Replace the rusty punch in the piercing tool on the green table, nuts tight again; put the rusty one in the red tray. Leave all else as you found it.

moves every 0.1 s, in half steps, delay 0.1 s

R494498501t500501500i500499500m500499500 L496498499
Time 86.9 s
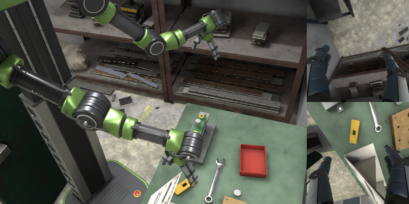C545 R492773420500600500575500434126t500425646i512574647m488574647e426692432 L539774607500600500425500566126t500575645i512426647m488426647e473719561

R498506509495492497500t500509500i500491500m500491500
R504522520488480492500t500512500i500488500m500488500
R511534530481464490500t500511499i500489499m500489499
R516542535477450487500t500510499i500490499m500490499 L498498500
R516538535478438486500t500511500i500489500m500489500
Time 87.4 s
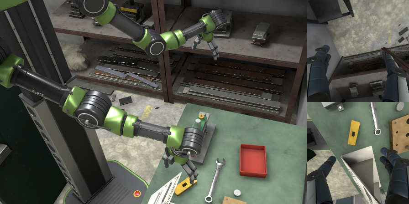C545 R495778424505600493584492446102t500439645i512559647m488559647e426693437 L539774607500600500425500566126t500575645i512426647m488426647e472719561

R515532529482432486500t500512500i500488500m500488500
R510524524487428489500t500512500i500488500m500488500
R504518520492426494500t500512500i500488500m500488500 L496496499
R500512516495424497500t500512500i500488500m500488500
R495506515496424499500t500512500i500488500m500488500
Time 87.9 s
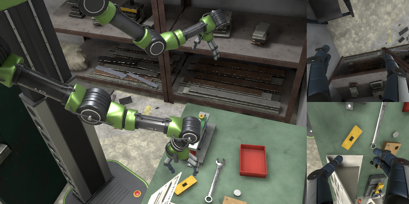C545 R498783429516598490598483492066t500458646i512541647m488541647e424699444 L539774607500600500425500566126t500575645i512426647m488426647e473719561

R489504517497424503500t500512500i500488500m500488500
R484502518497424505500t500512500i500488500m500488500
R478500519497424507500t500505499i500496499m500496499
R472498521499426506500t500518495i500486497m500486497
R465494524498426509500t500504499i500497499m500497499
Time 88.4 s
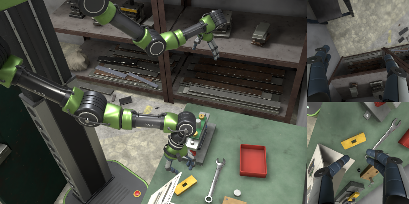C545 R496784432517598497590485541035t500474644i512526646m488526646e417707449 L539774607500600500425500566126t500575645i512426647m488426647e473719561

R457492528498426509500t500515495i500488497m500488497
R450488532496424509500t500494503i500503502m500503502
R442484536494424508500
R435478539494424508500
R425472542492424508500t500497501
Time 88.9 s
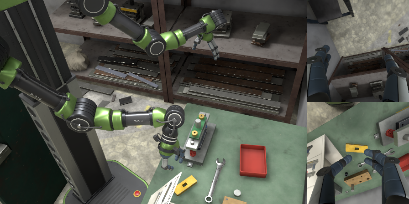C545 R487782438512599502559491580033t500475646i512524647m488524647e403720453 L539774607500600500425500566126t500575645i512426647m488426647e473719561

R418466545492426508500t500499500
R412462547492426508500
R410458547492426508500
R410454547494426510500
R421458540494434512500
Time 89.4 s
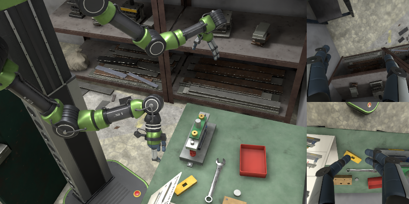C545 R471775448506600501513498599034t500474646i512525647m488525647e384731458 L539774607500600500425500566126t500575645i512426647m488426647e473719561

R438466533497446513500
R458478522498462511500
R476488512
hold
hold
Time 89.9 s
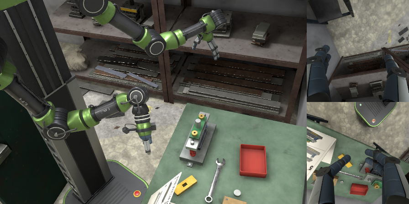C545 R463770452500600500488500599034t500474646i512525647m488525647e377733458 L539774607500600500425500566126t500575645i512426647m488426647e473719561

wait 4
R496498499
R494496499
hold
hold
hold
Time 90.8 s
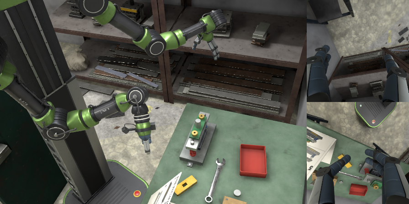C545 R462770452500600500488500599034t500474646i512525647m488525647e376734458 L539774607500600500425500566126t500575645i512426647m488426647e473719561

hold
B502500504
B507500513
B514499526
B521499539
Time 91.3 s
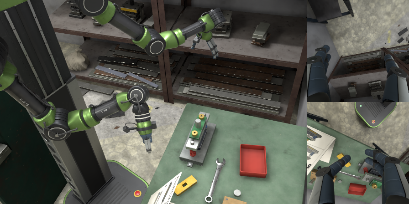C545 R466770454500600500484500599034t500474646i512525647m488525647e380734457 L537773612500600500422500563126t500575645i512426647m488426647e473719563

B527499551
B532499560
B536499568
B538500573
B540500576
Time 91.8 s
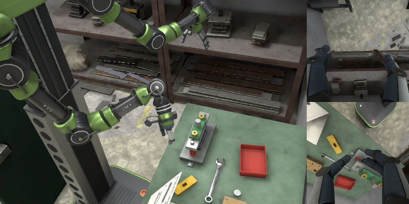C545 R490770466500600500462499593034t500474646i512525647m488525647e405734450 L523773635500600500410500544126t500575645i512426647m488426647e472719574

B540500577
B539500576
B537500572
B534499565
R496498499 B529499556
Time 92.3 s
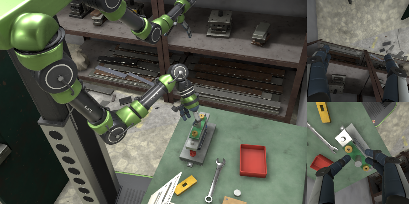C545 R513770487499600500439500579034t500474646i512525647m488525647e436734449 L500774660500600500402500518126t500575645i512426647m488426647e466719586

B524499545
B518500534
B511500521
hold
hold
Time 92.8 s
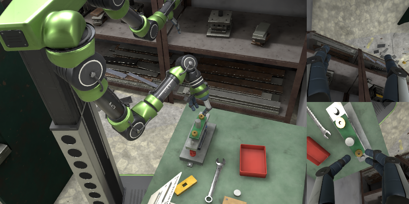C545 R521770498499600500430500572034t500474646i512525647m488525647e448734451 L489774668500600500400500507126t500575645i512426647m488426647e463719591

hold
hold
hold
hold
hold
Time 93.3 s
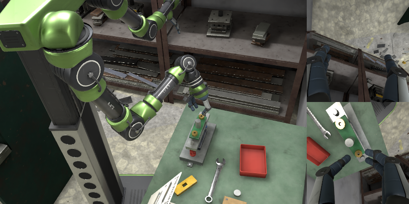C545 R520770498500600500431500572034t500474646i512525647m488525647e448734451 L489774668500600500400500508126t500575645i512426647m488426647e464719591

hold
hold
hold
hold
hold
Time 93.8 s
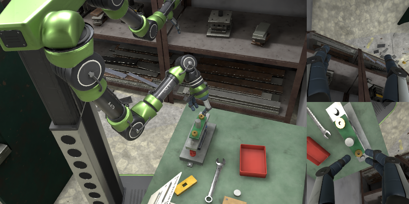C545 R520770498500600500431500572034t500474646i512525647m488525647e448734451 L489774668500600500400500507126t500575645i512426647m488426647e464719591

hold
hold
R496500498e500492500 L496490498e501492503
R496500498e498484499 L496480498e501482503
Re496474498 L496470498e501470503
Re497468497 L497466497e501466503
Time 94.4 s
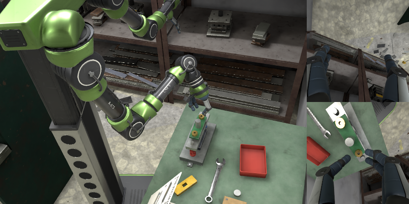C545 R520770498500600500431500572034t500474646i512525647m488525647e447732451 L489772668500600500400500508126t500575645i512426647m488426647e464717591

R497498497 L497470497e501468503
L499480497
hold
hold
hold
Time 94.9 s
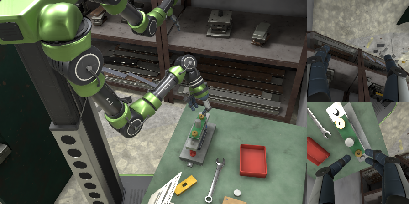C545 R520770498500600500431500572034t500474646i512525647m488525647e447728450 L489768668500600500400500508126t500575645i512426647m488426647e464713591

R503498503500516500500
R509500509500532500500
R512512512500548500500
R514528513501554498500
R509548509498552499500
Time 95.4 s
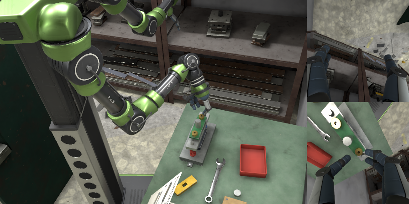C545 R522772499500600500446499584034t500474646i512525647m488525647e451726454 L489768668500600500400500508126t500575645i512426647m488426647e464713591

R504560502498548499500
R501558498500538500500
R497550497500530500500t500505500i500495500m500495500
R496532498
R496518498501512498500t500505500i500494500m500494500
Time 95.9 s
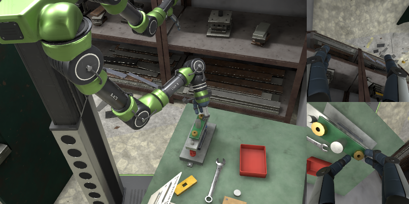C545 R523782500500600500470500595026t500478646i512521647m488521647e455725457 L489768668500600500400500508126t500575645i512426647m488426647e464713591

Rt500505500i500494500m500494500
Rt500504499i500497499m500497499
R499500497500500500500t500513495i500491496m500490496
R499500497t500520491i500485494m500484494
Rt500522490i500484494m500482493 L497496497
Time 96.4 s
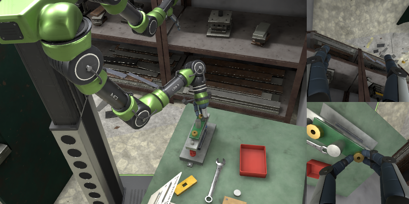C545 R523783500500600500472500596017t500483644i512516646m488518646e455725457 L489768668500600500400500508126t500575645i512426647m488426647e464713591

Rt500520491m500483493
Rt500516494i500488496m500486495
R498498499500492500500
R498498499500454500500t500515494
R498498499500410500500t500515493
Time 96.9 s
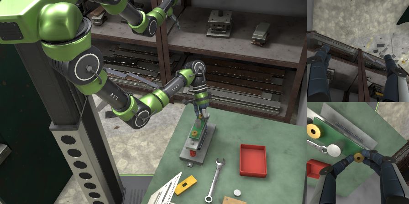C545 R523783500500600500466500594017t500483644i512516646m488517646e454725457 L489768668500600500400500508126t500575645i512426647m488426647e464713591

R498498499500374500500
R498498499500354500500t500518492i500487495m500485494
R498498499501348498500t500521490i500485494m500482493
R498498499501346498500t500524488i500482493m500480492
R498498499502344496500i500482492m500479491
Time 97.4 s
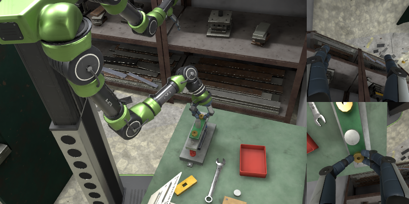C545 R523783500498600500405498531016t500483644i512515646m488517646e444730446 L489768667500600500400500508126t500575645i512426647m488426647e464713591

R498498499502352496500t500519492i500486495m500484494
R498498499502390495500t500506498i500496499m500495499
R498498499502440496500t500499500i500501500m500501500
R496498498501514498500t500498500i500502500m500502500
R495498498500578500500t500497500i500503500m500503500
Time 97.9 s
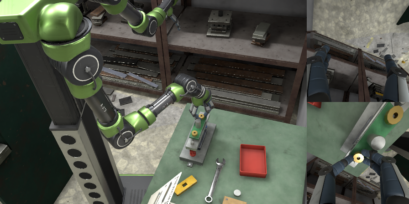C545 R523783500500600499405500468020t500480645i512517646m488519646e439731441 L489768668500600500400500508126t500575645i512426647m488426647e464713591

R497498497500622500500t500497500i500504500m500504500
R499498497501644498500t500495500i500506500m500505500
R502498496500652496500t500495500i500506500
R501498498500656496500t500502501i500497501m500496501
R500496496499656497500t500505501i500497501m500496501
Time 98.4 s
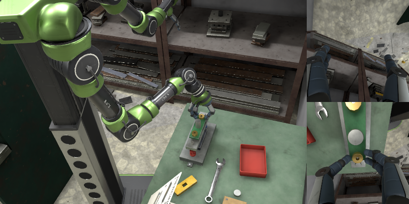C545 R523783500499600501416499554031t500475645i512522646m488523647e446729449 L489768668500600500400500508126t500575645i512426647m488426647e464713591

R499496497498648499500i500496500m500495500
R499496497496612498500t500505500i500495500m500495500
R499496497496560498500t500503499i500497499m500496499
R499496497498486499500t500512495i500490497m500490496
R499498497500422500500t500521490i500484493m500482492
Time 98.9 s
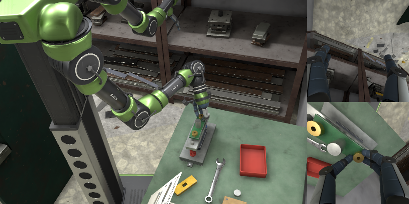C545 R523783500500600500465500594019t500481645i512517646m488518647e454725456 L489768668500600500400500508126t500575645i512426647m488426647e464713591

R499498497500378500500t500523488i500482492m500480491
R498496499500356500500t500523489i500482493m500480492
R498496499500348500500t500524488i500481492m500479491
R498496499501344498500t500525488i500480492m500477490
R498496499501344498500
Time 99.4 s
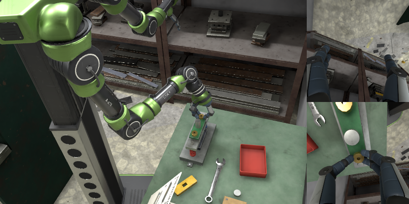C545 R523783500498600500405498531016t500483644i512515646m488517646e444730446 L489768667500600500400500508126t500575645i512426647m488426647e464713591

R498496499502352496500t500519491i500485494m500483493
R498496499502390495500t500507497i500495498m500494498
R499496497502440495500t500499500i500501500m500501500
R497496497502514496500t500499500i500502500m500503500
R497496497501578498500t500498500i500503500m500504500
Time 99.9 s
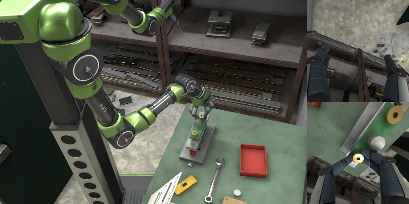C545 R523783500500600499405500469020t500480644i512516646m488518646e439731441 L489768668500600500400500507126t500575645i512426647m488426647e464713591

R496498498500622500500t500497500i500504500m500504500
R499498497501644498500t500495500i500507500m500505500
R501498498499652497500t500494500m500504500
R501496498499654497500t500501501i500496500m500496500
R501496498499656497500t500508501i500497501m500496500
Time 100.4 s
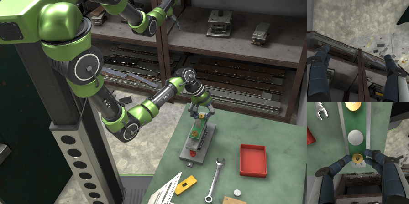C545 R523783500499600501416499554031t500474645i512522646m488523646e446729449 L489768668500600500400500508126t500575645i512426647m488426647e464713591

R499496497499648497500t500509501i500496501m500496501
R499496497496612498500t500505500i500496500m500496500
R497496497498560499500t500502499i500498499m500498499
R497496497498486499500t500510495i500492497m500493497
R498498499500422500500t500517492i500488495m500487495
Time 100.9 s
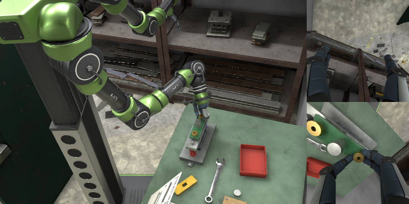C545 R523783500500600500465500594019t500481645i512517646m488518646e453725456 L489768668500600500400500508126t500575645i512426647m488426647e464713591

R498498499500378500500t500515494m500488496
R498496499500356500500t500518492i500486495m500485495
R498496499501348498500t500522489i500483493m500482493
R498496499501344498500t500525488i500481492m500480492
R498496499501344498500t500525487m500479491
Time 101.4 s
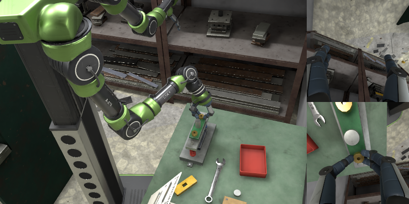C545 R523783500498600500405498532016t500483644i512515646m488517646e444730446 L489768668500600500400500508126t500575645i512426647m488426647e464713591

R498496499502350496500t500519491i500485494m500484494
R498496499502388495500t500507497i500495498m500495498
R499496497502438495500t500499500i500501500m500501500
R499496497502514496500t500498500i500503500m500502500
R497496497501578498500t500498500i500504500m500504500
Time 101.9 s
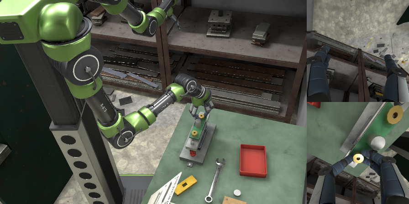C545 R523783500499600500405499469020t500480644i512517646m488518646e439731441 L489768668500600500400500508126t500575645i512426647m488426647e464713591

R496498498501622498500t500497500i500504500m500505500
R499498497501644498500t500495500i500506500m500505500
R501496498499652497500t500495501i500505501
R501496498499654497500t500496501i500504501
R501496498499656497500t500499501m500501501
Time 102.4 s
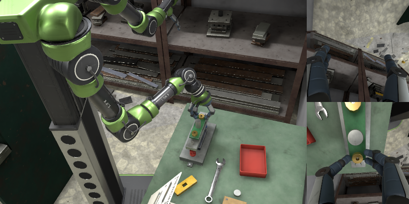C545 R523783500499600501416499554033t500474645i512523646m488524646e446729449 L489768668500600500400500508126t500575645i512426647m488426647e464713591

R499496497496648498500t500503500i500496500m500497500
R499496497496612498500t500510500i500495500m500496500
R500496496498568499500t500505500i500495500m500495500
Rt500505500i500495500m500496500
R497498497500512500500t500499500i500496500m500496500
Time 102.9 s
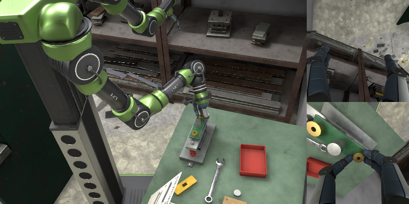C545 R523783500500600500470500595022t500480646i512519647m488520646e454725457 L489768668500600500400500508126t500575645i512426647m488426647e464713591

Rt500501500i500499500m500499500
Rt500512495i500492497m500492497
Rt500523489i500483493m500483493
Rt500527486i500479491m500479491
R498498499500492500500t500524487
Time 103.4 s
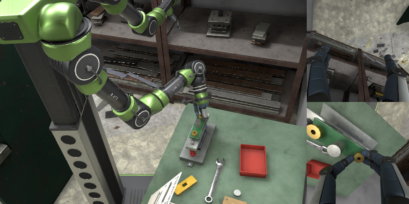C545 R523783500500600500472500596016t500484644i512516646m488518646e455725457 L489768668500600500400500508126t500575645i512426647m488426647e464713591

R498496499500454500500t500525487i500479491m500478491
R498496499500408500500
R498496499500372500500t500526487m500477491
R498496499501354498500
R497496501499348497500
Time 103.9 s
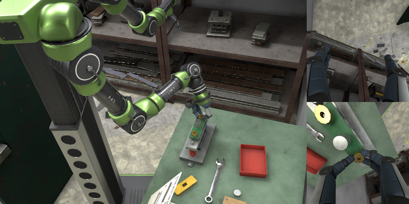C545 R523783500499600501425498567015t500484644i512515646m488518646e448728451 L489768668500600500400500508126t500575645i512426647m488426647e464713591

R497498501499344497500t500525488i500480491m500478491
R497498501500344496500
R498498499502352496500t500519492i500485494m500484494
R499496497502388496500t500506497i500495498m500494498
R499496497502440496500t500499500i500501500m500501500
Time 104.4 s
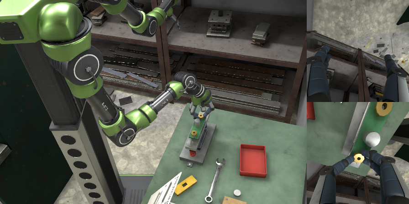C545 R523783501499600499403499475016t500483644i512515646m488518646e440731441 L489768668500600500400500507126t500575645i512426647m488426647e464713591

R497498497501514498500t500499500i500502500m500502500
R496498498501578498500t500498500i500503500m500504500
R496498498500622500500t500498500i500504500m500504500
R497498497501644498500t500495500i500507500m500505500
R499498497499652497500t500494500
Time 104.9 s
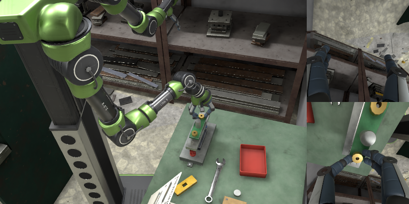C545 R522783500498600500401498516027t500477645i512520646m488522646e442730445 L489768668500600500400500508126t500575645i512426647m488426647e464713591

R502498496499654497500t500497501i500497501m500496501
R502496496497656497500t500498501i500496501m500496501
R501496498497648497500m500495500
R499496497496610498500
R497496497498560499500t500509498i500494498m500494498
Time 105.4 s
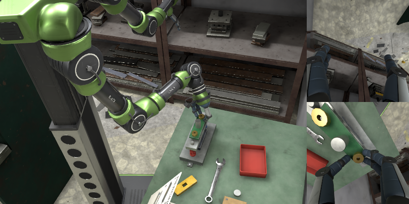C545 R523783500500600501459499591029t500473645i512519647m488519647e453726456 L489768668500600500400500508126t500575645i512426647m488426647e464713591

R497496497498486499500t500503500i500497500m500496500
R499498497500422500500t500504500m500500501
R499498497500378500500t500503501i500501500m500501500
R497498497500356500500
R499498497501348498500t500504500
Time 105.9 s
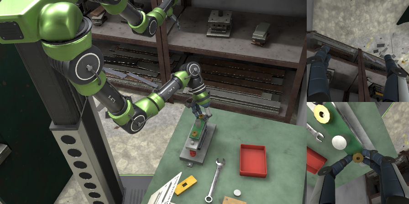C545 R523783500499600500425499566021t500480646i512517647m488518647e448728451 L489768668500600500400500508126t500575645i512426647m488426647e463713591

R498498499501346498500t500509496i500491497m500491497
R500498500501346498500t500520491i500483494m500482494
R499496502502352496500t500523488i500481492m500480492
R499496502502390495500t500516493i500490496m500487495
R499494502502440495500t500502499i500503500m500499499
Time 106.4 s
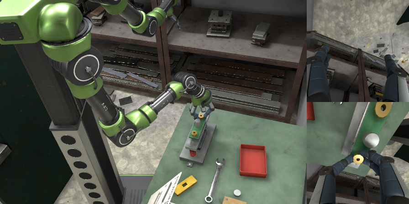C545 R523783500498600499403498475015t500482644i512513645m488516646e439731441 L489768667500600500400500508126t500575645i512426647m488426647e464713591

R500496500502514496500t500493501i500511501m500508500
R498496499500578500500t500492501i500512501m500509500
R496498498500622500500t500492501i500510501
R499498497501644498500t500496501i500504501m500503501
R502496496499652497500t500499500i500501500
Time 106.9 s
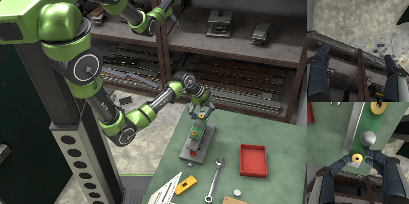C545 R522783500498600500401498516035t500473646i512525647m488525646e442730444 L488768668500600500400500507126t500575645i512426647m488426647e464713591

R502496496499656497500t500504500i500496500m500497500
R500496496497656497500t500510500i500495500m500495500
R499496497496648498500t500505500i500495500m500495500
R499496497496612498500t500505500i500495500m500495500
R499496497498560499500t500501500i500495500m500495500
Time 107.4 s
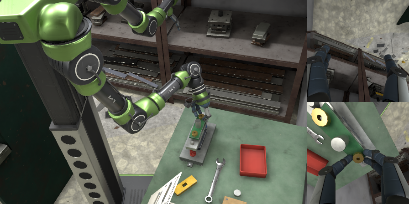C545 R523783500500600501458499591024t500479646i512520647m488520647e453726456 L489768668500600500400500508126t500575645i512426647m488426647e464713591

R497498497498486499500t500503499i500498499m500498499
R497498497500422500500t500512495i500493497m500492497
R496498498500378500500t500520491i500487494m500486494
R498498499500356500500t500524488i500484493m500483493
R498496499500348500500t500527486i500481492m500480491
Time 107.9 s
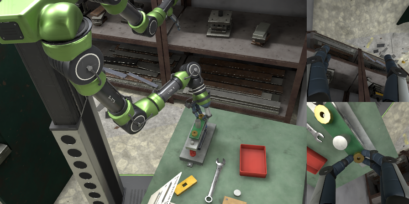C545 R523783500499600500426499567017t500483644i512516645m488517646e448728451 L489768667500600500400500508126t500575645i512426647m488426647e463713591

R498496499501344498500t500527486i500480492m500479491
R498496499502344496500m500478491
R498496499502350496500t500520490i500485494m500483493
R500496500502388495500t500507497i500495498m500494498
R501496498502438495500t500499500i500501500m500501500
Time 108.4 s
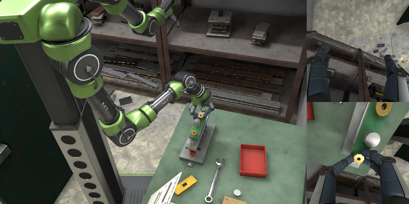C545 R523783501498600499403498475017t500482644i512515645m488517646e440731441 L489768668500600500400500507126t500575645i512426647m488426647e464713591

R499496497502514496500t500499500i500503500m500502500
R497496497501578498500t500498500i500503500m500504500
R496498498500622500500t500498500i500504500m500504500
R499498497501644498500
R501496498499652497500t500499499m500502500
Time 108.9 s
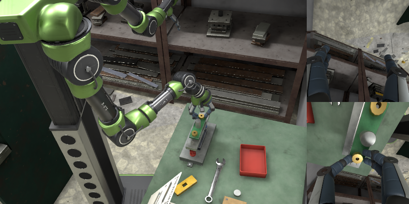C545 R522783500498600500401498516026t500478645i512520645m488522646e442730445 L489768668500600500400500508126t500575645i512426647m488426647e464713591

R501496498499654497500
R499496497497654497500
R499496497497648497500t500501502i500499502m500497501
R499496497496612498500t500505502i500498501
R499496497498568499500t500502502i500497501m500496501
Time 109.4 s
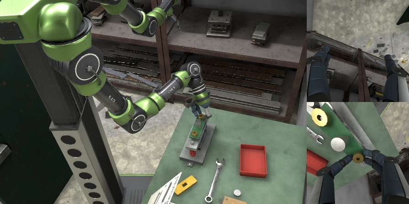C545 R523783500500600501459499591025t500479645i512520647m488521647e453726456 L489768668500600500400500508126t500575645i512426647m488426647e464713591

Rt500504500i500495500m500495500
R497498497500512500500t500506497i500495498m500495498
Rt500516493i500489495m500489495
Rt500522489i500484493m500483492
Rt500523489i500483493m500481492
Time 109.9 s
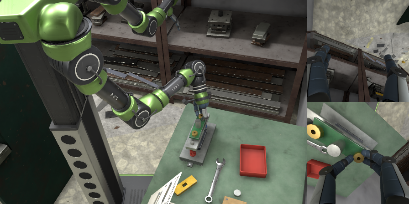C545 R523783500500600500472500596017t500483644i512516645m488518646e455725457 L489768668500600500400500508126t500575645i512426647m488426647e463713591

Rt500525487i500481492m500479491
Rt500525487i500480492m500478491
Rt500526486i500479491m500477490
R498494499
hold
hold
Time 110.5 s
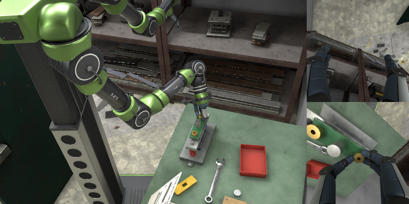C545 R523783500500600500472500596016t500483644i512515645m488517646e455725457 L489768668500600500400500508126t500575645i512426647m488426647e464713591

R498494499500454500500
R498494499500408500500
R498494499500370500500
R498494499501352498500
R498494499501346498500 L496498498
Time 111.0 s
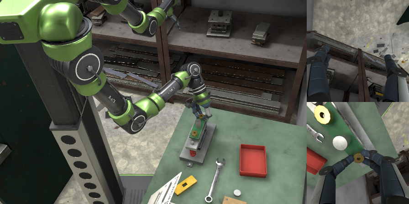C545 R523783500498600501426498567016t500483644i512515645m488517646e448728451 L489768668500600500400500508126t500575645i512426647m488426647e464713591

R498494499502344496500
R498494499502344496500
R498494499502352496500t500520491i500484494m500482493
R500492500501388494500t500507497i500495498m500494498
R498492499502440495500t500499500i500501500m500501500
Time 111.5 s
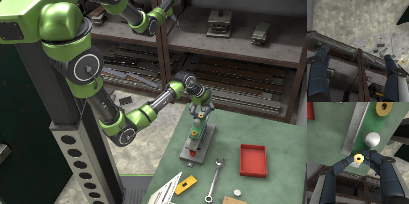C545 R523783501498600499403498475017t500483644i512515646m488517646e440731441 L489768668500600500400500507126t500575645i512426647m488426647e464713591

R498492499502514496500t500498500i500502500m500502500
R496494498501578498500t500498500i500503500m500503500
R496498498500622500500t500497500i500504500m500504500
R499500497499644497500
R501498498499652497500
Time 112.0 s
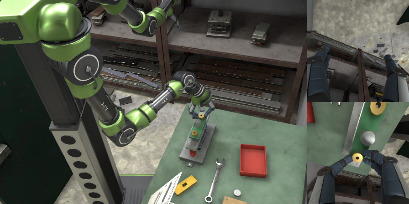C545 R522782500498600500401498516026t500478644i512520646m488522646e442730445 L488768668500600500400500507126t500575645i512426647m488426647e464713591

R502496496499654497500t500497501i500497501m500496500
R500496496499656497500
R499496497497648497500t500498501i500496500
R497496497496612498500i500497500m500496500
R497496497496560498500t500507498i500495498m500496499
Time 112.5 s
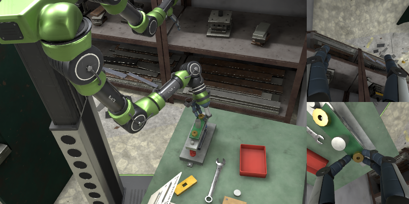C545 R523782500500600500459500591026t500475645i512517647m488518646e453726456 L489768668500600500400500508126t500575645i512426647m488426647e464713591

R499498497498486499500t500518494i500487495m500488496
R499498497500422500500t500527488i500479491m500480492
R499498497502376501500t500525487i500478490m500479490
R499496497500356500500t500526488i500477490m500477490
R500496500500348500500t500525488
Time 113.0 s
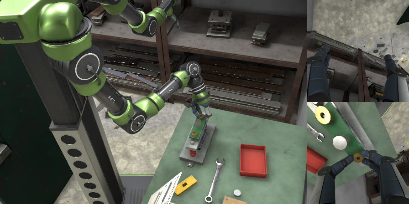C545 R523782500499600500425499566016t500482643i512514646m488516646e448728451 L489768668500600500400500508126t500575645i512426647m488426647e464713591

R500496500499346497500
R500496500501344498500
R500496500502352496500t500520492i500483493m500483493
R500496500502390496500t500507498i500494498m500494498
R500496500502440495500t500499500i500501500m500501500
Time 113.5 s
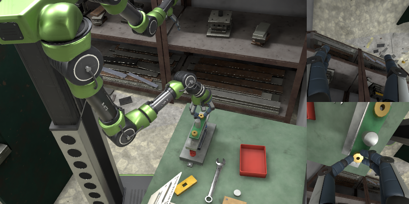C545 R523782500499600499403498475017t500481644i512514646m488516646e440731441 L489768668500600500400500508126t500575645i512426647m488426647e464713591

R498498499502514496500t500498500i500502500m500502500
R496498498501578498500t500497500i500502500m500503500
R497498497500622500500t500497500i500503500m500503500
R499498497501644498500t500497500
R502498496499652497500
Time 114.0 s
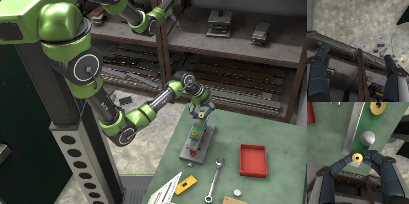C545 R522782500498600500401498516025t500477644i512518646m488520646e442730445 L489768668500600500400500507126t500575645i512426647m488426647e464713591

R501496498500656496500t500501501i500497500m500496500
R500496496497656497500t500507501i500497500
R499496497497648497500t500507501m500496500
R499496497496612498500t500501500i500496499m500497499
R499496497498560499500t500510495i500488496m500489496
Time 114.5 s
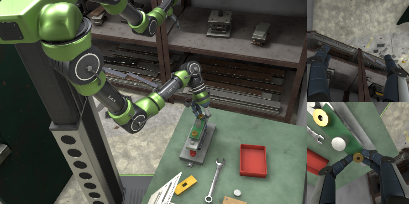C545 R523782500500600500458500591020t500480645i512516647m488517646e453726456 L489768668500600500400500508126t500575645i512426647m488426647e464713591

R499496497500486500500t500521489i500480491m500481492
R499498497500422500500t500524488i500478490m500479491
R499496497500378500500t500524488i500477490m500479491
R499496497500356500500t500518492i500481492m500483493
R498496499498348499500t500516494i500484494m500485495
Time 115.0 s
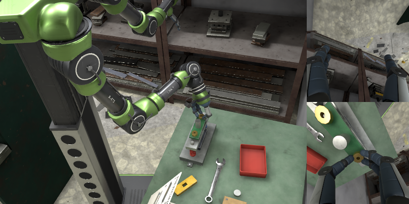C545 R523782500499600500425499566015t500482643i512514646m488515645e448728451 L489768668500600500400500508126t500575645i512426647m488426647e463713591

R498496499499346497500t500519492i500482493m500483494
R498496499501344498500t500522490i500480491m500481492
R500496500502352496500t500518492i500484493m500486494
R500496500502388496500t500506498i500495498m500495498
R500496500502440496500t500499500i500501500m500501500
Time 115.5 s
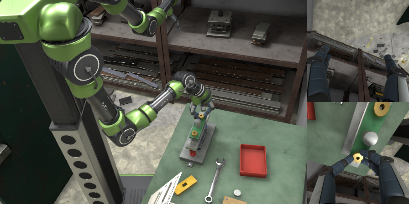C545 R523782500499600499403499475016t500481644i512514646m488514646e439731441 L489768668500600500400500508126t500575645i512426647m488426647e464713591

R498496499503514497500t500498500i500502500m500502500
R499498497503578499500t500497500i500503500m500503500
R499498497501622498500t500496500i500504500m500504500
R499498497501644498500t500494501i500510500m500508500
R501498498499652497500t500494501i500508500
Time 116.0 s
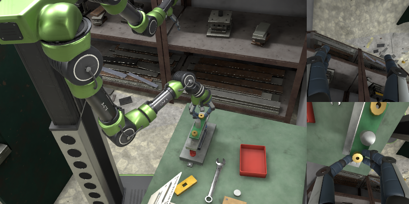C545 R522782500499600500401499516027t500476644i512520647m488520646e442730445 L489768668500600500400500508126t500575645i512426647m488426647e464713591

R499496497499656497500t500497501i500505500
R500496496497656497500t500501500
R499496497497648497500t500503500i500496500m500496500
R499496497496612498500t500511500i500495500
R499496497498568499500i500495500
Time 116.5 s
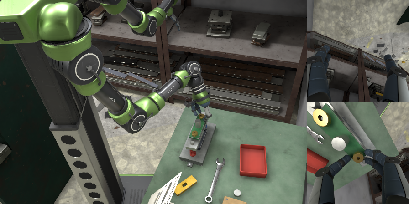C545 R523782500500600500459500591028t500477645i512522647m488522646e453726456 L489768668500600500400500508126t500575645i512426647m488426647e464713591

Rt500504500i500495500m500496500
Rt500499500i500495500m500496500
Rm500496500
Rt500506498i500496498m500498499
Rt500514495i500491496m500493497
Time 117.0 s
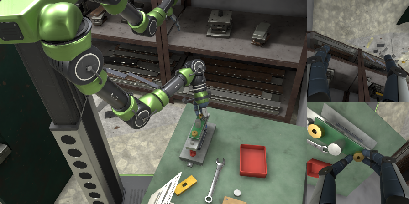C545 R523782500500600500471500596020t500481645i512518647m488517646e455725457 L488768668500600500400500508126t500575645i512426647m488426647e463713591

Rt500516494i500489495m500491496
R499498497500500500500t500516493i500488495m500489496
Rt500518492i500486495m500487495
R498498499500476500500
R498498499500432500500
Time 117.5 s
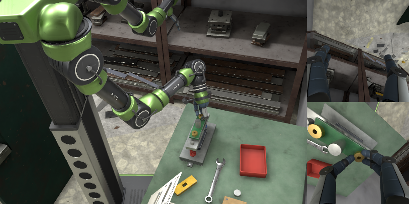C545 R523782500500600500469500595016t500484644i512517646m488516645e454725457 L489768668500600500400500508126t500575645i512426647m488426647e464713591

R498498499500390500500
R498498499500362500500t500519492i500485494m500487495
R497498501500350500500t500521490i500483493m500485494
R497498501501346498500t500524488i500481492m500483493
R497498501501346498500m500482493
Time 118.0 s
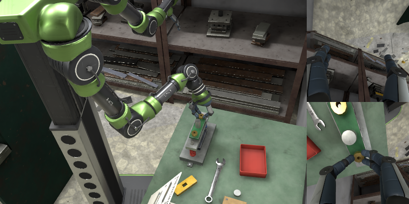C545 R523782500498600500409498541015t500484644i512516646m488516645e445729448 L489768668500600500400500508126t500575645i512426647m488426647e464713591

R496498498502346496500t500524488m500481492
R498498499502368496500t500512495i500490497m500490497
R497500497502410496500t500499500i500500501m500500501
R497502497502476496500t500499500i500502500m500502500
R495502496501548498500t500498500i500503500m500503500
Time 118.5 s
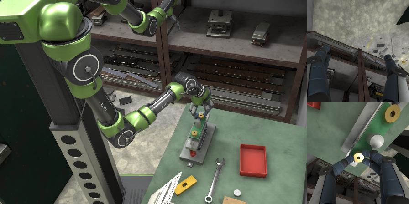C545 R523782501500600499405500469019t500481644i512517646m488517646e439731441 L489768668500600500400500507126t500575645i512426647m488426647e464713591

R495502496500604500500t500498500i500504500m500504500
R497502497501636498500t500496500i500506500m500505500
R499500497501650498500t500495500i500505500m500505500
R500498496500654496500t500495500i500504500
R502494496500656496500t500498501i500496500m500497501
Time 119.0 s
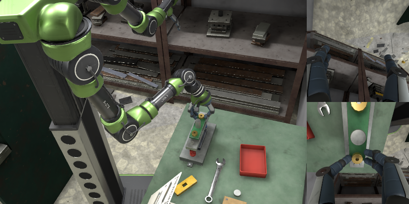C545 R522783500499600501416499555033t500474645i512524646m488523646e445729448 L489768668500600500400500508126t500575645i512426647m488426647e464713591

R501496498497656497500t500498501i500496500m500497501
R501496498496632498500m500496501
R499496497498588499500i500496500m500495500
R499496497498522499500i500496500m500495500
R497498497500450500500t500501500i500501500m500499500
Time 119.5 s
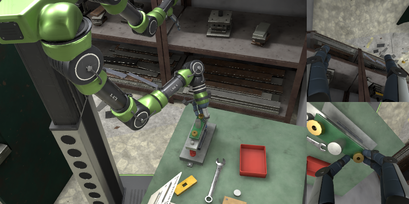C545 R523783500500600500465500594028t500473645i512518646m488518647e454725456 L489768668500600500400500508126t500575645i512426647m488426647e464713591

R497498497500396500500t500509498i500496499m500494498
R497498497500364500500t500520493i500488495m500486494
R497498497500352500500t500528487i500480491m500479490
R499498497498346499500t500524488i500480491m500479490
R499496497499344497500t500525488i500479491m500477490
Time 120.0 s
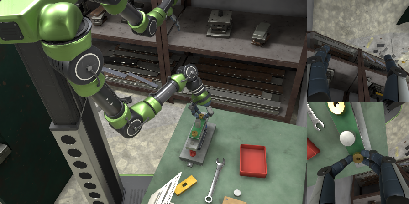C545 R523783500498600500409498542016t500481643i512514645m488515645e445729448 L489768668500600500400500507126t500575645i512426647m488426647e464713591

R498496499502342496500
R498496499502368495500t500513495i500490496m500488495
R500494500502410495500t500501500i500501500m500501500
R501496498502476496500t500499500i500502500m500502500
R499496497501546498500t500498500i500503500m500503500
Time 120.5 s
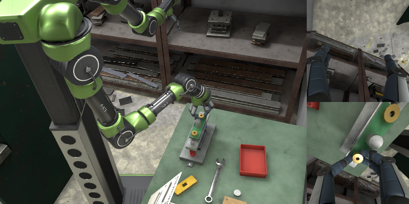C545 R523783500499600499405499469021t500479644i512516645m488517646e439731441 L489768668500600500400500508126t500575645i512426647m488426647e464713591

R497498497501602498500t500498500i500503500m500503500
R499498497501634498500
R501498498500648496500
R501496498500654496500
R501496498499656497500t500504502i500498502m500497501
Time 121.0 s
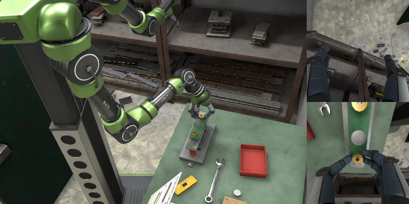C545 R522783500499600500411499545025t500477644i512519645m488519646e445729448 L489768668500600500400500508126t500575645i512426647m488426647e464713591

R501496498499656497500t500506502
R499496497496632498500t500502501i500497501m500497500
R499496497496590498500i500499500m500499500
R497496497498524499500t500510496i500492497m500491497
R499496497500452500500t500520491i500485493m500484493
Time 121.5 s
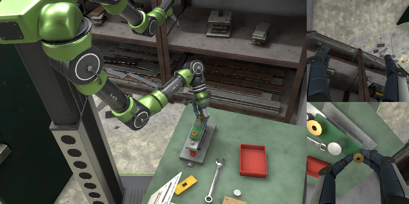C545 R523783500500600500467500594019t500481645i512517647m488517647e454725457 L489768668500600500400500508126t500575645i512426647m488426647e464713591

R499496497500396500500t500523489i500481492m500481492
R498496499500364500500t500521491i500482493m500483493
R498496499500350500500t500519492i500484494
R498496499501346498500t500522490i500482493m500481493
R498496499501344498500t500521490i500483493m500482493
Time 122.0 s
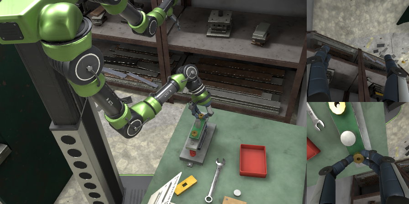C545 R523783500498600500409498541015t500483644i512515646m488515646e445729448 L489768668500600500400500508126t500575645i512426647m488426647e464713591

R498496499502344496500
R498496499502368496500t500511496i500491497m500491497
R499496497502410495500t500501500i500500501m500500499
R499496497502476496500t500499500i500502500m500502500
R496496498501548498500t500498500i500503500m500503500
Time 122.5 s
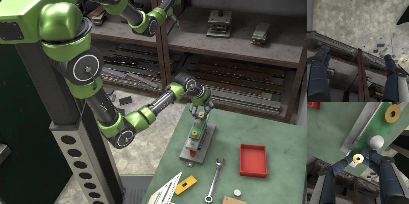C545 R523783500500600499406500467019t500480645i512516647m488517646e439731440 L489768668500600500400500508126t500575645i512426647m488426647e464713591

R496498498500604500500t500497499i500503499m500503500
R498498499501636498500t500495500i500508500m500507500
R499498497499648497500t500494500
R502496496500654496500t500495501
R502496496499656497500t500499501
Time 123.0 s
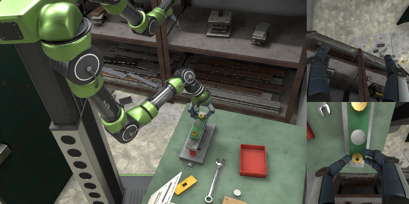C545 R522783500499600500411499545034t500473645i512524647m488524646e445729448 L489768668500600500400500508126t500575645i512426647m488426647e464713591

R499496497499656497500m500501500
R499496497496632498500t500507500i500495500m500495500
R499496497496588498500t500510500m500495500
R497496497498548499500t500505500i500495500m500495500
Rt500505500i500495500m500495500
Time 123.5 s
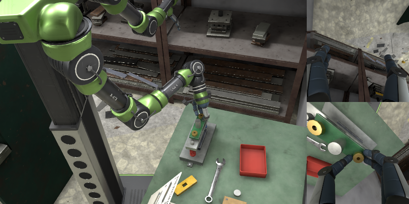C545 R523783500500600500469500595022t500480645i512520647m488520646e454725457 L489768668500600500400500508126t500575645i512426647m488426647e464713591

Rt500501500i500499500m500499500
Rt500509497i500494498m500494498
Rt500520491i500486494m500486494
Rt500526486i500480491m500480491
R498498499t500523488i500483493m500482492
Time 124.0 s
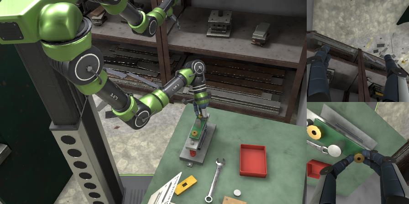C545 R523783500500600500472500596016t500484644i512516645m488517646e454725457 L489768668500600500400500508126t500575645i512426647m488426647e464713591

R498496499500474500500t500523489m500481493
R497496501500430500500t500524488i500482493m500480492
R497496501500388500500i500481493
R497496501500362500500
R497496501499350497500
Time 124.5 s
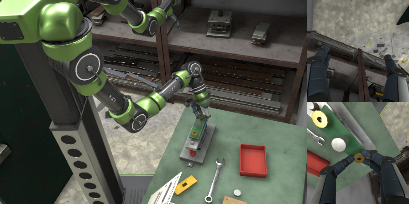C545 R523783500499600501433499574015t500484644i512516646m488517645e449727452 L489768668500600500400500508126t500575645i512426647m488426647e464713591

R500498500499344497500
R500498500501342498500t500523489i500483493m500481493
R498498499501342498500
R498498499502368496500t500512496i500491497m500490497
R499498497502410495500t500501500i500499500m500500499
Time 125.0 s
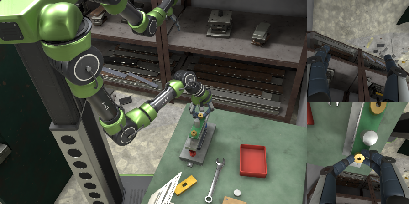C545 R523783501498600499402498482015t500484644i512516646m488517646e440731442 L489768668500600500400500507126t500575645i512426647m488426647e464713591

R499498497502476496500t500499500i500501500m500501500
R497498497501548498500t500498500i500503500m500503500
R495500498501602498500t500498499i500504500m500504500
R496500498501636498500t500496499i500507500m500506500
R499498497499648497500t500495500i500506500
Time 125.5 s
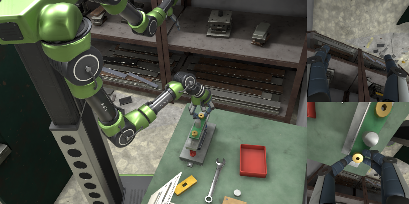C545 R522783501498600500400498506026t500477645i512520646m488521646e441731444 L489768668500600500400500508126t500575645i512426647m488426647e464713591

R502496496499654497500t500495500
R502496496497656497500t500498501i500496501m500496501
R501496498497656497500t500498501i500496501m500496501
R499496497497632497500i500496500m500496500
R499496497496590498500i500495500m500495500
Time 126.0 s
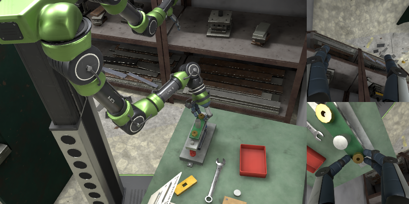C545 R523783500500600501452499588030t500473646i512520647m488520647e452726455 L489768668500600500400500508126t500575645i512426647m488426647e464713591

R497496497498522499500t500505499i500496499m500497499
R497498497500450500500t500515495i500490496m500490496
R499498497500396500500t500505500i500499500m500497500
R499498497500364500500t500502501i500501501m500502501
R499498497500350500500t500506498i500493498m500494498
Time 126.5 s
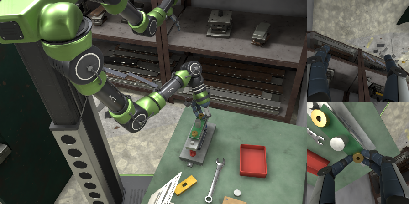C545 R523783501499600500432499574020t500479645i512517646m488516646e449727452 L489768668500600500400500508126t500575645i512426647m488426647e463713591

R499498497500346500500t500519492i500484494m500485494
R498498499501344498500t500527485i500478489m500477489
R498496499502344496500i500480491
R500496500502368495500t500513495i500490496m500489496
R501494498502410495500t500499501i500501500m500501500
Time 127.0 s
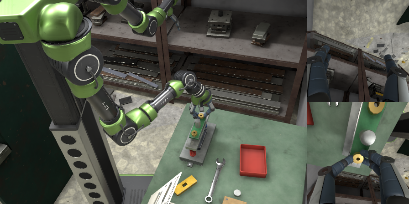C545 R523783500498600499403498475016t500481644i512513645m488515646e440731442 L489768668500600500400500508126t500575645i512426647m488426647e464713591

R501496498502476495500t500498501i500502500m500502500
R499496497502546496500t500497500i500503500m500503500
R498498499501602498500t500496500i500504500m500503500
R499498497501634498500t500495500i500508500m500506500
R501498498499648497500t500496501i500507501
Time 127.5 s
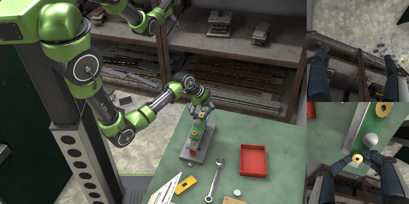C545 R522783500499600500400499506027t500476644i512519646m488520646e441731444 L488768668500600500400500507126t500575645i512426647m488426647e464713591

R501496498499654497500t500499501i500506501m500504501
R501496498499656497500t500507501i500497501m500497501
R499496497497656497500t500509501
R499496497497632497500t500505500m500495500
R497496497496590498500t500500499i500495500m500495500
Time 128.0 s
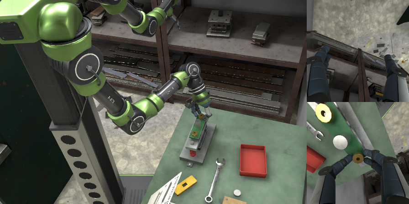C545 R523783500500600501452499588023t500480646i512520647m488520647e452726455 L489768668500600500400500508126t500575645i512426647m488426647e464713591

R497496497498522499500t500508497i500495498m500495498
R497496497500452500500t500517493i500489496m500489496
R499498497500396500500t500524489i500484493m500482492
R498496499500364500500
R497496501500350500500t500523489i500483493m500481492
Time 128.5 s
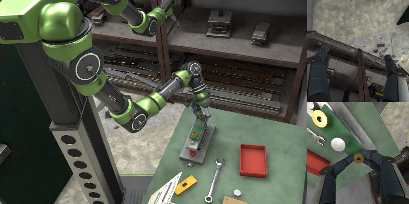C545 R523783500499600500432499574016t500483644i512516645m488517646e449727452 L489768668500600500400500508126t500575645i512426647m488426647e463713591

R497496501500346500500t500525488i500482492m500480491
R498496499501344498500m500479491
R498496499502344496500
R501496498502368496500t500513495i500491497m500489496
R499496497502410495500t500499500i500500501m500499500
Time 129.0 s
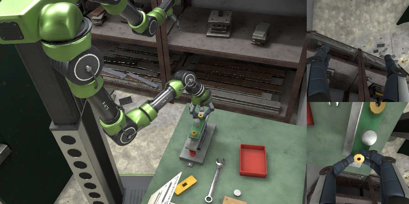C545 R523783501498600499402498482016t500483644i512515645m488517646e440731442 L489768668500600500400500507126t500575645i512426647m488426647e464713591

R499496497502476496500t500499500i500502500m500501500
R497496497501546498500t500498500i500503500m500503500
R496498498501602498500t500498500i500504500m500504500
R499498497501634498500t500496500i500506500m500505500
R501498498499648497500t500495500i500506500m500504500
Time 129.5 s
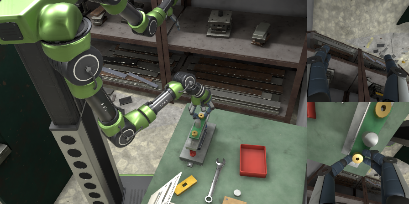C545 R522783500498600499400498506026t500478645i512520646m488522646e441731444 L489768668500600500400500508126t500575645i512426647m488426647e464713591

R501496498500654496500t500495500m500503500
R501496498500656496500t500497500
R499496497497656497500t500499501i500501501
R499496497496632498500t500508501i500496501m500496501
R499496497496590498500t500510500m500496500
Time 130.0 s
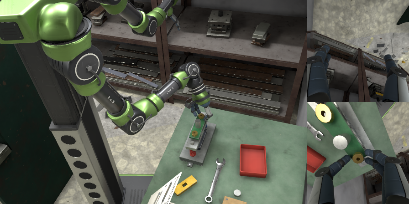C545 R523783500500600501452499588032t500475646i512524647m488524647e452726455 L489768668500600500400500508126t500575645i512426647m488426647e464713591

Rt500505500i500495500m500495500
Rt500502500i500494500m500494500
Rt500499500
Rt500509497i500494498m500495498
Rt500519492i500487495m500488495
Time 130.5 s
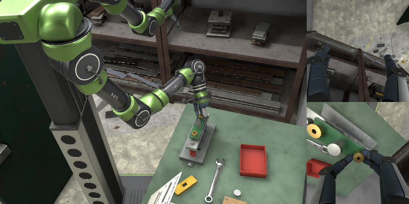C545 R523782500500600499471501596020t500481645i512517647m488518647e455724457 L489768668500600500400500508126t500575645i512426647m488426647e464713591

Rt500522490i500485493m500485493
Rt500519491i500487494m500486494
R496496498502476501500t500518493i500487495m500486495
R498496499502432501500i500486495m500485495
R498496499502390501500t500520491i500485494m500484494
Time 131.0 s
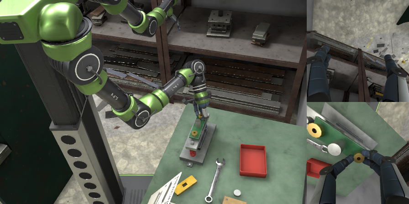C545 R523783500499600500455500589016t500483645i512516646m488517646e453725456 L489768668500600500400500508126t500575645i512426647m488426647e464713591

R498498499500362500500t500522490i500484493m500482493
R498498499500350500500m500483493
R498496499501346498500i500485494
R498496499501344498500t500521491m500484494
R496498498502344496500
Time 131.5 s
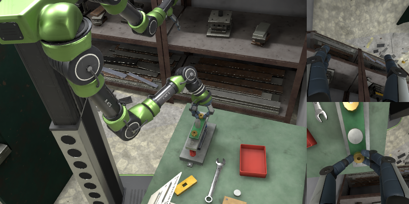C545 R523783501498600500402498521016t500483644i512515646m488517646e443730446 L489768668500600500400500507126t500575645i512426647m488426647e464713591

R498496499502368496500t500511496i500492497m500492497
R497496497504410495500t500500499i500499500m500499500
R497498497503476497500t500499500i500502500m500501500
R495498496503548499500t500498500i500503500m500503500
R495498496500604500500t500498500i500504500m500504500
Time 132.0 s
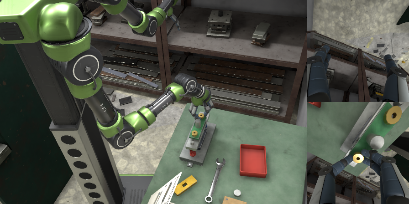C545 R523782500499600500404499473021t500480645i512517646m488518646e439731441 L489768668500600500400500508126t500575645i512426647m488426647e464713591

R497498497500636500500t500496500i500507500m500506500
R499498497499648497500t500495500
R502498496499654497500t500496500
R501496498499656497500t500499500i500496500m500496500
R501496498498656499500t500499500i500496500
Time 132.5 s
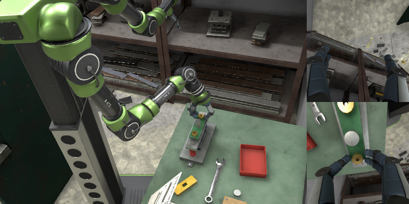C545 R522783500499600502422498563032t500474645i512523646m488523646e447728450 L489768668500600500400500508126t500575645i512426647m488426647e464713591

R499496497496632498500
R500496496496588498500i500496500m500496500
R499496497498522499500m500496500
R499496497500450500500i500496500m500499500
R497498497500396500500t500507498i500497499m500495498
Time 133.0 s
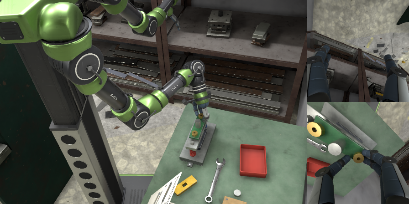C545 R523782500500600501460499592028t500473645i512517646m488518647e453726456 L489768668500600500400500508126t500575645i512426647m488426647e464713591

R497498497500364500500t500518494i500489496m500487495
R499498497501350498500t500527489i500481492m500480492
R499498497501346498500t500524488i500481491m500480491
R499496497500360496500t500525488i500481491m500478490
R499494497501390494500i500481492
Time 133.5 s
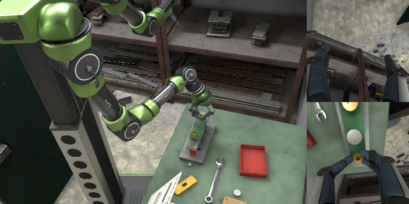C545 R523783500498600500403498522015t500482642i512513645m488514645e443730445 L489768668500600500400500508126t500575645i512426647m488426647e464713591

R498492499502416495500
R498492499502434496500
R498490499501442498500
R498490499501446498500
R498490499503456499500
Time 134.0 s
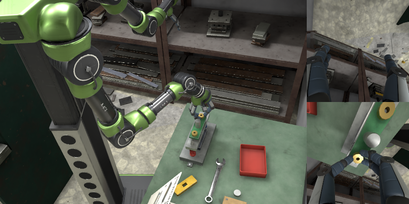C545 R523782500499600499404499471015t500481643i512513645m488514645e439731441 L489768668500600500400500508126t500575645i512426647m488426647e464713591

R498490499503470499500
hold
hold
hold
hold
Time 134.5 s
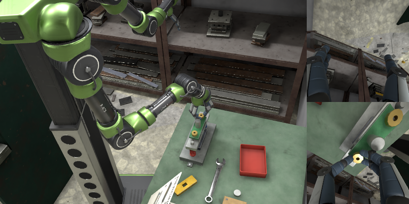C545 R523782500499600500408499462015t500481643i512513645m488514645e438731440 L489768668500600500400500508126t500575645i512426647m488426647e464713591

hold
R498494499t500513495i500490496m500489496
R498498499501498498500t500499500i500499500m500499500
Rt500499500i500501500m500501500
R496500498501508498500t500498500i500502500m500502500
R497500497500548500500t500497500i500503499m500503499
R497502497499592502500t500497500
R497500497499628502500
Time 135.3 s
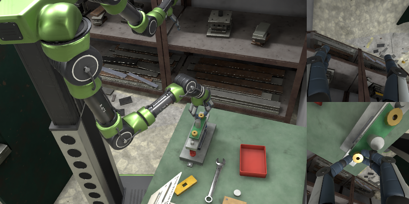C545 R523782500499600501404500472022t500478643i512517645m488517646e439731441 L489768668500600500400500508126t500575645i512426647m488426647e464713591

R497500497498646499500
R499498497499652497500i500505500m500504500
R499496497497654497500t500500502i500499501m500499501
R500496496498656499500t500507502
R499496497496648498500i500498501
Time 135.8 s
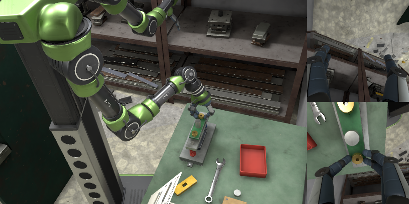C545 R522783500499600501422498563026t500476644i512519646m488519646e448728451 L489768668500600500400500508126t500575645i512426647m488426647e464713591

R499496497496612498500t500503501i500497501m500497501
R499496497498560499500t500503499i500497500m500496499
R497498497498486499500t500515493i500489496m500488496
R499498497500422500500t500522489i500484493m500484493
R499498497500376500500t500514493i500489495m500489495
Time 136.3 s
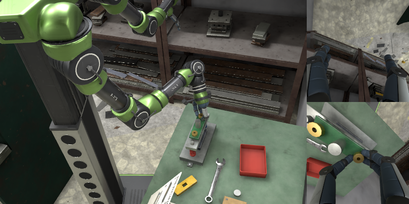C545 R523783500500600501461499592016t500483644i512515646m488516646e452726455 L489768668500600500400500508126t500575645i512426647m488426647e464713591

R498496499500354500500t500516494i500488496m500487496
R496496498501346498500t500519492i500485494m500484494
R498496499502348496500t500524489i500481492m500481492
R498494499502374496500t500525488m500480492
R499494497500402496500t500524489i500482492m500481492
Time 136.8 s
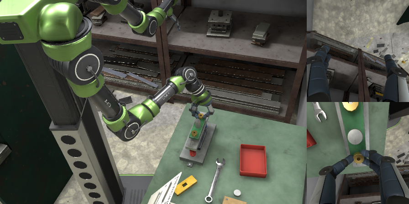C545 R523783500498600500401498515015t500483644i512514646m488516646e442730444 L489768668500600500400500507126t500575645i512426647m488426647e464713591

R498492499502426496500t500522490i500483493m500482493
R496492498502438496500
R496490498502444496500t500521490i500484493m500483493
R496490498501448498500t500520491i500485494m500484493
R499490497501462498500
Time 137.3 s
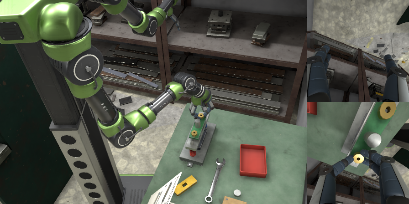C545 R523782501499600500403499474015t500483644i512514646m488515646e439731440 L489768668500600500400500508126t500575645i512426647m488426647e464713591

R499490497t500520492i500486494
hold
Rt500519492m500485494
Rm500486494
Rt500518493i500487495
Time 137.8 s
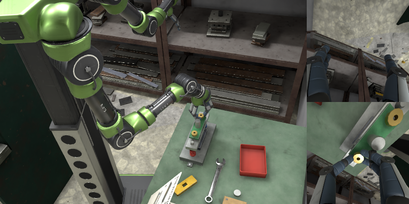C545 R523782501499600500407499462015t500482645i512514646m488515646e438731440 L489768668500600500400500508126t500575645i512426647m488426647e463713591

Rt500513495i500491496m500490496
R497494497503498499500t500505499i500497499m500497499
R496498498t500499500i500501500m500501500
Rt500498500i500502500m500502500
R498500499500508500500t500497499i500503500m500503500
R499500497500546500500t500497499i500504500m500504500
R499500497499592502500t500494500i500508500m500507500
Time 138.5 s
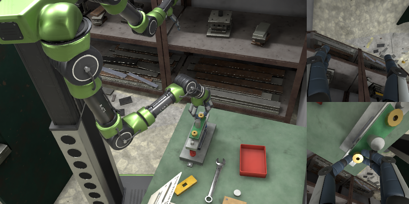C545 R522782500500600501407500464022t500478645i512517646m488518646e438731440 L488768668500600500400500508126t500575645i512426647m488426647e464713591

R499500497500626500500
R499498497498646499500t500498500
R501496498499652497500
R501496498497656497500t500503500i500497500m500496500
R499496497498656499500t500509500
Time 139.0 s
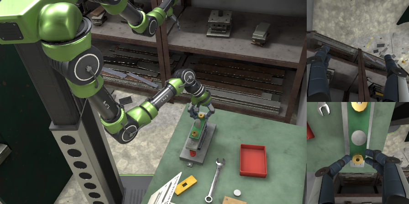C545 R522783500498600501411498545033t500474645i512524646m488524646e446729449 L489768668500600500400500508126t500575645i512426647m488426647e464713591

R499496497496648498500i500496500m500496500
R499496497496610498500t500504500i500496500m500496500
R499496497498560499500t500499500i500496500m500496500
R497498497500486500500i500496500m500496500
R497498497500422500500t500504499i500498499m500498499
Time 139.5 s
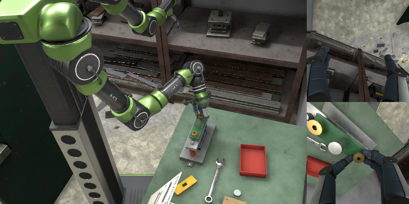C545 R523782500500600501467499594021t500480645i512519646m488518646e453725456 L489768668500600500400500508126t500575645i512426647m488426647e464713591

R497498497500376500500t500512496i500493497m500492497
R499498497500354500500t500519492i500488495m500488495
R498498499501346498500t500522490i500485494m500484493
R498496499500348496500t500523489i500483494m500481492
R498496499500374496500t500524487i500481492m500479491
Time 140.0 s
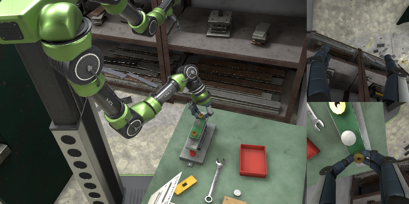C545 R523783500498600501409498541015t500484644i512516645m488516646e443730446 L489768668500600500400500508126t500575645i512426647m488426647e464713591

R499494497500404496500t500526487i500481492m500478491
R497492497502428496500t500525487m500479491
R497494497503440499500
R496494498503444499500t500522489i500483493m500481492
R498494499503448499500t500523489
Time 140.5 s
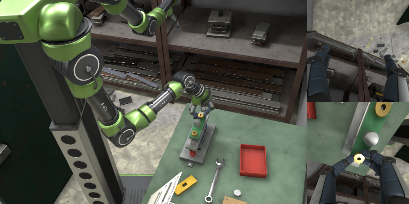C545 R523782500499600500402499482014t500484643i512516645m488516646e439731441 L489768668500600500400500507126t500575645i512426647m488426647e464713591

R498494499501462498500t500522490i500484494
Rt500516494i500488496m500486495
hold
R498498499
Rt500515493i500488495
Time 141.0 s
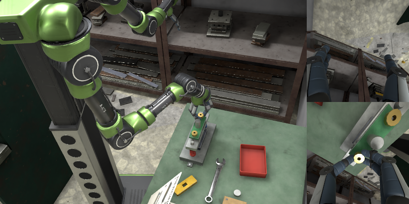C545 R523781501500600500407500462015t500484644i512516646m488516646e438731440 L489768668500600500400500508126t500575645i512426647m488426647e464713591

hold
Rt500514494i500489496m500487495
Ri500490496
Ri500489496
R497500497
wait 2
R499476497t500512495i500491496m500488495
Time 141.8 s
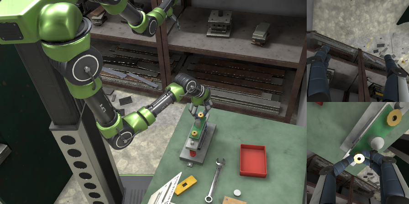C545 R523782500500600500407500462015t500484644i512516646m488517646e438731440 L489768668500600500400500508126t500575645i512426647m488426647e464713591

R500452496500502500500t500510496i500492497m500490496
R510438487502514501500t500509497i500493497
R519440478502530501500t500508498i500493498m500491497
R526460472502548501500i500494498m500492497
R527480468499562502500t500510497i500493498m500491497
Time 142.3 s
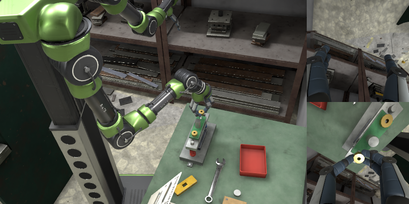C545 R524773499500600501405500470016t500483644i512516645m488517646e440731441 L489768668500600500400500508126t500575645i512426647m488426647e464713591

R531502466499570502500t500511495m500490496
R534516463499576502500t500512495i500491497m500489496
R535524461500578500500
R536530459500578500500t500509497i500493498m500491497
R538532458500578500500t500507498i500494498m500492497
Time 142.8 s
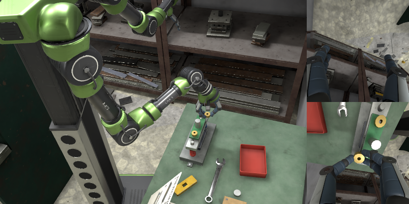C545 R531775492498600502402498518016t500484644i512517646m488517646e445730444 L489768668500600500400500508126t500575645i512426647m488426647e464713591

R538532458499578502500t500506498i500495498m500493497
R538532458499576502500t500507497m500492497
R536534459499576502500t500507498m500493498
R533536460500578500500t500509497i500494498m500492497
R532536464500578500500t500508497i500495498
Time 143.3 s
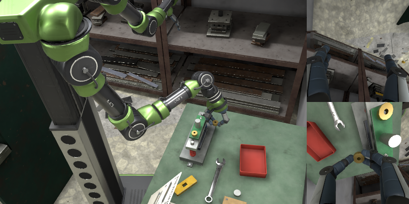C545 R539782484498600503423497564016t500483644i512517645m488517646e454727448 L489768668500600500400500508126t500575645i512426647m488426647e464713591

R530540467500578500500t500507498i500496499m500493498
R526544470499574502500t500508497i500495498m500492497
R526558470499564502500t500509497i500494498m500491497
R526574470500550500500t500511496i500492498m500490497
R521598472500532500500m500489496
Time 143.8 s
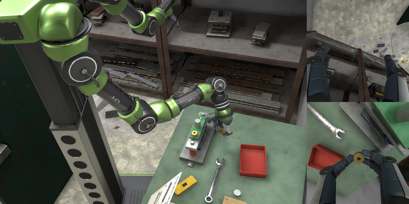C545 R545791479498600503462496593016t500483644i512517645m488517646e465722452 L489768668500600500400500508126t500575645i512426647m488426647e464713591

R516612479
R508608486i500492497
R501590492
R498566495
R497544497
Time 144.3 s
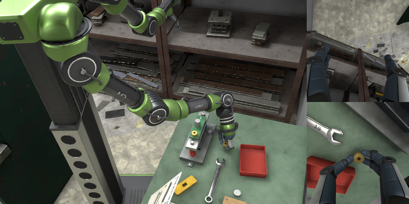C545 R548811476499600503472496596016t500483644i512516646m488517646e475716455 L489768668500600500400500508126t500575645i512426647m488426647e463713591

R496526498
Rt500509497i500494498m500492497
Rt500503499i500498499m500497499
Rt500499500i500501500m500501500
Rt500498500i500502500m500502500
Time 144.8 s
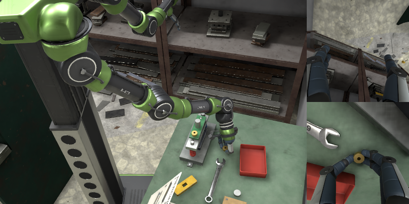C545 R548815476499600504472496596017t500483644i512517646m488517646e477714457 L489768668500600500400500508126t500575645i512426647m488426647e463713591

R497498497t500496500i500503500m500503500
Rt500495500i500504500m500504500
Rt500490501i500508500m500508500
Rt500489501
Rt500490501
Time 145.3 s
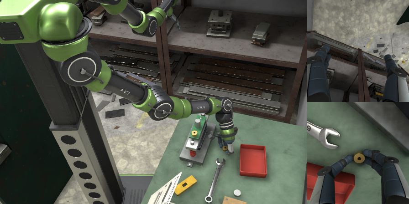C545 R548815476499600504472496596033t500474645i512525646m488525646e477714457 L489768668500600500400500508126t500575645i512426647m488426647e463713591

R496494498t500492501i500502501
R496474498
R496448498
R492410499t500503500
R483378499t500504500i500498500m500498501
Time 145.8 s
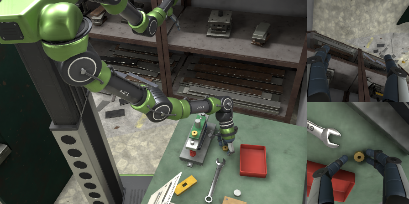C545 R548811476499600503472496596043t500467646i512527647m488527646e473718454 L489768668500600500400500508126t500575645i512426647m488426647e463713591

R463362499500496500500t500505500
R442360498500490500500t500503499i500497499m500498500
R418370498498484499500t500512497i500491498m500491498
R400380499498478499500t500504499i500497499m500497499
R384392499496476500500t500499501i500502501m500501501
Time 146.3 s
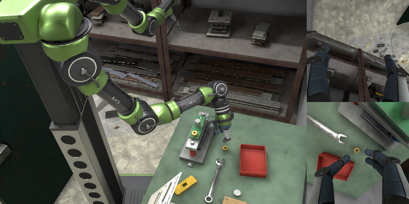C545 R539786476500600503467497594027t500477644i512521646m488522646e456727447 L489768668500600500400500507126t500575645i512426647m488426647e463713591

R377402500496476500500m500504501
R376422499496476500500
R384446499496480498500t500499500
R413488498498492499500
R446526498499506502500
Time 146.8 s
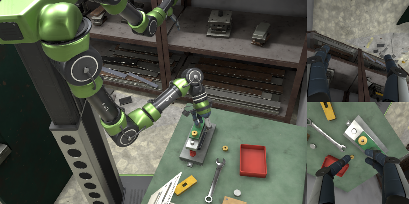C545 R517770476501600501453500588034t500474645i512525647m488525647e439731440 L489768668500600500400500508126t500575645i512426647m488426647e464713591

R475552498499522502500
R490562498499532502500
R496558498500532500500
R496548498500528500500t500504500i500495500m500495500
R497532497500520500500t500510500
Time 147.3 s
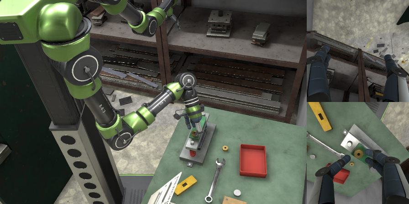C545 R513780476500600500467500594034t500474645i512524647m488525647e438731440 L489768668500600500400500508126t500575645i512426647m488426647e464713591

R497518497t500505500i500494500m500495500
Rt500505500i500494500m500495500
Rt500502499i500498499m500497499
Rt500512496i500492497m500491497
Rt500519492i500486494m500485494
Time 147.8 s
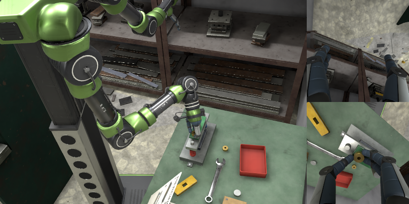C545 R512783476500600500473500596016t500484644i512516646m488519646e439731440 L489768668500600500400500508126t500575645i512426647m488426647e464713591

Rt500520490i500484493m500483493
Rt500517492i500487495m500484494
R498498499501494498500t500514494i500489496m500486495
R498498499501458498500i500488496m500485495
R500498500500416500500t500515494
R500498500500380500500
R498498499500364500500t500517492i500488495m500485494
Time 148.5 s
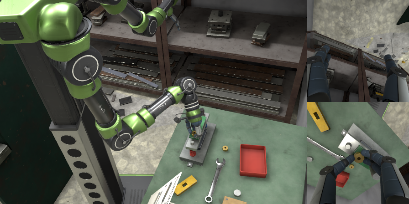C545 R513783476499600501451499587016t500484644i512516646m488518646e435732437 L489768668500600500400500508126t500575645i512426647m488426647e464713591

R498498499501358498500t500520490i500486494m500483493
R497500501501356498500t500522489i500484493m500481492
R497500501502354496500t500523489i500483493m500480492
R497498501502360496500t500518492i500487495m500484494
R498498499502396495500t500506498i500495499m500494499
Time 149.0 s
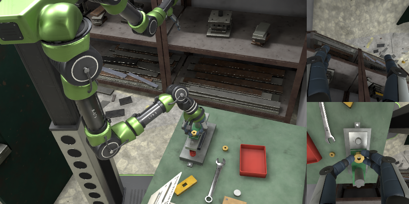C545 R513783476498600500401498511015t500484644i512515645m488518646e424732429 L489768668500600500400500508126t500575645i512426647m488426647e464713591

R498498499502444495500t500499500i500501500m500501500
R498500499502514496500t500498500i500502500m500502500
R496500498500572500500t500498500i500504500m500504500
R496500498500614500500t500497500i500505500m500505500
R499500497500634500500t500495500i500506500
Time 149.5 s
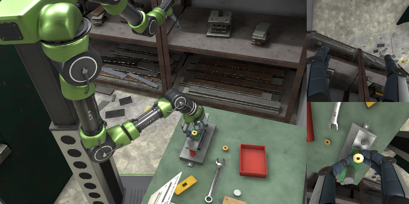C545 R513783476499600500400499498023t500480645i512518646m488521646e424732429 L489768668500600500400500508126t500575645i512426647m488426647e464713591

R499498497499644497500t500494500i500505500
R501498498499646497500t500497501i500497501m500496500
R499496497499646497500t500498501i500497501
R499496497498640499500t500499501i500496501
R499496497498604499500t500499500i500495500m500496500
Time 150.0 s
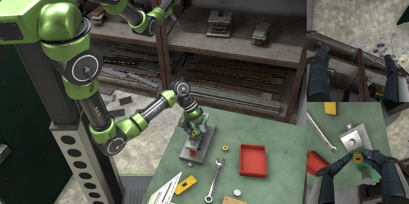C545 R512783476500600501440499580029t500474645i512520647m488520646e435732437 L489768668500600500400500508126t500575645i512426647m488426647e464713591

R499498497498558499500m500496500
R499498497500486500500t500508498i500495498m500495499
R499498497500426500500t500519494i500488495m500488496
R499498497500384500500t500528488i500480491m500481492
R499498497498364499500t500525487i500478489m500480490
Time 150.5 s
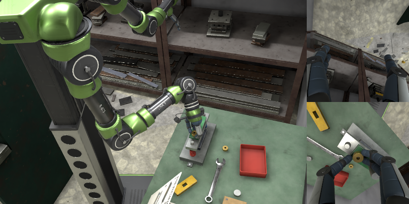C545 R513783476500600501451499587018t500481644i512516646m488515646e434732437 L489768668500600500400500508126t500575645i512426647m488426647e464713591

R499498497499356497500t500525487i500475489m500479490
R496496498499354497500t500525488m500479491
R496496498501354498500
R498496499500360496500t500519492i500482493m500484494
R501496498502394495500t500507498i500494498m500495498
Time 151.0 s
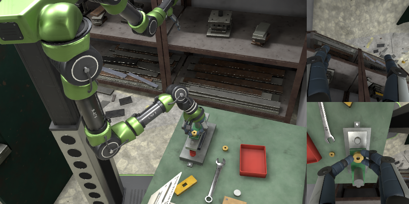C545 R512783477498600500400498502015t500482643i512515646m488514645e424732429 L489768668500600500400500508126t500575645i512426647m488426647e464713591

R501496498502442495500t500499500i500501500m500501500
R499498497502512496500t500499500i500502500m500503500
R497498497501572498500t500498500i500503500m500503500
R499498497500614500500t500498499i500503499m500503499
R499498497501634498500
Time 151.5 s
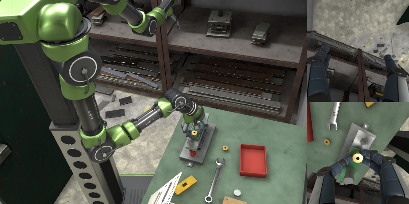C545 R512783476499600500400499499022t500478644i512518646m488517646e424732429 L488768668500600500400500507126t500575645i512426647m488426647e464713591

R501498498499642497500
R501498498499646497500t500499502i500498501m500499502
R501496498499646497500t500506503m500499502
R499496497498640499500i500497501m500498501
R499496497498604499500t500501500i500497500m500497500
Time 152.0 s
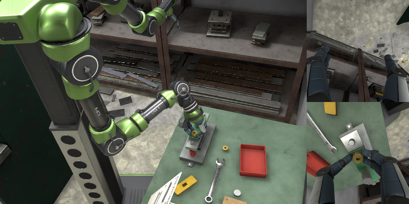C545 R512783476500600501440499580021t500479645i512518646m488518647e435732437 L489768668500600500400500508126t500575645i512426647m488426647e464713591

R499498497497556501500t500510495i500489496m500488496
R497498497498486499500t500520489i500482492m500481492
R499498497500426500500t500521489i500482492m500481492
R499496497500386500500t500521490i500481492m500480492
R498496499500366500500t500523489i500479491m500478491
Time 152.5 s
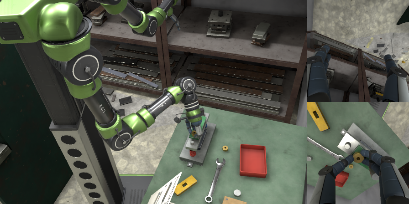C545 R513783476500600501450499587015t500483643i512514645m488515646e434732437 L489768668500600500400500508126t500575645i512426647m488426647e464713591

R498496499499358497500t500525487i500478490m500477490
R498496499499354497500t500525488i500479491m500478490
R498496499500354496500t500524488
R498496499502360496500t500518492i500484494m500484494
R498496499502396495500t500506498i500495498m500494498
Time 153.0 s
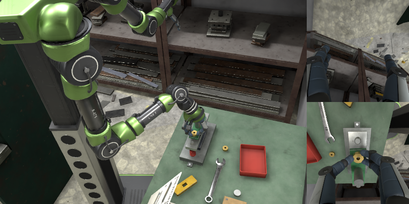C545 R513783476498600500401498511014t500483643i512514646m488514646e424732429 L489768668500600500400500508126t500575645i512426647m488426647e464713591

R499496497502444495500t500499500i500501500m500501500
R499496497502512496500t500499500i500502500m500502500
R499498497500572500500t500498500i500503500m500503500
R499498497500614500500t500497500i500504500m500504500
R499498497500636500500t500494500i500509500m500508500
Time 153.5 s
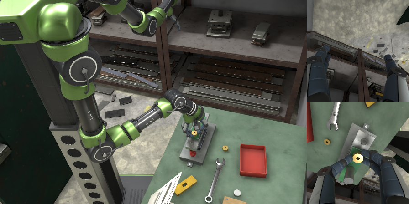C545 R513783476499600500400499498021t500478644i512517646m488517646e424732429 L488768668500600500400500507126t500575645i512426647m488426647e464713591

R499498497499642497500t500493501
R501496498499646497500t500496501
R501496498499646497500t500500501
R499496497498640499500t500503501i500497501m500496501
R499498497498604499500t500511500i500491500m500496500
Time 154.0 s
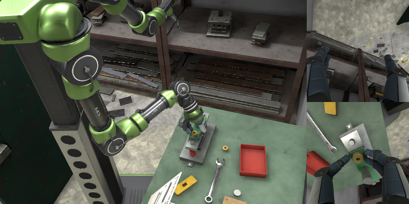C545 R513783476500600501440499580035t500473645i512525646m488524646e435732437 L489768668500600500400500508126t500575645i512426647m488426647e464713591

R499498497498564499500t500510500i500496500m500495500
Rt500505500i500495500m500495500
Rt500500501i500496500m500495500
R496498498t500503499i500498500m500498500
Rt500511496i500494498m500494498
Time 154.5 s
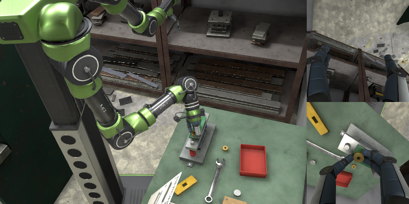C545 R513783476501600501474500596020t500481646i512518647m488518647e439731440 L489768668500600500400500508126t500575645i512426647m488426647e464713591

Rt500516493i500490496m500490496
Rt500513494i500491496m500491496
R498498499500492500500t500515494i500489496m500488496
R498498499500458500500t500515494i500489496m500488496
R498498499500416500500t500517493i500487495m500486495
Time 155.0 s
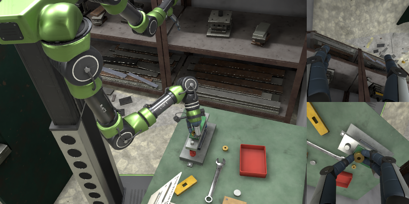C545 R513783476500600500469500595016t500484645i512516646m488517646e438731440 L489768668500600500400500508126t500575645i512426647m488426647e464713591

R498498499500382500500t500519492i500486495
R498498499500364500500m500485495
R497498501499356497500
R497498501499354497500m500486495
R497498501500352496500
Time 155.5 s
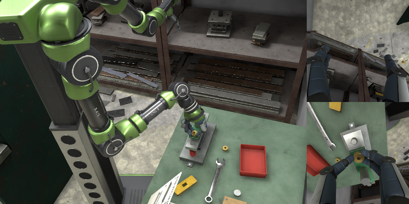C545 R513783476499600500408499539015t500484645i512516646m488516646e428732431 L489768668500600500400500508126t500575645i512426647m488426647e464713591

R498498499502360496500t500514495i500490497m500490496
R499496497502396496500t500505499i500497499m500497499
R499496497501444498500t500499500i500501500m500501500
R497498497501512498500t500498500i500502500m500502500
R495498498500572500500t500498499i500503500m500503500
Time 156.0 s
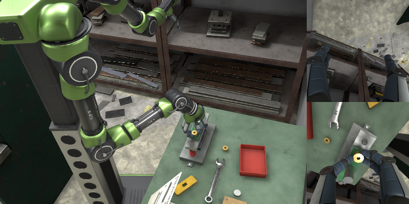C545 R513783476499600500401499485020t500480645i512517646m488518646e422732428 L489768668500600500400500508126t500575645i512426647m488426647e464713591

R495500496500614500500t500497499i500504500m500504500
R497500497498634499500t500494500i500506500m500506500
R500498496499642497500t500495500i500506500
R501496498497644497500t500498500i500496500m500495500
R501496498497646497500t500499500i500496500m500495500
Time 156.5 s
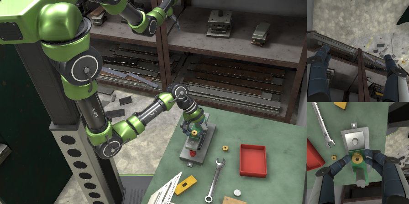C545 R512783476499600501420498559031t500474645i512522646m488523646e430732433 L489768668500600500400500508126t500575645i512426647m488426647e464713591

R501496498496640498500
R499496497498606499500i500496500m500496500
R499498497498558499500t500507499i500496499m500495499
R497498497500486500500t500517494i500488496m500487495
R497500497500426500500t500527488i500482492m500479491
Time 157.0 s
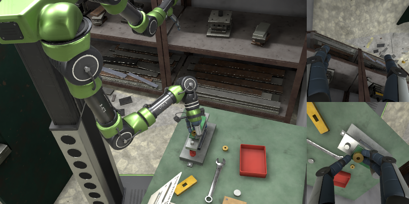C545 R513783476500600500468500595018t500480644i512515645m488517646e438731440 L489768668500600500400500508126t500575645i512426647m488426647e464713591

R497498497500384500500t500524488i500480491m500478490
R499498497500364500500t500522490i500481492m500478491
R499496497500356500500t500522490
R498496499501354498500t500524489i500480492m500477490
R498496499501354498500
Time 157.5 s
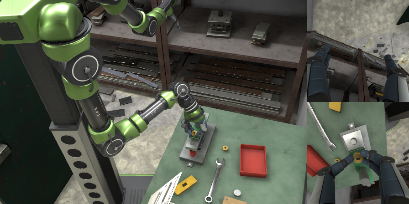C545 R513783476498600500408498539015t500482643i512513645m488515646e428732432 L489768668500600500400500508126t500575645i512426647m488426647e464713591

R498496499502360496500t500518492i500485494m500483493
R499496497502394495500t500507498i500495498m500494498
R499496497502442495500t500499500i500501500m500501500
R499498497502512496500t500499500i500503500m500502500
R499498497501572498500t500498500i500503500m500503500
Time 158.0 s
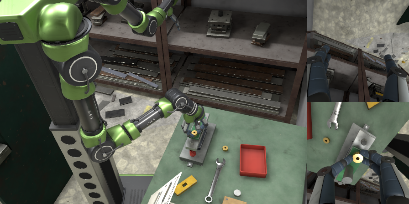C545 R513783476499600500402499481020t500479643i512515646m488517646e422732428 L489768668500600500400500508126t500575645i512426647m488426647e464713591

R499500497500614500500t500498500i500503500m500503500
R499498497499634497500i500503500
R501498498497642497500
R499496497497646497500t500496502i500498501m500496500
R501496498497646497500t500503500i500497500m500495499
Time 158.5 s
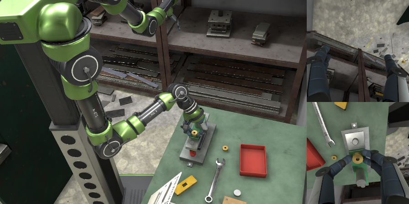C545 R512783476498600500420499559025t500476644i512518646m488519646e430732433 L489768668500600500400500508126t500575645i512426647m488426647e464713591

R499496497499640497500t500514496i500488497m500487496
R499498497498604499500t500526489i500482492m500480491
R499498497498558499500t500524488i500481491m500479490
R501496498500488500500t500525488i500479491m500476490
R501496498500426500500i500480491m500476490
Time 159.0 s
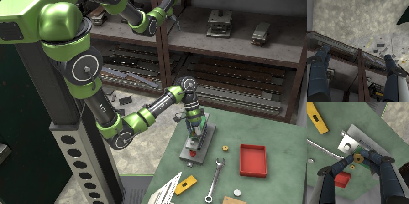C545 R512783476500600500468500595015t500482643i512513645m488516645e438731439 L489768668500600500400500508126t500575645i512426647m488426647e464713591

R501496498500384500500
R499496497500364500500
R500496500500358500500
R498496499501356498500
R497496501501354498500
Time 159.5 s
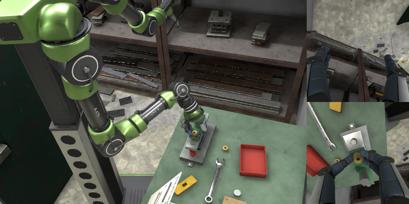C545 R513783476498600500408498539015t500482643i512513645m488515646e428732432 L489768668500600500400500508126t500575645i512426647m488426647e464713591

R497496501502362496500t500519492i500485494m500483493
R500496500502396495500t500507498i500495498m500494498
R500496500504444495500t500499500i500501500m500501500
R498498499503512497500t500498500i500502500m500502500
R496498498500572500500t500498500i500503500m500503500
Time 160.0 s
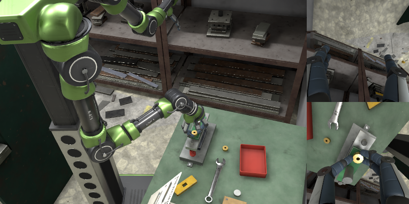C545 R513783476499600500402499480019t500479643i512515646m488517646e422732428 L489768668500600500400500508126t500575645i512426647m488426647e464713591

R496498498500614500500t500497500i500503500m500503500
R499498497498636499500i500503500m500503500
R501498498499644497500
R501498498497646497500i500504500m500504500
R499498497497646497500t500500501i500506501m500504500
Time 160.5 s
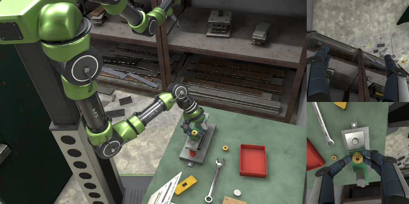C545 R512783476498600501420498560026t500476644i512519646m488521646e430732433 L489768668500600500400500508126t500575645i512426647m488426647e464713591

R499496497496638498500t500500502i500498501m500496500
R499496497498604499500t500507502i500497501m500496501
R499496497498564499500t500503501i500496500m500496500
Rt500505500i500497500m500496500
Rt500505498i500495499m500495499
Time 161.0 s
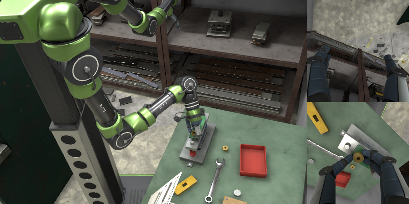C545 R513783476500600500472500596021t500480646i512518647m488518647e439731440 L489768668500600500400500508126t500575645i512426647m488426647e464713591

Rt500516494i500488496m500487496
Rt500523488i500481492m500481492
Rt500521489
Rt500519491i500484494m500483493
R496498498500494500500t500518493i500485495
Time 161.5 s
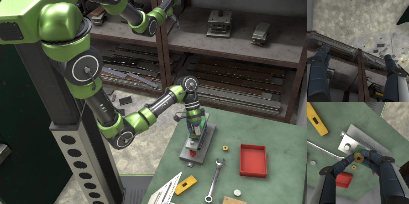C545 R513783476500600500473500596015t500483644i512515646m488516646e439731440 L489768668500600500400500508126t500575645i512426647m488426647e464713591

R498498499500458500500t500519492i500485494
R498498499500416500500
R498498499500380500500t500518492m500484494
R498498499500364500500t500518493i500486495m500485495
R498498499501356498500t500517493i500487495
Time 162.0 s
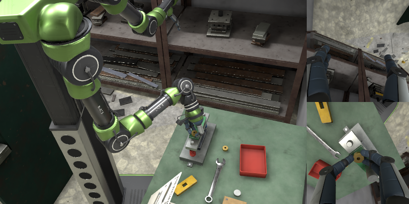C545 R513783476498600500429499571015t500483644i512514646m488516646e433732435 L489768668500600500400500508126t500575645i512426647m488426647e464713591

R498498499501354498500
R498498499501354498500m500486494
R498498499502362496500t500512495i500491496m500490496
R498498499502396496500t500504499i500497499m500496499
R499498497502444495500t500499500i500501500m500501500
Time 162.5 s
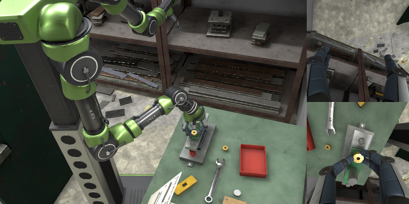C545 R513783476498600499401498487016t500482645i512515646m488515646e423732428 L489768668500600500400500508126t500575645i512426647m488426647e464713591

R497498497502512496500t500499500i500502500m500503500
R496498498501572498500t500498500i500503500m500504500
R496498498500614500500t500497500i500504500m500504500
R497500497500634500500t500494500i500508500m500507500
R500498496499642497500t500494500
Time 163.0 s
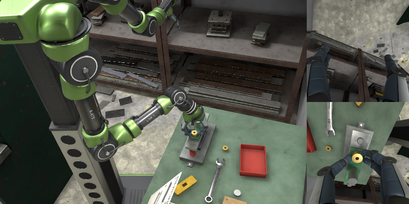C545 R512783476498600500403498525027t500476645i512520646m488521647e426732430 L489768668500600500400500508126t500575645i512426647m488426647e464713591

R500498496499646497500t500498500i500496500m500495500
R501496498497646497500t500499500i500496500m500495500
R501496498496640498500m500495500
R501496498496604498500i500501500m500499500
R499496497498558499500t500508498i500495498m500494498
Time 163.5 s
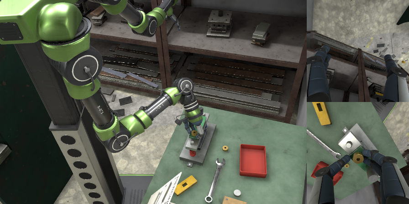C545 R512783476500600500461499592029t500473645i512519646m488519647e437732439 L489768668500600500400500508126t500575645i512426647m488426647e464713591

R499498497500486500500t500519494i500487496m500486495
R497498497500426500500t500528488i500479492m500478491
R497498497500384500500t500523488i500480491m500478490
R497498497500364500500t500522490i500481492m500479491
R497498497500358500500i500480492m500478491
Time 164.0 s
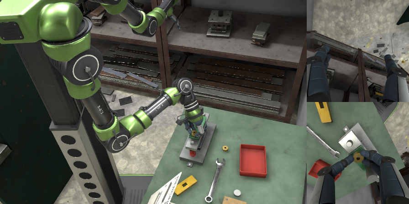C545 R513783476499600500429499571015t500483642i512514645m488515646e432732435 L489768668500600500400500508126t500575645i512426647m488426647e464713591

R496498498501354498500t500523489i500480491m500477490
R496498498501354498500
R498498499502360496500t500518492i500485494m500483493
R499498497502396495500t500506498i500495498m500494498
R499498497502442495500t500499500i500501500m500501500
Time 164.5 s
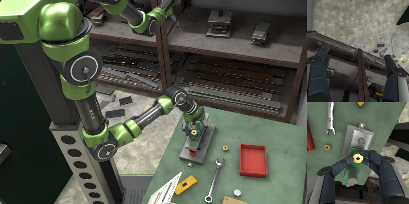C545 R513783476498600499401498487016t500481643i512513645m488515646e423732428 L489768668500600500400500508126t500575645i512426647m488426647e464713591

R499498497502512496500t500499500i500502500m500502500
R499498497501572498500t500498500i500503500m500503500
R499498497500614500500t500498500i500504500m500504500
R499498497498634499500t500498500
R499498497499642497500
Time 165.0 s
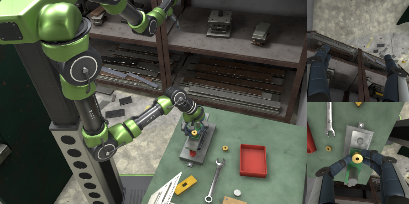C545 R512783476498600500403498525024t500477643i512518645m488519646e426732430 L489768668500600500400500508126t500575645i512426647m488426647e464713591

R499498497497644497500t500496502i500499501m500497500
R499496497497646497500
R501496498497640497500
R499496497498606499500t500502500m500499500
R499498497498558499500t500513496i500493497m500492497
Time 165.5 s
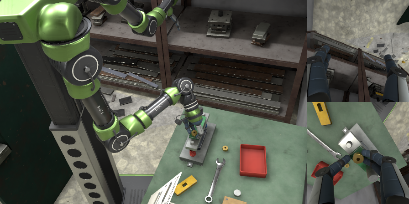C545 R512783476500600500462500592027t500474645i512517646m488518647e437732439 L489768668500600500400500508126t500575645i512426647m488426647e464713591

R499498497500486500500t500523491i500485494m500483493
R499498497500426500500t500527487i500480491m500477490
R499498497502384501500t500522489
R501498498500364500500t500523489i500480491m500476489
R500496500501358498500m500476490
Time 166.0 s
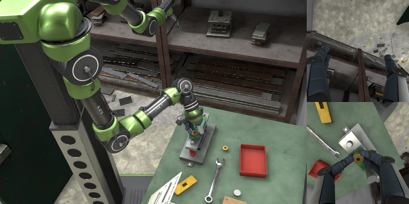C545 R512783476499600501429499571015t500482642i512513645m488517646e432732435 L489768667500600500400500508126t500575645i512426647m488426647e464713591

R500496500501356498500i500481492
R498498499501356498500
R497498501502362496500t500518493i500486494m500482493
R499496502502396495500t500506498i500495498m500494498
R500496500502444495500t500499500i500501500m500501500
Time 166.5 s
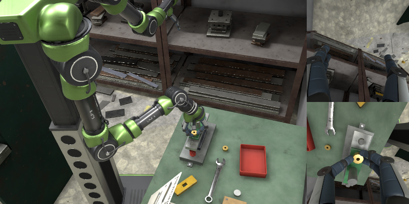C545 R513783476498600499401498487016t500481643i512513645m488516646e422732428 L489768668500600500400500508126t500575645i512426647m488426647e464713591

R498498499502512496500t500498500i500502500m500502500
R496498498500572500500t500498500i500503500m500503500
R496500498500614500500t500498500m500503500
R499500497500636500500
R499498497499644497500
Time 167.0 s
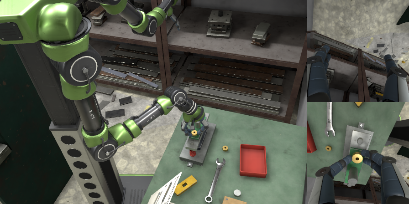C545 R512783476498600500403498525024t500477643i512516645m488520646e426732430 L489768668500600500400500507126t500575645i512426647m488426647e464713591

R499498497499646497500t500501499
R499496497497646497500
R499496497496638498500t500499502i500499501m500496500
R501496498496604498500t500505503
R499496497498564499500i500499501m500496500
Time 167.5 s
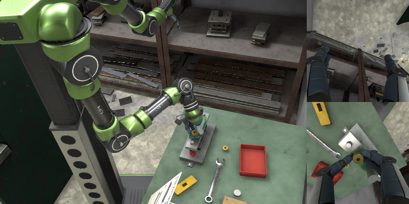C545 R512783476500600500461499592022t500478644i512516646m488519646e437732439 L489768668500600500400500508126t500575645i512426647m488426647e464713591

R499498497t500499500i500499500m500498499
Rt500508495i500490496m500490496
Rt500519490i500482492m500481492
Rt500523489i500480491m500479491
Rt500521489i500480491m500478490
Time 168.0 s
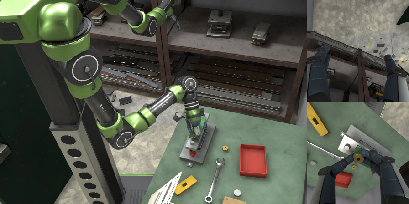C545 R512783476500600500474500597015t500483643i512513645m488517646e439731440 L489768668500600500400500508126t500575645i512426647m488426647e464713591

R499496497500500500500t500523489i500478491m500476490
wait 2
R501498498500456500500i500479490
R501498498500412500500
R501498498500376500500
R501498498501362498500
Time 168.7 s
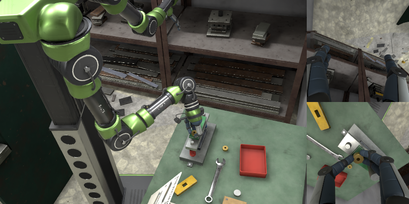C545 R512783476499600500443499583015t500483643i512513646m488516646e435732437 L489768668500600500400500508126t500575645i512426647m488426647e464713591

R500498500501356498500
R500498500501356498500
R499498502501354498500
R499498502502362496500t500518492i500484493m500482493
R500496500502396495500t500506498i500494498m500494498
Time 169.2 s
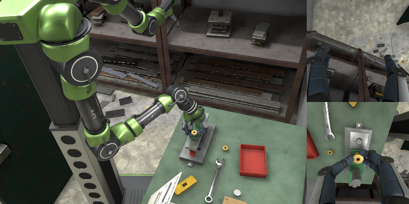C545 R512783476498600499400498501015t500482643i512513645m488516646e424732429 L489768667500600500400500508126t500575645i512426647m488426647e464713591

R502496501502444495500t500499500i500501500m500501500
R500496500502514496500t500498500i500502500m500502500
R498498499501572498500t500498500i500503500m500503500
R498498499500614500500t500497500i500503500m500503500
R499500497500636500500t500497500i500503500m500503500
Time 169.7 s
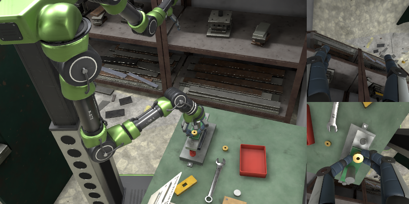C545 R513783476499600500400499506023t500478643i512516646m488520646e424732429 L488768668500600500400500507126t500575645i512426647m488426647e464713591

R500498496499644497500
R500498496499646497500t500500502i500498500m500496500
R500496496497646497500t500507502
R499496497497638497500
R499496497496604498500t500504500m500501500
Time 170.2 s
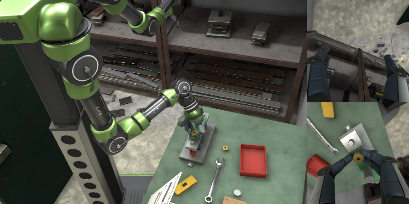C545 R513783476500600501447499585019t500481645i512516646m488519647e435732437 L489768668500600500400500508126t500575645i512426647m488426647e464713591

R499496497498558499500t500503499i500497500m500496499
R501498498500488500500t500512494i500490496m500488496
R501498498502428501500t500520490i500483493m500481493
R501498498502384501500i500483493
R500498500500364500500t500516493i500485494m500486495
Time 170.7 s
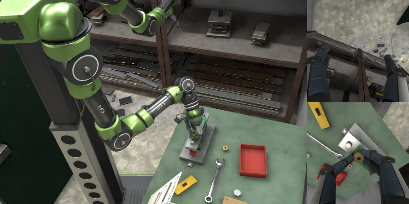C545 R513783476499600501443499582015t500484644i512515646m488517646e435732437 L489768668500600500400500508126t500575645i512426647m488426647e464713591

R498496499498358499500t500511495i500488495m500489496
R498496499499356497500t500513495m500488496
R498498499501354498500t500516493i500486494m500486494
R498498499502362496500t500514495i500488496m500489496
R498496499502396496500t500505499i500496499m500496499
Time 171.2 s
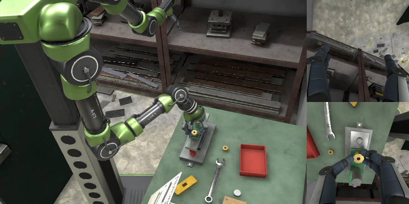C545 R513783476498600499400498501015t500483644i512514646m488516646e424732429 L489768668500600500400500508126t500575645i512426647m488426647e464713591

R498496499502444496500t500499500i500501500m500501500
R497498497501514498500t500498500i500502500m500503500
R497498497501572498500t500497500i500503500m500504500
R499498497501614498500t500497500i500504500m500504500
R499498497501634498500t500494500i500508500m500506500
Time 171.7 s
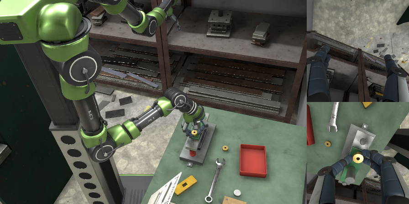C545 R512783476499600500401499515025t500478645i512519646m488521646e424732429 L489768668500600500400500508126t500575645i512426647m488426647e464713591

R501498498501642498500t500494500
R499498497499646497500t500503500i500496500m500496500
R499498497499646497500t500506500i500496500m500496500
R499496497498640499500t500509500m500496500
R499496497498604499500t500504500i500496500m500496500
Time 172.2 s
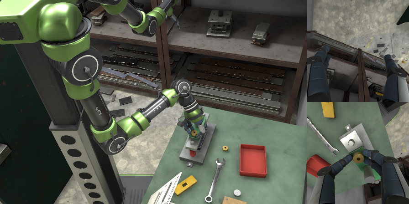C545 R513783476500600501447499585022t500480645i512519646m488520646e435732437 L489768668500600500400500508126t500575645i512426647m488426647e464713591

R499496497498558499500t500501500i500499500m500499500
R499498497498488499500t500509497i500493498m500492498
R499498497500426500500t500520491i500484494m500484494
R498498499500384500500t500523488i500481492m500481492
R498498499500364500500t500518492i500484494m500485494
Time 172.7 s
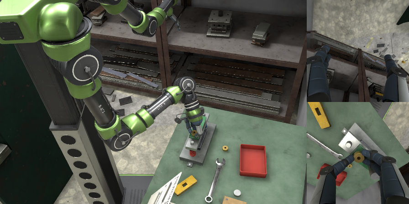C545 R513783476500600501443499582015t500484644i512516646m488517646e435732437 L489768668500600500400500508126t500575645i512426647m488426647e464713591

R498498499498358499500t500519492i500484494m500484494
R498498499499356497500t500521490i500482493m500482493
R496498498501354498500t500523489i500480492m500480492
R496498498502360496500t500518492i500485494m500485494
R499496497502394496500t500506498i500495499m500495499
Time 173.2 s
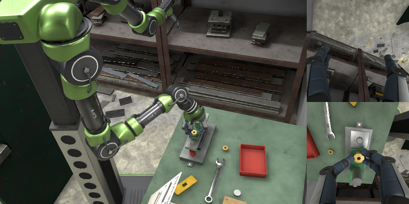C545 R513783477498600500400498501015t500484644i512515646m488516646e424732429 L489768668500600500400500507126t500575645i512426647m488426647e464713591

R499498497502442496500t500499500i500501500m500501500
R497498497501512498500t500499500i500503500m500503500
R497498497501572498500t500498500i500504500m500504500
R497498497501614498500t500497500i500504500m500504500
R500500496501636498500t500494500i500506500m500505500
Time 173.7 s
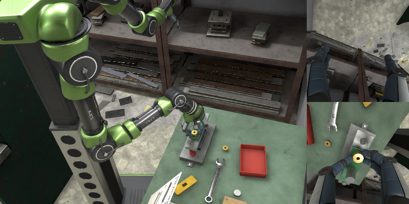C545 R513783476499600500400499506024t500479645i512519646m488520646e424732429 L489768668500600500400500508126t500575645i512426647m488426647e464713591

R499498497499644497500t500494500m500504500
R501498498499646497500i500504500
R501496498499646497500t500498501
R499496497499638497500t500503501i500497501m500497501
R499496497498604499500t500510501
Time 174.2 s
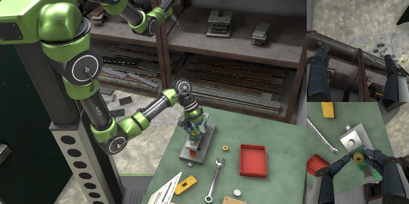C545 R513783476500600501448499585033t500474645i512524646m488524646e435732437 L489768668500600500400500508126t500575645i512426647m488426647e464713591

R499496497497564501500t500505500i500496500m500496500
R499498497497530501500t500506500i500494500m500494500
Rt500501500i500497500m500497500
Rt500509497i500494498m500494498
Rt500516493i500489495m500489495
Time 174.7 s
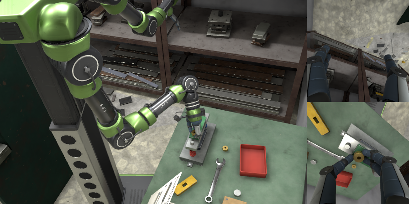C545 R513782476500600500473500596018t500483645i512518646m488518647e439731440 L489768668500600500400500508126t500575645i512426647m488426647e464713591

Ri500489495m500488495
Rt500512495i500491497m500490497
R496498498500492500500t500514494i500489496m500488496
R498498499500456500500t500515494i500488496
R498498499500414500500t500516493m500487495
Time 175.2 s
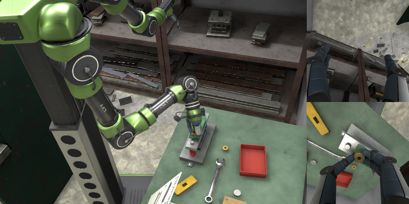C545 R513783476500600500468500595016t500484644i512517646m488517646e439731440 L489768668500600500400500508126t500575645i512426647m488426647e464713591

R498498499500382500500
R498498499501364498500t500518492i500486495m500486495
R498498499501358498500t500520491i500485494m500484494
R496498498501356498500t500522489i500483493m500482493
R496498498501354498500
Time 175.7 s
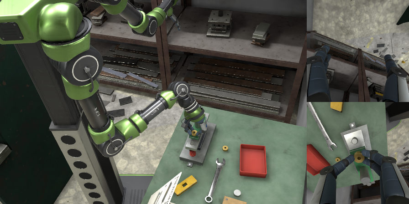C545 R513783476499600500408499539015t500484644i512516646m488517646e428732432 L489768668500600500400500508126t500575645i512426647m488426647e464713591

R496498498501360498500t500517492i500487495m500487495
R496498498502396496500t500506498i500496499m500495499
R495498498502444495500t500499500i500501500m500501500
R495498496502514496500t500498500i500502500m500502500
R494498495501572498500t500498500i500504500m500504500
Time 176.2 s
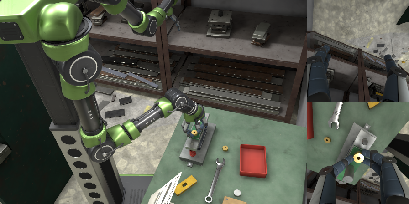C545 R513782476500600500402500480020t500481645i512517646m488518646e422732428 L489768668500600500400500508126t500575645i512426647m488426647e464713591

R495500496500614500500t500498500i500505500m500505500
R497500497500634500500t500495500i500505500m500505500
R499498497501642498500t500495500i500504500m500504500
R501496498499646497500t500498501i500497501m500497501
R501496498499646497500t500499501i500497501
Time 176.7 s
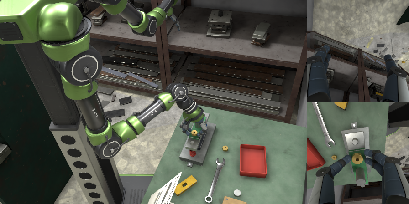C545 R512783476499600501419499559031t500475645i512523646m488523646e430732433 L489768668500600500400500508126t500575645i512426647m488426647e464713591

R501496498498640499500t500499500i500496500
R499496497498604499500i500495500m500494500
R499496497498556499500t500505499i500497499m500497499
R499498497498486499500t500515495i500491497m500491496
R499498497500426500500t500525490i500484493m500483492
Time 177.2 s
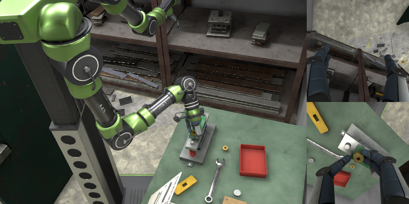C545 R512783476500600500467500594020t500480644i512516646m488518646e438731439 L489768668500600500400500508126t500575645i512426647m488426647e464713591

R499498497500386500500t500527487i500480491m500478490
R498498499500366500500t500524488m500478490
R498498499501358498500t500525488i500480491m500477490
R497498501501356498500
R497498501501354498500i500481492
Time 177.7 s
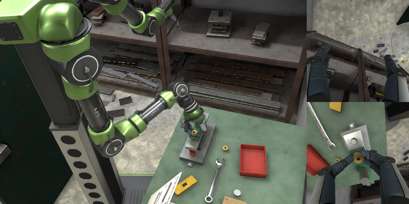C545 R513783476498600501408498539016t500483643i512514645m488516646e427732431 L489768667500600500400500508126t500575645i512426647m488426647e464713591

R497496501500360496500t500519492i500485494m500482493
R498496499502396495500t500507498i500495498m500494498
R498496499502444495500t500499500i500501500m500501500
R498498499502514496500t500498500i500502500m500502500
R496498498500572500500t500498500i500503500m500503500
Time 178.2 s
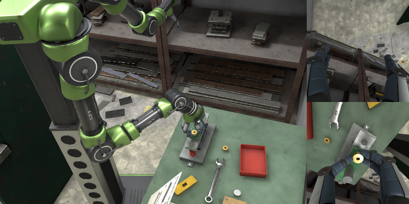C545 R513782476500600500402500481020t500479644i512516645m488518646e421732428 L489768668500600500400500508126t500575645i512426647m488426647e464713591

R496498498500614500500t500498500i500503500m500503500
R499498497500634500500t500499499
R500498496499642497500
R502498496499646497500t500496502i500499502m500497501
R499498497499646497500i500498501
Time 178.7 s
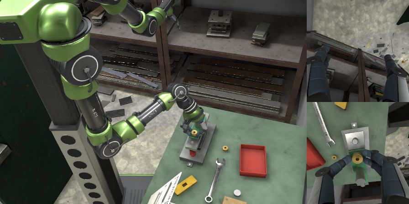C545 R512783476499600501420499559026t500476644i512518646m488520646e430732433 L489768668500600500400500508126t500575645i512426647m488426647e464713591

R499496497499640497500i500497501m500496500
R499496497498604499500t500504499i500498499
R499496497498556499500t500514496i500492497m500491497
R499498497498486499500t500524491i500484493m500483493
R499498497500426500500t500526487i500479490m500478489
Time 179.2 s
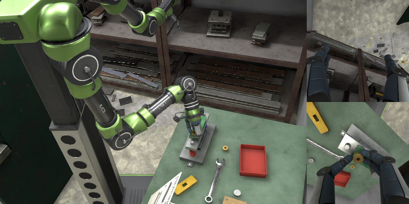C545 R512783476500600500467500594017t500481643i512514645m488517646e438732439 L489768668500600500400500508126t500575645i512426647m488426647e464713591

R501498498500386500500m500478490
R500498500500366500500t500525488i500479491m500476489
R502496501501358498500t500519492i500485494m500479492
R501496503501356498500t500516494i500488496m500482493
R499498502502354496500t500519492i500487494m500480492
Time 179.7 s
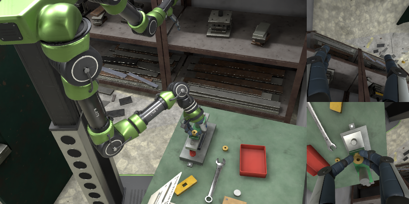C545 R512783476498600500408498539015t500482643i512512645m488516646e427732431 L489768667500600500400500508126t500575645i512426647m488426647e464713591

R498498504502362496500t500516494i500489496m500484494
R499498502502396495500t500506498i500496498m500494498
R499498502502444496500t500499500i500501500m500501500
R497498501501514498500t500498500i500502500m500502500
R497498501500572500500t500497500i500502500m500503500
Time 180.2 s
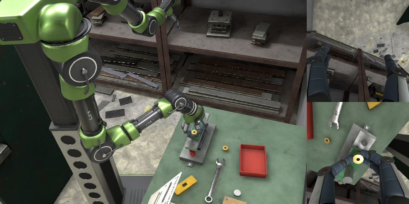C545 R513782476500600500402500480019t500479643i512514646m488518646e422732428 L489768668500600500400500508126t500575645i512426647m488426647e464713591

R496498500500616500500t500497500i500503500m500504500
R498500499501636498500
R499500497499644497500
R500498496499646497500t500499500i500504500m500503500
R500496496499646497500t500499501i500506500m500503500
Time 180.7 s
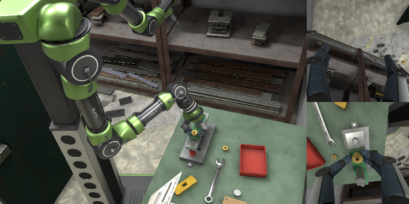C545 R512783476499600501419499559026t500476644i512517646m488522647e430732433 L489768668500600500400500507126t500575645i512426647m488426647e464713591

R499496497498640499500t500500502i500498501m500496500
R499496497498604499500t500507502i500497501
R499496497498564499500t500505501
Rt500505500i500498500m500495500
Rt500504498i500496499m500497499
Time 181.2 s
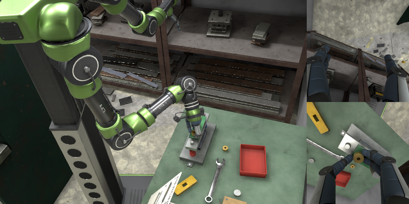C545 R512782476501600500472500596021t500480646i512517647m488519647e438731440 L489768668500600500400500508126t500575645i512426647m488426647e464713591

Rt500512495i500489496m500490496
Rt500517492i500485494m500487494
Rt500515494i500487495
R498498499t500516494i500487495m500487495
R498498499500494500500t500517493i500485494m500485495
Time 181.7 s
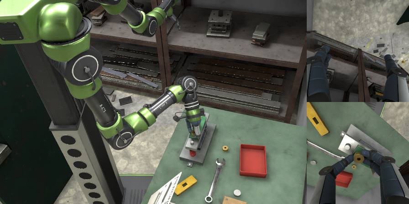C545 R512783476500600500473500596017t500483644i512515646m488517646e439731440 L489768668500600500400500508126t500575645i512426647m488426647e464713591

R498498499500458500500
R498498499500416500500
R498498499500382500500
R498498499500364500500
R498498499501358498500t500520491i500484493m500485494
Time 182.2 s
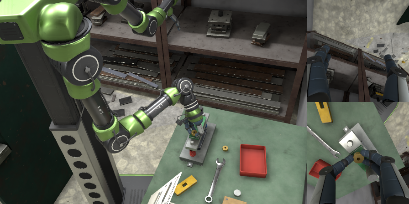C545 R513783476499600501429499571016t500482644i512515646m488516646e432732435 L489768668500600500400500508126t500575645i512426647m488426647e464713591

R498498499501354498500t500522490i500483493m500483493
R497498501502354496500i500482493
R497498501500362496500t500517493i500487495m500487495
R498498499502396496500t500506498i500496498m500495498
R498498499502444496500t500499500i500501500m500501500
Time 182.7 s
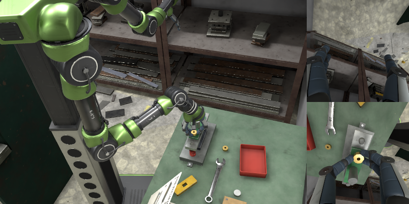C545 R513782476499600499401499487016t500482644i512515646m488516646e422732428 L489768668500600500400500508126t500575645i512426647m488426647e464713591

R498498499501512498500t500498500i500502500m500502500
R496498498500572500500t500498500i500503500m500504500
R496498498500614500500t500497500i500504500m500504500
R499500497500636500500t500495500i500508500m500506500
R499498497499644497500t500494500
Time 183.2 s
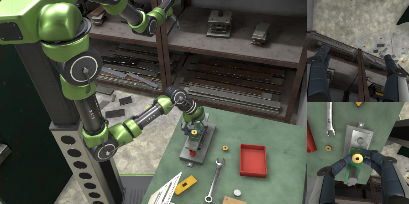C545 R512783476498600500403498525027t500476645i512520646m488521646e426732430 L489768668500600500400500508126t500575645i512426647m488426647e464713591

R501498498497646497500t500502501i500496501m500497501
R501496498497646497500t500506501i500496501m500496501
R499496497496638498500t500509500i500495500
R499496497498604499500t500505500i500496500m500495500
R499498497498556499500t500503499i500496499m500497499
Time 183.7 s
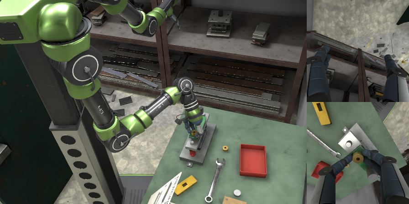C545 R512782476500600501462499592021t500480646i512518647m488519647e437732439 L489768668500600500400500508126t500575645i512426647m488426647e464713591

R497498497500486500500t500511496i500491497m500491497
R497498497500426500500t500518491i500486494m500486494
R499498497500386500500t500519491i500485494m500486494
R498498499500366500500t500518492m500486495
R498496499500358500500t500519492i500484494m500485494
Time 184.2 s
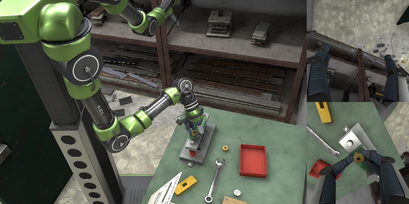C545 R513783476499600500430499571015t500483644i512515646m488516646e432732435 L489768668500600500400500508126t500575645i512426647m488426647e464713591

R498496499501354498500t500520491i500483493m500484494
R498496499501352498500
R498496499502360496500t500515494i500488496m500488496
R498496499502394495500t500505498i500496499m500496499
R499496497502442495500t500499500i500501500m500501500
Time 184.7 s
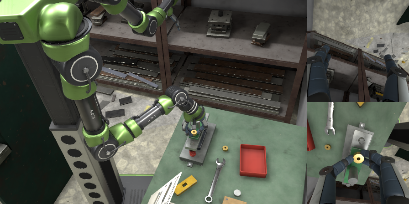C545 R513783477498600499401498487016t500482644i512515646m488516646e423732428 L489768668500600500400500507126t500575645i512426647m488426647e464713591

R497498497502512496500t500498500i500502500m500502500
R496498498501572498500t500498500i500503500m500504500
R498498499500614500500t500497500i500505500m500505500
R499498497499634497500t500495500i500507500m500506500
R500498496499642497500t500495500i500506500m500505500
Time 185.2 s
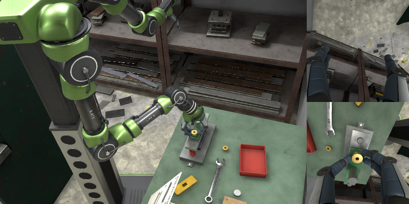C545 R512783476498600500403498525027t500476645i512520646m488521646e426732430 L489768668500600500400500508126t500575645i512426647m488426647e464713591

R500498496497646497500t500498500i500496500m500496500
R501496498499646497500t500499500i500496500m500496500
R501496498496640498500t500499500i500496500
R499496497498604499500i500496500m500496500
R499496497498556499500t500507499i500496499m500496499
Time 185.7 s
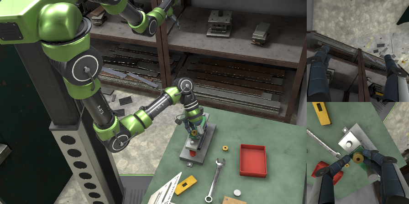C545 R512782476500600501462499592028t500473645i512518646m488519646e437732439 L489768668500600500400500508126t500575645i512426647m488426647e464713591

R499498497498486499500t500518495i500488496m500488496
R499498497500428500500t500527489i500481492m500480492
R499498497500386500500t500524488i500480491m500479491
R499498497500366500500t500525488i500478490m500477490
R498498499500358500500
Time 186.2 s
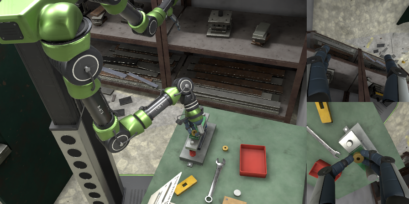C545 R513783476499600500430499571015t500483643i512514645m488515645e433732435 L489768668500600500400500508126t500575645i512426647m488426647e464713591

R498498499501362498500
R498496499502384496500
R498494499502410496500
R498492499502430496500
R498494499501440498500
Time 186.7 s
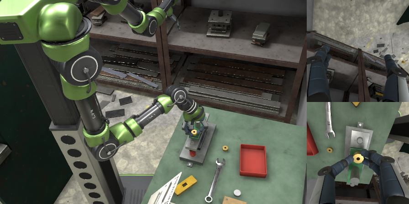C545 R513782476499600500400499505014t500483643i512513645m488515645e424732429 L489768668500600500400500508126t500575645i512426647m488426647e464713591

R498494499501446498500
R498494499501450498500
R499496497501464498500
R499496497
hold
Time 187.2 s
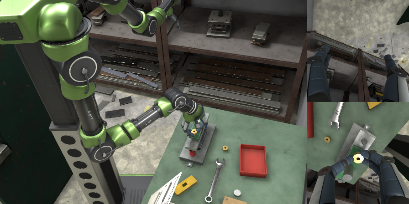C545 R513781476500600500403500475014t500483643i512513645m488515646e421732428 L489768668500600500400500508126t500575645i512426647m488426647e464713591

hold
hold
hold
R497476497t500521490i500481491m500480491
R493458492500506500500t500518493i500483493m500482493
R475456473502520501500t500515494i500485494m500484494
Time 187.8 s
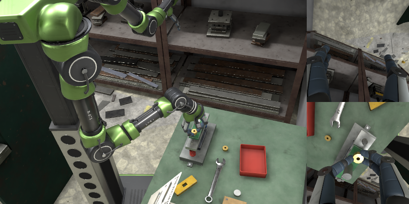C545 R512778476500600500403500475015t500482643i512514645m488515646e421732428 L489768668500600500400500508126t500575645i512426647m488426647e464713591

R454472451501536503500t500514496i500487495m500486495
R432504428501550503500t500513496i500488495m500487495
R418534415500558504500t500512496i500489496m500488495
R414560409500562504500
R417576412500564504500t500511496i500490496m500489496
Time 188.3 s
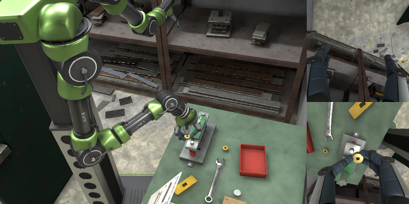C545 R501780464498600501400498505016t500481644i512514645m488515646e410730421 L489768668500600500400500508126t500575645i512426647m488426647e464713591

R426594421498556504500
R439610435499544502500
R455622454
R470626469
R483610484t500510496m500490496
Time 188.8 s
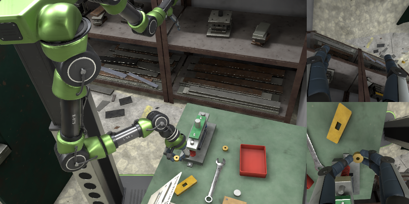C545 R490801452496600502405496532016t500481644i512514645m488515646e401727417 L489768668500600500400500508126t500575645i512426647m488426647e464713591

R491590491500502500500
R495564496i500491497
R496544498
R496526498
R496514498t500508498i500493498m500492498
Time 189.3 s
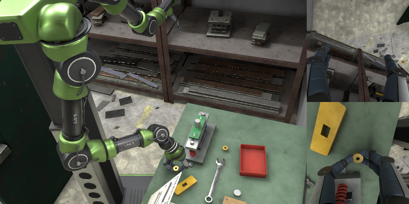C545 R489814452496600502406496533016t500481644i512514646m488515646e403728418 L489768668500600500400500508126t500575645i512426647m488426647e464713591

Rt500503499i500498499m500497499
R498500499t500499500i500501500m500501500
Rt500498500i500502500m500502500
Rt500497500i500503500m500503500
Rt500496500i500504500m500504500
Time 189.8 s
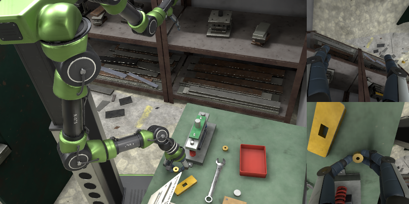C545 R489815452496600502406496533021t500479644i512516646m488518646e403728418 L489768668500600500400500508126t500575645i512426647m488426647e464713591

Rt500493501i500511500m500510500
Rt500495501m500508500
Rt500497501
R499496497
R499476497
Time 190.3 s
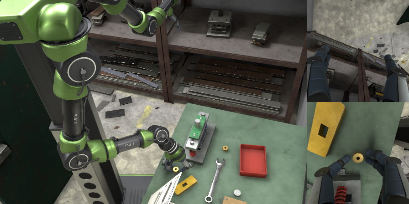C545 R489815452496600502406496533037t500472645i512527646m488526646e403728418 L489768668500600500400500508126t500575645i512426647m488426647e464713591

R498448499
R501412503
R507384510t500499500i500501500m500501500
R521368527
R534368546498502499500m500501500
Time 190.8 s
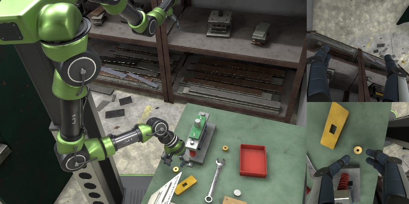C545 R490799453497600502406496533039t500472645i512528646m488527646e401727417 L489768668500600500400500508126t500575645i512426647m488426647e464713591

R551382567499504497500
R562398582
R572410594499504497500
R576418600499504497500
R579422603499506497500
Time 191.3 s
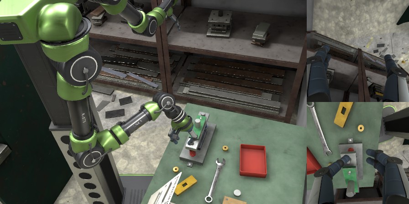C545 R503779469499600501406498535039t500471645i512528646m488528647e417732424 L489768668500600500400500508126t500575645i512426647m488426647e464713591

R577428602499506497500
R573456596
R564490583499504497500
R544526559
R523546532
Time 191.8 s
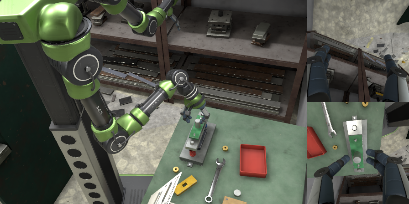C545 R516772487500600500408500538039t500471645i512528646m488528647e435732438 L489768668500600500400500508126t500575645i512426647m488426647e464713591

R506548511
R500540500t500503500i500497500m500496500
R499526497t500511500i500489500m500488500
R499516497t500511500i500489500m500488500
Rt500507500i500493500m500497500
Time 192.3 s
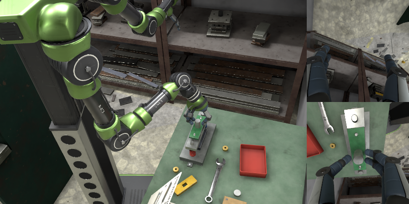C545 R518779488500600500408500538023t500480645i512520646m488519647e436732439 L488768668500600500400500508126t500575645i512426647m488426647e464713591

R498502499500502500500t500508497i500494498m500493498
Rt500517492i500487495m500485494
R496500498500500500500t500518492i500487495m500484494
Rt500520491i500486495m500482493
Rt500521490i500485494m500481492
Rt500521490i500484494m500480492
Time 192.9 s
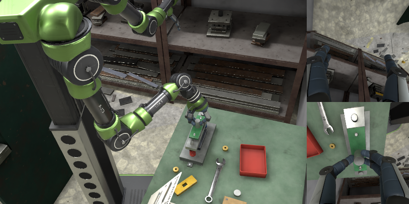C545 R518780488500600500408500539015t500484644i512515645m488517646e436732439 L489768668500600500400500508126t500575645i512426647m488426647e464713591

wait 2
R498494499
R498490499
R499476497
R501460498t500524488i500482492m500477490
R516436503501496498500t500527485i500479490m500475488
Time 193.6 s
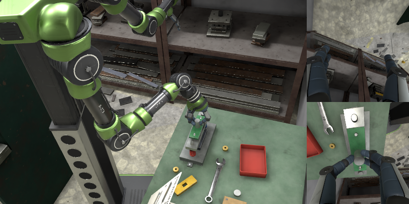C545 R518779488500600500408500539014t500484644i512515645m488517646e436732439 L489768668500600500400500508126t500575645i512426647m488426647e464713591

R537422510500490500500t500530483i500477489m500472487
R572446519500480500500t500529483
R601484528500474500500t500528484
R621522532500468500500i500478489
R629540534503468499500
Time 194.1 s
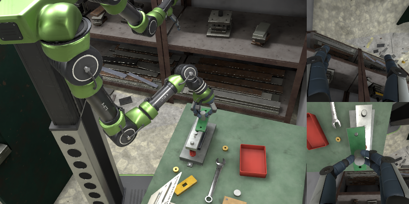C545 R529771491500600499404500529013t500485643i512514645m488517646e446729446 L488768668500600500400500507126t500575645i512426647m488426647e464713591

R629552534503466499500
R624560531503466499500
R610578527501468498500t500527485i500479490m500473487
R594594525502474496500
R567612517502482496500
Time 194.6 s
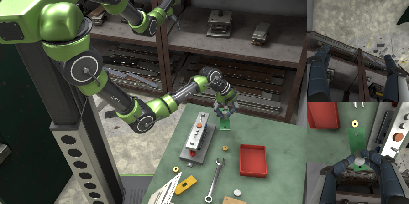C545 R553783498499600499400499507013t500485643i512514645m488517646e464722454 L489768668500600500400500508126t500575645i512426647m488426647e463713591

R543618511
R520608505
R505588502
R498562499
R496542498
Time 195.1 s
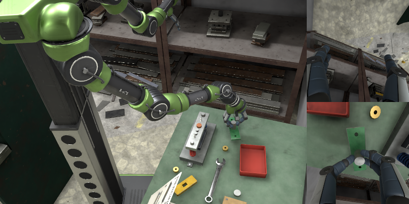C545 R561804500500600500400500502013t500485643i512514645m488517646e475714460 L489768668500600500400500508126t500575645i512426647m488426647e463713591

R496522498
R496512498t500520490i500484493m500479491
Rt500507497i500494498m500492497
Rt500499500i500501500m500501500
R495498498t500499500i500502500m500502500
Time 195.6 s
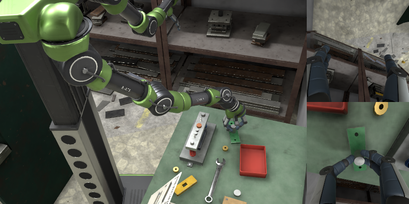C545 R562809500501600500400501501015t500483644i512514645m488517646e478712461 L489768668500600500400500508126t500575645i512426647m488426647e463713591

Rt500498499i500504500m500504500
Rt500497500i500504500m500504500
Rt500489501i500511501m500510500
Rt500488501i500510501
Rt500492501i500508501
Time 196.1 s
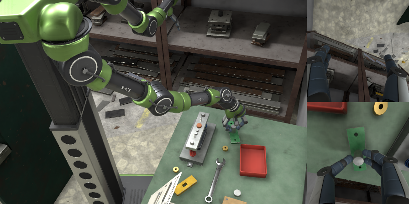C545 R561809500500600500400500501032t500475644i512523646m488525647e477712461 L489768668500600500400500508126t500575645i512426647m488426647e463713591

hold
R497494497t500500501
R497476497i500501500
R495452496i500501500
R489416495
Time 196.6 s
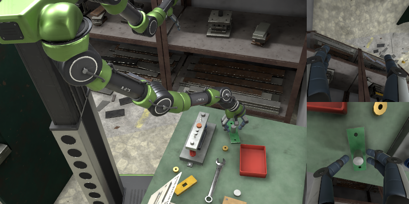C545 R561807500500600500400500502041t500470645i512528646m488529647e475714460 L489768668500600500400500508126t500575645i512426647m488426647e463713591

R473392492500502500500
R444388484500512500500
R412400476499522502500
R385420468499530502500
R371436464499534502500
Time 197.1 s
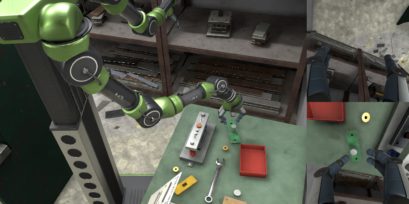C545 R553789498501600500400501508042t500470646i512529646m488529647e460724452 L489768668500600500400500508126t500575645i512426647m488426647e463713591

R364446461499534502500
R364450461499534502500
R368454461499534502500
R378460463499532502500
R406482471499524502500
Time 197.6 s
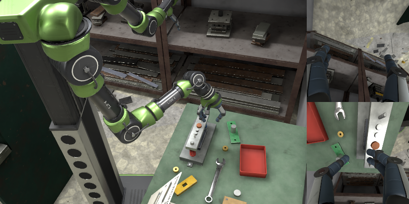C545 R528779491500600500405500530042t500470646i512529646m488529647e441731442 L489768668500600500400500508126t500575645i512426647m488426647e464713591

R436504480499516502500
R466514489
hold
hold
hold
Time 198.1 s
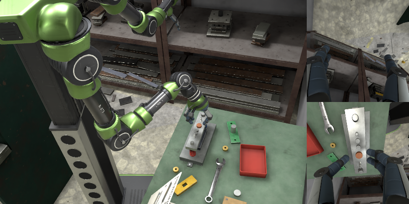C545 R518779488500600500408500538042t500470646i512529646m488529647e436732439 L489768668500600500400500508126t500575645i512426647m488426647e464713591

hold
hold
R496498498t500497501i500503501m500502501
Rt500487503i500513503m500513503
Rt500471503i500526503m500526503
Rt500463500i500538500m500538500
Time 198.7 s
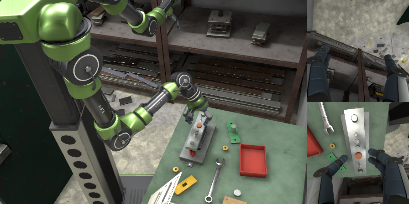C545 R518779488499600500408500538068t500457649i512541650m488542650e436732439 L489768668500600500400500508126t500575645i512426647m488426647e464713591

Rt500472498i500529498m500529498
Rt500482496i500520496m500520496
hold
hold
hold
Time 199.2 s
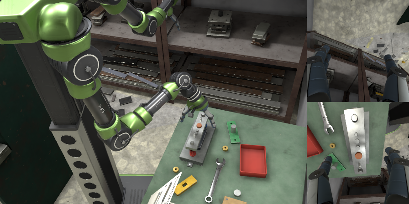C545 R518779488499600500408500538126t500426646i512574647m488574647e436732439 L489768668500600500400500508126t500575645i512426647m488426647e464713591

R498502499t500508500i500492500m500492500
R499506502t500512500i500488500m500488500
R501510503t500511500i500489500m500489500
R501512503t500511499i500489499m500489499
R501512503t500511500i500489500m500489500
R498512504t500511500i500489500m500489500
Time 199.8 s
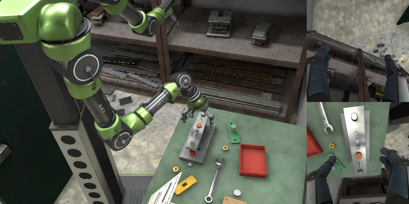C545 R518780489499600500408500538099t500442646i512557647m488558647e437732439 L489768668500600500400500508126t500575645i512426647m488426647e464713591

R498512504t500512500i500488500m500488500
R498512504t500511496i500488496m500488496
R499512502501500498500t500512491i500488491m500488491
R501510503t500513485i500487485m500487485
R501510503t500512488i500489488m500489488
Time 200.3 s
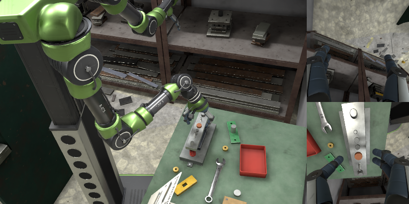C545 R518783490500600500408500538060t500460640i512538640m488538640e437732440 L489768668500600500400500508126t500575645i512426647m488426647e464713591

R500510504t500511493i500490493m500490493
R498512504t500510497i500490497m500490497
R498512504i500494499m500494499
R499512502t500505500i500495500m500495500
R501510503t500504498i500497499m500497499
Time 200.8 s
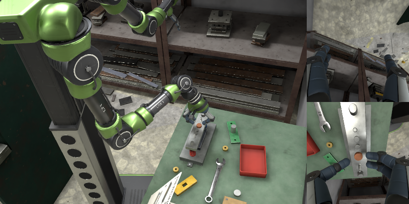C545 R519785491500600500408500538030t500476630i512523630m488524630e437731440 L489768668500600500400500508126t500575645i512426647m488426647e464713591

R501510503t500501500i500498500m500498500
R500512504
R500512504
R500512504
R501510503
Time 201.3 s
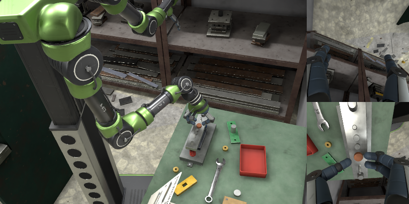C545 R519788492500600500408500538027t500478629i512521630m488521630e438731441 L489768668500600500400500508126t500575645i512426647m488426647e464713591

R499512502
R499516502
R498520499
R498524499
R498524499
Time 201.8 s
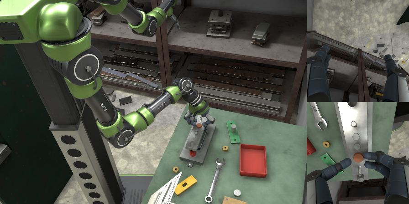C545 R519791493500600500408500538027t500477629i512521630m488521630e439731441 L489768668500600500400500508126t500575645i512426647m488426647e464713591

R498518499
R498512499
hold
R496506498502502501500t500503501i500496500m500496500
R496506498502504501500t500504501i500495500m500495500
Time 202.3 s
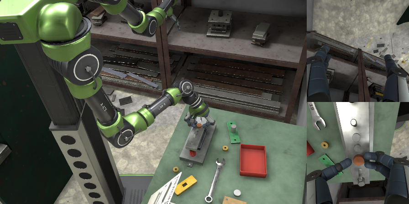C545 R520793493501600500408501539026t500478628i512521630m488521630e439731442 L488768668500600500400500508126t500575645i512426647m488426647e464713591

Ri500495500m500495500
Rt500504501i500495500m500495500
R495506498500500500500t500503501i500501500m500498500
Rt500501500i500498499m500498499
Rt500507495i500493496m500494496
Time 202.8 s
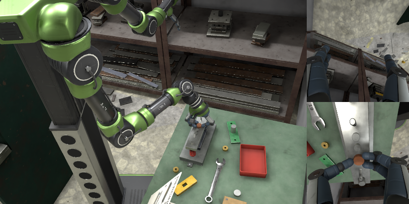C545 R520793493501600500408501540017t500483629i512518631m488516631e439731442 L489768668500600500400500508126t500575645i512426647m488426647e464713591

Rt500513492i500488494m500489494
Rt500514492i500488494m500488494
hold
hold
R497498497t500512493m500489495
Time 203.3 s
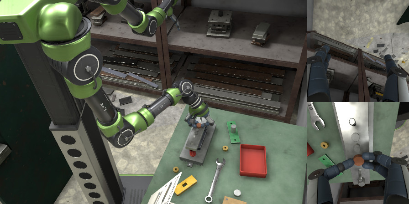C545 R520793493501600501408500540015t500484627i512517630m488516630e439731442 L489768668500600500400500508126t500575645i512426647m488426647e464713591

R497490497t500511494i500488495
R497484497
R497478497
R497468497t500510495m500490494
R497458497
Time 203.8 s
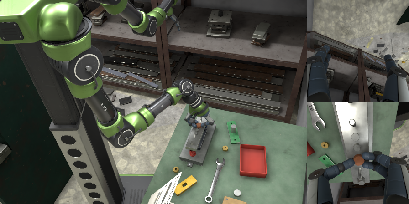C545 R519792493500600501408500540015t500484627i512517631m488516631e438731441 L489768668500600500400500508126t500575645i512426647m488426647e464713591

R497430497
R503406493
R528402477
R556418457
R583454436
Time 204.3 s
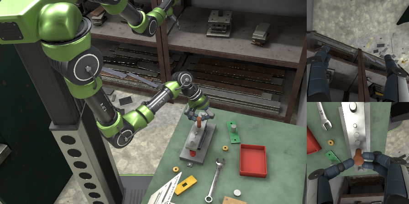C545 R521777491501600501408501540014t500485627i512517631m488516630e440731442 L488768668500600500400500508126t500575645i512426647m488426647e464713591

R602484423
R613508415500502500500
R616518412
R615522409t500509496
R617522410
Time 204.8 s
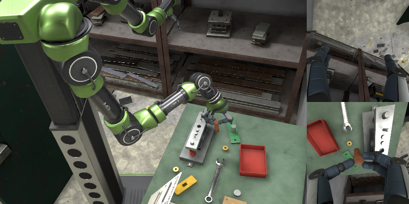C545 R542776477500600501409500540014t500485627i512517631m488515630e451729443 L489768668500600500400500508126t500575645i512426647m488426647e464713591

R617522410501502498500
R616526412
R604538419
R588550430498502499500
R561554451
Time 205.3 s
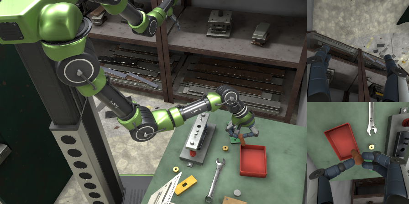C545 R564782460500600501409499541013t500485627i512516631m488515630e466723442 L489768668500600500400500508126t500575645i512426647m488426647e464713591

R535550472
R512536488
R502520495
R499508497t500507497i500489492
R499502497501500498500
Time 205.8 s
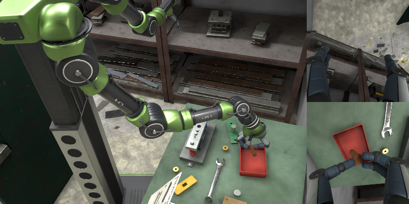C545 R570790455500600500409500542013t500486627i512516631m488515630e471721442 L489768668500600500400500508126t500575645i512426647m488426647e463713591

hold
hold
R496498498
hold
hold
hold
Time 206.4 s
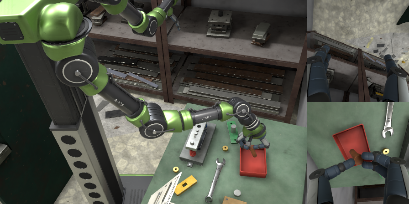C545 R570790455500600500409500542013t500485627i512516631m488515630e471721442 L489768668500600500400500508126t500575645i512426647m488426647e463713591

R509508510
R521522522
R535538535
R540550542
R533556534498500499500
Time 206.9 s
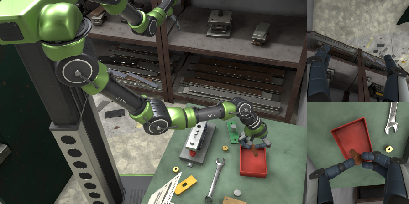C545 R575796460500600500409500542013t500485627i512516631m488515630e478716445 L489768668500600500400500508126t500575645i512426647m488426647e464713591

R518558523501500498500
R504550506509500495500
R494538493517500492500
R490524483528500486500
R487514479536500483500
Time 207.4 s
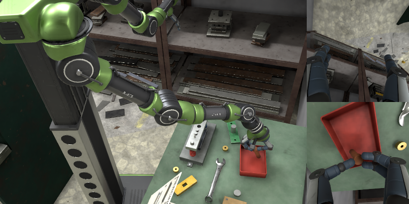C545 R577805462504600509409500542013t500485627i512516631m488515630e483712446 L489768668500600500400500508126t500575645i512426647m488426647e463713591

R486506476541500481500t500506498i500488492m500490494
R486506476542500479500
R488504477539500482500
R491502481533500484500t500504499i500491494m500492495
R493500486523500488500t500501500i500497498m500497499
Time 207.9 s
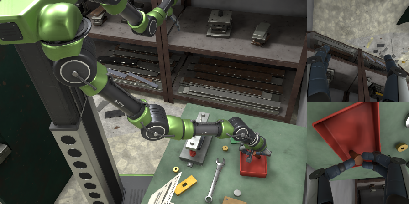C545 R576806459515593533409500542013t500485627i512516631m488515630e472721437 L489768668500600500400500508126t500575645i512426647m488426647e464713591

Rt500499500i500501500m500501500
Rt500498500i500502500m500502500
Rt500497500i500504500m500504500
Rt500496500i500504500m500505500
Rt500491501i500509500m500510500
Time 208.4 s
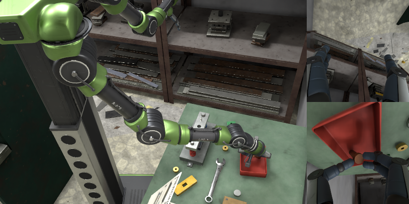C545 R576806458518591537409501542020t500482627i512520631m488519631e470722436 L489768668500600500400500508126t500575645i512426647m488426647e464713591

Rt500491502m500508500
Rt500493502
hold
Rt500498501
hold
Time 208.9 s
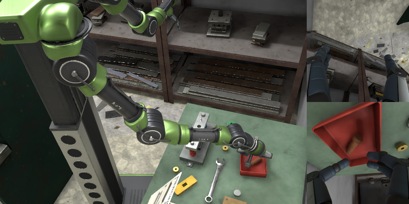C545 R576806458518591537409501542037t500473629i512527631m488527631e470722436 L489768668500600500400500508126t500575645i512426647m488426647e464713591

hold
R498484499
R496462498t500501500i500499500m500499500
R494432493500502500500
R490408483501506503500
R483410464502520505500
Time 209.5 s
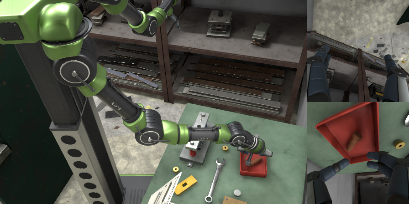C545 R576800458518591536409501542036t500473629i512527631m488526631e466724435 L489768668500600500400500508126t500575645i512426647m488426647e464713591

R473432442502540510500
R463460420501556513500
R459480405501568518500
R456490397501572518500
R454494396501574518500
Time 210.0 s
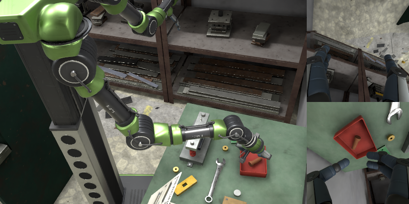C545 R569789443521593531430492571036t500473629i512526631m488526631e459727433 L489768668500600500400500508126t500575645i512426647m488426647e464713591

R453496394501574518500
R455496395498572519500
R453498394500572520500
R453498394500572520500
R453498394501574518500
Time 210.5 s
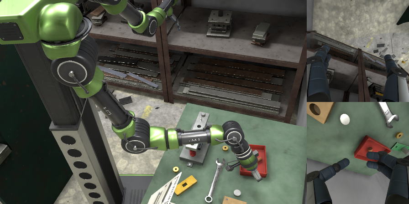C545 R562789425522595522468486594036t500473629i512526631m488526631e457728430 L489768668500600500400500508126t500575645i512426647m488426647e464713591

R455498395498574519500
R455498395498574519500
R455496395500572520500
R455496395501572518500
R453498394501572518500
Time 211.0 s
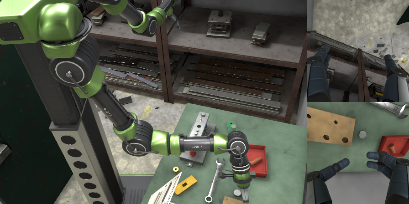C545 R553789404519598512518485597036t500473629i512526631m488526631e461726426 L489768668500600500400500508126t500575645i512426647m488426647e464713591

R453496394500574520500
R453496394500574520500
R455496395500572520500
R457498395501572518500
R463498407500562515500
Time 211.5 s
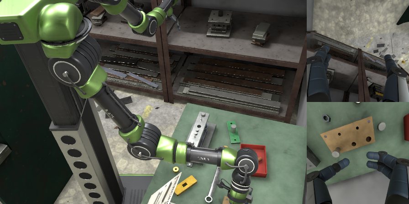C545 R545789384511599505563489577036t500473629i512526631m488526631e468722418 L489768668500600500400500508126t500575645i512426647m488426647e464713591

R468498424501550513500
R477498448500534509500
R483498468499522506500
hold
hold
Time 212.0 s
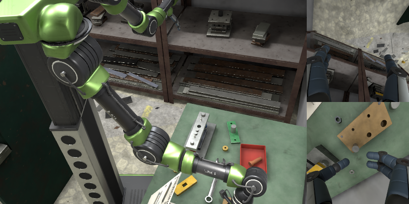C545 R540788372505600503583494555036t500473629i512526631m488526631e473719412 L489768668500600500400500508126t500575645i512426647m488426647e464713591

hold
hold
hold
R496514500
R494530504
R493552506
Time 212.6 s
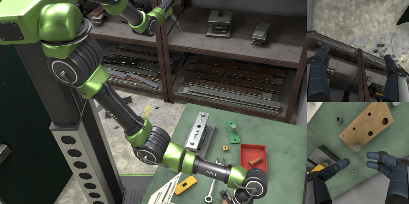C545 R539789371504600503584495554036t500473629i512526631m488526631e473719412 L489768668500600500400500508126t500575645i512426647m488426647e464713591

R493564506
R494570504
R495566502501500498500
R496556500
R496542498t500504500i500495500m500496500
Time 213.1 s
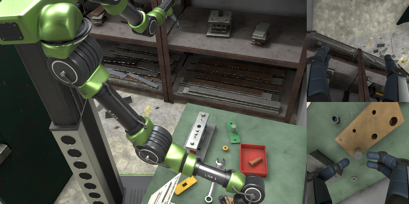C545 R539801373504600503584495554036t500473629i512526631m488526631e475717411 L489768668500600500400500508126t500575645i512426647m488426647e464713591

R496526498t500505500m500495500
R499514497t500505500i500494500m500495500
Rt500505500i500494500m500495500
R498502499500502500500t500505500i500494500m500495500
Rt500505500i500494500m500495500
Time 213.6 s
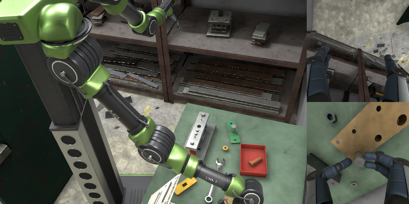C545 R539806372504600503584495554023t500480629i512519631m488520631e477716411 L489768668500600500400500508126t500575645i512426647m488426647e464713591

R496500498500500500500t500505500i500494500m500495500
Rt500499500i500499499m500495500
Rt500504497i500497497m500497498
Rt500509494i500494496m500495496
hold
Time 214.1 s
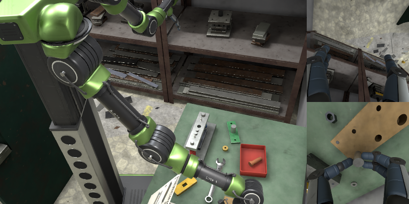C545 R538806372504600503584495554016t500482629i512515630m488515631e477716411 L489768668500600500400500508126t500575645i512426647m488426647e464713591

Rt500508496
R498498499m500495498
R498496499
R498492499
R498482499
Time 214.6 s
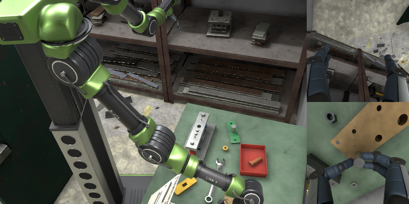C545 R538806372504600503584495554014t500484628i512515630m488516630e477716411 L489768668500600500400500508126t500575645i512426647m488426647e464713591

R498460499500496500500
R498434499500492500500
R496402505500488500500
R495382515500482500500t500508496i500493497m500493497
R491386540502470501500t500509495i500492496m500492496
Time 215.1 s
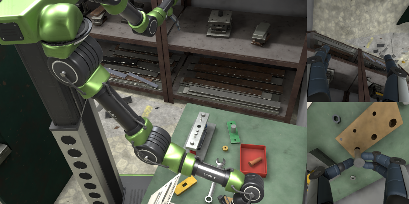C545 R538791374504600503580495560014t500484628i512515630m488516630e471720414 L489768668500600500400500508126t500575645i512426647m488426647e464713591

R486404566502456501500t500510495i500491496
R481432597502444501500m500492496
R477454619500434500500
R475470634500430500500
R475476640500428500500
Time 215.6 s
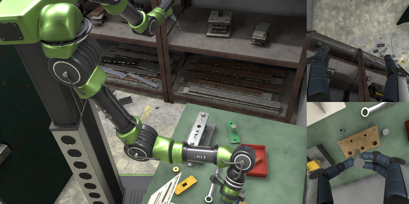C545 R536780391503600504555495584014t500484628i512515630m488516630e459726424 L489768668500600500400500508126t500575645i512426647m488426647e464713591

R474478642500428500500
R473480644503426499500
R473482644503426499500
R473482644503426499500
R475480644502428501500
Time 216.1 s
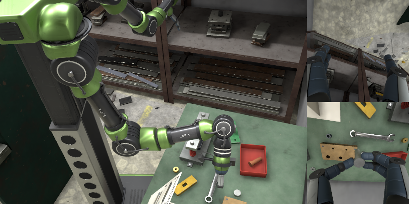C545 R531776420501600505509495600014t500484628i512515630m488516630e446730432 L489768668500600500400500508126t500575645i512426647m488426647e464713591

R475480644500428500500
R475480644500428500500
R475480644503426499500
R473480644503426499500
R475480644503426499500
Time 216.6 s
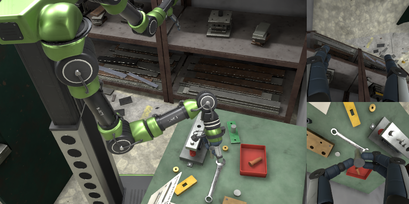C545 R527772448498600504460495592014t500484628i512515630m488516630e440731435 L489768668500600500400500508126t500575645i512426647m488426647e464713591

R475480644502428501500
R475480644502428501500
R475480644502428501500
R476482643503428499500
R475494634503430499500
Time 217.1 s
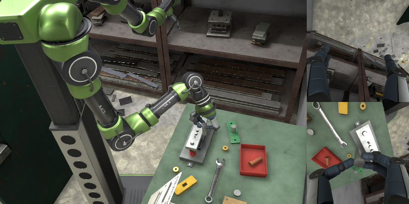C545 R522769476496600503422495562014t500485628i512515630m488516630e440731439 L489768668500600500400500508126t500575645i512426647m488426647e464713591

R478508617502438501500
R483528582502456501500
R489542550
R495544522
R497538507
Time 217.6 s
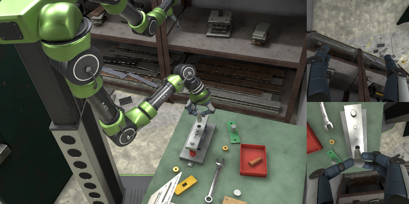C545 R520774493495600502408495538014t500485628i512515630m488516630e441731443 L489768668500600500400500508126t500575645i512426647m488426647e464713591

R497524501
R496514498
hold
hold
hold
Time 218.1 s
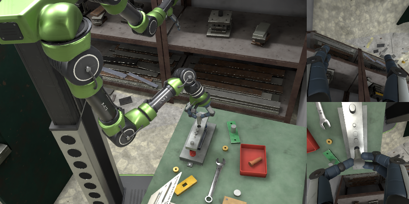C545 R519777493495600502408494538014t500485628i512515630m488516630e440731442 L489768668500600500400500508126t500575645i512426647m488426647e464713591

hold
R502504496503500508500
R505508494508500517500
R510514491511500525500t500509496m500491495
R510516491514500528500
R508516493511500525500
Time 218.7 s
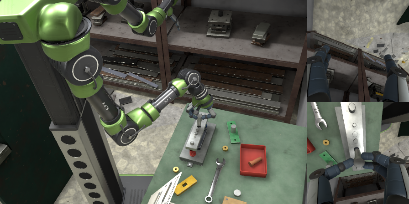C545 R520779492484599507409483537014t500484629i512515630m488515630e444730443 L489768668500600500400500508126t500575645i512426647m488426647e464713591

R505512494509500519500
R501510494
R499508497
R499508497
R502506496
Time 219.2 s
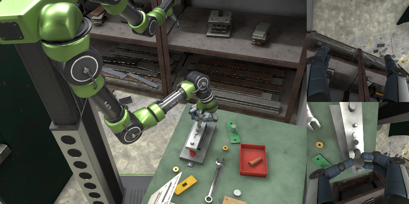C545 R521782492476596510411474536014t500484629i512515630m488515630e447729444 L489768668500600500400500508126t500575645i512426647m488426647e464713591

R503504497
R502504496501500498500
R498504499497500492500
R491504500495500487500
R488504503493500482500
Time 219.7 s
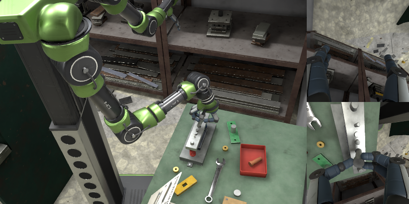C545 R522782492479597509410477536014t500484629i512514629m488515629e446730444 L489768668500600500400500508126t500575645i512426647m488426647e464713591

R486504502492500479500
R486506502491500481500t500510494i500493498m500493497
R486506502492500483500
R488506501495500487500
R490508502496500489500
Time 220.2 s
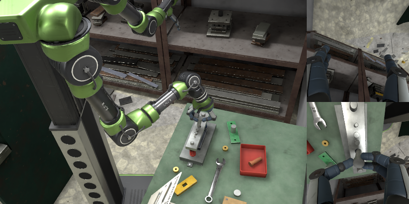C545 R520782492490599505408489537013t500484628i512514629m488515628e442731443 L488768668500600500400500508126t500575645i512426647m488426647e464713591

R493508501497500492500
R494508499
hold
hold
hold
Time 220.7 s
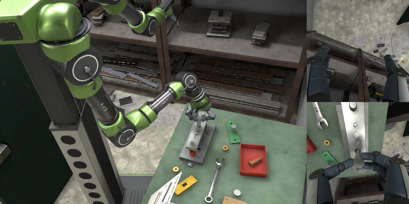C545 R520782493494600504408493537013t500484628i512514629m488515628e440731442 L488768668500600500400500508126t500575645i512426647m488426647e464713591

R496502498
R496494498
R496486498
R496480498
R498476499
R496478498
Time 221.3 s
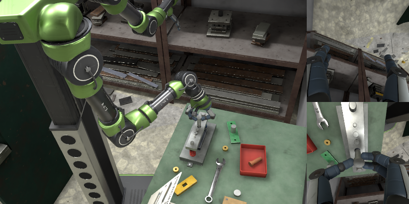C545 R520780493494600503408493537014t500484628i512515630m488515629e440731442 L489768668500600500400500508126t500575645i512426647m488426647e464713591

R496482498
hold
R499492497
hold
hold
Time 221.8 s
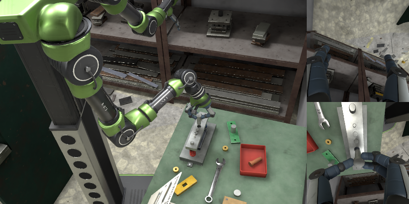C545 R520778493494600503408493537014t500484628i512515630m488515629e440731442 L489768668500600500400500507126t500575645i512426647m488426647e464713591

hold
hold
R502504496502500510500
R505510494504500520500
R510514493507500527500
R510516493507498529500
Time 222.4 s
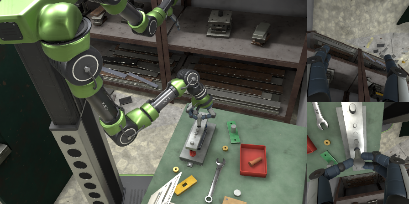C545 R521780492484599506409483537014t500484628i512515630m488515629e443730443 L489768668500600500400500508126t500575645i512426647m488426647e464713591

R507514494505498522500
R502514495i500492496m500493497
R500510496502500505500
R499508497
R502504496
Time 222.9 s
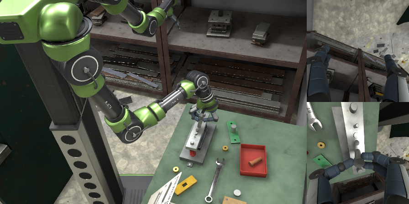C545 R521782492476597507410475536014t500484628i512515630m488515629e447729445 L489768668500600500400500508126t500575645i512426647m488426647e464713591

R502504496
R499502497498500495500
R496500500496500489500
R490500502493500482500
R486500502492500479500
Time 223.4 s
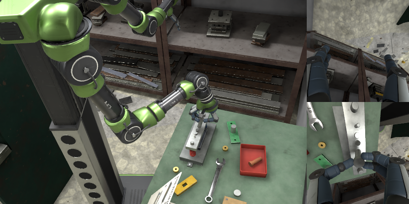C545 R521783492480598506409480537014t500484628i512515630m488515629e446730445 L489768668500600500400500508126t500575645i512426647m488426647e464713591

R486500502492500479500
R488500501493500482500
R491500500494500484500
R493500501497500488500
hold
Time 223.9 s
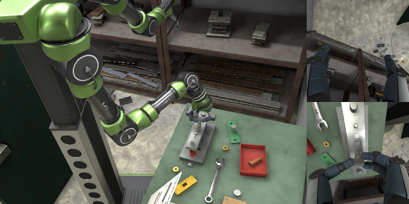C545 R520783492492600501408492537014t500484628i512515630m488515629e441731443 L489768668500600500400500508126t500575645i512426647m488426647e464713591

hold
hold
hold
R496512498
R497526497
R497536497
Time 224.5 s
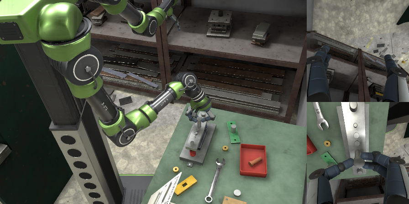C545 R520784492494600501407494537014t500484628i512515630m488515629e441731442 L489768668500600500400500508126t500575645i512426647m488426647e464713591

R499540497
R498534499
R498524499
R498514499i500491495
R497508497
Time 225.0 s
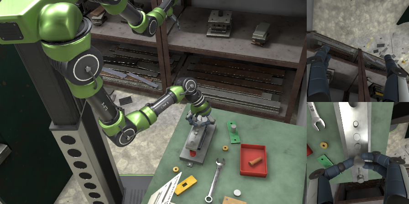C545 R520791492494600501407494537014t500484628i512515630m488515629e441731443 L489768668500600500400500508126t500575645i512426647m488426647e464713591

hold
hold
hold
R498498499t500507497i500493497m500494498
Rt500502499i500498499m500498499
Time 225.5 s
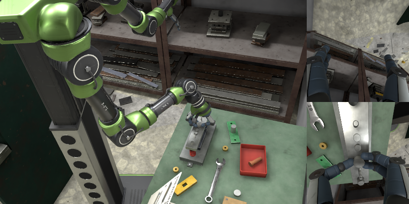C545 R520792492494600501407494537014t500484628i512515630m488515629e441731442 L489768668500600500400500508126t500575645i512426647m488426647e464713591

R498496499500502500500t500499500i500501500m500501500
Rt500498500i500502500m500502500
Rt500497500i500503500m500503500
R498494499t500496499i500504499m500504499
R497482497500498500500t500494500i500507500m500506500
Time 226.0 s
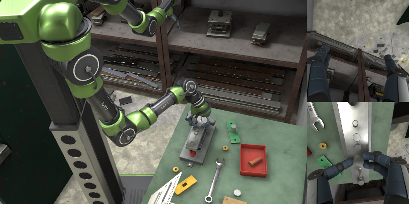C545 R520791492494600501408494538021t500480629i512518630m488519630e441731443 L489768668500600500400500508126t500575645i512426647m488426647e464713591

R497466497
R493446490500498496500t500497501m500503501
R489436484499500493500
R486440478498500490500
R484454477498500490500
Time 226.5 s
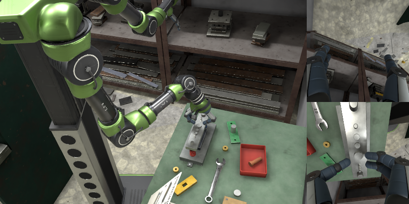C545 R519784491496600500407496537031t500475629i512524631m488523630e439731441 L489768668500600500400500508126t500575645i512426647m488426647e464713591

R487472481499500493500
hold
hold
hold
hold
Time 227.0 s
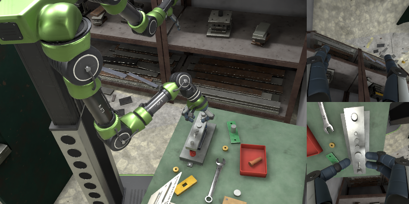C545 R518779489500600500407500537031t500475629i512524631m488524630e436732439 L489768668500600500400500508126t500575645i512426647m488426647e464713591

hold
R496498498t500493506i500506506m500506506
Rt500478516i500521515m500521515
Rt500461516i500538516m500539516
Rt500462510i500541509m500542509
Rt500475502
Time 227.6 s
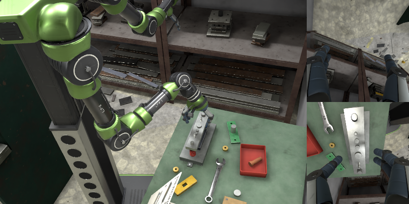C545 R517779489500600500407500537105t500439647i512561648m488561648e436732439 L489768668500600500400500508126t500575645i512426647m488426647e464713591

Rt500486498i500513498
hold
hold
R513490501501496498500t500504500i500496500m500496500
R530484507501492498500t500512500i500488500m500488500
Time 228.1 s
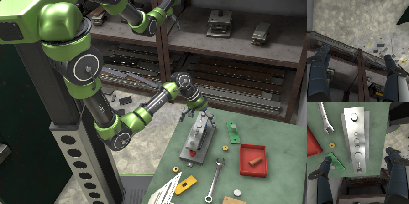C545 R518779489500600500407500537126t500426645i512572647m488572647e436732439 L489768668500600500400500508126t500575645i512426647m488426647e464713591

R565494516500484500500t500512500i500488500
R594514525500478500500t500511500i500489500m500490499
R620532532500472500500t500511500i500489500m500490499
R629540534501470498500t500511500i500488500m500489500
R633544535501468498500t500511500i500489500m500488500
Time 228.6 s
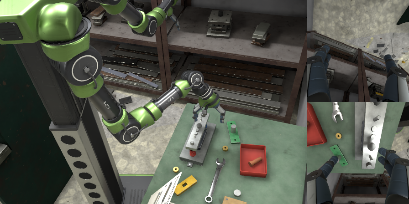C545 R535782494499600499403500524091t500446646i512553647m488554647e449729447 L489768668500600500400500508126t500575645i512426647m488426647e464713591

R631544535501468498500t500511500i500488500m500488500
R624552531501468498500t500511500i500488500m500488500
R610552527503472497500t500511500i500488500m500488500
R577552519503480497500t500512500i500488500m500488500
R545546511t500511500i500495500m500488500
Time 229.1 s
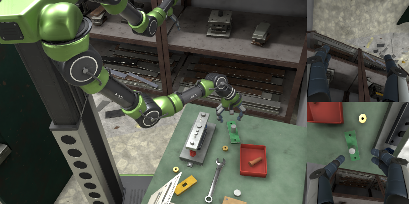C545 R559792500500600500400500504056t500462646i512535647m488537647e468719456 L489768668500600500400500508126t500575645i512426647m488426647e464713591

R518534504501494498500t500505500i500495500m500495500
R506520501i500499500m500499500
Rt500507498i500493499m500495499
Rt500502500i500497500m500498500
Rt500507498i500495499m500495499
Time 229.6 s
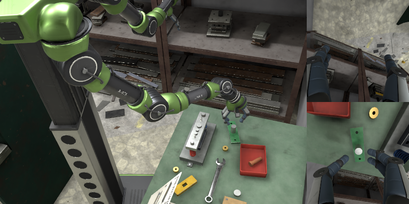C545 R562796501500600500400500501039t500472645i512528646m488528646e472717458 L489768668500600500400500507126t500575645i512426647m488426647e463713591

Rt500498500i500501500m500500501
Ri500501500m500501500
R496498498t500497501
hold
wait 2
R497514497
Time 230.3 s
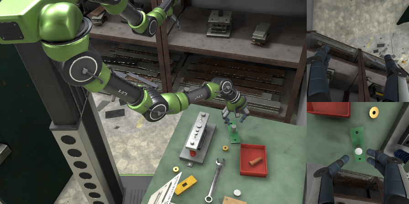C545 R562796501500600500400500502042t500470645i512529646m488529646e472717458 L489768668500600500400500508126t500575645i512426647m488426647e463713591

R497532497t500504499i500497500m500497500
R497550497t500501500i500500501m500500501
R497560497t500505499i500497499m500497499
R496556498t500499500i500501500m500499500
R496544498t500503500i500496500m500496500
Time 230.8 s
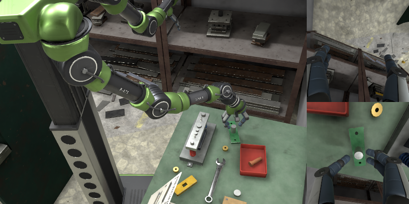C545 R562805501500600500400500502037t500473645i512527646m488527646e476714460 L489768668500600500400500508126t500575645i512426647m488426647e463713591

R496528498t500510501i500489501m500489501
Rm500488500
Rt500503499i500497499m500497499
R496500498500502500500t500515494i500487496m500487496
Rt500524488i500480492m500480492
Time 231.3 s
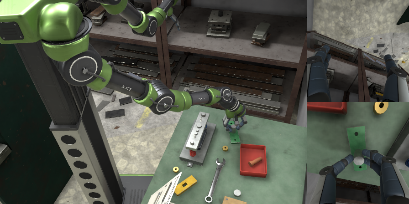C545 R561809501500600500400500502018t500482644i512517646m488517646e478711462 L489768668500600500400500508126t500575645i512426647m488426647e463713591

R496498498500500500500t500532482i500474488m500474488
Ri500475488m500474488
Rm500475488
Ri500476489
hold
R497496497
hold
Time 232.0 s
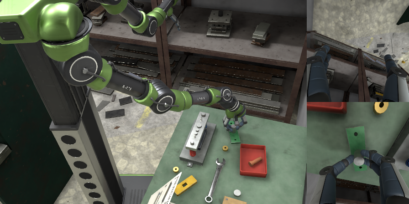C545 R562809501500600500400500502014t500484644i512515646m488516646e479711462 L489768668500600500400500508126t500575645i512426647m488426647e463713591

hold
R497494497
R496488498
R496478498
R496462498
R498430499t500529484
R493402497
R479374493
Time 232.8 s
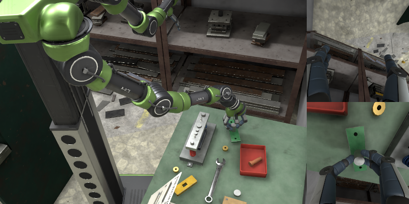C545 R561804501500600500400500502014t500484644i512515646m488516646e473716459 L489768668500600500400500508126t500575645i512426647m488426647e463713591

R457368488500504500500
R432376481500514500500
R408392474500524500500
R389414468500530500500
R378430463500534500500
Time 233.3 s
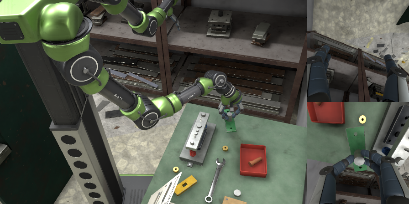C545 R551781498501600500400501509014t500484644i512515646m488516646e458725451 L489768668500600500400500508126t500575645i512426647m488426647e463713591

R373442461500534500500
R371448460500536500500
R374454463500534500500
R384462466500532500500
R411482473499524502500
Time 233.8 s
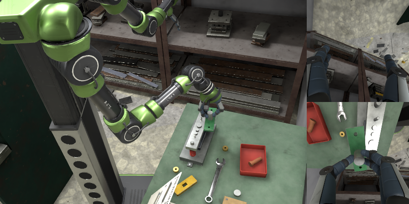C545 R527771491501600500405501531014t500484644i512515646m488516646e441731442 L489768668500600500400500508126t500575645i512426647m488426647e464713591

R443502481t500528485
R470510489499508502500
R485510495500504500500
hold
hold
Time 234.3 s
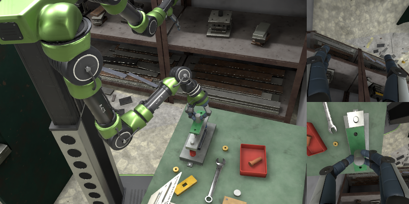C545 R518772488500600500408500539014t500484644i512515646m488516646e437732439 L489768668500600500400500508126t500575645i512426647m488426647e464713591

hold
hold
R499504497502502505500
R502512496503504508500
R503518497503504508500
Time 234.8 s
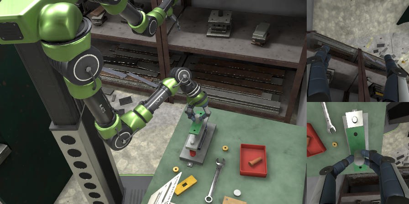C545 R518773488499600500408498540014t500484644i512515646m488516646e437732440 L489768668500600500400500508126t500575645i512426647m488426647e464713591

R501522498
R498522499
R498522499
R497520497
R497516497
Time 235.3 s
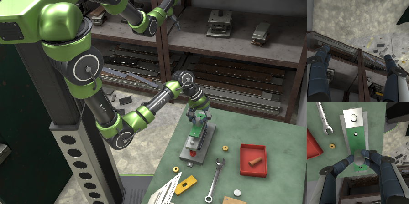C545 R518778488496600501409496541014t500484644i512515646m488516646e438731440 L489768668500600500400500508126t500575645i512426647m488426647e464713591

R499512497
hold
R498502499
hold
hold
R496498498t500521490i500482492m500481492
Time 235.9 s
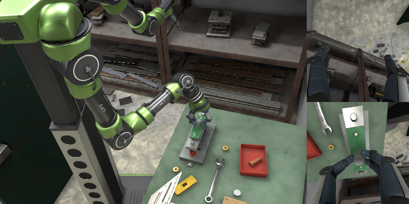C545 R518780488497600501409496541015t500484644i512515646m488516646e437731440 L489768668500600500400500508126t500575645i512426647m488426647e464713591

Rt500508497i500493498m500493498
R497498497500502500500t500499500i500501500m500501500
R497494497t500498500i500502500m500502500
R497478497t500497500i500503500m500503500
R495458496500500500500t500501500i500500499m500499500
R486438483500498500500t500496500i500505500m500504500
R472432465500496500500t500493501i500508500m500507500
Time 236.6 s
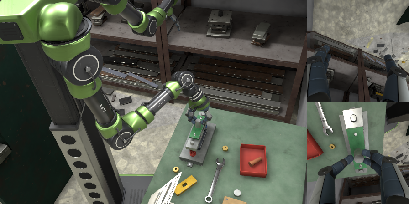C545 R518775488497600501409496542021t500481644i512518646m488519646e437731440 L489768668500600500400500508126t500575645i512426647m488426647e464713591

R452464441500496500500t500492501i500508501m500508500
R435506420500494500500m500505500
R425542407500494500500i500503500
R421558401500494500500t500498500
R420564401500494500500i500501500
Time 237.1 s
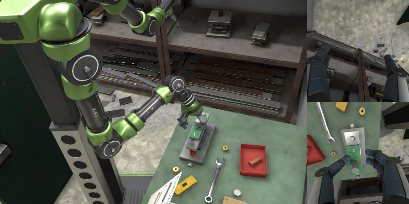C545 R507776474497600501408496539037t500473645i512526646m488527646e424732429 L489768668500600500400500508126t500575645i512426647m488426647e464713591

R419566402500492500500
R421572403500492500500
R426576410501492498500
R437588426
R451594443
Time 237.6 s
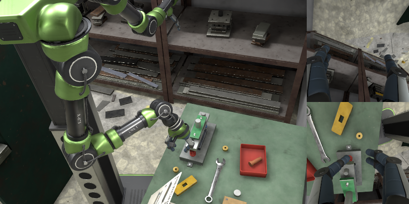C545 R493790456497600501406496534038t500472645i512527647m488527646e404728417 L489768668500600500400500508126t500575645i512426647m488426647e464713591

R470584465
R483566479
R493542490
R495524496
hold
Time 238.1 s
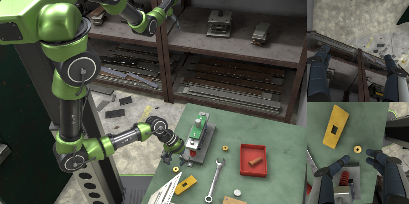C545 R489802452497600501406497534038t500472645i512527647m488527646e400727416 L489768668500600500400500508126t500575645i512426647m488426647e464713591

hold
hold
hold
R499516497
R499532497
R499550497
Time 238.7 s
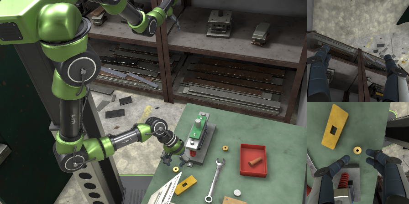C545 R489804452497600501406497534038t500472645i512527647m488527646e400727417 L489768668500600500400500508126t500575645i512426647m488426647e464713591

R497558497499500502500
R497554497
R497542497t500503500i500496500m500496500
R497528497t500504500i500495500m500495500
R499516497i500495500
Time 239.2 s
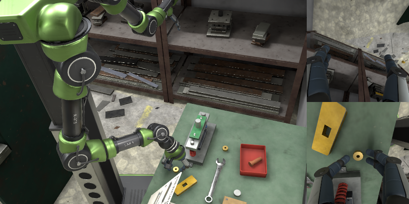C545 R489814451496600501406496534035t500473645i512525647m488525646e403728418 L489768668500600500400500508126t500575645i512426647m488426647e464713591

Rt500504500i500495500m500495500
Rt500504500i500495500m500495500
Ri500495500m500495500
Rt500504501i500495500m500495500
Ri500495500m500495500
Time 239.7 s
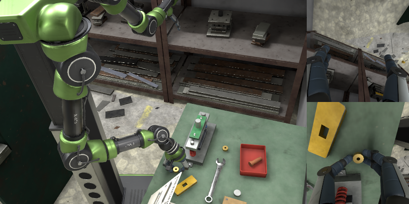C545 R489815451496600501406496534022t500479645i512518647m488518647e403728418 L489768668500600500400500508126t500575645i512426647m488426647e464713591

Rt500499500i500495500m500500499
Ri500495500m500501500
Rt500505499i500498499m500497499
Rt500511497i500496498m500492498
Rt500511497
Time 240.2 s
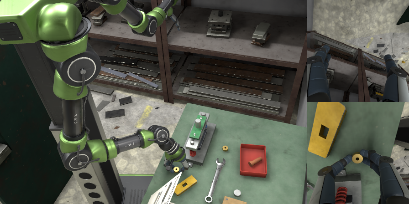C545 R489815451496600501406496534019t500480645i512514647m488517646e403728418 L489768668500600500400500508126t500575645i512426647m488426647e464713591

Ri500495498
R498496499t500509497i500493497m500492497
R498492499t500510497m500491497
R498480499
R498464499t500510496m500491497
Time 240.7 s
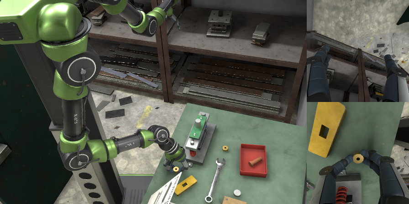C545 R489814451496600501406496534017t500482645i512514646m488517646e403728418 L489768668500600500400500508126t500575645i512426647m488426647e464713591

R498434499i500492497m500490497
R501404503t500511496
R510382511500496500500
R522374525500492500500t500512496i500491497m500489496
R538380541500474500500t500513495i500490496m500488495
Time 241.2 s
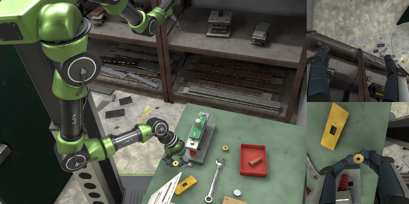C545 R490799452496600501406496533016t500482645i512514646m488517647e401727417 L489768668500600500400500508126t500575645i512426647m488426647e464713591

R555392558500454500500
R568408572500440500500m500488496
R579422583501434498500
R580432586503436499500
R577442583503440499500
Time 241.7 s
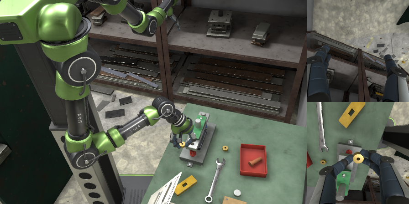C545 R502780465496600500400496502016t500482645i512514646m488516646e413731423 L489768668500600500400500508126t500575645i512426647m488426647e464713591

R561454565501452498500
R545466546501466498500
R525478527500478500500
R513488515
hold
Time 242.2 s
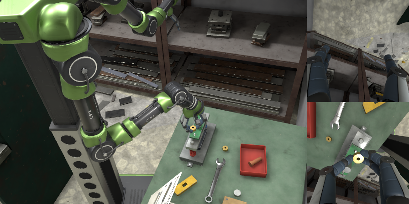C545 R512773476497600499403497475016t500482645i512514646m488516646e424732429 L489768668500600500400500508126t500575645i512426647m488426647e464713591

R502496501
hold
hold
hold
R499514497
R499528497
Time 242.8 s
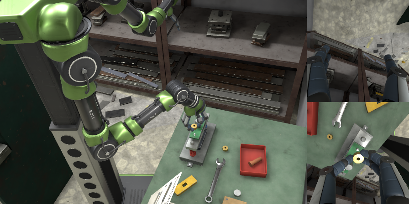C545 R513773477497600499404496473016t500482645i512514646m488516646e424732429 L489768668500600500400500508126t500575645i512426647m488426647e464713591

R500540496
R500542496
R499534497501500498500
R499528497
R496520498
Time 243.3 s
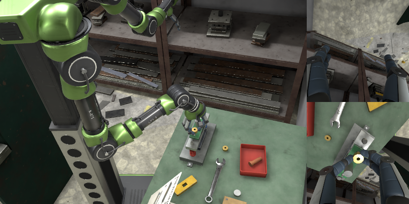C545 R513780476497600499404497473016t500482645i512514646m488516646e423732429 L489768668500600500400500508126t500575645i512426647m488426647e464713591

R496516498
R496512498
R497508497500504500500
R497508497500518500500t500512496m500487495
R497506497502538501500
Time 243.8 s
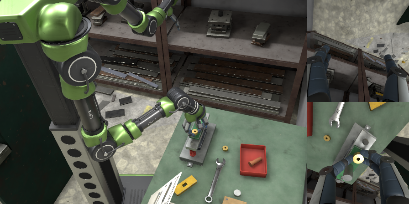C545 R513782476497600499403497474016t500482645i512514646m488516646e423732429 L488768668500600500400500508126t500575645i512426647m488426647e464713591

R496506498502572501500
R495506496502604501500
R495506498500626500500
R497506497500638500500
R498498499498640499500
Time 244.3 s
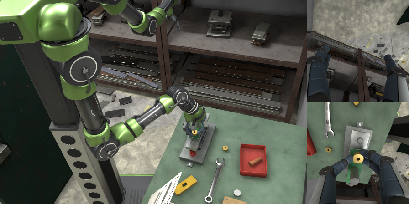C545 R513783476496600502404496529016t500482645i512513646m488516646e428732432 L489768668500600500400500508126t500575645i512426647m488426647e464713591

R498498499498640499500
R498498499498628499500
R498498499498612499500
R498498499498580499500
R499498497500550500500
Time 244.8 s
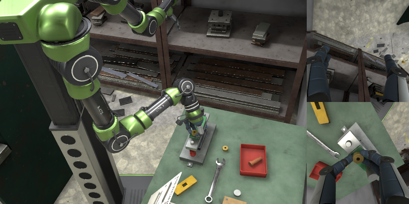C545 R513783476499600504459496591016t500482645i512513646m488516646e437732439 L489768668500600500400500508126t500575645i512426647m488426647e464713591

hold
hold
hold
hold
hold
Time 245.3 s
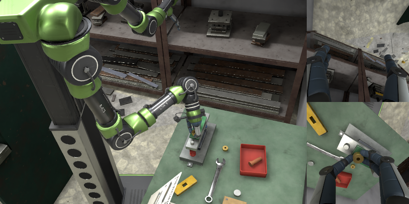C545 R513783476500600504473496596016t500482645i512514646m488516646e438731439 L489768668500600500400500508126t500575645i512426647m488426647e464713591

R500498500496502500500t500506498i500495499m500494498
R500498500492496499500t500499500i500499500m500499500
R502498501493458497500t500498500i500501500m500501500
R503498499496416498500t500498500i500503500m500503500
R501498498498380499500t500497500i500504500m500504500
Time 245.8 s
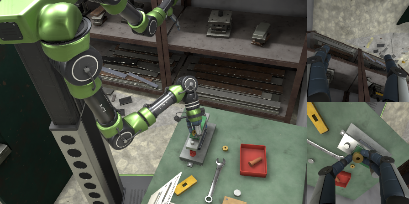C545 R513783477500600501458499591021t500479645i512516646m488517646e437732439 L489768668500600500400500508126t500575645i512426647m488426647e464713591

R499498497498364499500t500497500i500503500m500504500
R499498497499358497500i500502499
R499498497501356498500t500504500i500500499m500496500
R498498499502354496500i500501500
R500498500502360496500t500505500
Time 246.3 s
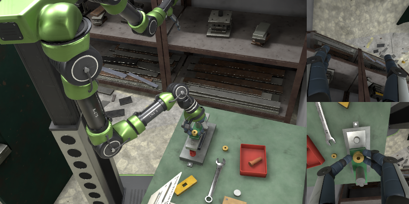C545 R513783477498600500402498520022t500479645i512519646m488518646e426732430 L489768668500600500400500508126t500575645i512426647m488426647e464713591

R500496500502396495500t500502499i500499500
R501496498502444495500t500510496i500493498m500494497
R499498497502514496500t500516493i500487496m500488495
R498500495500574500500t500512495i500490497m500490496
R500498496500614500500t500511496i500491497
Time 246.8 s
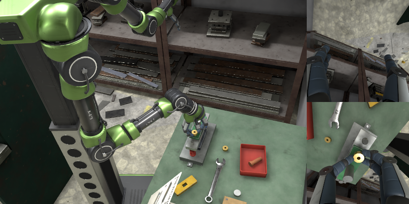C545 R513783477500600501400500491016t500483644i512517646m488515646e423732428 L489768668500600500400500508126t500575645i512426647m488426647e464713591

R500498496500634500500
R497498497499642497500t500513495i500490497m500489496
R497498497499646497500t500511496i500491497m500491497
R497498497498646499500
R497496497498640499500t500509497i500493498m500493498
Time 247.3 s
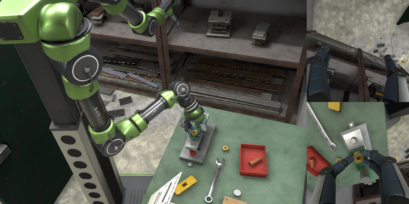C545 R513783476500600501432499574016t500483644i512517646m488515646e433732435 L489768668500600500400500508126t500575645i512426647m488426647e464713591

R499496497498606499500t500503499i500498499m500497499
R498498499498558499500t500499500i500501500m500501500
R498498499500488500500t500498500i500502500m500502500
R498498499500426500500t500497500i500503500m500503500
R498498499500384500500
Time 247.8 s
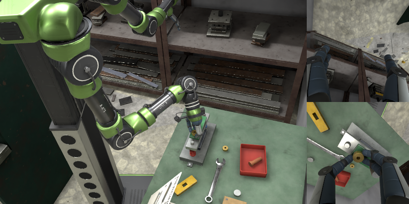C545 R513783477500600501457499590021t500480644i512519646m488517646e437732439 L489768668500600500400500508126t500575645i512426647m488426647e464713591

R499498497498364499500
R499498497499358497500
R501498498499356497500t500502501i500497501m500497501
R500498500501356498500
R500498500502362496500t500503501i500496500m500497500
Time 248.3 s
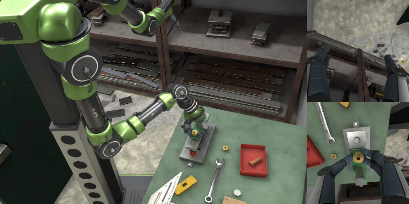C545 R513783477498600500402498519022t500480645i512519647m488517647e426732430 L489768668500600500400500508126t500575645i512426647m488426647e464713591

R501496498502398495500t500502499i500498499
R501496498502444495500t500510496i500493497m500492497
R499498497502514496500t500517493i500487495m500487495
R499498497500572500500t500517492i500484494m500485494
R500498496500614500500t500517493i500484494m500485494
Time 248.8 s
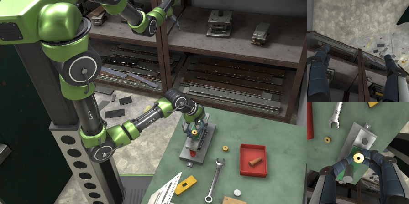C545 R513783477500600500400500490016t500483644i512517646m488515646e423732428 L489768668500600500400500508126t500575645i512426647m488426647e464713591

R500498496500636500500t500512495i500489496m500490496
R499496497499644497500t500511496i500490497
R497496497499646497500
R497496497499646497500
R497496497498640499500t500509497i500492498m500493498
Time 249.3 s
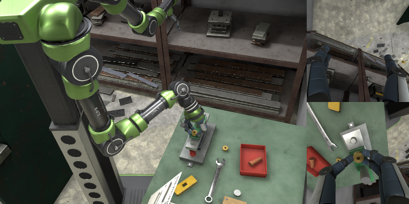C545 R513783476500600501433499574016t500482644i512517646m488515646e433732435 L489768668500600500400500508126t500575645i512426647m488426647e464713591

R499496497498604499500t500503499i500497499m500498499
R499496497498556499500t500499500i500501500m500501500
R499498497498486499500t500498500i500502500m500502500
R498498499500428500500t500497500i500503500m500503500
R498500499500386500500
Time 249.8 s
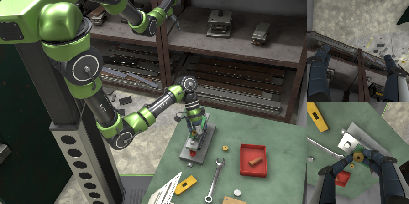C545 R513783477500600501457500590022t500480645i512520647m488517646e437732439 L489768668500600500400500508126t500575645i512426647m488426647e464713591

R499500497500366500500
R499498497499358497500t500499500i500502500m500504500
R499498497499356497500t500502501i500496500m500497500
R498498499501354498500t500503501i500495500
R500496500502362496500t500503501
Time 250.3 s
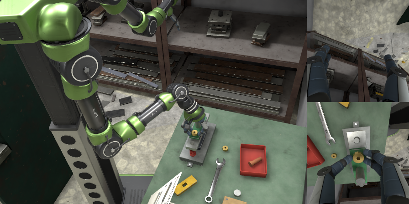C545 R513783477498600500402498520021t500480645i512519647m488518647e426732430 L489768668500600500400500508126t500575645i512426647m488426647e464713591

R502496501502396495500t500501500i500499500m500499500
R501496498502444495500t500509497i500495498m500494498
R499498497502514496500t500516493i500489495m500488495
R498498495500574500500t500518492i500485494m500485494
R500498496500616500500
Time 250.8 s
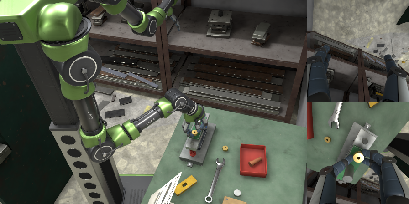C545 R513783477500600501400500490017t500482645i512517646m488516646e423732428 L489768668500600500400500507126t500575645i512426647m488426647e464713591

R498498495500636500500t500518492i500484494m500485494
R498496495498644499500
R498496495498646499500
R497496497498646499500
R497496497498638499500
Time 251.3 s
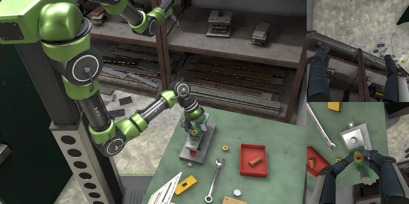C545 R513783476499600502433498574016t500482644i512517646m488515646e433732436 L489768668500600500400500508126t500575645i512426647m488426647e464713591

R497496497496602498500
hold
R496496498498526499500
R496496498500510500500
hold
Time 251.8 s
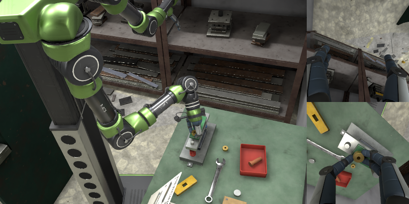C545 R513783476501600500471500596016t500482644i512517646m488515646e439731440 L489768668500600500400500508126t500575645i512426647m488426647e464713591

hold
hold
Rt500514495i500488496m500489496
R496496498500494500500t500505499i500496499m500496499
R496496498500460500500t500499500i500501500m500501500
R496498498500418500500t500498500i500502500m500502500
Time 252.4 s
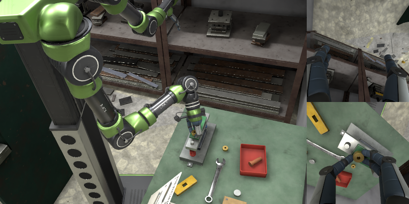C545 R513783476500600501468500595019t500481645i512518646m488516647e438731440 L489768668500600500400500508126t500575645i512426647m488426647e464713591

R496498498500382500500t500497500i500503500m500503500
R497498497501364498500i500503500m500503500
R499498497499358497500
R499498497499358497500t500504500i500496500m500497500
R498498499500356496500
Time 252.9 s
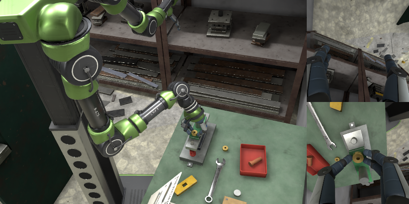C545 R513783476499600500407499538024t500479645i512520646m488519647e428732431 L488768668500600500400500507126t500575645i512426647m488426647e464713591

R500498500502364496500t500499500i500495500
R500498500502398496500t500504498i500498499m500498499
R501496498502444496500t500512495i500494497m500493497
R499498497501514498500t500518493i500488495m500487495
R500498496501572498500t500518493i500487495m500486495
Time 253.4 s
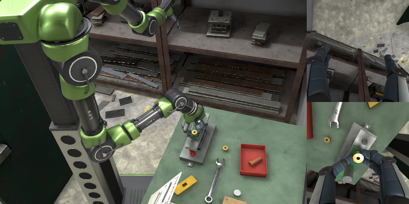C545 R513783477500600500402500480017t500482644i512516646m488516646e422732428 L489768668500600500400500508126t500575645i512426647m488426647e464713591

R498498495500614500500t500515494i500489496m500488495
R498496495501636498500t500510496i500493497m500492497
R497496497499644497500t500512495i500492497m500490496
R497496497499646497500t500515494i500490496m500489495
R497496497498646499500t500513495i500492497m500490496
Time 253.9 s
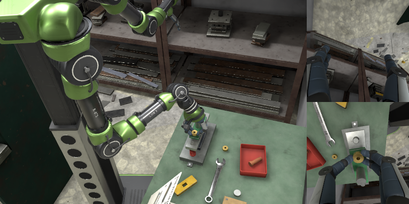C545 R513783477499600501420499559016t500482644i512515645m488515646e430732433 L489768668500600500400500508126t500575645i512426647m488426647e464713591

R497496497498638499500t500508497i500495498m500494498
R497496497498604499500t500503499i500498499m500498499
R497496497498558499500t500499500i500501500m500501500
R499496497498488499500t500498500i500502500m500502500
R499498497500428500500t500497500i500503500m500503500
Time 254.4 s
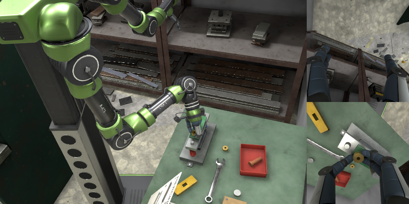C545 R513783476501600501467500594020t500480644i512517646m488517646e438731439 L489768668500600500400500508126t500575645i512426647m488426647e464713591

R498498499500384500500m500502500
R499498497500364500500t500498500
R498498499499358497500t500499500
R501498498499356497500t500502501i500498501m500497500
R498498499499356497500i500497501m500496500
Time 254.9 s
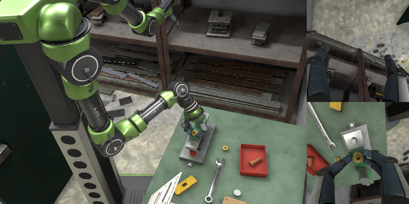C545 R513783477499600500404499529023t500479645i512519646m488518646e428732431 L489768668500600500400500508126t500575645i512426647m488426647e464713591

R500498500502362496500t500503501i500497501
R501496498502396496500t500502499i500499499m500499499
R501496498502444495500t500510496i500494497m500494498
R499498497502514496500t500516493i500487495m500489496
R499498497501574498500t500517493i500486495m500486495
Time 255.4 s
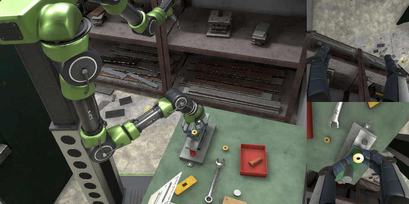C545 R513783477500600500401500484016t500482644i512515645m488515646e422732428 L489768668500600500400500508126t500575645i512426647m488426647e464713591

R499498497500616500500t500517493i500486495m500486495
R500498496500636500500t500511496i500491497m500491497
R500496496499642497500i500492497
R497496497499644497500
R497496497499646497500
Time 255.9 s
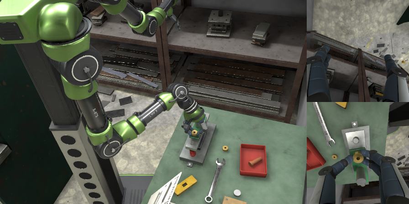C545 R513783476499600501419499559016t500482644i512515645m488515646e430732433 L489768668500600500400500508126t500575645i512426647m488426647e464713591

R497496497498640499500t500508497i500494498m500493497
R497496497498606499500t500503499i500498499m500498499
R499496497497558501500t500499500i500501500m500501500
R499498497498486499500t500498500i500502500m500502500
R499498497500426500500t500497500i500503500m500503500
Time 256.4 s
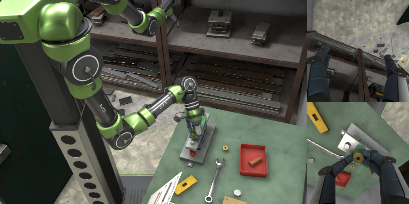C545 R513783476500600500467500595020t500480644i512517646m488517646e438731440 L489768668500600500400500508126t500575645i512426647m488426647e464713591

R499498497500384500500
R499498497500366500500
R499498497499358497500t500501500
R498498499499356497500t500502501i500498501m500497501
R498498499502356496500i500497501
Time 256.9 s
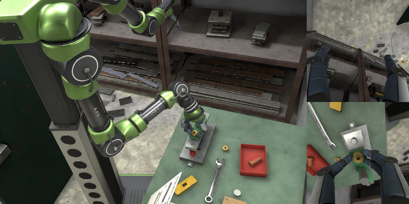C545 R513783476499600500408499538023t500479645i512519646m488519646e428732431 L489768668500600500400500508126t500575645i512426647m488426647e464713591

R500498500502362496500t500503501i500496500
R503496499502396495500t500503499i500498499m500498499
R501496498502444495500t500511496i500494497m500492497
R499498497501514498500t500517493i500487495m500487495
R499498497500574500500t500515494i500487495m500488495
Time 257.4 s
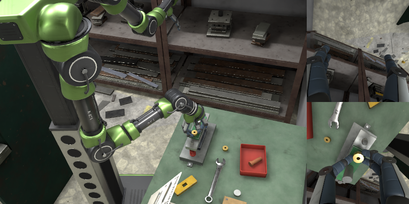C545 R513783477500600501402500480017t500482645i512516646m488515646e422732428 L489768668500600500400500508126t500575645i512426647m488426647e464713591

R499498497500614500500t500512495i500489496m500490496
R499498497499634497500t500512496i500490497
R499496497499642497500
R497496497499646497500t500514495i500488496m500489496
R499496497498646499500t500512496i500490497m500490497
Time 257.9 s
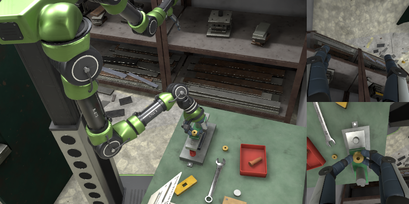C545 R513783476499600501419499559016t500482645i512516646m488515646e430732433 L489768668500600500400500508126t500575645i512426647m488426647e464713591

R499496497498640499500
R499496497498604499500
Rt500514495i500488496m500489496
Rt500516494i500487495m500487495
Rt500516493i500486494m500486494
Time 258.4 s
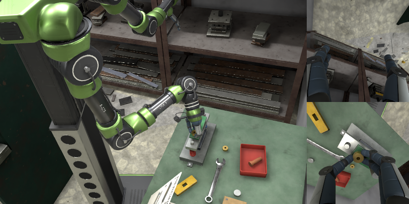C545 R513783476500600500471500596016t500482645i512516646m488515646e439731440 L489768668500600500400500508126t500575645i512426647m488426647e464713591

Rt500516493i500485494
Ri500486494
Rt500512495i500489496m500490496
R497496497500502500500t500504499i500496499m500496499
R497496497500496500500t500499500i500501500m500501500
R497498497500460500500t500498500i500502500m500502500
R499498497500416500500t500497500i500503500m500503500
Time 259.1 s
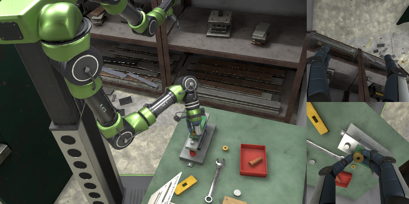C545 R513783476500600501468500595020t500480645i512518647m488517647e438731440 L489768668500600500400500508126t500575645i512426647m488426647e464713591

R498500499500382500500t500497500i500503500m500503500
R497500497501366498500m500503500
R496498498499358497500t500500499
R498498499499356497500t500503501i500495500m500496500
R498498499500356496500t500503501m500496500
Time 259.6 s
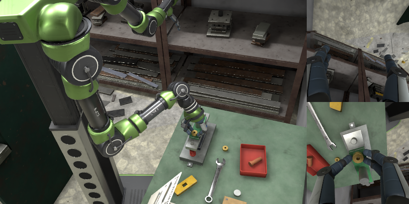C545 R513783476499600500407499538024t500479645i512520647m488519647e428732431 L488768668500600500400500508126t500575645i512426647m488426647e464713591

R500498500502364496500t500503501
R501496498502398496500t500503499i500498499m500497499
R501496498502444496500t500511495i500493497m500492497
R499498497501514498500t500517492i500488495m500486494
R499498497501572498500t500517492i500487495m500485494
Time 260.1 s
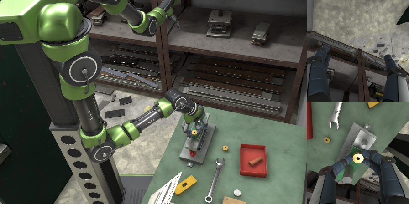C545 R513783476500600500402500480017t500481644i512515646m488516646e422732428 L489768668500600500400500508126t500575645i512426647m488426647e464713591

R499496497501614498500t500518493i500487495m500484494
R499496497501636498500t500518493
R499496497499644497500
R499496497499646497500
R499496497498646499500
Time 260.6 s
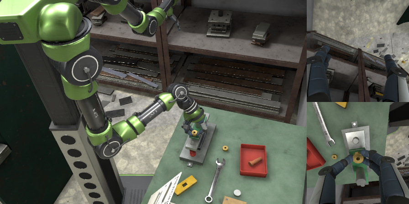C545 R513783476499600501419499559016t500481644i512514645m488516646e430732433 L489768668500600500400500508126t500575645i512426647m488426647e464713591

R497496497498640499500t500514495i500491497m500488496
R497496497498606499500t500505499i500497499m500496499
R499496497497558501500t500499500i500501500m500501500
R499496497497488501500t500498500i500502500m500502500
R499498497498426499500t500497500i500503500m500503500
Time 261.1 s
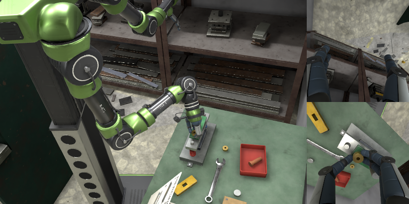C545 R513783476500600501467499594021t500479645i512516646m488518647e438731440 L489768668500600500400500508126t500575645i512426647m488426647e464713591

R499498497500384500500t500497500
R499498497500364500500
R499498497501358498500t500500499
R499498497499356497500t500503501i500497501m500496500
R498498499500356496500t500503501
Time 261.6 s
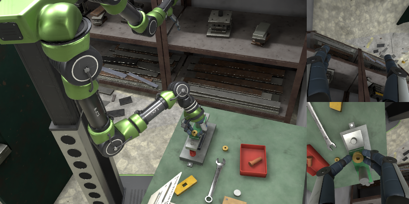C545 R513783476498600501408498538024t500478645i512518646m488519647e428732431 L488768668500600500400500508126t500575645i512426647m488426647e464713591

R500498500500362496500t500503501
R500496500502398495500t500503499i500498499m500497499
R501496498502444495500t500510496i500492497m500492497
R499498497501514498500t500516492i500487494m500487494
R499498497500574500500t500516493i500486494m500487494
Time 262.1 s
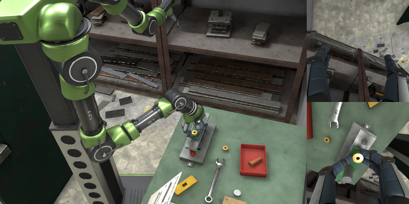C545 R513783477500600500402500480016t500481644i512515646m488515646e422732428 L489768668500600500400500508126t500575645i512426647m488426647e464713591

R500498496500614500500t500518493i500485494m500485494
R500496496501636498500m500486495
R500496496499642497500i500486495
R498496495499646497500
R497496497498646499500
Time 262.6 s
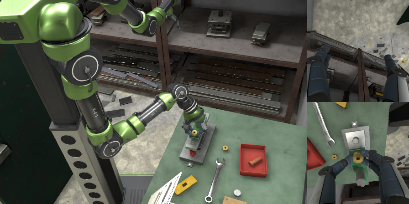C545 R513783476499600501419499559015t500482644i512514646m488514646e430732433 L489768668500600500400500508126t500575645i512426647m488426647e464713591

R497496497498640499500t500513495i500489496m500489496
R497496497498604499500t500504499i500496499m500496499
R497496497498558499500t500499500i500501500m500501500
R497496497498486499500t500498500i500502500m500502500
R499498497500426500500t500497500i500503500m500503500
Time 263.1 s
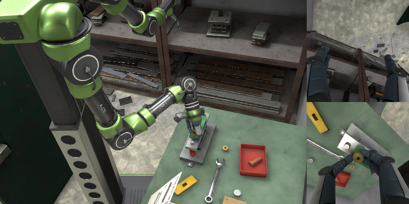C545 R513783476500600501467499594019t500480645i512516647m488517647e438731439 L489768668500600500400500508126t500575645i512426647m488426647e464713591

R499498497500384500500t500497500
R499498497498366499500i500502499m500502499
R499498497499358497500t500500499
R500498500499356497500t500502501i500497500m500497500
R500498500502356496500
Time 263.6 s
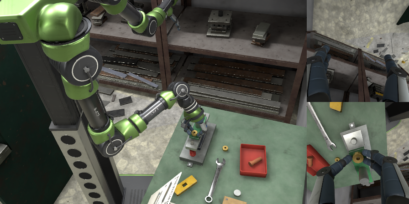C545 R513783476499600500408499538023t500478644i512518646m488519646e428732431 L488768668500600500400500508126t500575645i512426647m488426647e464713591

R500498500502362496500t500502501
R501496498502396495500m500499500
R501496498502444495500t500510496i500493497m500494497
R499498497502514496500t500516493i500488495m500489495
R499498497500574500500t500512495i500490496m500491497
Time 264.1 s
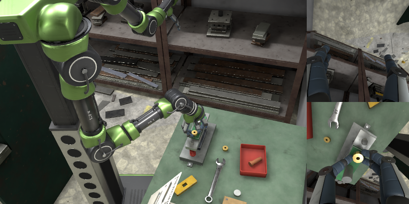C545 R513783477500600501402500480017t500481644i512515646m488515645e422732428 L489768668500600500400500508126t500575645i512426647m488426647e464713591

R499498497500614500500t500512496i500490497m500491497
R499496497500636500500
R497496497499644497500t500513495i500489496m500490496
R497496497499646497500t500515494i500488496m500488496
R498496495498646499500t500517493i500487495
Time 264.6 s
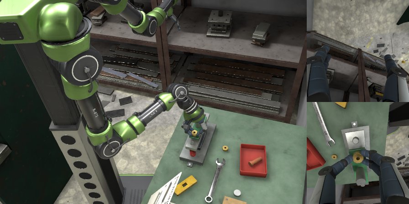C545 R513783476500600501426499567016t500481644i512514646m488514645e430732433 L489768668500600500400500508126t500575645i512426647m488426647e464713591

R498496495498638499500m500487495
R498496495498602499500
R497496497498560499500
Ri500486494
hold
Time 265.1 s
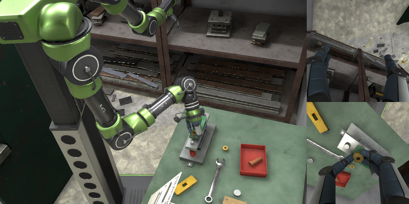C545 R513783476501600501470499596015t500482644i512515646m488514646e438731440 L489768668500600500400500508126t500575645i512426647m488426647e464713591

hold
hold
R497496497500502500500t500513495i500489496m500489496
R497496497500494500500t500504499i500496499m500496499
R499496497500458500500t500499500i500501500m500501500
R499498497500416500500t500498500i500502500m500502500
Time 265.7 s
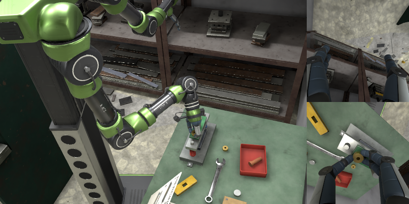C545 R513783476500600501471499596017t500481645i512516646m488515646e438731439 L489768668500600500400500508126t500575645i512426647m488426647e464713591

R499498497500382500500t500497500i500503500m500503500
R497498497498364499500t500497500m500503500
R496498498499356497500
R498498499499354497500t500502501i500497500m500497500
R500498500502354496500
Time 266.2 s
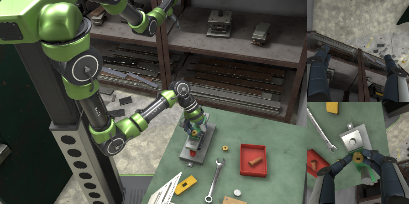C545 R512783476499600500412499547024t500478645i512519647m488519646e427732431 L489768668500600500400500508126t500575645i512426647m488426647e464713591

R502498501502362496500t500503501
R503496499502398495500t500503499i500498499
R503496499502444495500t500511495i500493497m500493497
R499498497502514496500t500518492i500486494m500488495
R497498497501572498500t500515494
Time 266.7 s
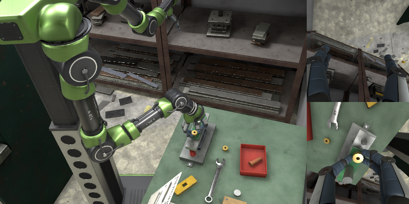C545 R513783477500600500402500478018t500481645i512516646m488515646e422732428 L489768668500600500400500508126t500575645i512426647m488426647e464713591

R497496497500614500500t500510496i500490496m500492497
R497496497500636500500t500511496i500489496m500491497
R499496497499644497500t500514495i500488496m500490497
R499496497499646497500t500513495i500490496m500491497
R499496497499646497500t500511496i500491497m500493497
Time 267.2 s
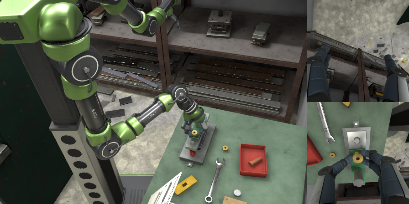C545 R513783476499600501414499551017t500481644i512515646m488515646e430732433 L489768668500600500400500508126t500575645i512426647m488426647e464713591

R498496495498638499500t500508497i500493498m500494498
R498496495498604499500t500503499i500498499m500498499
R498496495497558501500t500499500i500501500m500501500
R499496497498488499500t500498500i500502500m500501500
R499498497500428500500t500496500i500502500m500502500
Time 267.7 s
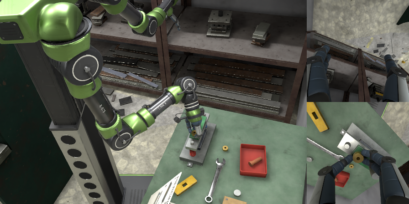C545 R513783476500600501469499595021t500480645i512517646m488517646e438731439 L489768668500600500400500508126t500575645i512426647m488426647e464713591

R499498497500384500500t500497500
R497498497498364499500t500499500i500501499
R498498499499358497500t500502500
R498498499499356497500t500502501i500497500m500501500
R500498500501356498500t500503501i500497501
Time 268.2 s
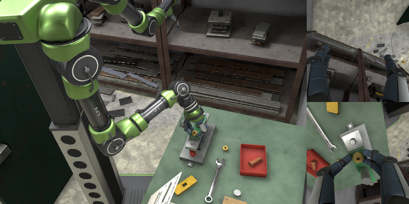C545 R513783476499600500408499538024t500478645i512519646m488519646e427732431 L488768668500600500400500508126t500575645i512426647m488426647e464713591

R500498500502362496500t500498501i500497501
R503496499502396495500t500503498i500499499m500497499
R501496498502444495500t500510496i500495497m500491497
R499498497502514496500t500519493i500488495m500485495
R497498497500574500500t500516494
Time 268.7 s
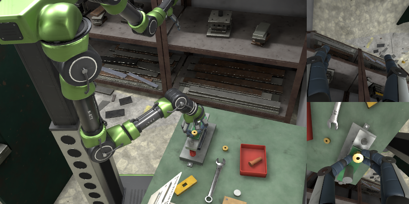C545 R513783476500600500402500478019t500480644i512516645m488516645e422732428 L489768668500600500400500508126t500575645i512426647m488426647e464713591

R497498497500614500500t500515495
R499498497500634500500t500516494m500487496
R499498497499644497500t500517493i500489496m500486495
R499498497499646497500
R497498497498648499500
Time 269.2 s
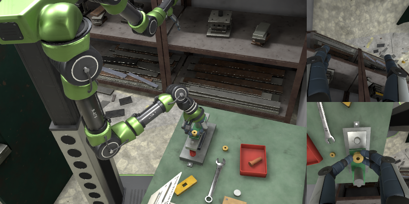C545 R513783476499600501414499551017t500481644i512514645m488516645e430732433 L489768668500600500400500508126t500575645i512426647m488426647e464713591

R497496497498640499500t500513495i500491497m500489496
R497496497496606500500t500504499i500497499m500496499
R499496497496558500500t500499500i500501500m500501500
R499498497497488501500t500498500i500502500m500502500
R499498497500428500500t500498500i500502500m500502500
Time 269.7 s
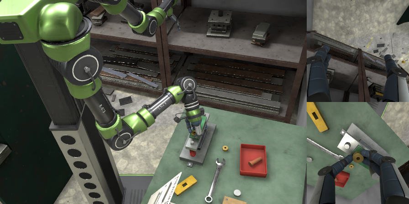C545 R513783476500600500469500595020t500480644i512516646m488518646e438731440 L489768668500600500400500508126t500575645i512426647m488426647e464713591

R499498497500386500500
R499498497501364498500t500499500
R499498497499358497500
R499498497499356497500t500502501i500498501m500497501
R498498499500356496500
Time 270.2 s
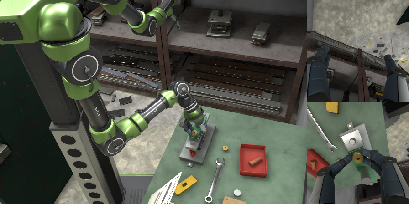C545 R513783476499600500408499538023t500478645i512517646m488519646e428732431 L488768668500600500400500508126t500575645i512426647m488426647e464713591

R500498500502362496500t500503501
R500498500502396496500t500503499i500498499m500498499
R501496498502444496500t500510496i500493497m500493497
R499498497501514498500t500517492i500487494m500488494
R499498497501574498500t500517492m500487494
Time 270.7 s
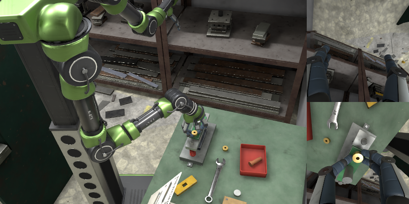C545 R513783477500600500402500478017t500481645i512515646m488515646e422732428 L489768668500600500400500508126t500575645i512426647m488426647e464713591

R499496497500614500500t500518493i500486495m500486495
R498496495501634498500t500517493
R498496495499642497500
R498496495499646497500
R497496497498646499500t500515494i500489496m500488495
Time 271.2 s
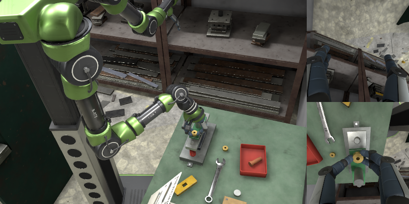C545 R513783476499600501414499551015t500482644i512514646m488514646e430732433 L489768668500600500400500508126t500575645i512426647m488426647e464713591

R498496495498640499500t500513495i500490496m500489496
R498494495496604498500t500511496i500492497m500491497
hold
Rt500512496i500490496m500490496
R497496497t500514495i500488496m500487495
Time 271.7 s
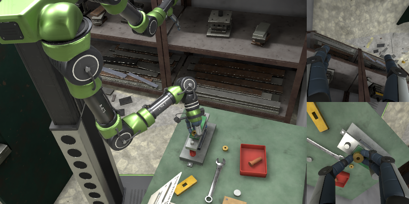C545 R513783476501600500470500595016t500482644i512515646m488515646e438731440 L489768668500600500400500508126t500575645i512426647m488426647e464713591

Rt500515494i500486495m500486494
Rt500516493i500485494m500485493
Rt500512496i500489496m500488496
R497496497502500501500t500504499i500496499m500496499
R497496497502494501500t500499500i500501500m500501500
R497498497502458501500t500498500i500502500m500502500
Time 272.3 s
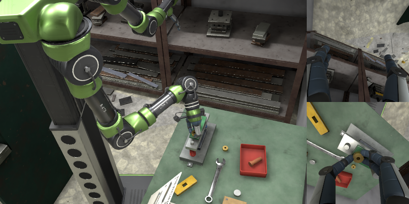C545 R513783476500600500472500596017t500482645i512515646m488516647e439731440 L489768668500600500400500508126t500575645i512426647m488426647e464713591

R499498497500416500500t500497500i500503500m500503500
R498498499500382500500t500497500i500503500m500503500
R498498499499364497500
R498498499499356497500i500503500m500503500
R498498499501356498500t500502501i500496500m500496500
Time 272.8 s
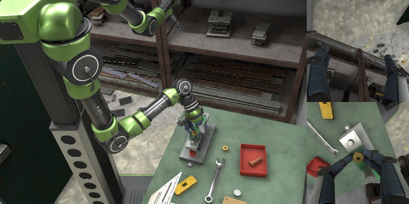C545 R513783476499600501422499563025t500478645i512519647m488520647e430732433 L489768668500600500400500508126t500575645i512426647m488426647e464713591

R500498500502356496500t500503501
R500498500502362496500t500503501i500496500
R503496499502396495500t500502499i500499499m500499499
R501496498502444495500t500509497i500495498m500495498
R499498497502514496500t500515493i500489495m500490495
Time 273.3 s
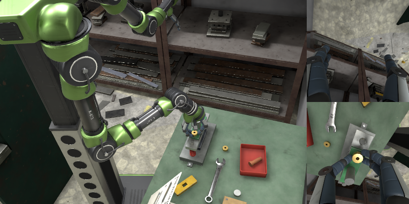C545 R513783477499600500402499481020t500479645i512517646m488516646e422732428 L489768668500600500400500508126t500575645i512426647m488426647e464713591

R497498497500574500500t500514494i500488496m500489496
R497498497500616500500t500515494i500488496m500487496
R499496497500636500500t500516494i500487496m500487496
R499496497499644497500t500518493i500487495m500486495
R497496497499646497500
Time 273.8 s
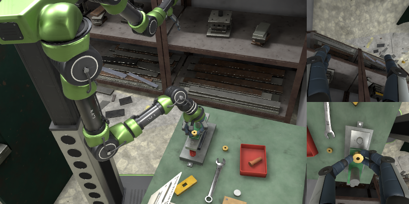C545 R513783476499600501406498534015t500482644i512514646m488514646e428732432 L489768668500600500400500508126t500575645i512426647m488426647e464713591

R497496497498646499500
R497496497498640499500t500513495i500490496m500490496
R498496495496604498500t500505499i500497499m500496499
R498496495496556498500t500499500i500501500m500501500
R499498497498486499500t500498500i500502500m500502500
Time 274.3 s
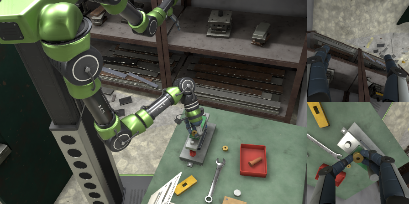C545 R513783476500600501466499594017t500481645i512515646m488515646e438731439 L489768668500600500400500508126t500575645i512426647m488426647e464713591

R499498497500428500500t500497500i500502500m500502500
R499498497500386500500t500497500i500502500m500502500
R499498497500366500500i500502500m500502500
R499498497498356499500t500501500
R498498499499354497500t500502501i500497500m500497500
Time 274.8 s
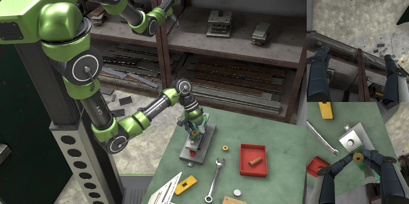C545 R513783476499600501423499564024t500477645i512518646m488519646e430732433 L489768668500600500400500508126t500575645i512426647m488426647e464713591

R500498500502354496500t500503501
R500498500502362496500t500504500
R503496499502398495500t500503499
R500496500502444495500t500511495i500494497m500493497
R498498499502514496500t500518492i500488495m500486494
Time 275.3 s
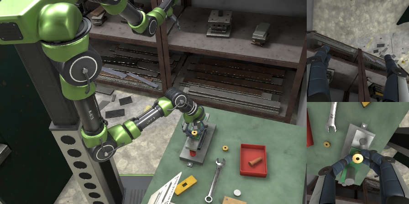C545 R513783476499600500402499482020t500480645i512516646m488517647e422732428 L489768668500600500400500508126t500575645i512426647m488426647e464713591

R498498499501572498500t500518492i500486494m500485493
R499496497500614500500t500518493m500485494
R499496497500636500500m500485494
R499496497499644497500
R499496497499648497500
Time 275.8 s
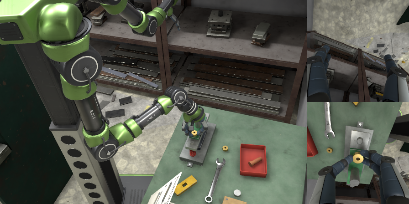C545 R513783476499600501406498533016t500481644i512514645m488516646e428732431 L489768668500600500400500508126t500575645i512426647m488426647e464713591

R499496497499648497500
R499496497498642499500t500513495i500491497m500488496
R499494497496608498500t500505499i500497499m500496499
R499496497496560500500t500499500i500501500m500501500
R499496497498490499500t500498500i500502500m500502500
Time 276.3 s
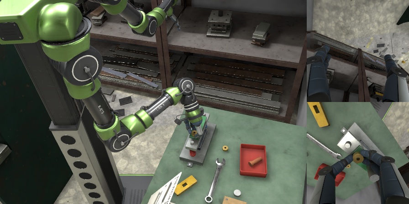C545 R513783476500600501465499593018t500481645i512515646m488517646e438731439 L489768668500600500400500508126t500575645i512426647m488426647e464713591

R499498497498428499500t500497500i500503500m500503500
R499498497500386500500
R499498497498366499500
R499498497499360497500t500500499
R499498497499356497500t500503501i500498501m500496500
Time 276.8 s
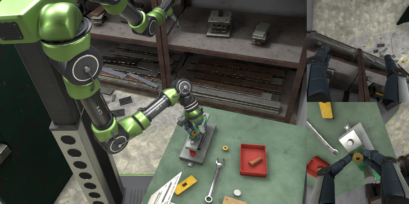C545 R513783477499600501422499563024t500477645i512518646m488520646e430732433 L488768668500600500400500508126t500575645i512426647m488426647e464713591

R499498497501356498500t500503501
R500496500502362496500t500500501
R501496498502398495500t500503498i500498499m500498499
R501496498502444495500t500511496i500493497m500493497
R499498497501514498500t500517493i500487495m500488495
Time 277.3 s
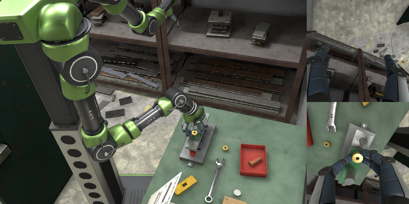C545 R513783477499600500402499482019t500480645i512516646m488516646e422732428 L489768668500600500400500508126t500575645i512426647m488426647e464713591

R499498497500572500500t500516493i500487495m500487495
R499498497500614500500t500515494
R498496495501636498500t500512496i500491497m500490497
R498496495499644497500t500514495i500489496m500489496
R497496497499646497500t500516494i500488495m500487495
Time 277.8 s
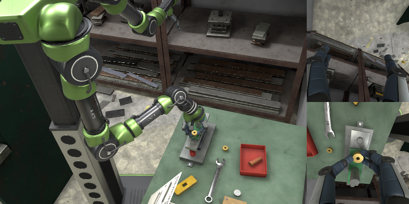C545 R513783476499600501406499534016t500481644i512514646m488515646e428732431 L489768668500600500400500508126t500575645i512426647m488426647e464713591

R497496497498646499500t500514495i500489496m500488496
R497496497498638499500t500511496i500492497m500491497
R498496495498602499500
R498496495497560501500
R497496497497528501500i500491497m500490496
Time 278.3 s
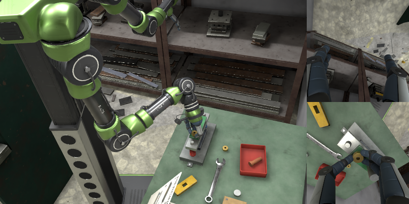C545 R513783476501600501468499595016t500482644i512515646m488515646e438731439 L489768668500600500400500508126t500575645i512426647m488426647e464713591

Rt500513495i500489496m500488495
Rt500515494i500487495m500486494
Rt500517494i500486495m500485494
Rt500512495i500489496m500489496
Rt500504499i500496499m500496499
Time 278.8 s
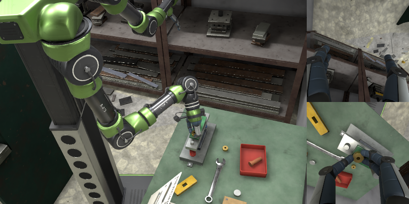C545 R513783476500600500473500596016t500482644i512515646m488515646e439731440 L489768668500600500400500508126t500575645i512426647m488426647e464713591

R497498497500492500500t500499500i500501500m500501500
R497498497500458500500t500498500i500502500m500502500
R499498497500416500500t500497500i500503500m500503500
R498498499500382500500t500497500i500503500
R498498499501364498500m500502500
R498498499501356498500i500503500m500503500
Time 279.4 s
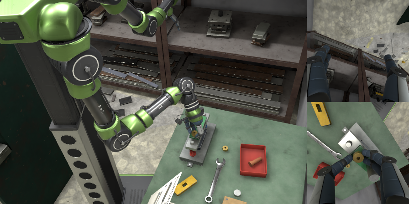C545 R513783476499600500436499577024t500478645i512519647m488519647e432732435 L489768668500600500400500508126t500575645i512426647m488426647e464713591

R498498499502354496500t500502501i500496500m500496500
R501498498502354496500t500503501
R500498500502362496500t500503501i500496500
R503496499502398495500t500502499i500499499m500499499
R500496500502444495500t500509497i500495498m500496498
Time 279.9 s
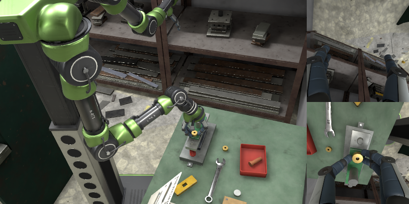C545 R513783476498600500400498492021t500478646i512516647m488516647e422732428 L489768668500600500400500508126t500575645i512426647m488426647e464713591

R499498497502514496500t500515493i500489495m500490495
R499498497500574500500t500517492i500486494m500487494
R499498497500616500500t500516493m500488495
R499496497500636500500t500517493i500486495m500487495
R497496497499644497500
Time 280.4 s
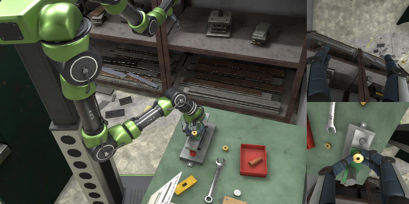C545 R513784476499600501401499515016t500482644i512515645m488515645e426732430 L489768668500600500400500508126t500575645i512426647m488426647e464713591

R497496497499646497500
R497496497498646499500
R497496497498638499500
R498494495496602498500
R497494497496560498500
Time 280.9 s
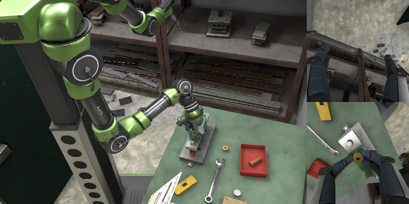C545 R513784476500600502455499589015t500482644i512514645m488514645e437732439 L489768668500600500400500508126t500575645i512426647m488426647e464713591

hold
R497496497500510500500
hold
hold
R497494497t500512495i500489496m500489496
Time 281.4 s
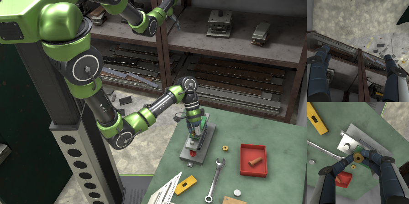C545 R513783476500600501472500596015t500482644i512515646m488515645e439731440 L489768668500600500400500508126t500575645i512426647m488426647e463713591

Rt500504499i500496499m500496499
R497494497500500500500t500499500i500501500m500501500
R497490497t500498500i500502500m500502500
R499474497500488500500t500497500i500503500m500503500
R501452498500476500500t500500499i500499499m500499499
R514434498500466500500t500496500i500504499m500504499
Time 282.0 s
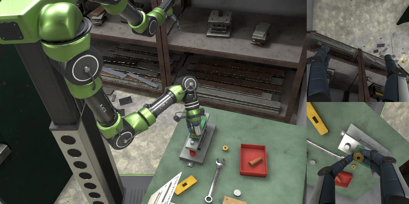C545 R513780476500600500468500595022t500479644i512518646m488518646e438731440 L489768668500600500400500508126t500575645i512426647m488426647e464713591

R534428498500464500500t500494501i500508500m500507500
R569456498502480501500i500509501m500508501
R600496497504500502500t500496501
R620534497504516502500m500503501
R629554496504524502500
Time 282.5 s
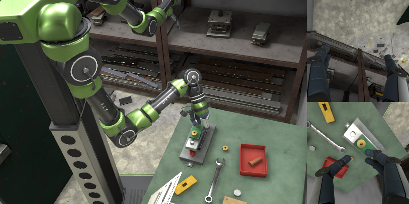C545 R523773476499600502457498590035t500473645i512526646m488526646e447729444 L488768668500600500400500508126t500575645i512426647m488426647e464713591

R621574495502526501500t500499500
R605592495502524501500
R579608496503518499500
R552612497
R526598496
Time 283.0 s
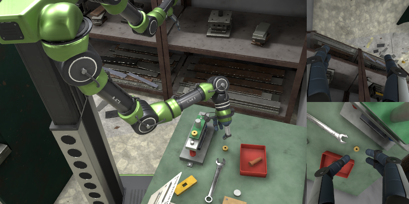C545 R546792476498600503472496596037t500472645i512526647m488526647e466722451 L489768668500600500400500508126t500575645i512426647m488426647e463713591

R511574496501502498500
R502546496
R499526497
hold
hold
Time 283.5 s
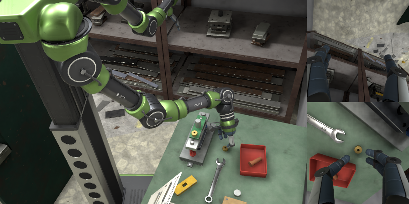C545 R548802476498600503473496596037t500472645i512526647m488526647e470719453 L489768668500600500400500508126t500575645i512426647m488426647e463713591

hold
hold
R496516500
R496532500
R497550501
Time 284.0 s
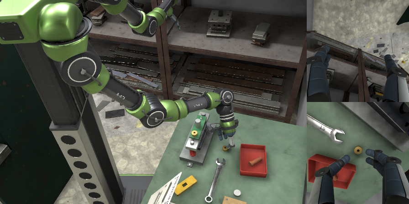C545 R548804476499600503473496596037t500472645i512526647m488526647e471719453 L489768668500600500400500508126t500575645i512426647m488426647e463713591

R498558499
R498554499
R496544498t500503500i500496500m500496500
R498528499501500498500t500504500i500495500m500495500
R496516498t500504500i500495500m500495500
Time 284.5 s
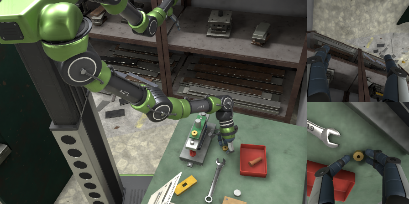C545 R548814476499600503473496596032t500474645i512524647m488524647e477714457 L489768668500600500400500508126t500575645i512426647m488426647e463713591

Rt500504500i500495500m500495500
R496502498500502500500t500504500i500495500m500495500
Rt500504500i500495500m500495500
R496498498500500500500t500504500i500495500m500495500
Rt500504500i500495500m500495500
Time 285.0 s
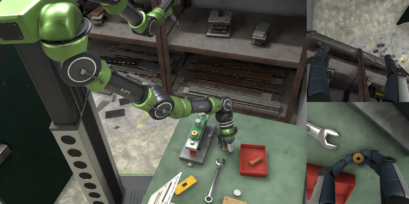C545 R548815476499600503473497596020t500480645i512517647m488517647e478713457 L489768668500600500400500508126t500575645i512426647m488426647e463713591

Rt500499500i500495500m500494500
Rt500503499i500498499m500497499
Rt500509497i500495497m500494497
Rt500515494i500492496m500492496
Ri500491496m500491496
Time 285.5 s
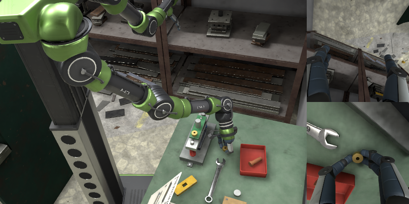C545 R548815476499600503473497596017t500481645i512515646m488515647e477714457 L489768668500600500400500508126t500575645i512426647m488426647e463713591

Rt500513495i500490496m500490496
R498494499t500512496m500489496
R498488499
R499474497
R496452498
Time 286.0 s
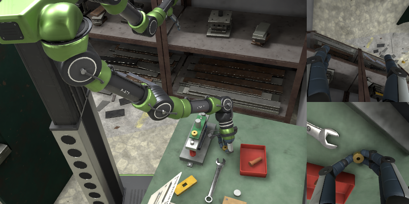C545 R548814476499600503473497596016t500482644i512515646m488515646e476715457 L489768668500600500400500508126t500575645i512426647m488426647e463713591

R494418499
R489388504500498500500
R481376513500492500500
R472384523500480500500
R469408526500460500500
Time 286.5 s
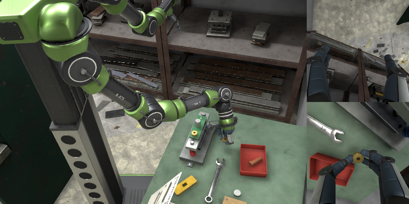C545 R546795478499600503469497595016t500482644i512515646m488515646e466721452 L489768668500600500400500508126t500575645i512426647m488426647e463713591

R468432527500442500500
R469448526500430500500
R468458527500424500500
R467462529500422500500
R464466532500420500500
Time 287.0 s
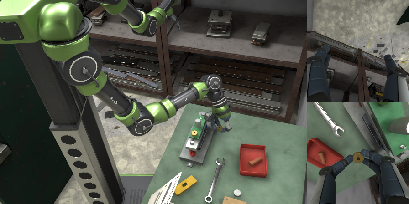C545 R540785484498600503432497573016t500482644i512515646m488515646e456726449 L489768668500600500400500508126t500575645i512426647m488426647e464713591

R460468535500420500500
R460470537500420500500
R459472538500420500500
R459472538501420498500
R457474538501420498500
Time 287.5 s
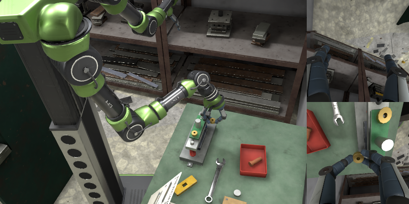C545 R533779491496600500404496528016t500482644i512515646m488515646e447729445 L489768668500600500400500508126t500575645i512426647m488426647e464713591

R457472538501420498500
R460472537500420500500
R460472537502422501500
R466476531502434501500
R474482524502450501500
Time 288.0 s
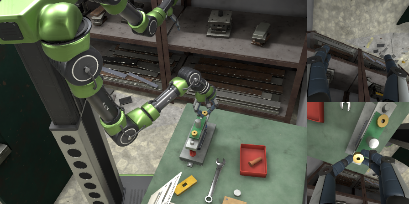C545 R525774499497600499403497476016t500482644i512515646m488515646e442731442 L489768668500600500400500508126t500575645i512426647m488426647e464713591

R483488514500468500500
R488492508500482500500
R493496501500490500500
hold
R496498498
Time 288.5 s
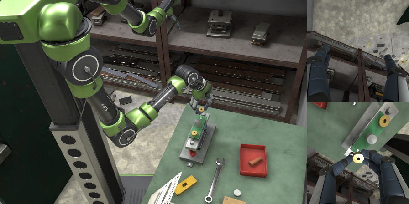C545 R523773501497600498408496461016t500482644i512515646m488515646e441731442 L489768668500600500400500508126t500575645i512426647m488426647e464713591

hold
hold
R496512498
R496526498
R497538497
R497542497
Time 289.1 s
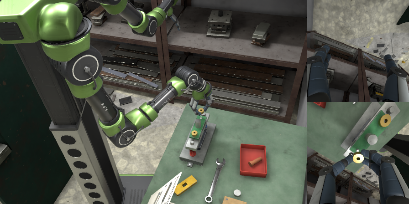C545 R523776501497600498408496461016t500482644i512515646m488515646e441731442 L489768668500600500400500508126t500575645i512426647m488426647e464713591

R497536497
R496528498
R498520499
R498516499
hold
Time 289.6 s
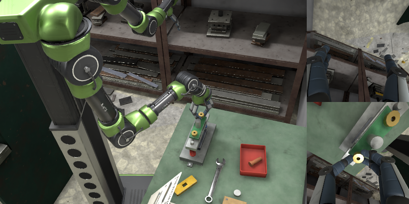C545 R523782501497600498408496461016t500482644i512515646m488515646e440731441 L489768668500600500400500508126t500575645i512426647m488426647e464713591

R497506497501504498500
R497502497501520498500
R497502497500542500500
R497500497500578500500
R497500497500610500500
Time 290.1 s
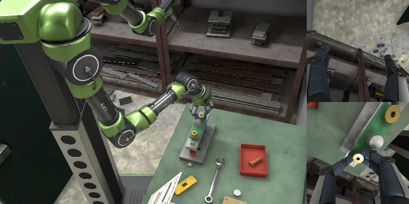C545 R523783501496600499402496479016t500482645i512515646m488515646e441731442 L489768668500600500400500508126t500575645i512426647m488426647e464713591

R497498497500634500500
R497498497501644498500
R497498497499650497500
R497498497499648497500
R497498497498636499500
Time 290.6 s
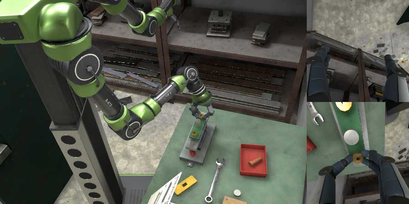C545 R523783500497600504424496565016t500482645i512514646m488514646e448728450 L489768668500600500400500508126t500575645i512426647m488426647e464713591

R497498497498618499500
R497498497497584501500
R497498497497552501500
hold
hold
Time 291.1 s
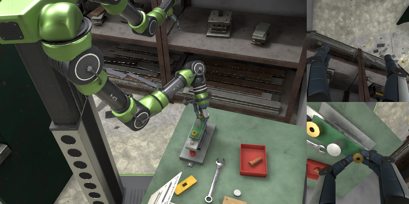C545 R523783500499600503470497595016t500482645i512515646m488515646e454725456 L489768668500600500400500508126t500575645i512426647m488426647e464713591

hold
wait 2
R497498497496502498500t500506498i500495499m500494498
R497496497495494498500t500499500i500499500m500499500
R498496499495456498500t500498500i500501500m500501500
R498496499496410498500t500497500i500502500m500502500
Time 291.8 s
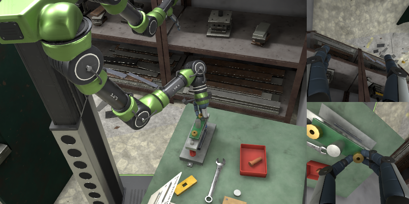C545 R523783500500600502471498596018t500480645i512516646m488516647e454725456 L489768668500600500400500508126t500575645i512426647m488426647e463713591

R499498497499372497500t500497500i500503500m500504500
R497498497499354497500t500497500
R499498497499346497500
R498496499499344497500t500503501i500497500m500497500
R500498500502344496500
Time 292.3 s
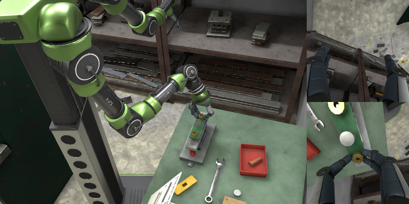C545 R522783500498600500409498541026t500477645i512519646m488519647e444730446 L488768668500600500400500508126t500575645i512426647m488426647e464713591

R500496500502352496500t500504500
R503496499502390495500t500502499m500498499
R501496498502440495500t500508497i500494498m500494498
R501496498502514496500t500515494i500488495m500489495
R499498497500578500500t500514494i500487494m500488495
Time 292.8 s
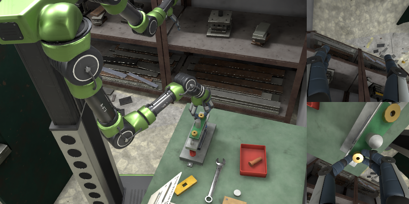C545 R523782501500600500406500467018t500481645i512516646m488515646e439731440 L489768668500600500400500508126t500575645i512426647m488426647e464713591

R499498497500622500500t500515494i500487495m500487495
R499496497501644498500t500516494i500487495m500487495
R499496497499652497500t500517493i500486495m500486495
R497496497499656497500
R497496497499656497500
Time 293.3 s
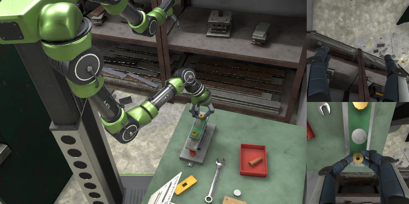C545 R523783501499600501411499545015t500482644i512514646m488514646e446729449 L489768668500600500400500508126t500575645i512426647m488426647e464713591

R497496497498650499500t500513495i500489496m500489496
R498496495496612498500t500505499i500496499m500496499
R498496495496560498500t500499500i500501500m500501500
R497496497498486499500t500498500i500502500m500502500
R499498497500422500500t500497500i500503500m500503500
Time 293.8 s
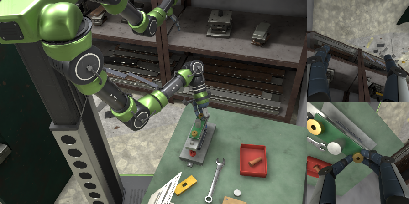C545 R523783500501600500467500594019t500480645i512516646m488516646e453725456 L489768668500600500400500508126t500575645i512426647m488426647e464713591

R499498497500378500500t500497500
R499498497500356500500
R499498497498348499500m500501499
R498498499499346497500t500502501i500497500m500498500
R500498500502344496500t500503501
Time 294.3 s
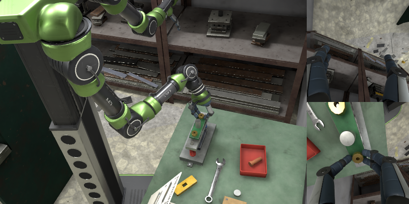C545 R522783500498600500409498541024t500477645i512518646m488518646e444730447 L488768668500600500400500508126t500575645i512426647m488426647e464713591

R501496498502352496500t500503500i500498500
R501496498502390495500t500502499
R501496498502442495500t500509497i500493498m500494498
R501498498502516496500t500515494i500487495m500489496
R499498497500578500500t500511495i500488495m500491496
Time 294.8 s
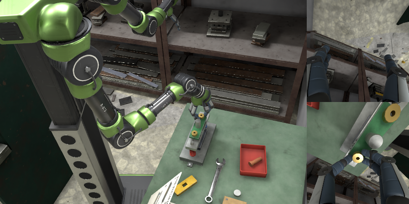C545 R523782501500600500406500467017t500481645i512516647m488515646e439731440 L489768668500600500400500508126t500575645i512426647m488426647e464713591

R499498497500622500500t500512496i500488496m500490497
R499496497501644498500
R499496497499652497500t500513496m500490497
R500496496499656497500t500515495i500487495m500489496
R500496496498656499500t500517493i500486494m500488495
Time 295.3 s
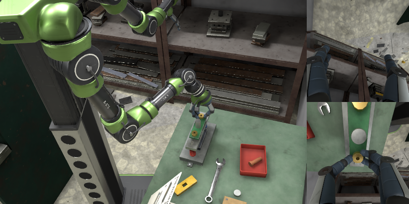C545 R523783501499600501411498545016t500481644i512514646m488514646e446729449 L489768668500600500400500508126t500575645i512426647m488426647e464713591

R498496495496648498500t500511496i500491496m500492497
R497496497496612498500t500503499i500497499m500497499
R497496497496560498500t500499500i500501500m500501500
R497498497498486499500t500497500i500502500m500502500
R499498497500422500500t500497500i500503500m500503500
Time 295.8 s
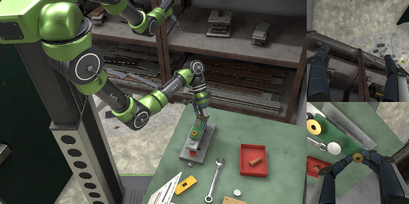C545 R523783500500600500467500594019t500480645i512516647m488516646e453725456 L489768668500600500400500508126t500575645i512426647m488426647e464713591

R499498497500378500500t500496500i500503500m500503500
R499498497500356500500t500498500
R499498497501348498500t500501500
R499498497501346498500t500502501i500497500m500497500
R498498499502344496500t500503501
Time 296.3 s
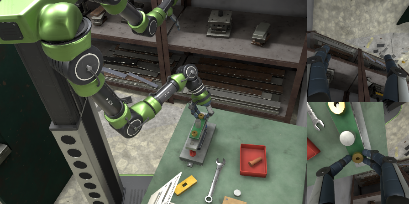C545 R522783500498600500409498541025t500477645i512519647m488519646e444730446 L488768668500600500400500508126t500575645i512426647m488426647e464713591

R500496500502352496500t500503501
R502496501502390495500t500503499i500498499m500498499
R501496498502440495500t500511496i500493497m500493497
R501496498502514496500t500517493i500486495m500488495
R499498497501578498500t500517493i500484494m500487495
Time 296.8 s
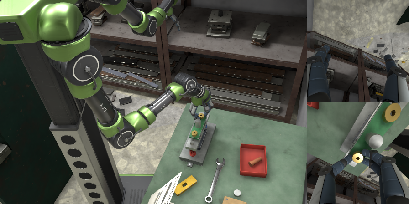C545 R523783501500600500406500467017t500481645i512516646m488515646e439731440 L489768668500600500400500508126t500575645i512426647m488426647e464713591

R499498497500624500500t500512496i500488496m500490497
R500496496499644497500
R500496496499652497500
R498496495499656497500t500511496i500490497m500491497
R498496495499656497500
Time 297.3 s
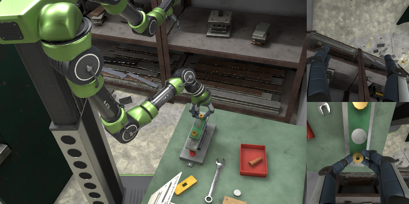C545 R523783501499600501411499545016t500481645i512515646m488514646e446729449 L489768668500600500400500508126t500575645i512426647m488426647e464713591

R498496495498648499500i500490496
R498496495496610498500
hold
Rt500512495i500489495m500490496
Rt500514495i500487495m500488495
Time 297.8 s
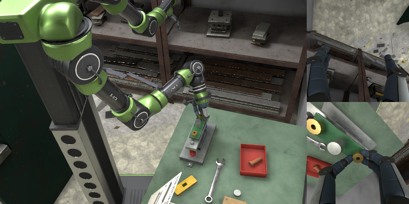C545 R523783500501600500468500595016t500481644i512515646m488514646e454725457 L489768668500600500400500508126t500575645i512426647m488426647e463713591

Rt500516494i500485494m500486494
Rt500516493i500484494
R497496497500500500500t500512496i500488496m500489496
Rt500504499i500496499m500496499
R497496497500494500500t500499500i500501500m500501500
R497498497502456501500t500498500i500502500m500502500
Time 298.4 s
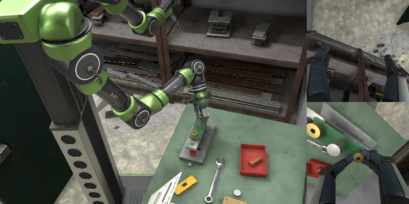C545 R523783500500600500471500596017t500481645i512516647m488515646e454725457 L489768668500600500400500508126t500575645i512426647m488426647e463713591

R497498497502410501500t500497500i500503500m500503500
R498498499500372500500t500496500m500503500
R498498499500354500500t500498500
R498498499499346497500t500500499i500501499m500501499
R499498497501344498500t500503501i500496500m500497500
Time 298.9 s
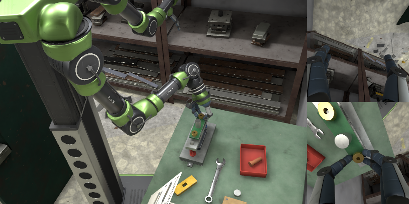C545 R522783500498600500419498559025t500477645i512519647m488519646e446729449 L489768668500600500400500508126t500575645i512426647m488426647e464713591

R499498497502344496500
R501496498502352496500t500498500i500501500m500501500
R502496501502390495500t500503498i500498499m500498499
R502496501502440495500t500511495i500493497m500493497
R501496498502514496500t500519493i500486495m500486495
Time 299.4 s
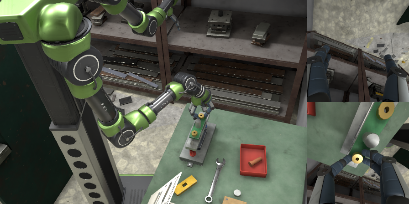C545 R523783501499600499405499470021t500479644i512517646m488517646e439731441 L489768668500600500400500508126t500575645i512426647m488426647e464713591

R499498497501578498500t500517494i500486495m500486495
R497498497501622498500t500516494
R497496497501644498500
R499496497499654497500
R499496497499656497500
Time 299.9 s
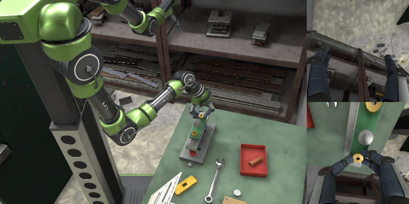C545 R523783500499600501403499525015t500482644i512514645m488514645e444730446 L489768668500600500400500508126t500575645i512426647m488426647e464713591

R497496497499658497500
R497496497496650498500t500512496i500491497m500491497
R497496497496612498500t500504499i500497499m500497499
R498496495497560501500t500499500i500501500m500501500
R499498497498486499500t500498500i500502500m500502500
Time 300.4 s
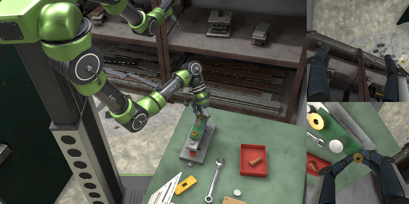C545 R523783500500600501464499593017t500481644i512515646m488515646e454725456 L489768668500600500400500508126t500575645i512426647m488426647e464713591

R499498497500422500500t500497500i500502500m500502500
R499498497500378500500
R499498497500356500500
R499498497499348497500t500501500
R499498497499346497500t500501502i500498501m500498501
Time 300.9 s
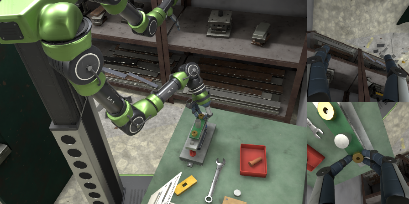C545 R522783500498600501419498559023t500478644i512517646m488518646e446729449 L488768668500600500400500508126t500575645i512426647m488426647e464713591

R498498499502346496500t500502502
R500496500502352496500t500503501
R501496498502390495500t500506497i500496498m500496498
R501496498502440495500t500514494i500491496m500491496
R499496497502514496500t500517492i500486494m500488495
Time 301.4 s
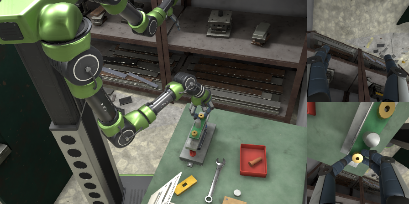C545 R523783501499600500405499470018t500480645i512516647m488515646e439731440 L489768668500600500400500508126t500575645i512426647m488426647e464713591

R499496497500578500500t500516493i500486494m500488495
R499496497500622500500t500517493i500485494m500486495
R499496497501644498500
R499496497499654497500i500486495m500487495
R497496497499656497500
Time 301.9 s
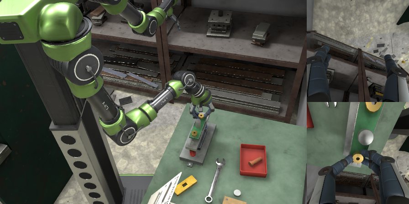C545 R523783501499600501403498526015t500481644i512514646m488514646e444730446 L489768668500600500400500508126t500575645i512426647m488426647e464713591

R498494495496656498500
R498494495496648498500t500513495i500489496m500490496
R498494495496612498500t500504499i500496499m500497499
R498494495496562498500t500499500i500501500m500501500
R499496497498486499500t500498500i500502500m500502500
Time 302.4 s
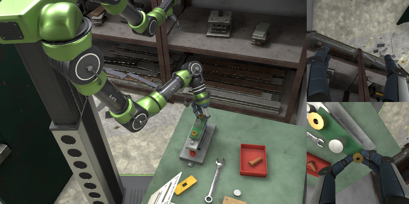C545 R523783500500600501463499593017t500481644i512515646m488515646e453725456 L489768668500600500400500508126t500575645i512426647m488426647e464713591

R499498497500422500500t500497500i500503500m500502500
R499498497500378500500t500497500m500502500
R499498497500356500500t500498500i500501499
R499498497499348497500t500501499m500501499
R498498499499344497500t500502501i500497500m500498500
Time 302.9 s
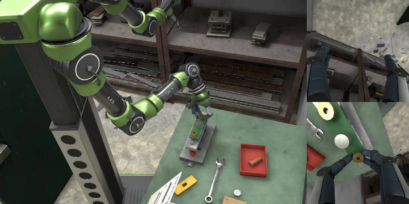C545 R523783500499600501419498559024t500477644i512518646m488518646e446729449 L489768668500600500400500508126t500575645i512426647m488426647e464713591

R498498499502344496500t500502501m500497501
R500496500502352496500t500502501
R501496498502390495500t500502499m500499499
R501496498502442495500t500511496i500494497m500494497
R501498498502516496500t500517493i500487495m500489495
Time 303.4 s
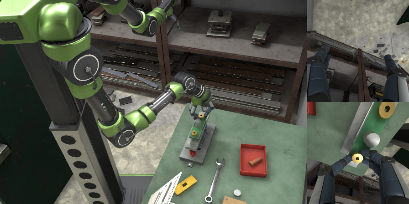C545 R523783501499600500405499470020t500479645i512517647m488516646e439731440 L489768668500600500400500508126t500575645i512426647m488426647e464713591

R499498497500578500500t500517493i500485494m500488495
R499496497500622500500t500514495i500487495
R499496497500644500500t500515495
R499496497499652497500t500517493i500486494m500487495
R497496497499656497500
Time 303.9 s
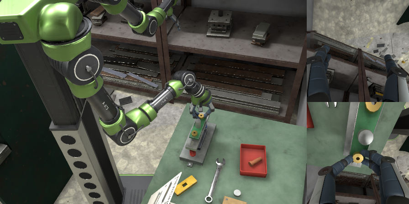C545 R523783501498600501403498526016t500481644i512515646m488514645e444730447 L489768668500600500400500508126t500575645i512426647m488426647e464713591

R497496497497656497500
R498496495496648498500
R498496495496610498500t500515494i500488495m500489496
Rt500511497i500490497m500492498
R498494495498528499500
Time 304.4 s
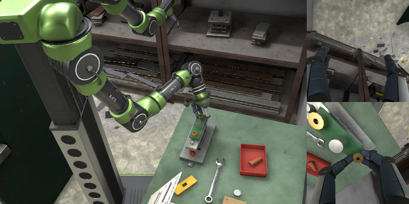C545 R523783500500600501463499593016t500482644i512515646m488514645e453725456 L489768668500600500400500508126t500575645i512426647m488426647e464713591

Rt500511496i500489496m500490497
Rt500513495i500487495m500488496
Rt500515494i500485494m500486494
Rt500512495i500488495m500489495
R499498497500502500500t500504499i500496499m500496499
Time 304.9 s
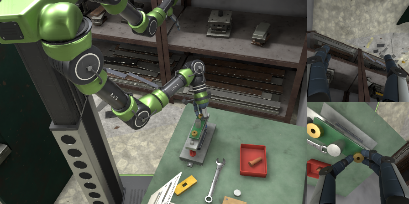C545 R523783500500600500470500595016t500482644i512515646m488515646e454725457 L489768668500600500400500507126t500575645i512426647m488426647e463713591

R499498497500494500500t500499500i500501500m500501500
R499498497500456500500t500498500i500502500m500502500
R499498497500410500500t500497500i500503500m500503500
R499498497500374500500t500496500i500503500m500503500
R499498497500356500500t500498500m500503500
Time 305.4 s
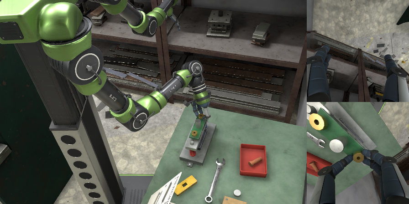C545 R523783500499600501440499580023t500479645i512519647m488519646e450727453 L489768668500600500400500508126t500575645i512426647m488426647e464713591

R498498499501348498500m500502500
R498498499501346498500t500503501i500495500m500496500
R498498499502346496500i500495500
R501496498502354496500t500504501
R501496498502390495500t500502499i500499499m500499500
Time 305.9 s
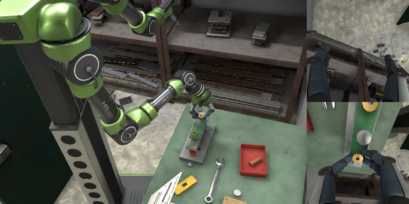C545 R522783500498600500400498490021t500479646i512516647m488517646e440731442 L489768668500600500400500508126t500575645i512426647m488426647e464713591

R501496498502440495500t500510496i500494497m500495498
R499498497502514496500t500516493i500488495m500490496
R497498497501578498500t500511495i500490496m500491496
R497498497500624500500t500512496i500490497m500490497
R499496497501646498500t500513495i500490497m500490496
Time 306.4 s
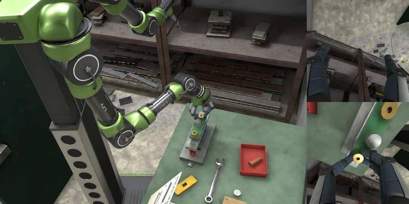C545 R523783500499600500400499506016t500481644i512514645m488515646e440731442 L489768668500600500400500507126t500575645i512426647m488426647e464713591

R499496497499654497500t500515494i500489496m500489496
R499496497499656497500t500517493i500488495m500487495
R499496497496656498500t500518493i500487495
R499496497496648498500t500514495i500490496m500490496
R500496496496612498500t500504499i500497499m500497499
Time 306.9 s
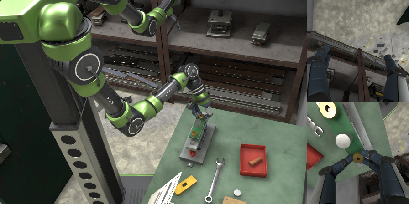C545 R523783500500600501444499583016t500482644i512514645m488515646e451727454 L489768668500600500400500508126t500575645i512426647m488426647e464713591

R500496496498562499500t500499500i500501500m500501500
R500496496498486499500t500498500i500502500m500502500
R499496497500422500500t500497500i500503500m500503500
R499498497500378500500t500497500
R499498497500356500500t500498500
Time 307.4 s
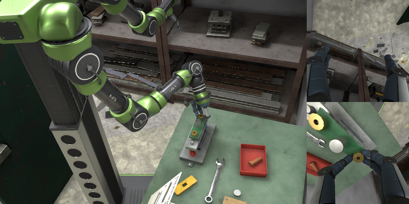C545 R523783500500600501440499580023t500478645i512518646m488519646e450727453 L489768668500600500400500508126t500575645i512426647m488426647e464713591

R497498497498348499500t500501500
R498498499499346497500t500502501i500497501m500497501
R498498499500346496500t500503501
R500496500502354496500t500503501
R501496498502390495500t500504499i500498499m500497499
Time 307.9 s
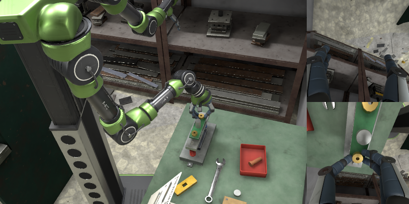C545 R522783500498600499400498491021t500478646i512516647m488517647e440731442 L489768668500600500400500508126t500575645i512426647m488426647e464713591

R501496498502440495500t500512495i500493497m500492497
R499498497502514496500t500515493i500489495m500490495
R499498497500578500500t500510496i500491497m500493497
R499496497500622500500t500510496i500492497m500492497
R499496497501644498500t500511496i500491497m500492497
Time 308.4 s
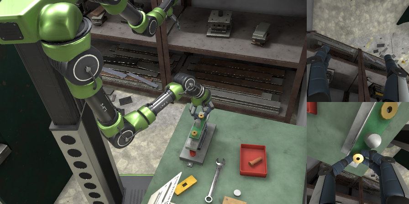C545 R523783500499600500400499497017t500481644i512515646m488515646e440731443 L489768668500600500400500508126t500575645i512426647m488426647e464713591

R499496497499652497500
R499496497499656497500t500514494i500490496m500490496
R500496496499656497500t500516493i500488495m500489495
R497494497496650498500t500512495i500491496m500491496
R497494497496612498500t500504499i500497499m500497499
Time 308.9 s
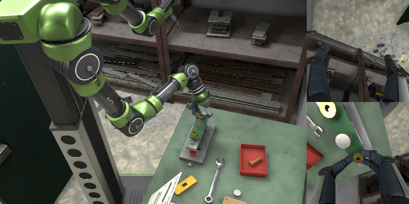C545 R523783500500600502445499583016t500482644i512515646m488515645e450727454 L489768668500600500400500508126t500575645i512426647m488426647e464713591

R499494497496562498500t500499500i500501500m500501500
R499496497498486499500t500497500i500502500m500502500
R499496497500422500500t500496500i500503500m500503500
R499498497500376500500
R499498497500356500500t500499500
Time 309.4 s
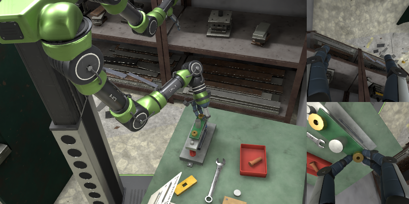C545 R523783500500600501440499580024t500478644i512519646m488518646e450727453 L489768668500600500400500508126t500575645i512426647m488426647e463713591

R499498497501348498500t500501500
R499498497501346498500t500502501i500497501m500497501
R499498497502346496500t500502501
R501498498500354496500t500503501
R501496498502390495500t500501500i500499500m500499500
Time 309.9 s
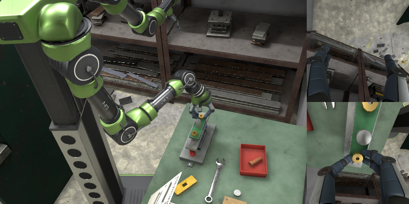C545 R522783500498600500400498491021t500478646i512516647m488517647e440731442 L489768668500600500400500508126t500575645i512426647m488426647e464713591

R501496498502440495500t500508497i500494498m500494498
R499498497502514496500t500515494i500488495m500489495
R499498497500578500500t500518492i500484493m500485494
R499498497500622500500
R499496497500644500500t500518493m500486495
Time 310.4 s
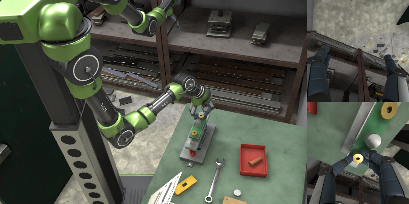C545 R523783500499600500400499497016t500482644i512514646m488514646e440731443 L489768668500600500400500507126t500575645i512426647m488426647e464713591

R499496497499652497500i500486495
R499496497497656497500
R497496497497656497500
R497496497496648498500
R500494496498610499500
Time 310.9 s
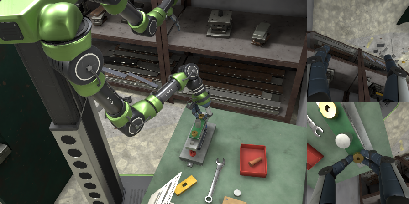C545 R523783500500600501445499583016t500482644i512514646m488515646e451727454 L489768668500600500400500508126t500575645i512426647m488426647e464713591

hold
R500496496498528499500
Ri500485494m500485494
hold
R499496497t500516494
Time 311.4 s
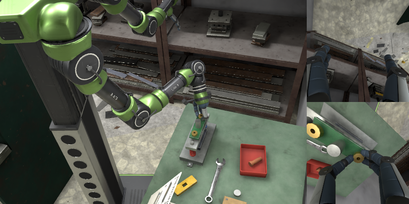C545 R523783500500600500470500595016t500482644i512515646m488515646e454725457 L489768668500600500400500508126t500575645i512426647m488426647e463713591

R499496497500500500500t500512496i500488496m500488496
Rt500504499i500496499m500496499
R499496497500494500500t500499500i500501500m500501500
R499498497500456500500t500498500i500502500m500502500
R499498497500410500500t500497499i500503499m500503499
R498498499501374498500t500497499i500503499m500503499
R497498497501356498500t500498500m500503500
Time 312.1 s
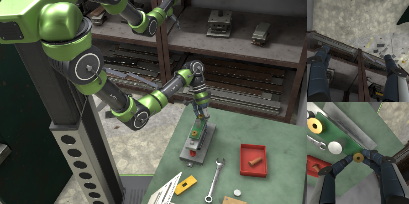C545 R523783500499600500447499585022t500479644i512519647m488518646e450727453 L489768668500600500400500508126t500575645i512426647m488426647e464713591

R497498497501348498500t500501500
R499498497501346498500t500501501i500497500m500497500
R500498500501346498500t500502501m500496500
R502496501502354496500t500498501i500496500m500496500
R502496501502390495500t500503499i500499499m500498499
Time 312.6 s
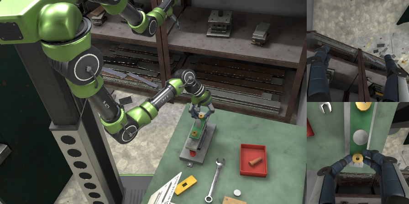C545 R522783500498600500400498491022t500478645i512517646m488517646e440731442 L489768668500600500400500508126t500575645i512426647m488426647e464713591

R501496498502440495500t500510497i500495498m500494498
R499498497502514496500t500519493i500487495m500487495
R497498497501578498500t500513496i500489497m500490497
R497498497500622500500
R498498495500644500500t500513495m500491497
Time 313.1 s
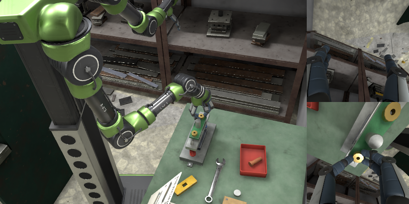C545 R523783501499600500401499487016t500482644i512515646m488514646e440731442 L489768668500600500400500508126t500575645i512426647m488426647e464713591

R500498496499654497500t500515494i500489496m500489496
R498498495497658497500t500517493i500488495m500488495
R498496495496658498500t500517493i500487495m500487495
R497496497496650498500t500513495i500490496m500490496
R498496495496612498500t500504499i500497499m500497499
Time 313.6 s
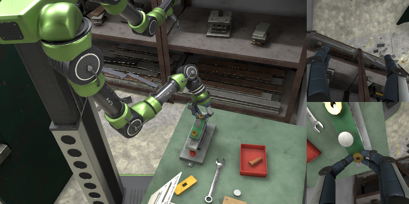C545 R523783500500600501437499578016t500482644i512515646m488514646e451727454 L489768668500600500400500508126t500575645i512426647m488426647e464713591

R498496495498560499500t500499500i500501500m500501500
R497496497498486499500t500498500i500502500m500502500
R499498497500422500500t500497500i500503500m500503500
R499498497500376500500t500497500
R499498497500356500500
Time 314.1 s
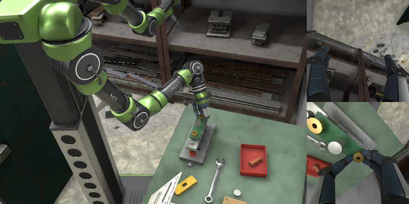C545 R523783500500600501448499585022t500479644i512519646m488518646e450727453 L489768668500600500400500508126t500575645i512426647m488426647e463713591

R498498499499348497500t500501500
R498498499499346497500t500502501i500497501m500497501
R500498500502344496500t500503501
R501496498502352496500t500499500i500501500m500501500
R503496499502390495500t500505498i500498498m500497498
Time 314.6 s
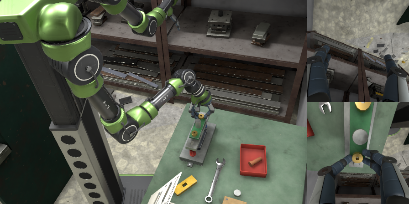C545 R522783500498600500400498500022t500478646i512517647m488517647e440731442 L489768668500600500400500508126t500575645i512426647m488426647e464713591

R501496498502440495500t500513495i500492496m500492496
R499498497502514496500t500519492i500486495m500486495
R497498497501578498500t500511496i500492498m500491497
R497496497500622500500t500511496i500493498m500491497
R499496497500644500500t500512496i500492498m500491497
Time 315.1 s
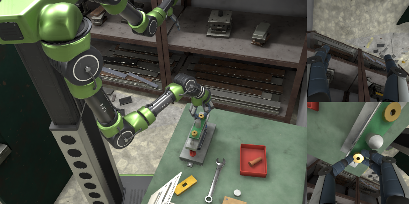C545 R523783500499600500401499487016t500482644i512515645m488515645e440731442 L489768668500600500400500507126t500575645i512426647m488426647e464713591

R499496497499654497500t500514495i500491497m500489496
R499496497499658497500t500516493i500489496m500488495
R497496497497658497500t500517493m500487495
R497496497496650498500t500513495i500491497m500490497
R497496497496612498500t500504499i500497499m500497499
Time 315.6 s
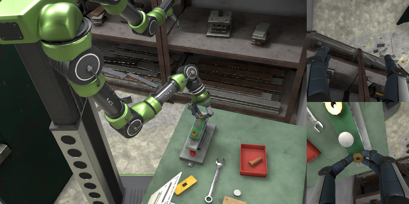C545 R523783500499600502436498577016t500482644i512515645m488515645e450727454 L489768668500600500400500508126t500575645i512426647m488426647e464713591

R497496497496562498500t500499500i500501500m500501500
R499496497498488499500t500498500i500502500m500502500
R499498497500424500500t500497500i500503500m500503500
R499498497500378500500i500502500
R499498497498356499500m500501500
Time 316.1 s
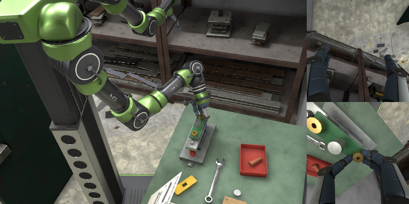C545 R523783500500600501447499585022t500479644i512518646m488518646e450727453 L489768668500600500400500508126t500575645i512426647m488426647e463713591

R499498497499348497500t500501500i500502500m500502500
R499498497499346497500t500502501i500498501m500498501
R499498497501346498500m500497501
R501496498502354496500t500500501i500497501
R503496499502390495500t500502499i500500499m500499499
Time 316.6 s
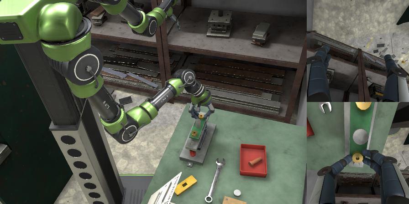C545 R522783500498600500400498500022t500478645i512517646m488517647e440731442 L489768668500600500400500508126t500575645i512426647m488426647e464713591

R501496498502440495500t500509497i500496498m500495498
R499498497502514496500t500516494i500490496m500490496
R497498497500578500500t500517493i500486495m500487495
R497498497500622500500
R500496496498644499500t500518493i500486495m500486495
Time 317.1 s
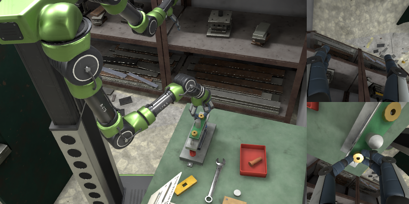C545 R523783501499600500401499487016t500482644i512515645m488515646e440731442 L489768668500600500400500507126t500575645i512426647m488426647e464713591

R500496496499654497500i500487495
R497496497499658497500
R497496497497658497500
R497496497496648498500
R498496495496610498500
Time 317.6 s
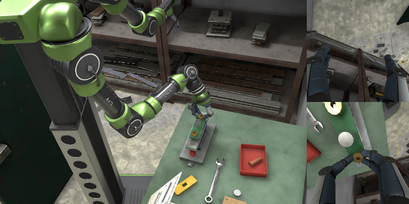C545 R523783500500600502437499578016t500482644i512515645m488515646e451727454 L489768668500600500400500508126t500575645i512426647m488426647e464713591

hold
hold
hold
hold
hold
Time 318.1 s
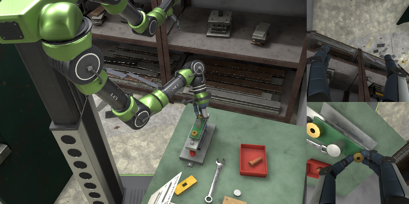C545 R523783500500600500470500595016t500483644i512516646m488515646e454725457 L489768668500600500400500508126t500575645i512426647m488426647e463713591

R499496497500502500500t500512495i500489496m500489495
R499496497500494500500t500504499i500496499m500496499
R498496499500456500500t500499500i500501500m500501500
R498498499500410500500t500498500i500502500m500502500
R498498499500374500500t500497500i500502500m500503500
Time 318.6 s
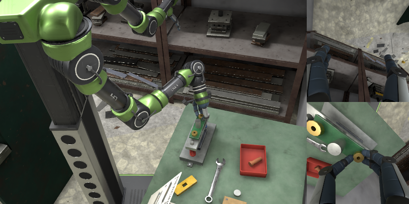C545 R523783500500600501454499589020t500481645i512518646m488517646e452726455 L489768668500600500400500508126t500575645i512426647m488426647e463713591

R497498497500356500500t500497500i500502500m500503500
R497498497501348498500
R499498497501346498500t500498501i500497500m500497500
R500498500502346496500t500505499i500495499m500495499
R500496500502354496500t500513496i500490497m500489497
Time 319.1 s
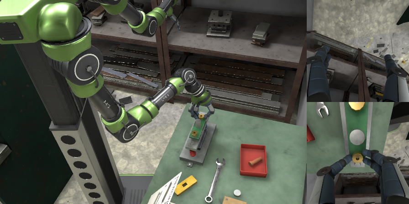C545 R522783500498600500401498510022t500478645i512517646m488517646e442730444 L489768668500600500400500508126t500575645i512426647m488426647e464713591

R503496499502390495500t500499500i500501500m500500501
R501496498502442495500t500506498i500497499m500495498
R499496497502514496500t500513495i500491497m500489495
R497498497501578498500t500515495i500488496m500487495
R499498497500622500500t500511496i500492497m500490496
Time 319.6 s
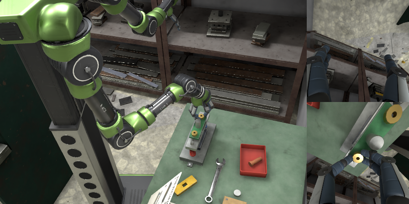C545 R523783500499600500402499480017t500480644i512514645m488516646e439731441 L489768668500600500400500508126t500575645i512426647m488426647e464713591

R499498497501644498500t500512496i500492497m500489496
R499496497499654497500t500514495i500491497m500488496
R499496497499656497500t500515494i500490496m500486495
R499496497498656499500t500517493i500488495m500485494
R500496496496648498500t500513496i500491497m500488496
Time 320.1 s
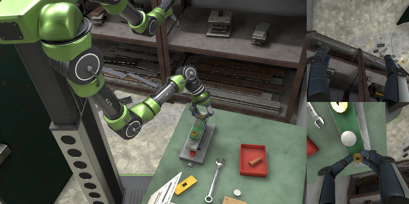C545 R522783500499600502429498571017t500481644i512514645m488515646e448728451 L489768668500600500400500508126t500575645i512426647m488426647e464713591

R500496496496612498500t500504499i500497499m500496499
R500496496496560498500t500499500i500501500m500501500
R500498496498486499500t500497500i500502500m500502500
R499498497500422500500t500497500i500502500m500502500
R499498497500378500500
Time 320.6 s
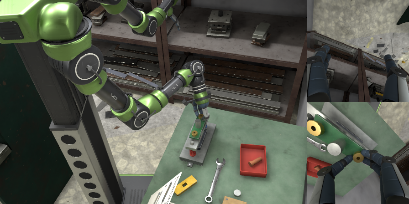C545 R523783500500600500455500589022t500478644i512517646m488518647e452726455 L489768668500600500400500508126t500575645i512426647m488426647e463713591

R499498497500356500500
R499498497501348498500t500502500
R498498499501346498500t500502501i500498500m500497500
R498498499502346496500t500502501i500498501
R500496500502352496500t500499501i500501501m500499500
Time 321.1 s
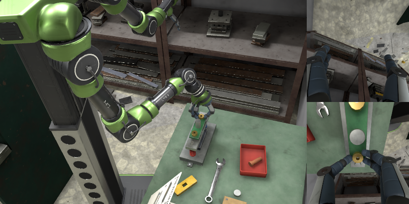C545 R522783500498600500400498501021t500478645i512517646m488517647e442730444 L489768668500600500400500508126t500575645i512426647m488426647e464713591

R501496498502390495500t500505498i500497499m500496498
R503496499502440495500t500512495i500491496m500491496
R499498497502514496500t500518492i500486494m500486494
R499498497500578500500i500488495
R499496497500622500500t500516494i500488496m500485495
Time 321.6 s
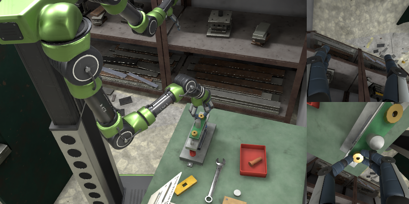C545 R523783501499600500402499479016t500481644i512514645m488515645e439731441 L489768668500600500400500508126t500575645i512426647m488426647e464713591

R500496496498644499500t500514495i500490497m500488496
R500496496499652497500t500512496i500492497m500490496
R498496495497656497500t500511497m500491497
R498496495497656497500t500510497i500493498
R498496495496650498500t500508497i500495498m500493497
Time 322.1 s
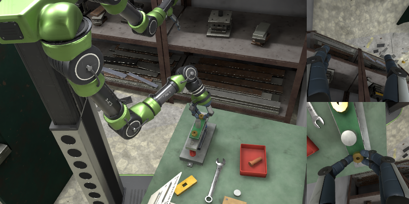C545 R523783501499600501429499570016t500481644i512514645m488515646e448728451 L489768668500600500400500508126t500575645i512426647m488426647e464713591

R498496495496612498500t500503499i500498499m500497499
R498496495498560499500t500499500i500501500m500501500
R497496497498486499500t500498500i500501500m500501500
R499498497500422500500t500497500i500502500m500502500
R499498497500378500500
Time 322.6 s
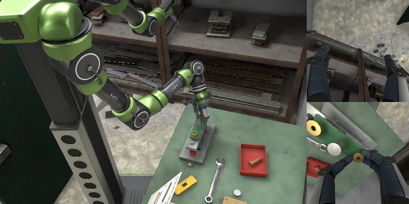C545 R523783500500600500455500589021t500479644i512517646m488518646e452726455 L489768668500600500400500508126t500575645i512426647m488426647e464713591

R499498497500356500500t500498500
R498498499501348498500t500501500
R500498500501344498500t500501501i500498500m500497500
R500498500502344496500t500502501
R501496498502352496500t500498501i500501501m500501500
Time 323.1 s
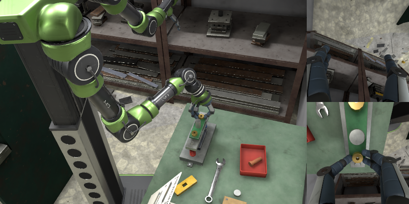C545 R522783500498600500401498511022t500478645i512517646m488517646e442730444 L489768668500600500400500508126t500575645i512426647m488426647e464713591

R501496498502390495500t500504499i500498499m500498499
R501496498502442495500t500511496i500492497m500492497
R499496497502514496500t500519492i500485494m500485494
R499498497501578498500t500517493m500485495
R499496497500622500500
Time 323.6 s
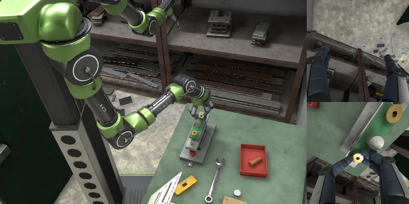C545 R523783500499600500402499480016t500481644i512514645m488515645e439731441 L489768668500600500400500508126t500575645i512426647m488426647e464713591

R499496497499644497500i500488496
R499496497499652497500t500511496i500493498m500491497
R499496497499656497500
R500496496499656497500t500512496i500492497
R498496495496648498500
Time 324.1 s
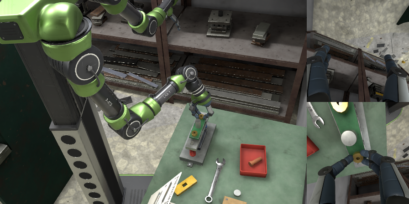C545 R523783500499600502429498571016t500481644i512514645m488515646e448728451 L489768668500600500400500508126t500575645i512426647m488426647e464713591

R498496495496610498500i500491497m500489496
Ri500492497m500490496
Rt500513495i500490496m500488495
Rt500515494i500488495m500486494
Rt500516494i500487495m500485494
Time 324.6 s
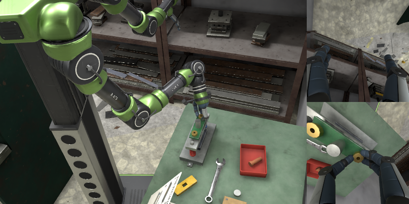C545 R523783500500600500470500595016t500482644i512514646m488515646e454725457 L489768668500600500400500508126t500575645i512426647m488426647e463713591

hold
R499496497500500500500t500511496i500490497m500489496
Rt500504499i500497499m500496499
R499496497500494500500t500499500i500501500m500501500
R499498497500456500500t500498500i500502500m500502500
R499498497502410501500t500497500i500503500m500503500
R498500499500374500500t500497500
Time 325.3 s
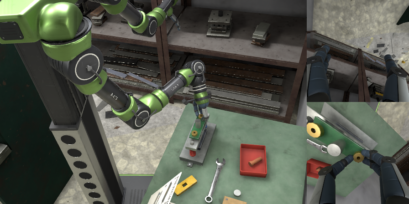C545 R523783500500600500461500592020t500480644i512517646m488518646e452726455 L489768668500600500400500508126t500575645i512426647m488426647e464713591

R496500498501356498500i500501499
R498498499501348498500t500500499
R499498497501346498500t500502501i500497501m500496500
R501496498502346496500
R501496498502354496500t500498501i500502501m500499500
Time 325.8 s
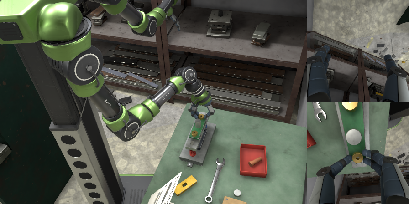C545 R522783500498600500402498520022t500478645i512518646m488518647e442730444 L489768668500600500400500508126t500575645i512426647m488426647e464713591

R500496500502390495500t500503499i500499499m500498499
R501496498502440495500t500511496i500493497m500493497
R499498497502506496500t500520492i500484494m500485494
R499498497501560498500t500516494i500487496m500487496
R499498497500596500500i500489496
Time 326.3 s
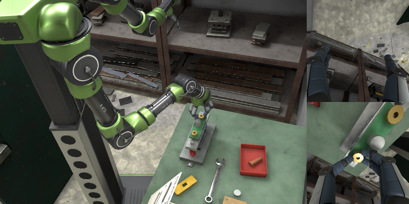C545 R523783501500600500404500471016t500482644i512515646m488515645e439731441 L489768668500600500400500508126t500575645i512426647m488426647e464713591

R500496496500614500500t500511496i500492497m500490497
R500498496499620497500
R498496495499622497500t500512496
R497496497499622497500t500511496
R498496495499616497500
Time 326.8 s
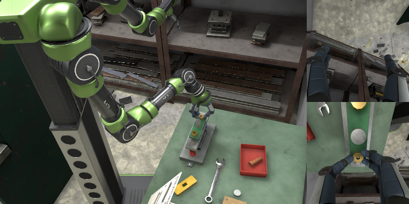C545 R523783500499600501410499544016t500482644i512515646m488515646e445729448 L489768668500600500400500508126t500575645i512426647m488426647e464713591

R498496495498586499500t500512496m500489496
R498496495498552499500
Rt500514495i500489496m500487495
Rt500516493i500488495m500485494
Ri500487495
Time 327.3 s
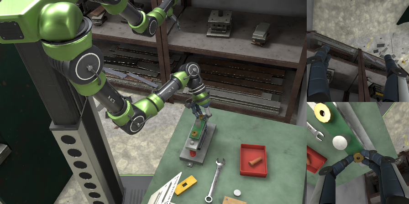C545 R523783500500600500439500580016t500482644i512515646m488515646e450727453 L489768668500600500400500508126t500575645i512426647m488426647e463713591

hold
Rt500512495i500490496m500488495
Rt500504499i500497499m500496499
R497498497500494500500t500499500i500501500m500501500
R499498497500464500500t500498500i500502500m500502500
R499498497500428500500t500497500i500503500m500502500
R498498499500400500500t500497500m500502500
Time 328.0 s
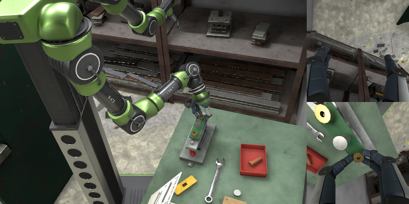C545 R523783500500600500434500575020t500481644i512518646m488518646e448728452 L489768668500600500400500508126t500575645i512426647m488426647e464713591

R496498498500384500500i500502500m500502500
R498498499501378498500t500501500
R498498499501376498500t500502501i500497500m500496500
R500498500501378498500i500496500m500496500
R500498500502384496500t500501500i500499500m500498499
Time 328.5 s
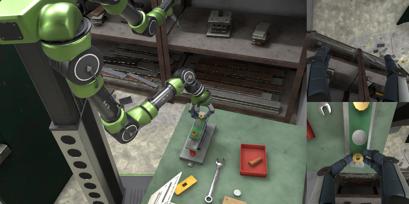C545 R522783500499600500400499508022t500479645i512518646m488518647e441731443 L489768668500600500400500508126t500575645i512426647m488426647e464713591

R500498500502414496500t500507497i500496498m500495498
R501496498503452497500t500515494i500491496m500490496
R499498497501512498500t500518492i500488495m500487495
R499496497501562498500t500516493
R497496497500596500500t500517493i500487496m500486495
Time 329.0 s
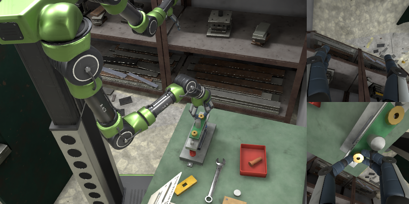C545 R523783500500600500404500471017t500482644i512515645m488516646e439731441 L489768668500600500400500508126t500575645i512426647m488426647e464713591

R497496497501614498500i500488496m500485495
R499496497501620498500
R499496497499624497500
R499496497499624497500
R499496497498618499500
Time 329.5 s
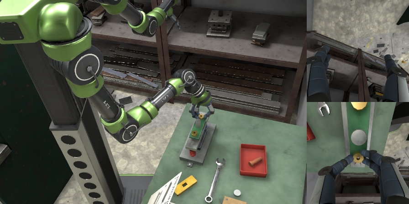C545 R523783500499600501410499544017t500482644i512515645m488516646e445729448 L489768668500600500400500508126t500575645i512426647m488426647e464713591

R499496497498586499500
R499496497498550499500
hold
hold
hold
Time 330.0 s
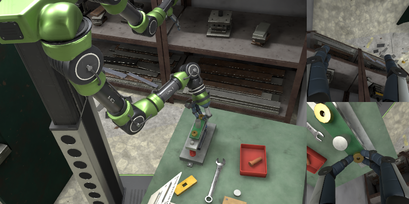C545 R523783500500600500439500579017t500482644i512515645m488516646e450727453 L489768668500600500400500508126t500575645i512426647m488426647e464713591

hold
R499496497500502500500t500512496i500491497m500488496
R499496497500496500500t500504499i500497499m500496499
R499496497500466500500t500499500i500501500m500501500
R499496497501430498500t500498500i500502500m500502500
R498498499501402498500t500497500i500502500m500503500
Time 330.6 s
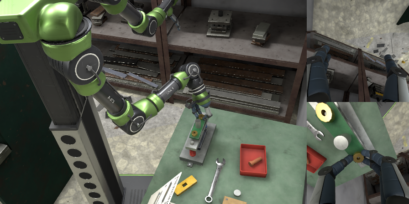C545 R523783500500600501429499570021t500480644i512517646m488518647e448728452 L489768668500600500400500508126t500575645i512426647m488426647e464713591

R498498499501388498500
R498498499499382497500
R498498499499380497500t500502501i500497501m500496500
R499498497501378498500
R499498497501384498500t500503501
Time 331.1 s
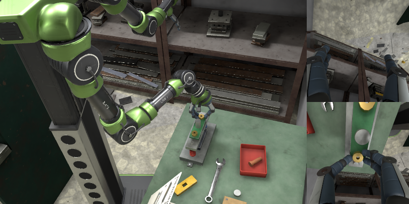C545 R523783500499600500400499500021t500479645i512517647m488518647e441731443 L489768668500600500400500508126t500575645i512426647m488426647e464713591

R499498497502414496500t500503499i500498499m500498499
R501498498502454496500t500510496i500492497m500493497
R499498497501512498500t500517492i500487494m500487494
R499498497500560500500t500517492i500487494
R499496497500596500500t500514495i500488496m500488496
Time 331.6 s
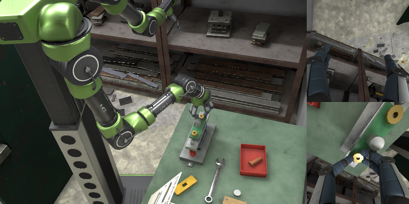C545 R523783500500600500403500476015t500482644i512514645m488515645e439731441 L489768668500600500400500508126t500575645i512426647m488426647e464713591

R499496497501614498500t500514495m500488496
R497496497499620497500m500487496
R499496497499622497500t500516494i500488495m500486495
R499496497499624497500t500517493i500487495
R499496497499618497500
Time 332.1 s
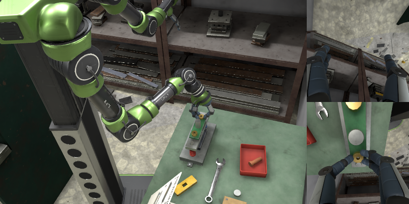C545 R523783500499600501414499551015t500482644i512514646m488515646e445729448 L489768668500600500400500508126t500575645i512426647m488426647e464713591

R499496497499588497500
hold
hold
hold
R499496497500504500500
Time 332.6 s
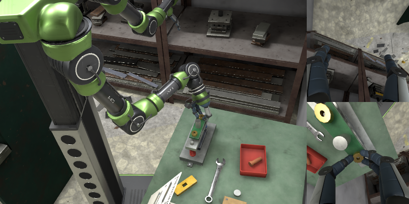C545 R523783500500600500438500579016t500482644i512514646m488515646e449727453 L489768668500600500400500508126t500575645i512426647m488426647e464713591

hold
Rt500513495i500490496m500488495
Rt500504499i500497499m500496499
R499496497500498500500t500499500i500501500m500501500
R499498497500468500500t500498500i500502500m500502500
R499498497500432500500t500497500i500503500m500502500
R498498499500402500500t500497500i500503500m500502500
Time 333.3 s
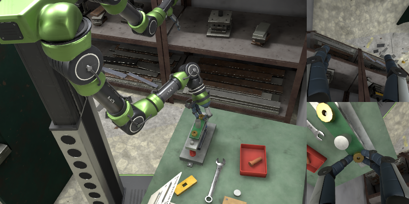C545 R523783500500600500425500566022t500479645i512517646m488519647e448728452 L489768668500600500400500508126t500575645i512426647m488426647e464713591

R498500499500388500500t500499500m500502500
R498498499501382498500t500501500
R498498499501380498500t500502501i500497500m500496500
R499498497501378498500t500503501i500497500
R499498497501384498500t500503501
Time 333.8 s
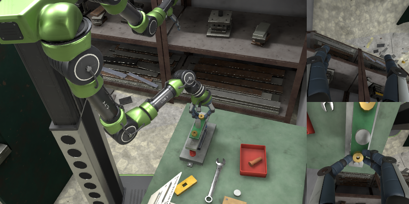C545 R523783500499600500400499492020t500479646i512516647m488517647e441731443 L489768668500600500400500508126t500575645i512426647m488426647e464713591

R501498498502414496500t500505498i500496498m500496498
R501498498502454496500t500513494i500491496m500491496
R499498497501512498500t500517492i500487495m500487495
R497498497501560498500i500487495m500487495
R497496497500596500500t500517493i500486495m500485494
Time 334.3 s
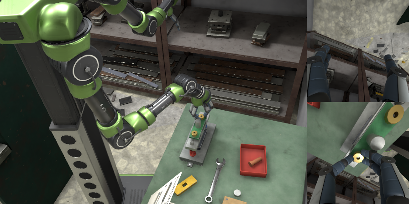C545 R523783500500600500403500476016t500482644i512514645m488516646e439731441 L489768668500600500400500508126t500575645i512426647m488426647e464713591

R497496497501612498500
R499496497501620498500t500515494i500489496m500487495
R499496497499624497500t500517493m500485494
R498496499499624497500
R498496499498620499500m500483494
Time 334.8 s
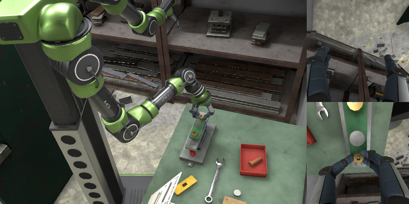C545 R522783499499600501414499550014t500483644i512510645m488517646e445729448 L489768667500600500400500508126t500575645i512426647m488426647e464713591

R501494503499588497500i500493497m500481493
R503494503498554499500i500496498m500479492
hold
Ri500499500
hold
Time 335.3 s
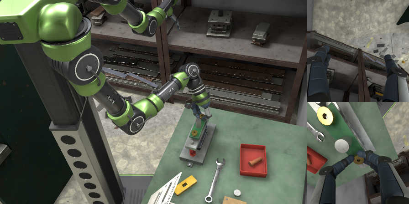C545 R522783500500600500439500579012t500483644i512506644m488519647e449727453 L489768668500600500400500508126t500575645i512426647m488426647e464713591

Rt500515494i500501500m500479492
Rt500511496m500485495
Rt500504499i500500499m500495499
R502494501t500499500i500501500m500501500
Rt500498500i500502500m500501500
R501490503t500497500i500504500m500502500
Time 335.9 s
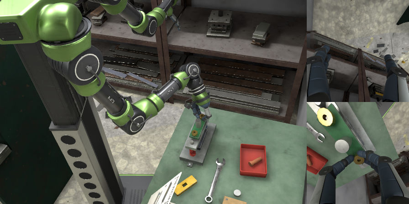C545 R522783499500600500439500580016t500482644i512507644m488522647e450727453 L489768668500600500400500508126t500575645i512426647m488426647e464713591

R501474503t500496500i500505500m500503499
R500454500501498498500t500492501i500518502m500507499
R495436491501490498500i500521502m500505499
R488430477500480500500t500495501i500515502m500503500
R483442468500464500500i500505501
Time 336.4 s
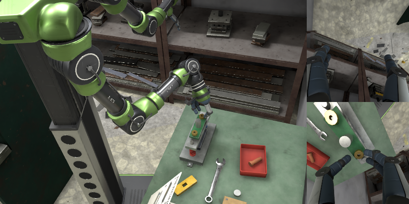C545 R523775499501600500436500577036t500474645i512527646m488527647e449728452 L489768668500600500400500507126t500575645i512426647m488426647e464713591

R480460461500448500500
R478478455500436500500t500499500
R478488451500430500500
R477494448500428500500
R477498448500426500500
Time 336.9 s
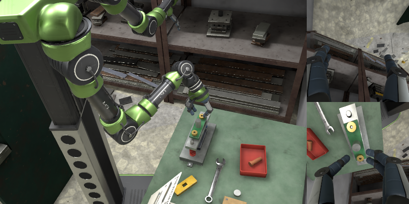C545 R519770491500600500411500546038t500472645i512527647m488528647e440731442 L489768668500600500400500508126t500575645i512426647m488426647e464713591

R475498447500426500500
R477500448501428498500
R478502451501428498500
R479508453501430498500
R480524456501436498500
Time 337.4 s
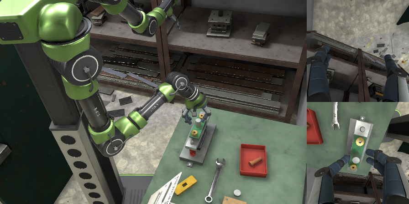C545 R515770481500600500400500499038t500472645i512527647m488528647e428732432 L489768668500600500400500508126t500575645i512426647m488426647e464713591

R482540461501448498500
R488552473500464500500
R492556483500478500500
R495550491
R495538496t500503500i500497500m500496500
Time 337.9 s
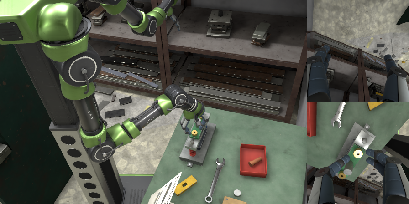C545 R513779477500600500403500474038t500472645i512527647m488528647e422732428 L489768668500600500400500508126t500575645i512426647m488426647e464713591

R497524497t500507499i500494499m500494499
R496514498t500502500i500497500m500497500
Rt500508498i500493498m500493498
R498502499t500498500i500501500m500501500
Rt500498501
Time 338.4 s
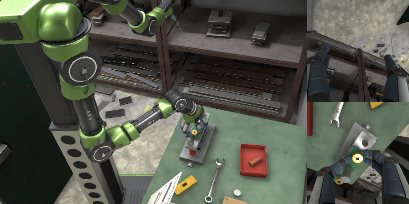C545 R513783477500600500404500474026t500478644i512521646m488521646e421732428 L489768668500600500400500508126t500575645i512426647m488426647e464713591

Rt500496501i500503501m500503501
hold
Rt500499500
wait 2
R499498502t500505500i500495500m500495500
R500498504500498500500
Ri500495500m500495500
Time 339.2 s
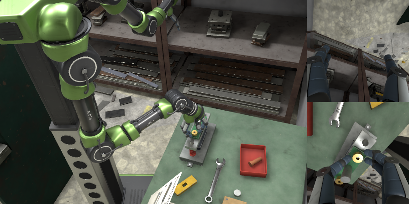C545 R513783477500600500404500473024t500479645i512520646m488520647e422732428 L489768668500600500400500508126t500575645i512426647m488426647e464713591

R499500502500508500500t500505500i500495500m500495500
R498500499500546500500t500501500i500499500m500499500
R497500497500588500500t500505499i500496499m500497499
R497500497500622500500t500510496i500492497m500493497
R499500497498640499500t500508497i500494498m500495498
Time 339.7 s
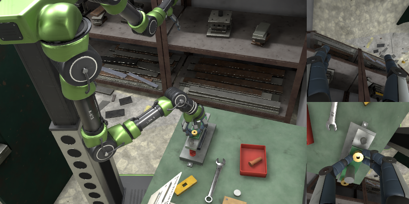C545 R513783477499600501400499508019t500481645i512517646m488516646e425732429 L489768668500600500400500507126t500575645i512426647m488426647e464713591

R498498495499648497500t500510496i500495498m500495498
R498498495497644497500t500512495i500493497m500494498
R496498494497608497500t500513495i500491497m500493498
Rt500514494i500490497m500491497
R498496499498530499500t500516494i500490497m500489496
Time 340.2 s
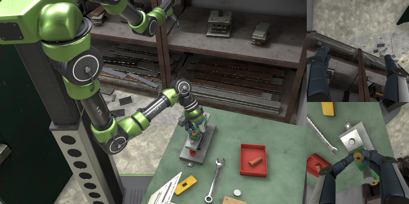C545 R513783477501600500437500578016t500483644i512515645m488516645e434732436 L489768668500600500400500508126t500575645i512426647m488426647e464713591

Rt500516493i500489496m500488495
hold
hold
Rt500512495i500492497m500491497
R496496498500496500500t500504499i500497499m500497499
R496498498500458500500t500499500i500501500m500501500
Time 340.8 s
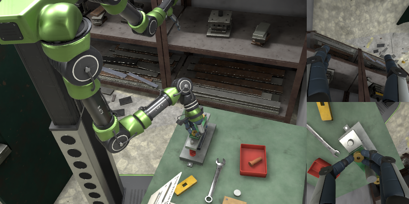C545 R513783477500600500441500580016t500482644i512515646m488516645e435732437 L489768668500600500400500508126t500575645i512426647m488426647e464713591

R498498499502414501500t500498500i500502500m500502500
R498498499500378500500t500497500i500503500m500503500
R496498498500362500500t500501500i500499500m500500501
R496498498501356498500t500508498i500494499m500495499
R499498497502360496500t500514495i500490497m500490497
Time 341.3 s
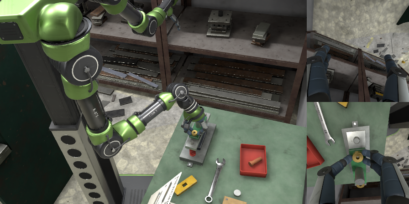C545 R513783477498600500401498511018t500481645i512515646m488516646e426732430 L489768668500600500400500508126t500575645i512426647m488426647e464713591

R501498498502394496500t500519492i500487495m500487495
R500498500502442496500i500488495
R498496499502514496500m500487495
R496496498501576498500
R498498499501618498500
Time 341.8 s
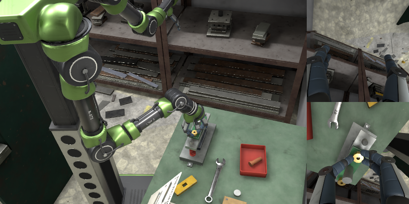C545 R513783477499600500400499491015t500482644i512514645m488515645e423732428 L489768668500600500400500508126t500575645i512426647m488426647e464713591

R499496497501640498500
R499496497499650497500
R499496497499646497500
R499496497497610497500
hold
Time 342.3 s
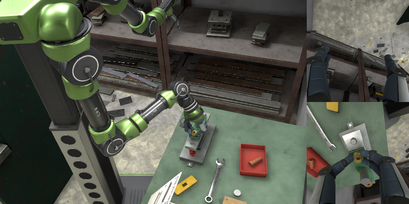C545 R513783477500600501431499572015t500482644i512514645m488515645e432732435 L489768668500600500400500508126t500575645i512426647m488426647e464713591

hold
hold
R499496497500506500500
hold
Rt500513495i500492497m500490496
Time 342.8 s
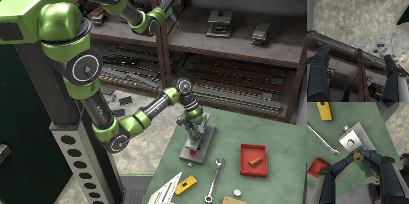C545 R513783477500600500440500580015t500482644i512514645m488515645e434732437 L489768668500600500400500508126t500575645i512426647m488426647e464713591

R499496497500504500500t500504499i500497499m500496499
R499496497500496500500t500499500i500501500m500501500
R499496497500460500500t500498500i500502500m500502500
R498498499500416500500t500497500i500503500m500502500
R498500499500380500500
R498500499501360498500t500501501i500502501m500502501
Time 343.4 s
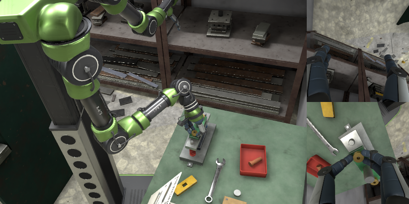C545 R513783477499600500423499564022t500479644i512517646m488518646e430732434 L489768668500600500400500508126t500575645i512426647m488426647e464713591

R498498499501354498500i500502501
R498496499502360496500t500501500i500499500m500498500
R501496498502394495500t500509497i500493498m500492498
R501498498502444495500t500516493i500487495m500486495
R499498497502514496500t500517493i500487496m500487495
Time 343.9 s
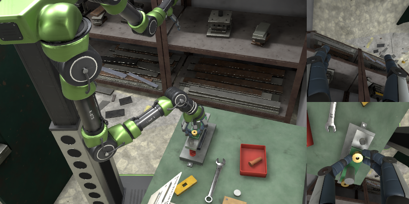C545 R513783477499600500402499482018t500481645i512516645m488517646e422732428 L489768668500600500400500508126t500575645i512426647m488426647e464713591

R497498497500576500500t500517493i500487496m500485495
R497498497500618500500
R499498497498640499500i500489496
R499496497499648497500
R499496497497644497500
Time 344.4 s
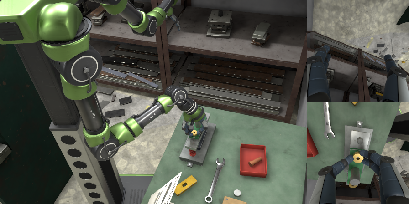C545 R513783477499600501406498535015t500482644i512513645m488515646e428732432 L489768668500600500400500508126t500575645i512426647m488426647e464713591

R499496497497608497500
R501496498497566497500
R501496498498532499500
hold
hold
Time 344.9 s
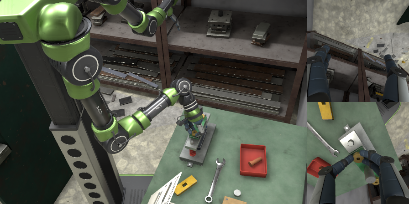C545 R512783477500600500439500580015t500482644i512512645m488516646e434732437 L489768668500600500400500508126t500575645i512426647m488426647e464713591

hold
R500498500500516500500i500491496m500485493
R500498500500530500500
R500498500501540498500
R501496498501544498500
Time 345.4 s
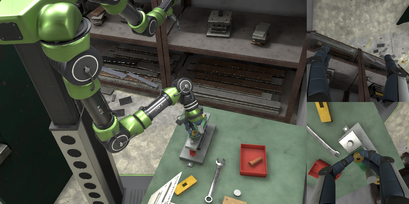C545 R512783477500600500447500585015t500482644i512512645m488516646e436732438 L489768668500600500400500508126t500575645i512426647m488426647e464713591

R501496498500546500500
R499496497500542500500
R501496498498532499500
hold
Ri500492497m500482494
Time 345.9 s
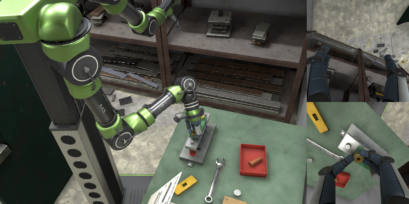C545 R512783476500600500470500595015t500482644i512511644m488517646e439731440 L489768668500600500400500508126t500575645i512426647m488426647e464713591

hold
hold
Rt500513495i500495498m500486495
R501498498502504501500t500504499i500498500m500495499
R501498498502502501500t500499500i500501500m500501500
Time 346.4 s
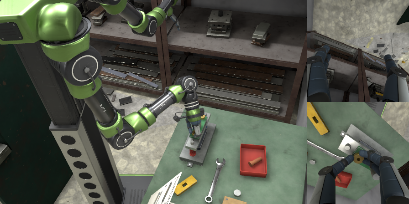C545 R512783476500600500472500596015t500482644i512511645m488518646e439731440 L489768668500600500400500508126t500575645i512426647m488426647e464713591

R501498498500494500500t500498500i500502500m500502500
R502498501500460500500t500497500i500504500m500503500
R502498501500422500500
R502498501501390498500
R501498498501376498500t500502501i500504502m500496500
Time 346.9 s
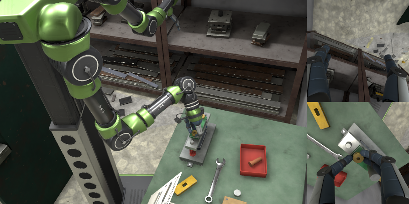C545 R513783477499600500444499583023t500478644i512516645m488521647e435732437 L489768668500600500400500508126t500575645i512426647m488426647e464713591

R499498497501370498500m500495500
R499498497501376498500t500503501i500502501m500495500
R499498497499406497500t500499500i500499500m500499500
R499498497500448496500t500507497i500494498m500495498
R497498497499504497500t500514494i500488496m500489496
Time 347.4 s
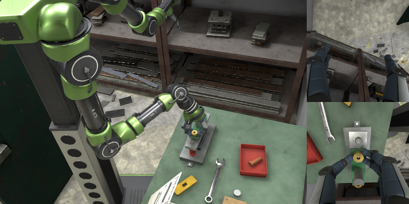C545 R513783477500600500403500526020t500480645i512517646m488517647e426732430 L489768668500600500400500507126t500575645i512426647m488426647e464713591

R497498497501552498500t500518492i500485494m500485494
R497498497500584500500t500514494i500489496m500488495
R497498497500598500500t500512496i500491497m500488496
R497498497500604500500t500514495i500490497m500486495
R500496500501602498500t500516494i500491497m500483494
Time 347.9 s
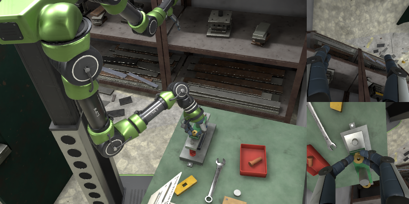C545 R512783476499600500425499566015t500483644i512511645m488518647e431732434 L489768667500600500400500508126t500575645i512426647m488426647e464713591

R502496501499578497500t500516493m500481492
Rt500517493m500479491
Ri500495498
hold
hold
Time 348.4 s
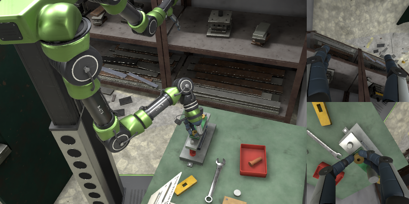C545 R512783476500600500450500587014t500483644i512510645m488519647e435732438 L489768668500600500400500508126t500575645i512426647m488426647e464713591

hold
Rt500513495i500496498m500483494
R503494503t500504499i500499500m500494499
Rt500499500i500501500m500501500
R503492503t500498500i500502500m500502500
R502474501500494500500t500497500i500503500m500503500
R500450500502482501500t500497500i500504500m500504500
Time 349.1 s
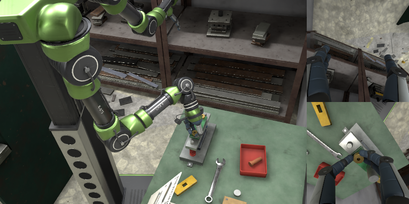C545 R512783476500600500451500587020t500480644i512513646m488521647e436732438 L489768668500600500400500508126t500575645i512426647m488426647e464713591

R497424497502468501500t500491500i500514500m500507499
R488412492500460500500t500496501i500511501m500502500
R466412483500466500500t500490501i500515501m500508500
R443420470500476500500t500483501i500518501m500515500
R423432461t500484500i500517500m500516499
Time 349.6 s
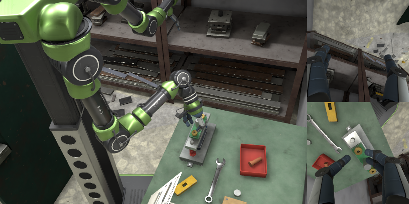C545 R511768475500600500435500576041t500470645i512528647m488529647e432732435 L489768668500600500400500508126t500575645i512426647m488426647e464713591

R412442456t500489500
R421456460
R436468467m500502500
R459480479
hold
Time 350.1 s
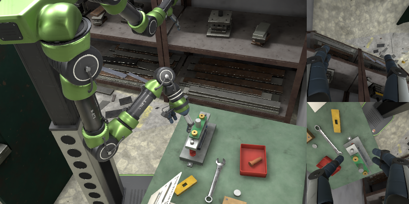C545 R496758468500600501432500573069t500456646i512542646m488543646e423732427 L488768668500600500400500507126t500575645i512426647m488426647e464713591

hold
hold
hold
hold
hold
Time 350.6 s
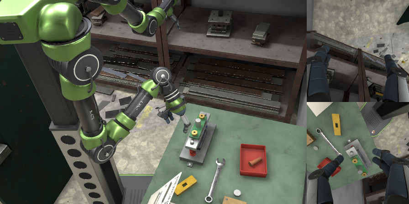C545 R495758468500600500432500573069t500456646i512543646m488543646e422732427 L489768668500600500400500508126t500575645i512426647m488426647e464713591

hold
hold
hold
hold
hold
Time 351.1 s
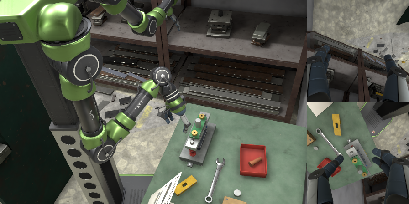C545 R495758468500600500432500573069t500456646i512543646m488543646e422732427 L489768668500600500400500508126t500575645i512426647m488426647e464713591

hold
hold
hold
hold
hold
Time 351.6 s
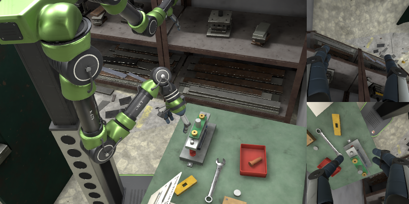C545 R495758468500600500432500573069t500456646i512543646m488543646e422732427 L489768668500600500400500508126t500575645i512426647m488426647e464713591

done
